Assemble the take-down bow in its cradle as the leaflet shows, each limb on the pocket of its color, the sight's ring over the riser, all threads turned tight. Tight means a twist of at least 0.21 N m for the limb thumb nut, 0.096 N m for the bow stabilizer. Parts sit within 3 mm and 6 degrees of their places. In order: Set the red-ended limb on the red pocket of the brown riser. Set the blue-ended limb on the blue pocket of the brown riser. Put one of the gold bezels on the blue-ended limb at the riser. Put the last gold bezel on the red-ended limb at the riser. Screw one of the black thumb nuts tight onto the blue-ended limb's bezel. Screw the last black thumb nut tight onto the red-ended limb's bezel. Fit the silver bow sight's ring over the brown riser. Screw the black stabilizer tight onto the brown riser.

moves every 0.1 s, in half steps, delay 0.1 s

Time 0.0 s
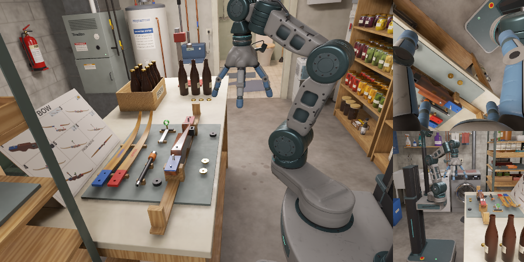C529 R530573444500600500478500402160t500407658i593500658m500593658r407500658e580541404

hold
R500494500
R500480500e500482500
R500464500e500464500
R500454500e498454500
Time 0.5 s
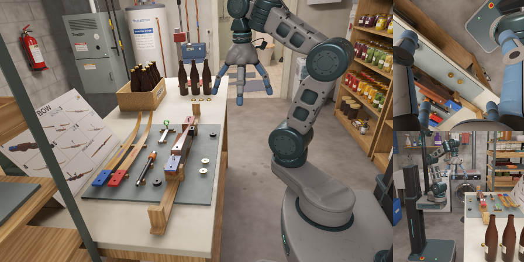C529 R530570445500600500478500402160t500407658i593500658m500593658r407500658e579540404

R500452500e498456500
R500460500e502458500
R500476500e504466498
hold
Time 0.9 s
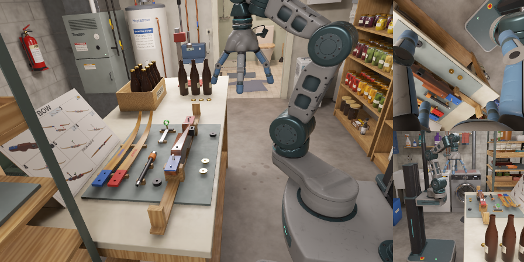C529 R530561445500600500478500402160t500407658i593500658m500593658r407500658e579530404

hold
hold
hold
hold
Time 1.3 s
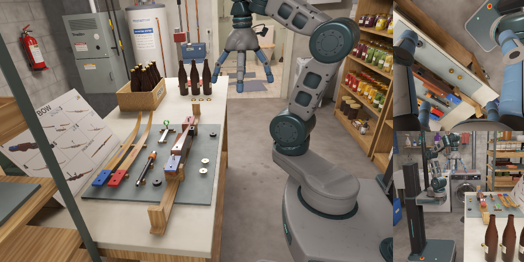C529 R530560445500600500478500402160t500407658i593500658m500593658r407500658e580528404

B500500499
B500500494
B499500487
B499500479
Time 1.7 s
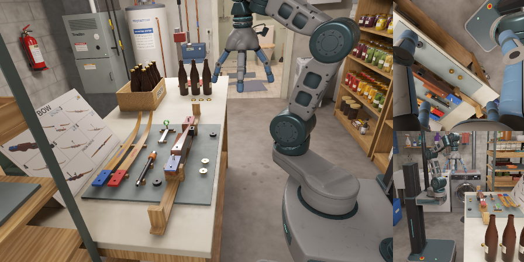C529 R531560445500600500477500403160t500407658i593500658m500593658r407500658e580528404

B499500473
B499500466
B498500460
B498500454
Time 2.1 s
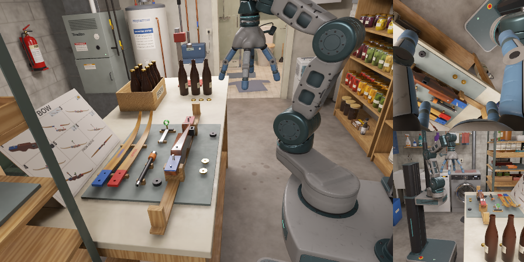C529 R538560451500600500469500405160t500407658i593500658m500593658r407500658e583528405

R502498500 B497500449
B497500443
R502500500 B497500438
B497500434
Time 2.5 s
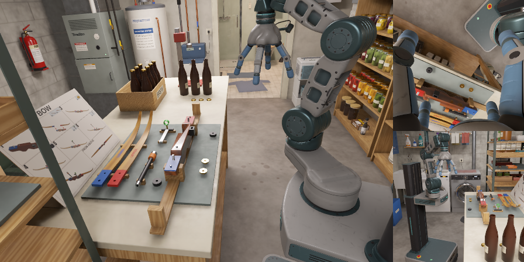C529 R553560459500600500453500412160t500407658i593500658m500593658r407500658e589528406

B497500430
B497500427
B496500424
B496500421
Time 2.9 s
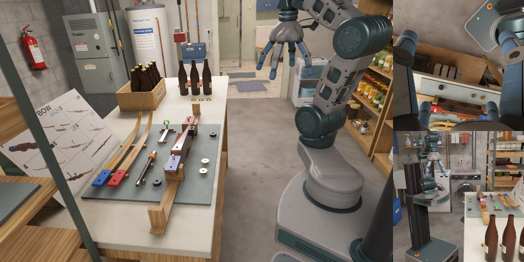C529 R577560466500600500433500426160t500407658i593500658m500593658r407500658e600528406

B496500418
B496500417
B496500417
R502500500 B496500417
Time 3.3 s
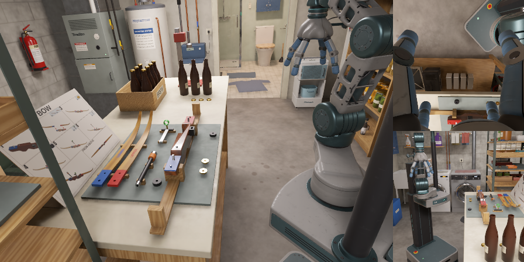C529 R602560467500600500416500445160t500407658i593500658m500593658r407500658e610528404

B496500417
B497500418
B497500420
B496500423
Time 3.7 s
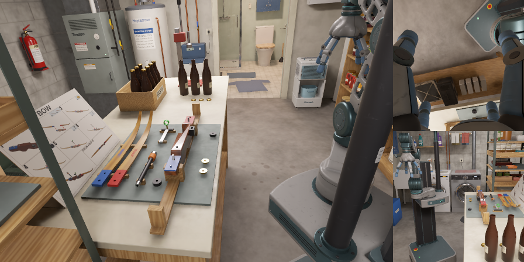C529 R624560463500600500406500465160t500407658i593500658m500593658r407500658e616528400

B496500426
B496500429
B497500433
R498498500 B497500438
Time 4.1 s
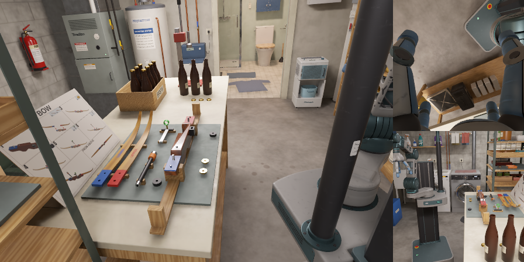C529 R647560452500600500401500489160t500407658i593500658m500593658r407500658e625528393

B497500443
B497500448
B498500454
B498500461
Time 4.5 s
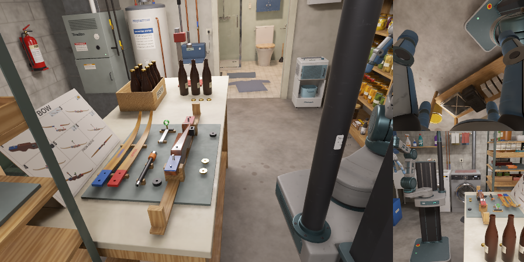C529 R660560443500600500400500505160t500407658i593500658m500593658r407500658e628528387

B498500467
B499500473
B499500480
B499500487
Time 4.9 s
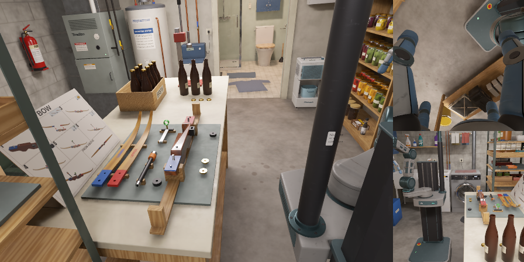C529 R667560437500600500401500514160t500407658i593500658m500593658r407500658e630528384

R498500502
B503500499
B511500501
B520500501
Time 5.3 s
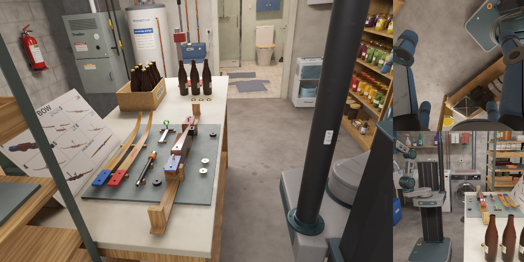C529 R667560437500600500401500515160t500407658i593500658m500593658r407500658e630528384

B529500502
B538500502
B546500502
B552501502
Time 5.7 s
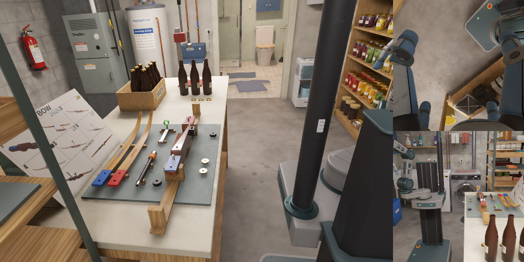C529 R670560451500600500401500515160t500407658i593500658m500593658r407500658e632528397

B558501502
B562500500
B565500499
B567500500
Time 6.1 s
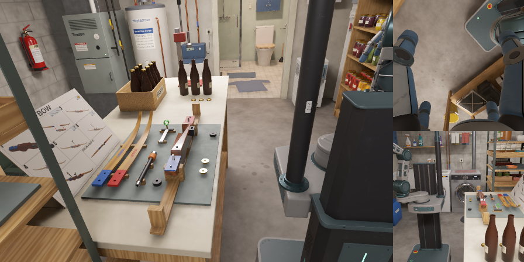C529 R673560478500600500401500515160t500407658i593500658m500593658r407500658e636528422

B568500501
B566500501
B563500501
B559500501
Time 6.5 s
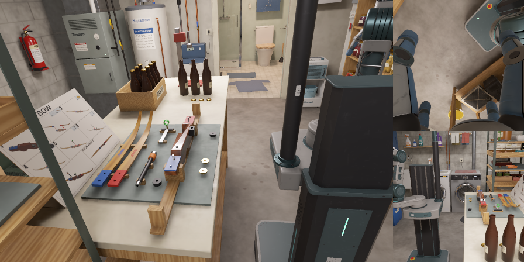C529 R678560511500600500401500514160t500407658i593500658m500593658r407500658e641528458

B554500500
R500500498 B548500500
B540500500
B532500501
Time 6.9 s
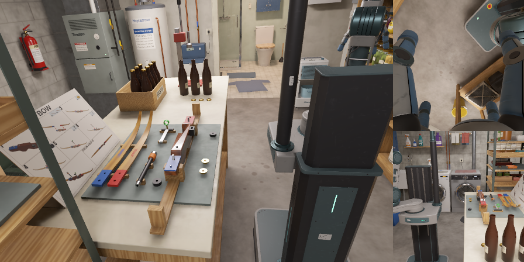C529 R681560530500600500401500514160t500407658i593500658m500593658r407500658e644528475

B523500501
B513500500
B504500500
B500500504
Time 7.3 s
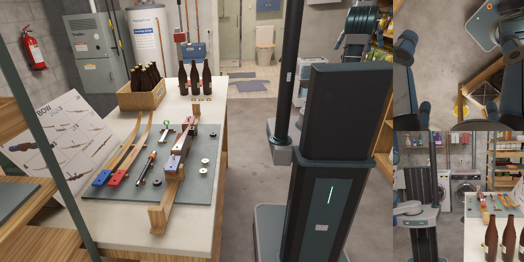C529 R682560539500600500401500514160t500407658i593500658m500593658r407500658e645528486

B500500510
B501500518
B501500525
R498500500 B502500531
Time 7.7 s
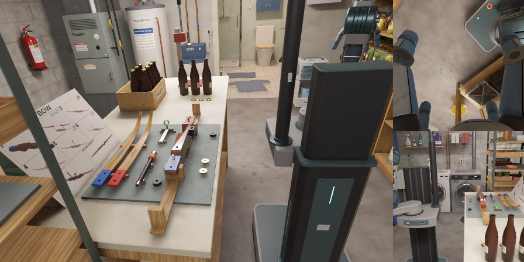C529 R679560541500600500401500510160t500407658i593500658m500593658r407500658e645528487

B502500537
B502500542
B503500548
B503500553
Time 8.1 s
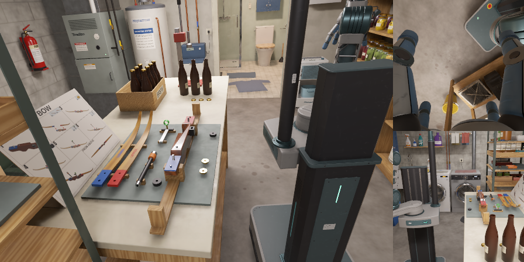C529 R670560549500600500400500498160t500407658i593500658m500593658r407500658e642528491

B503501559
B503501563
B504501567
R498500502 B504501570
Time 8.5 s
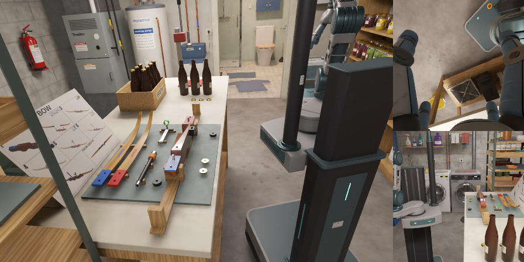C529 R651560560500600500403500477160t500407658i593500658m500593658r407500658e636528498

B504501574
B504501577
B505501579
B505501581
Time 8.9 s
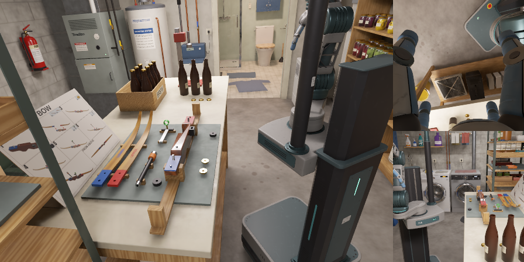C529 R628560568500600500411500455160t500407658i593500658m500593658r407500658e628528504

B504501582
B504501583
B504501583
B505501582
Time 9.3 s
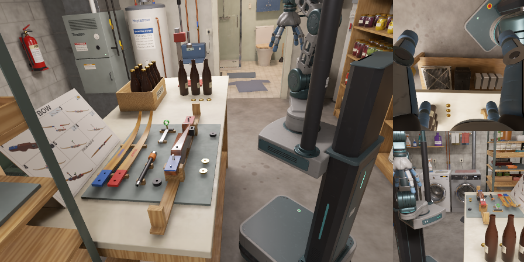C529 R605560570500600500423500436160t500407658i593500658m500593658r407500658e621528508

B505501581
B504501579
B503501577
B504501575
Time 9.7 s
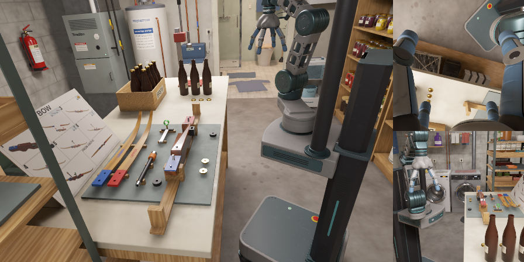C529 R580560567500600500441500419160t500407658i593500658m500593658r407500658e611528510

B504501572
B503501568
B503501564
B503501561
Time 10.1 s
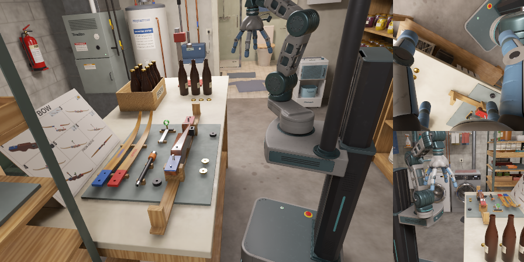C529 R560560558500600500460500408160t500407658i593500658m500593658r407500658e602528509

R500500500 B503501556
B502501550
B502501544
B502501539
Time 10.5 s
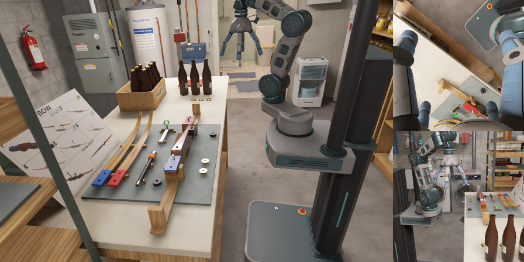C529 R544560548500600500478500402160t500407658i593500658m500593658r407500658e594528507

B502501533
R500500502 B501501527
B500501520
B500501514
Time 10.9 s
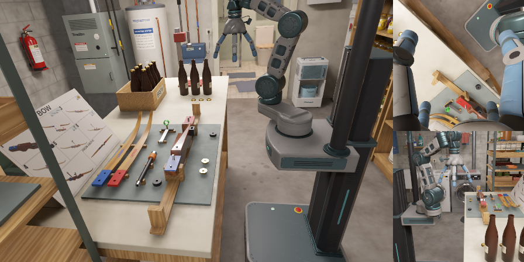C529 R538560542500600500486500401160t500407658i593500658m500593658r407500658e590528506

B500501508
R500500500
hold
hold
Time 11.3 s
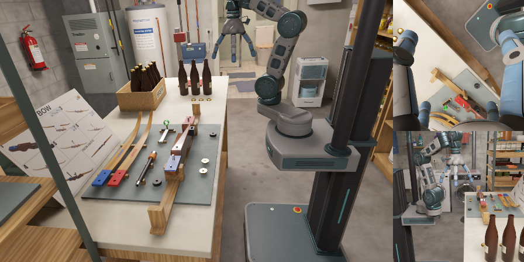C529 R537560541500600500488500401160t500407658i593500658m500593658r407500658e590528506

hold
B501500500
B509500499
B524500496
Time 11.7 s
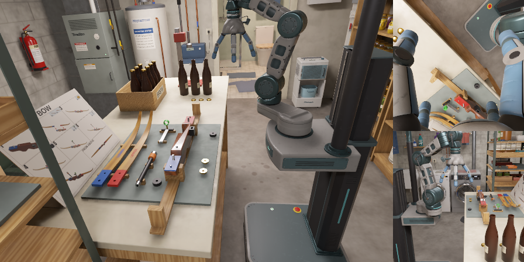C529 R536560541500600500488500401160t500407658i593500658m500593658r407500658e590528506

B538499488
B547499481
B550498483
B546498485
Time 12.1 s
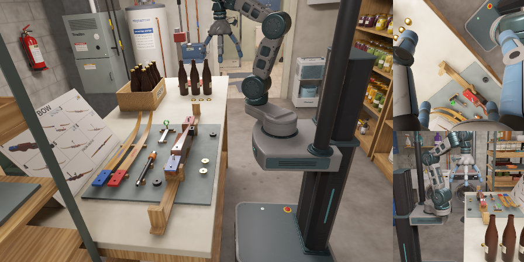C529 R519560544500600500487500401160t500407658i593500658m500593658r407500658e575528508

B536498488
B521498493
hold
hold
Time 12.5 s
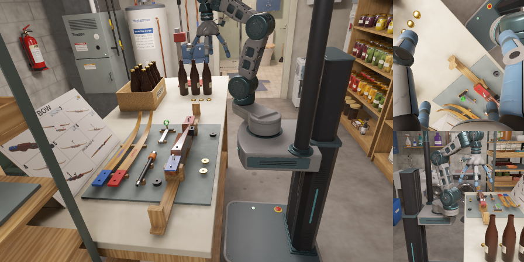C529 R508560548500600500484500401160t500407658i593500658m500593658r407500658e560528511

hold
hold
hold
hold
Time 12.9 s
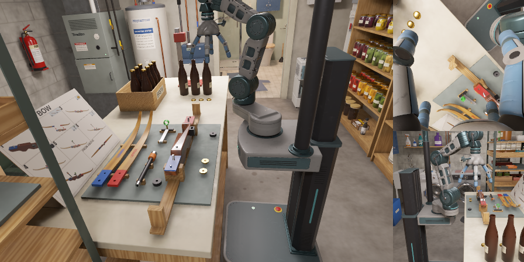C529 R509560548500600500484500401160t500407658i593500658m500593658r407500658e560528511

hold
hold
hold
R478514469500516500500t500504500i496500500m500496500r504500500 B500500500
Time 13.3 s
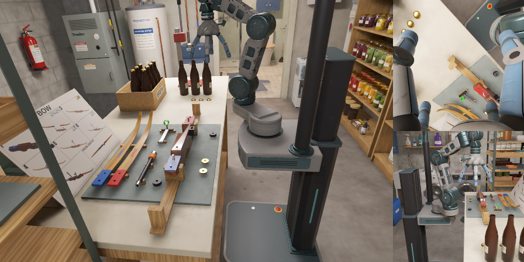C529 R509560548500600500484500401160t500407658i593500658m500593658r407500658e560528510

R456530441500532500500t500512500i488500500m500488500r512500500
R445536426500540500500t500512500
R447534427500540500500t500511499i489500499m500489499r511500499
R449534429500538500500t500511499i490500499m500490499r510500499
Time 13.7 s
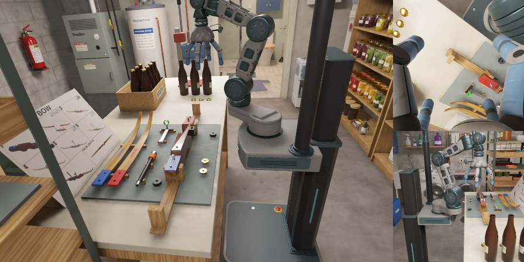C529 R498567534500600501459501409142t500420658i581500658m500581658r419500658e558530506

R447536427498538500500t500512500i489500500m500489500r511500500
R445536428498540502500t500513500i488500500m500488500r512500500
R447534429498540502500t500513500i488500500m500488500r512500500
R447534427498538500500t500512500i488500500m500488500r512500500
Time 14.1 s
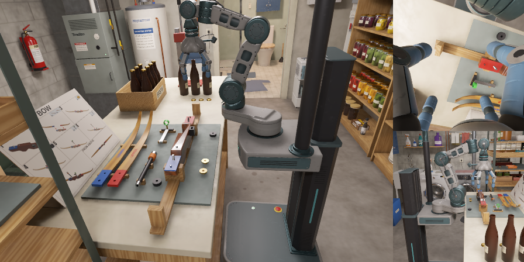C529 R488574521500600500437500422118t500433657i570500658m500570658r430500658e555531503

R447536427500538500500t500512500i488500500m500488500r512500500
R447536427500540502500t500512500i488500500m500488500r512500500
R447534427498540502500t500512500i488500500m500488500r512500500
R447534429500538500500t500511500i488500500m500488500r512500500
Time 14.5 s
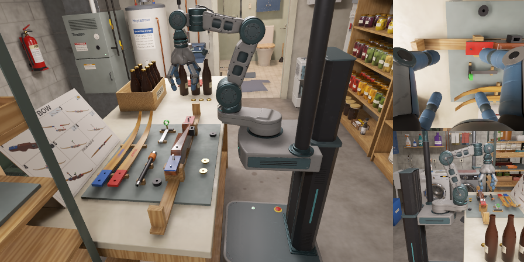C529 R477582505500600500417500444088t500448657i556500658m500556658r444500658e548530498

R447534429500538500500t500505500i488500500m500488500r512500500e455492461
R447532427500538502500t500504500i495500500m500495500r505500500
R447532426500540502500i495500500m500495500r505500500
R447534429500540502500t500506499i493500498m500493498r507500498
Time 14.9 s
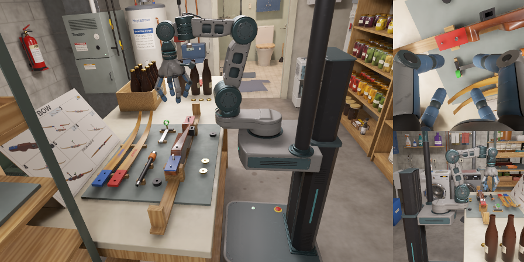C529 R466589489501600500405501470070t500457657i545500658m500545658r455500658e539528491

R447536431498538502500t500501500i497500500m500497500r503500500
R447536429498538502500t500505499i492500498m500492498r508500498
R445534430498538502500t500498501i501500501m500501501r499500501
R445534430500540502500
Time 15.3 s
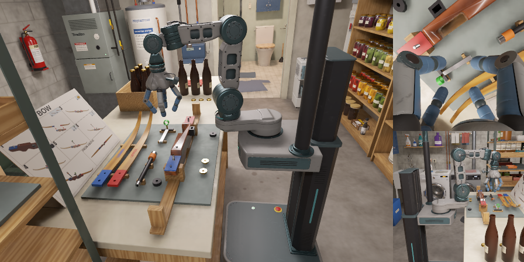C529 R453598472501600500400501503059t500461657i538500656m500538656r461500656e524526482

R447536427500540502500
R447536427498538502500t500499500
R445534430498538502500
R445534432498540502500
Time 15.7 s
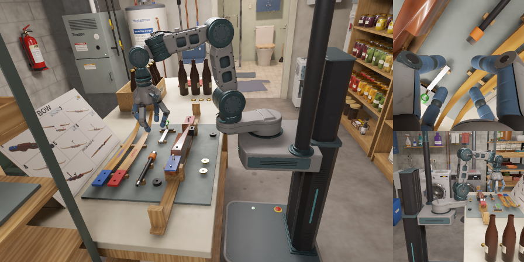C529 R443605459501600500404501528064t500458658i541500658m500541658r459500658e514527475

R445534430500540502500
R445534430500538502500
R445536430498538502500
R445536430498538502500
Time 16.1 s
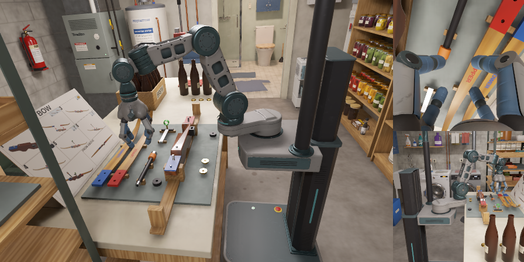C529 R432612443501600501416500555064t500458658i541500658m500541658r459500658e500531465

R445534430498540502500
R445534430500540502500
R449532435500536502500
R467522460498522502500
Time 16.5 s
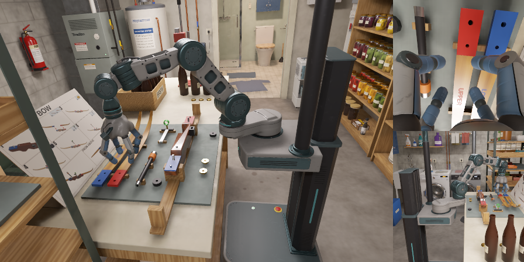C529 R419621426501600501438500579064t500458658i541500658m500541658r459500658e485542452

R487508487498508502500
hold
hold
hold
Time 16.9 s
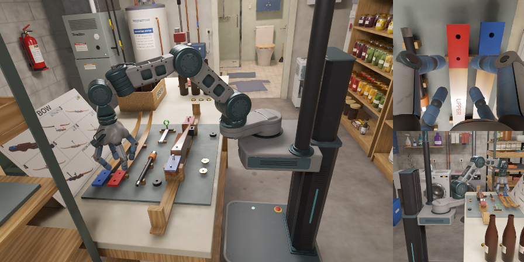C529 R418622424500600500441500581064t500458658i541500658m500541658r459500658e483544450

hold
R498498504
hold
hold
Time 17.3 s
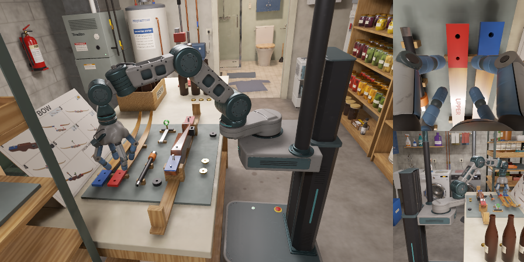C529 R417621425500600500441500581064t500458658i541500658m500541658r459500658e484543451

hold
R500516494
R501534490
R501536492
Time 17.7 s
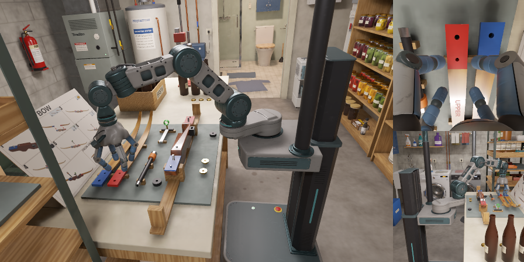C529 R418625424500600500441500581064t500458658i541500658m500541658r459500658e483544450

R502524498
R504514500
R504510500
R504510500
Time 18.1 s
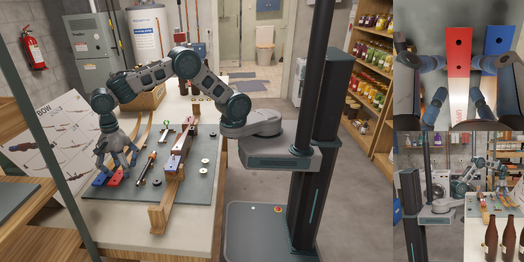C529 R418629423500600500441500581064t500458658i541500658m500541658r459500658e483545450

R502510500
R500506500
hold
hold
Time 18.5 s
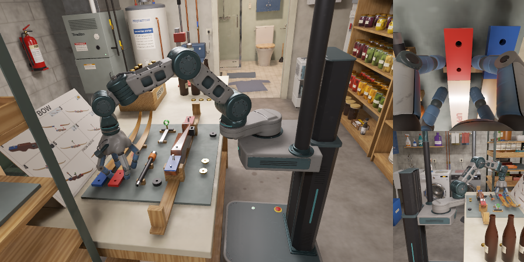C529 R418630423500600500441500581064t500458658i541500658m500542658r459500658e482545449

Rt500511500i489500500m500489500r511500500
Rt500508498i488500497m500488497r512500497
Rt500518493i473500489m500472489r527500489
Rt500526487i460500478m500459478r539500479
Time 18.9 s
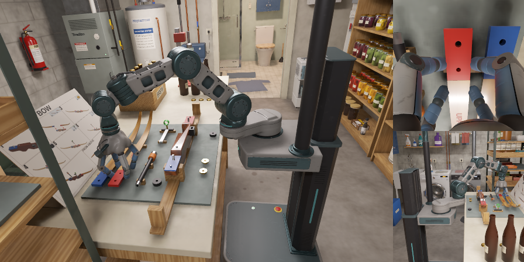C529 R418630423500600500441500581056t500463658i537500658m500538658r463500658e482545449

Rt500529486i457500475m500456475r542500476
Rt500527487i458500476
hold
Rt500526488
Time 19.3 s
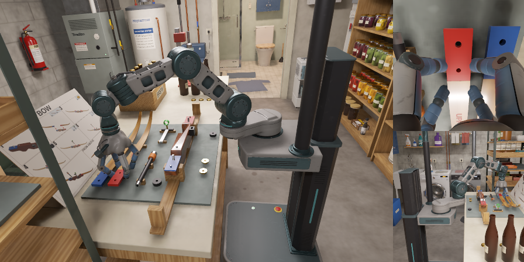C529 R418630423500600500441500581052t500465656i535500657m500536657r465500656e482545449

hold
hold
hold
R502502500
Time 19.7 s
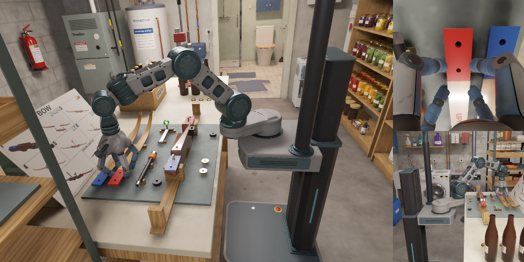C529 R418630423500600500441500581052t500465656i535500657m500536657r465500656e482545449

hold
hold
R502466502
R500436502
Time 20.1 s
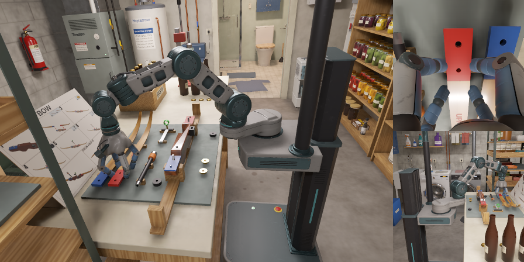C529 R419628423500600500441500581052t500465656i535500657m500536657r465500656e483544450

R500446500
R500480500
hold
hold
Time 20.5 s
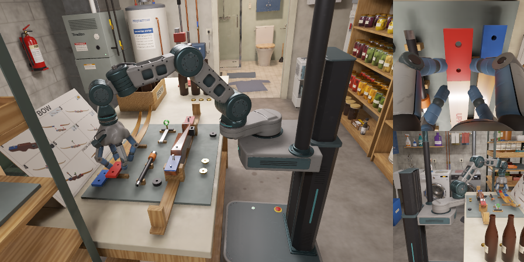C529 R418622423500600500441500581052t500465656i535500657m500536657r465500656e484543450

R516474523
R531452546
R547458569
R556478580
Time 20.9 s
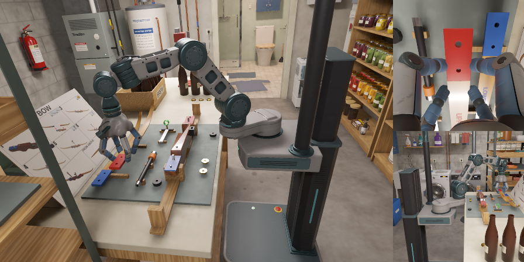C529 R423615430499600499441500581052t500465656i535500657m500536657r465500656e488539454

R558490586
R560490588502500500500
R560490588
R560490586
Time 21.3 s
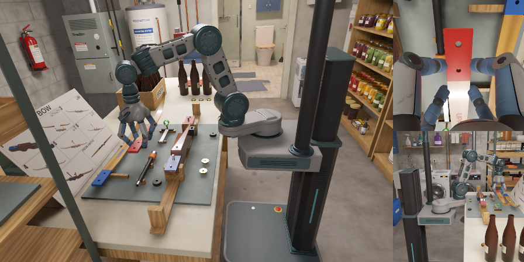C529 R437613450499600500441500581052t500465656i535500657m500536657r465500656e505529467

R558492588
R558492588
R558490588
R558490588
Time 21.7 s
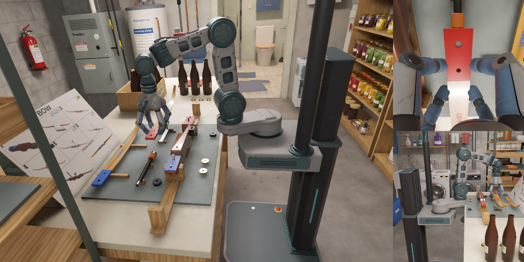C529 R449611469499600500441500581052t500465656i535500657m500536657r465500656e519526475

R560490588504502498500
R560490586
R558490586
R558490588
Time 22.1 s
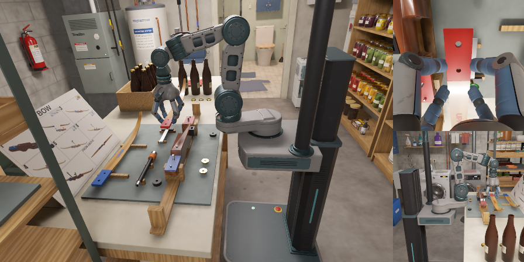C529 R460609485499600501441499581052t500465656i535500657m500536657r465500656e529526479

R558490588
R556492580502500500500t500525489m501457475
R536494552
hold
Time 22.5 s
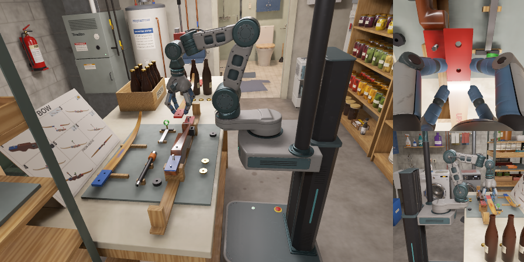C529 R472608502498600501441498581052t500465656i535500657m500536657r465500656e541529482

hold
hold
R520502499
R540504495
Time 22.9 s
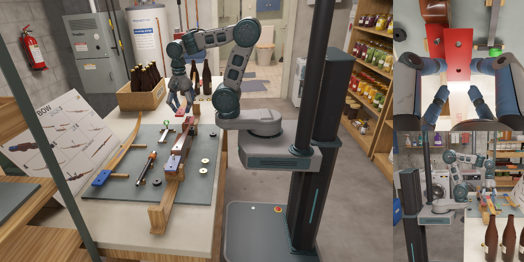C529 R473608503499600501441498581052t500465656i535500657m500536657r465500656e541529482

R544506493500500500500
R532506496
R516510499
R506512500
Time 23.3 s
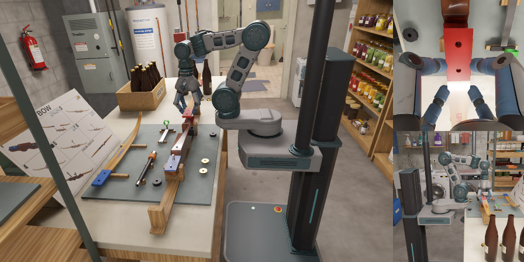C529 R481610502498600501441498581052t500465656i535500657m500536657r465500656e550533479

R500512500m501457474
R500512500
hold
hold
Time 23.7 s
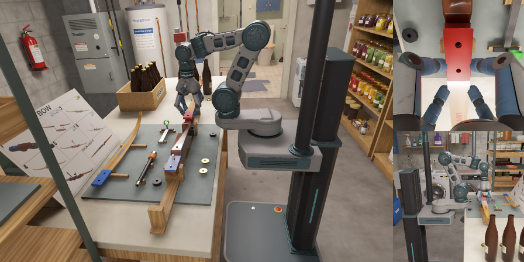C529 R481612502499600500441499581052t500465656i535500656m500536657r465500656e549532479

hold
hold
hold
hold
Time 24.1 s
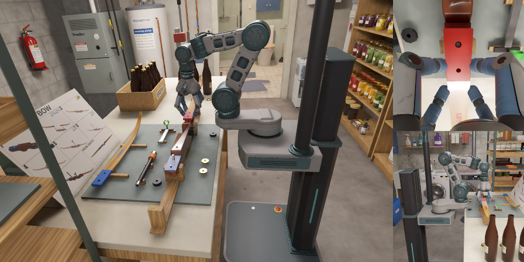C529 R481612502499600501441499581052t500465656i535500656m500536657r465500656e549532479

R498500498
hold
hold
hold
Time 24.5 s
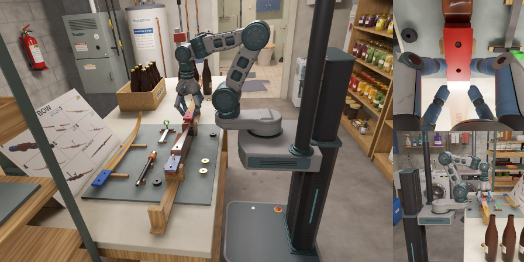C529 R481612502499600501441499581052t500465656i535500656m500536657r465500656e549532479

R500510498
R500520498
R500520498
R500516498
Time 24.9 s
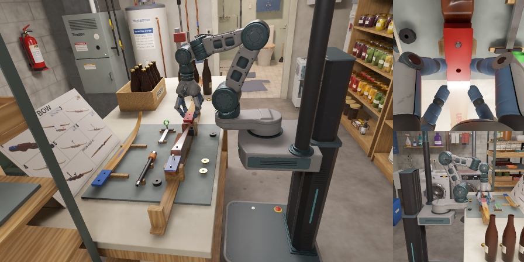C529 R481615502499600501441499581052t500465656i535500656m500536657r465500656e548532480

hold
hold
hold
hold
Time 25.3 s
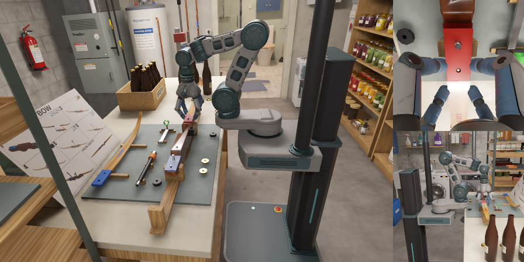C529 R481616502499600501441498581052t500465656i535500656m500536657r465500656e548532480

R498502500500498500500
hold
hold
hold
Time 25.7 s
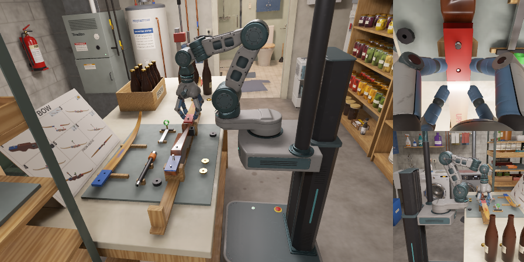C529 R481616502499600501441498580052t500465656i535500656m500536657r465500656e548532480

hold
hold
Rt500513496i477500491m501476490r522500491
Rt500501500i499500500m500501500r499500500
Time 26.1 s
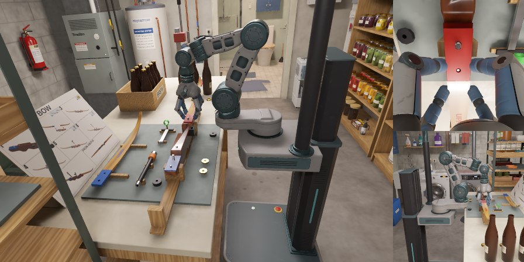C529 R481616502499600501441498580052t500465656i535500656m500536657r465500656e548532480

Rt500498500i502500500m500502500r498500500
Rt500496500i504500500m500504500r496500500
Rt500491500i510500500m500509500r490500500
Rt500489501i511500500m500511500r489500500
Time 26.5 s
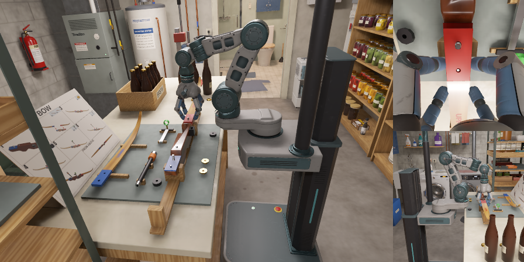C529 R481616502499600501441498580060t500461656i539500657m500539657r461500657e548532480

R500502500498500500500t500489501m500508500r490500500
Rt500496501i504500500r496500500
R500500500500500500500t500500501m500501500
Rt500502500
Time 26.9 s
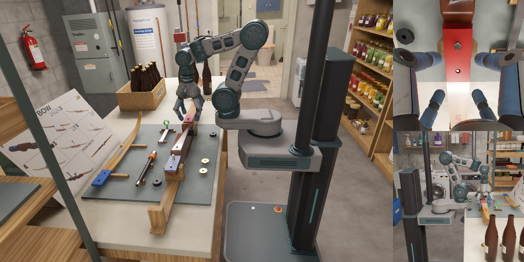C529 R481616502499600500441499580079t500450657i548500657m500548657r451500657e548532480

hold
Rr501500501
hold
R498482496
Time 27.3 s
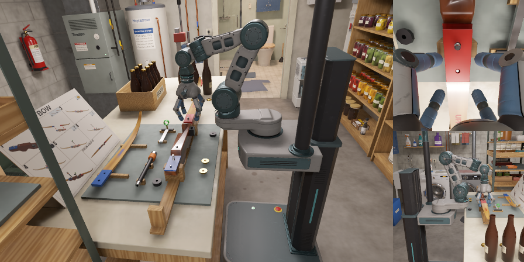C529 R481616502499600501440499580077t500452657i548500657m500548657r452500657e548532480

R491452491
R472444474t500502500i496500500m500496500r504500499
R446462448t500512497i482500496m500482496r519500495
R427484427t500503500i495500500m500495500r506500499
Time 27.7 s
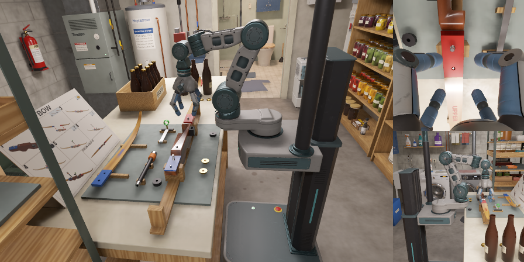C529 R475607496499600501441499580070t500455657i544500657m500544657r457500657e545530480

R420496419t500513497i481500495m500481495r520500495
R420500421t500497502i506500502m500506502r493500502
R420500421
R420500421t500493502
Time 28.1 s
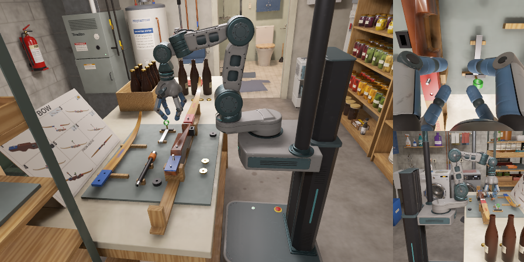C529 R460606481500600501441499580056t500461656i536500656m500536656r465500655e533527478

R420500421
R420502421
R418502421498500500500
R418500421
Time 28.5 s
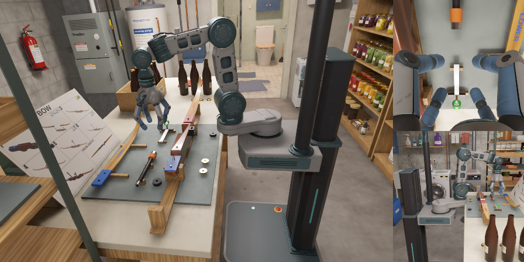C529 R443606464500600501441499580069t500456658i543500657m500543657r457500657e516526473

R420500421
R420500421
R420500421
R421502423
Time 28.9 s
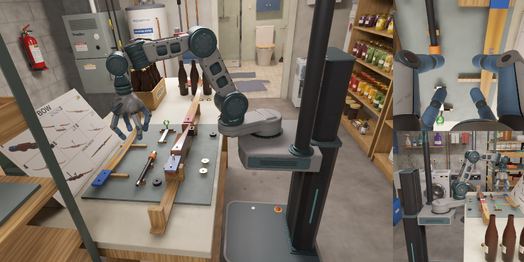C529 R424606445501600501441500581069t500456658i544500657m500544657r457500657e493534463

R420500421
R425504427
R436514438
R444522448
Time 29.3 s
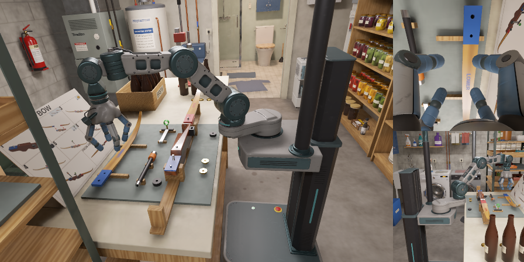C529 R410607431501600500441500581069t500456658i544500657m500544657r456500657e480545455

R459546463
R477580482
R490572495
R496536498
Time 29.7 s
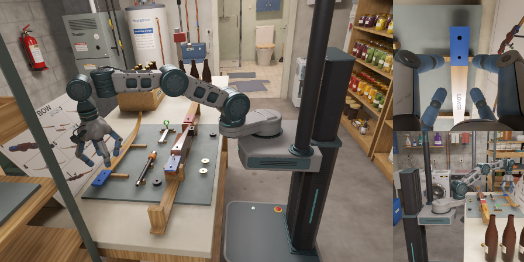C529 R404619425501600500441500581069t500456658i544500657m500544657r456500657e471559449

hold
hold
R500502502
R500520502
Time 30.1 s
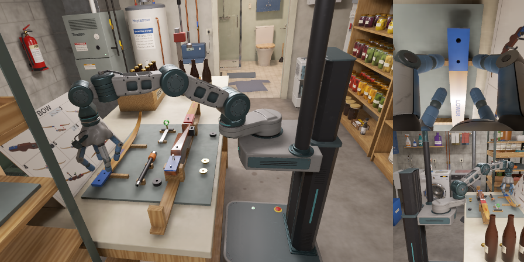C529 R403622424500600500441500580069t500456658i544500657m500544657r456500657e471558449

R498538504
R498544502
R498536502500502500500
R500518500
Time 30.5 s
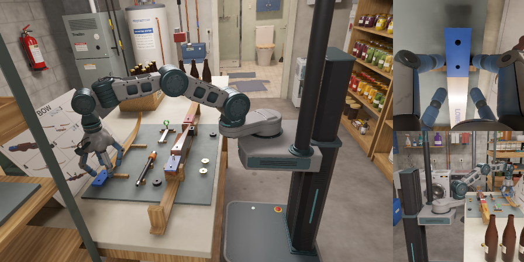C529 R403630425500600500441500581069t500456658i544500657m500544657r456500657e471559449

R500506500
R500500500
Rt500506500i494500500m500494500r505500500
Rt500512500i488500500m500488500r511500500
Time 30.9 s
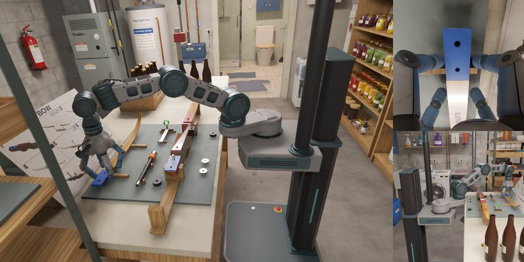C529 R403631425500600500441500581069t500456658i544500657m500544657r457500657e471559449

Rt500512500i488500500m500488500r511500500
Rt500504498i493500498m500493498r507500498
Rt500514493i476500489m500476489r523500490
Rt500525487i461500478m500461478r538500479
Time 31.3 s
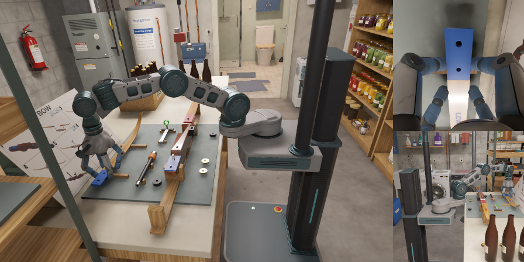C529 R403630425500600500441500581054t500463657i537500657m500536657r463500657e471559449

Rt500528486i458500475m500458475r542500476
Ri459500476m500459476r541500477
Rt500526488i459500477
hold
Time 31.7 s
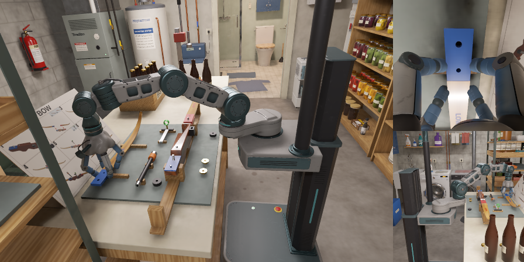C529 R403630425500600500441500581051t500465656i535500656m500535657r464500656e471559449

hold
R500464500
R500436500
R502448502
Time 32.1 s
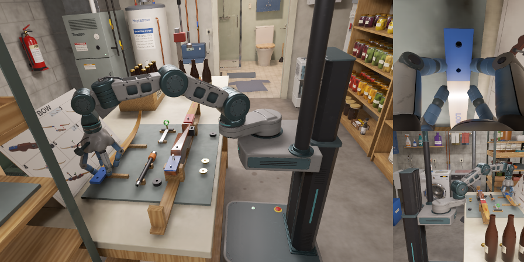C529 R403624425500600500441500581051t500465656i535500657m500535657r464500656e471558449

R502482502
hold
hold
hold
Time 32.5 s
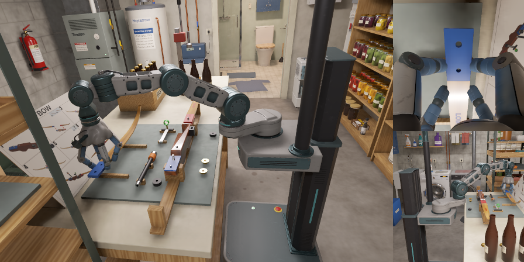C529 R403621425500600500441500581051t500465656i535500657m500535657r464500656e471558449

hold
R540480499500486500500
R582460498500474500500
R606446497500468500500
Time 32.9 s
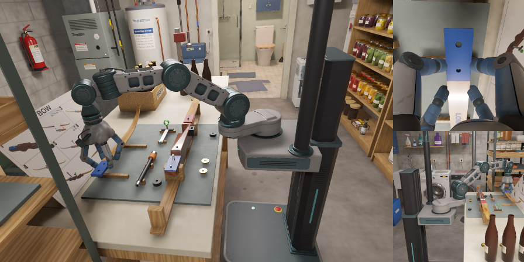C529 R408619425500600500436500577051t500465656i535500656m500535657r464500656e474554450

R604452497502468498500
R600456499502468498500
R602456499502468498500
R606458501502466498500
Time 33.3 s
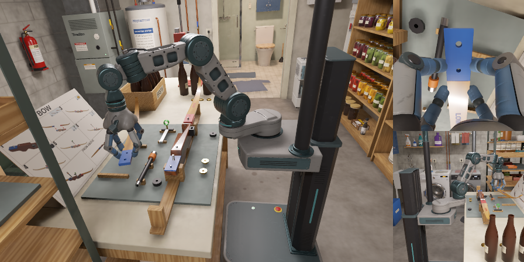C529 R430609424499600500420499560051t500465656i535500656m500535657r464500656e493536454

R604464499502464498500
R602470501500462498500
R602476503500462498500
R596484503502462498500
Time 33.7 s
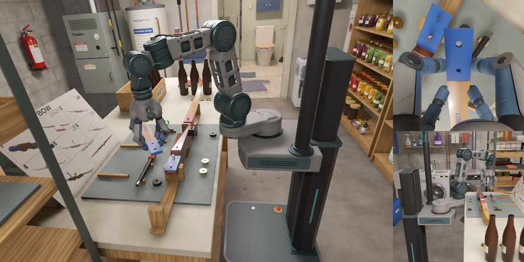C529 R452602425499600499407499536051t500465656i535500656m500535657r464500656e512528460

R592490504502462498500
R586494504502462498500
R581498506502462498500
R573500507502462498500
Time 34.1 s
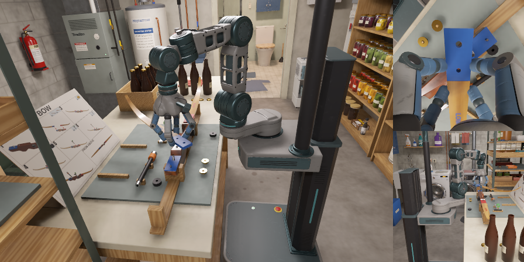C529 R474601426499600500400499505051t500465656i535500656m500535657r464500656e530526471

R569500509502462498500
R563500510500462500500
R557500512500462500500
R549500513502462498500
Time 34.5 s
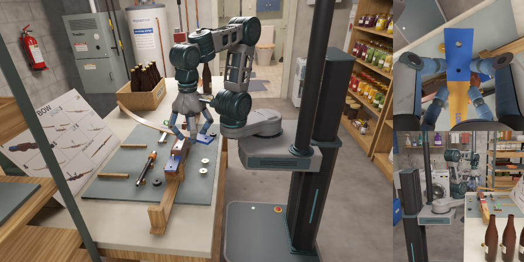C529 R488601428499600499403499477051t500465656i535500656m500535657r464500656e539529480

R543500513502464498500t500525489i459500476
R539498513500464500500
R535498514500462500500
R531498512500462500500
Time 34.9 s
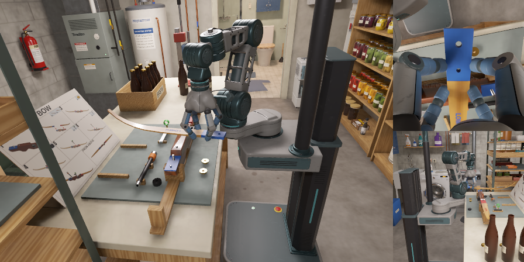C529 R495601431499600499411499454051t500465656i535500656m500535657r464500656e541531486

R527498512502464498500
R523498512502464500500
R521500511500462500500
R519500511500462500500
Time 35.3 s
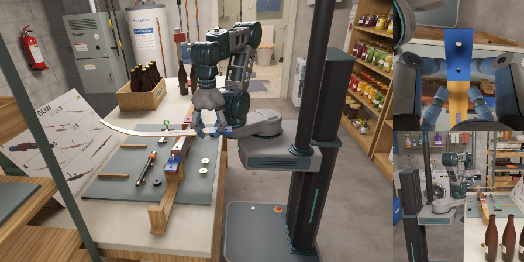C529 R501601433499600499430499428051t500465656i535500656m500535657r464500656e543534493

R517500511500462500500
R513500509500464500500
R511498507500464500500
R510498505500464500500
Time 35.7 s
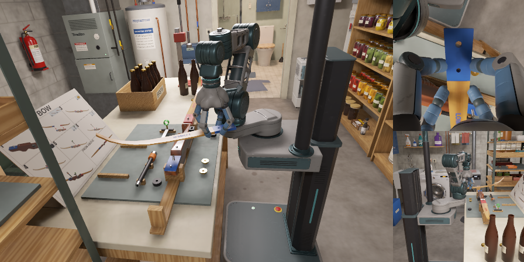C529 R504601435500600499453499412051t500465656i535500656m500535657r464500656e542535498

R508498503500462500500
R506498502500462500500
R504498498500462500500
R498498494500464502500
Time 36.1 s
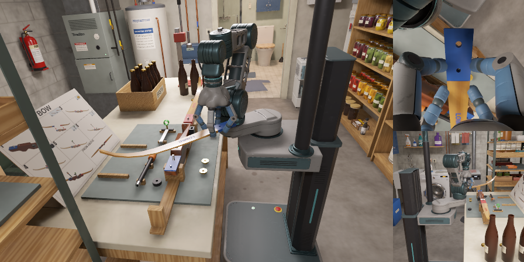C529 R506601436500600499476499403051t500465656i535500656m500535657r464500656e541535500

R491500489500464502500
R482502477498462500500
R474504468498462500500
R463506456500464500500
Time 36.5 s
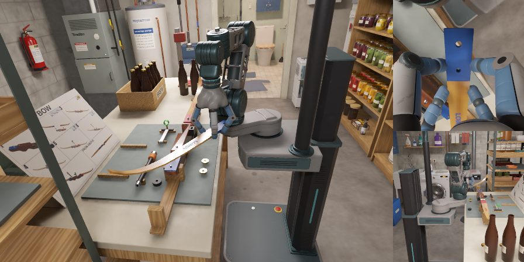C529 R503601432500600499504499400051t500465656i535500656m500535657r464500656e538533497

R454510447500464502500
R443512436498462502500
R437512428498464502500
R430514423498466502500
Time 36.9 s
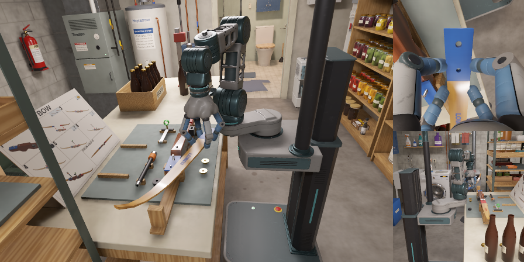C529 R493603420501600499532499405051t500465656i535500656m500535657r464500656e530527484

R428516419498466502500
R426516419498466502500
R431514425498470502500
R457508451498482502500
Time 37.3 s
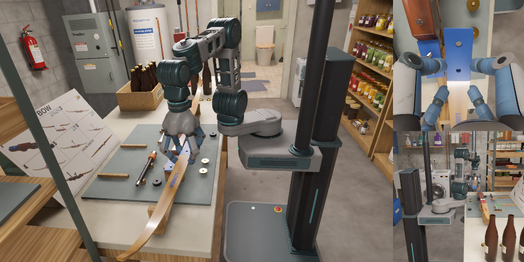C529 R476607401502600500557499418051t500465656i535500656m500535657r464500656e515528460

Rt500524490i459499476r541499476
R500498500
hold
R496500500
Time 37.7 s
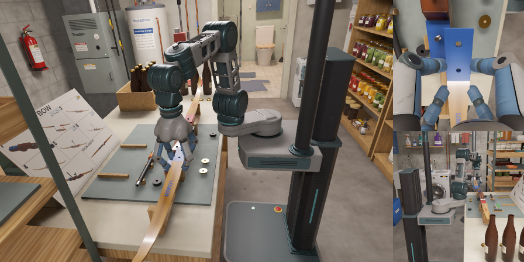C529 R474608399501600499559499419051t500465656i535500656m500535657r465500656e514528457

R480498505498500500500
R465500512
R461504513
R469506510
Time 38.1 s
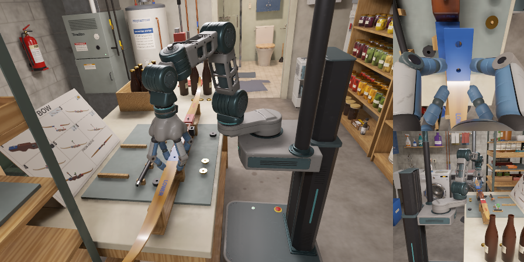C529 R469608400501600499559499419051t500465656i535500656m500535657r465500656e512529457

R484508505
R494510502
R500512500
R502512500
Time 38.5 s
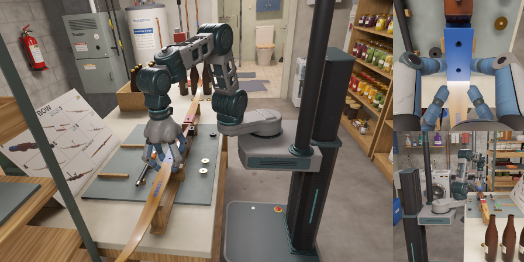C529 R466611401501600499559498419051t500465656i535500656m500535657r465500656e510529457

hold
hold
R500494500498500500500
R500486500494500500500
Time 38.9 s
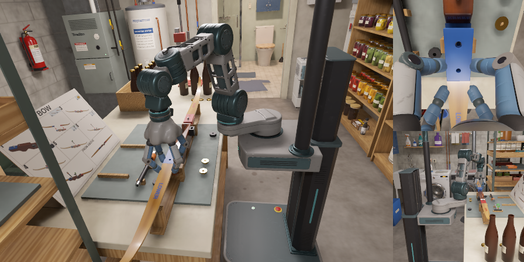C529 R466611401501600499559499420051t500465656i535500656m500535657r465500656e510529457

R500488502
hold
hold
hold
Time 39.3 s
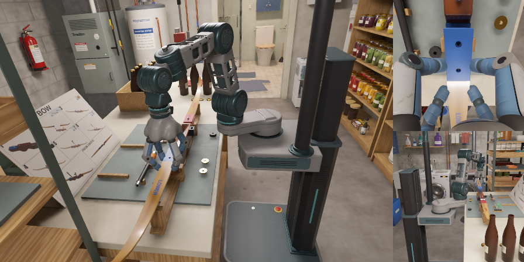C529 R466609401501600497559497420051t500465656i535500656m500535657r464500656e510529458

R502504500
R502508500
R500512498
R500510498i459499476m500459475r541499476
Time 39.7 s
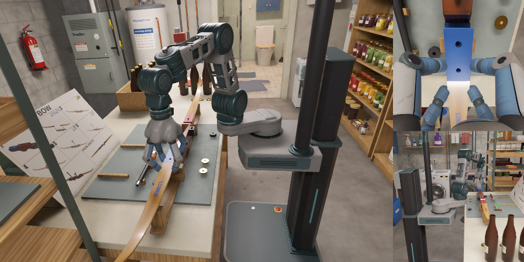C529 R466611401501600497559497419051t500465656i535500656m500535657r464500656e510529458

R500506500
R500506500
Rt500524491i460499477r541499476
Ri460499477r541499476
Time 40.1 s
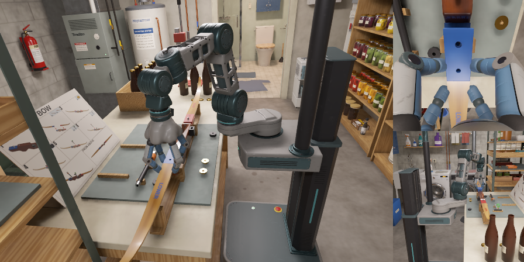C529 R466611401501600498559498419051t500465656i535500656m500535656r464500656e510529457

R500504500i460499477r541499476
R500496500i460499477r541499476
R500488500496500502500i460499477r541499476
Ri460499477r541499476
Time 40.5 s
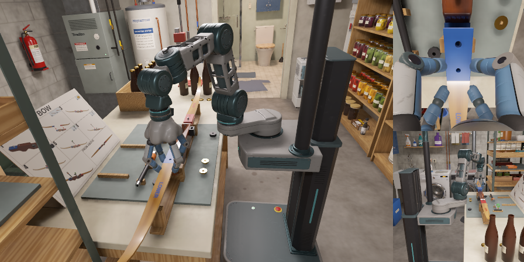C529 R466610401501600498559498420051t500464656i535500656m500535656r464500656e510529457

R500494500496500500500i460499477r541499476
Ri460499477r541499476
Ri460499477r541499476
Ri460499477r541499476
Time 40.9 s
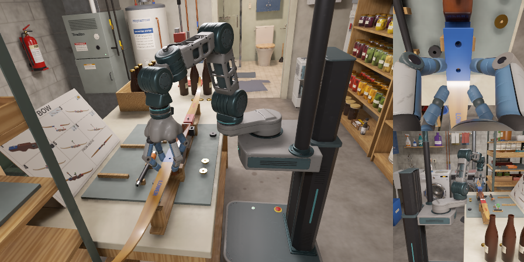C529 R466609401500600496559497420051t500464656i535500656m500535656r464500656e510529458

R500502502i460498477r541498476
R500508502i460498477r541498476
R500510502i460498477r541498476
R500510500i460498477r541498476
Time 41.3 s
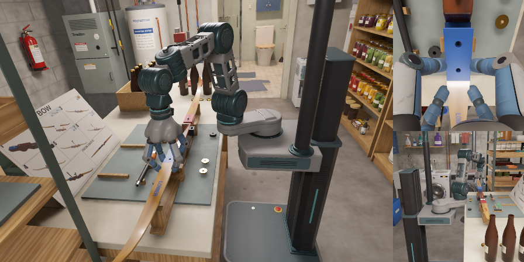C529 R466611401500600496559497420051t500464656i535500656m500535656r464500656e510529458

Ri460498477r541498476
R500506502i460498477r541498476
Ri460498477r541498476
Ri460498477r541498476
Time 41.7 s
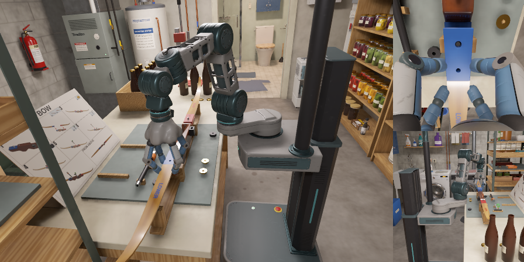C529 R466612401500600496559497420051t500464656i535500656m500535656r464500656e510529458

R500502502i460498477r541498476
R500510502502500502500i460498477r541498476
R500518502i460498477r541498476
R502520502i460498477r541498476
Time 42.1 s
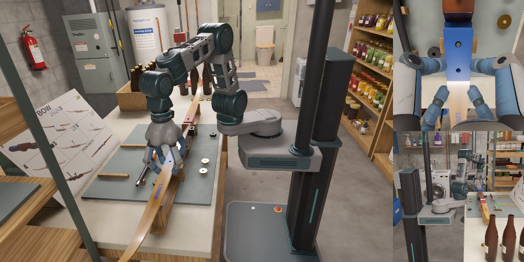C529 R466613401500600497559498420051t500464656i535500656m500535656r464500656e510529458

R500514502500500500500i460498477r541498476
R500508502i460498477r541498476
Ri460498477r541498476
Ri460498477r541498476
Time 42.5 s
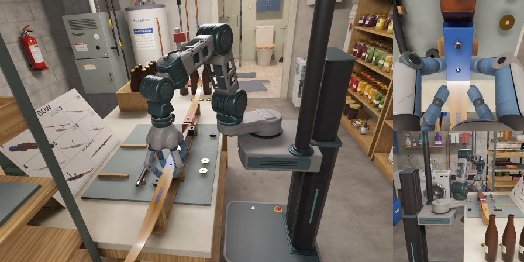C529 R466616401500600498560498420051t500464656i535500656m500535656r464500656e509530457

Ri460498477r541498476
R500500502500500500500t500518493i468498484m500468483r533498483
Rt500506498i489499496m500488496r512499496
Rt500499500i501500500m500501500r499500500
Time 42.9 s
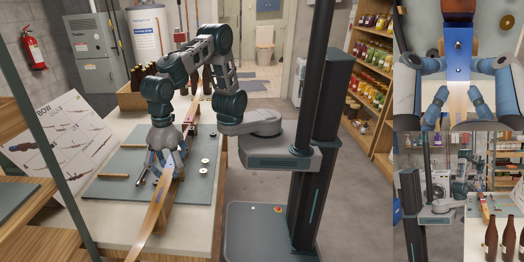C529 R466616401499600498560499420052t500464656i535500656m500535656r464500656e509530456

Rt500497500i503500500m500503500r497500500
Rt500495500i504500500m500504500r495500500
Rt500490500i510500500m500511500r490500500
Rt500489501i512500501m500512501r489500501
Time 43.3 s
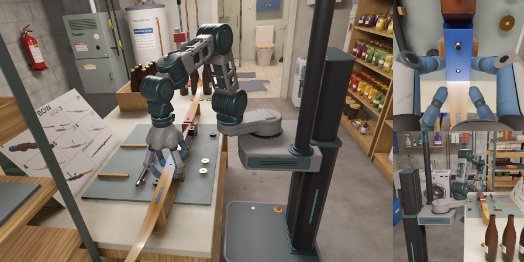C529 R466616401499600498560498420064t500458656i541500656m500541657r458500657e509530457

Rt500493501i509500501m500508501r493500501
Rt500498501i503500501r498500501
Rm500499500
Rt500501500m500499500
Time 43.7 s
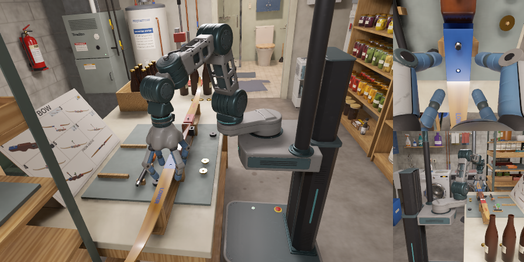C529 R466616401499600498560498420078t500451657i549500658m500549658r452500658e510530457

hold
hold
R504464502500494500500
R513432507500488500500t500506500i494500500m500494500r507500500
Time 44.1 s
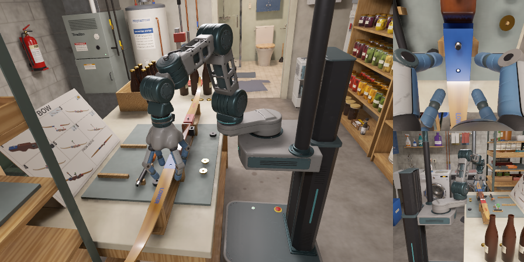C529 R466615401500600498560498420077t500452657i548500658m500548658r452500658e510530457

R542436527500480500500t500512500i488500500m500488500r513500500
R573462545502472500500t500512500i488500500m500488500r513500500
R590482556502468500500t500512500i487500500m500487500r513500500
R592500560502468500500t500502500i495500499m500495499r505500499
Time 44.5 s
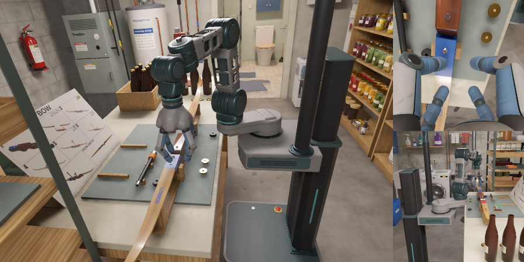C529 R479604409499600498574499433052t500465657i536500658m500536658r465500658e520526470

R580534551504468498500t500512496i481500493m500481493r520500493
R561568538504468498500t500502500i496500499m500496499r504500499
R534594522502468498500t500513496i482500493m500482493r519500493
R513598509502470498500t500499502i504500503m500504503r495500503
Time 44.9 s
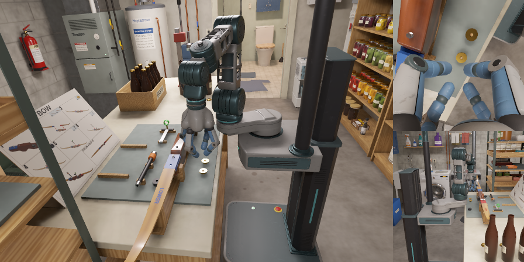C529 R492613417499600499587500450035t500472656i525500655m500525655r476500655e524526479

R502564502502480500500t500505498i492500498m500492498r508500497
R500524500500492500500t500495503i508500504m500508504r491500504
Rt500497502r493500503
R500498502
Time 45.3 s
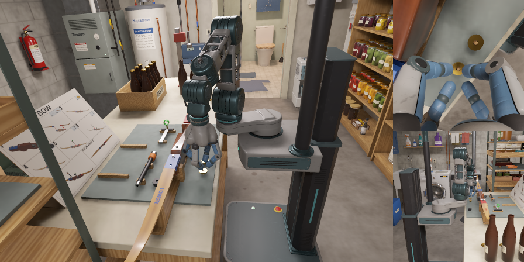C529 R493625418500600500592500461033t500472657i525500656m500525656r476500656e522526475

R500502500
R500518502
R498534504r499500500
R498538504
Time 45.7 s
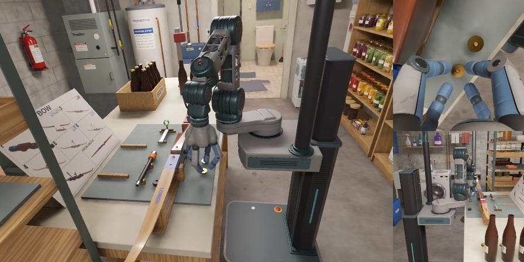C529 R493627418500600500592500461037t500471658i528500657m500528657r472500658e521526474

R500532502
R500518502
R500506500
hold
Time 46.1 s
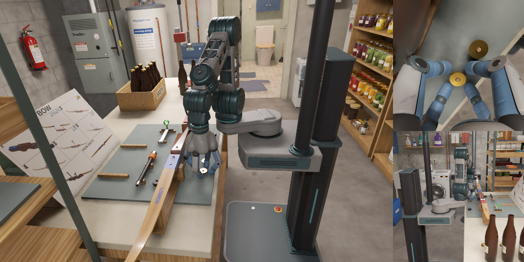C529 R492633419500600500592500460037t500472658i528500657m500528657r472500657e520526471

Rt500505500i495500500m500495500r505500500
Ri491500500m500491500
Rt500505500i494500500m500496500r505500500
Rt500507499i496500500m500496500r505500500
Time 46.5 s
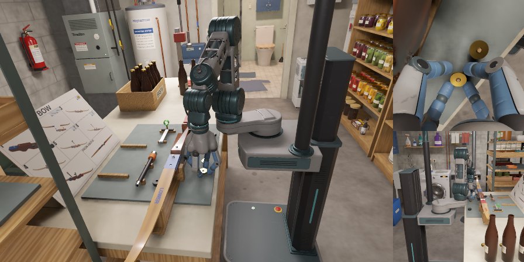C529 R492632419500600500592500460030t500474658i523500657m500523657r475500658e520526472

Rt500507499i497500500m500501500r505500500
Rt500502499i499500500m500499500r502500499
Rt500503498i494500497m500493497r506500497
Rt500506496i488500494m500487494r512500494
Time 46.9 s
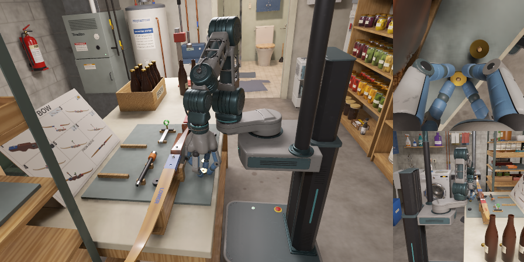C529 R492633419500600500592500460024t500479657i520500657m500522657r478500657e520526472

Rt500508496i486500493m500485493r515500493
Rm500487494
hold
hold
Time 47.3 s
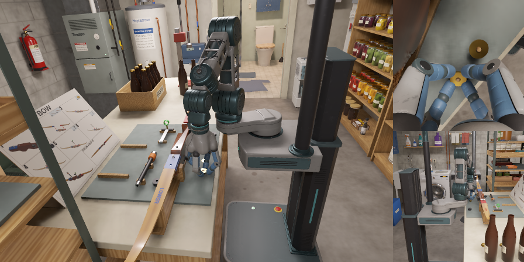C529 R493633419500600500592500460021t500480656i519500656m500520656r479500657e520526471

R500466500
R500438500
R500450502
R500482500
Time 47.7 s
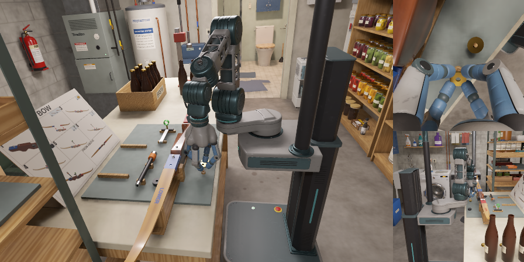C529 R493624419500600499592500460021t500480656i519500656m500520656r479500657e522526476

hold
hold
R498464500500492500500
R490430499500484500500
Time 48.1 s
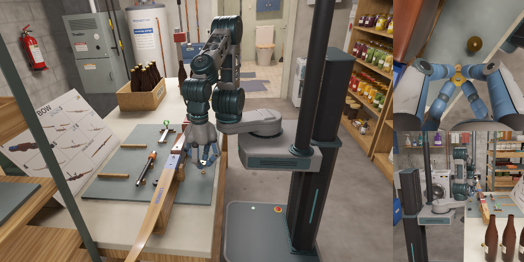C529 R492621419500600500593500462021t500480656i519500656m500520656r479500657e522526477

R468424496500482500500
R445440494500482500500
R427454491502482500500
R421464489500482500500
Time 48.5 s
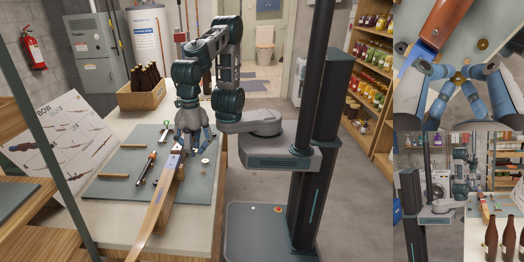C529 R484609418500600500596500473021t500480656i519500656m500520656r479500657e522526478

R421474489500482500500
R429484491500484502500
R456494495
hold
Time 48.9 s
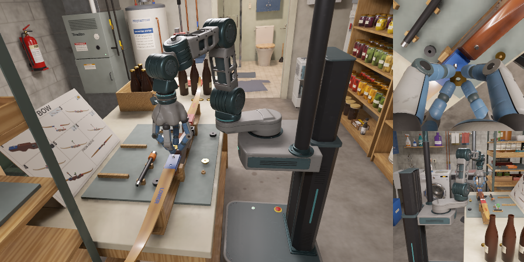C529 R469604416500600500599500485021t500480656i519500656m500520656r479500657e515527471

hold
hold
hold
hold
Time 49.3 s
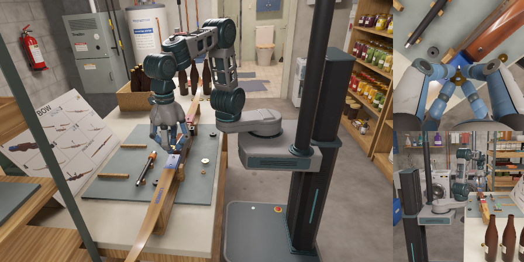C529 R468604416500600500599500485021t500480656i519500656m500520656r479500657e514527470

R500516500
R500530502
R498530502
R500520502
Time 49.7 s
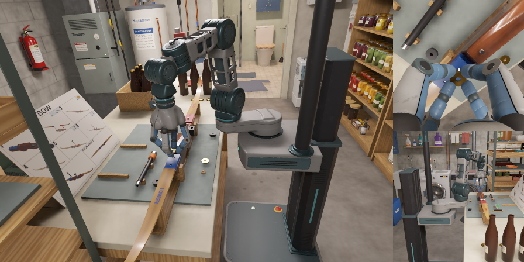C529 R468609416500600500599500485021t500480656i519500656m500520656r479500657e513527470

R500514500
R500512500
hold
hold
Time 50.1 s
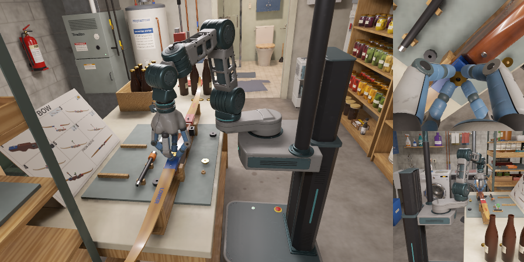C529 R468611416500600500599500485021t500480656i519500656m500520656r479500657e513527469

R500500500i487499494r514499493
Ri487499494r514499493
Rt500505498i490499495m500490495r510499495
Rt500502500i497500499m500497499r504500499
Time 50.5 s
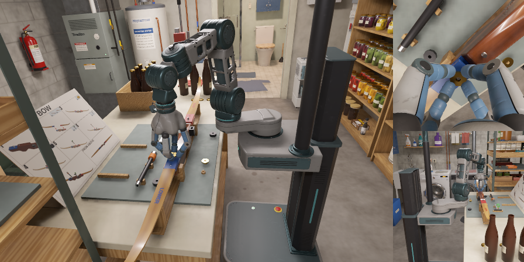C529 R468611416500600500599500485021t500480656i519500656m500520656r479500657e513527469

Rt500499500i501500500m500501500r499500500
Rt500497500i503500500m500503500r497500500
Rt500496500i504500500m500504500r496500500
hold
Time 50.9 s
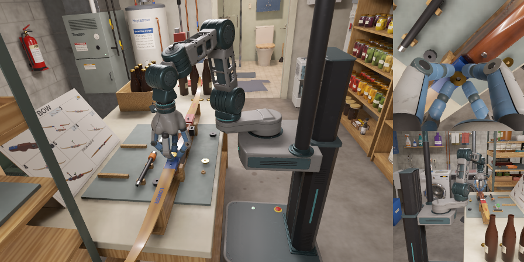C529 R468611416500600500599500485026t500478656i522500657m500522657r477500657e513527469

Rt500498500i504500500m500503500r497500500
Rt500498500i504500500m500503500r497500500
Rt500497500
Rt500498501i502500501m500502501
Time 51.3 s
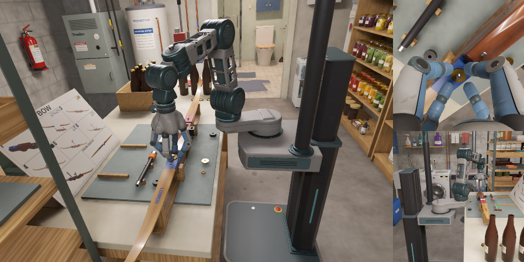C529 R468611416500600500599500485033t500474657i526500657m500526657r473500657e513527469

Rt500498501
hold
Ri501500500m500501500
R502496502
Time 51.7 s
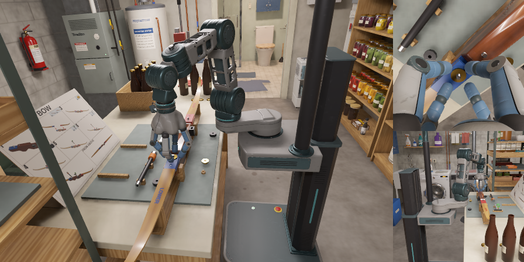C529 R468611416500600500599500485037t500472657i528500658m500528658r473500657e513527469

R515482511
R531468520500504500500r499500500
R555474534500510500500
R573490547500514498500
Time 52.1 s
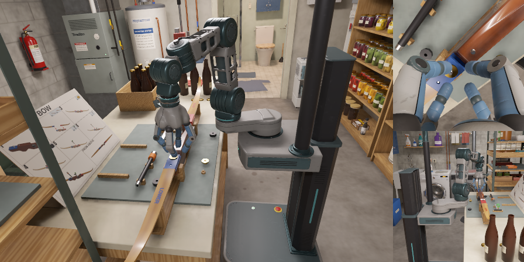C529 R473607419499600500599501483037t500472658i528500657m500528657r472500657e516527473

R582500552500516498500
R580508553500516498500
R569530543502516498500
R555556534502516498500
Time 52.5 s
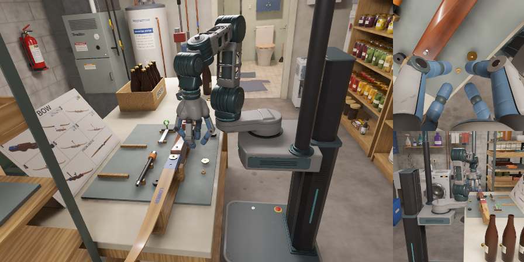C529 R491609430499600499595500470037t500472658i528500657m500528657r472500657e528527490

R531578518502516498500
R513584507500516498500
R502556502
R500520502
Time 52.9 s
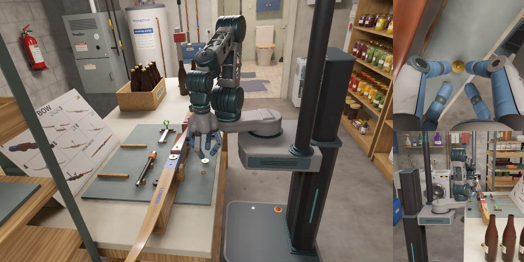C529 R495624433500600500592500461037t500472658i528500657m500528657r472500657e527527489

hold
hold
R498518500
R498536502e479494485
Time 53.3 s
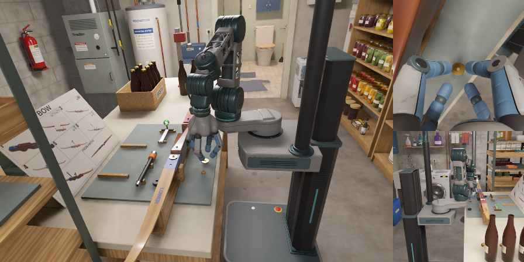C529 R495626433500600500592500461037t500472658i528500657m500528657r472500657e526526488

R498540502e475494484
R498532502e481498487
R500518502e490500495
hold
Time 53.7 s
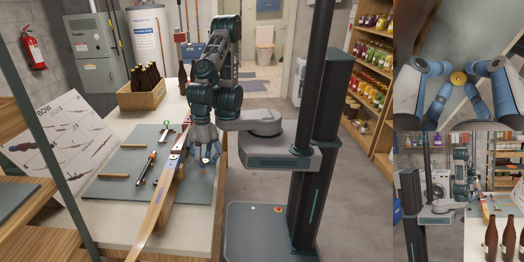C529 R495633433500600500592500461037t500472657i528500657m500528657r472500657e523526485

R500502500t500499500
Rt500505500i495500500m500495500r505500500
Ri491500500r510500500
Ri495500500r506500500
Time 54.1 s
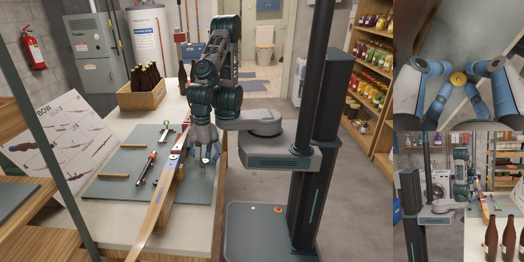C529 R494632433500600500592500461032t500474658i526500658m500525658r475500657e522526486

R502502500500500500500t500506500i494500500m500495500r505500500
Rt500505500i495500500m500495500r499500500
Rt500501499i498500499m500499499r502500499
Rt500503498i493500497m500494497r508500497
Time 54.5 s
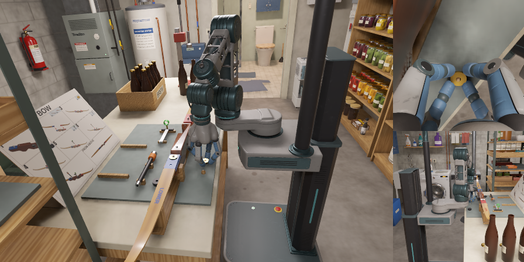C529 R495632434500600500592500461024t500479658i522500658m500522658r477500658e522526486

Rt500506496i488500494m500488494r514500494
Rt500509496i486500493m500486493r516500493
Rt500508496r514500493
Rt500506497i490500495m500490495r512500494
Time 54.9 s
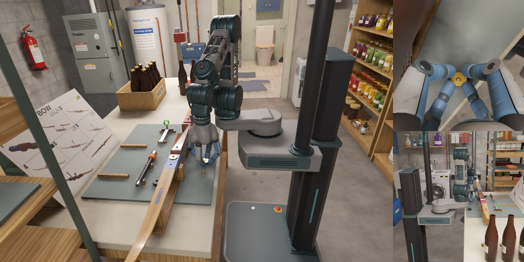C529 R495633433500600500592500461021t500480656i520500656m500520656r480500657e522526486

Rt500504498i493500497m500492497r509500496
hold
R500496500
R500466500
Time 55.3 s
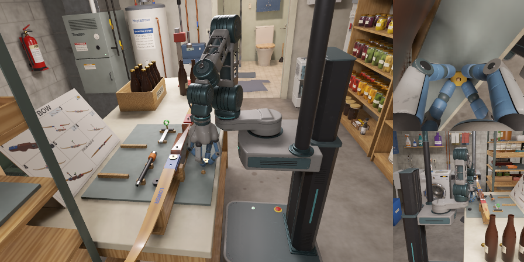C529 R495633433500600500592500461022t500480656i520500657m500521657r480500657e522526486

R500440500
R500452500t500505498i492500496m500491495r510500495
Rt500506498i490500496m500489495r512500495
Rt500507497i489500495m500488494r513500494
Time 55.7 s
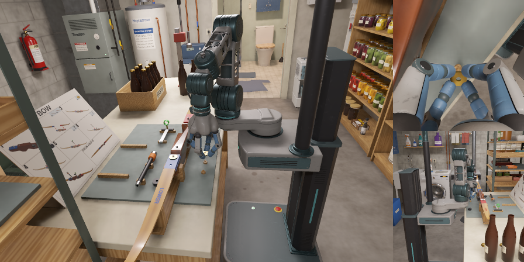C529 R495624433500600500592500461022t500480656i520500657m500520657r480500657e525526490

Rt500504499i492500497m499492497r510500496
R500494502500502500500t500504498
R500472500500516500500
R498450500500528500500m499492496e506502524
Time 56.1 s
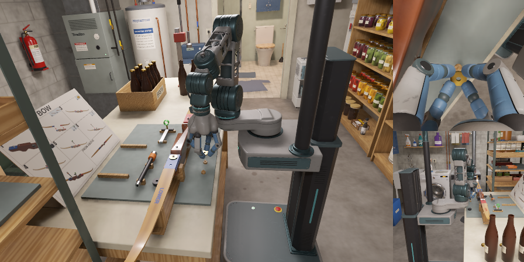C529 R495622433500600500590500456022t500480656i520500657m500521657r480500657e525526492

R497440508500534500500
R493442521500536500500t500506498i490499495m499490495r512499494
R490454535500536500500t500507497i488499494m499488494r514499493
R485470549500536498500i488499494m499488494r514499493
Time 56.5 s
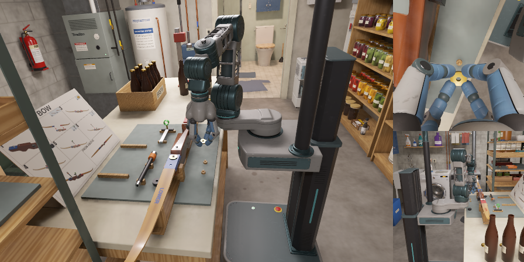C529 R494611436499600499578500437021t500480656i520500657m500520657r480500657e527527497

R482482559502536498500i488499494m499488494r514499493
R482488561502536500500t500506497i490499495m499490495r512499494
R482492559500536500500t500504498i493499496m499493496r510499495
R482492561500536500500i493499496m499493496r510499495
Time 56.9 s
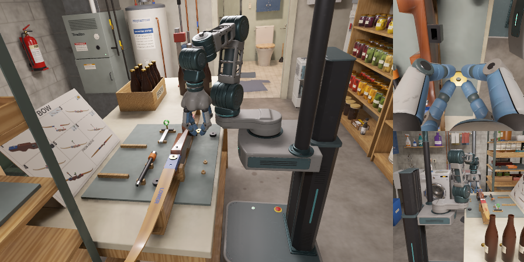C529 R490607450500600499556500417021t500480656i520500657m500520656r480500657e534528506

R480492562502534500500i492499497m499492497r510499496
R482492561502534500500i492499497m499492497r510499495
R482492561500536500500
R482492561500536500500
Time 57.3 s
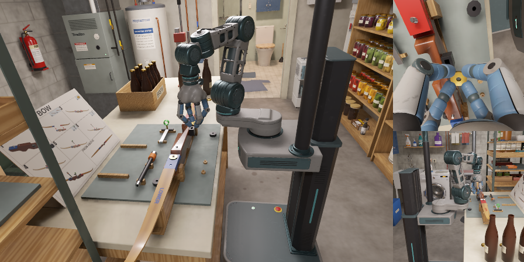C529 R486605462500600500535500406022t500480656i521500657m500521656r480500657e538529509

R482492561502536500500
R480492560502536500500
R480492562500534500500
R482492561500534500500
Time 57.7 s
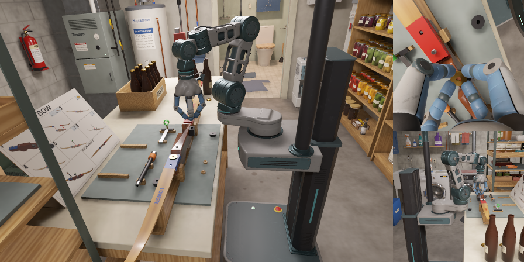C529 R481603477500600499506499400022t500480656i521500657m500521656r480500657e544529511

R482498559502534500500
R484506555502530500500i492499496m499492496r510499495
R488506535i492499496m499492496r510499495
R497502512500506502500i492499497m499492497r510499496
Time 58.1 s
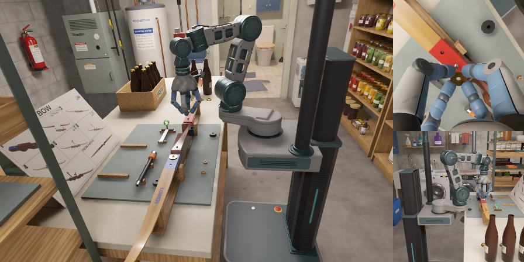C529 R478604487501600500486500401022t500480656i521500657m500520656r480500657e546529510

R500500500i492499496m499492496r511499495
R502500498502500500500i492499496m499492496r511499495
Ri492498496m499491496r511499495
Ri492498497m499492497r511498495
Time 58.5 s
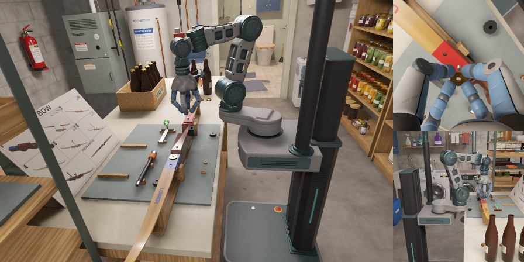C529 R478604487500600500485500401022t500480656i520500656m500520656r480500657e546529511

R500502500i492498497m499492497r511498495
R502516500i492498497m499492497r511498495
R504530500i492498496m499492496r511498494
R502530500i492498496m499492496r511498494
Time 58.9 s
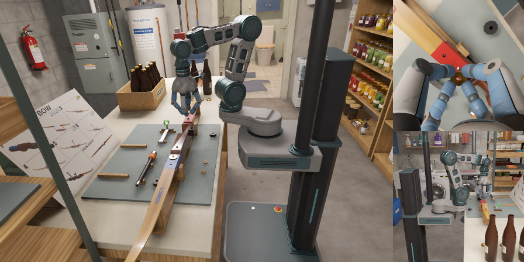C529 R479606487500600500485500401022t500480656i521500657m500520657r480500657e546529510

R502522500t500506498i490498496m499490496r512498494
R502516500i489498495m499489495r513498494
R500512500i489498495m499489495r513498494
Rt500506497i489498495m499489495r513498494
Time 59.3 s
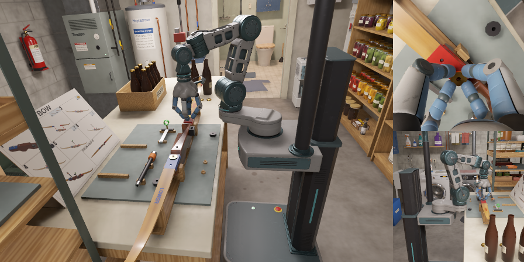C529 R479611487500600500485500401021t500480657i520500657m500520656r480500656e545529510

Ri489498495m499490495r513498494
Ri489498495m499490495r513498494
Ri489498495m499490495r513498494
Rt500504498i492498496m499492496r510498495
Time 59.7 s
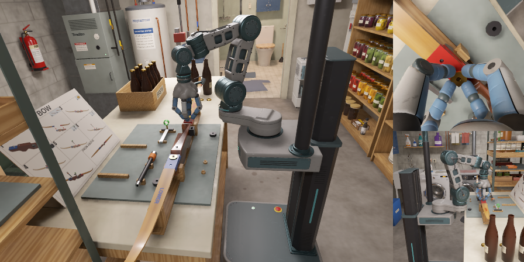C529 R479611487500600500485500401021t500480656i520500657m500520656r480500656e545528510

Rt500501500i497499499m500497499r503499499
Rt500499500i501500500m500501500r499500500
Rt500497500i503500500m500503500r497500500
Rt500496500i505500500m500505500r496500500
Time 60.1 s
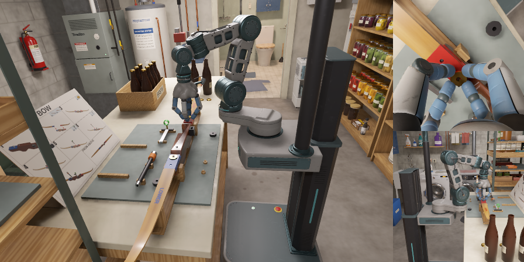C529 R479611487500600500485500401024t500479657i522500657m500522657r479500657e545528510

hold
Rt500497500r496500500
Rt500497500i502500500m500502500
Rt500497501i502500501m500502501r497500501
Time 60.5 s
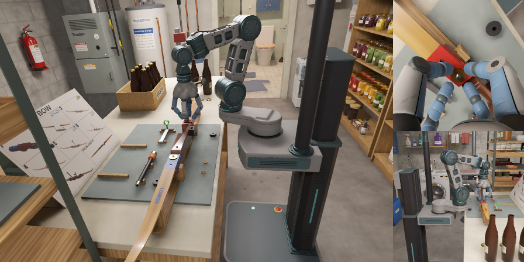C529 R479611487500600500485500401033t500474657i526500657m500526657r474500657e545528510

hold
hold
R520478497500496500500i501500500r499500500
R536458496500492500500
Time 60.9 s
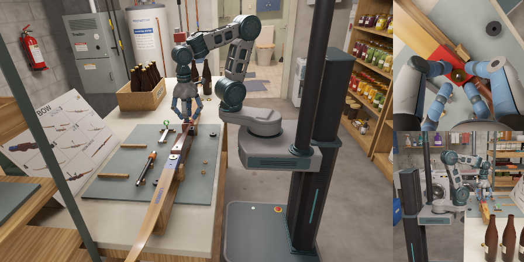C529 R479611487500600500486500401037t500472658i527500658m500528658r472500658e545528510

R528466496498492500500e522504531
Re496490530
R500500500e486486525
Re487488521
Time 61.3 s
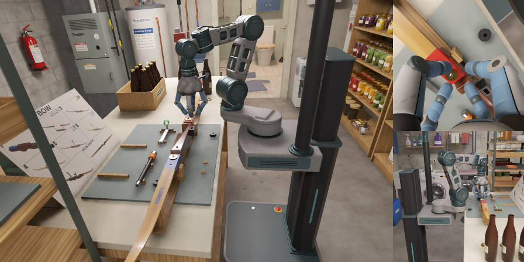C529 R484605487500600500490500401037t500472658i528500657m500528658r472500657e549529516

Re489488519
R500500502500500500500
Re493492511
hold
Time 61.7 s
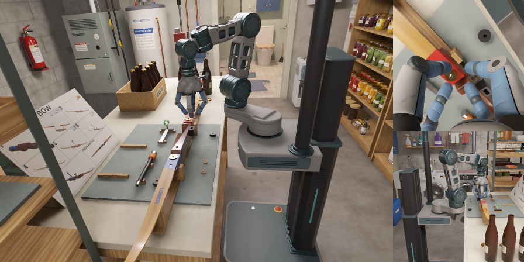C529 R484605486500600500490500401037t500472658i528500657m500528658r472500657e546527520

hold
hold
hold
R508500499500498500500t500499500i501500500m500501500r499500500
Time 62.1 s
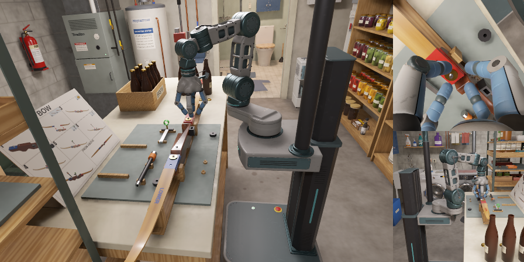C529 R484605487500600500490500401037t500472658i528500657m500528658r472500657e546526521

R545500491500488500500
R585502484500476500500
R599520483500470500500m500501500e558494530
R587546486500468500500
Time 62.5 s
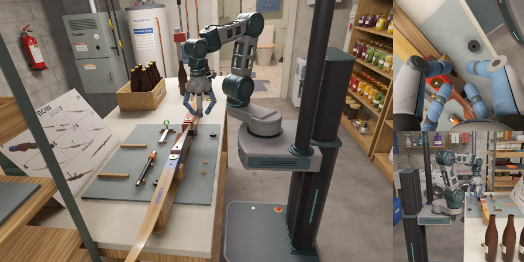C529 R495606485499600500501500400038t500471658i529500658m500528658r471500657e552528526

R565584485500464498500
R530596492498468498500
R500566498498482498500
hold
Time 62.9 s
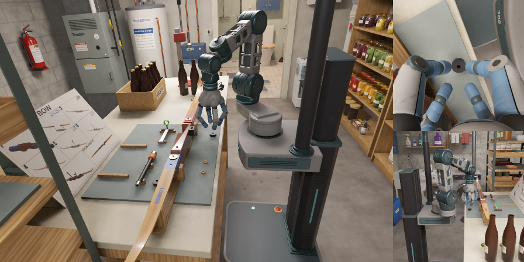C529 R505623483500600500524500403039t500471658i529500658m500529658r471500657e554526526

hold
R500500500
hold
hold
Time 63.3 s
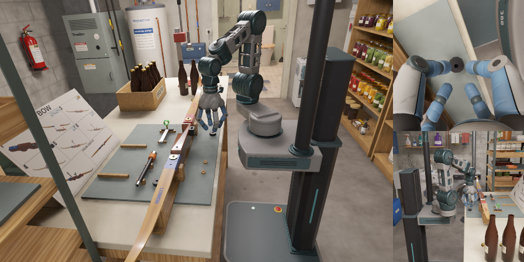C529 R505623483500600500524500403039t500471658i529500658m500529658r471500657e554526526

hold
R500506532500484500500
R500510558500472500500
R501508546500480500500
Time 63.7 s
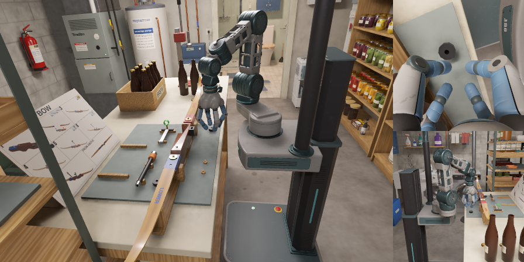C529 R505624487500600500531500405039t500471658i529500658m500529658r471500657e555526526

R501504516
hold
R500500500
R500500504500498500500
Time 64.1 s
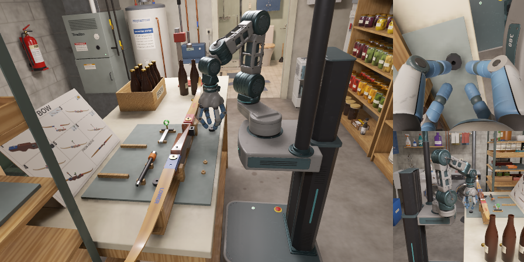C529 R505625491500600500537500407039t500471658i529500658m500529658r471500657e558526527

R497500516500486500500
R498500530500474500500
R500500524500480500500
hold
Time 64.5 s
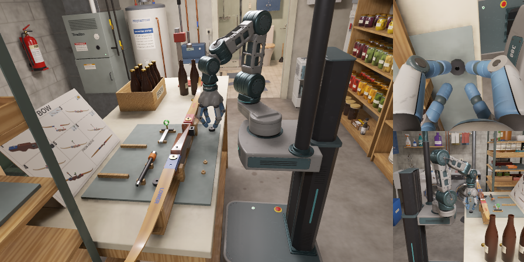C529 R505625495500600499548500412039t500471658i529500658m500529658r471500657e560526528

R498500500
hold
R500502500
R500516502e495496486
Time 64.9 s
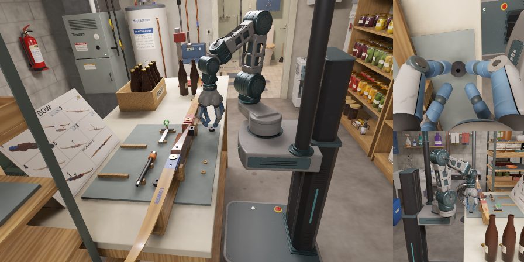C529 R505625495500600500549500413039t500471658i529500658m500529658r471500657e560526528

R498532502e489494479
R500536502e485498481
R500528500e487500487
R500516502
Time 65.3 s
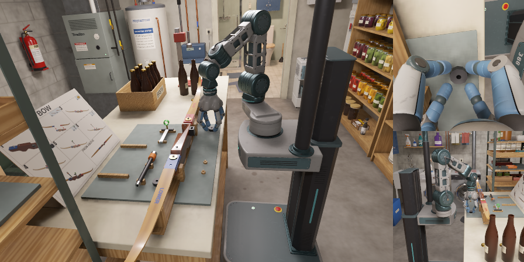C529 R505631496500600500549500413039t500471658i529500658m500529658r471500657e558526524

hold
R500500500
Rt500505500i495500500m500495500r505500500
hold
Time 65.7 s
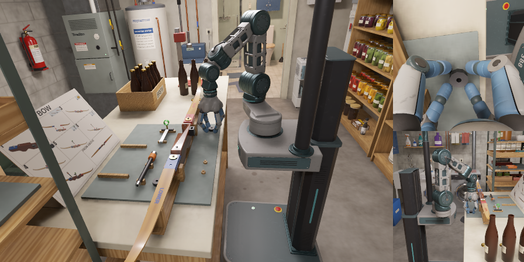C529 R505632496500600500549500413039t500471658i529500658m500529658r471500657e557526524

Rt500505500i495500500m500495500r505500500
Rt500505500i495500500m500494500r505500500
Rt500505500i495500500m500495500r505500500
Rt500504498i494500497m500494497r506500497
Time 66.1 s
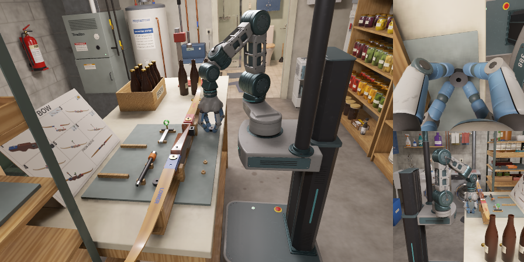C529 R505632496500600500549500413027t500478658i523500658m500523658r477500658e557526524

Rt500508495i487500493m500486493r513500493
Rt500512493i481500490m500481489r519500490
Ri481500490m500481490
Rt500512494m500480489r519500490
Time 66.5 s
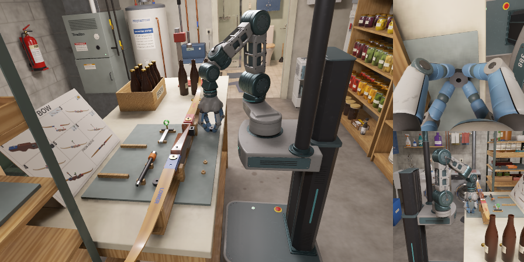C529 R505632496500600500549500413024t500479656i522500657m500522657r478500657e557526524

Ri481500490
hold
hold
R500466500
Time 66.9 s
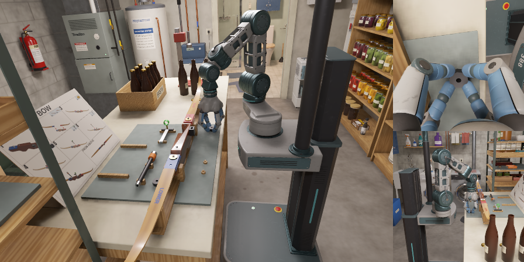C529 R505632496500600500549500413024t500479656i522500657m500522657r479500657e557526524

R500438500
R502452500
R500482500
hold
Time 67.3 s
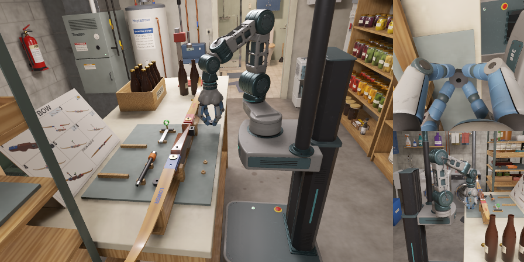C529 R505623496500600500549500413024t500479656i522500657m500522657r479500657e562526526

hold
R497460492500486500500
R491424481500474500500
R479428453500470500500
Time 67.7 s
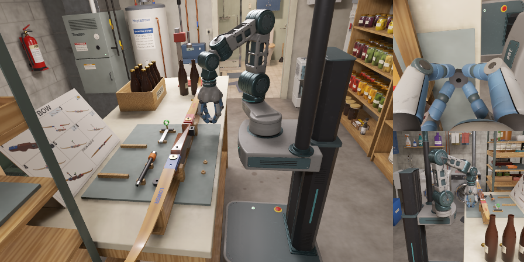C529 R504618495500600500554500416024t500479656i522500657m500522657r479500657e563526527

R465456426502468498500
R458474409502468498500
R455482405500470500500
R459484407498470500500
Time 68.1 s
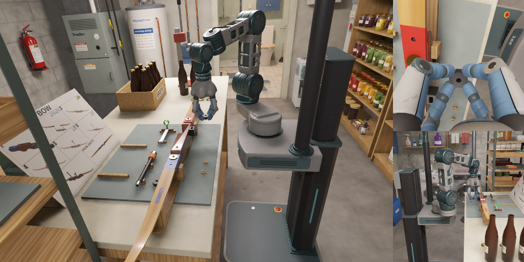C529 R497609479500600501572500430024t500479656i522500657m500522657r479500657e553526525

R457486405498468500500
R457486405500468500500
R457486407500468502500
R459486407498470502500
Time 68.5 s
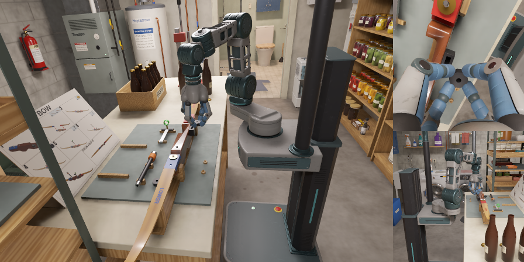C529 R488605459501600501586500449024t500479656i522500657m500522657r479500657e537526513

R459484407498470500500
R457484407498470500500e445522430
R457486407498470502500
R460486409498470502500
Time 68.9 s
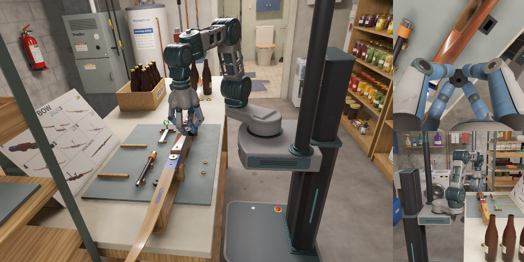C529 R478602436501600500596499472024t500479656i522500657m500522657r479500657e520531494

R457486407500470502500
R458494409500472500500
R464502418498474500500
R479504451498484502500
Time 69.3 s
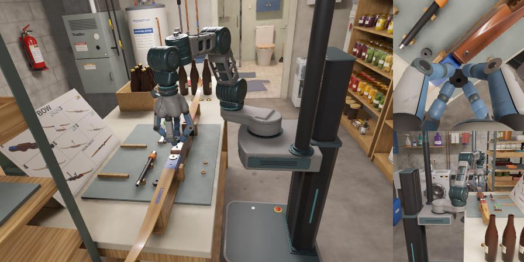C529 R470600419501600501600499491024t500479656i522500657m500522657r479500657e511534481

hold
hold
hold
R498518502
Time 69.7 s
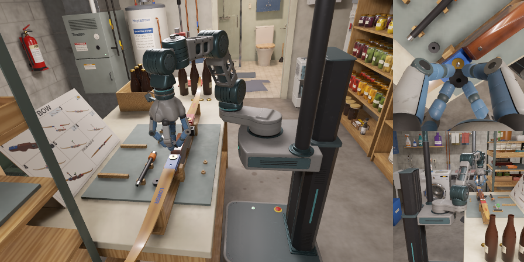C529 R469600415500600500600500496024t500479656i522500657m500522657r479500657e508536475

R496534504
R496536506
R498528502
R500520502
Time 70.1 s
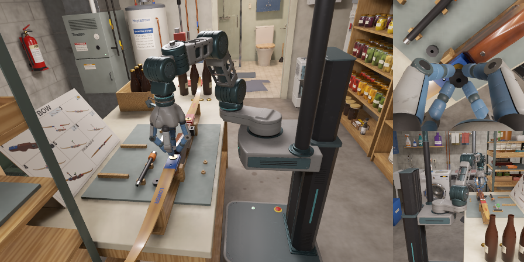C529 R468607416500600500600500496024t500479656i522500657m500522657r479500657e508537476

R500514502
R500508500t500511495
hold
hold
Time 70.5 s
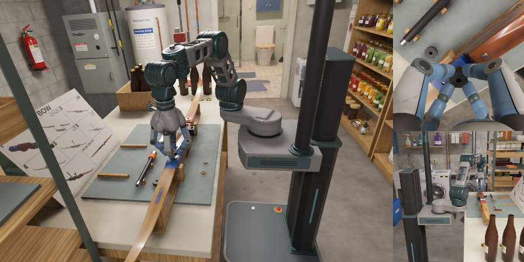C529 R468609416500600500600500496024t500479656i521500657m500522657r479500657e508537476

R500502500500546500500
R500502500500592500500
R500502500500610500500
R500502500500612500500
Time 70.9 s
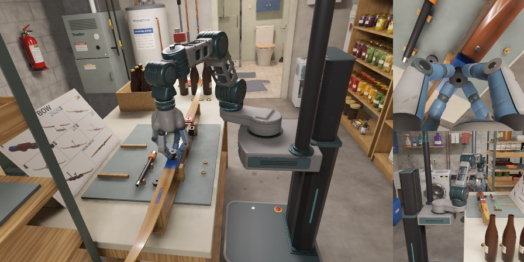C529 R468609416500600500589500455024t500479656i521500657m500522657r479500657e508537476

R500502500500614500500e498506500
R498500502500614500500
R498500502500612498500
R498502502500612498500
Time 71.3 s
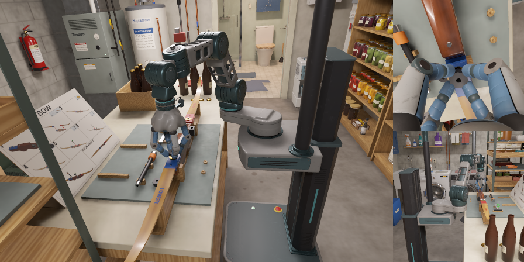C529 R468609416500600500527500404024t500479656i521500657m500522657r479500657e508537476

R500502502500612500500
R500502502500612500500
R498502502500612500500
R500502502500612500500e498506502
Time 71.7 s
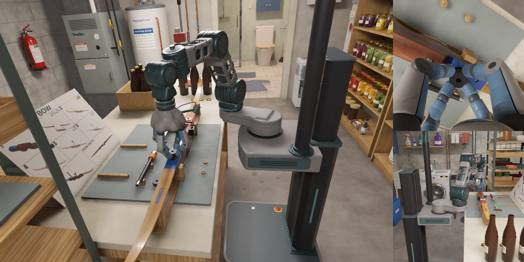C529 R468609416500600500439500421024t500479656i521500657m500522657r479500656e508537476

R500502502500612500500
R500502502500612500500
R500502502500612498500
R500502502500612498500
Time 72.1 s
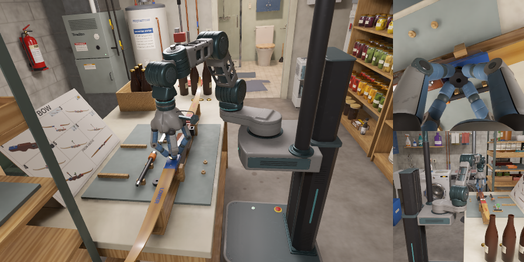C529 R468609416500600500400500492024t500479656i521500657m500522657r479500656e508537476

R500502502500612500500
R500500502500612500500
R500500502500612500500e500504504
R500502502500612500500
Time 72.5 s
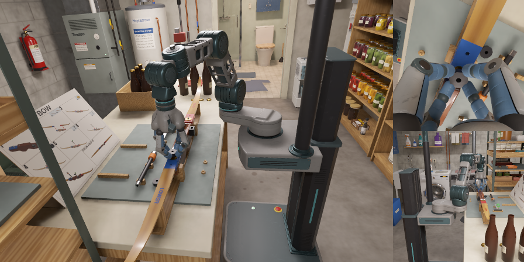C529 R468609416500600500427500568024t500479656i521500657m500522657r479500656e508537476

R500502502500612500500
R500502502500612500500
R502500502498612500500
R502500502500606498500t500508497i485500493m500485493r515500493
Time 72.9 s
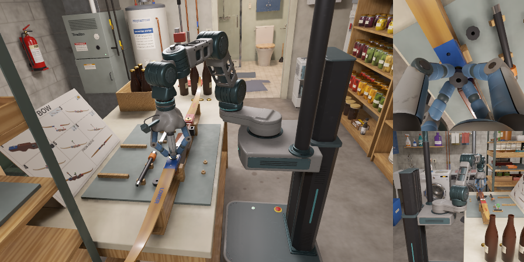C529 R468609416499600500501500600024t500479656i522500657m500522657r479500656e508537476

R502498502500568498500t500503499i495500498m500495498r505500498
R502494502500520500500t500499500i501500500m500501500r499500500
R502494502500462500500t500497500i503500500m500503500r497500500
R500496502500414500500t500496500i504500500m500504500r496500500
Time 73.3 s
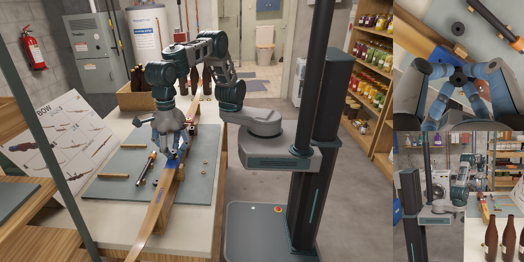C529 R468609416500600500519500598028t500476657i524500657m500523657r477500657e508536476

R500498500500392500500e500506502
R500500500500390500500
R500500500500390500500
R500500500500390500500t500499500i502500500m500502500r498500500
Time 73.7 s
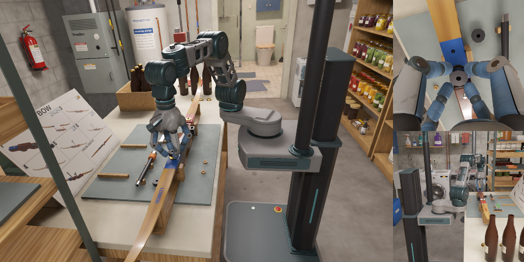C529 R468609416500600500443500582034t500474657i526500657m500526657r474500657e508537476

R500500500500390500500t500498500
R500498500500390500500
R500500500500390500500m500501500r499500500
R500500500500390500500i501500500
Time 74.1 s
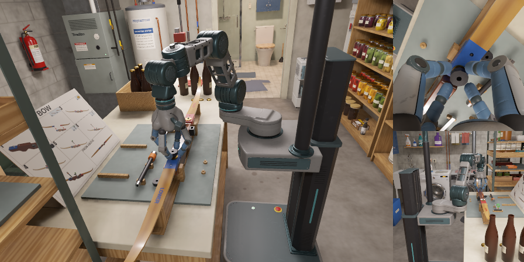C529 R468608416500600500403500524037t500472657i528500657m500528657r472500657e508537476

R500500500500390500500e500506502
R500500500500390500500
R500500500500390500500
R500500500500390500500
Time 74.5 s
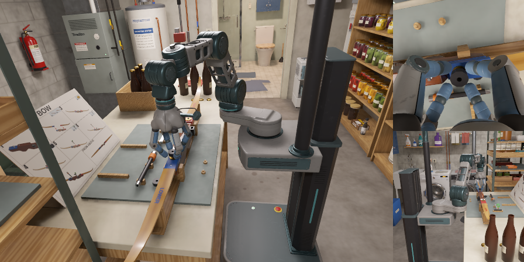C529 R468608416500600500422500438038t500472657i529500657m500528657r472500657e508537476

R500500500500390500500
R500500500500390500500
R500500500500390500500
R500500500500390502500
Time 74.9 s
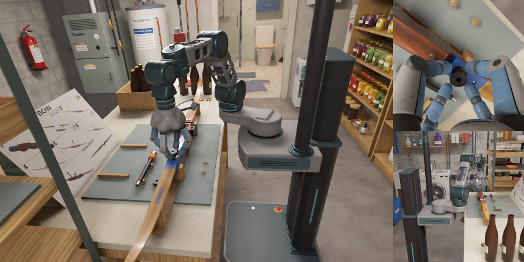C529 R468609416500600500482500402038t500472657i529500657m500528657r472500657e508537476

R500500500500390502500
R502500500500390500500
R500500500500390500500e498506500
R500500500500390500500
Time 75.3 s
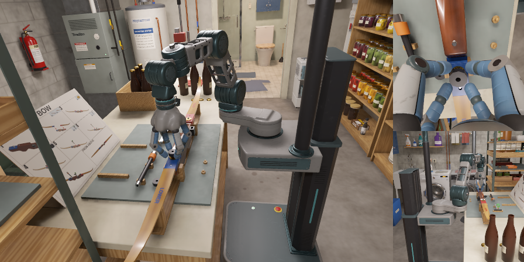C529 R468609416500600500567499426038t500472657i529500657m500528657r472500657e508537476

R500498502500390502500
R500498500500390502500
R502500500500390500500
R500500500500390500500t500504500i495500500m500496500r504500500
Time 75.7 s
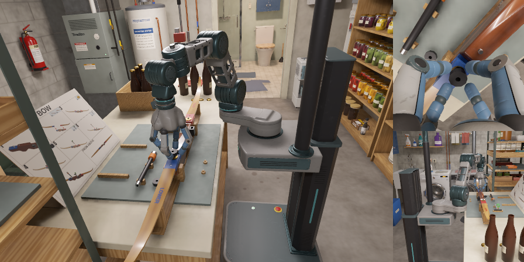C529 R468608416500600500600500498038t500472657i529500657m500528657r472500657e508537476

R500500500500390500500i491500500
R500500500500398502500t500504500i496500500m500496500
R500500500500434502500t500504500i496500500m500496500r504500500
Rt500504500i496500500m500496500r504500500
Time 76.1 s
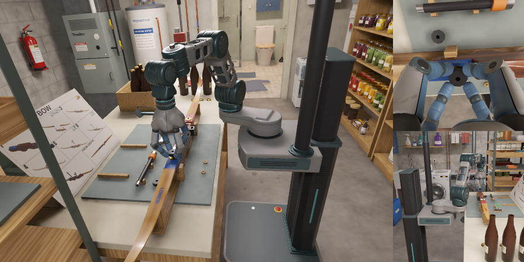C529 R468608416500600500578500562029t500476657i523500657m500524657r476500657e508536476

Rt500499500m500496500r504500500
Rt500502499i496500499m500497499r504500499
R500500500500508500500t500508496i489500494m500489494r512500494
R500502500500544498500t500514494i481500490m500482491r519500490
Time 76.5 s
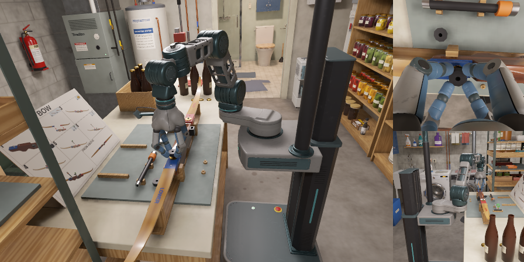C529 R468608416500600500578500563027t500476657i522500658m500522657r477500658e509536476

R500500500500586498500t500514494i480500489m500481490r520500489
R500500500500606500500t500513494e500506502
R500500500500610500500
R500498500500610500500
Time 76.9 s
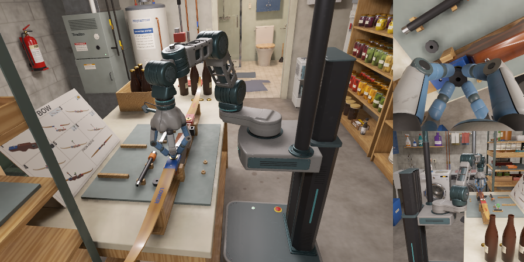C529 R468609416500600500600500496024t500478657i521500657m500521657r478500657e508537476

R500498500500610500500
R500498500500610500500
R500498502500612500500e498504502
R500500502500610500500
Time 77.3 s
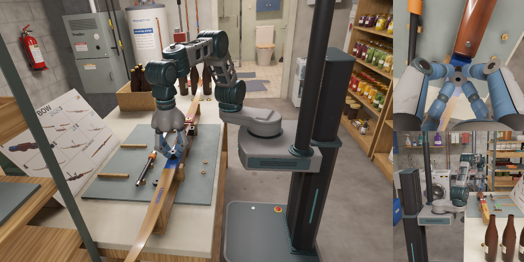C529 R468609416500600500565500424024t500478657i521500657m500521657r478500657e508537476

R500500502500610500500
R500498500500610498500
R500498502500610498500
R500500502500610500500
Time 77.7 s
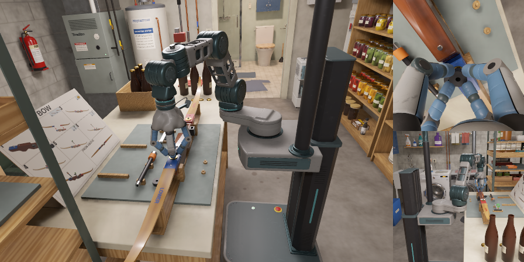C529 R468609416500600500500500400024t500478657i521500657m500521657r478500657e508537476

R500500502500610500500e500504502
R500498502500610500500
R500498502500610500500
R500498502500610500500
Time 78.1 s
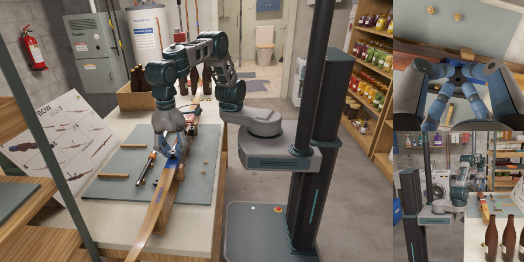C529 R468609416500600500427500431024t500478657i521500657m500521657r478500657e508537476

R502498502498610500500
R502498502498610500500
R502498502500610498500
R502500500500610498500
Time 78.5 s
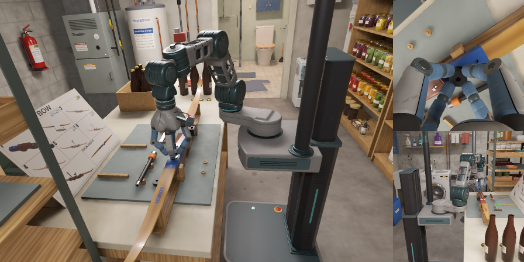C529 R468609416500600500401500516024t500478657i521500657m500521657r478500657e508536476

R502500500500610500500e500506502
R502498500500610500500
R502498500500610500500
R502500500500610500500
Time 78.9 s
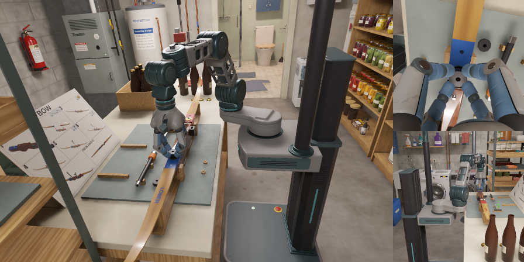C529 R468609416500600500436500577024t500478657i521500657m500521657r478500657e508537476

R502498500500610500500
R502498500500610500500
R502498500500602500500t500509496i485500492m500486493r515500493e500504502
R502498500500566500500t500503499i495500498m500495498r505500498
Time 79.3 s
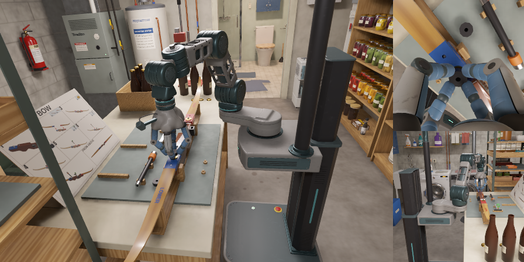C529 R468609416500600500520500598024t500478657i521500657m500521657r478500657e508537476

R502498500500520500500t500499500i501500500m500501500r499500500
R502500500500462500500t500497500i503500500m500503500r497500500
R502500500500414500500t500496500i504500500m500504500r496500500
R500500500500394500500
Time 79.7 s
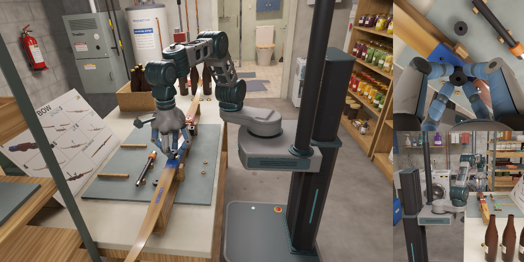C529 R468609416500600500511500599029t500475657i524500657m500524657r476500657e508537476

R500500498500390500500
R500500500500390500500i502500500m500502500
R500500500500390500500t500499500m500502500r499500500e498504502
R500500500500390500500t500498500i502500500m500502500r498500500
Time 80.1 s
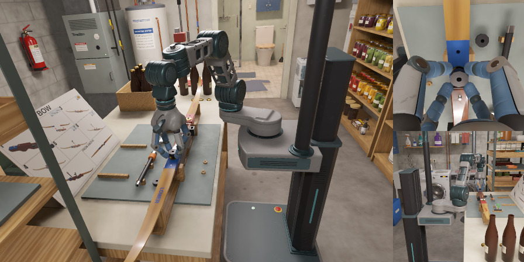C529 R468609416500600500428500569035t500473657i527500657m500527657r473500657e508537476

R500500502500390500500
R500500500500390500500i501500500m500501500
R500500500500390500500
R500500500500390500500
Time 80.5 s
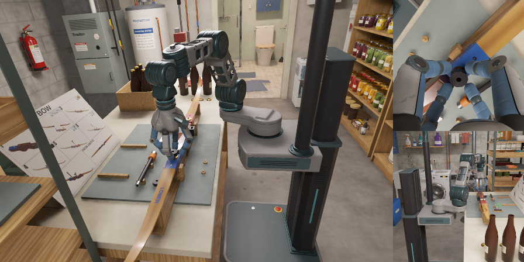C529 R468609416500600500400500505038t500471657i528500657m500528657r471500657e509537476

R500498500500390500500e498506500
R500498500500390500500
R500500500500390500500
R500500500500390500500
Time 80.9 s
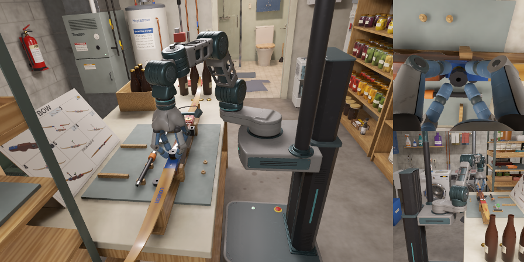C529 R468609416500600499436500423038t500471657i529500658m500528657r471500657e508537476

R500500500500390502500
R500500500500390502500
R502500500500390500500
R500500500502390500500
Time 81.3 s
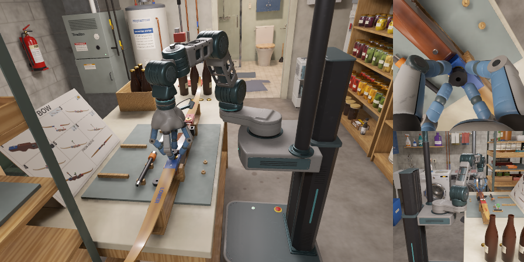C529 R468609416500600499512499401038t500471657i529500658m500528657r471500657e508537476

R500500500500390502500
R500500500500390502500e500504502
R500500502500390500500
R500500502500390500500
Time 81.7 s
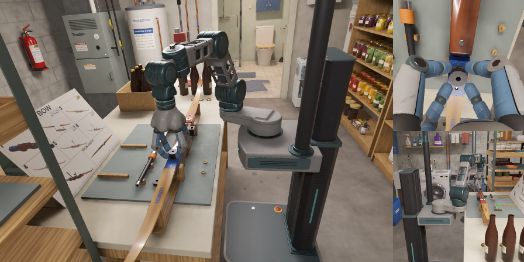C529 R468609416500600500581500441038t500471657i529500658m500528657r471500657e508537476

R500500500500390500500
R500500500500390502500
R500500500500390502500t500505500i495500500m500495500r505500500
R502498498500390500500t500509500m500491500r509500500
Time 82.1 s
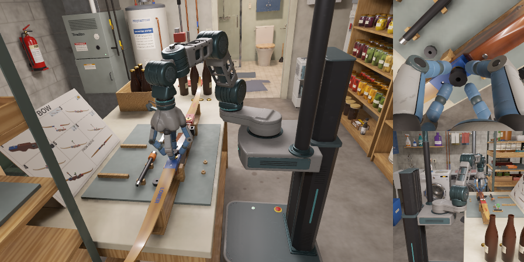C529 R468609416500600500598500518037t500472657i528500658m500528657r472500657e508537476

R500498500500398500500t500504500i495500500m500496500r504500500
R500500500500434500500t500504500i495500500m500496500r504500500e500506502
Rt500502499i497500499m500497499r503500499
Rt500508497i489500495m500489495r511500495
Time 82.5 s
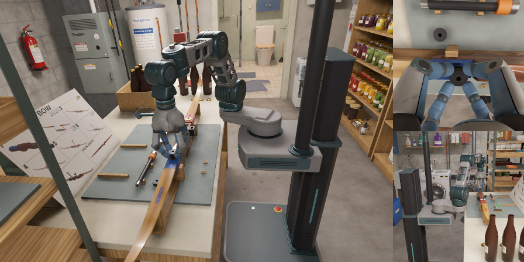C529 R468609416500600500578500563027t500477658i524500658m500523657r477500657e508537476

Rt500512494i483500491m500482491r518500491
Ri483500491
hold
R500498500500524500500t500511494i483500491m500482491
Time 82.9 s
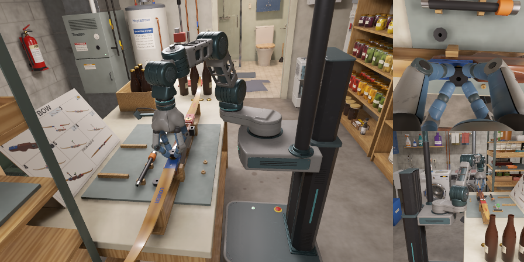C529 R468609416500600500578500563024t500478657i522500657m500521657r479500657e508537476

R500498500500566500500t500512495r517500491
R500498500500598500500t500512494i482500490m500481490r519500490
R500498500500608500500t500513494i481500490
R500498500500610500500
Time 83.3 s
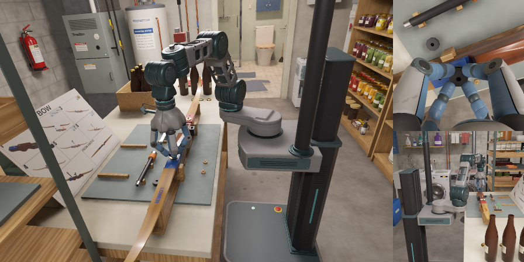C529 R468609416500600500600500506024t500478656i522500657m500521657r479500656e508537476

R500498500500610500500e500504502
R502498500500610500500
R502498502500610500500
R500498500500610500500
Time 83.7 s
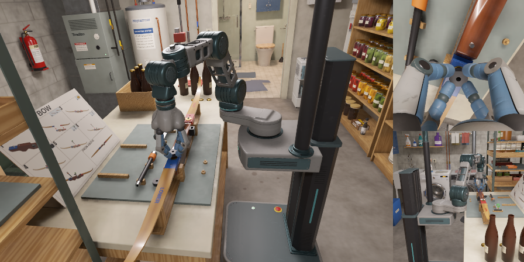C529 R468609416500600499579500439024t500478656i522500657m500521656r479500656e508537476

R502498500500610500500
R502498500500610498500
R502498500500608498500
R502498500500608500500e498506500
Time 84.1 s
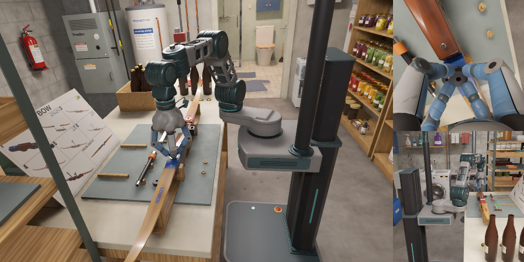C529 R468609416500600500510500400024t500478656i522500657m500521657r479500656e508536476

R502498500500610500500
R502498500500610498500
R500500500500610498500
R502498500500610500500
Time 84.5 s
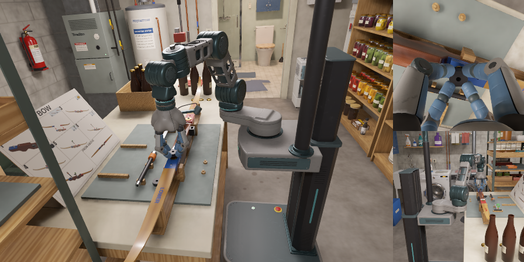C529 R468609416500600500435500424024t500478656i522500657m500521657r479500656e508537476

R502498500500610500500
R502498500500608500500e498504502
R502498500500608500500
R502498500498610500500
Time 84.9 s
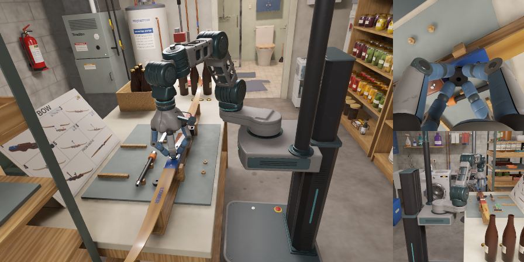C529 R468609416500600500400500505024t500478656i522500657m500521657r479500656e508537476

R500498500498610500500
R500498500500610500500
R502498500500610500500
R500498500498610500500e498504504
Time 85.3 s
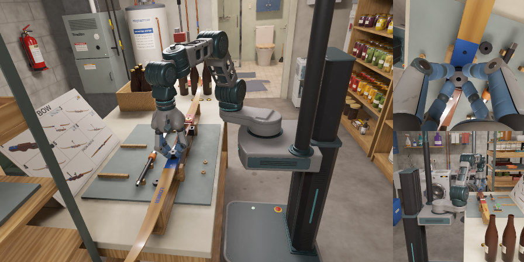C529 R468609416500600500435500576024t500478656i522500657m500521657r479500656e508537476

R500498500498608500500i482500491m499480490
R500498500500608500500
R500498500500610500500
R500498500500588500500t500506498i490500496m500490496r510500496
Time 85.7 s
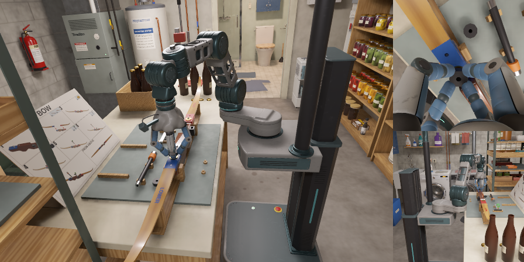C529 R468609416500600500510500599024t500478656i522500657m500521657r479500656e508537476

R500498500500546500500t500499500i501500500m500500499r501500500
R500498500500490500500t500498500i502500500m500502500r498500500
R500500500500436500500t500496500i504500500m500504500r496500500
R500500500500402500500
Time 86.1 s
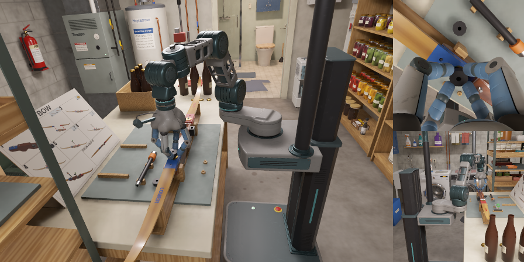C529 R468609416500600500518500598029t500476657i524500657m500524657r477500657e508537476

R500500500500390500500e500504504
R500500500500388500500
R500500502500390500500t500499500i501500500m500502500r498500500
R500500500500390500500t500498500i502500500r497500500
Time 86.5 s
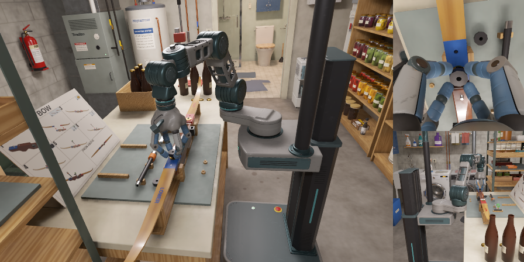C529 R468609416500600500434500575034t500474657i527500657m500526657r474500657e508537476

R500500500500390500500m500502500
R500500500500390500500
R500500500500390500500m500501500e498506502
R500500500500390500500
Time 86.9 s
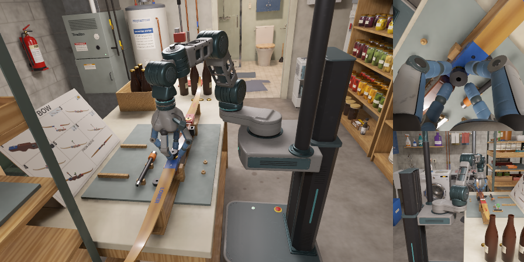C529 R468609416500600500401500513037t500472657i528500657m500528657r472500657e508537476

R500500502500390500500
R500500500500390500500
R500500500500390500500
R500500500500390500500
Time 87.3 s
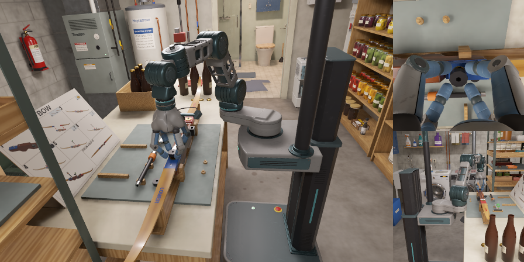C529 R468609416500600500423500437038t500472657i528500657m500528657r472500657e508537476

R500500500500390500500
R500500500500390502500
R500500500500390502500
R502498500500390500500
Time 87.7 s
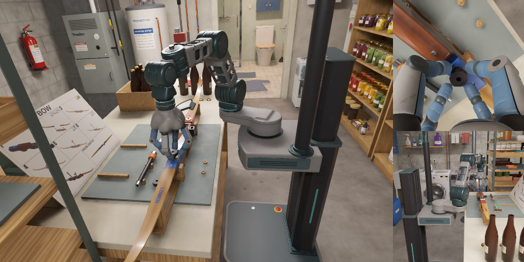C529 R468609416500600499504499400038t500472657i528500657m500528657r472500657e508537476

R500498500500390500500
R500500500500390502500e500506500
R500500500500390502500
R500500500500390500500
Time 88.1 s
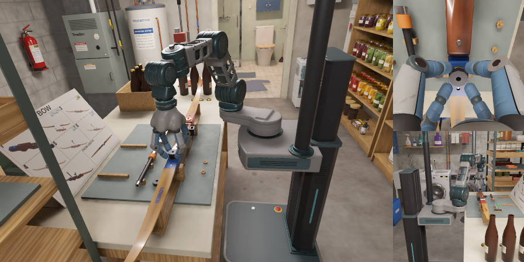C529 R468609416500600500575500434038t500472657i528500657m500528657r472500657e508537476

R500500500500390500500
R500500500500390502500
R502500500500390502500
R500500500500390500500t500509500i496500500m500491500r509500500
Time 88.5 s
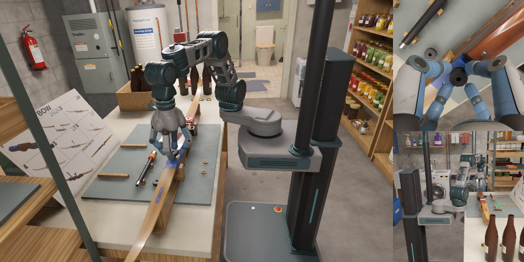C529 R468609416500600500600500500038t500472657i528500657m500528657r472500657e508537476

R500500500500390500500e500504502
R500500502500414500500t500504500i496500500m500496500r504500500
R502500502500458500500t500499500i496500500m500501500r499500500
R500500500i496500500
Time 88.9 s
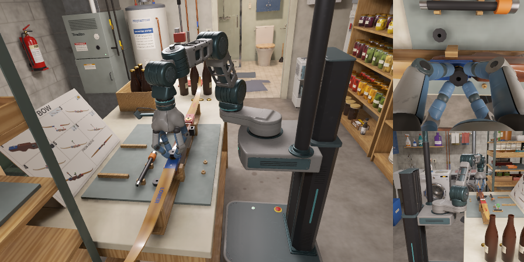C529 R468609416500600500577500564028t500476658i524500657m500523658r476500657e508537476

Ri496500500
Rt500503499i497500499m500495499r505500499
R500500500500524500500t500507497i493500496m500490496r510500496
R500500500500568500500i492500496m500490496r510500496
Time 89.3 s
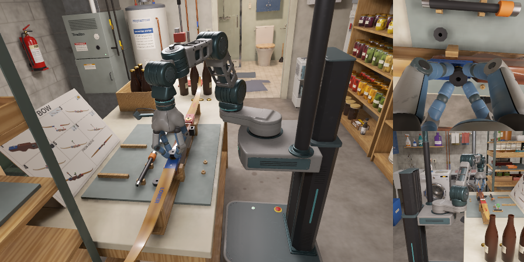C529 R468609416500600500578500563027t500477657i523500658m500523657r477500657e508537476

R500500500500598500500t500508497i490500495m500489495r511500495
R500500500500608500500t500508496i488500494m500487494r513500494
R500498500500610500500t500510496i486500493m500485493r515500493e500504502
R500498500500610500500t500511495i484500492m500483492r516500492
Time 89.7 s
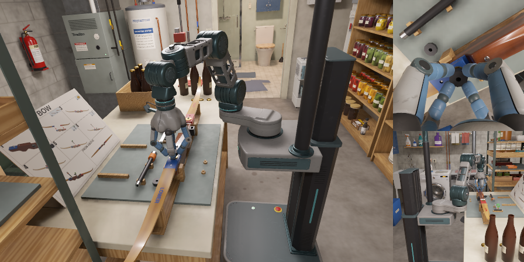C529 R468609416500600500600500497025t500478657i522500657m500522657r478500657e508537476

R500498500500610500500t500512495i482500491m500481491r518500491
R500498500500610500500t500513494i481500490m500481490r519500490
R500498500500610500500
R500498500500610500500
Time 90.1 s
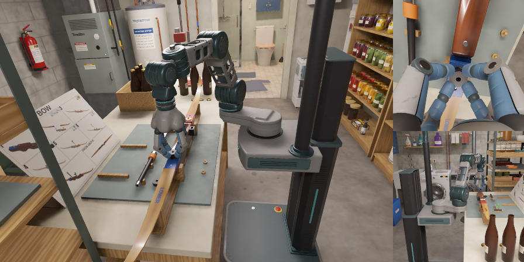C529 R468609416500600500559500419024t500478657i521500656m500521657r478500657e509537476

R500498500500610498500
R500498500500610498500
R500498500500610500500e498508500
R500498500500610500500
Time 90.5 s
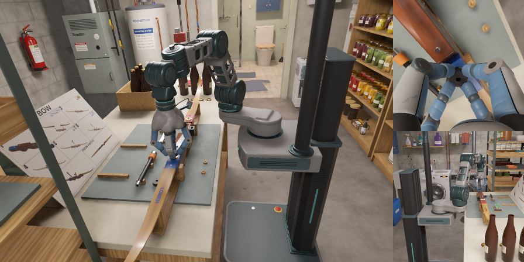C529 R468609416500600500481500402024t500478657i522500656m500521657r479500657e508537476

R500498502500610500500
R500498500500610498500
R500498500500610498500
R500498500500610500500
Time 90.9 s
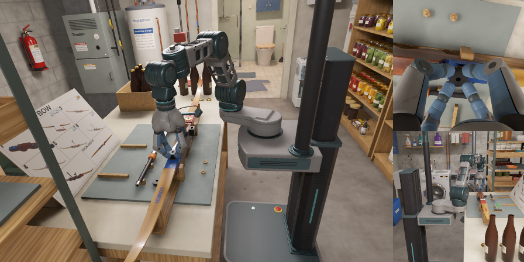C529 R468609416500600500416500446024t500478657i522500656m500521657r479500657e508537476

R500498500500610500500e500502504
R500498500500610500500
R500498500500610500500
R500498500500610500500
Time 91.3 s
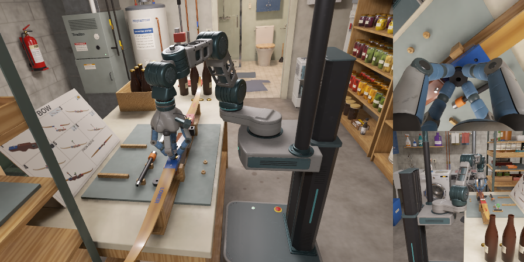C529 R468609416500600501403500525024t500478657i521500656m500521657r478500657e508537475

R500498500498610500500
R500498500498610500500
R500498500500610500500e500506504
R500498500500610500500
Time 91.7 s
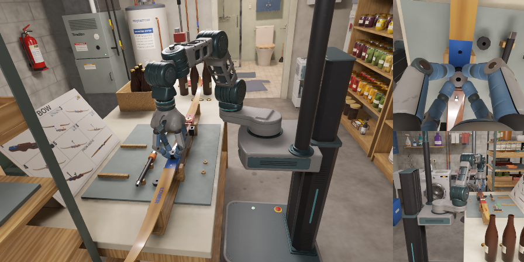C529 R468609416500600500443500582024t500478657i521500656m500521657r478500657e508537476

R502498500500610500500
R502498500500610500500
R502498500500586500500t500506498i490499496m500490496r510499496
R500498500500544500500t500499500i500500501m500499500r499500500
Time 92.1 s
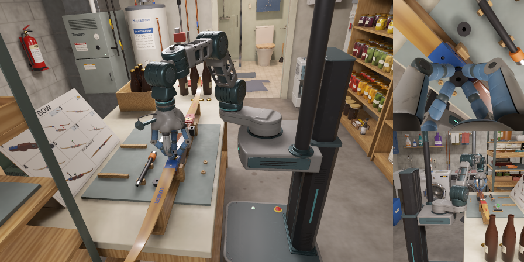C529 R468609416500600500524500597024t500478657i522500657m500521657r478500657e508537476

R500498500500490500500t500498500i502500500m500502500r498500500
R500500500500436500500t500496500i504500500m500504500r496500500
R502500500500402500500i504500499m500504499r497500499
R500500500500390500500t500497500r497500500e500506502
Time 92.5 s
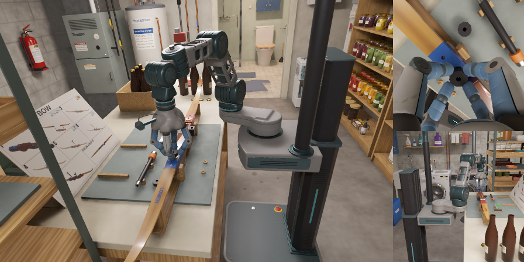C529 R468609416500600500489500599032t500474657i526500657m500525657r475500657e508537476

R500500500500388500500
R500500502500390500500i501500500m500501500
R500500500500390500500t500499500m500502500r498500500
R500500500500390500500i502500501m500502501
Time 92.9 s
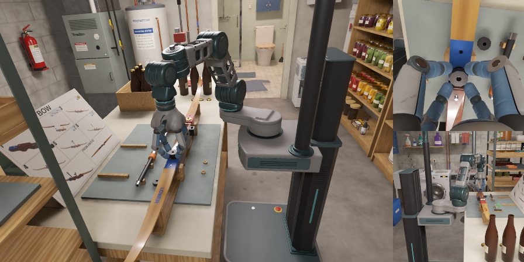C529 R468609416500600500426500568035t500473657i527500657m500527656r473500657e508537476

R500500500500390500500t500499501r498500501
R500500500500390500500
R500500500500390500500t500499500
R500500500500390500500e500504502
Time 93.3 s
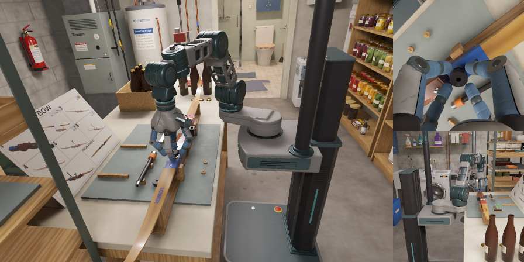C529 R468609416500600500400500492038t500472658i528500657m500529657r471500658e508537476

R500500500500390500500
R500500502500390500500
R500500500500390500500
R500500500500390500500
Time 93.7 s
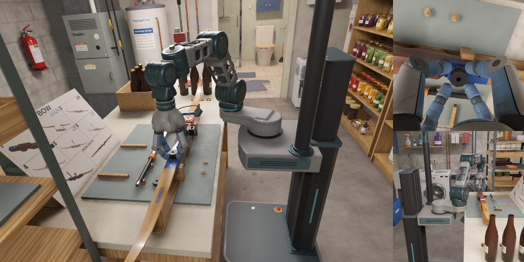C529 R468609416500600500437500422039t500471657i529500657m500529657r471500658e508537476

R500498500500390502500
R500500500500390502500
R502500500500390500500
R500500500500390500500e498506500
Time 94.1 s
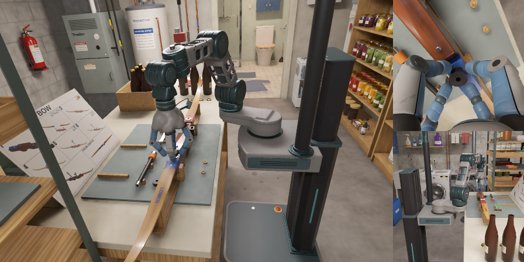C529 R468609416500600500524500403039t500471657i529500657m500529657r471500658e508537476

R500500500500390500500
R500500500500390502500
R500500500500390502500
R500500500500390500500
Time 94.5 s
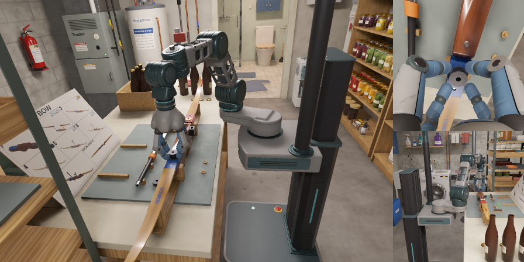C529 R468609416500600500582500443039t500471657i529500657m500529657r471500658e508537476

R500498500500390500500
R500498500500390500500
R500500500500390502500t500504500i495500500m500495500r506500500
R500500500500390502500e502504502
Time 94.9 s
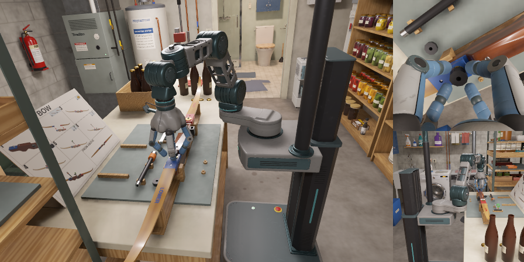C529 R468609416500600500595500530037t500472657i528500657m500528657r472500658e508537476

R502500500500414500500t500504500i495500500m500495500r506500500
R500500502500458500500t500504500i495500500m500495500r506500499
Rt500504500i499500500m500495500
R500500500t500502499i496500498m500496498r505500498
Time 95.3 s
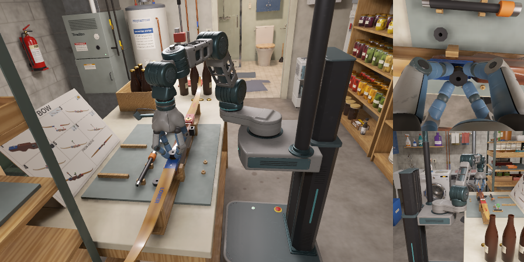C529 R468609416500600500576500565028t500476657i524500658m500523658r477500658e508537476

Rt500506497i488500494m500488494r513500494
R500500500500526500500t500511494i480500490m500481490r521500490
R500500500500568500500t500513493i479500489m500480489r522500488
R500498500500598500500t500512494m500481490r521500489
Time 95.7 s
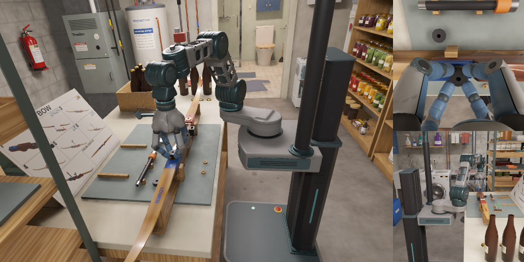C529 R468609416500600500585500553025t500478656i522500657m500521657r479500657e508537476

R500498500500608500500i480500490
R500498500500610500500t500511495e500504502
R500498500500612500500
R500498500500610500500
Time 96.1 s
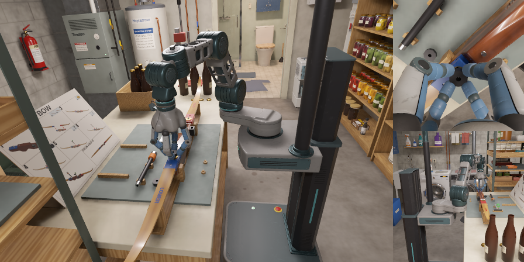C529 R468610416500600500594500467024t500478656i522500657m500521657r479500657e508537476

R500498500500610500500
R500498502500610500500
R500498502500610498500
R500498502500610498500
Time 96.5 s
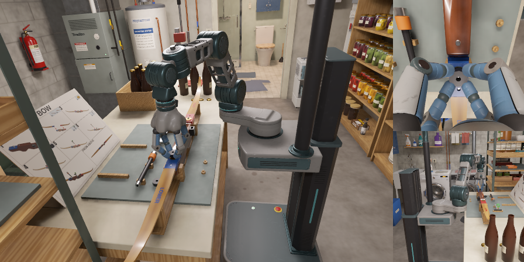C529 R468610416500600500541500409024t500478656i522500657m500521657r479500657e508537476

R500498500500610500500
R502498500500610500500e500506502
R502498500500610500500
R502498502500610500500
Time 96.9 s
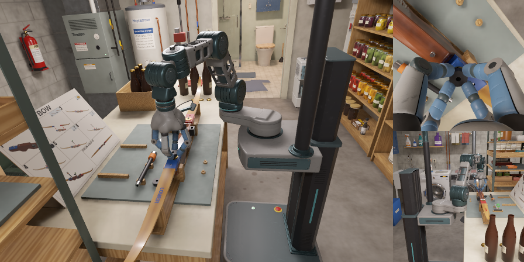C529 R468610416500600500471500404024t500478656i522500657m500521657r479500657e508537476

R502498500500610498500
R502498500500610498500
R502498500500610500500
R502498500500610500500e500504504
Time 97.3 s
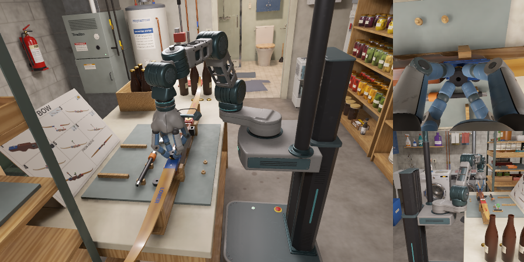C529 R468610416500600500410500456024t500478656i522500657m500521657r479500657e508537476

R502498500500610500500
R502498500498610500500
R502498500498610500500
R500498500500610500500
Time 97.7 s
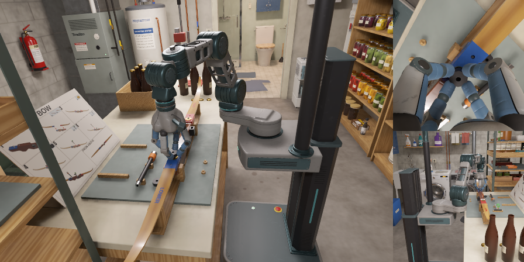C529 R468610416500600500406500535024t500478656i522500657m500521657r479500657e508537476

R500498500500610500500
R500498500500610500500e498504502
R500498500498610500500
R500498498498610500500
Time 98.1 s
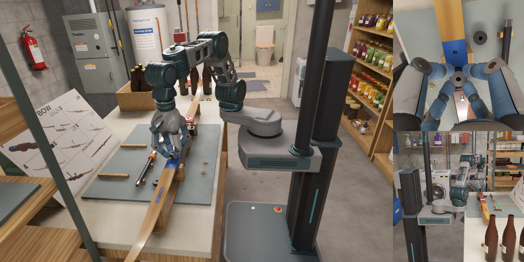C529 R468610416500600500461500592024t500478656i522500657m500521657r479500657e508537476

R500498498500610500500
R500498500500588500500t500505498i490500496m500490496r511500495
R500498500500546500500t500499500i501500500m500499500r501500500
R500498500500492500500t500498500i502500500m500502500r498500500
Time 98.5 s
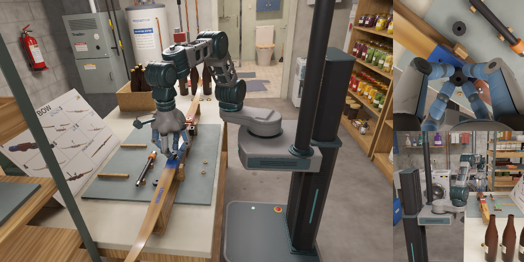C529 R468610416500600500530500595026t500477657i523500657m500522657r478500657e508537476

R500500500500436500500t500496500i504500500m500504500r496500500
R500500500500400500500e500504502
R500500500500390500500
R500500500500390500500t500501500
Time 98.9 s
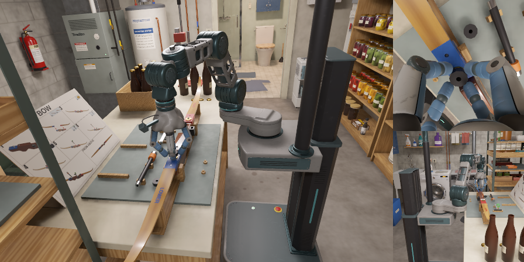C529 R468610416500600500470500595034t500473657i526500657m500526657r474500658e508537476

R500500500500390500500t500499500i502500500m500502500r497500500
R500500502500390500500t500499501m500503500
R500500502500390500500t500498501i502500500
R500500500500390500500e500504502
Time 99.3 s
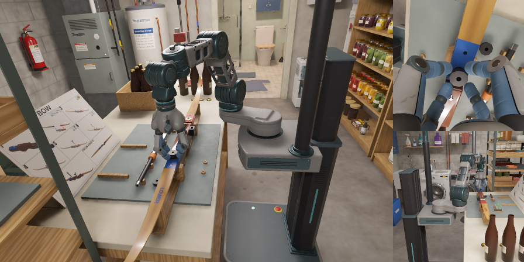C529 R468610416500600500415500552036t500472657i528500657m500527657r472500658e508537476

R500500498500390500500t500499500r499500500
R500500500500390500500
R500500500500390500500
R500500500500390500500
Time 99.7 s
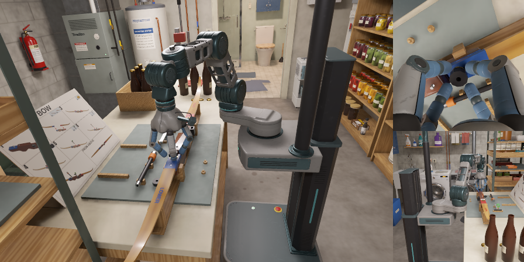C529 R468610416500600500403500474038t500471657i529500657m500529657r471500658e508537476

R500500500500390500500
R500500500500390500500
R500498500500390502500
R500498500500390502500
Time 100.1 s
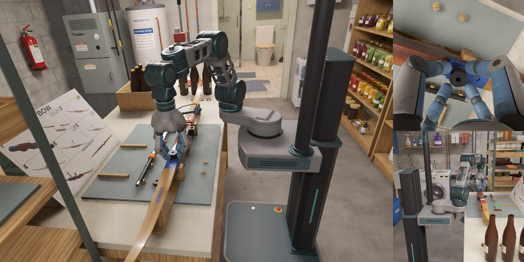C529 R468610416500600500453500412038t500471657i529500657m500529657r471500658e508537476

R500500500500390500500
R500500500500390500500
R500500500500390500500
R502500500500390502500e500508500
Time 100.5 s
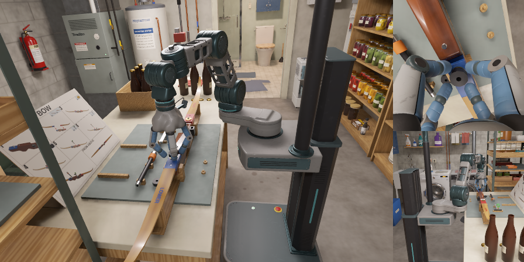C529 R468610416500600499532499405038t500471657i529500657m500529657r471500658e508536476

R500500500500390502500
R500500502500390502500
R500500500500390500500
R500500500500390500500
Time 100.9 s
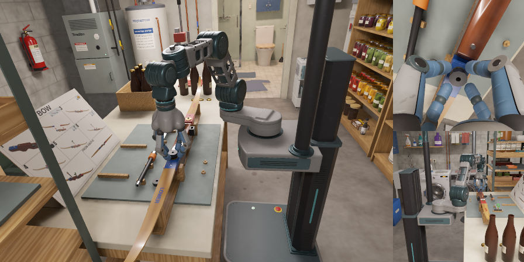C529 R468610416500600500595500468038t500471657i529500657m500529657r471500658e508537476

R500500500500390500500
R502500500500390502500t500505500i496500500m500496500r505500500
R500500500500390502500
R500498500500414500500i496500500m500496500r505500500
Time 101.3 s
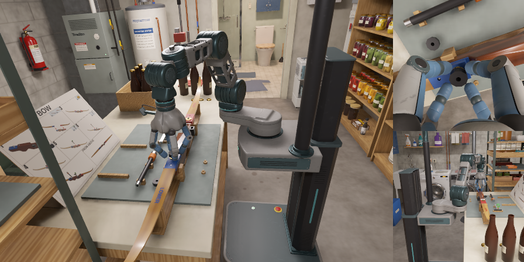C529 R468610416500600500588500548033t500475657i526500657m500526657r474500658e508537476

R500498500500458500500t500505500i495500500m500496500r505500500
R500500500t500500501m500496500r505500500e500506502
Rt500499500i498500500m500501500r501500500e500506502
Rt500505497i493500497m500493497r508500496
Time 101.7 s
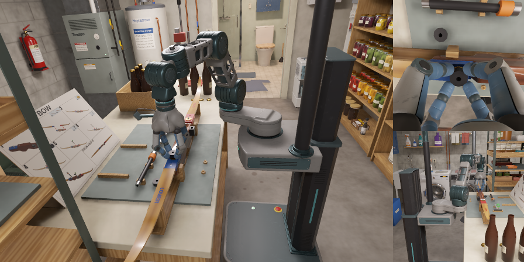C529 R468609416500600500577500563030t500475658i524500658m500524658r477500658e508537476

R500502500500500500500t500511495i485500493m500486493r516500492
Rm500485493
Ri486500493
R500498502500524500500m500487494
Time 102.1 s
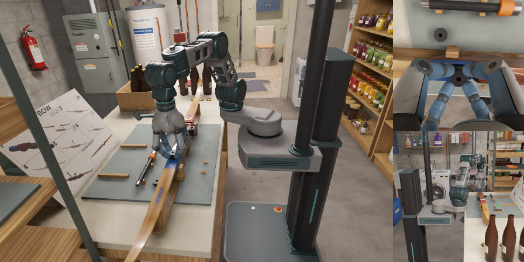C529 R468610416500600500577500563026t500478657i523500657m500522657r478500657e508537476

R500498502500568500500
R500498500500598500500t500509496i486500493m500486494r516500493
R500498500500608500500t500511495i484500492m500484492r518500491
R500498500500610500500t500512494i482500491m500482491r520500490
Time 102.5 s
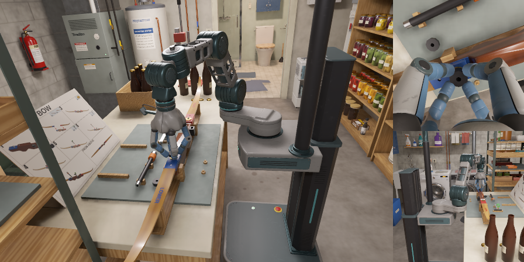C529 R468610416500600500600500506025t500478657i522500657m500522657r478500657e508537476

R500498502500610500500t500513494i480500490m500481490r520500489e498504502
R500498502500610500500
R502498500500610500500
R502498500500610498500
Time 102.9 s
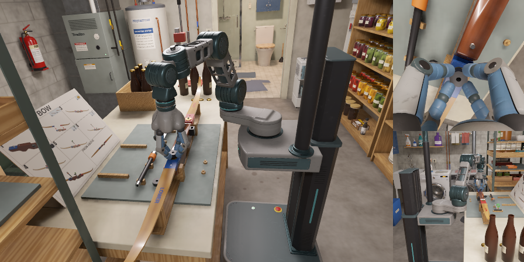C529 R468610416500600500579500439025t500478656i522500657m500522656r478500657e508537476

R500498500500610498500
R500498500500610500500
R500498500500610500500e500504502
R500498500500610500500
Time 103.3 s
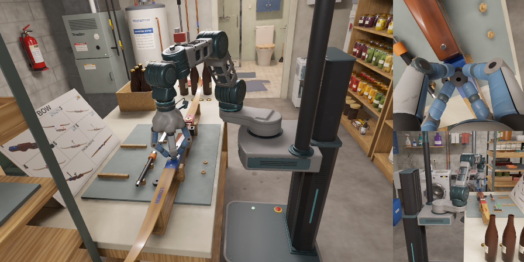C529 R468610416500600500510500401025t500478656i522500657m500522656r478500657e508537476

R500498500500610500500
R500498500500610500500
R500498500498608500500
R500498500498608500500
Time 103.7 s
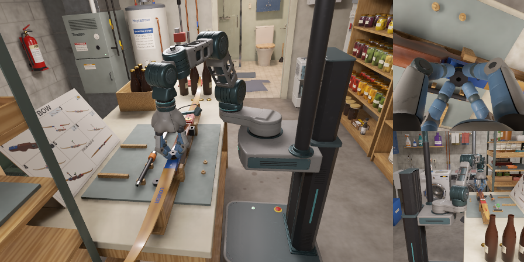C529 R468610416500600500435500424025t500478656i522500657m500522656r478500657e508537476

R500498500500610500500e498504502
R500498500500610498500
R500498500500610500500
R500498500500610500500
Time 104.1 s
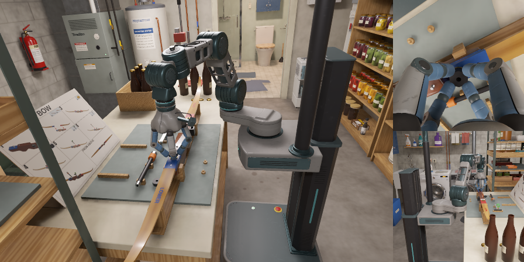C529 R468610416500600500400500505025t500478656i522500657m500522656r478500657e508537476

R500498500500610500500
R500498500498610500500
R500498500500610500500e500504504
R500498500500610500500
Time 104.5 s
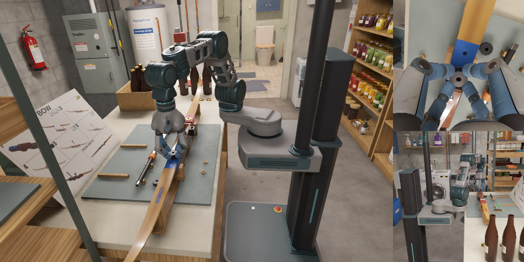C529 R468610416500600500435500576025t500478656i522500657m500522656r478500657e508537476

R500498500500610500500
R500498500500610500500
R500498500500610500500
R500498502500588500500t500506497i490500495m500490496r510500495
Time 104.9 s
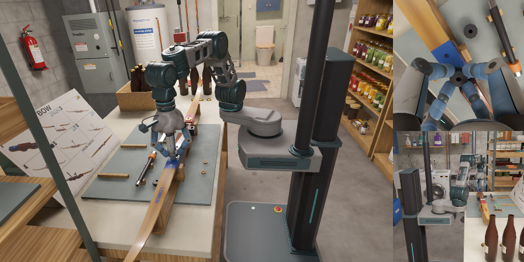C529 R468610416500600500510500599025t500478656i522500657m500522656r478500657e508537476

R500498502500546500500t500499500i501500500m500501500r499500500e500504504
R500498502500494500500t500498500i502500500m500502500r498500500
R502498502500442500500t500496500i504500500m500504500r496500500
R500500500500408500500i504500500m500504500
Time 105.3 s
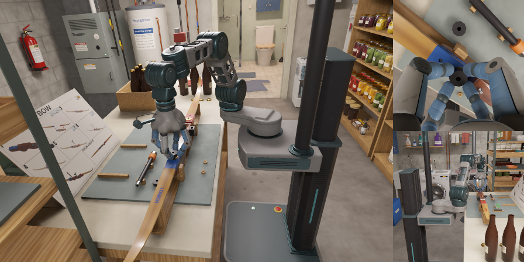C529 R468610416500600500519500598029t500476657i524500657m500524657r476500657e508537476

R500500500500398500500
R500500500500398500500t500499500m500501500r497500500
R500500500500398500500t500498500i501500500m500501500
R500500500500398500500i501500500m500501500
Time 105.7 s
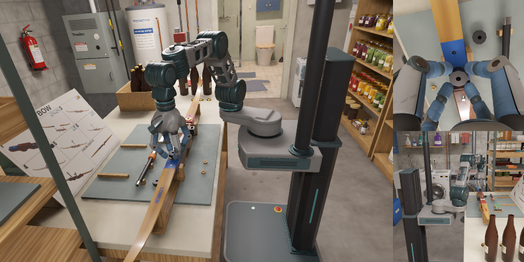C529 R468610416500600500440500580035t500473657i528500657m500527657r472500657e508537476

R500500500500398500500t500498500i501500500e500504502
R500500500500400500500t500508501i496500500m500497501r504500500
R502500502500400500500
R500500500500422500500t500504500r504500500
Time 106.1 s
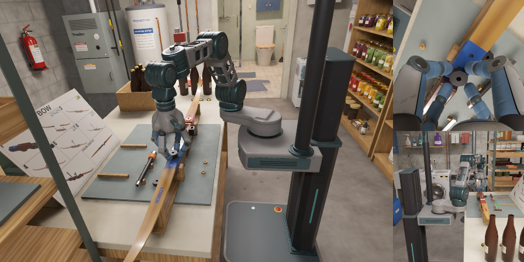C529 R468610416500600500402500518030t500477658i526500657m500526657r474500657e508537476

R500500500500460500500i496500500m500495500r504500500
Ri496500500m500499499r499500500
Rt500504499i497500499m500496498r503500499
Rt500509497i489500495m500488495r511500495
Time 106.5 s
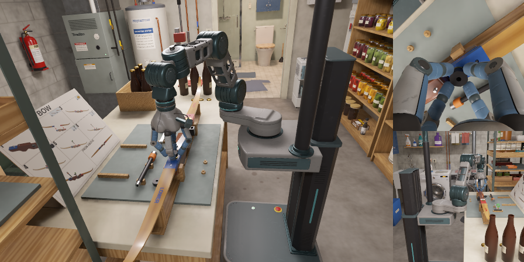C529 R468610416500600500400500500030t500476657i524500658m500525658r475500658e508537476

R500500502500518500500t500512496i486500493m500484493r515500493
R500500502500550500500i486500493
R500500502500572500500t500510495i485500492m500484492r514500493
R498498500500580500500t500511495i483500491m500482491r515500493e500504502
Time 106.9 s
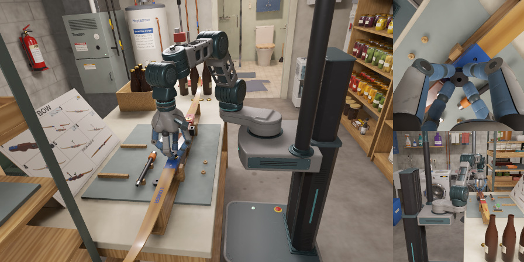C529 R468610416500600500404500530025t500480657i523500657m500523657r479500656e508537476

R498498500500582500500t500511494i481500490m500480490r516500492
R500498502500582500500t500512494i481500490m500479490r517500492
R500498502500574500500
R500498502500562500500
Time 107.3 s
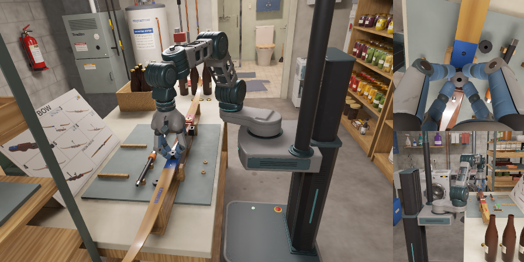C529 R468610416500600500431500572024t500480656i522500656m500523657r479500656e508537476

R500498502500546500500
R500498502500532500500
R500498502500518500500
R500498502500510500500
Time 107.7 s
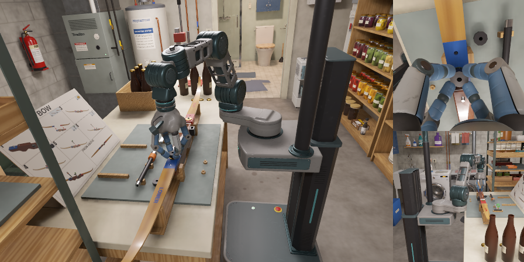C529 R468610416500600500454500589024t500480656i522500656m500523657r479500656e508537476

hold
hold
Rt500509496i485500493m501485493r512500494
Rt500503499i495500498m500495498r504500498
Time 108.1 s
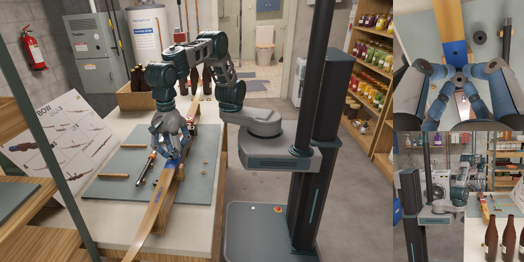C529 R468610416500600500455500589024t500480656i522500656m500523657r479500656e508537476

Rt500499500i501500500m500501500r499500500
Rt500497500i503500500m500503500r497500500
Rt500495500i505500500m500505500r495500500
Rt500493500i506500500m500506500r493500501
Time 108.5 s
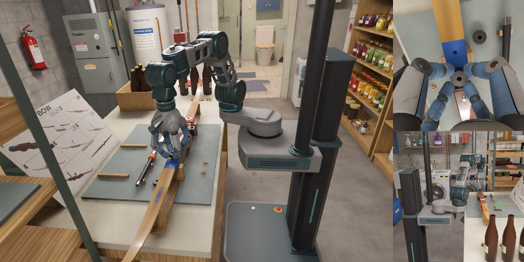C529 R468610416500600500456500590029t500477657i525500657m500525657r477500656e508537476

Rt500494500m500504500r495500501
Ri502500500
hold
hold
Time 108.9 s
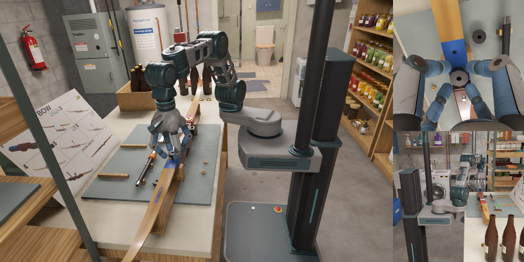C529 R468610416500600500457500590040t500470657i530500657m500530657r471500657e508537476

R489482491500494500500
R477466480500488500500t500505500i495500500m500495500r505500500
R455474463500478500500t500511500i489500500m500489500r511500500
R440486450500470500500t500511500m500489500
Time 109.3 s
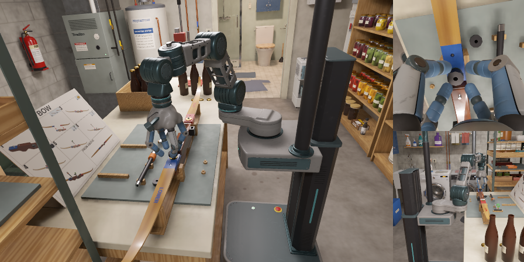C529 R463605412500600500449500586032t500475657i526500657m500526657r475500657e504538471

R447470454500474500500t500511500i489500500m500488500r511500500
R462444467500482502500t500503500i497500500m500497500r502500500e473504456
R467448482498488500500t500508496i487500494m500487494r513500494
R471482490498492498500t500504500i496500500m500495500r504500500e492462468
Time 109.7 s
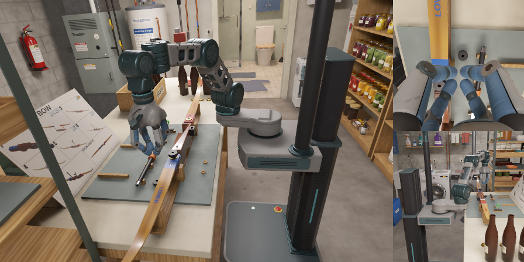C529 R455597405500600500437500578014t500484657i517500657m500517657r483500657e498541463

R487512491495496492500t500503501m500497501e510448471
R507516489493496490500m500500502e516462473
R507514491493498492500t500504498i494500497m500493497r506500497
R496514496493498492500t500514492i479500488m500479487r521500488
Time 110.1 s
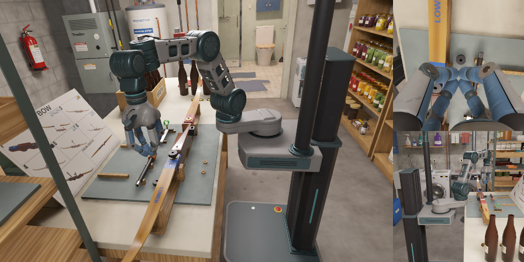C529 R453598403504600497434505575007t500487657i514500657m500513657r487500657e498534457

R486540497489496487500t500504498i495500497m500494497r506500497
R485576493483494479500t500501500i499500500m500498499r502500499
R483600491478494473500
R481606491478492471500
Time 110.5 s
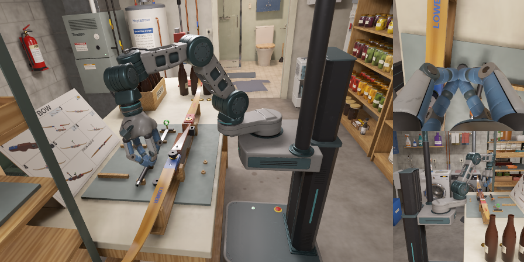C529 R450612401518597486433523571004t500488657i512500656m500511657r488500656e489539453

R485580493482494477500
R494538496
hold
hold
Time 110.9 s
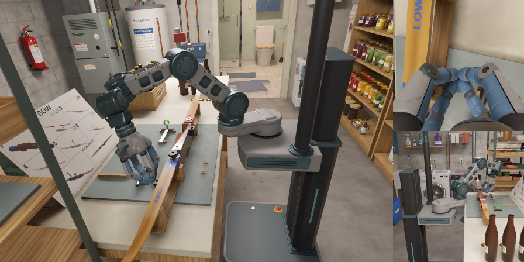C529 R449622399529594479434535567004t500488657i512500656m500511657r488500656e480546452

R500502500
R504516498
R508528497
R508530497
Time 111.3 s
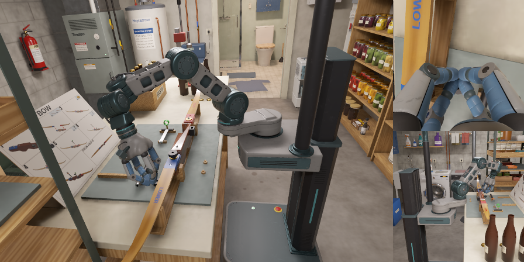C529 R449625399529593479434535567004t500488657i512500656m500511657r488500656e480546453

R506526496
R504514498
hold
R501498508
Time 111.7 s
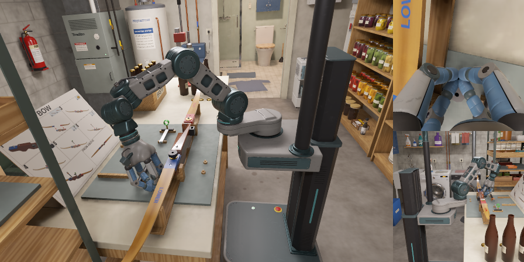C529 R451629399529594479434535567004t500488657i512500656m500511657r488500656e481545452

R503500516
R501500518
R499500518
R499500518
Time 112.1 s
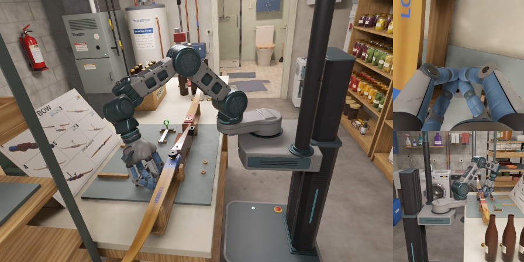C529 R451629402528594479434535567004t500488657i512500656m500511657r488500656e482544455

R501498518
R501500520
R499500518500500502500
R499500518
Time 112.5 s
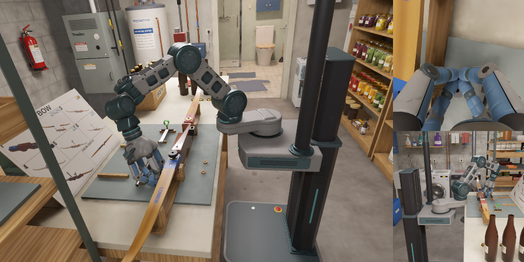C529 R451629406528594479434535567004t500488657i512500656m500511657r488500656e483542458

R501500520
R499500520
R499500518500498500500
R501498516
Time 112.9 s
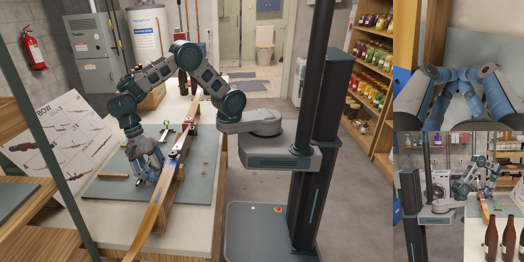C529 R451629409528594479434534567004t500488657i512500656m500511657r488500656e484541460

R501500518500500502500
R501500520
R501500520
R501500518
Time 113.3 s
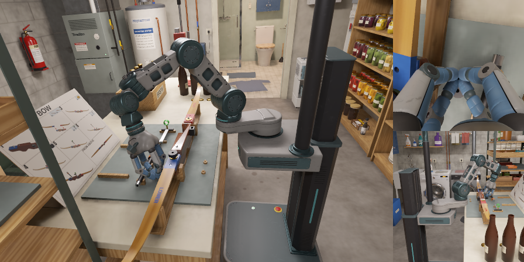C529 R451629414527594479433534566004t500488657i512500656m500511657r488500656e485539463

R499500518
R501500518500498502500
R501500518
R503498518
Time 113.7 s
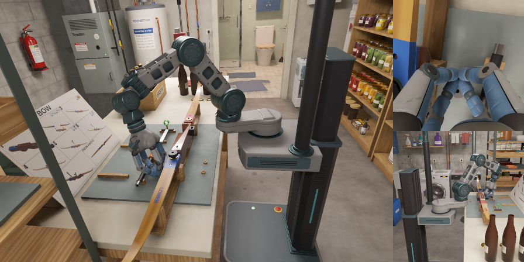C529 R451629417526594479432533566004t500488657i512500656m500511657r488500656e487538465

R503500520
R503500520
R503500518
R503500516500500502500
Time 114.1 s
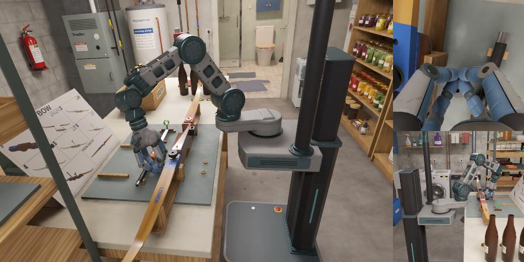C529 R452629421526594479432533566004t500488657i512500656m500511657r488500656e488537468

R503500518
R503500520
R503500518
R505500516
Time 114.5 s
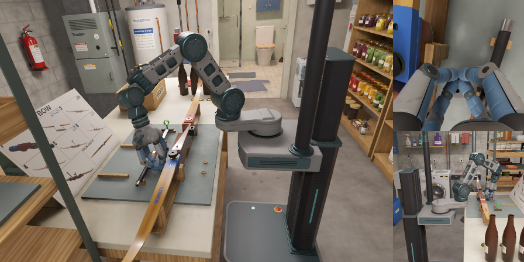C529 R452629425525595479432533566004t500488657i512500656m500511657r488500656e489536470

R505500518
R505498518500500502500
R505498518
R505500518
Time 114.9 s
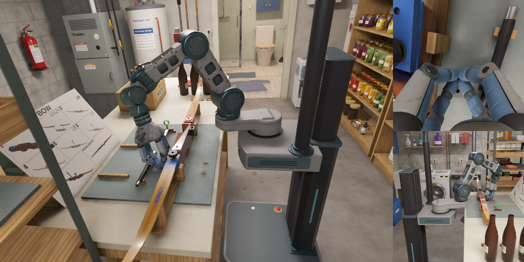C529 R453629428524595479432532566004t500488657i512500656m500511657r488500656e491535472

R503500518
R503500520
R503500518500500502500
R503500518
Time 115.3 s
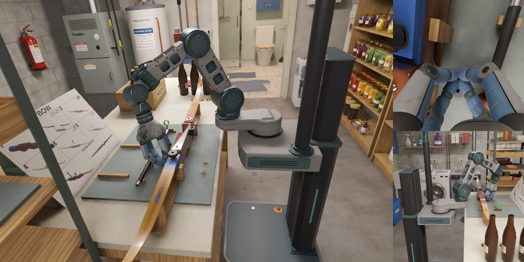C529 R454629433524595479432532566004t500488657i512500656m500511657r488500656e493533475

R503500518
R501500518500498502500
R501500518
R501500518
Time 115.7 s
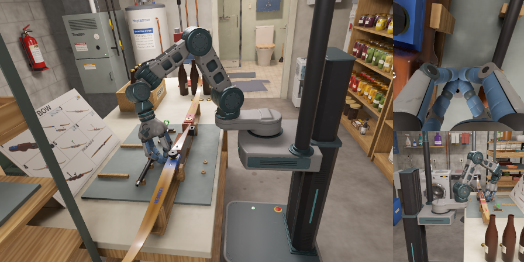C529 R455629437523595479431531565004t500488657i512500656m500511657r488500656e494532478

R501500518
R499500520500500502500
R499500520
R499500518
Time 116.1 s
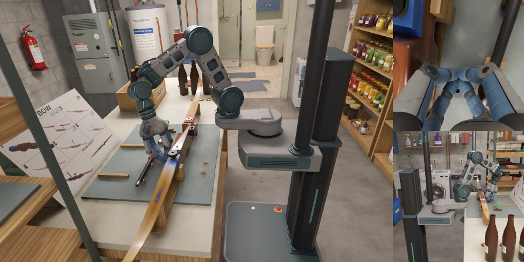C529 R455629441522595479430530565004t500488657i512500656m500511657r488500656e496532480

R499500518
R497500518
R497500518
R497500518500498502500
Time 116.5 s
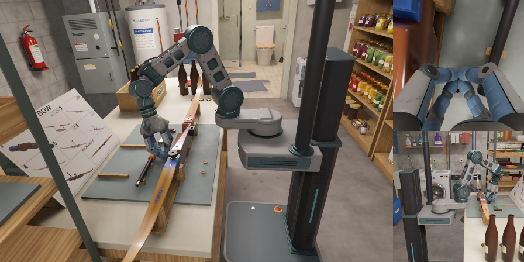C529 R454629444522595479430530565004t500488657i512500656m500511657r488500656e496532482

R499500518
R499500518
R497500518
R497500518
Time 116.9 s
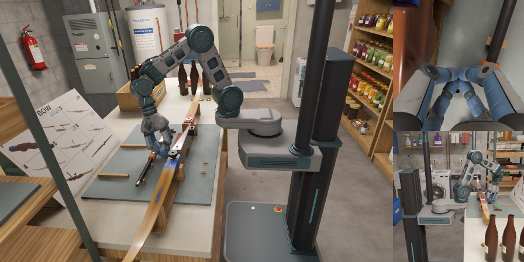C529 R454629448521596479430530565004t500488657i512500656m500511657r488500656e497531484

R497498518
R499498518
R499500516
R499500512
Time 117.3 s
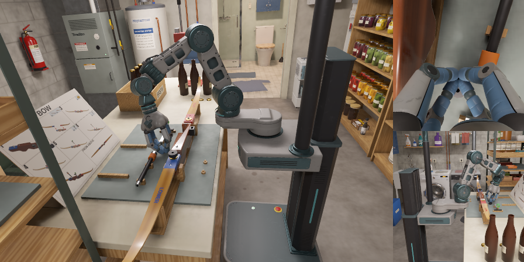C529 R454629452521596479430530565004t500488657i512500656m500511657r488500656e497531486

R498500504
R500498494
R501496488
R501496492
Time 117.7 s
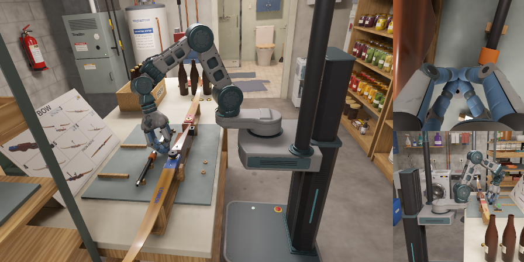C529 R453629451521596479430530565004t500488657i512500656m500511657r488500656e497531486

hold
hold
hold
hold
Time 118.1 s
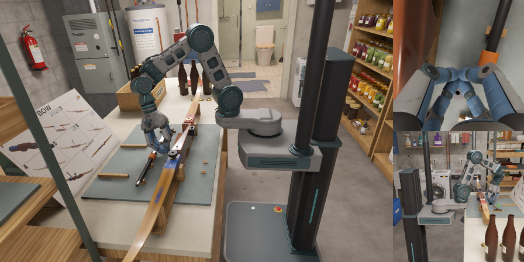C529 R453629451521596479430530565004t500488657i512500656m500511657r488500656e497531486

R503482508504504504500
R503468518511508507500
R506476522517514513500t500497500i502500500m500502500r498500500
R504492522523518518500t500489501i511500501m500511501r489500501
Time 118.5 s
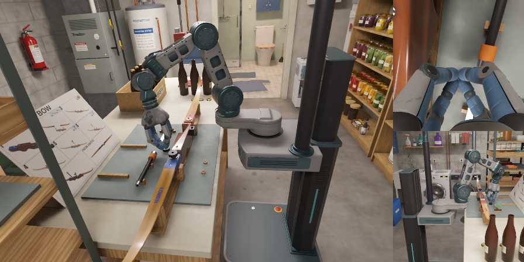C529 R454624454515598485432521570005t500488657i512500657m500512657r488500657e504529486

R504500522526520522500t500484501i516500501m500516501r484500501
R506500522524518522500t500486501i514500501m500515501r485500501
R503500516517512513500t500492500
hold
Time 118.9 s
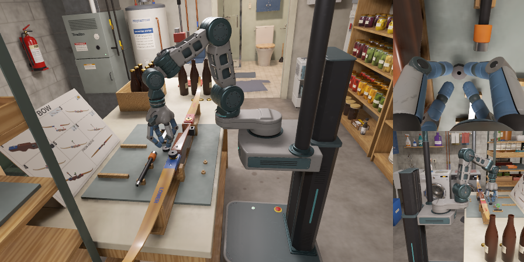C529 R454625459501600498440502580035t500473658i527500658m500526658r474500658e512527485

R498500500502500502500
hold
hold
R500520498
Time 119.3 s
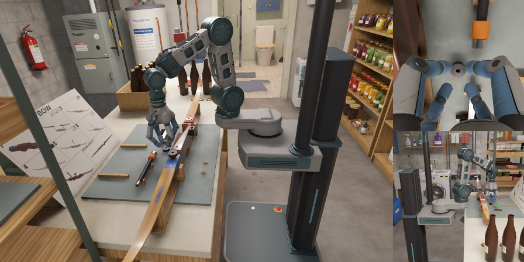C529 R454624459500600500440500580039t500471658i529500658m500529658r471500658e513526485

R500536498
R500538500
R502530502
R500516500
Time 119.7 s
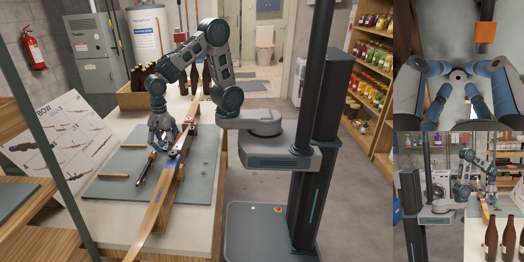C529 R454632459500600500440500580039t500471658i529500658m500529658r471500658e510527483

hold
R500500500
Rt500505500i494500500m500494500r506500500
hold
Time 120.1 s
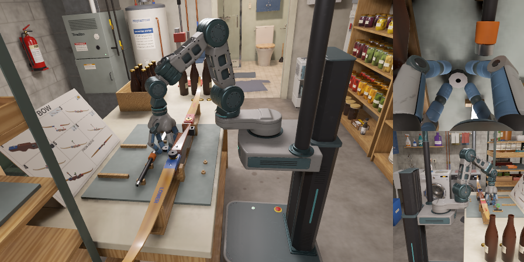C529 R454632459500600500440500580039t500471658i529500658m500529658r471500658e509527483

Rt500505500i494500500m500494500
Rt500505500i495500500m500494500r506500500
Rt500503499i495500498m500494498r505500498
Rt500508496i487500494m500486493r513500494
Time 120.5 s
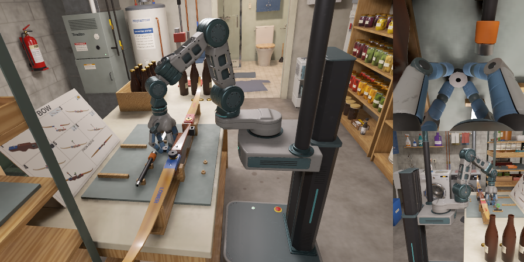C529 R454632459500600500440500580029t500476658i523500658m500524659r476500658e509527483

Rt500512493i480500489m500479488r520500489
Rt500513493i479500488m500478488r521500488
Rm500479489r520500489
Ri480500489
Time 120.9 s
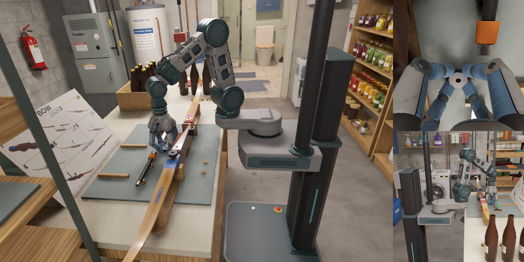C529 R454632459500600500440500580025t500478656i522500657m500522657r478500657e509527483

Ri480500490
hold
hold
R500466500
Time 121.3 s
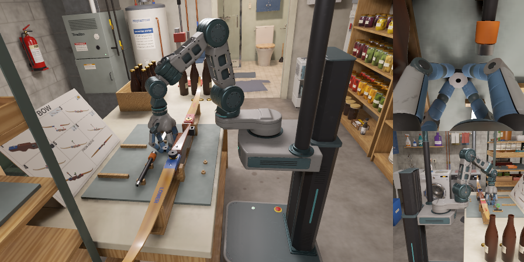C529 R454632459500600500440500580025t500478656i522500657m500522657r478500657e509527483

R500438500
R502450500
R500482500
R498498500
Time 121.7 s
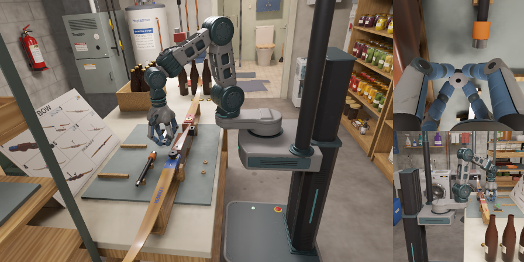C529 R454624459500600500440500580025t500478656i522500657m500522657r478500657e514526485

hold
R500492502
R502462504500494500500
R509430511500488500500
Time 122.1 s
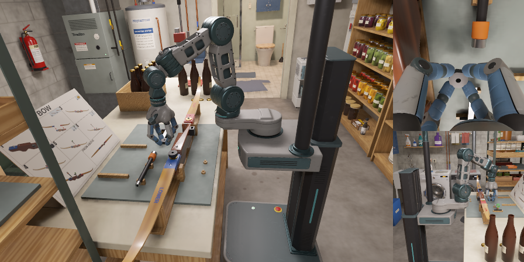C529 R454622459500600500440500580025t500478656i522500657m500522657r478500657e514526485

R526426530500484500500
R543442549500484498500e557500548
R554458562500484498500
R559466570500484498500
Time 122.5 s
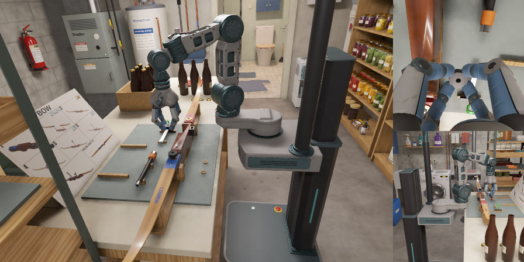C529 R462607469499600499430500572025t500478656i522500657m500522657r478500657e528526495

R559470568502484498500
R559472568502486498500
R557478566500486498500
R552486561500488498500
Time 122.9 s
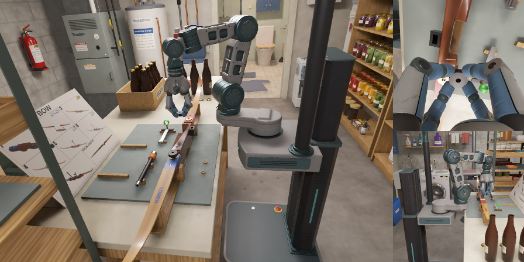C529 R474601483499600499423500564025t500478656i522500657m500522657r478500657e544529504

R533496538502492498500
hold
hold
R500500500
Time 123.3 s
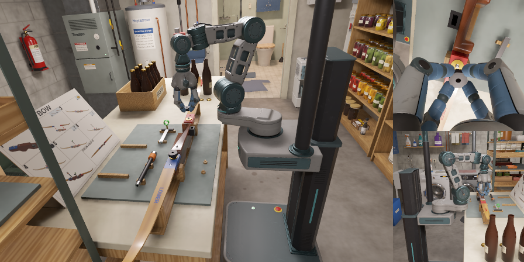C529 R479601488500600500421500561025t500478656i522500657m500522657r478500657e548530506

hold
hold
R502518500
R502534502
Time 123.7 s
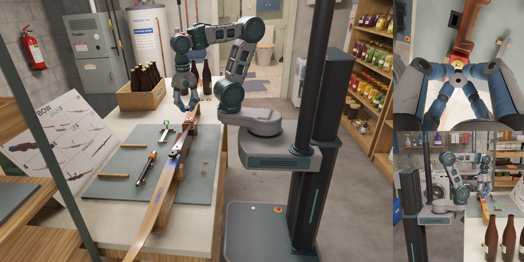C529 R479602488500600500421500561025t500478656i522500657m500522657r478500657e548530506

R502536502
R502528502
R502520500
R500514500t500511495m500479489
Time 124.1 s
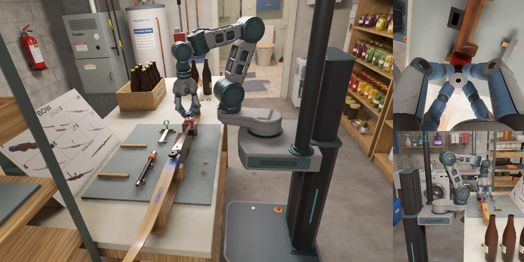C529 R479608488501600500421500561025t500478656i522500657m500522657r478500657e548530506

hold
hold
R500502500500544500500
R502502500500586500500
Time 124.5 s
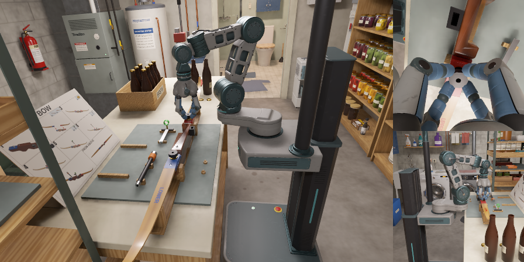C529 R479609488500600500428500570025t500478656i522500657m500522657r478500657e548530505

R502502500500604500500e508504477
R502502500500606500500
R502502500500606500500
R502502500500606500500
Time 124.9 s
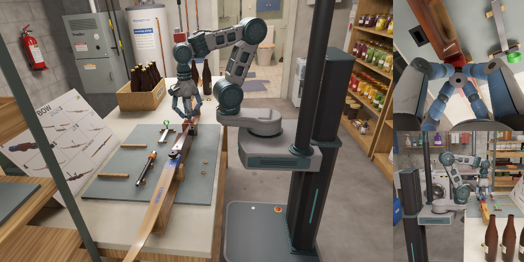C529 R479609488500600500487500599025t500478656i522500657m500522657r478500657e549531501

R502502500500606500500
R502502500500606500500e504504466
R502502500500606500500
R502502498498598500500t500508497i484500492m500484492r515500493
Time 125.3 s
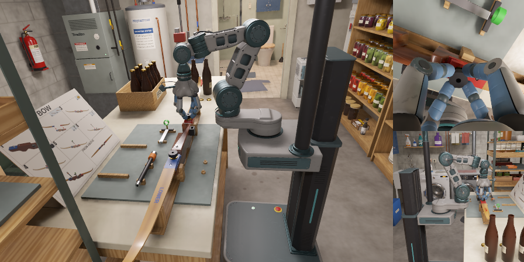C529 R479609488500600500561500580025t500478656i522500657m500522657r478500657e550532493

R502502498500562500500t500503499i495500498m500495498r505500498
R502502498500524498500t500499500i501500500m500501500r499500500
Rt500497500i503500500m500503500r497500500
R502502500500500500500t500496500i504500500m500504500r496500500
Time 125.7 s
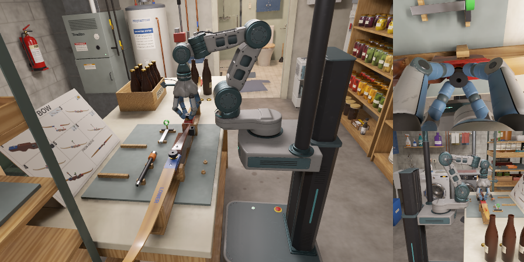C529 R479609488500600500586500552028t500477657i524500657m500523657r477500657e550532488

hold
hold
Rt500499500i502500500m500503500r498500500
R498498500t500499500r498500500
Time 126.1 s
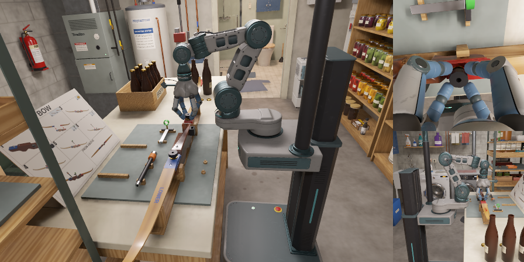C529 R479610488500600500586500552035t500473657i527500657m500527657r474500657e551532488

R498496502t500498501
R500492502500492500500i501500500r498500501
R500494502500454500500
R500498500500414500500e499498538
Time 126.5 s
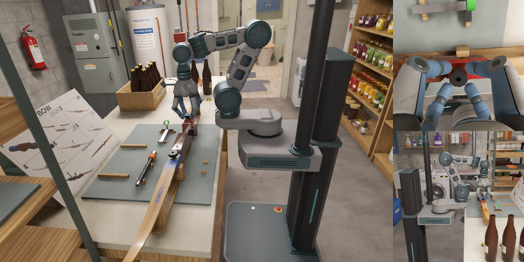C529 R479608488500600500577500563038t500471658i528500657m500529657r471500657e551532489

R500500500500394500500
R500500500500392500500
R500500500500390500500
R500500500500390500500
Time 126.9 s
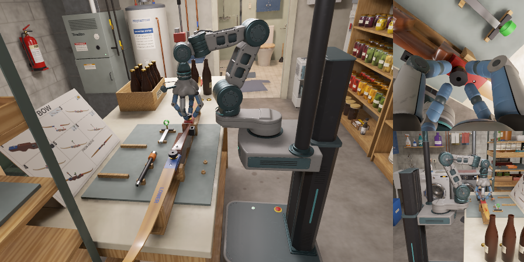C529 R479608488500600500509500600039t500471658i529500657m500529657r471500658e550531498

R500500502498390500500
R500500500500392500500
R500500500500392500500
R500500500500390500500e488492533
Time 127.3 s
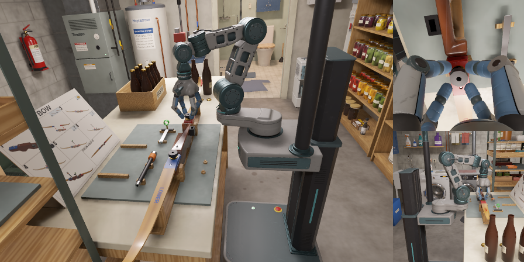C529 R479608488500600500442500581039t500471658i529500657m500529657r471500658e549531503

R500500500500390500500
R500500500500390500500
R500500500500392500500
R500500500500392500500
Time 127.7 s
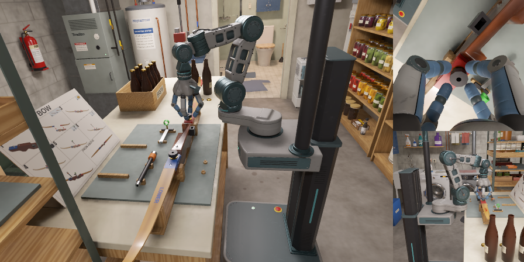C529 R479609488500600500400500503039t500471658i529500657m500529657r471500658e547529510

R500500500500390500500
R500500500500390500500
R500500500500390500500
R498500500500390500500
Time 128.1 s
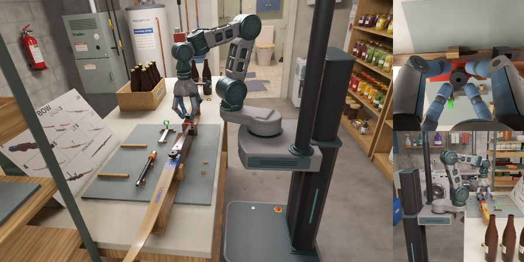C529 R479608488500600500429500429039t500471658i529500657m500529657r471500658e545528513

R500500500500392500500
R500500500500392500500
R500500500500390500500
R500500500500390500500
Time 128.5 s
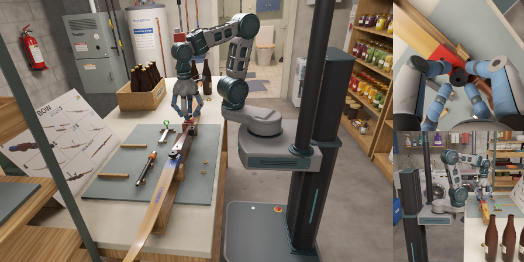C529 R479609488500600500492500400039t500471658i529500657m500529657r471500658e544527515

R500500500500390502500
R500498500500390502500
R500498500500390500500
R500500500500392500500t500505500i495500500m500495500r506500500
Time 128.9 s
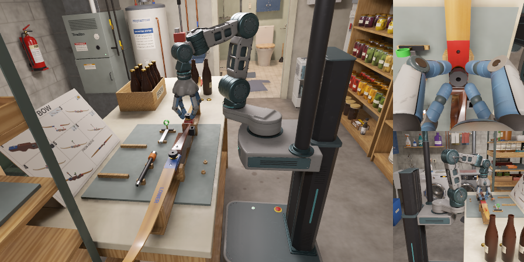C529 R479608488500600500575500433039t500471658i529500657m500529657r471500658e543527516

R500502500500392500500
R500500500500398502500t500506500i495500500m500495500r506500500
R500500500500434502500t500506500i495500500m500495500r506500500
Rt500501500i499500500m500497500r502500500
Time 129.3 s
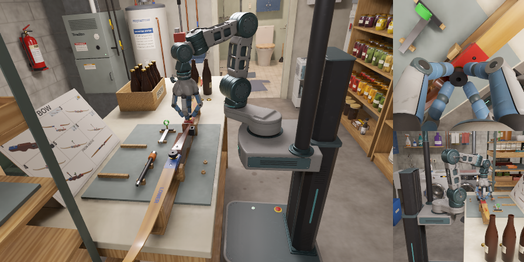C529 R479608488500600500600500495029t500477658i524500658m500524658r476500658e543526517

Rt500506497i492500496m500492496r509500496
Rt500511494i484500492m500484492r517500491
Rt500514492i479500489m500479489r522500488
hold
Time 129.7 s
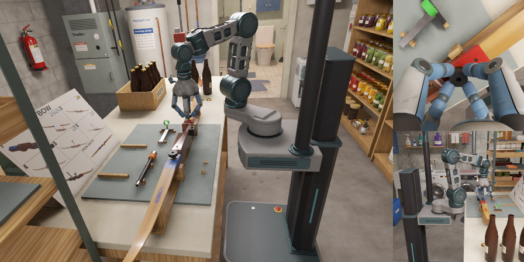C529 R479609488500600500600500496025t500478657i522500657m500522657r478500657e543526517

R500498500500524500500t500513494
R500498500500564500500
R502498500500594500500
R502498500500606500500
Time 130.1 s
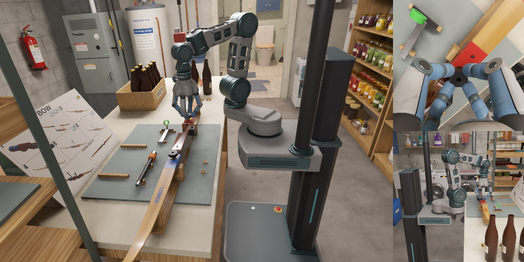C529 R479609488500600500594500466025t500478657i522500657m500522657r478500657e543526517

R500498500500608500500
R500498500500606500500
R500498500500606500500
R502498500500606498500
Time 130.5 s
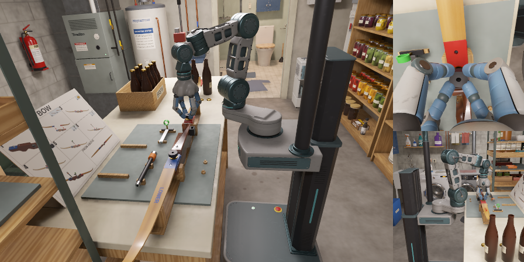C529 R479609488500600500533500406025t500478657i522500657m500522657r478500657e544527515

R502498500500606498500e500502498
R500498500500606500500
R502498500500606500500
R502498500500608500500
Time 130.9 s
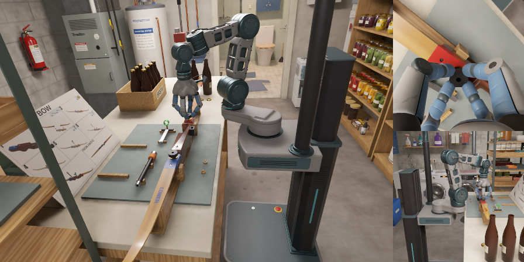C529 R479609488500600500456500410025t500478657i522500657m500522657r478500657e545528514

R500498500500606500500
R500498500500606500500
R500498500500606498500
R500498500500606500500
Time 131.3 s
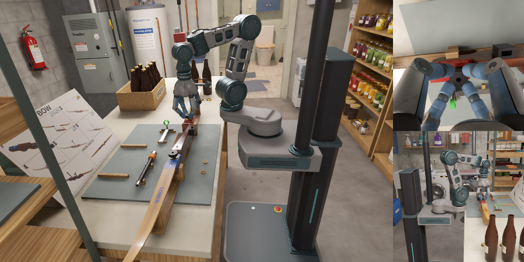C529 R479609488500600500409500459025t500478657i522500657m500522657r478500657e545528513

R500498500500606500500
R500498500500608500500
R500498500500608500500
R500498500500606500500
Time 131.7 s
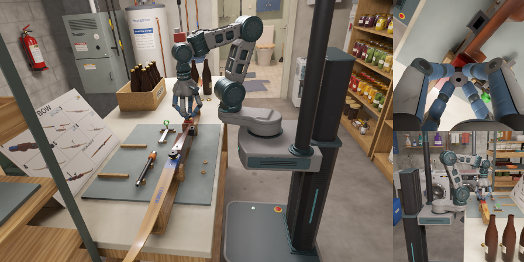C529 R479609488500600500407500536025t500478657i522500657m500522657r478500657e547529509

R502498500500606500500e507504481
R502498500500606500500
R500498500500606500500
R500498500500606500500
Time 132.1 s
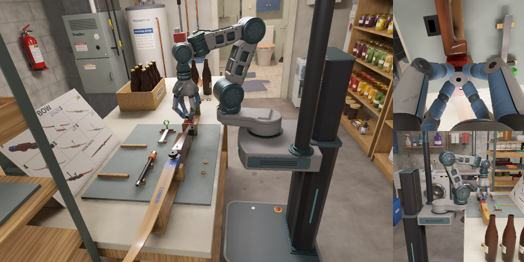C529 R479609488500600500469500595025t500478657i522500657m500522657r478500657e548531502

R500498500500606500500
R500498500500606500500
R500498500500606500500e508504469
R500498500500606500500
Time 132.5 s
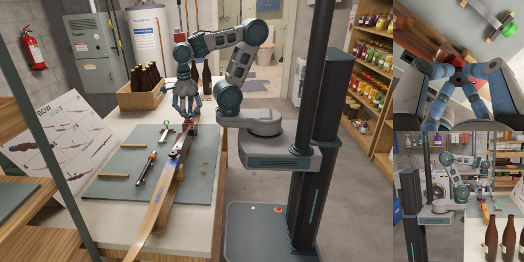C529 R479609488500600500545500589025t500478657i522500657m500522657r478500657e550532495

R500498500500584500500t500506497i490500495m500490495r511500495
R502498500502544500500t500501500i501500500m500501500r501500500
R502498500500490500500t500498500i502500500m500502500r498500500
R502498500500434500500t500496500i504500500m500504500r496500500
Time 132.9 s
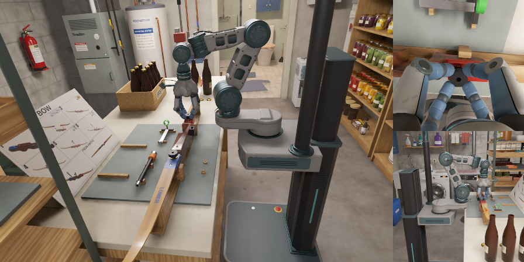C529 R479609488500600500575500566028t500477657i524500657m500523657r477500658e550532491

R500500502500400500500t500496500i503500500m500504500r496500500
R500500500500390500500e495496544
R500500500500390500500r497500500
R500500502500390500500t500499500i501500500
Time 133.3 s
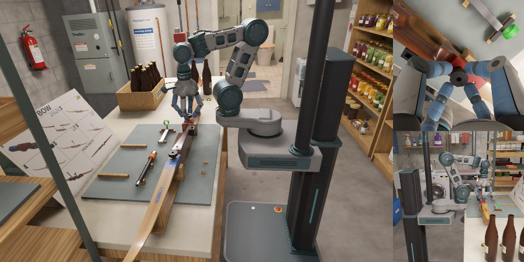C529 R479609488500600500503500600036t500473657i527500657m500528657r473500658e549531500

R500500500498390500500t500499500i501500500m500501500
R500500500498390500500t500499500i501500500r499500500
R500500500500390500500t500499500i501500500
R500498500500390500500
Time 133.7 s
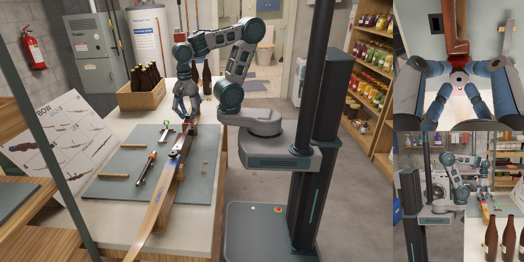C529 R479609488500600500437500578038t500472657i528500657m500528657r472500658e548530504

R500500500500392500500
R500500502500392500500
R500500500500390500500
R500500500500390500500
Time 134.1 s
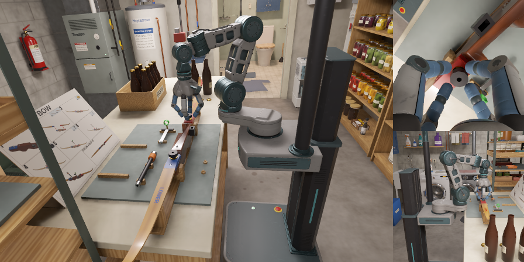C529 R479609488500600500400500508038t500471657i529500657m500529657r471500658e547529509

R500500500500390500500
R500500500500390500500
R500500500500390500500
R500500500500390500500
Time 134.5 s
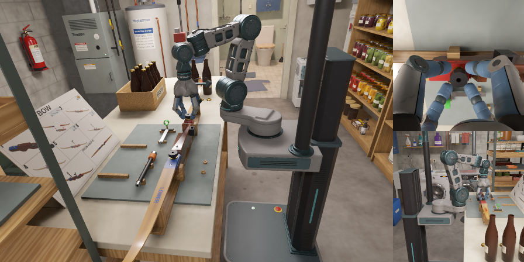C529 R479609488500600500426500432038t500471657i529500657m500529657r471500658e545528513

R500500500500390500500
R500500500500390500500
R500498500500390500500
R500498500500390500500
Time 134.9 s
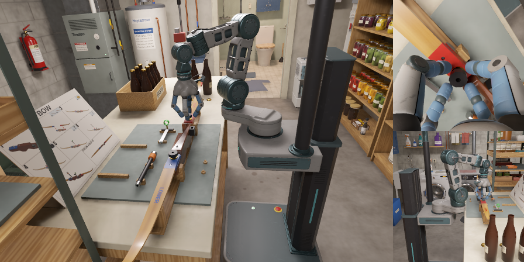C529 R479609488500600500499500400038t500471657i529500657m500529657r471500658e544527515

R500500500500390500500
R500500500500390500500
R500500500500390500500
R500500500500390500500
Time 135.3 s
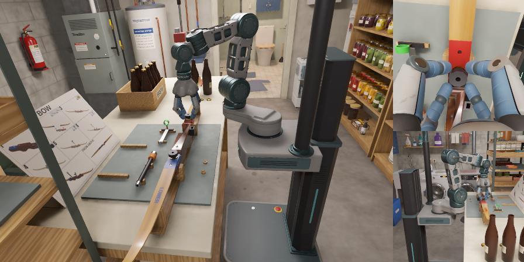C529 R479609488501600500579500439038t500471657i529500657m500529657r471500658e543527516

R500500500500390502500t500505500i496500500m500495500r506500500
R500500500500390502500
R500500500500416500500t500505500i496500500
R500500500500458500500t500505500i495500500m500495500r505500500
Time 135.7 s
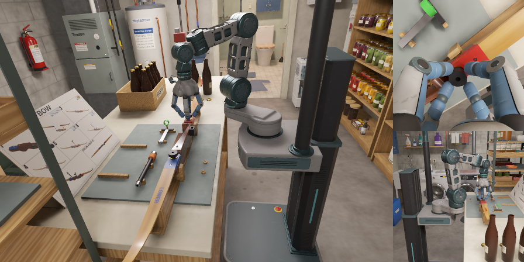C529 R479609488500600500600500504031t500475657i526500657m500525657r476500658e543527517

Rt500499500m500495500r501500499
Rt500501500i499500500m500498500r503500499
Rt500507497i492500496m500492496r511500495
R500500500500526500500t500513494i484500492m500485492r519500491
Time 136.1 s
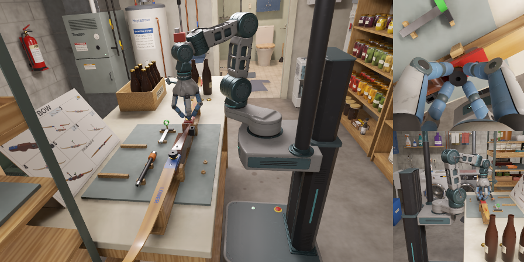C529 R479609488500600500599500514028t500476658i524500658m500523658r477500658e543527517

R500500500500568500500t500515492i480500489m500480489r523500488
R500500500500598500500t500514493
R500498500500608500500r521500489
R500498500500610500500i482500491
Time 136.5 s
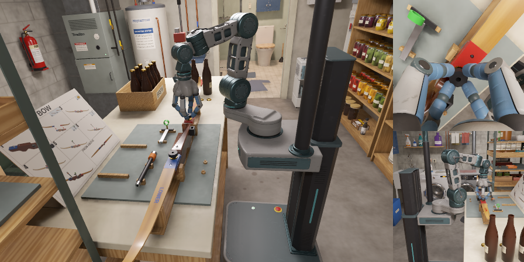C529 R479609488500600500588500453025t500478657i522500656m500521657r478500657e543527517

R500498500500610500500
R500498500500610500500e500498500
R502498500500610500500
R502498502500610500500
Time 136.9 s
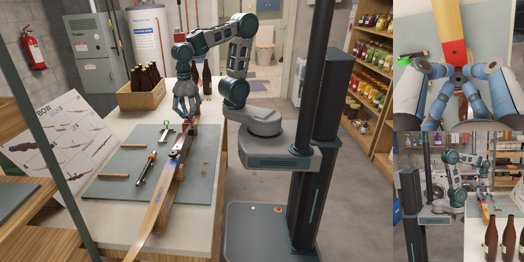C529 R479609488500600500536500407025t500478657i522500656m500521657r478500657e544527516

R502498500500610500500
R502498500500610500500
R502498500500610498500
R502498500500610498500
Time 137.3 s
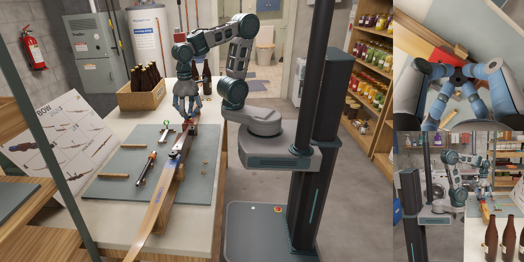C529 R479609488500600500448500415025t500478657i522500656m500522657r478500657e544527514

R502498500500610500500
R502498500500610500500
R502498500500610500500
R502498500500610500500
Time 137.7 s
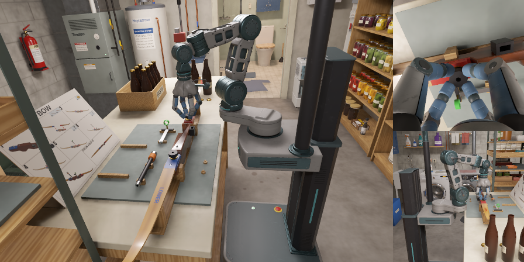C529 R479609488500600500405500470025t500478657i522500656m500522657r478500657e545528512

R502498500498610500500
R502498500498610500500
R502498500500610500500
R502498500500610498500e505504482
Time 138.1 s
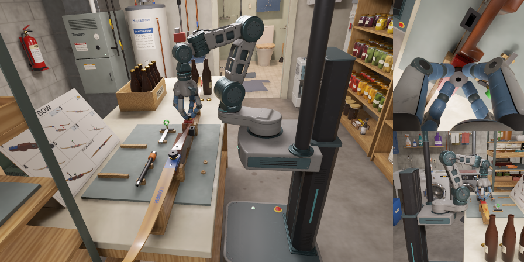C529 R479609488500600500413500549025t500478657i522500656m500522657r478500657e547529508

R502498500500610500500
R502498500500610500500
R502498500500610500500
R500498500500610500500
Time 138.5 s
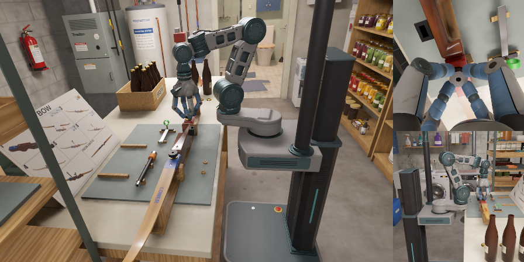C529 R479609488500600500476500597025t500478657i522500657m500522657r478500657e549531503

R500498500500610500500
R500498500500610500500e506504468
R500498500500610500500i482499491m499481490r521499489
R500498500500586500500t500507497i490499495m500490495r511499495
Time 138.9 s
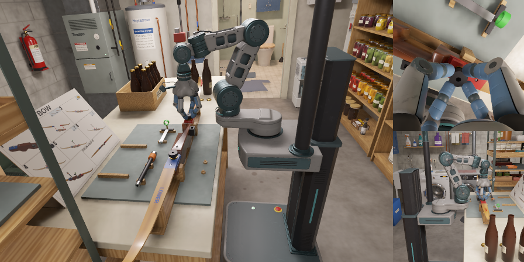C529 R479609488500600500562500578025t500478657i522500656m500521657r478500657e550532494

R500498500500544500500t500501500i501500500m500501500r501500500
R500498500500490500500t500498500i502500500m500502500r498500500
R500498500500436500500t500496500i504500500m500504500r496500500
R500500500500400500500e497496540
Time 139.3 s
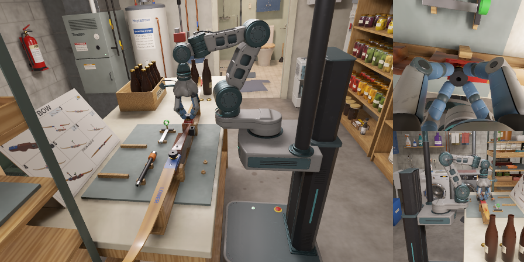C529 R479609488500600500568500574029t500476657i525500657m500524657r476500658e550532492

R500500500500390500500t500497500
R500500500500390500500t500499500m500502500r497500500
R500500500500390500500t500499500i501500500m500502500
R500500500498390500500t500499500i502500500m500502500
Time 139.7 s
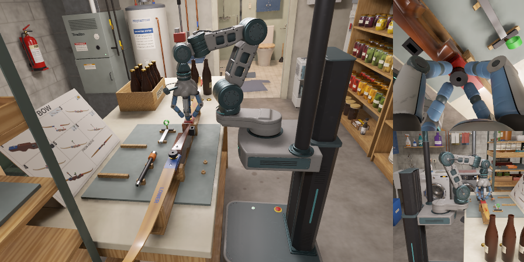C529 R479609488500600500484500599035t500473657i527500657m500527657r473500657e549531502

R500500500498390500500i502500501
R500500500500390500500r499500500
R500500500500390500500
R500500500500390500500t500499500m500501500
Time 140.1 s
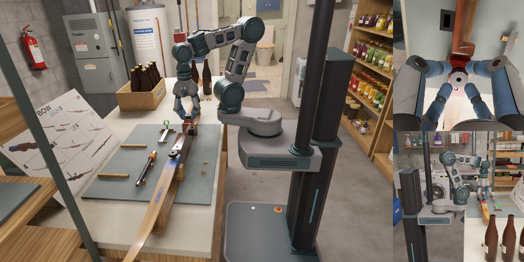C529 R479609488500600500423500564038t500472657i529500658m500528657r471500658e548530506

R500500500500390500500
R500500500500390500500
R500500500500390500500
R500498500500390500500
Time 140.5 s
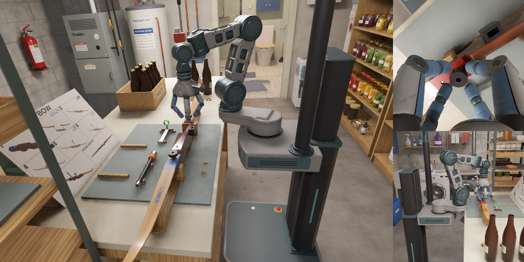C529 R479609488500600500401500487039t500471657i529500658m500529657r471500658e546529510

R500500500500390500500
R500500500500390500500
R500500500500390500500
R500500500500390500500
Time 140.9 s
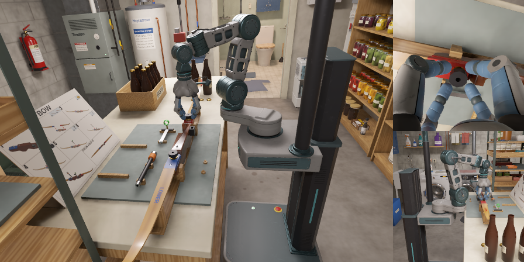C529 R479609488500600500450500413039t500471657i529500658m500529657r471500658e545528514

R500500500500390500500
R500500500500392500500
R500500500500392500500
R500500500500390500500
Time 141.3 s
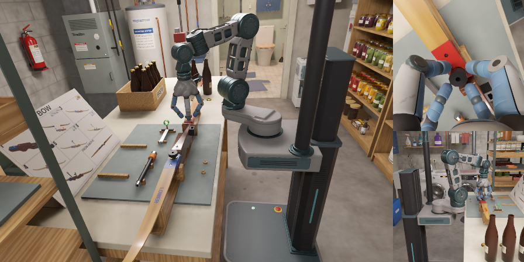C529 R479609488500600500528500404039t500471657i529500658m500529657r471500658e544527516

R500500500500390500500
R500498500500390500500
R500500500500390500500
R500500500500390502500t500510500i494500500m500490500r505500500
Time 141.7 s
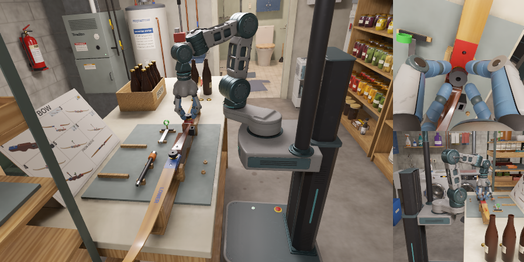C529 R479609488501600500589499455039t500471657i529500658m500529657r471500658e543527516

R500500500500390502500
R500500500500414500500t500504500i494500500m500496500r505500500
R500500500500458500500t500499500i494500500r505500500
Rt500502499i498500499m500498499r501500499
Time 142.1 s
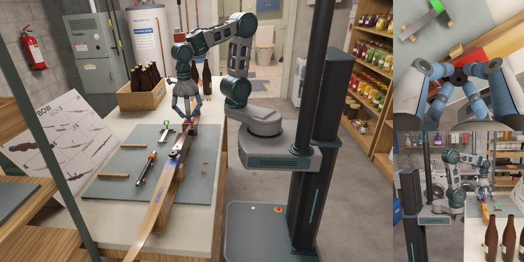C529 R479609488500600500599500513028t500476658i524500658m500524658r476500658e543526517

Rt500508497i492500496m500489496r508500496
Rt500512495i486500493m500483493r514500493
R500500500500524500500i485500493r515500493
R500500500500566500500r513500494
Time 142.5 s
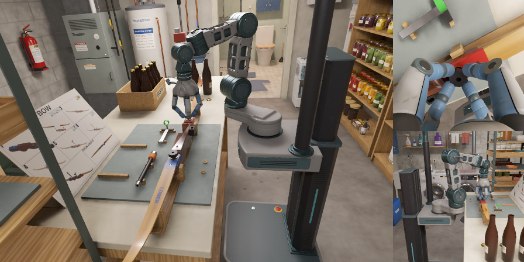C529 R479609488500600500599500511025t500478657i522500657m500522657r478500657e543526517

R500498500500598500500t500511496i485500493m500484493r514500494
R500498500500610500500t500513494i483500491m500482491r516500492
R500500500498610500500t500514494i481500490m500480490r518500491
R502500500498610500500t500514493i480500489m500478489r519500490
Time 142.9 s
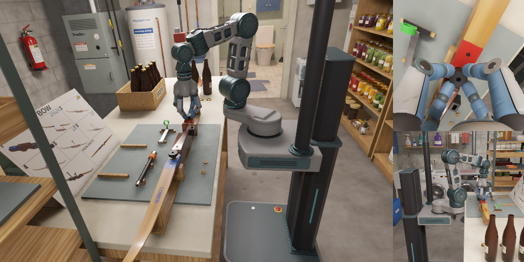C529 R479609488500600500583500444024t500478657i522500657m500522657r478500657e543527517

R502498500500610500500i480500490e498500500
R500498500500610498500i481500490
R500498500500610498500
R500498500500610500500
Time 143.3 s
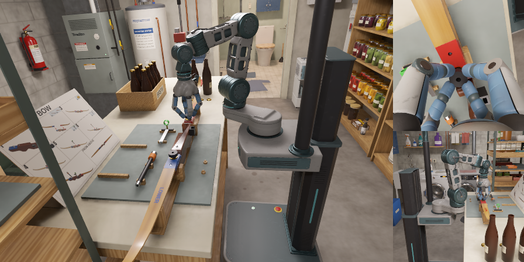C529 R479609488500600500516500401024t500479657i522500657m500522657r478500657e544527516

R500498500500610500500
R502498500500610500500
R500498500500610500500
R500498500500610500500
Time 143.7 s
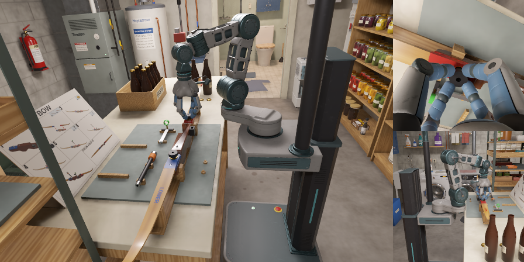C529 R479609488500600500439500421024t500479657i522500657m500521657r478500657e545527515

R500498500500610498500
R500498500500608498500
R500498500500608500500
R502498500500610500500
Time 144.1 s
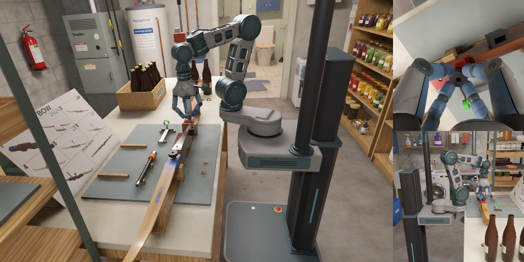C529 R479609488500600500400500499024t500479657i522500657m500521657r478500656e546529511

R502498500500610500500
R500498500500610500500e507504485
R500498500500610500500
R500498500500610500500
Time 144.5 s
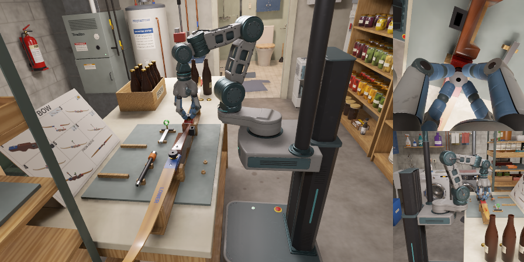C529 R479609488500600500424500565024t500479657i522500657m500521657r478500656e547529508

R502498500500610500500
R502498500500610500500
R500500500500610500500
R500500500500610500500m499478489r518500491e506504472
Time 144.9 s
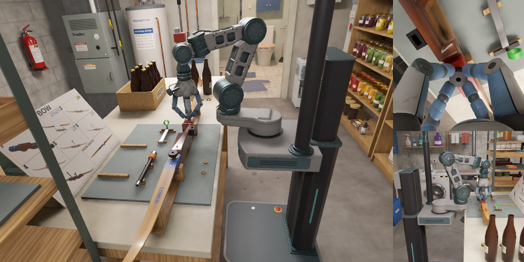C529 R479609488500600500506500600024t500479657i522500657m500521657r478500656e549531500

R502498500500608500500m499478489
R502498500500608500500m499478488
R500498500500586500500t500507497i490500496m499489495r509500496
R500498498500546500500t500501500i499500500m500501500r500500499
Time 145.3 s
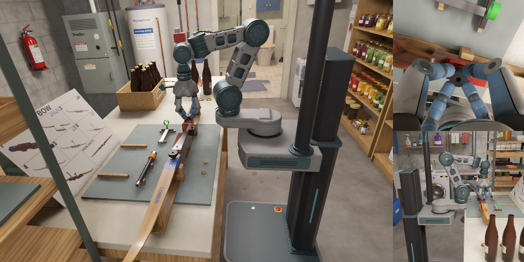C529 R479609488500600500572500569024t500478657i522500657m500521657r478500657e550532493

R500498498500490500500t500498500i502500500m500502500r498500500
R502500500500434500500t500496500i504500500m500504500r496500500
R502500500500400500500t500494499i505500499m500505499r494500500e497496540
R500500500500390500500t500494500i505500500m500506500
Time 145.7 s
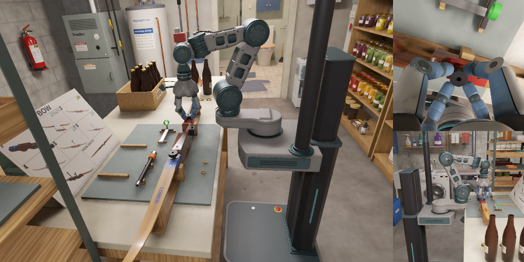C529 R479609488500600500552500585031t500475657i526500658m500525658r475500657e550532495

R500500500500390500500i504500500m500504500r497500501
R500500500500390500500t500499500i502500500m500501500
R500500500500390500500
R498500502500390500500i499500500
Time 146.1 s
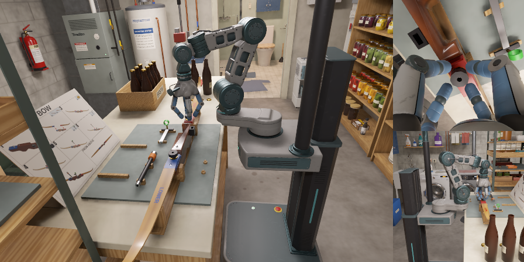C529 R479609488500600500473500596040t500471657i530500657m500529657r471500657e549531503

R500500500498390500500
R500500500498390500500
R500498500500390500500
R500498500500390500500
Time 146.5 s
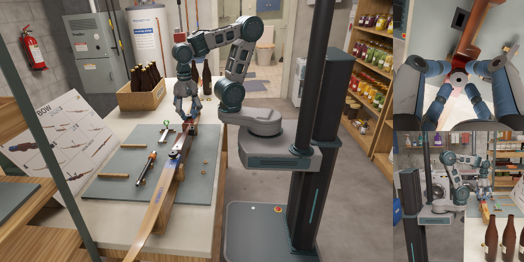C529 R479609488500600500407500537039t500471657i529500657m500529657r471500658e547529509

R500500500500392500500
R500500500500392500500
R500500500500390500500
R500500500500390500500
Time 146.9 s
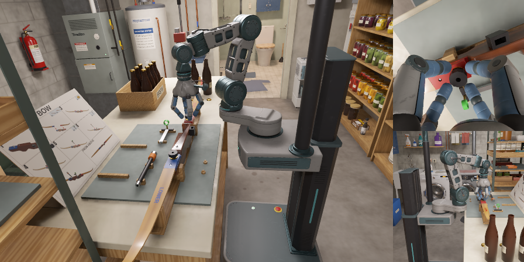C529 R479609488500600500409500458039t500471657i529500657m500529657r471500658e545528512

R500500500500390500500
R500500500500390500500
R500500500500390500500
R500500500500390500500
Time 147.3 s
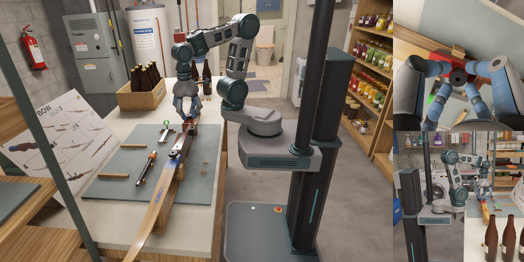C529 R479609488500600500469500405039t500471657i529500657m500529657r471500658e544527515

R500500500500390500500
R500500500500390500500
R500500500500390500500
R500500500500390502500
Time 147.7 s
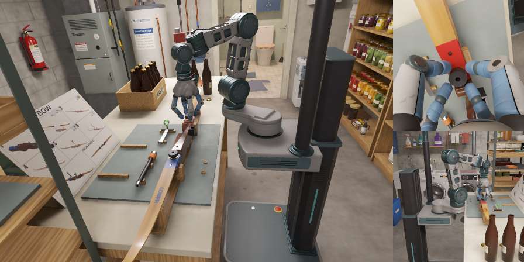C529 R479609488501600500548500412039t500471657i529500657m500529657r471500658e543527516

R500500500500390502500
R500500500500390500500
R500500500500390500500t500510500i495500500m500496500r505500500
R500500502500392500500
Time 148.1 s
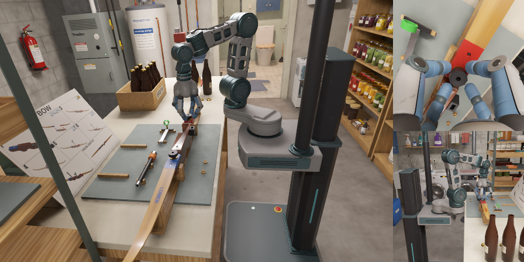C529 R479609488500600500594500466039t500471657i529500657m500529657r471500658e543526517

R500498500500416500500t500504500i495500500m500496500r505500500
R500500500500458500500t500499500i495500500m500496500r506500500
R502500498500488500500i495500500m500496500
Ri500500499m500495500r501500500
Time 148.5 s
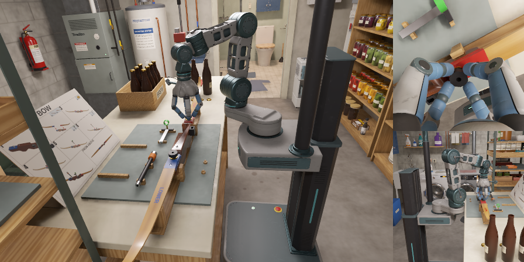C529 R479609488500600500599500514029t500476658i524500658m500524657r477500658e543526517

Rt500504499i495500498m500497499r505500498
R500500500500524500500t500509497i487500494m500489495r513500494
R500500500500568500500t500514493i479500489m500482490r521500489
R500500500500600500500t500514493i477500488m500480489r522500488
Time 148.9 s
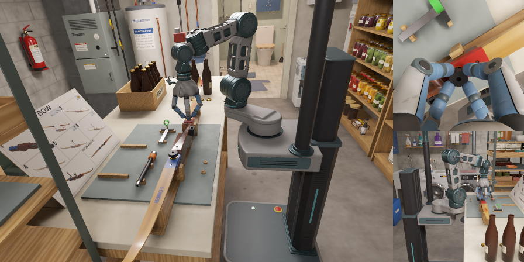C529 R479609488500600500600500501026t500478657i523500657m500522657r478500658e543526517

R502500500500608500500i478500489m500481490
R502498500500610500500
R502498500500610500500
R502500500500610500500e500500500
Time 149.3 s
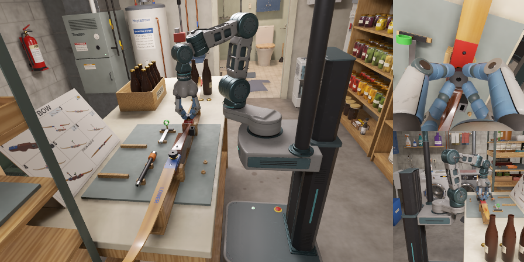C529 R479609488500600500570500429024t500478657i522500657m500522657r479500657e543527516

R502498500500610500500
R502498500500610498500
R502500500500610498500
R502500500500610500500
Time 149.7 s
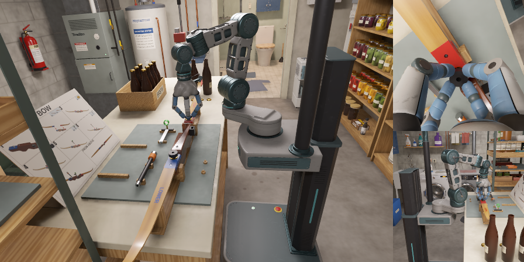C529 R479609488500600500496500400024t500478657i522500657m500522657r479500657e544527516

R502498498500610500500
R502498498500610500500
R502500498500608500500
R502498498500608500500
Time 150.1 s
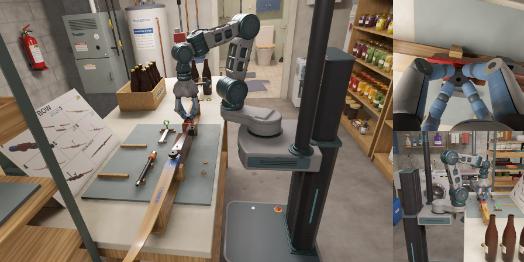C529 R479610488500600500418500442024t500478657i522500657m500522657r479500657e545528513

R502498498498610500500
R500500498498610500500e503502490
R500498498500610498500
R500498498500610498500
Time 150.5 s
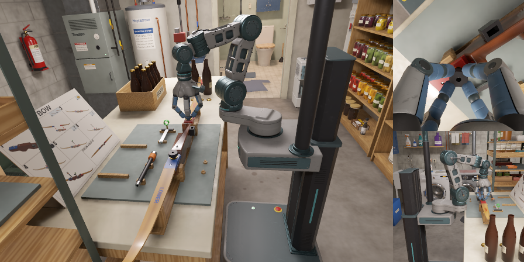C529 R479610488500600500400500509024t500478657i522500657m500522657r479500657e546528511

R500500498500610500500
R500498498500610502500
R500498498500610500500
R500500498500608500500
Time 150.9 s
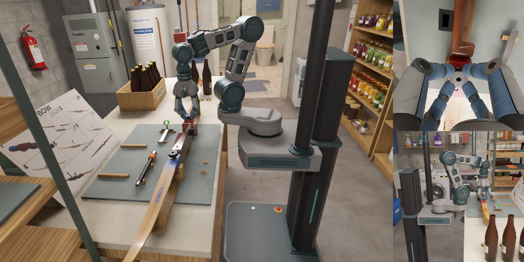C529 R479610488500600500447500585024t500479657i522500657m500522657r479500657e548530506

R500500500500608500500e508506477
R500498500500610500500
R500498500500610500500
R500500500500610500500
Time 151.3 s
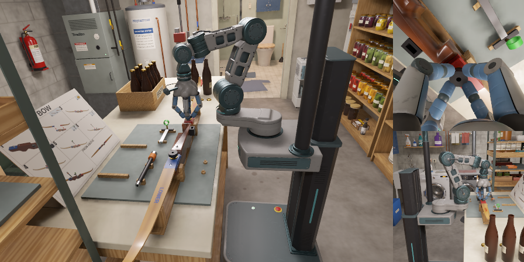C529 R479610488500600500515500599024t500478657i522500657m500522657r479500657e549531502

R500500500500610500500
R500498500500588500500t500506497i489500495m500490495r511500495e504504476
R500498500500546500500t500501500i501500500m500501500r500500501
R500498500500490500500t500498500i502500500m500502500r498500500
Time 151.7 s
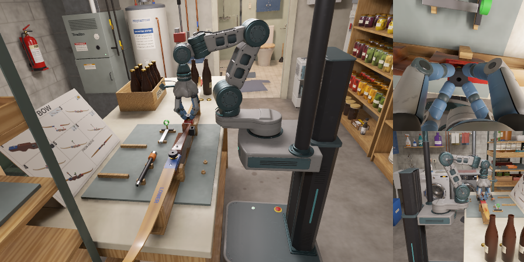C529 R479610488500600500576500565026t500478657i523500657m500522657r478500658e550532494

R500500500500434500500t500496500i504500500m500504500r496500500
R500500500500400500500t500496499i504500499m500504499r496500499
R500500500500390500500m500503500
R500500500500390500500t500498500i502500500r496500500
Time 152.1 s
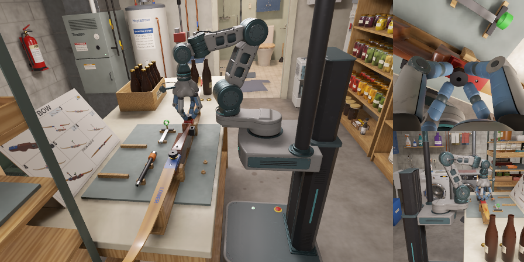C529 R479610488500600500533500594034t500474657i527500657m500526657r474500658e549531498

R500500500500390500500m500501501r497500500
R500500502500390500500t500498501m500501501
R500500500498390500500i501500500m500501500
R500500500498390500500m500501500e492492531
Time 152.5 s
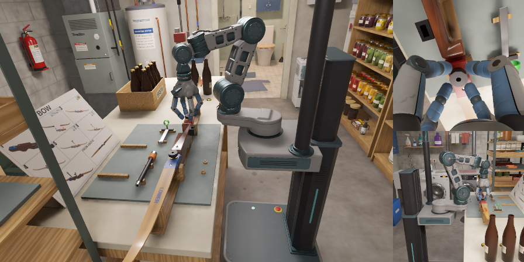C529 R479610488500600500454500589037t500472657i528500657m500528658r471500657e548530504

R500500500500390500500
R500500500500390500500
R500500500500390500500
R500500500500390500500
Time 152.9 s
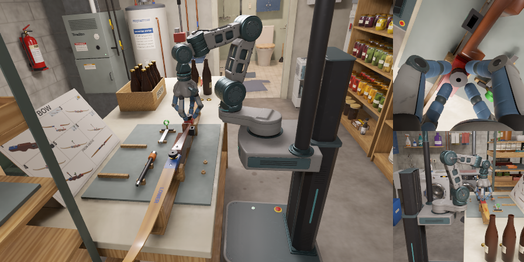C529 R479610488500600500404500527039t500471657i529500657m500529657r471500657e546529510

R500500502500390500500
R500500500500390500500
R500500500500390500500
R500498500500390500500
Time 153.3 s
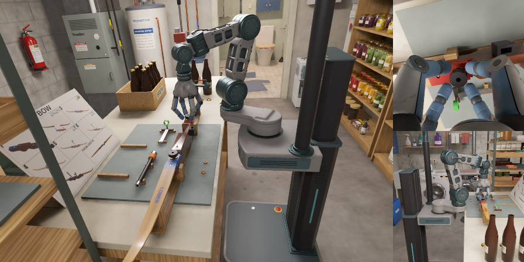C529 R479610488500600500420500440039t500471657i529500657m500529657r471500657e544528514

R500498500500392500500
R500500500500392500500
R500500500500390500500
R500500500500390500500
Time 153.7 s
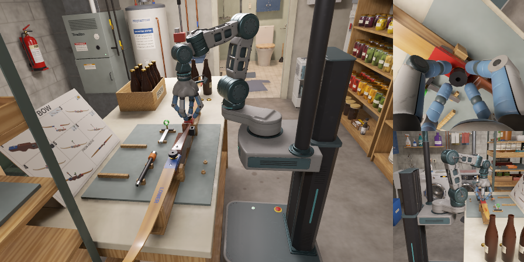C529 R479610488500600500479500402039t500471657i529500657m500529657r471500657e544527515

R500500500500390500500
R500500500500390500500
R500500500500390502500
R500500500500390502500
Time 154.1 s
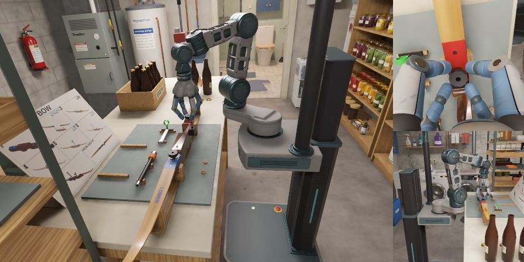C529 R479610488500600500565500424039t500471657i529500657m500529657r471500657e543527516

R500500500500390500500
R500500500500390500500t500504500i491500500m500495500r505500500
R500500500500390500500
R502500500500414500500t500505500i496500500m500495500r505500500
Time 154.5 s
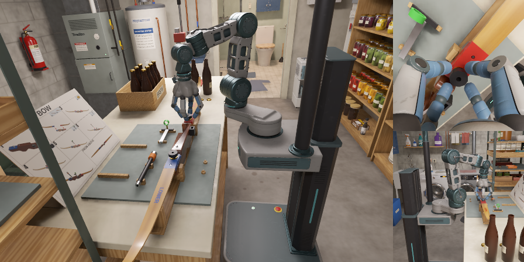C529 R479610488500600500599500485035t500473657i526500657m500527658r473500657e543526517

R500500500500458500500t500505500i501500500m500495500r505500500
Rt500500501i501500500m500495500r505500500
R500500500t500504498i490500496m500493497r507500497
Rt500507496i484500493m500488494r512500494
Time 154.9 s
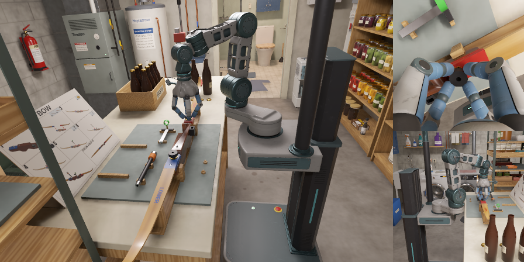C529 R479610488500600500599500514028t500476658i524500658m500523658r477500658e543526517

R500500500500524500500t500509495i482500492m500486492r514500492
R500500500500568500500i484500493
R500498500500598500500t500509496i484500493m500486493r514500493
R500498500500608500500t500510495i482500491m500484492r516500492
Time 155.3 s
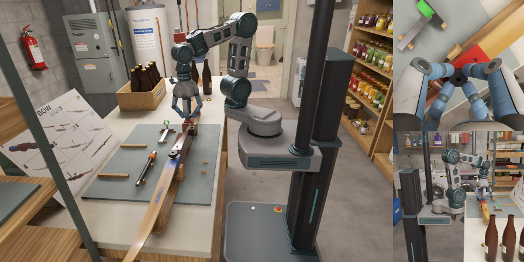C529 R479610488500600500598500482025t500477656i522500657m500521657r478500657e543526517

R500498500500610500500t500511495i480500490m500482491r518500491
R500498500500610500500t500512494i479500489m500481490r519500490
R500498500500610500500
R500498500500610500500t500511495e500500500
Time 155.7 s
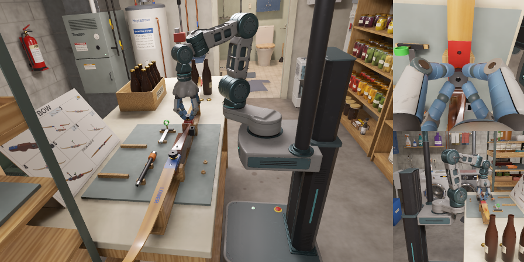C529 R479610488500600500555500416025t500478656i522500657m500521657r478500657e543527516

R500498500500610500500
R500498500500610500500
R500498500500610500500
R502498500500610500500
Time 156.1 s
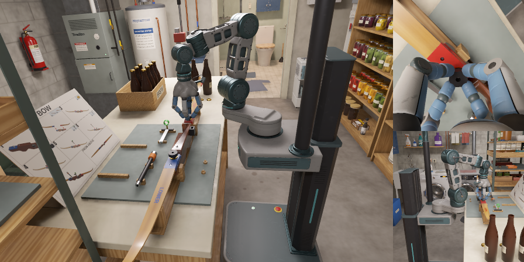C529 R479610488500600500467500406025t500478656i522500657m500521657r478500657e544527515

R502498500500610500500
R502498500500610500500
R502498500500610500500
R502498500500610500500
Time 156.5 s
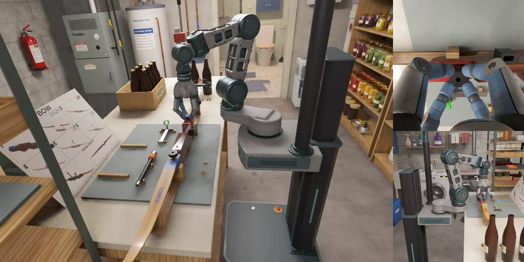C529 R479610488500600500413500451025t500478656i522500657m500521657r478500657e545528514

R502498500498610500500
R502498500498608500500
R502498500500608498500e503502488
R502498500500610498500
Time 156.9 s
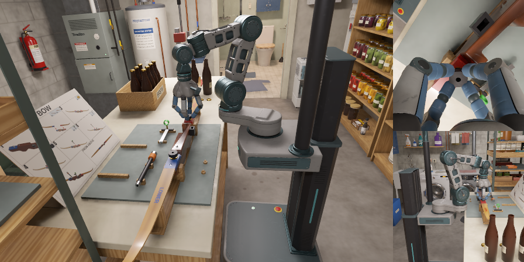C529 R479610488500600500404500529025t500478656i522500657m500521657r478500657e546529511

R502498500500610500500
R502498498500610500500
R502498498500610500500
R502498498500610500500
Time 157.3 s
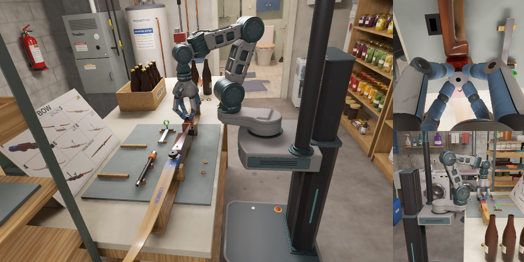C529 R479610488500600500465500594025t500478656i522500657m500521657r478500657e548530505

R502498498500610500500
R500498498500608500500e504504474
R500498498500608500500
R500498500500610500500
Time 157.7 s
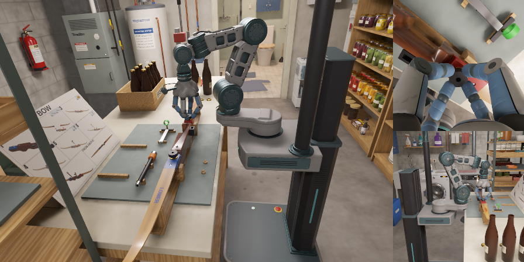C529 R479610488500600500544500590025t500478656i522500657m500521657r478500657e549531499

R500498500500588500500t500506498i489500496m501490496r510500496
R500498500500546500500t500501500i501500500m500501500r501500500
R500498500500490500500t500498500i502500500m500502500r498500500
R500498500500434500500t500496500i504500500m500504500r496500500
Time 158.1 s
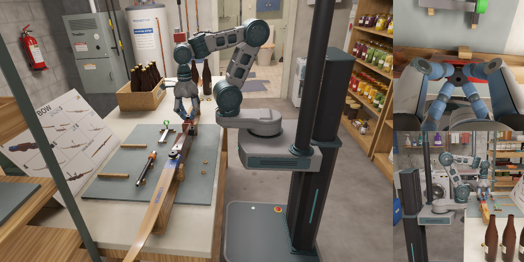C529 R479610488500600500575500566027t500477657i523500657m500523657r477500657e550532495

R500500500500398500500e493494541
R500500500500388500500
R500500500500388500500t500500499
R500500500500388500500t500499500i502500500m500502500r498500500
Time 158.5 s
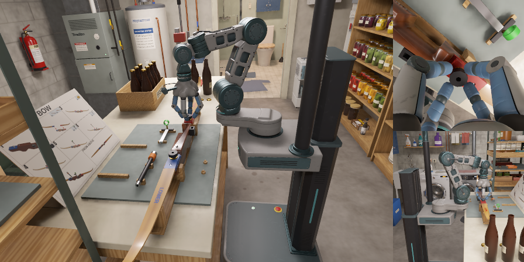C529 R479610488500600500512500599034t500473657i526500657m500526657r474500657e549531501

R500500500500388500500m500503500r498500500
R500500502500388500500t500498501i502500500r498500500
R500500500500388500500
R500500500500388500500i501500500
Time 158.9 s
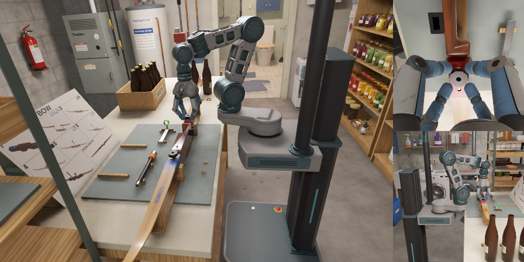C529 R479610488500600500427500569038t500472657i528500657m500529657r472500657e547529508

R500498500500390500500
R500500500500390498500
R500500500500388500500
R500500500500388500500
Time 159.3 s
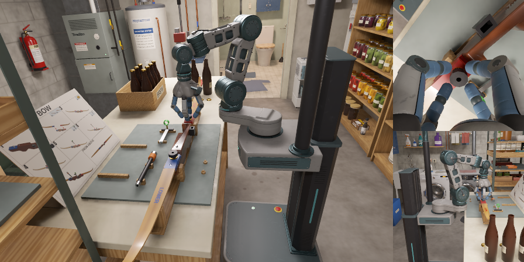C529 R479610488500600500400500493038t500472657i529500657m500529657r472500657e545528512

R500498500500388500500
R500500500500388500500
R500500500500388500500
R500500500500390500500
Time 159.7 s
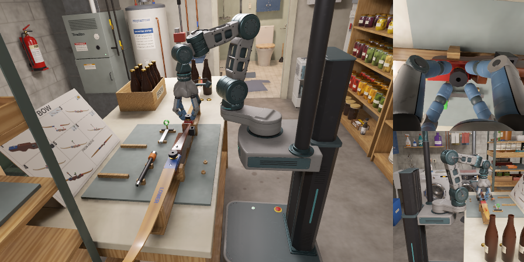C529 R479610488500600500438500421038t500472657i529500657m500529657r472500657e544527514

R500500500500390500500
R500500500500388500500
R500500500500388500500
R500500500500388500500
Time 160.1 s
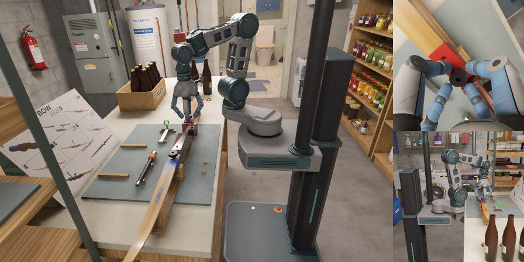C529 R479610488500600500506500400038t500472657i529500657m500529657r472500657e543527515

R500500500500388502500
R500500500500388502500
R500500500500388500500t500504500i495500500m500491500r504500500
R500500500500390500500
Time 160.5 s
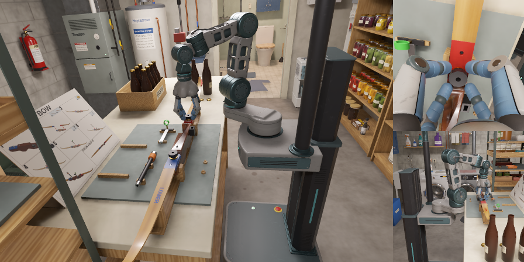C529 R479610488500600500584500445036t500472657i528500657m500528657r472500657e543526517

R500500500500414500500t500504500i495500500m500496500r504500500
R500498500500456500500t500504500i495500500m500501500r504500500
Rt500504500i495500500r504500500
Rt500499500i499500500r504500500
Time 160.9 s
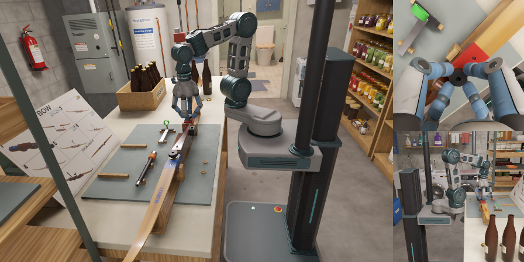C529 R479610488500600500598500482029t500476657i523500658m500524657r476500657e542526517

Rt500502498i495500497m500495498r504500498
Rt500501499i498500499m500497499r502500499
Rt500501500i499500500m500501500r499500500
Rt500498501i503500501m500504501r497500500
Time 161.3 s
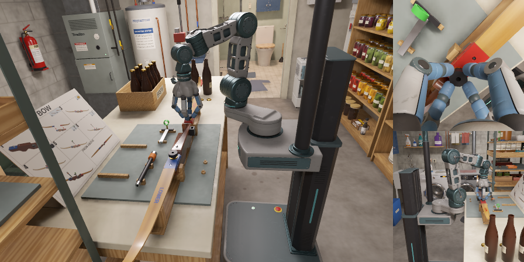C529 R479610488500600500598500482027t500477657i523500658m500523657r477500657e542526517

Rt500496500i505500500m500506500r495500500
Rt500495500i505500500r495500500
Ri505500499m500503500
Ri502500499
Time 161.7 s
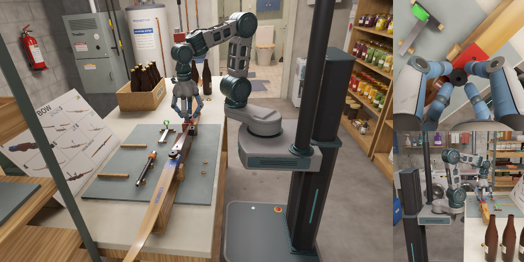C529 R479610488500600500598500482038t500472657i528500658m500529657r472500658e542526517

hold
hold
hold
R503480508500506500500
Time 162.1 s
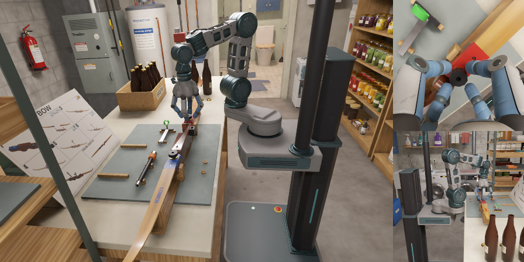C529 R479610488500600500598500482039t500471657i529500657m500529657r471500658e542526517

R503460516500514500500t500494500i506500500m500506500r494500500
R504466524500524500500t500485500i515500500m500515500r485500500
R504484528500532500500
R504494532500536500500
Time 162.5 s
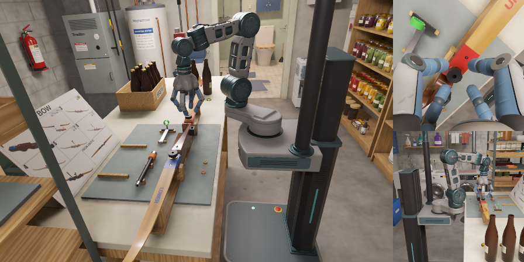C529 R480604492500600500594500466062t500459657i540500657m500540657r460500658e546527518

R506498534500536500500
R506500534500536500500
R504500532500538500500
R504502532502538500500
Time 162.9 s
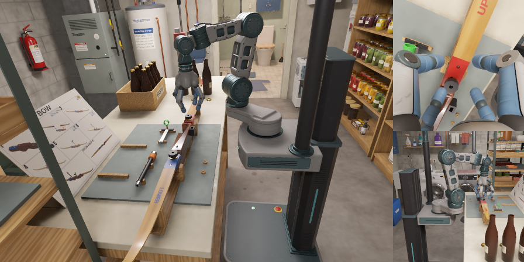C529 R481603499500600499583500444069t500456657i544500657m500544657r456500658e549527519

R504504532502538500500
R504512526500536500500
R503518518500534500500
R501514510500522500500
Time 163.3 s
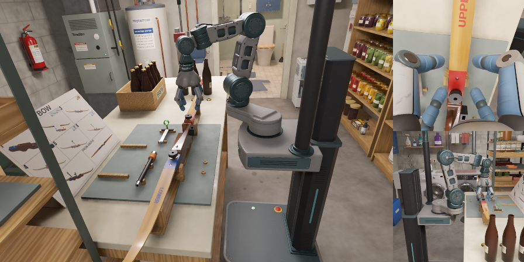C529 R482605505500600500564500424069t500456657i544500657m500544657r456500658e552527519

hold
hold
hold
R500520500
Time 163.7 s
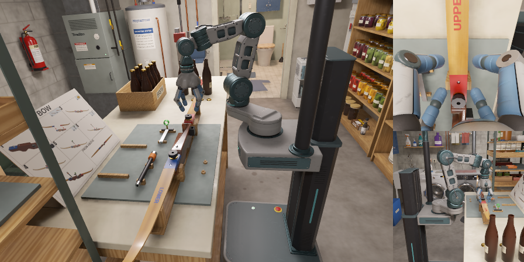C529 R482606505500600500559500419069t500456657i544500657m500544657r456500658e552527519

R500542500
R500544502
R500534500
R500518500500500500500
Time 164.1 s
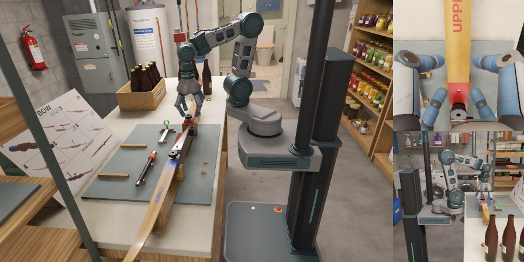C529 R482615506500600500559500420069t500456657i544500657m500544657r456500658e549527518

hold
hold
Rt500506500i495500500m500494500r506500500
Rt500512500i489500500m500488500r512500500
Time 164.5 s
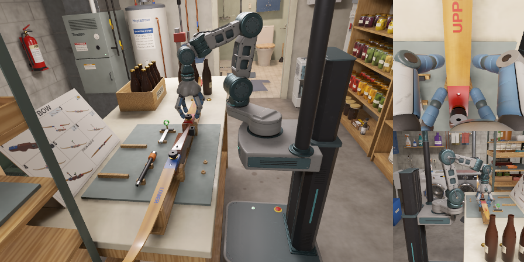C529 R482615506500600500560500420069t500456657i544500657m500544657r456500658e549527518

Rt500512500i489500500m500488500r512500500
Rt500502499i497500499m500497499r503500499
Rt500511495i481500493m500480492r519500492
Rt500522488i465500482m500464481r535500481
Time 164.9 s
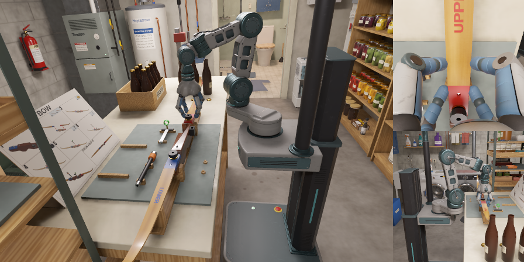C529 R482615506500600500560500420057t500463658i538500658m500538658r463500658e549527518

Rt500528486i457500476m500457475r543500475
Rr541500476
Rt500526488i459500477
hold
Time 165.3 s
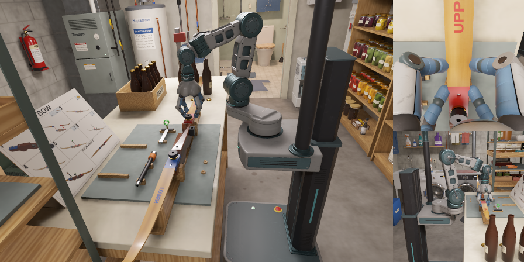C529 R482615506500600500559500420052t500465656i536500656m500536657r465500656e549527518

Rr540500477
Rt500520492i468500485m500467484r532500484
Rt500507498i489500496m500488496r511500496
Rt500499500i501500500m500501500r499500500
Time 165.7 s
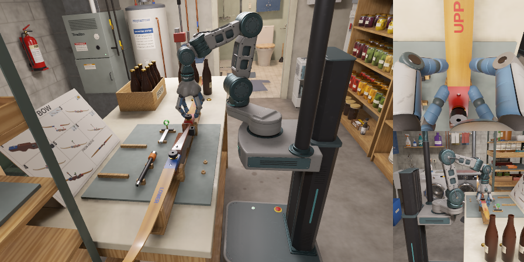C529 R482615506500600500560500420053t500465656i536500656m500536657r465500657e549527518

Rt500497500i503500500m500503500r497500500
Rt500496500i504500500m500504500r496500500
Rt500492500i507500500m500508500r491500500
Rt500491501i508500500m500508500r490500500
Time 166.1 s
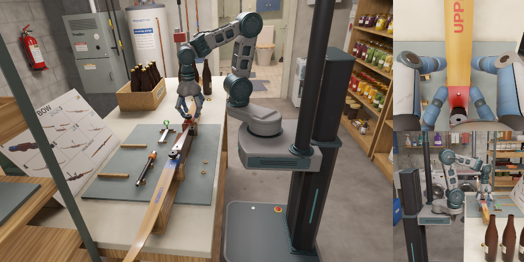C529 R482615506500600500560500420061t500461656i540500657m500540657r461500657e549527518

Rt500494501i505500500m500505500r493500500
Rt500498501r498500500
Ri500500501
hold
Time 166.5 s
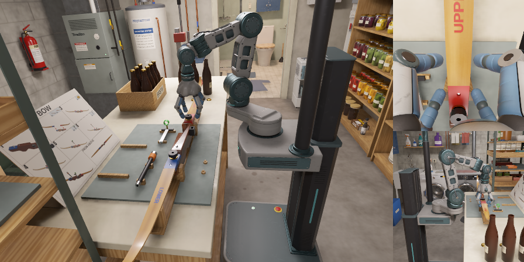C529 R482615506500600500560500420074t500454657i546500657m500546657r453500657e549527518

hold
hold
R500476496
R499452486
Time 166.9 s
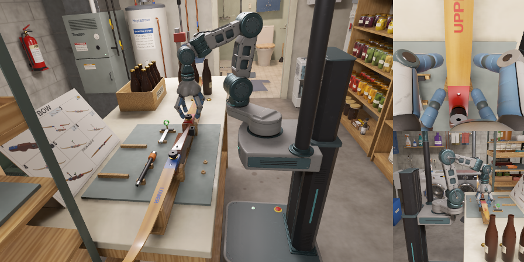C529 R482615505500600500559500420074t500454657i546500658m500546657r454500657e549527518

R495448462500496500500
R490460437500494500500t500506500i494500499m500495500r505500500
R487470423500494498500t500512500i488500499m500489500r511500500
R489476425500496498500t500512500i488500500m500489500r511500500
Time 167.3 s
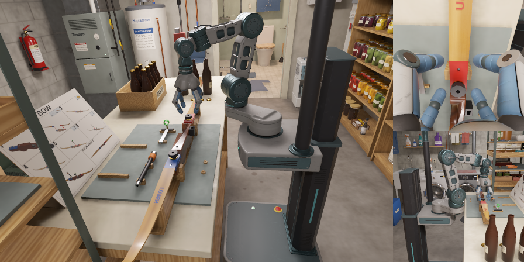C529 R480604494500600500562500421064t500459657i542500657m500542657r458500657e547527517

R493484452t500512500i489500500m500489500r511500500
R499494482500498500500t500505500i496500500m500491500r509500500
Rt500504500i495500500m500496500r504500500
Rm500496500r504500500
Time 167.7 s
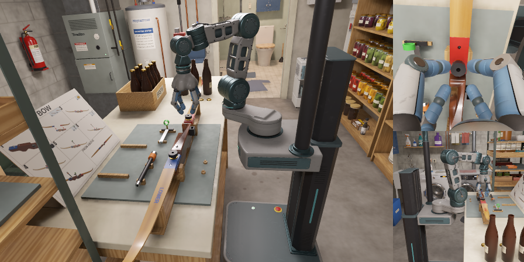C529 R479602487500600500563500422043t500469657i532500657m500532657r468500657e545527516

Rt500505498i493500498m500495498r505500498
Rt500501500i498500500m500498500r502500500
R498510502t500504499i493500498m500494498r506500498
R498528504t500500501i498500500m500499500r501500500
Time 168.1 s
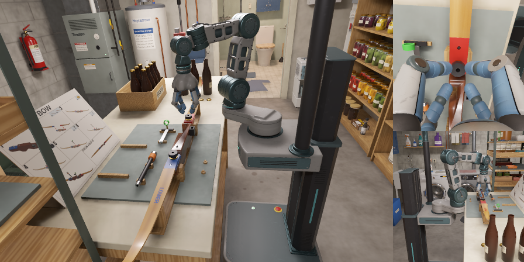C529 R479602488500600500563500422037t500472657i528500657m500528656r472500656e545527516

R498538504t500498501i502500501m500501501r499500501
R500534502t500497501r497500502
R500522500
hold
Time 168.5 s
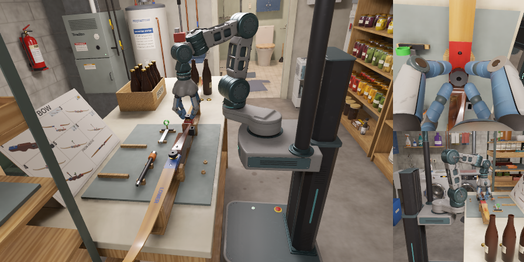C529 R479610488500600500563500422038t500471657i528500657m500528657r472500657e543527516

R500502500
hold
Rt500505500i495500500m500496500r505500500
hold
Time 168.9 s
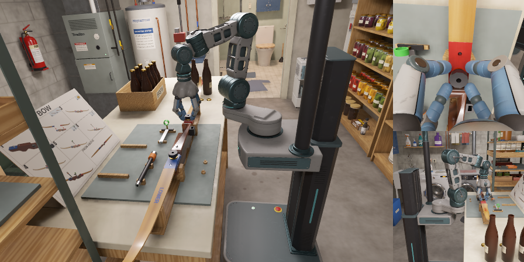C529 R479610488500600500563500422038t500471658i529500657m500528657r471500658e543527516

Rt500505500i495500500m500496500r505500500
Rt500505500i495500500m500496500r505500500
Rt500505500i495500500m500495500r505500500
Rt500501499i498500499m500498499r502500499
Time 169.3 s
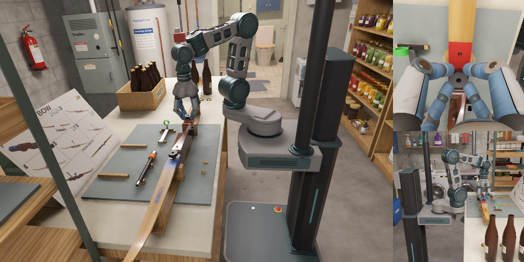C529 R479610488500600500563500422028t500478658i523500658m500524658r476500658e543527516

Rt500504497i492500496m500492496r509500495
Rt500508495i487500493m500486493r514500492
Rt500509496i486500493m500486493r515500493
hold
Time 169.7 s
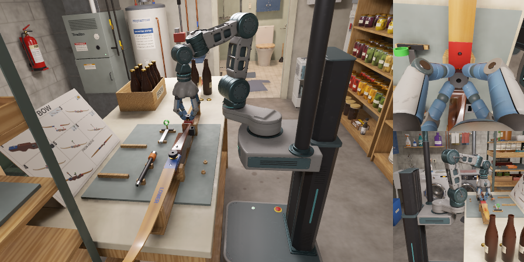C529 R479610488500600500563500422025t500479656i522500657m500523657r478500657e543527516

hold
R500498500500544500500t500507497e498500506
R500498500500588500500
R500498500500606500500t500508496i486500493m500486493r515500493
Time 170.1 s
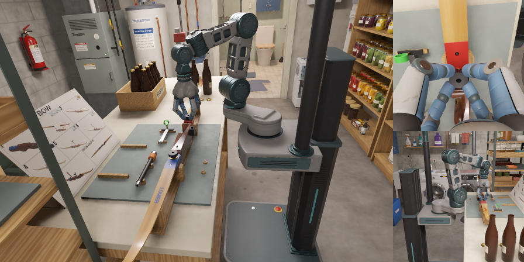C529 R479610488500600500545500411025t500479656i521500657m500523657r478500657e543527516

R500498500500608500500t500509496i484500492m500483492r517500492
R500498500500608500500t500511495i482500491m500482491r519500490
R502498500500608500500i481500490m500481490r520500490
R502498502500608500500
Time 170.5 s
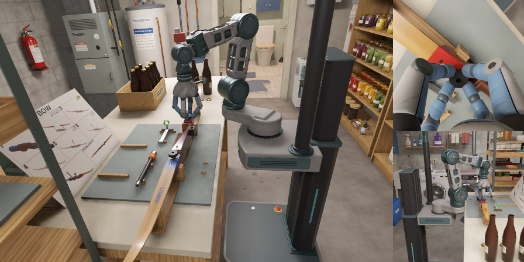C529 R479610488500600500458500409024t500479656i521500657m500523657r478500657e544527515

R502498502500606500500
R500498500500606500500
R500498500500608500500
R500498500500608500500
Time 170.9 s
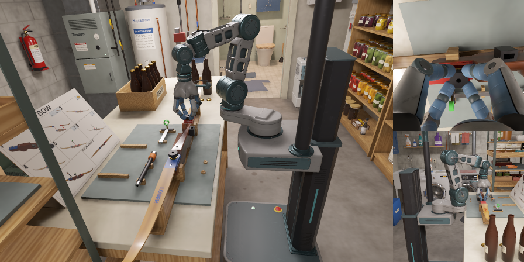C529 R479610488500600500410500456024t500479656i521500657m500522656r478500657e545528513

R502498500500608500500
R502498500500608500500
R500498500500606500500
R500498500500606500500e505502486
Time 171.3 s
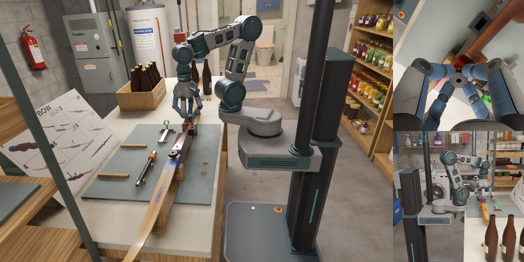C529 R479611488500600500406500534024t500479656i521500657m500522656r478500657e546529510

R500498500500608500500
R500498500500608500500
R500498500500608500500
R500498500500606500500t500509496i484500492m500484492r517500492
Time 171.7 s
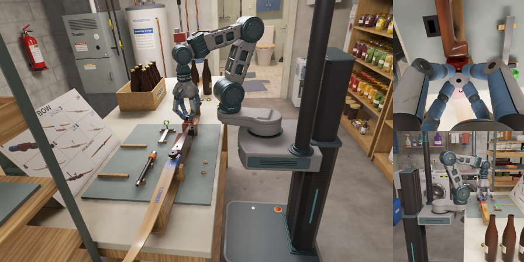C529 R479611488500600500468500595024t500479656i521500657m500522656r478500657e548530504

R502498500500608500500t500507497i487500494m500487494r514500494
R500498500500608500500t500508496i485500492m500485493r516500492e510506475
R500498500500604500500t500510496i483500491m500483492r518500491
R502498500500584500500t500511495i481500490m500480490r520500489
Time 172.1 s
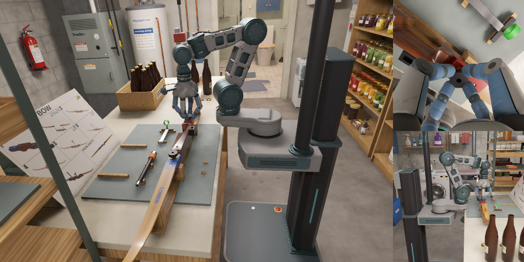C529 R479611488500600500534500594025t500479656i521500657m500523657r478500657e549531500

R502498500502560500500
R502498500502540500500
R500498500500526500500r520500490
R500498500500514500500
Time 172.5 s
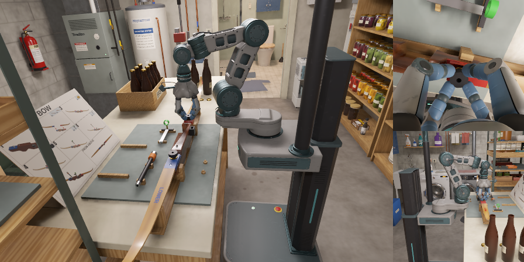C529 R479611488500600500567500574025t500479656i522500657m500523657r478500657e550532496

hold
hold
Rt500508496i485500493m500485493r515500493
Rt500503499i495500498m500495498r505500498
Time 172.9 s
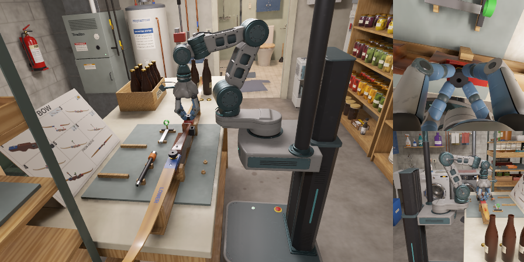C529 R479611488500600500568500573025t500479656i522500657m500523657r478500657e549532495

Rt500499500i501500500m500501500r499500500
Rt500497500i503500500m500503500r497500500
Rt500495500i505500500m500505500r495500500
Rt500494500i505500500m500506500r494500500
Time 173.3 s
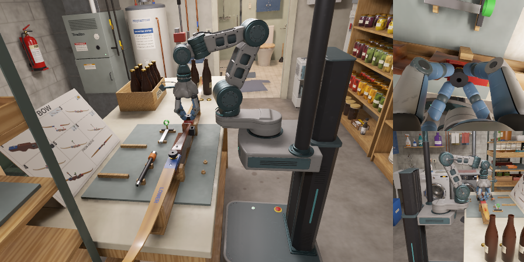C529 R479610488500600500570500572031t500476657i525500657m500526657r475500657e550532495

Rm500504500
Rm500501500r498500500
hold
Ri501500500
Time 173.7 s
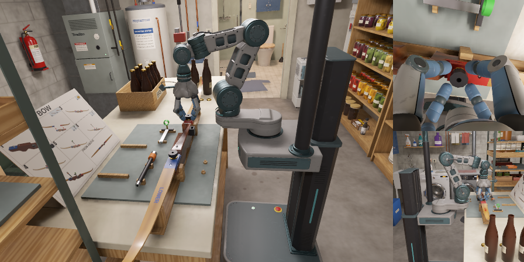C529 R479610488500600500570500571039t500471657i529500657m500529657r471500657e550532495

hold
hold
R498476500496496500500
R496454504492490503500t500498500i501500500m500501500r499500500
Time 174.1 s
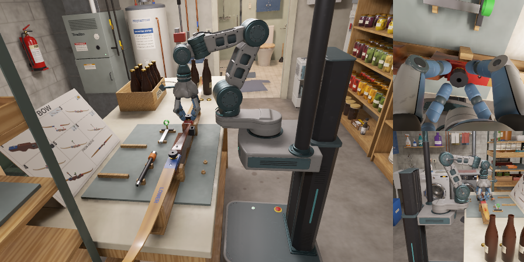C529 R479610488500600500570500572039t500471657i529500657m500529657r471500657e549532495

R489458511486480503500
R481476515480472503500
R475490518476470506500
R473494518476470508500
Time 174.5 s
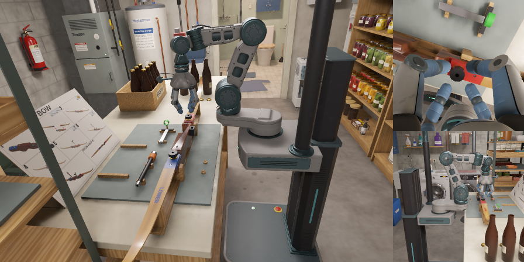C529 R476602490498599489558510581042t500469657i530500657m500530657r470500658e548531495

R473498518477470510500
R473500518477470510500
R473500518477470512500
R473502518477472514500
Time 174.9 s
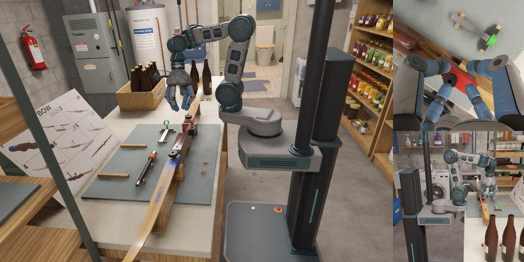C529 R470601493496596472537527589042t500469657i530500657m500530657r470500658e540527500

R473502518477472514500
R473502518479472515500
R471502518479472517500
R473502516479474517500
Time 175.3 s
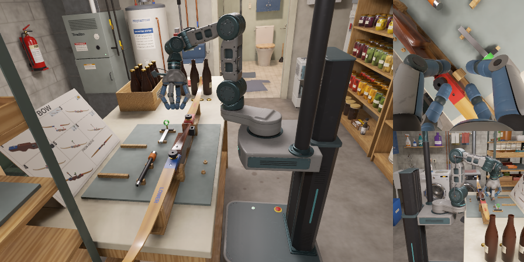C529 R464602496493589455511546588042t500469657i530500657m500530657r470500658e528526511

R473502518479474519500
R473502518479476519500
R473504516479476521500
R473508516479476521500
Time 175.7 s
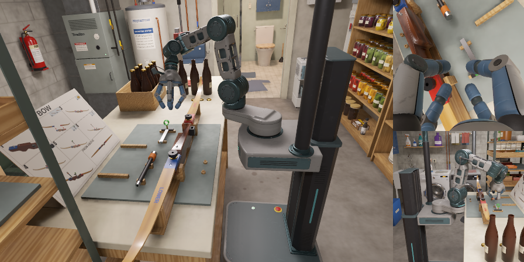C529 R458602500491580440487558580042t500469657i530500657m500530657r470500658e519528521

R475512516480476523500
R477516516480478523500
R481520511480480525500
R487526509482480525500
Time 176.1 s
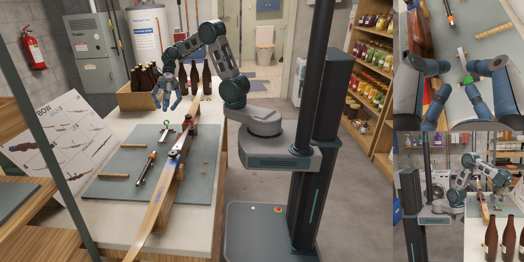C529 R453604502490570429466565568042t500469657i530500657m500530657r470500658e512532530

R492530507482480525500
R498532502480482527500
R500534502480484529500
R502532502484486527500
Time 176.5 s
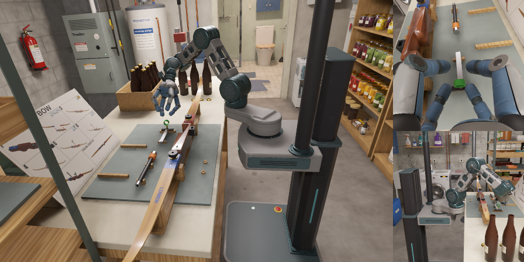C529 R452611503488555417442564551042t500469657i530500657m500530657r470500658e505540542

R500520500491490517500
hold
R500500498500500500500
hold
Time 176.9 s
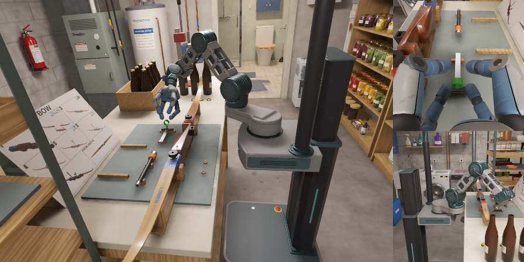C529 R452614503488550414435561545042t500469657i530500657m500530657r470500658e503543544

R500502502498500500500
R502520502492502501500
R502536502486502501500
R502540500484502503500
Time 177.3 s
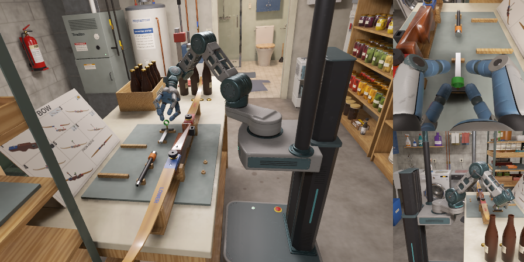C529 R452616503487546412435563543042t500469657i530500657m500530657r470500658e502545546

R502534494488502503500
R501524486492502501500
R499514484494500500500
R497508488
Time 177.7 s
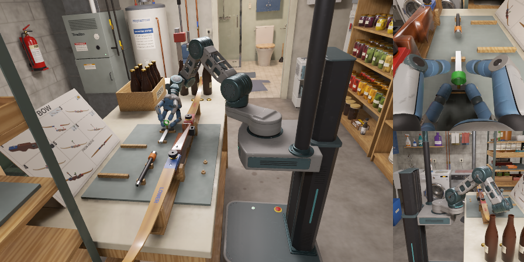C529 R452623501485538409435566538042t500469657i530500657m500530657r470500658e498552551

hold
hold
Rt500504500i495500500m500496500r505500500
hold
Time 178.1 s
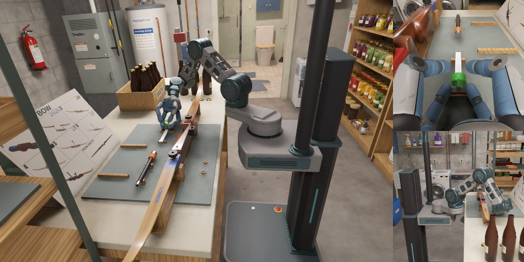C529 R452623500485538409434565538041t500470657i530500657m500529657r470500658e498552551

Ri495500500r505500500
Rt500504501i497500500m500496501r503500500
Rt500501500i497500499m500497500r504500499
Rt500505498i491500497m500492497r509500497
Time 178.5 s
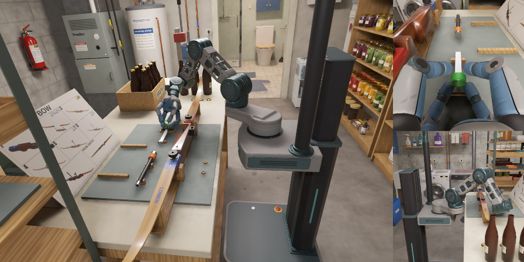C529 R452623500485538409435565538031t500475658i525500657m500525658r476500657e498552551

R500498500t500502499i497500499m500497499r503500499
R500494498t500501501i501500501m500501501r498500501
R500488496i503500501
R500486494m500502501
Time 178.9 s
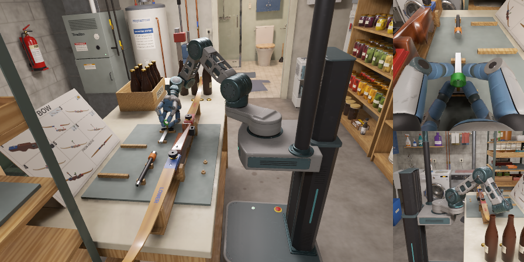C529 R452622500485538409435566538028t500476657i522500657m500523657r477500657e498552551

R499484492
R499484492498500500500
R498486494
hold
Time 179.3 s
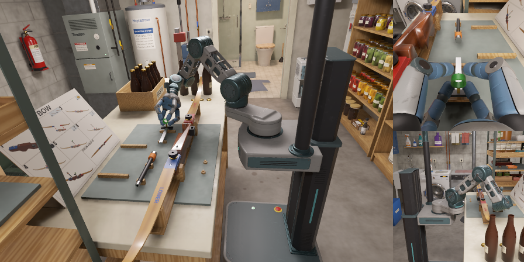C529 R452619498485537408434566537029t500476658i524500657m500524658r476500658e498550549

R500498500
hold
Rt500506500i495500500m500494500r506500500
hold
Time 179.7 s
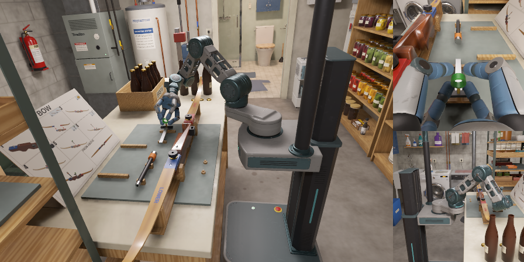C529 R451619498485537408434566537029t500476658i524500657m500524658r476500658e498550549

Rt500506500m500497500r503500500
Rt500501499i495500500m500501499r499500499
Rt500504499i497500499m500494498r506500498
Rt500507497i492500496m500487495r513500495
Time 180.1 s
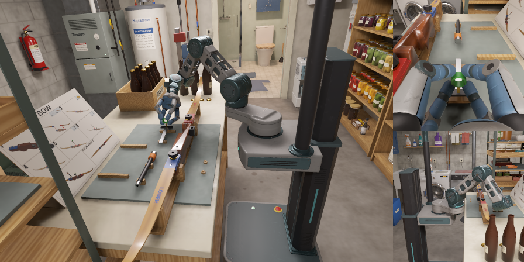C529 R451619498485537408434566537023t500481658i520500658m500523658r478500658e498550549

Rt500509496i490500495m500485494r515500494
Ri490500495
hold
hold
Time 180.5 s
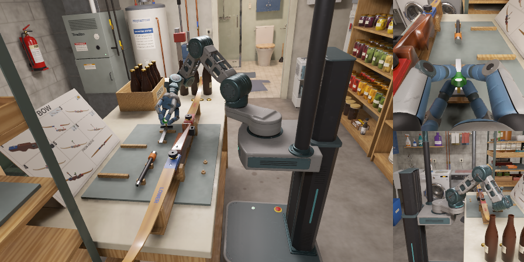C529 R451619498485537408434566537021t500482658i519500657m500521658r479500658e498550549

R502476496506504498500
R506456494510508493500
R509456487517512489500
R511470485523516484500
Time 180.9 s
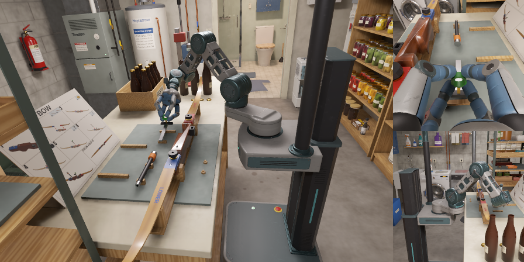C529 R452612497482545412440566545020t500482658i519500657m500521658r480500658e504541542

R511476481527520482500i489500494m500485493r514501493
R513476481529520482500t500509495i487501493m500483492r516501492
R513474481529520482500t500510495i486501493m500482491r517501492e567456425
R511476481527520480500i486501493r517501492
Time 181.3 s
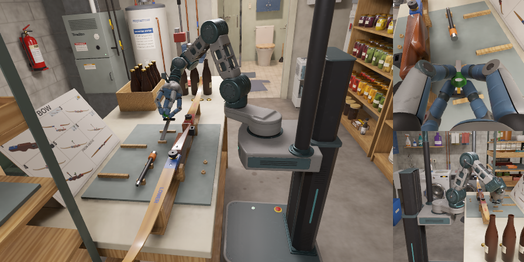C529 R455608493478564426457561566020t500482657i519500657m500521658r480500658e518529526

R513476483527520480500i486501493r517501492
R511476479529520482500i486501493r517501492
R511476479529520482500
R511476481529520482500
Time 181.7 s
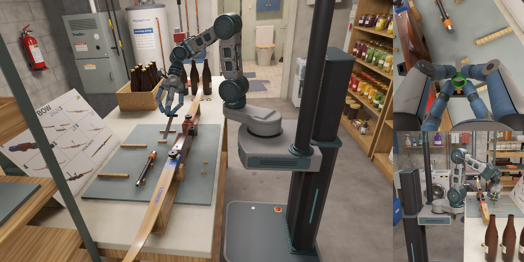C529 R457603490478580445476550583020t500482657i519500657m500521658r480500658e530526512

R509476481527520482500
R511476479527520482500
R511478479529520480500
R511478481529520480500
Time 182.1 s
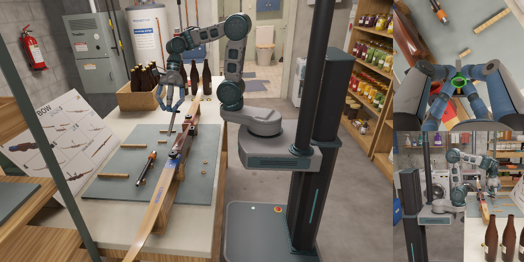C529 R459599487482591463493537593020t500482657i519500657m500521658r480500658e536526504

R509478481529520482500
R509478479529520482500
R509478479529520480500
R509478479527520480500
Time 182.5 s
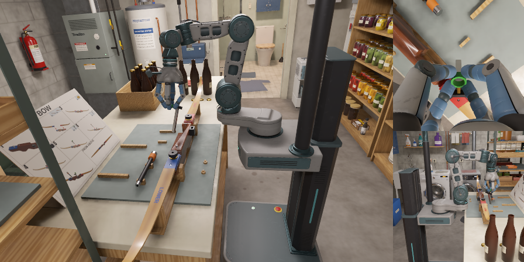C529 R462594483492599487514514598020t500482657i519500657m500521658r480500658e537527496

R511472479521524485500
R514464477515528489500
R518456475510532493500
R518450471504536498500
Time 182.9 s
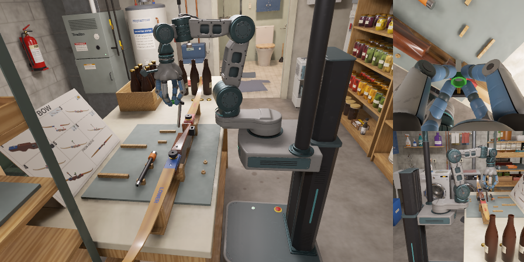C529 R465588479500600499532501595020t500482657i519500657m500521658r480500658e536527492

R518452473502538498500e502502494
R518460473502536494500
R516478477501534486500
R512492477501534480500
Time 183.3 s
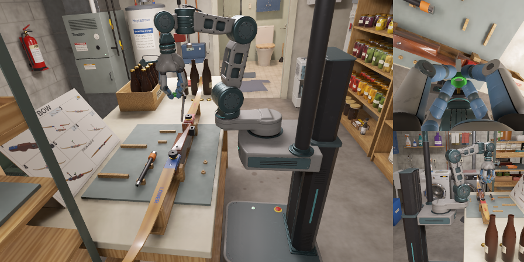C529 R469579473504600500559498581020t500482657i519500657m500521658r480500658e535527489

R512500475502532478500
R512506477502532478500i486501493m499482492r517501492
R513516481503528480500i486501493m499482492r517501492
R511522485503524484500i486501493m499482492r517501492
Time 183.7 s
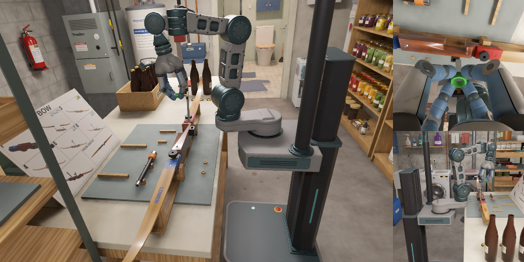C529 R472580468520598498575486565020t500482657i519500657m500521658r480500658e529526484

R505516492501514490500i486501493m499482491r517501492
R502506496i486501493m499482491r517501492
Ri486501493m499482491r517501492
Ri486501493m499482491r517501492
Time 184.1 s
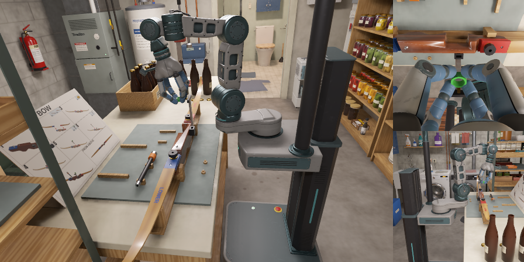C529 R473582467524597497578483560020t500482657i519500657m500521658r480500658e527526482

R500502502i486501493m499482491r517501492
R500506504500502502500i486502493m499482491r517502492
R500508504500502506500i486502493m499482491r517502492
R500508502i486502493m499482491r517502492
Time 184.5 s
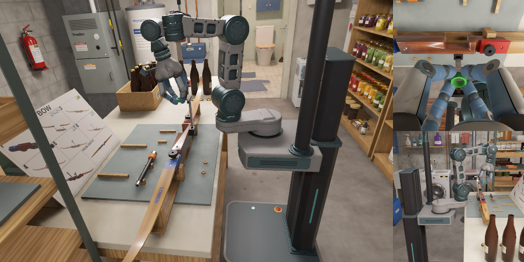C529 R473583467523597497579483560020t500482657i519500657m500521658r480500658e527526481

R500506502i486502493m498482491r517502492
R498504502i486502493m498482491r517502491
R498502500502502500500i486502493m498482491r517502491
Ri486502493m498482491r517502492
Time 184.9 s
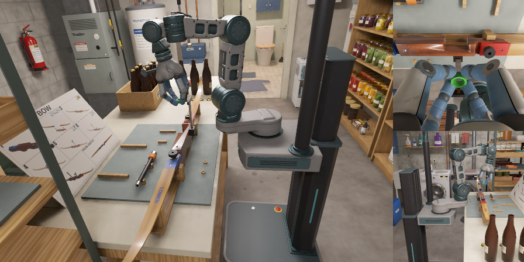C529 R473584467521598498579484560020t500482657i519500657m500521658r480500658e529526481

R500500500500500500500i486502493m498482491r517502492
Ri486502493m498482491r517502492
Ri486502493m498482491r517502492
Rt500509496i486502493m498482491r517502492
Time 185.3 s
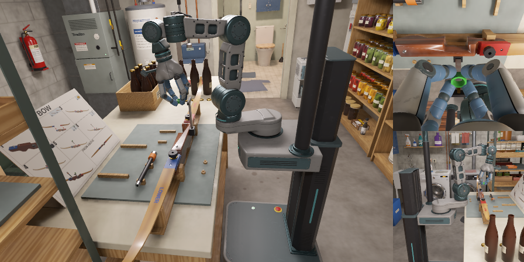C529 R473584467521598498579484559020t500482657i519500657m500521658r480500658e528526481

R500502500i486502493m498482491r517502492
R500506500i486502493m498482491r517502492
R500508500i486502493m498482491r517502491
R500508500i486502493m498482491r517502491
Rt500506497i491502496m498486493r513502494
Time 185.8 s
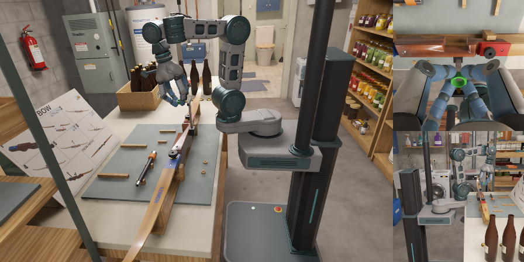C529 R473585467521598498579484559020t500482657i519500657m500521658r480500658e528526480

Ri491502495m498486493r512502494
Ri491502496m498486493r513502494
Ri491502496m498486493r513502494
R500502500i491502496m498486493r513502494
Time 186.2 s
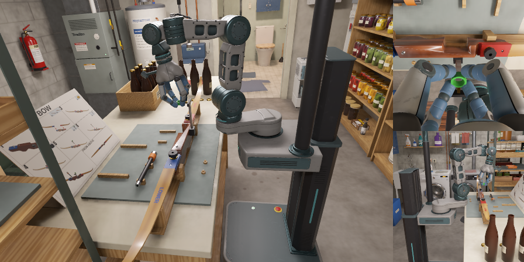C529 R473586467521598498579484559021t500481657i519500657m500521658r480500658e528526479

R500508500i491502496m498486493r513502494
R502514500i491502496m498486493r513502494
R502518498i491502496m498486493r513502494
R500520498t500507497i490502495m498485492r514502493
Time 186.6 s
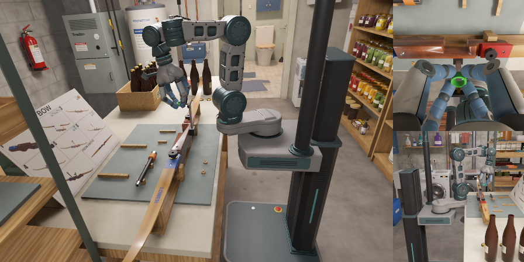C529 R473588467521598497579485559021t500481657i519500657m500521658r480500658e528526477

R500520498t500508497i488502494m498484492r515502493
R502520500t500509496i487502493m498482491r517502492
R504514500t500510496i486502493m498482491r517502491
Ri486502493m498482491r517502491
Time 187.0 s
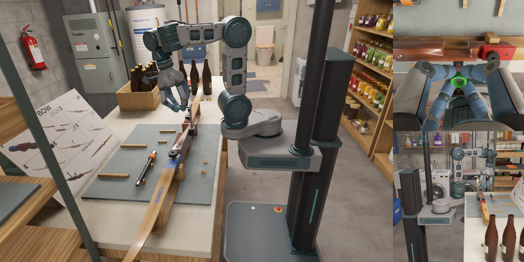C529 R474591467521598497579485559020t500481657i519500657m500520658r480500658e527526464

R500504502t500508497i489502495m498484493r515502493
Rt500509496i487502494m498483492r516502492
Ri486502494m498482491r517502492
Rt500507497i490501495m499486494r513501494
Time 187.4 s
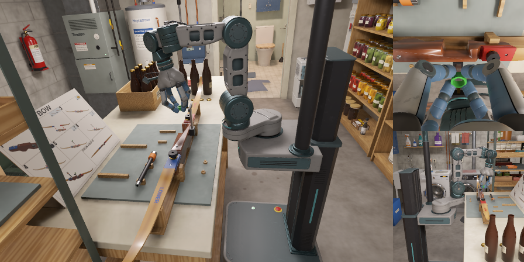C529 R473591467521598498579485559020t500481658i519500657m500520658r480500658e527526462

Rt500502499i496500498m499495498r504500498
Rt500499500i501500500m500501500r499500500
Rt500497500i503500500m500503500r497500500
Rt500495500i505500500m500505500r495500500
Rt500488499i512500500m500511499r489500499
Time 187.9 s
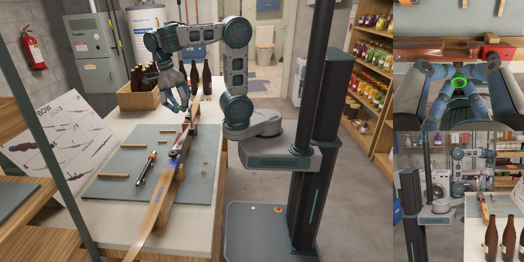C529 R474592467521598498579484559026t500478658i522500657m500523658r477500658e527526462

Rt500490500i510500501m500508500r492500500
Rt500494500i506500501m500505500
Ri501500500m500501500r499500500
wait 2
R496492496
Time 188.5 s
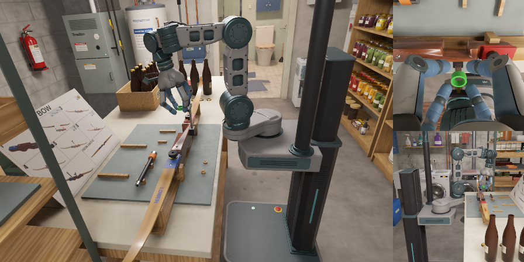C529 R474592467521598498579484559043t500469657i531500657m500531658r470500658e527526462

R498484498e498500564
R498480504e502500580
R500476504498498502500e505502574
R502476500
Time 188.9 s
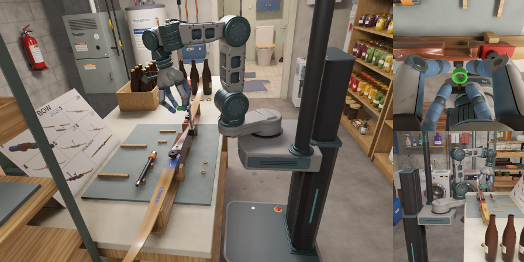C529 R473589467521598498579484559043t500469657i530500657m500531658r470500657e527526473

R502476500
R498476496498494502500t500502499i498500499m500497499r503500499
R489474487497482510500t500505498i493500497m500492497r508500497
R483472479497474514500t500501499i498500499m500497499r502500499
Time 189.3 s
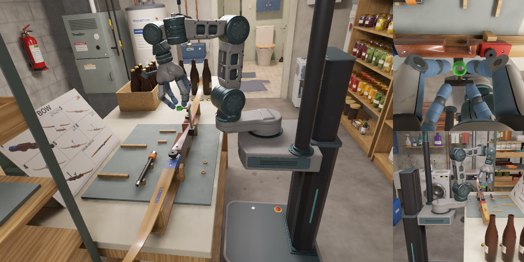C529 R473584466519598499577486563041t500470657i530500657m500530657r471500657e528526484

R478474477497470516500t500503499i495500498m500494498r505500498
R479478479497468518500t500505498i492500497m500492497r508500497
R478478477497468518500t500506498i491500497m500491496r509500496
R478486473497466514500t500497502i505500503m500506503r494500503
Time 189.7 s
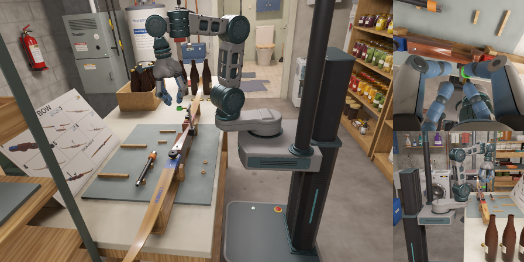C529 R468580462508600500564494577031t500474656i524500655m500523655r476500655e529526487

R476506474497466510500i509500504m500509504
R474524472498464506500
R474534474500464502500r496500501
R474538474500464502500m500502500
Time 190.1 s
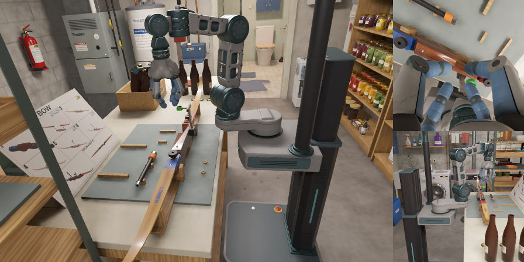C529 R463582456500600500539500592038t500471657i528500657m500528657r471500658e526526486

R474542474498464502500
R476542476494466504500
R479540479487470509500
R481536481481472511500
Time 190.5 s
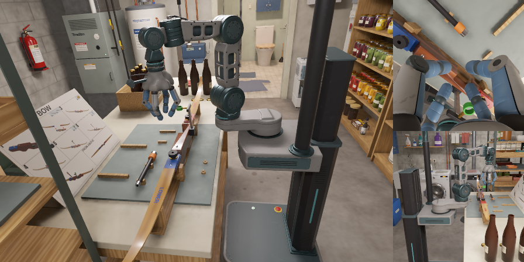C529 R458590451499600499517501599040t500471657i529500657m500529657r471500657e522526485

R483534483477474514500
R483536483475474514500
R483536483473476514500
R483536483473476514500
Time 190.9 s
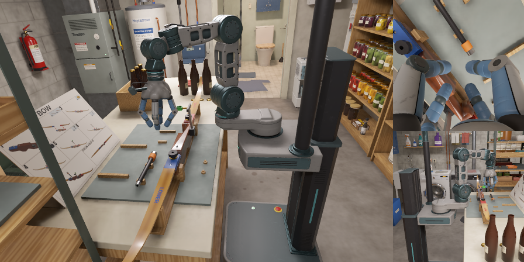C529 R453599445491598481493518598040t500471657i529500657m500529657r471500657e522526489

R483536483473476516500
R481536483475474516500
R481534485475474514500
R481536485475476514500
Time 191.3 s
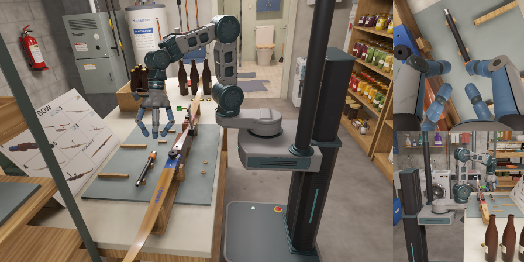C529 R449607441487592462472533590040t500471657i529500657m500529657r471500657e519526492

R483536485475476514500
R483536483475476514500
R479536483475476514500
R479538483475476514500
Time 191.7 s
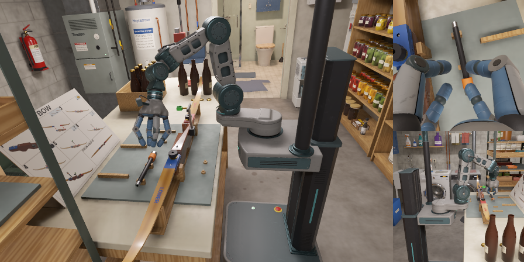C529 R445614437487582445453544576040t500471657i529500657m500529657r471500657e509528494

R481536483473474514500
R485528487479480513500
R492514495488490507500
hold
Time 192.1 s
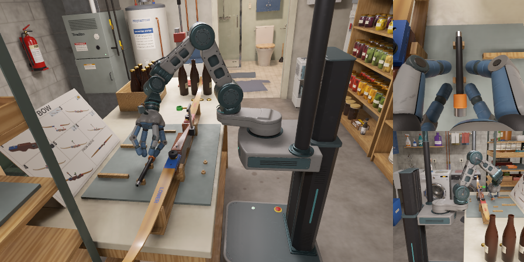C529 R441621433490571431437549560040t500471657i529500657m500529657r471500657e497532496

hold
hold
R500522504500502500500
R500542506
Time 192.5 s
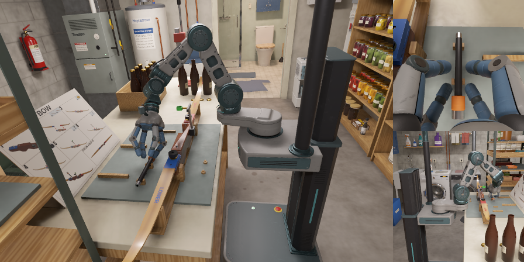C529 R441621433490571430437550560040t500471657i529500657m500529657r471500657e497532497

R500546504
R500536502
R500520500
R500508500
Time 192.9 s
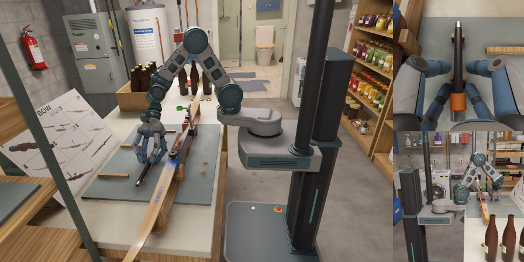C529 R441629434490571430438550560040t500471657i529500657m500529657r471500657e492534496

hold
Rr498500501
Rt500506500i494500500m500496501r504500501
Rt500512500i488500500m500490501r510500501
Rt500512500i488500500m500490501r510500501
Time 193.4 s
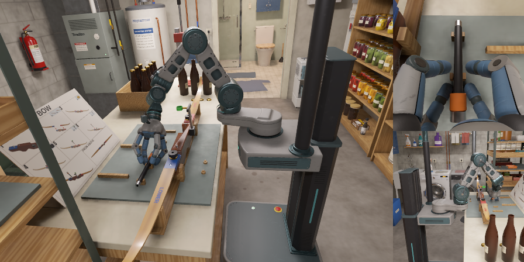C529 R441630434489571430437550560037t500472658i529500657m500528657r473500657e492535496

Rt500505500i494500500m500495500r505500500
Rt500499499i499500498m500498498r502500498
Rt500501497i496500496m500494495r506500495
Rt500503496i494500495m500491494r509500494
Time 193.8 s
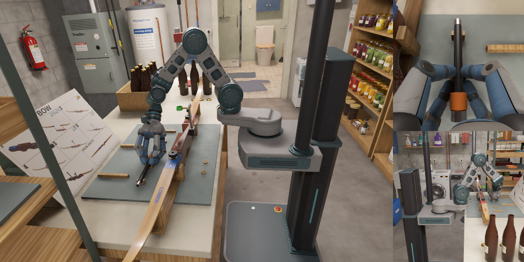C529 R441630434489571430438550560022t500481657i519500657m500521657r479500657e492535496

Rm500492495
Rt500499500i500500499m500497498r503500498
hold
hold
Rt500501500m500498499r502500499
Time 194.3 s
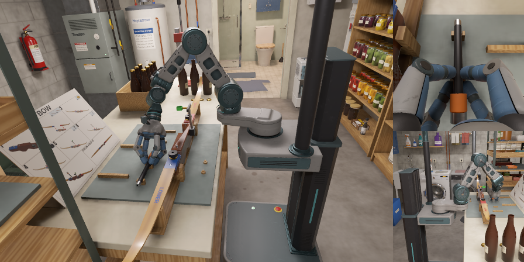C529 R441630434489571430438550560020t500481655i517500654m500520655r479500655e492535496

Rm500499500r501500500
Rt500498499i502500500m500502500r498500500
Rt500496500i504500501m500504500r496500500
Rt500496500
hold
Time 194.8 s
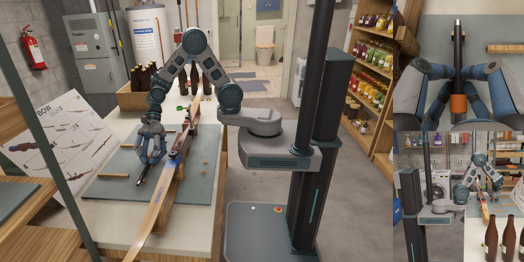C529 R441630434489571430438550560027t500478655i520500655m500524655r476500656e492535496

Rt500498501i504500501
Rt500496501i505500501m500503501r498500501
R500500498t500496502i505500502r497500502
Rt500497501r497500501
R500502498t500509502i492500502m500492502r508500502
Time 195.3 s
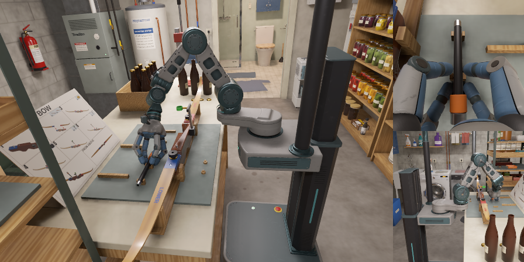C529 R441630434489571430438550560033t500474657i525500656m500525656r475500656e492535496

Rt500510501r509500501
Rt500510500i490500500m500491501r510500501
Rm500498500r499500500
Rt500503498i497500498m500495497r505500497
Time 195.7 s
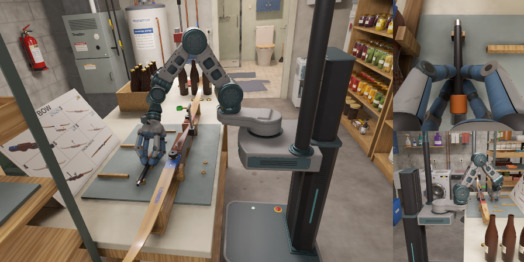C529 R441630434489571430438550560019t500482658i517500658m500520658r480500658e492535496

Rt500506497i493500496m500490495r510500495
Rt500508495i489500494m500486493r514500493
Rm500487494
Ri490500495m500488494
Rt500507497
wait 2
R500480498
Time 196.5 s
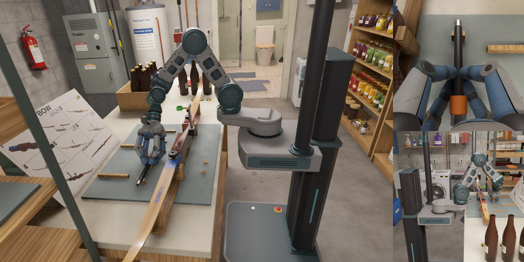C529 R441631434490571430438550560016t500483657i516500657m500518657r481500657e492535496

R500458498
R500438498504500500500
R502430498510500499500
R506438498522498498500
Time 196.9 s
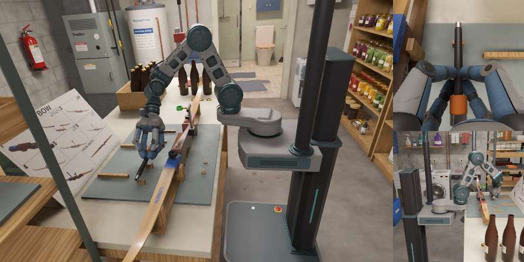C529 R441621433490572432438549561016t500484657i516500657m500518657r482500657e497532496

R510450495532496496500
R510458493538494495500
R510460495540494495500
R510460495540496495500
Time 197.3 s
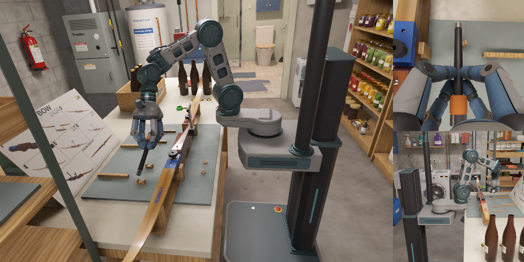C529 R444610433494588453436533570015t500484657i516500657m500518657r482500657e507528490

R510460493540496495500
R510462493540494495500
R510462495540494497500
R512464495540494497500
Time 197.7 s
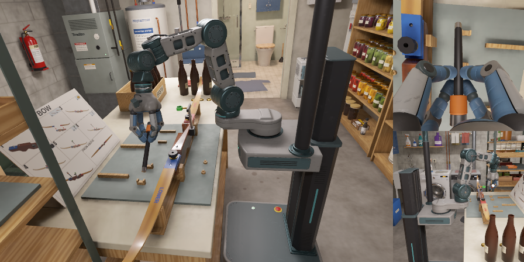C529 R446602433498598480434514574015t500484657i516500657m500518657r482500657e508528481

R518468493538492497500
R534482492528484498500
R546496493516476499500
R534502498
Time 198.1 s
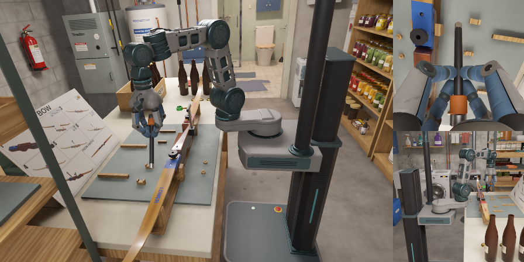C529 R452598432500600499427501568015t500484657i516500657m500518657r482500657e511527475

R512500499502494500500
Ri491500495m499489494
Rm499489494
Rt500506497i493500496m499490495r510500495
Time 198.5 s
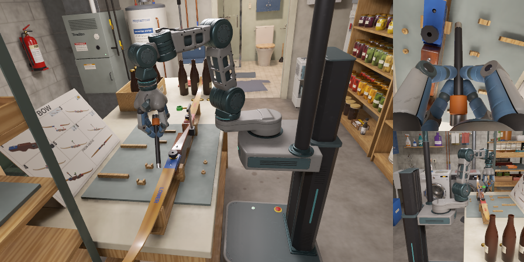C529 R454598432500600500425500566015t500484657i516500657m500518657r482500657e511527475

Rt500504499i495500498m499493497r507500497
Rt500503499i497500499m499495498r506500498
Rt500502499i499500499m499496498r504500498
Rt500501499i499500499m499497498r504500498
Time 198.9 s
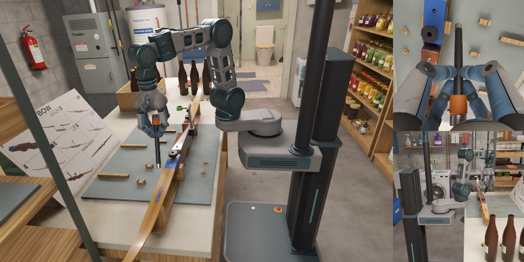C529 R454598432500600500425500566016t500483657i517500657m500518657r481500657e511527475

Rm499497499r503500499
Ri500501500m499497499
Rm499498499r502500499
hold
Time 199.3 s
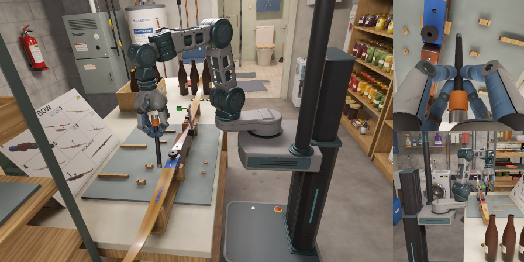C529 R454598432500600500425500566015t500484657i517500657m500518657r483500657e511527475

Ri499500500
Rm500500501r499500500
R500500500i499500500
R500506500
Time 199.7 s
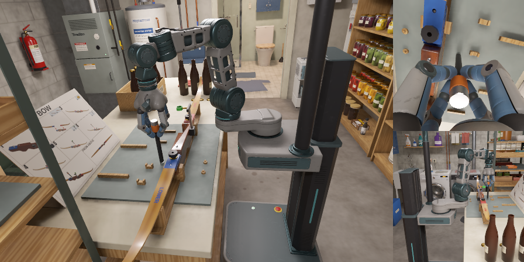C529 R454598432500600500425500566016t500484657i517500657m500518657r482500656e511527475

R500514500m500499499
R500516500m500500499
R500514504
R499508510
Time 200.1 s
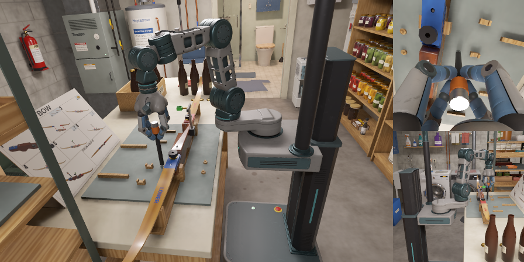C529 R453601432500600500425500566015t500484657i517500657m500518657r482500657e511527475

R499502514
R499498518
R497498516t500499501m500499501r501500501
R499500510m500500501r499500500
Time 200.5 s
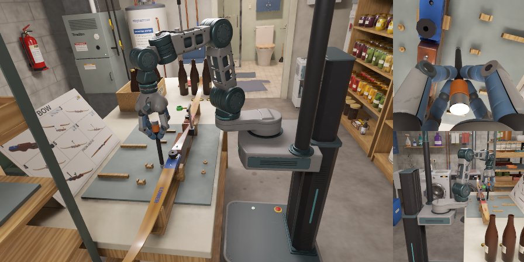C529 R453601435500600500425500566016t500484657i517500657m500519657r482500657e512527477

Ri499500500r499500500
Ri500500501m500499500r501500500
hold
Ri501500500
R500498494
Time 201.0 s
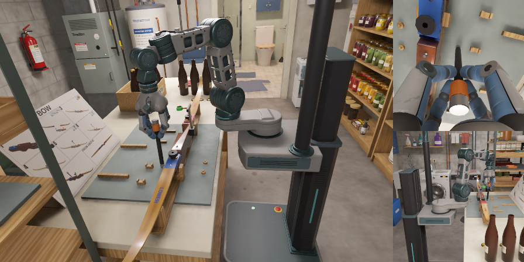C529 R453602436500600500425500566016t500483658i517500658m500518658r482500657e512527477

R501498486
R503498482
R503498482
R503498482
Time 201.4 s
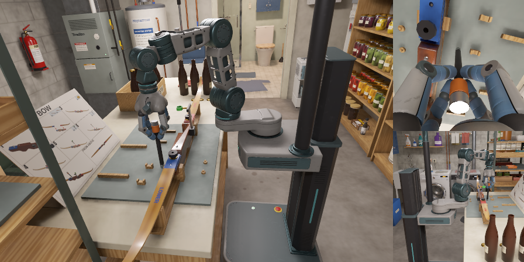C529 R453601433500600500425500566016t500483658i517500657m500518657r483500657e511527475

R503498484
hold
hold
R500500500
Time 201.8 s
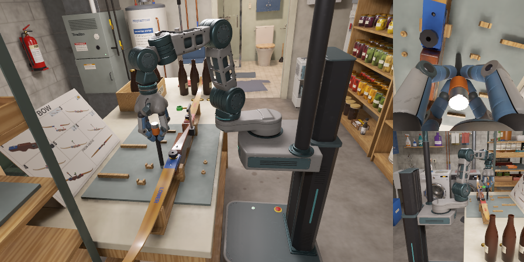C529 R454601430500600500425500566016t500483658i518500657m500518657r483500657e511527474

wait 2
R498500506
R499500510
R499500508
R500500504
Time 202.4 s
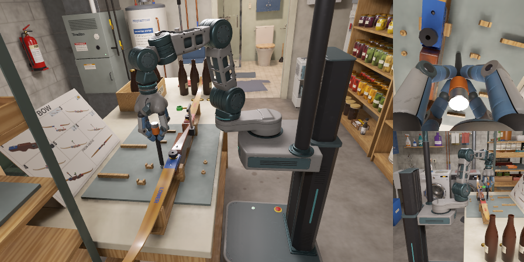C529 R454601431500600500425500566016t500483658i518500657m500518657r483500657e511527475

hold
hold
Rt500494500i506500500m500506500r494500500
Rt500488500i512500500m500512500r488500500
hold
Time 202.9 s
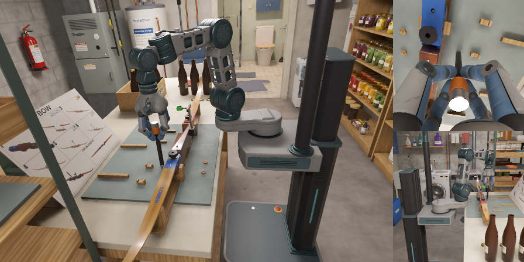C529 R454601432500600500425500566021t500480658i520500657m500520657r480500657e511527475

Rt500493500
hold
hold
hold
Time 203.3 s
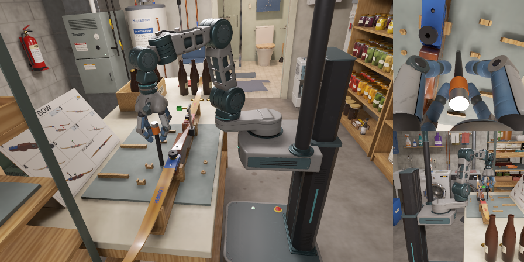C529 R454601432500600500425500566040t500471658i529500657m500529657r471500657e511527475

R500498496
R500496494
hold
R500500498
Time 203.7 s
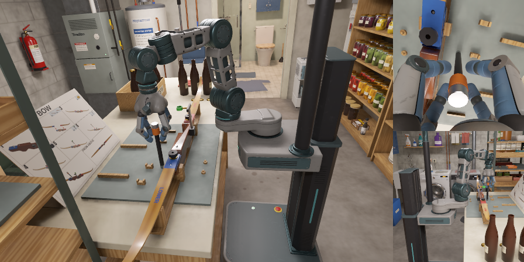C529 R454600431500600500425500566040t500471658i529500657m500529657r471500657e511527474

Rt500506500i495500500m500494500r505500500
Rt500512500i488500500m500488500r511500500
Rt500512500m500488500r511500500
Rt500506500i489500500m500490500r511500500
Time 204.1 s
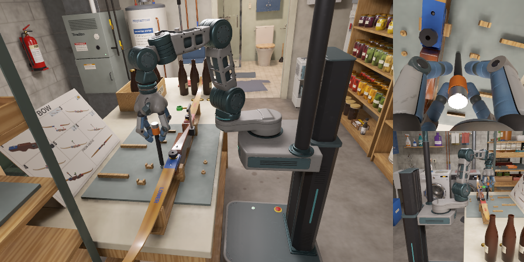C529 R454601431500600500425500566025t500478658i523500657m500523658r477500657e511527474

Rt500505500i495500500r505500500
Rt500501500i499500500m500499500r501500500
Rt500505498i495500497m500495497r504500497
Rt500508496i489500494m500489494r510500494
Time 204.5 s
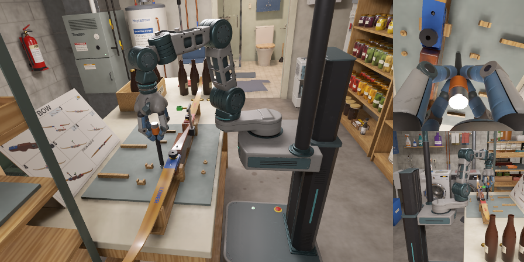C529 R454601431500600500425500566014t500484658i516500657m500516658r483500657e511527474

Rt500510495i486500493m500485492r514500493
Ri487500493
Rr512500494
R500498500
hold
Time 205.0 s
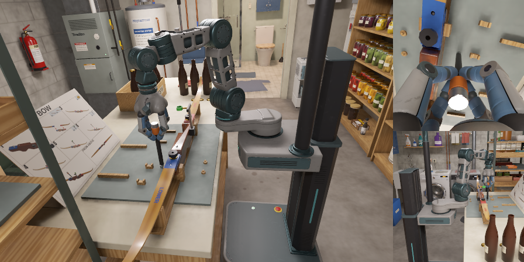C529 R453601431500600500425500566011t500485657i515500656m500515657r485500656e511527474

hold
R500490500
R500476500
R500448500e498500506
R500422500
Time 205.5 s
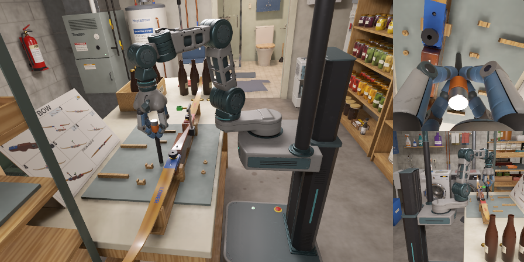C529 R453597431500600500425500566011t500485657i515500656m500515657r485500656e511527474

R500406502
R502404500
R510414499500496500500
R522430500500490498500
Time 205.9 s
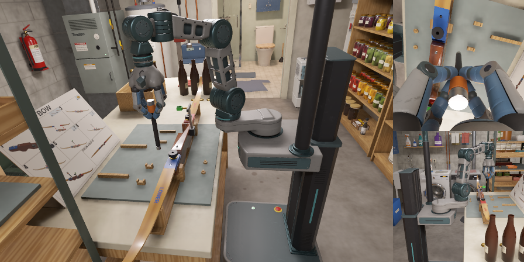C529 R454575431499600499424500565011t500485657i515500656m500515657r485500656e511527473

R540458501502480498500
R556486496502472500500
R564498496500468500500
R562498498500470500500
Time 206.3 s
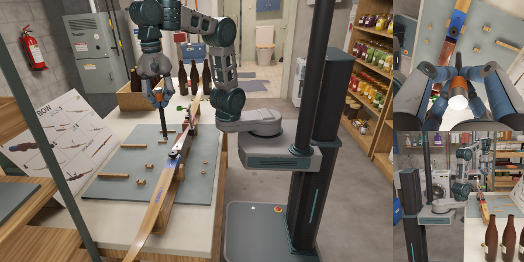C529 R465570430500600500413500550011t500485657i515500656m500515657r485500656e517526476

R538500499500482500500
hold
R500500500500498498500
hold
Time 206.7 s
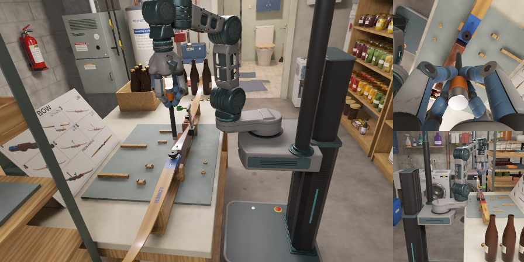C529 R470570430499600500410500543011t500485657i515500656m500515657r485500656e520526479

hold
R502514502
R504530502
R504528502
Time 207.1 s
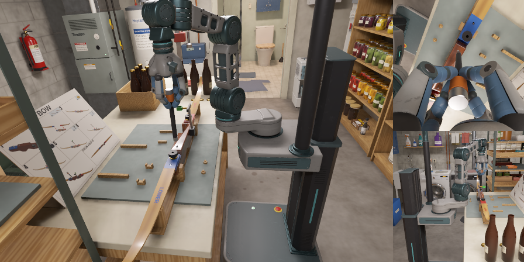C529 R470572430500600500409500542011t500485657i515500656m500515657r485500656e520526479

R502518502
R502514500
R500510500
R498506502t500509495i488501494r512501494
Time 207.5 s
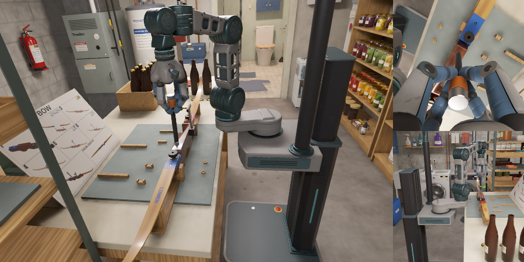C529 R471577430500600500409500542011t500485657i515500656m500515657r485500656e521526480

R496504502
hold
hold
hold
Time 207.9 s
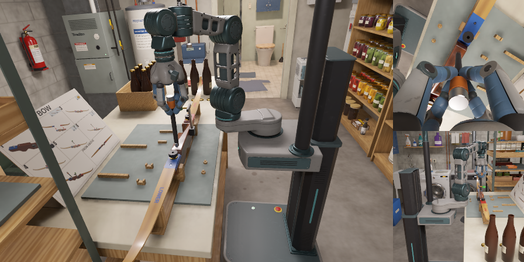C529 R470577430500600500409500542011t500485657i515500656m500515657r485500656e521526480

hold
R500502502500546500500t500512494i484501491m500482490r516501491
R500502502500594500500t500513493i483501490m500481489r517501490
R500502502500612498500i483501490r517501491
R500502502500612498500i483501490r517501491
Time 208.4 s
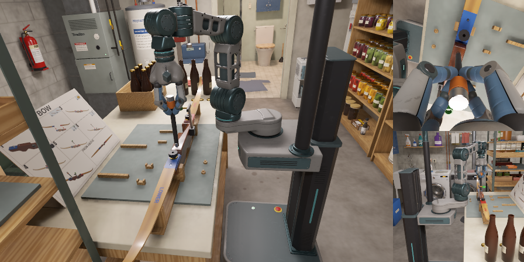C529 R470577431500600499435500576010t500485657i515500656m500514656r485500656e523526479

R500502502502612500500i483501490r516501491
R500502502502612500500i483501490r517501490
R500502502500612500500i483501490r517501490
R500502502500604500500t500510495i487501493m500486492r513501493
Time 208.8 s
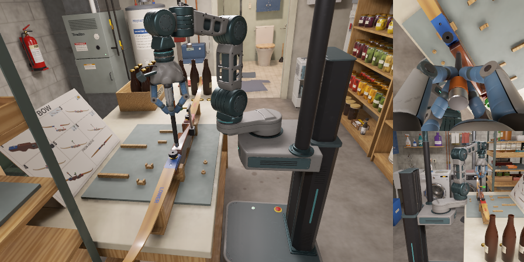C529 R470577431500600500513500599010t500485657i514500656m500514656r485500656e525526475

R500502502500566500500t500503499i496500498m500495498r504500498
R500502502502524500500t500499500i501500500m500501500r499500500
Rt500497500i503500500m500503500r497500500
Rt500495500i505500500m500505500r495500500
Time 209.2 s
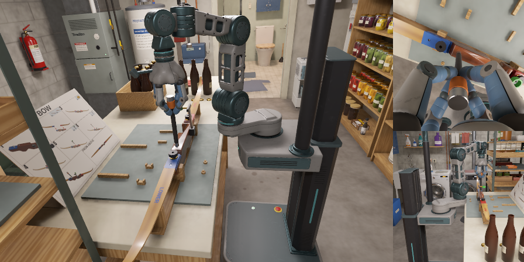C529 R470577431500600500551500586013t500484657i516500656m500516657r484500656e526526474

Rt500494500i507500500m500507500r494500500
R500500500t500494501i505500501r495500501
Rt500497501
R500502500t500499500m500501501
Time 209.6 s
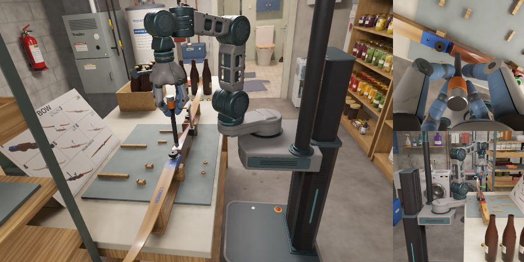C529 R470578431500600500550500586025t500478657i522500657m500521657r479500657e526526474

R500514500
R500526500
R500534500e510502497
R500532500500494500500e512502497
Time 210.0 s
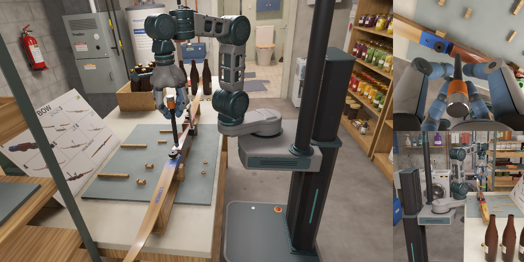C529 R470582431501600500550499587027t500477657i523500657m500523658r478500657e527526474

R500520498498456500500
R500506500498414500500
R500500502500394500500
R500500500500390502500
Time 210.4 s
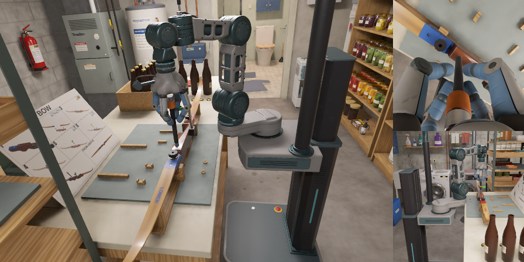C529 R470585431500600500510500599027t500477657i523500657m500523658r477500657e526526475

R500502500500390502500
R500502502500390500500
R500502502500390500500
R500502500500390500500
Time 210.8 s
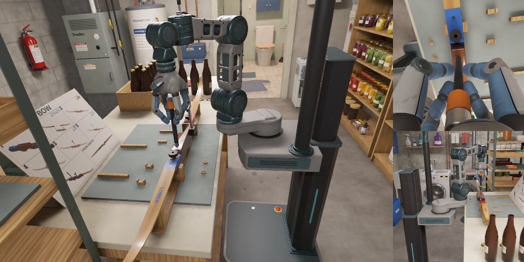C529 R470585431500600500443500582027t500477657i523500657m500523658r477500657e525526478

R500500500500392502500
R500500500500392502500
R500502500500390500500
R500502500500390500500
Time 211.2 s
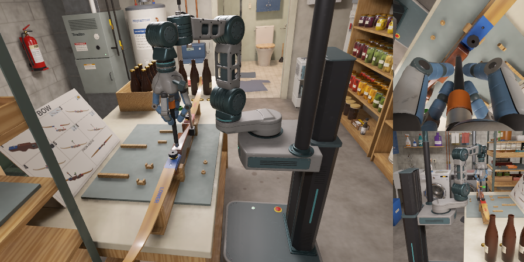C529 R470585431500600499400500505027t500477657i523500657m500523658r477500657e522526481

R498500500500390502500
R500500502500390502500
R500500500502390502500
R500500500502392500500
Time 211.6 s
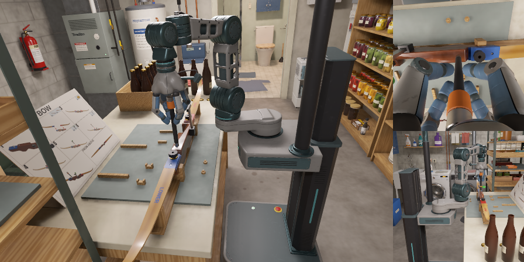C529 R470585431500600499422500438027t500477657i523500657m500523658r477500657e520526482

R500500500500392500500
R500500500500390502500
R500500500500390502500
R500500500500390502500
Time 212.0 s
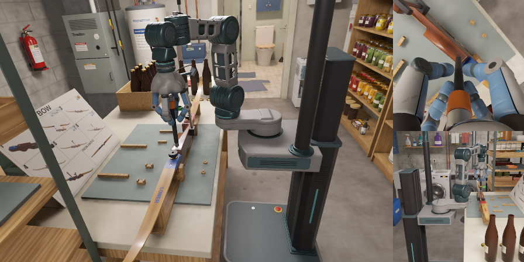C529 R470585431500600499501499400027t500477657i523500657m500523658r477500657e518526484

R500500500500390502500e498500504
R500500502500390502500
R502500500500390500500
R500500500500390500500
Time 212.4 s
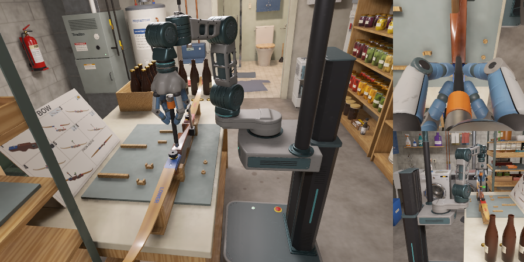C529 R470585431500600499574500433027t500477657i523500657m500523658r477500657e517526485

R500500500500392502500e498502502
R500500502500392502500t500504500i495500500m500494500r504500500
R502498500500390500500
R498498500500398500500t500505500m500494500r504500500
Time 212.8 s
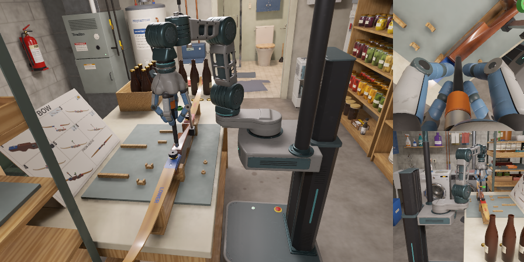C529 R470585431500600500600500497025t500478657i522500657m500522658r478500657e516527486

R500500500500436500500t500505500i495500500m500495500r505500500
R502502502500476502500t500505500i496500500
R500502500t500501500i499500500m500497499r501500500
Rt500505497i492500496m500490495r508500496
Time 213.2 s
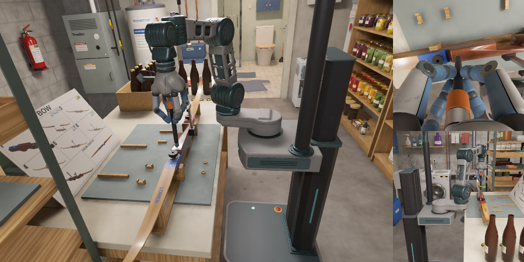C529 R470585431500600500589500545014t500483658i516500658m500516658r483500657e515527486

R500502500500502500500t500510494i485500491m500483490r515500491
Ri485500491m500483490r516500491
R500500500500508500500t500508496i488500493m500486492r512500493
R500500500500546500500
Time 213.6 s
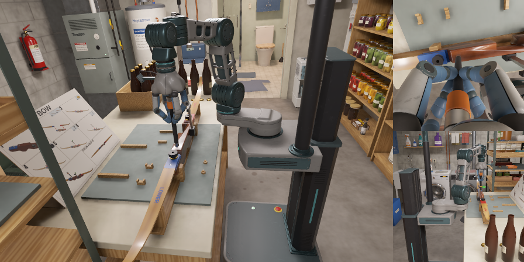C529 R470585431500600500590500544011t500485656i515500656m500514657r485500656e514528487

R500500500500588500500
R500500500500608500500t500508496i487500494m500485492r513500494
R498500500500612500500t500510495i485500492m500483490r515500492
R498500502500612500500t500511494i483500491m500481489r517500491
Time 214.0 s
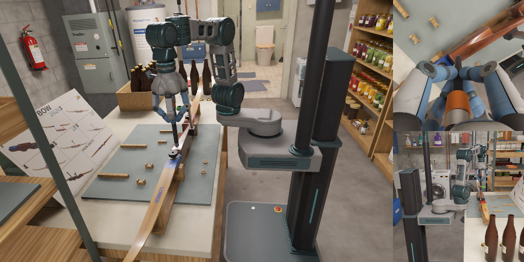C529 R470585431500600500598500482011t500485656i515500656m500514657r485500656e516527486

R500500502500612500500i482500490m500480488r518500490
R500500502500612498500
R500500502500612498500t500511494
R500500502498612500500e502496500
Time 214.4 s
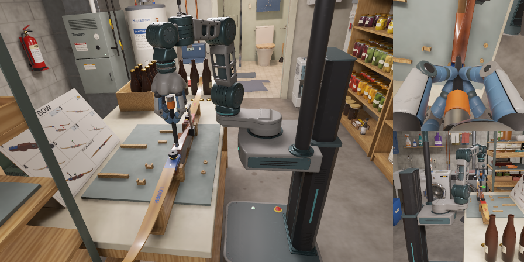C529 R470585430500600500553501415010t500485656i514500656m500514657r485500656e516527485

R500500502498610500500
R500500502500610498500
R500500502500612498500
R500500502500612498500
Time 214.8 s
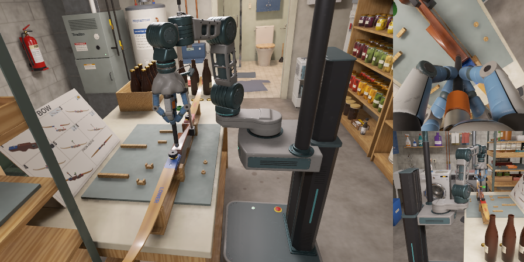C529 R470585430500600500474500403010t500485656i514500656m500514657r485500656e517527485

R500500502498612500500e508496497
R500500502498612500500
R500500502500612498500
R500500502500610498500
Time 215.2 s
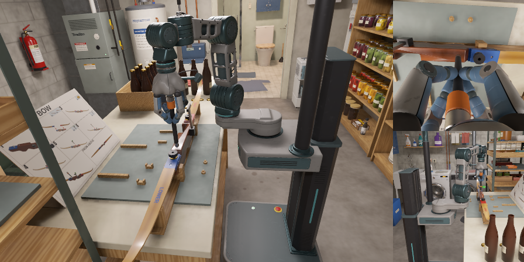C529 R470585430499600500411500454010t500485656i514500656m500514657r485500656e518526484

R502500502500610500500
R502500502498612500500
R500500502498612500500
R500500502500612498500
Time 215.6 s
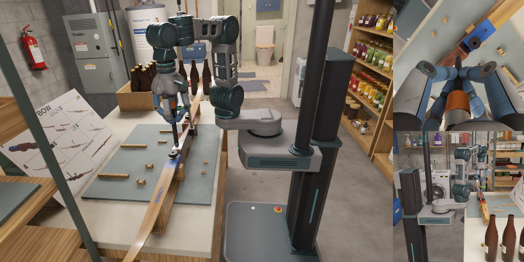C529 R470585431499600500406499535010t500485656i514500656m500514657r485500656e519526483

R502500502500612498500
R502500502500612500500
R502500502498612500500
R500500500498612500500
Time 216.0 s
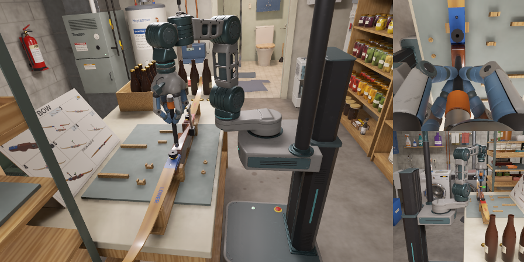C529 R470585431500600500453500588010t500485656i514500656m500514657r485500656e520526482

R500500500500604500500t500509496i487500493m500485492r513500493
R500500500500568500500t500503499i495500498m500495498r505500498
R500500500500522500500t500499500i501500500m500501500r499500500
R500500500500462500500t500497500i503500500m500503500r497500500
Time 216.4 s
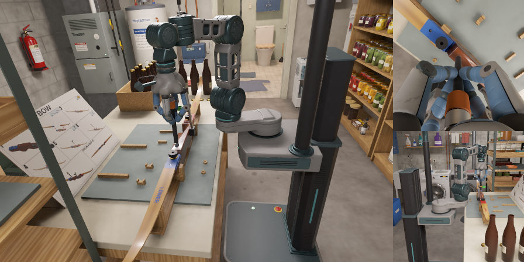C529 R470585431500600500521500598011t500484656i515500656m500514657r485500656e522526480

R500500500500414500500t500495500i505500500m500505500r495500500
R500500500500392500500
R500500500500388500500t500498500i503500500m500505500
R500500500500390500500t500499500i503500500r498500500
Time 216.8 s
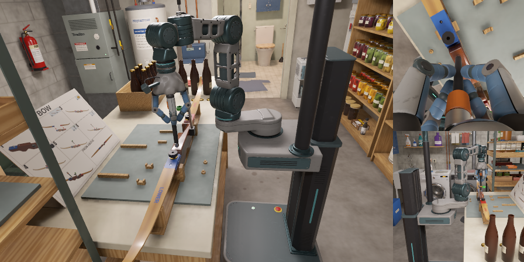C529 R470585431500600500471500596020t500480657i519500657m500519657r480500657e521526481

R500500500500390500500t500499501m500503500r498500501
R500500500500390500500t500498501i502500501
R498500500500390500500
R498500500500390500500r499500500
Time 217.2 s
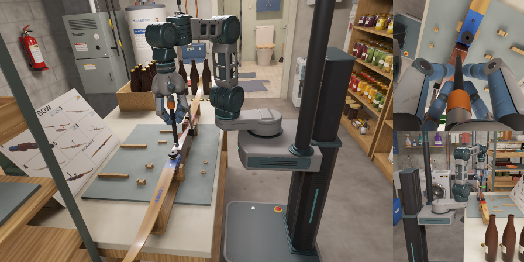C529 R470585431500600500406500535026t500478658i522500657m500522657r478500657e519526483

R500500500500390502500i501500500
R502502500500390502500
R500500500500390502500
R498500500500390500500
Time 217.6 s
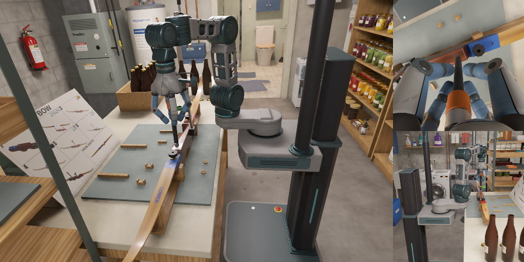C529 R470585430500600500406500465026t500477658i523500658m500523657r477500657e518526485

R500502500502390500500
R500500500500390500500e500502502
R500500502500390502500
R500500500500390502500
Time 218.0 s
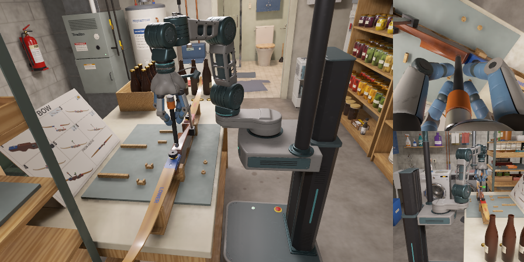C529 R470585431500600500461500408026t500477658i523500657m500523657r477500657e516526485

R500500502500390500500
R500500500500390502500e500500502
R500500498500390502500
R502498500500390500500
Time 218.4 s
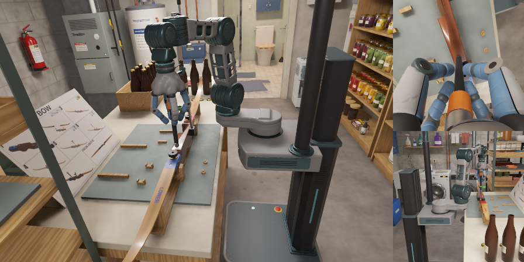C529 R470586431500600499541499409026t500477658i523500657m500523657r477500657e516527486

R500498502500392500500e498502502
R500500502500392502500
R502500500500390502500
R500498500500390500500
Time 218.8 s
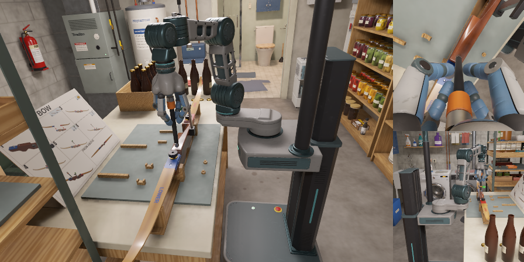C529 R470586430500600500597500477026t500477658i523500657m500523657r477500657e514528487

R500500500500390500500t500505500i495500500m500495500r505500500e492510505
R500502498500390502500
R502500502500398500500t500506500i495500500m500495500
R498500502498436500500t500505500i495500500m500495500r505500500
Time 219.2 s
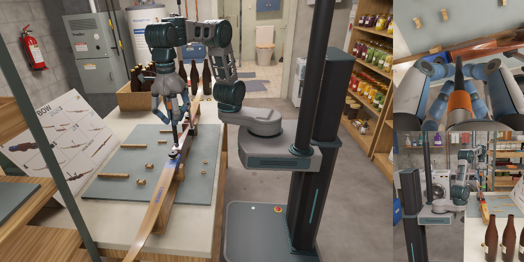C529 R470585430500600500589500547020t500481658i520500658m500520657r480500657e513529487

R500504498498476500500t500501500i499500500m500499500r501500500
Rt500505498i493500497m500493497r507500497
Rt500509495i486500493m500485492r514500493
R498500500500508500500t500512494i483500491m500483491r516500491
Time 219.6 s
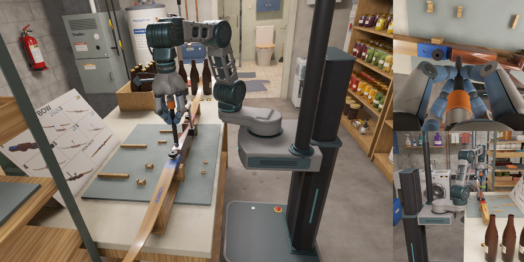C529 R470585431500600499571501570013t500484658i516500657m500516657r484500657e512529487

R500500500500544500500t500511494i484500491m500483491r516500491
R500500500500584500500t500511494r516500491
R500500500500604500500t500512493i483500490m500482489r517500490
R500498500500606500500r518500490
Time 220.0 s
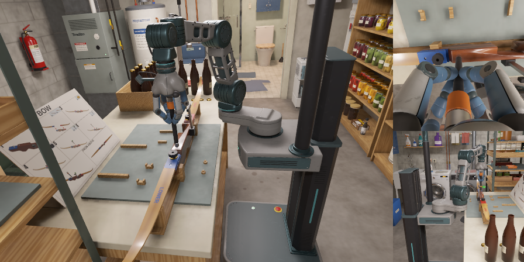C529 R470586430500600500590500545010t500486657i515500656m500515657r485500656e513529487

R500498500500606500500
R500498500500606500500i483500490
R500498500500604500500
R500498500500604500500e502506494
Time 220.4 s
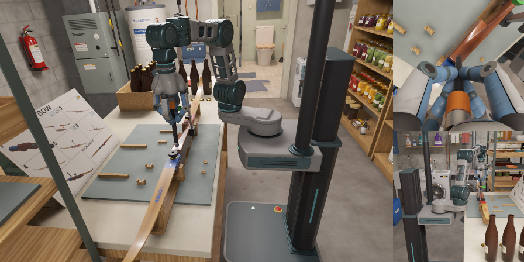C529 R470586431500600500591500458010t500486657i515500656m500515656r485500656e515529487

R500498500500606498500
R500498500500606500500
R500500500500606500500
R500500500500604500500
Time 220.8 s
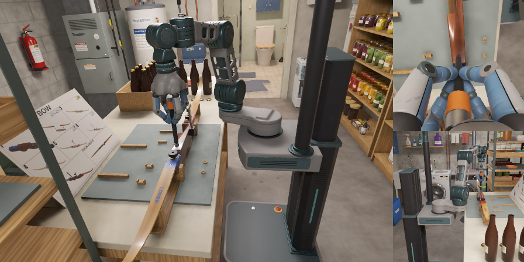C529 R470586430500600500535500406010t500486657i515500656m500515656r485500656e515530485

R500498500500604500500
R500500500500606500500
R500500500500606500500
R502498500500604500500
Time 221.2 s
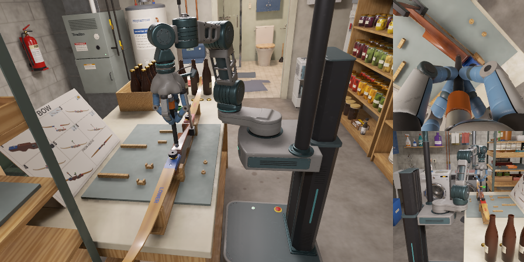C529 R470586430500600500467500406010t500486657i515500656m500515656r485500656e515530482

R500500500502604500500
R500500500502606500500
R500500500500606500500
R500500502500604500500
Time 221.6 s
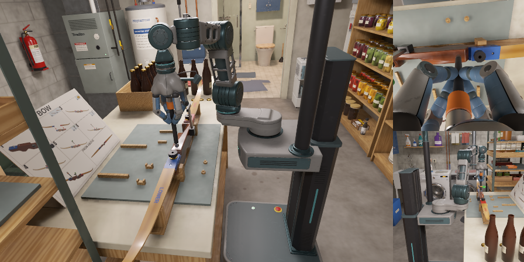C529 R470586430500600500406500466010t500486657i515500656m500515656r485500656e513530477

R500500502500604500500e497498488
R500500500502606500500e502496498
R500498502502606500500e502498500
R500498500500606500500e502498502
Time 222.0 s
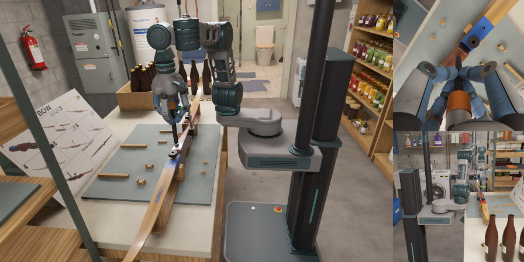C529 R470586430500600500405500533010t500486657i515500656m500515656r486500656e513530475

R500498502500604500500e500500502
R500498502500604500500e500500502
R500500500500606500500e500500500
R500498502500600502500t500509496i487500493m500486493r514500493e502502502
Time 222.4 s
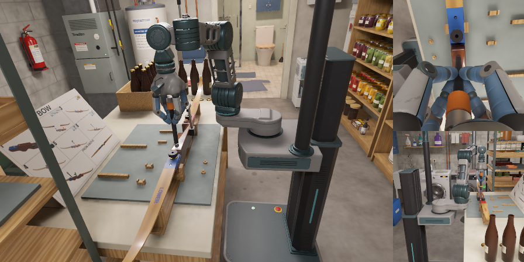C529 R470586430501600500456500590010t500486657i515500656m500515656r485500656e513529475

R500498500500564502500t500503499i495500498m500495498r505500498
R500498500500520500500t500499500i501500500m500501500r499500500
R500500500500462500500t500497500i503500500m500503500r497500500
R500500500500414500500t500495499i505500499m500505499r495500499
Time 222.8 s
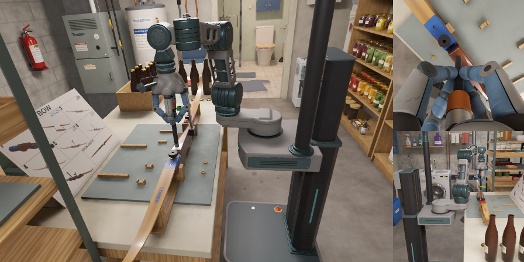C529 R470586430500600500502500600013t500484657i516500657m500516657r484500657e513529475

R500500502500392500500t500494500i507500500m500506500r494500500
R500498500500390500500i505500500
R500498500498390500500t500497501i503500501r497500501
R500498500498390498500
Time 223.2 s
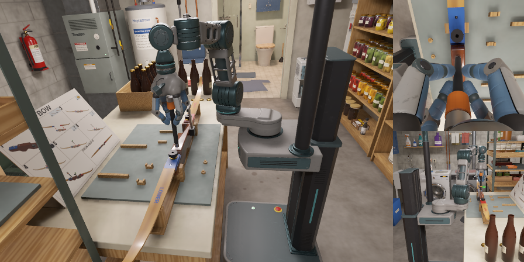C529 R470586430500600501436499577024t500478657i522500656m500522657r478500657e514529479

R500498502500390500500
R500496500500392500500
R500496498500392500500
R498496502498392498500
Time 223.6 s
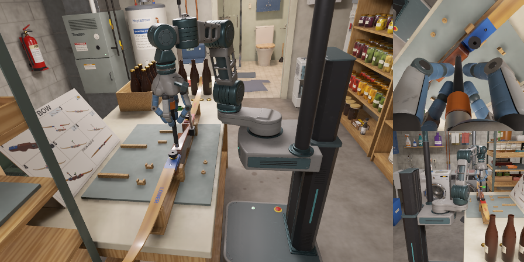C529 R470586430500600501400500496027t500477657i523500657m500523657r477500657e515529485

R500498500498390498500
R500496502500390500500
R500494500500390500500
R498496498500392500500
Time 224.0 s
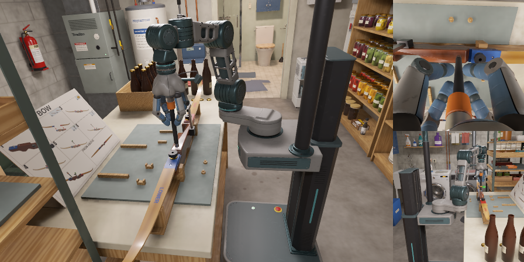C529 R470586431500600500428500431027t500477657i523500657m500523657r477500657e515530487

R498500500500392500500
R500502500500392500500
R502502500500390500500
R502502500500390500500
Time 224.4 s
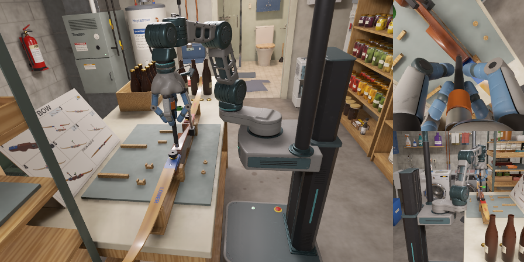C529 R470585430500600500511500401027t500477657i523500657m500523657r477500657e512530487

R500502500500392500500
R500502500500392498500
R500502500500390498500
R500500498500390500500
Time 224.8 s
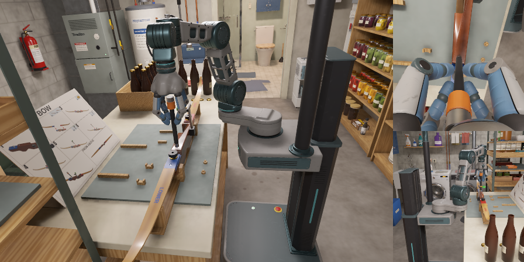C529 R470586431500600500573500432027t500477657i523500657m500523657r477500657e511530486

R500500502500392500500
R500500502500392500500
R500502500500390500500
R500502500500390500500t500505500i496500500m500496500r505500500e491502489
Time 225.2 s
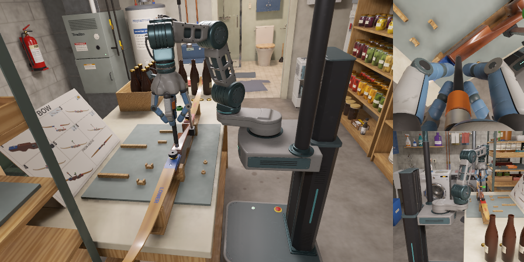C529 R470586430500600500600500507027t500477657i523500657m500523657r477500657e508529484

R500502500500392500500
R502500500500398500500t500505500i496500500m500496500r505500500
R500500500502436500500t500505500i495500500m500496500r505500500
R500500500502478500500m500496500r504500500
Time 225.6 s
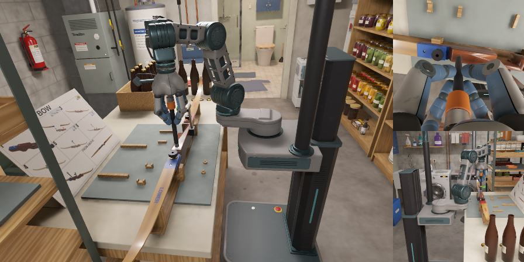C529 R470586430500600499565501576019t500482658i519500657m500520657r482500657e506530481

R500500500500498500500i496500500m500496500
Rt500503498i496500498m500497498r504500498
Rt500508495i489500494m500490494r512500493
R500500500500508500500t500511494i485500491m500485491r517500490
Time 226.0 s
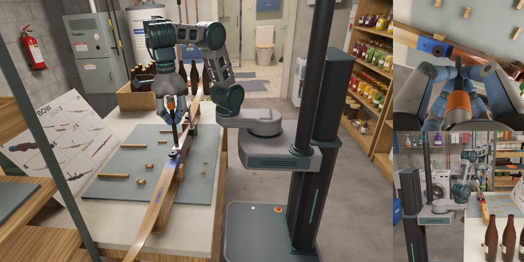C529 R470586430500600500557500582013t500485657i516500657m500517657r484500658e506529480

R500500502500542500500t500511494i484500491m500484491r517500490
R500498502500582500500t500512494i482500490m500483491r518500490
R500498502500602500500m500483490r519500489
R500498502500606500500t500512493i482500489
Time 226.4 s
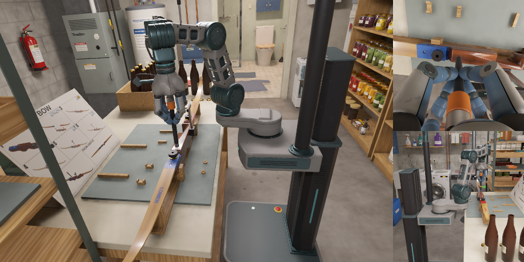C529 R470586430500600500584500554010t500486657i515500656m500515656r485500657e507529482

R500498500500604500500
R502498500500604500500
R502498500500604500500
R500498500500604500500
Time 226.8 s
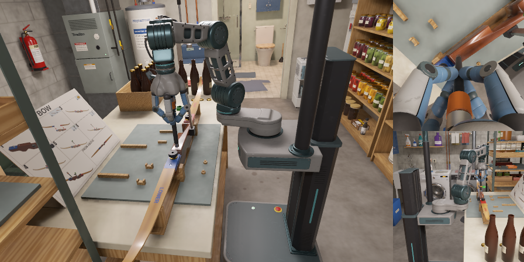C529 R470586430501600500598499479010t500486656i515500656m500515656r486500657e510529485

R500498500500604502500
R502498500500604502500
R502498500500604500500
R500498500500604500500
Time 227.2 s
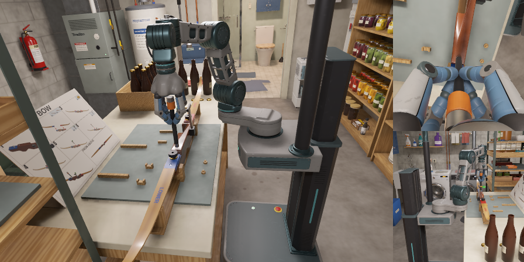C529 R470586431500600500562500422010t500486656i515500656m500515656r486500657e511530487

R500498500500604500500
R500498500500604500500
R500498498500604500500
R500498500500604500500e506504500
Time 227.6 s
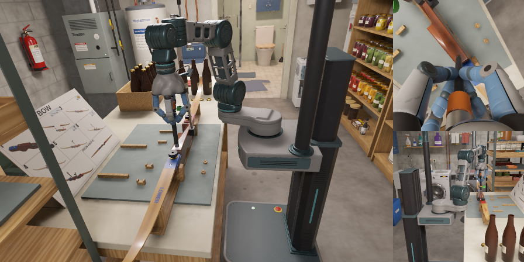C529 R470586431500600500490500401010t500486656i515500656m500515656r486500657e513529487

R500498500500604500500
R500498500500604500500
R500498498500604500500
R500498500500604500500
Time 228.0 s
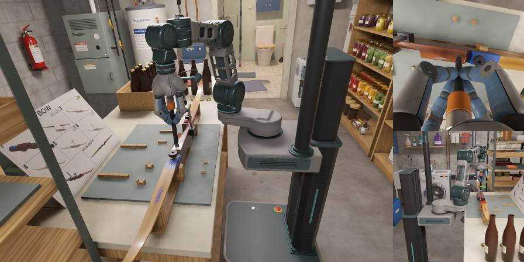C529 R470586430500600500417500444010t500486656i515500656m500515656r486500657e515529486

R500498500498604500500
R500498500498604500500e499504482
R500498500500602500500
R500500500500604500500
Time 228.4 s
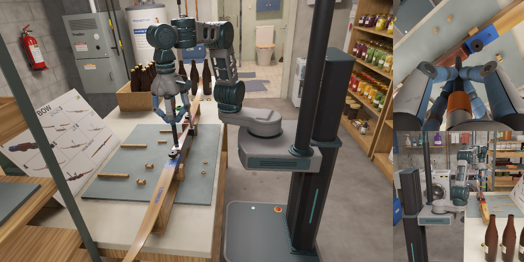C529 R470586430500600500400500509010t500486656i515500656m500515656r486500657e515530484

R502500500500604502500
R502498502502598502500t500509496i486500493m500487494r515500492
R500500502502562500500t500503499i495500498m500496498r505500498
R502500502500518500500t500499500i501500500m500501500r499500500
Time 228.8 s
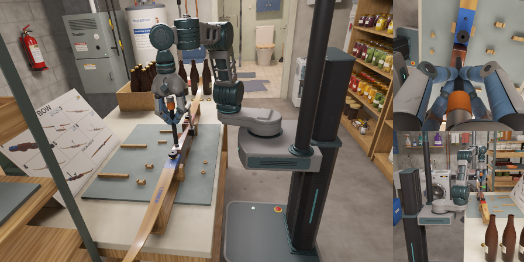C529 R470586430500600500434500575011t500486656i515500656m500515656r486500657e514530479

R502500504500460500500t500497500i503500500m500503500r497500500
R500500502500414500500t500495499i505500499m500505499r495500499
R500500502500392500500
R500500502500388500500t500497500m500502500r496500500
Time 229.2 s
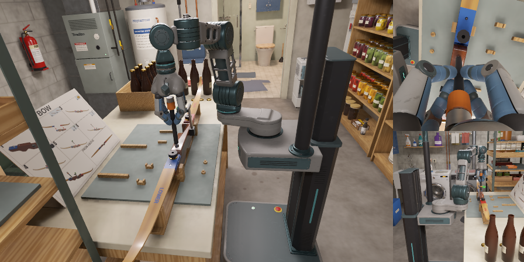C529 R470586430500600500420500560017t500483657i518500657m500518656r483500657e514530480

R500498502500388500500t500497501i502500501m500501501r497500501
R500498500500390500500i502500501m500502501
R500498500498392500500t500498501m500502501r498500501
R500498500498392500500
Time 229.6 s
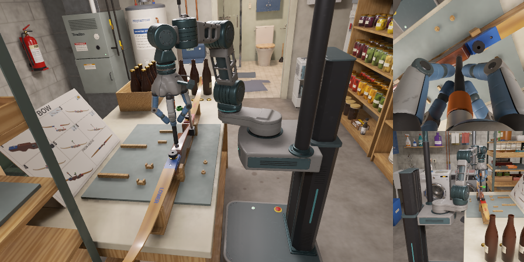C529 R470586430500600500402500482024t500479657i522500657m500521656r479500657e515530484

R498496502500390500500
R498494500500390500500t500499500
R500496498500392500500
R500498500500392500500
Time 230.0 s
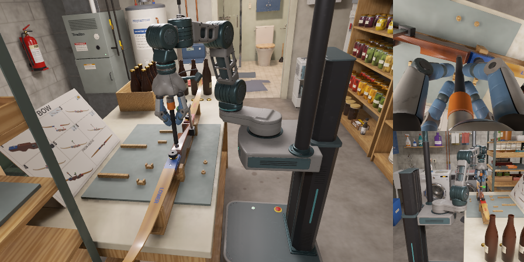C529 R470586430500600500455500411026t500477657i522500657m500522657r478500657e514530487

R500500500500390500500
R500502500500390500500
R500502500500392500500
R500502500500392500500
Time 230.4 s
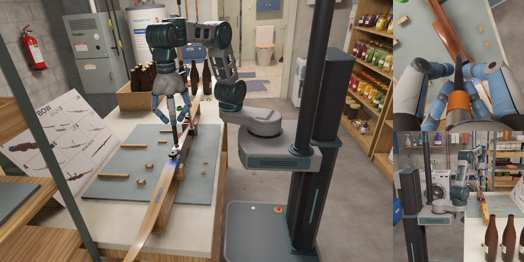C529 R470586430500600500525500403027t500477657i522500657m500522657r478500657e513530487

R500502500500390500500
R500502500500390500500
R502500500500392500500
R500500500500392500500
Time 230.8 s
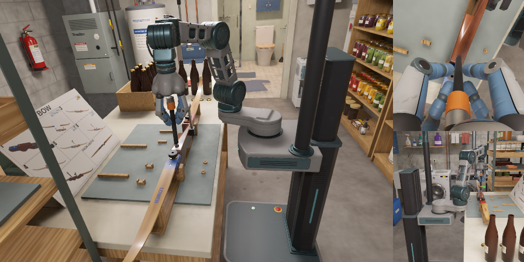C529 R470586430499600500592500461027t500477657i522500657m500522657r478500657e509530486

R500502500502390500500
R500502500502390500500
R500500500500392500500
R500500500500392498500
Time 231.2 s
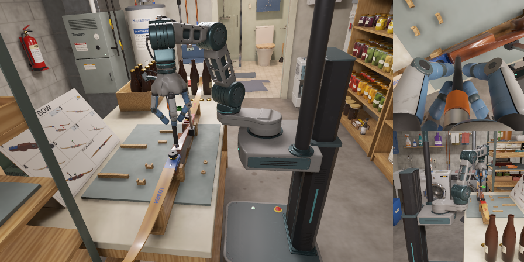C529 R470586430499600500592501540027t500477657i522500657m500522657r478500657e507530483

R500502502502390500500e493498488
R500502500502390500500t500505500i496500500m500496500r505500500e494500496
R500500502500392500500
R500500500500398500500t500505500r505500500e498500494
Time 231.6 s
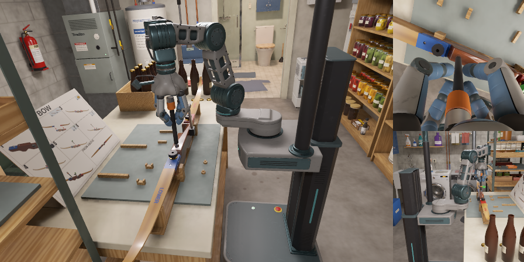C529 R470586430500600500543500590025t500478657i522500657m500522657r478500658e506530481

R500502498500436500500t500505500i496500500m500496500r505500500
R502500502500476500500t500505500i496500501m500496501r504500500
Rt500501500
R500500500t500504498i497500498m500497498r505500498
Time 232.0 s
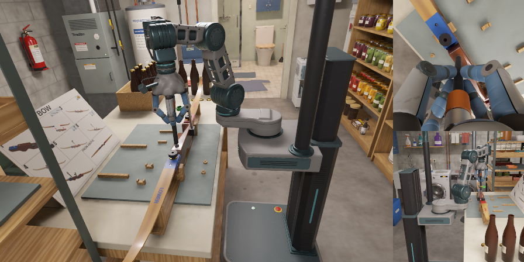C529 R470586430500600500495500600015t500483658i517500657m500517657r484500658e505530480

R500500502500510500500t500508495i489500493m500491494r512500493
R500500500500546500500t500511494i485500491m500487492r516500491
R500500502500586500500t500511494i484500491m500486492r516500490
R500498502500606500500t500512493i482500490m500484491r518500489
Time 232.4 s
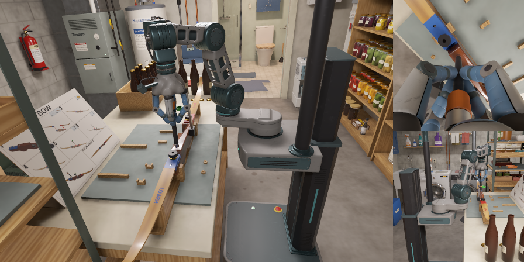C529 R470586430500600500517500598011t500485657i516500657m500515656r486500657e506530482

R500498502500610500500t500513493i482500489r519500489
R500498502500610500500
R500498502500610500500
R500498502500610500500
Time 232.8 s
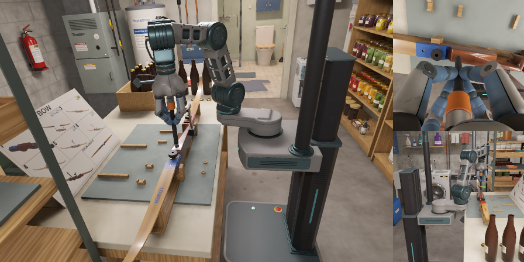C529 R470586430501600500583500556010t500485656i515500656m500514656r486500657e509530484

R500498502500608502500
R500498504500608502500
R500496504500610500500
R500498502500610500500
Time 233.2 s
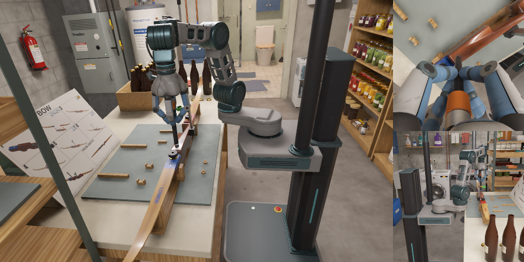C529 R470586430500600500599500488010t500485656i515500656m500514656r486500657e510530486

R500498500500610500500
R500496502500608500500
R500498500500608500500
R502498500500608500500
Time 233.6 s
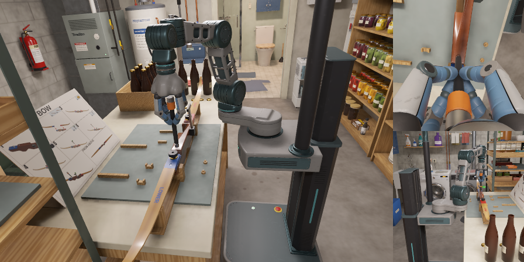C529 R470586430500600500560500420010t500485656i515500656m500514656r486500657e513529487

R502496502500608500500
R500496500500608500500
R500498500500608500500e499514490
R502498500500608500500
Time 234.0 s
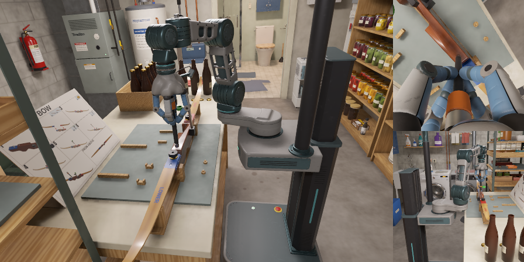C529 R470586430500600500473500404010t500485656i515500656m500514656r486500657e515529486

R504498500500608500500
R500498500500608500500
R500498500500608500500
R500498502500610500500
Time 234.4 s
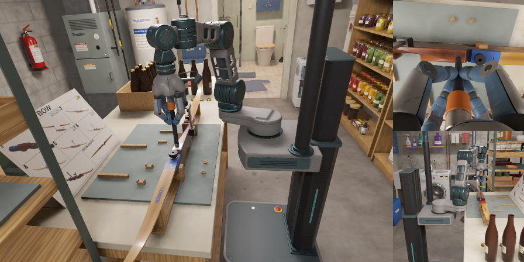C529 R470586430500600500417500444010t500485656i515500656m500514656r486500657e515530484

R500498500500610500500
R502498500500608500500
R502498500500608500500
R500498500500608500500i481500489m500485492r519500489
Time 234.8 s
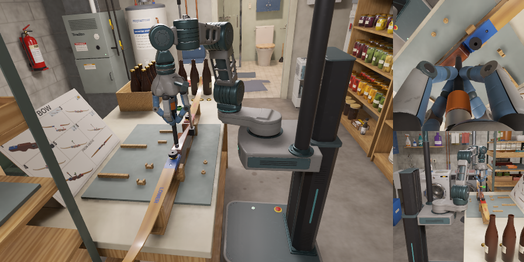C529 R470586430501600499405501532010t500485656i515500656m500514656r486500657e514531479

R500498500502600500500t500509495i486500492m500489494r515500492
R502498500502566502500t500503498i495500497m500496498r505500497
R502498500500520502500t500499500i501500500m500501500r499500500
R500498502500460500500t500497500i503500500m500503500r497500500
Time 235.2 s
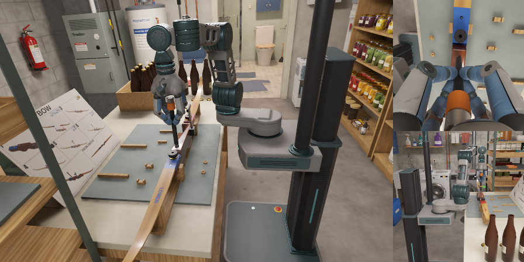C529 R470586430500600500439500579012t500484657i516500656m500515656r485500657e513530476

R500498502500414500500t500495500i505500500m500505500r495500500
R500500502500392500500
R500500502500388500500i502500500r495500500
R500500502500390500500t500498500i502500500m500503500
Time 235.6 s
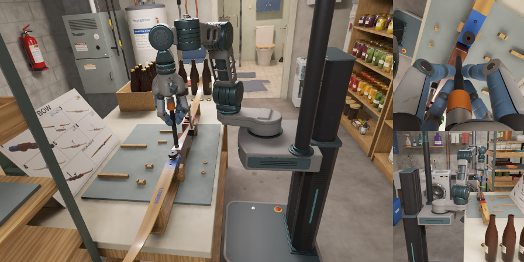C529 R470586430500600500408500539020t500480657i520500656m500519656r481500657e514530479

R500498500500392500500i502500501m500502501
R500498500500390500500t500499501m500502501
R500498500498390500500t500499501r499500501
R500498500498392500500
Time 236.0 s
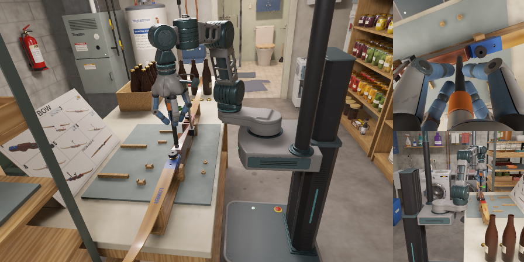C529 R470587430500600501409500459025t500478657i522500657m500522657r478500657e515530483

R500496502500392500500m500501500
R498496500500390500500
R498496498500390500500
R500496500500392500500
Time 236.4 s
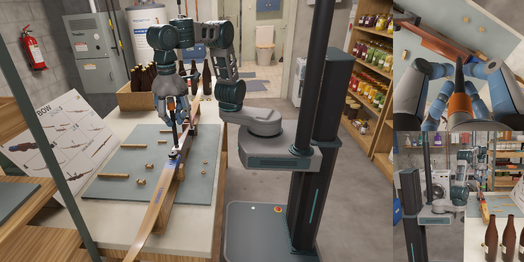C529 R470587430500600500478500403027t500477658i523500657m500523657r477500658e514530487

R500498500500392500500
R500500500500392500500
R500502500500390500500
R500502500500390500500
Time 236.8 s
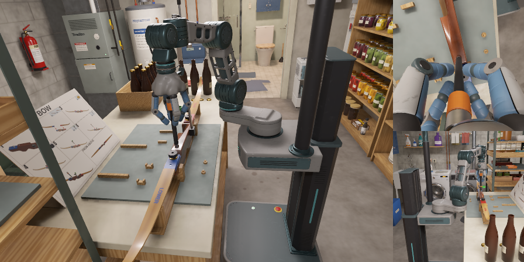C529 R470586430500600500546500411027t500477658i523500657m500523657r477500658e513530487

R500502500500392500500
R502502500500392500500
R502502500500390500500
R500502500500390498500
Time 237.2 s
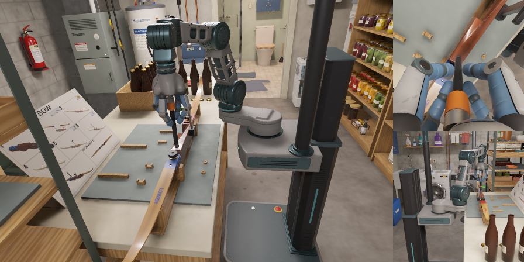C529 R470586430499600500596500473027t500477658i523500657m500523657r477500658e510530487

R500502500500392498500
R500500500500392500500
R500500502500390500500
R500502502500390500500
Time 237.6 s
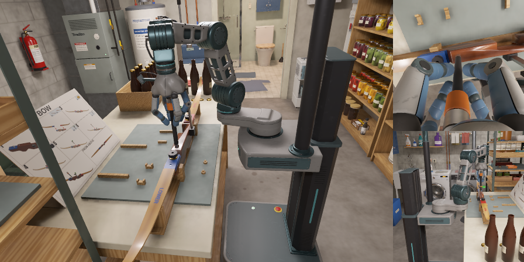C529 R470586430500600500585500552027t500477658i523500657m500523657r477500658e508530484

R500502498502392500500t500505500i495500500m500496500r506500499
R500500500502392500500e493500486
R500500500500398500500t500506500i495500500m500496500r506500500
R500500502500436500500t500505500i495500500m500496500r505500500
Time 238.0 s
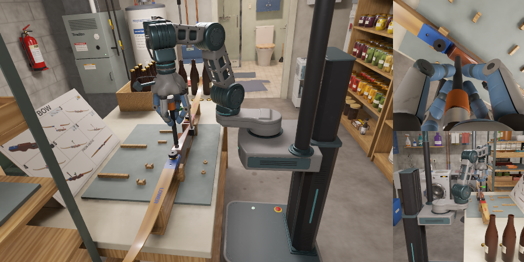C529 R470586430500600500511500599020t500481658i519500657m500520657r482500657e505530480

R500502500500476500500t500501500i496500500m500496500
Rm500496500r501500500
Rt500505498i495500498m500497499r505500498
R500500502500510500500t500510495i488500493m500491494r512500493
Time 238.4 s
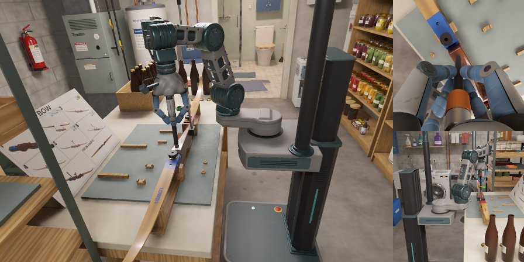C529 R470586430500600500491500600015t500482658i517500658m500516657r484500658e504530480

R500500502500546500500t500514493i481500489m500485491r518500490
R500500502500586500500
R500498502500606500500t500513493i481500489m500485491r518500489
R500498502500610500500t500514493i480500488m500484491r519500489
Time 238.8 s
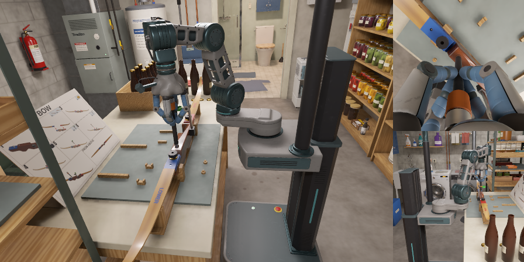C529 R470586430500600500523500597011t500485657i515500657m500514656r486500657e505530481

R500498502500610500500e520498523
R500498504500610500500
R500498504500610500500
R500498502500612500500
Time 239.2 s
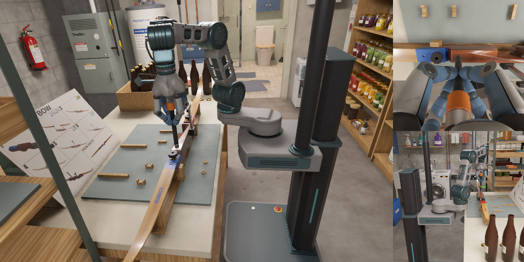C529 R470587430500600500586500551010t500485657i515500657m500514656r486500657e508530485

R500498502500612502500
R500498502500610502500
R500498504500610500500
R500498502500610500500
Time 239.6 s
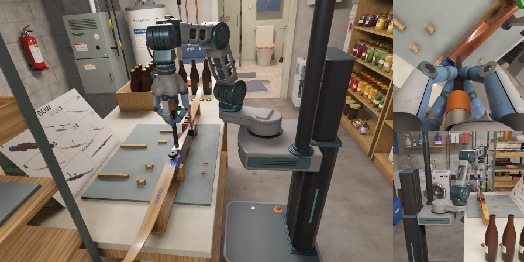C529 R470587430500600500596500473010t500485657i515500657m500514656r486500657e511530487

R500498502500610500500
R500498502500610500500
R500498502500608500500
R500498502500608500500e506502498
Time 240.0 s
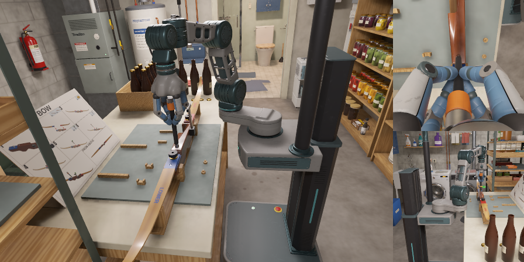C529 R470587430500600500537500407010t500485657i515500657m500514656r486500657e514529487

R500498502500608500500
R500498502500608500500
R502498502500608500500
R502498502500608500500
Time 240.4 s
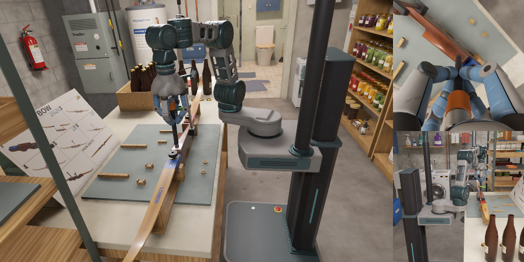C529 R470587430500600500468500405010t500485657i515500657m500514656r486500657e515530486

R502498502500608500500i479501487r520501488
R502500500500608500500
R500500500500608500500
R500498502500608500500
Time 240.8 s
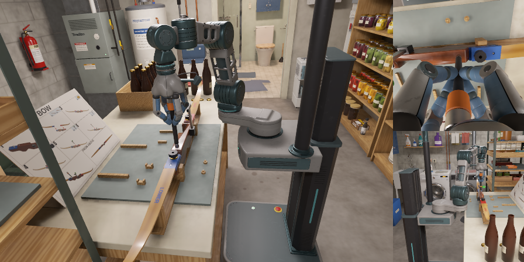C529 R470587430500600500410500457010t500485657i515500657m500514656r486500657e515530484

R500498500500608502500
R502500500500608502500
R502500500500608500500
R500498500500600500500t500510495i484501491m500488494r515501492
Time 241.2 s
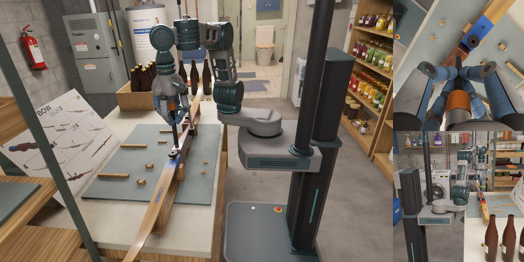C529 R470587430500600500407500536010t500485657i515500657m500514656r486500657e514531480

R500498500502566500500t500503498i494500497m500496498r505500497
R500500502502520502500t500499500i501500500m500501500r499500500
R500500502500462502500t500497500i503500500m500503500r497500500
R500500502500418500500t500495500i505500500m500505500r495500500
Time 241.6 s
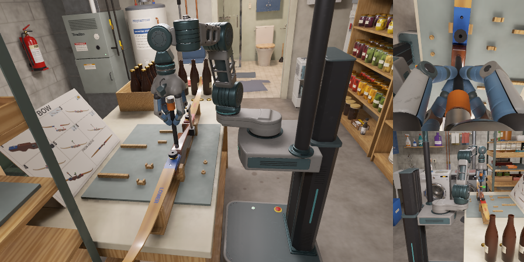C529 R470587430500600500432500573013t500483658i517500657m500516656r484500657e514530477

R500500502500400500500t500493500i506500500m500508501r493500500
R500500500500396500500t500495500i505500500m500505501
R502498502500396500500
R500498502500398500500i501500500
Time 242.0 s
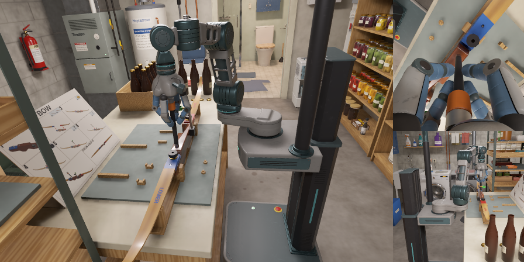C529 R470587431500600500400500508026t500477657i522500657m500522657r478500657e515530482

R500498500500398500500
R500498500500398498500m500501500
R498498500500398498500
R498496500498398500500
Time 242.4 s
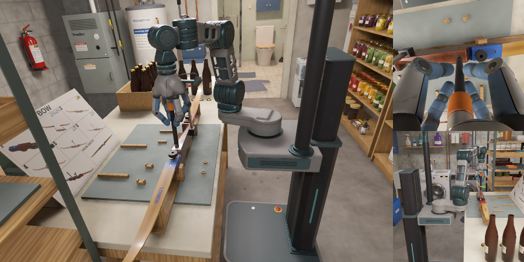C529 R470587431500600501417500445027t500477657i523500657m500522657r477500657e515530485

R500496500498398500500
R500496500500398500500
R498496500500398500500
R500498500500398500500
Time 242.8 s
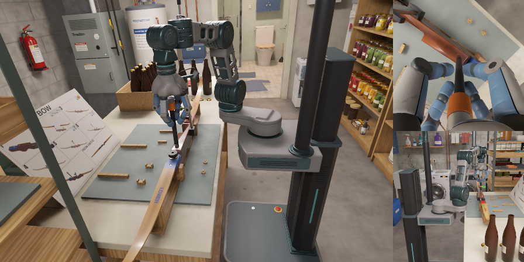C529 R470587431500600500488500401028t500477657i523500657m500523657r477500657e514530487

R500500500500398500500
R500502500500398500500
R500504500500398500500
R500502500500398500500
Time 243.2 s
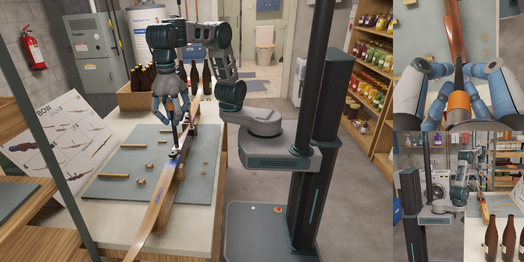C529 R470586431500600500552500415028t500477657i523500657m500523657r477500657e512531487

R500502500500398500500
R502502500500398500500t500505500i495500500m500495500r504500500
R502500500500398498500m500491500
R500500500500404498500t500505500i495500500m500496500r504500500
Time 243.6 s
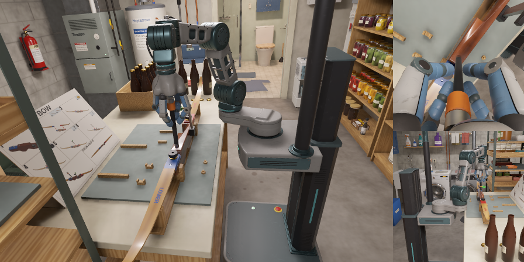C529 R470586431500600500599500484023t500479658i521500657m500521657r478500657e510530486

R500502498500440500500t500505500i495500500m500496500r505500500
R500502502500478500500t500505500i495500500m500497500
Rr505500500
R500500500t500504498i494500497m500494497r507500497
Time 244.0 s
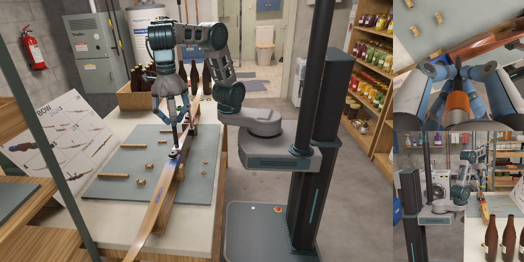C529 R470586431500600499598500521014t500483658i516500657m500516657r482500658e509530485

Rt500509494i487500492m500487492r514500492
Rt500511494i485500491m500485491r516500491
R500500500500508500500t500509495i487500493m500487493r514500492
R500498500500546500500t500515491i479500486m500478486r523500485
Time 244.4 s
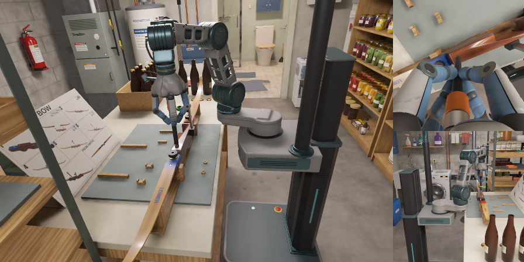C529 R470587431500600500598500521011t500485657i514500656m500514656r484500657e509530485

R500498500500586500500t500519489i473500482m500473482r529500481
R500498500500606500500t500520487i471500479m500470479r531500478
R500498502500610500500t500522485i468500476m500467476r534500475
R500498500500610500500t500525483i465500472m500464472r537500471
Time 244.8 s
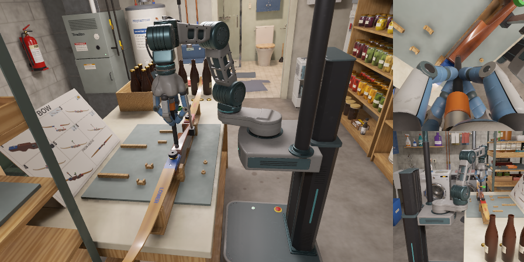C529 R470587431501600500595499469009t500486656i513500656m500514656r484500657e510530486

R500498500500610500500t500526483i464500471m500462470r539500469
R500496502502610500500
R500496502502610500500e508506503
R500496502502610500500
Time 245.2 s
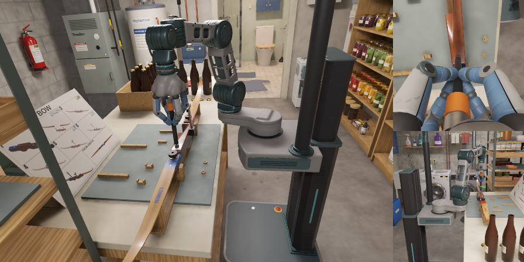C529 R470587430500600500542499409009t500486656i513500656m500514656r485500656e513529487

R500496502500610500500
R498496500500608500500e504506494
R500496498500608500500
R502498500498610500500
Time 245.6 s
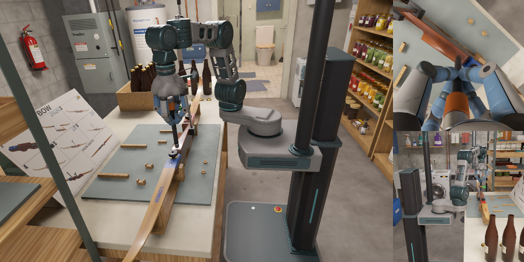C529 R470587431500600500453501412009t500486656i513500656m500514656r485500656e514531486

R500498500500610502500
R500498502500610500500
R500498500500606500500t500523485i467500475m500466474r536500472
R502498502500584500500t500526482i465500471m500464471r539500468
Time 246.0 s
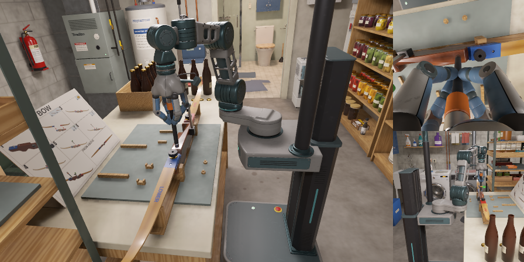C529 R470587430500600500404500473009t500485656i512500656m500513656r485500656e515531483

R502498502500560500500
R502498502500538500500i465500472m500465472
R502498502500524502500m500466473
R500498500500514502500
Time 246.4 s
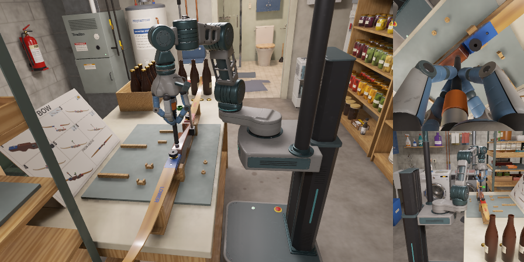C529 R470587431500600500400501509009t500483657i512500656m500511655r485500656e515531482

hold
Rt500529481i465499472m500468474r538499469
R502498500500502500500
Rt500523487i473499481m500475482r530499479
Rt500508496i490500495m500491495r511500494
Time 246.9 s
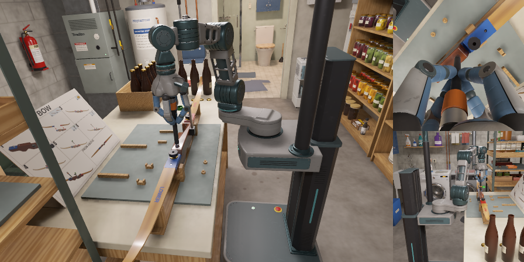C529 R470587431500600500401500514009t500483657i512500656m500511655r485500656e515531482

Rt500499500i501500500m500501500r499500500
Rt500497500i503500500m500503500r497500500
Rt500496500i505500500m500505500r495500500
Rt500492500i511500500m500512501r491500500
Rt500494500i511500501m500514501r491500500
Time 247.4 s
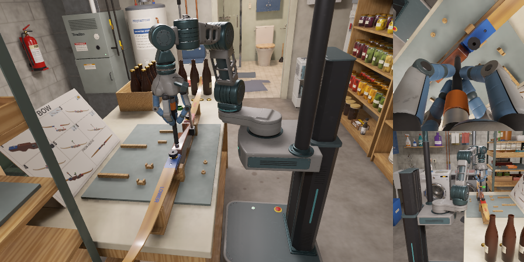C529 R470587430500600500401500515021t500477657i518500656m500517656r479500657e515531482

Ri508500501m500511501r494500501
Rm500504501
hold
hold
R500500502
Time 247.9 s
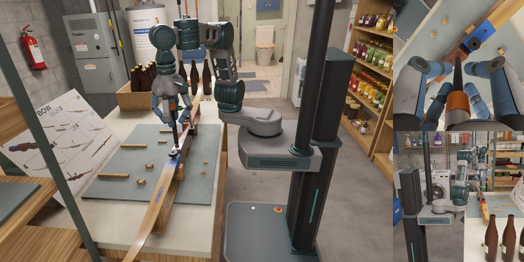C529 R470587431500600500401500515034t500474657i526500657m500527657r473500658e515531482

Rt500505500i495500501m500495500r506500500
R500500502t500512500i489500501m500488500r512500500
Ri489500500r512500500
Rt500503499i494500498m500494498r506500498
Rt500503500i496500500m500496500r504500500
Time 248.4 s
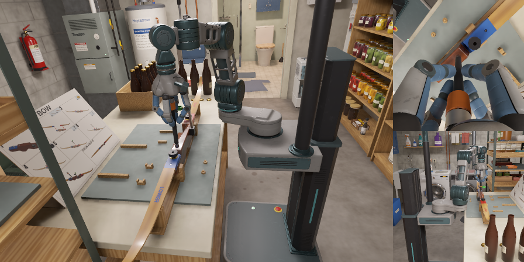C529 R470587431500600500401500515014t500484658i517500658m500517658r483500658e515531482

Rt500504498i494500497m500495497r506500497
Rt500509496i487500494m500488494r513500494
Rt500512493i482500489m500482490r519500489
Rt500509496i486500493m500486493r515500492
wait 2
R500498500500526500500t500514493i479500487m500479488r522500487
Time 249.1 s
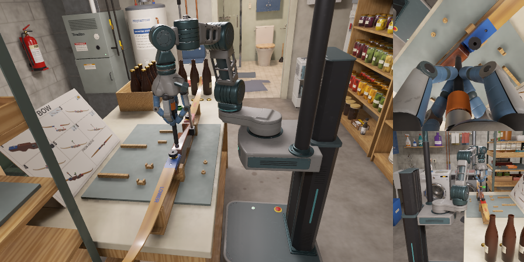C529 R470587431500600500401500515011t500485657i515500657m500515657r485500657e515531482

R500498500500552500500t500519488i471500480m500472481r529500480
R500500500500564500500m500471481r530500480
R500498500500564500500t500522486i467500477m500468477r534500476
R500498500500558500500t500523485i464500473m500464473r537500472
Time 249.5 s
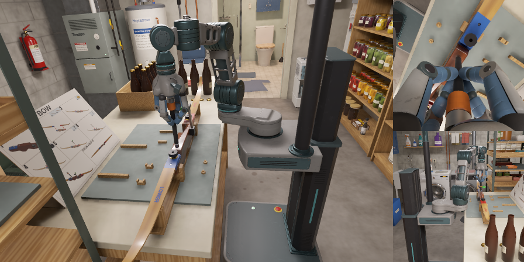C529 R470587431500600500413500548009t500486656i514500656m500514656r485500657e514531480

R500498502500550500500t500526482i462500469m500461468r540500467
R500498502500536500500
R500498500500524500500
hold
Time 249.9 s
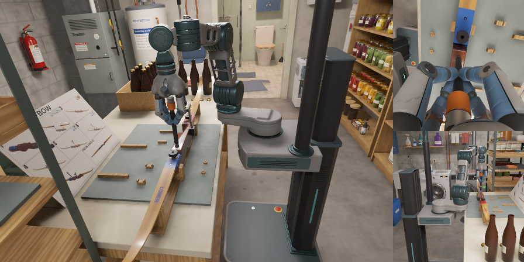C529 R470587431500600500431500572009t500486656i513500656m500514656r485500657e514531478

hold
R500498502500504500500
hold
Rt500513492i479500487m500478486r523500486
Rt500501500i499500500m500501500r499500500
Rt500498500i502500500m500502500r498500500
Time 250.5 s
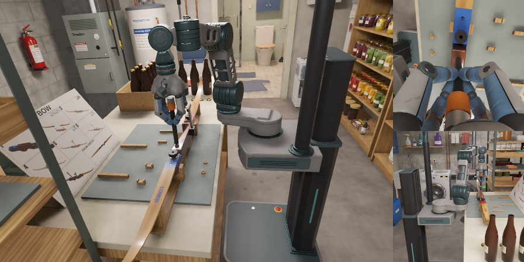C529 R470587431500600500433500574010t500486656i513500656m500515656r485500657e514531478

Rt500496500i504500500m500504500r496500500
Rt500489500i511500500m500510500r490500500
Rt500483500i518500500m500516500r485500500
Rt500487501i514500501m500512501r488500500
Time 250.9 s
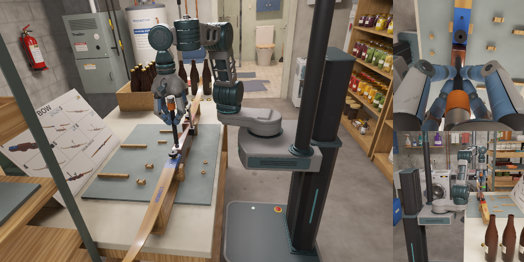C529 R470586431500600500434500575025t500478656i521500657m500521657r478500657e514530478

Rt500494501
Ri502500500r498500500
hold
hold
Re503500512
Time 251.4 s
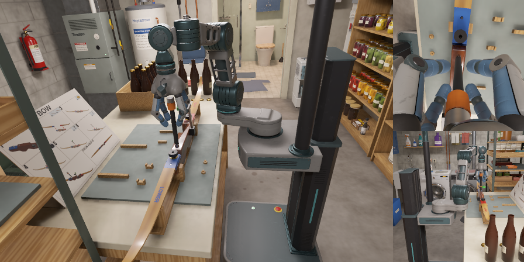C529 R470587431500600500434500575043t500469658i531500657m500531658r468500657e514531478

Re506498524
hold
Re504502522
Re504502526
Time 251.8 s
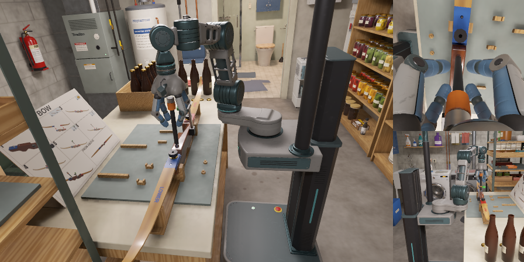C529 R470587431500600500434500575043t500469658i531500657m500531658r468500657e514530481

R500498502
Re499502518
R498490498t500492500i508500500m500509500r492500500
R498472504t500482500i518500500m500519500r482500500
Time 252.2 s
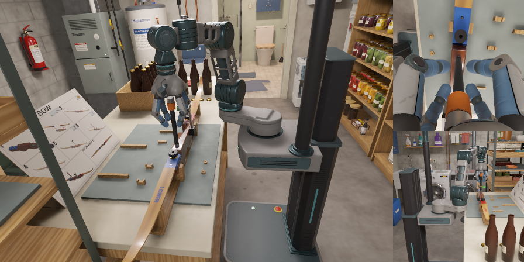C529 R470587431500600500434500575043t500469658i531500657m500531658r468500657e515530485

R500454500e504476502
R500438498e503482492
R502424498e501494480
R502412502
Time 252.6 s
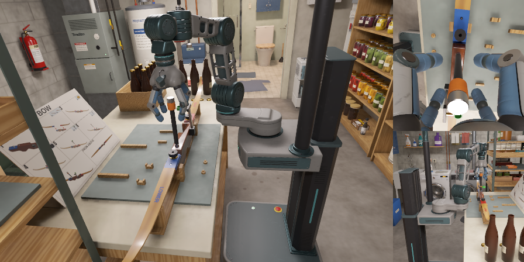C529 R470576431500600500434500575079t500451658i548500657m500549658r451500658e515527484

R510412499
R534432494
R561452490
R581464488
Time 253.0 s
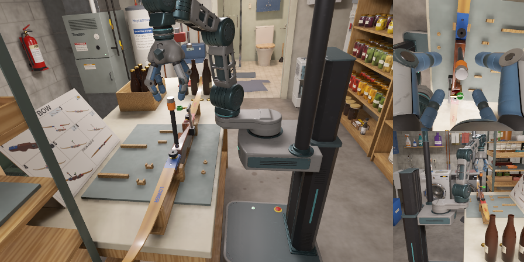C529 R473561431500600499434500575080t500451658i549500657m500550658r451500658e515527481

R591472486
R593476486
R581478488
R546488493
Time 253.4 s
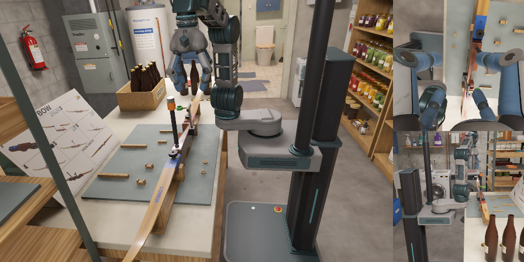C529 R491554428499600500434500575080t500451658i549500657m500550658r451500658e521526483

R514496497
hold
hold
hold
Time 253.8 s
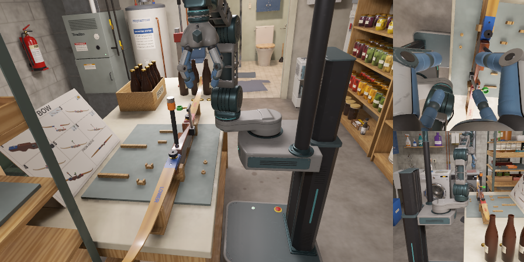C529 R497553427500600500434500575080t500451658i549500657m500550658r451500658e522526483

hold
hold
hold
hold
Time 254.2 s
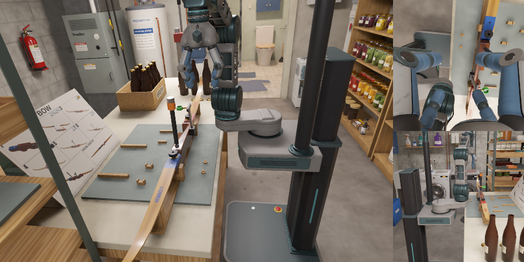C529 R497553427500600500434500575080t500451658i549500657m500550658r451500658e522526483

hold
hold
hold
hold
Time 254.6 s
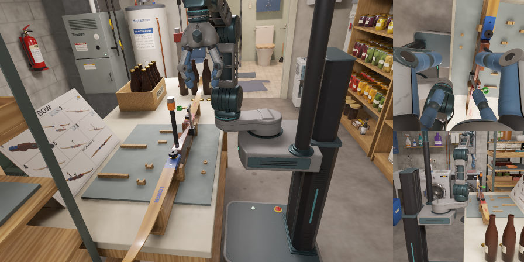C529 R497553427500600500434500575080t500451658i549500657m500550658r451500658e522526483

done
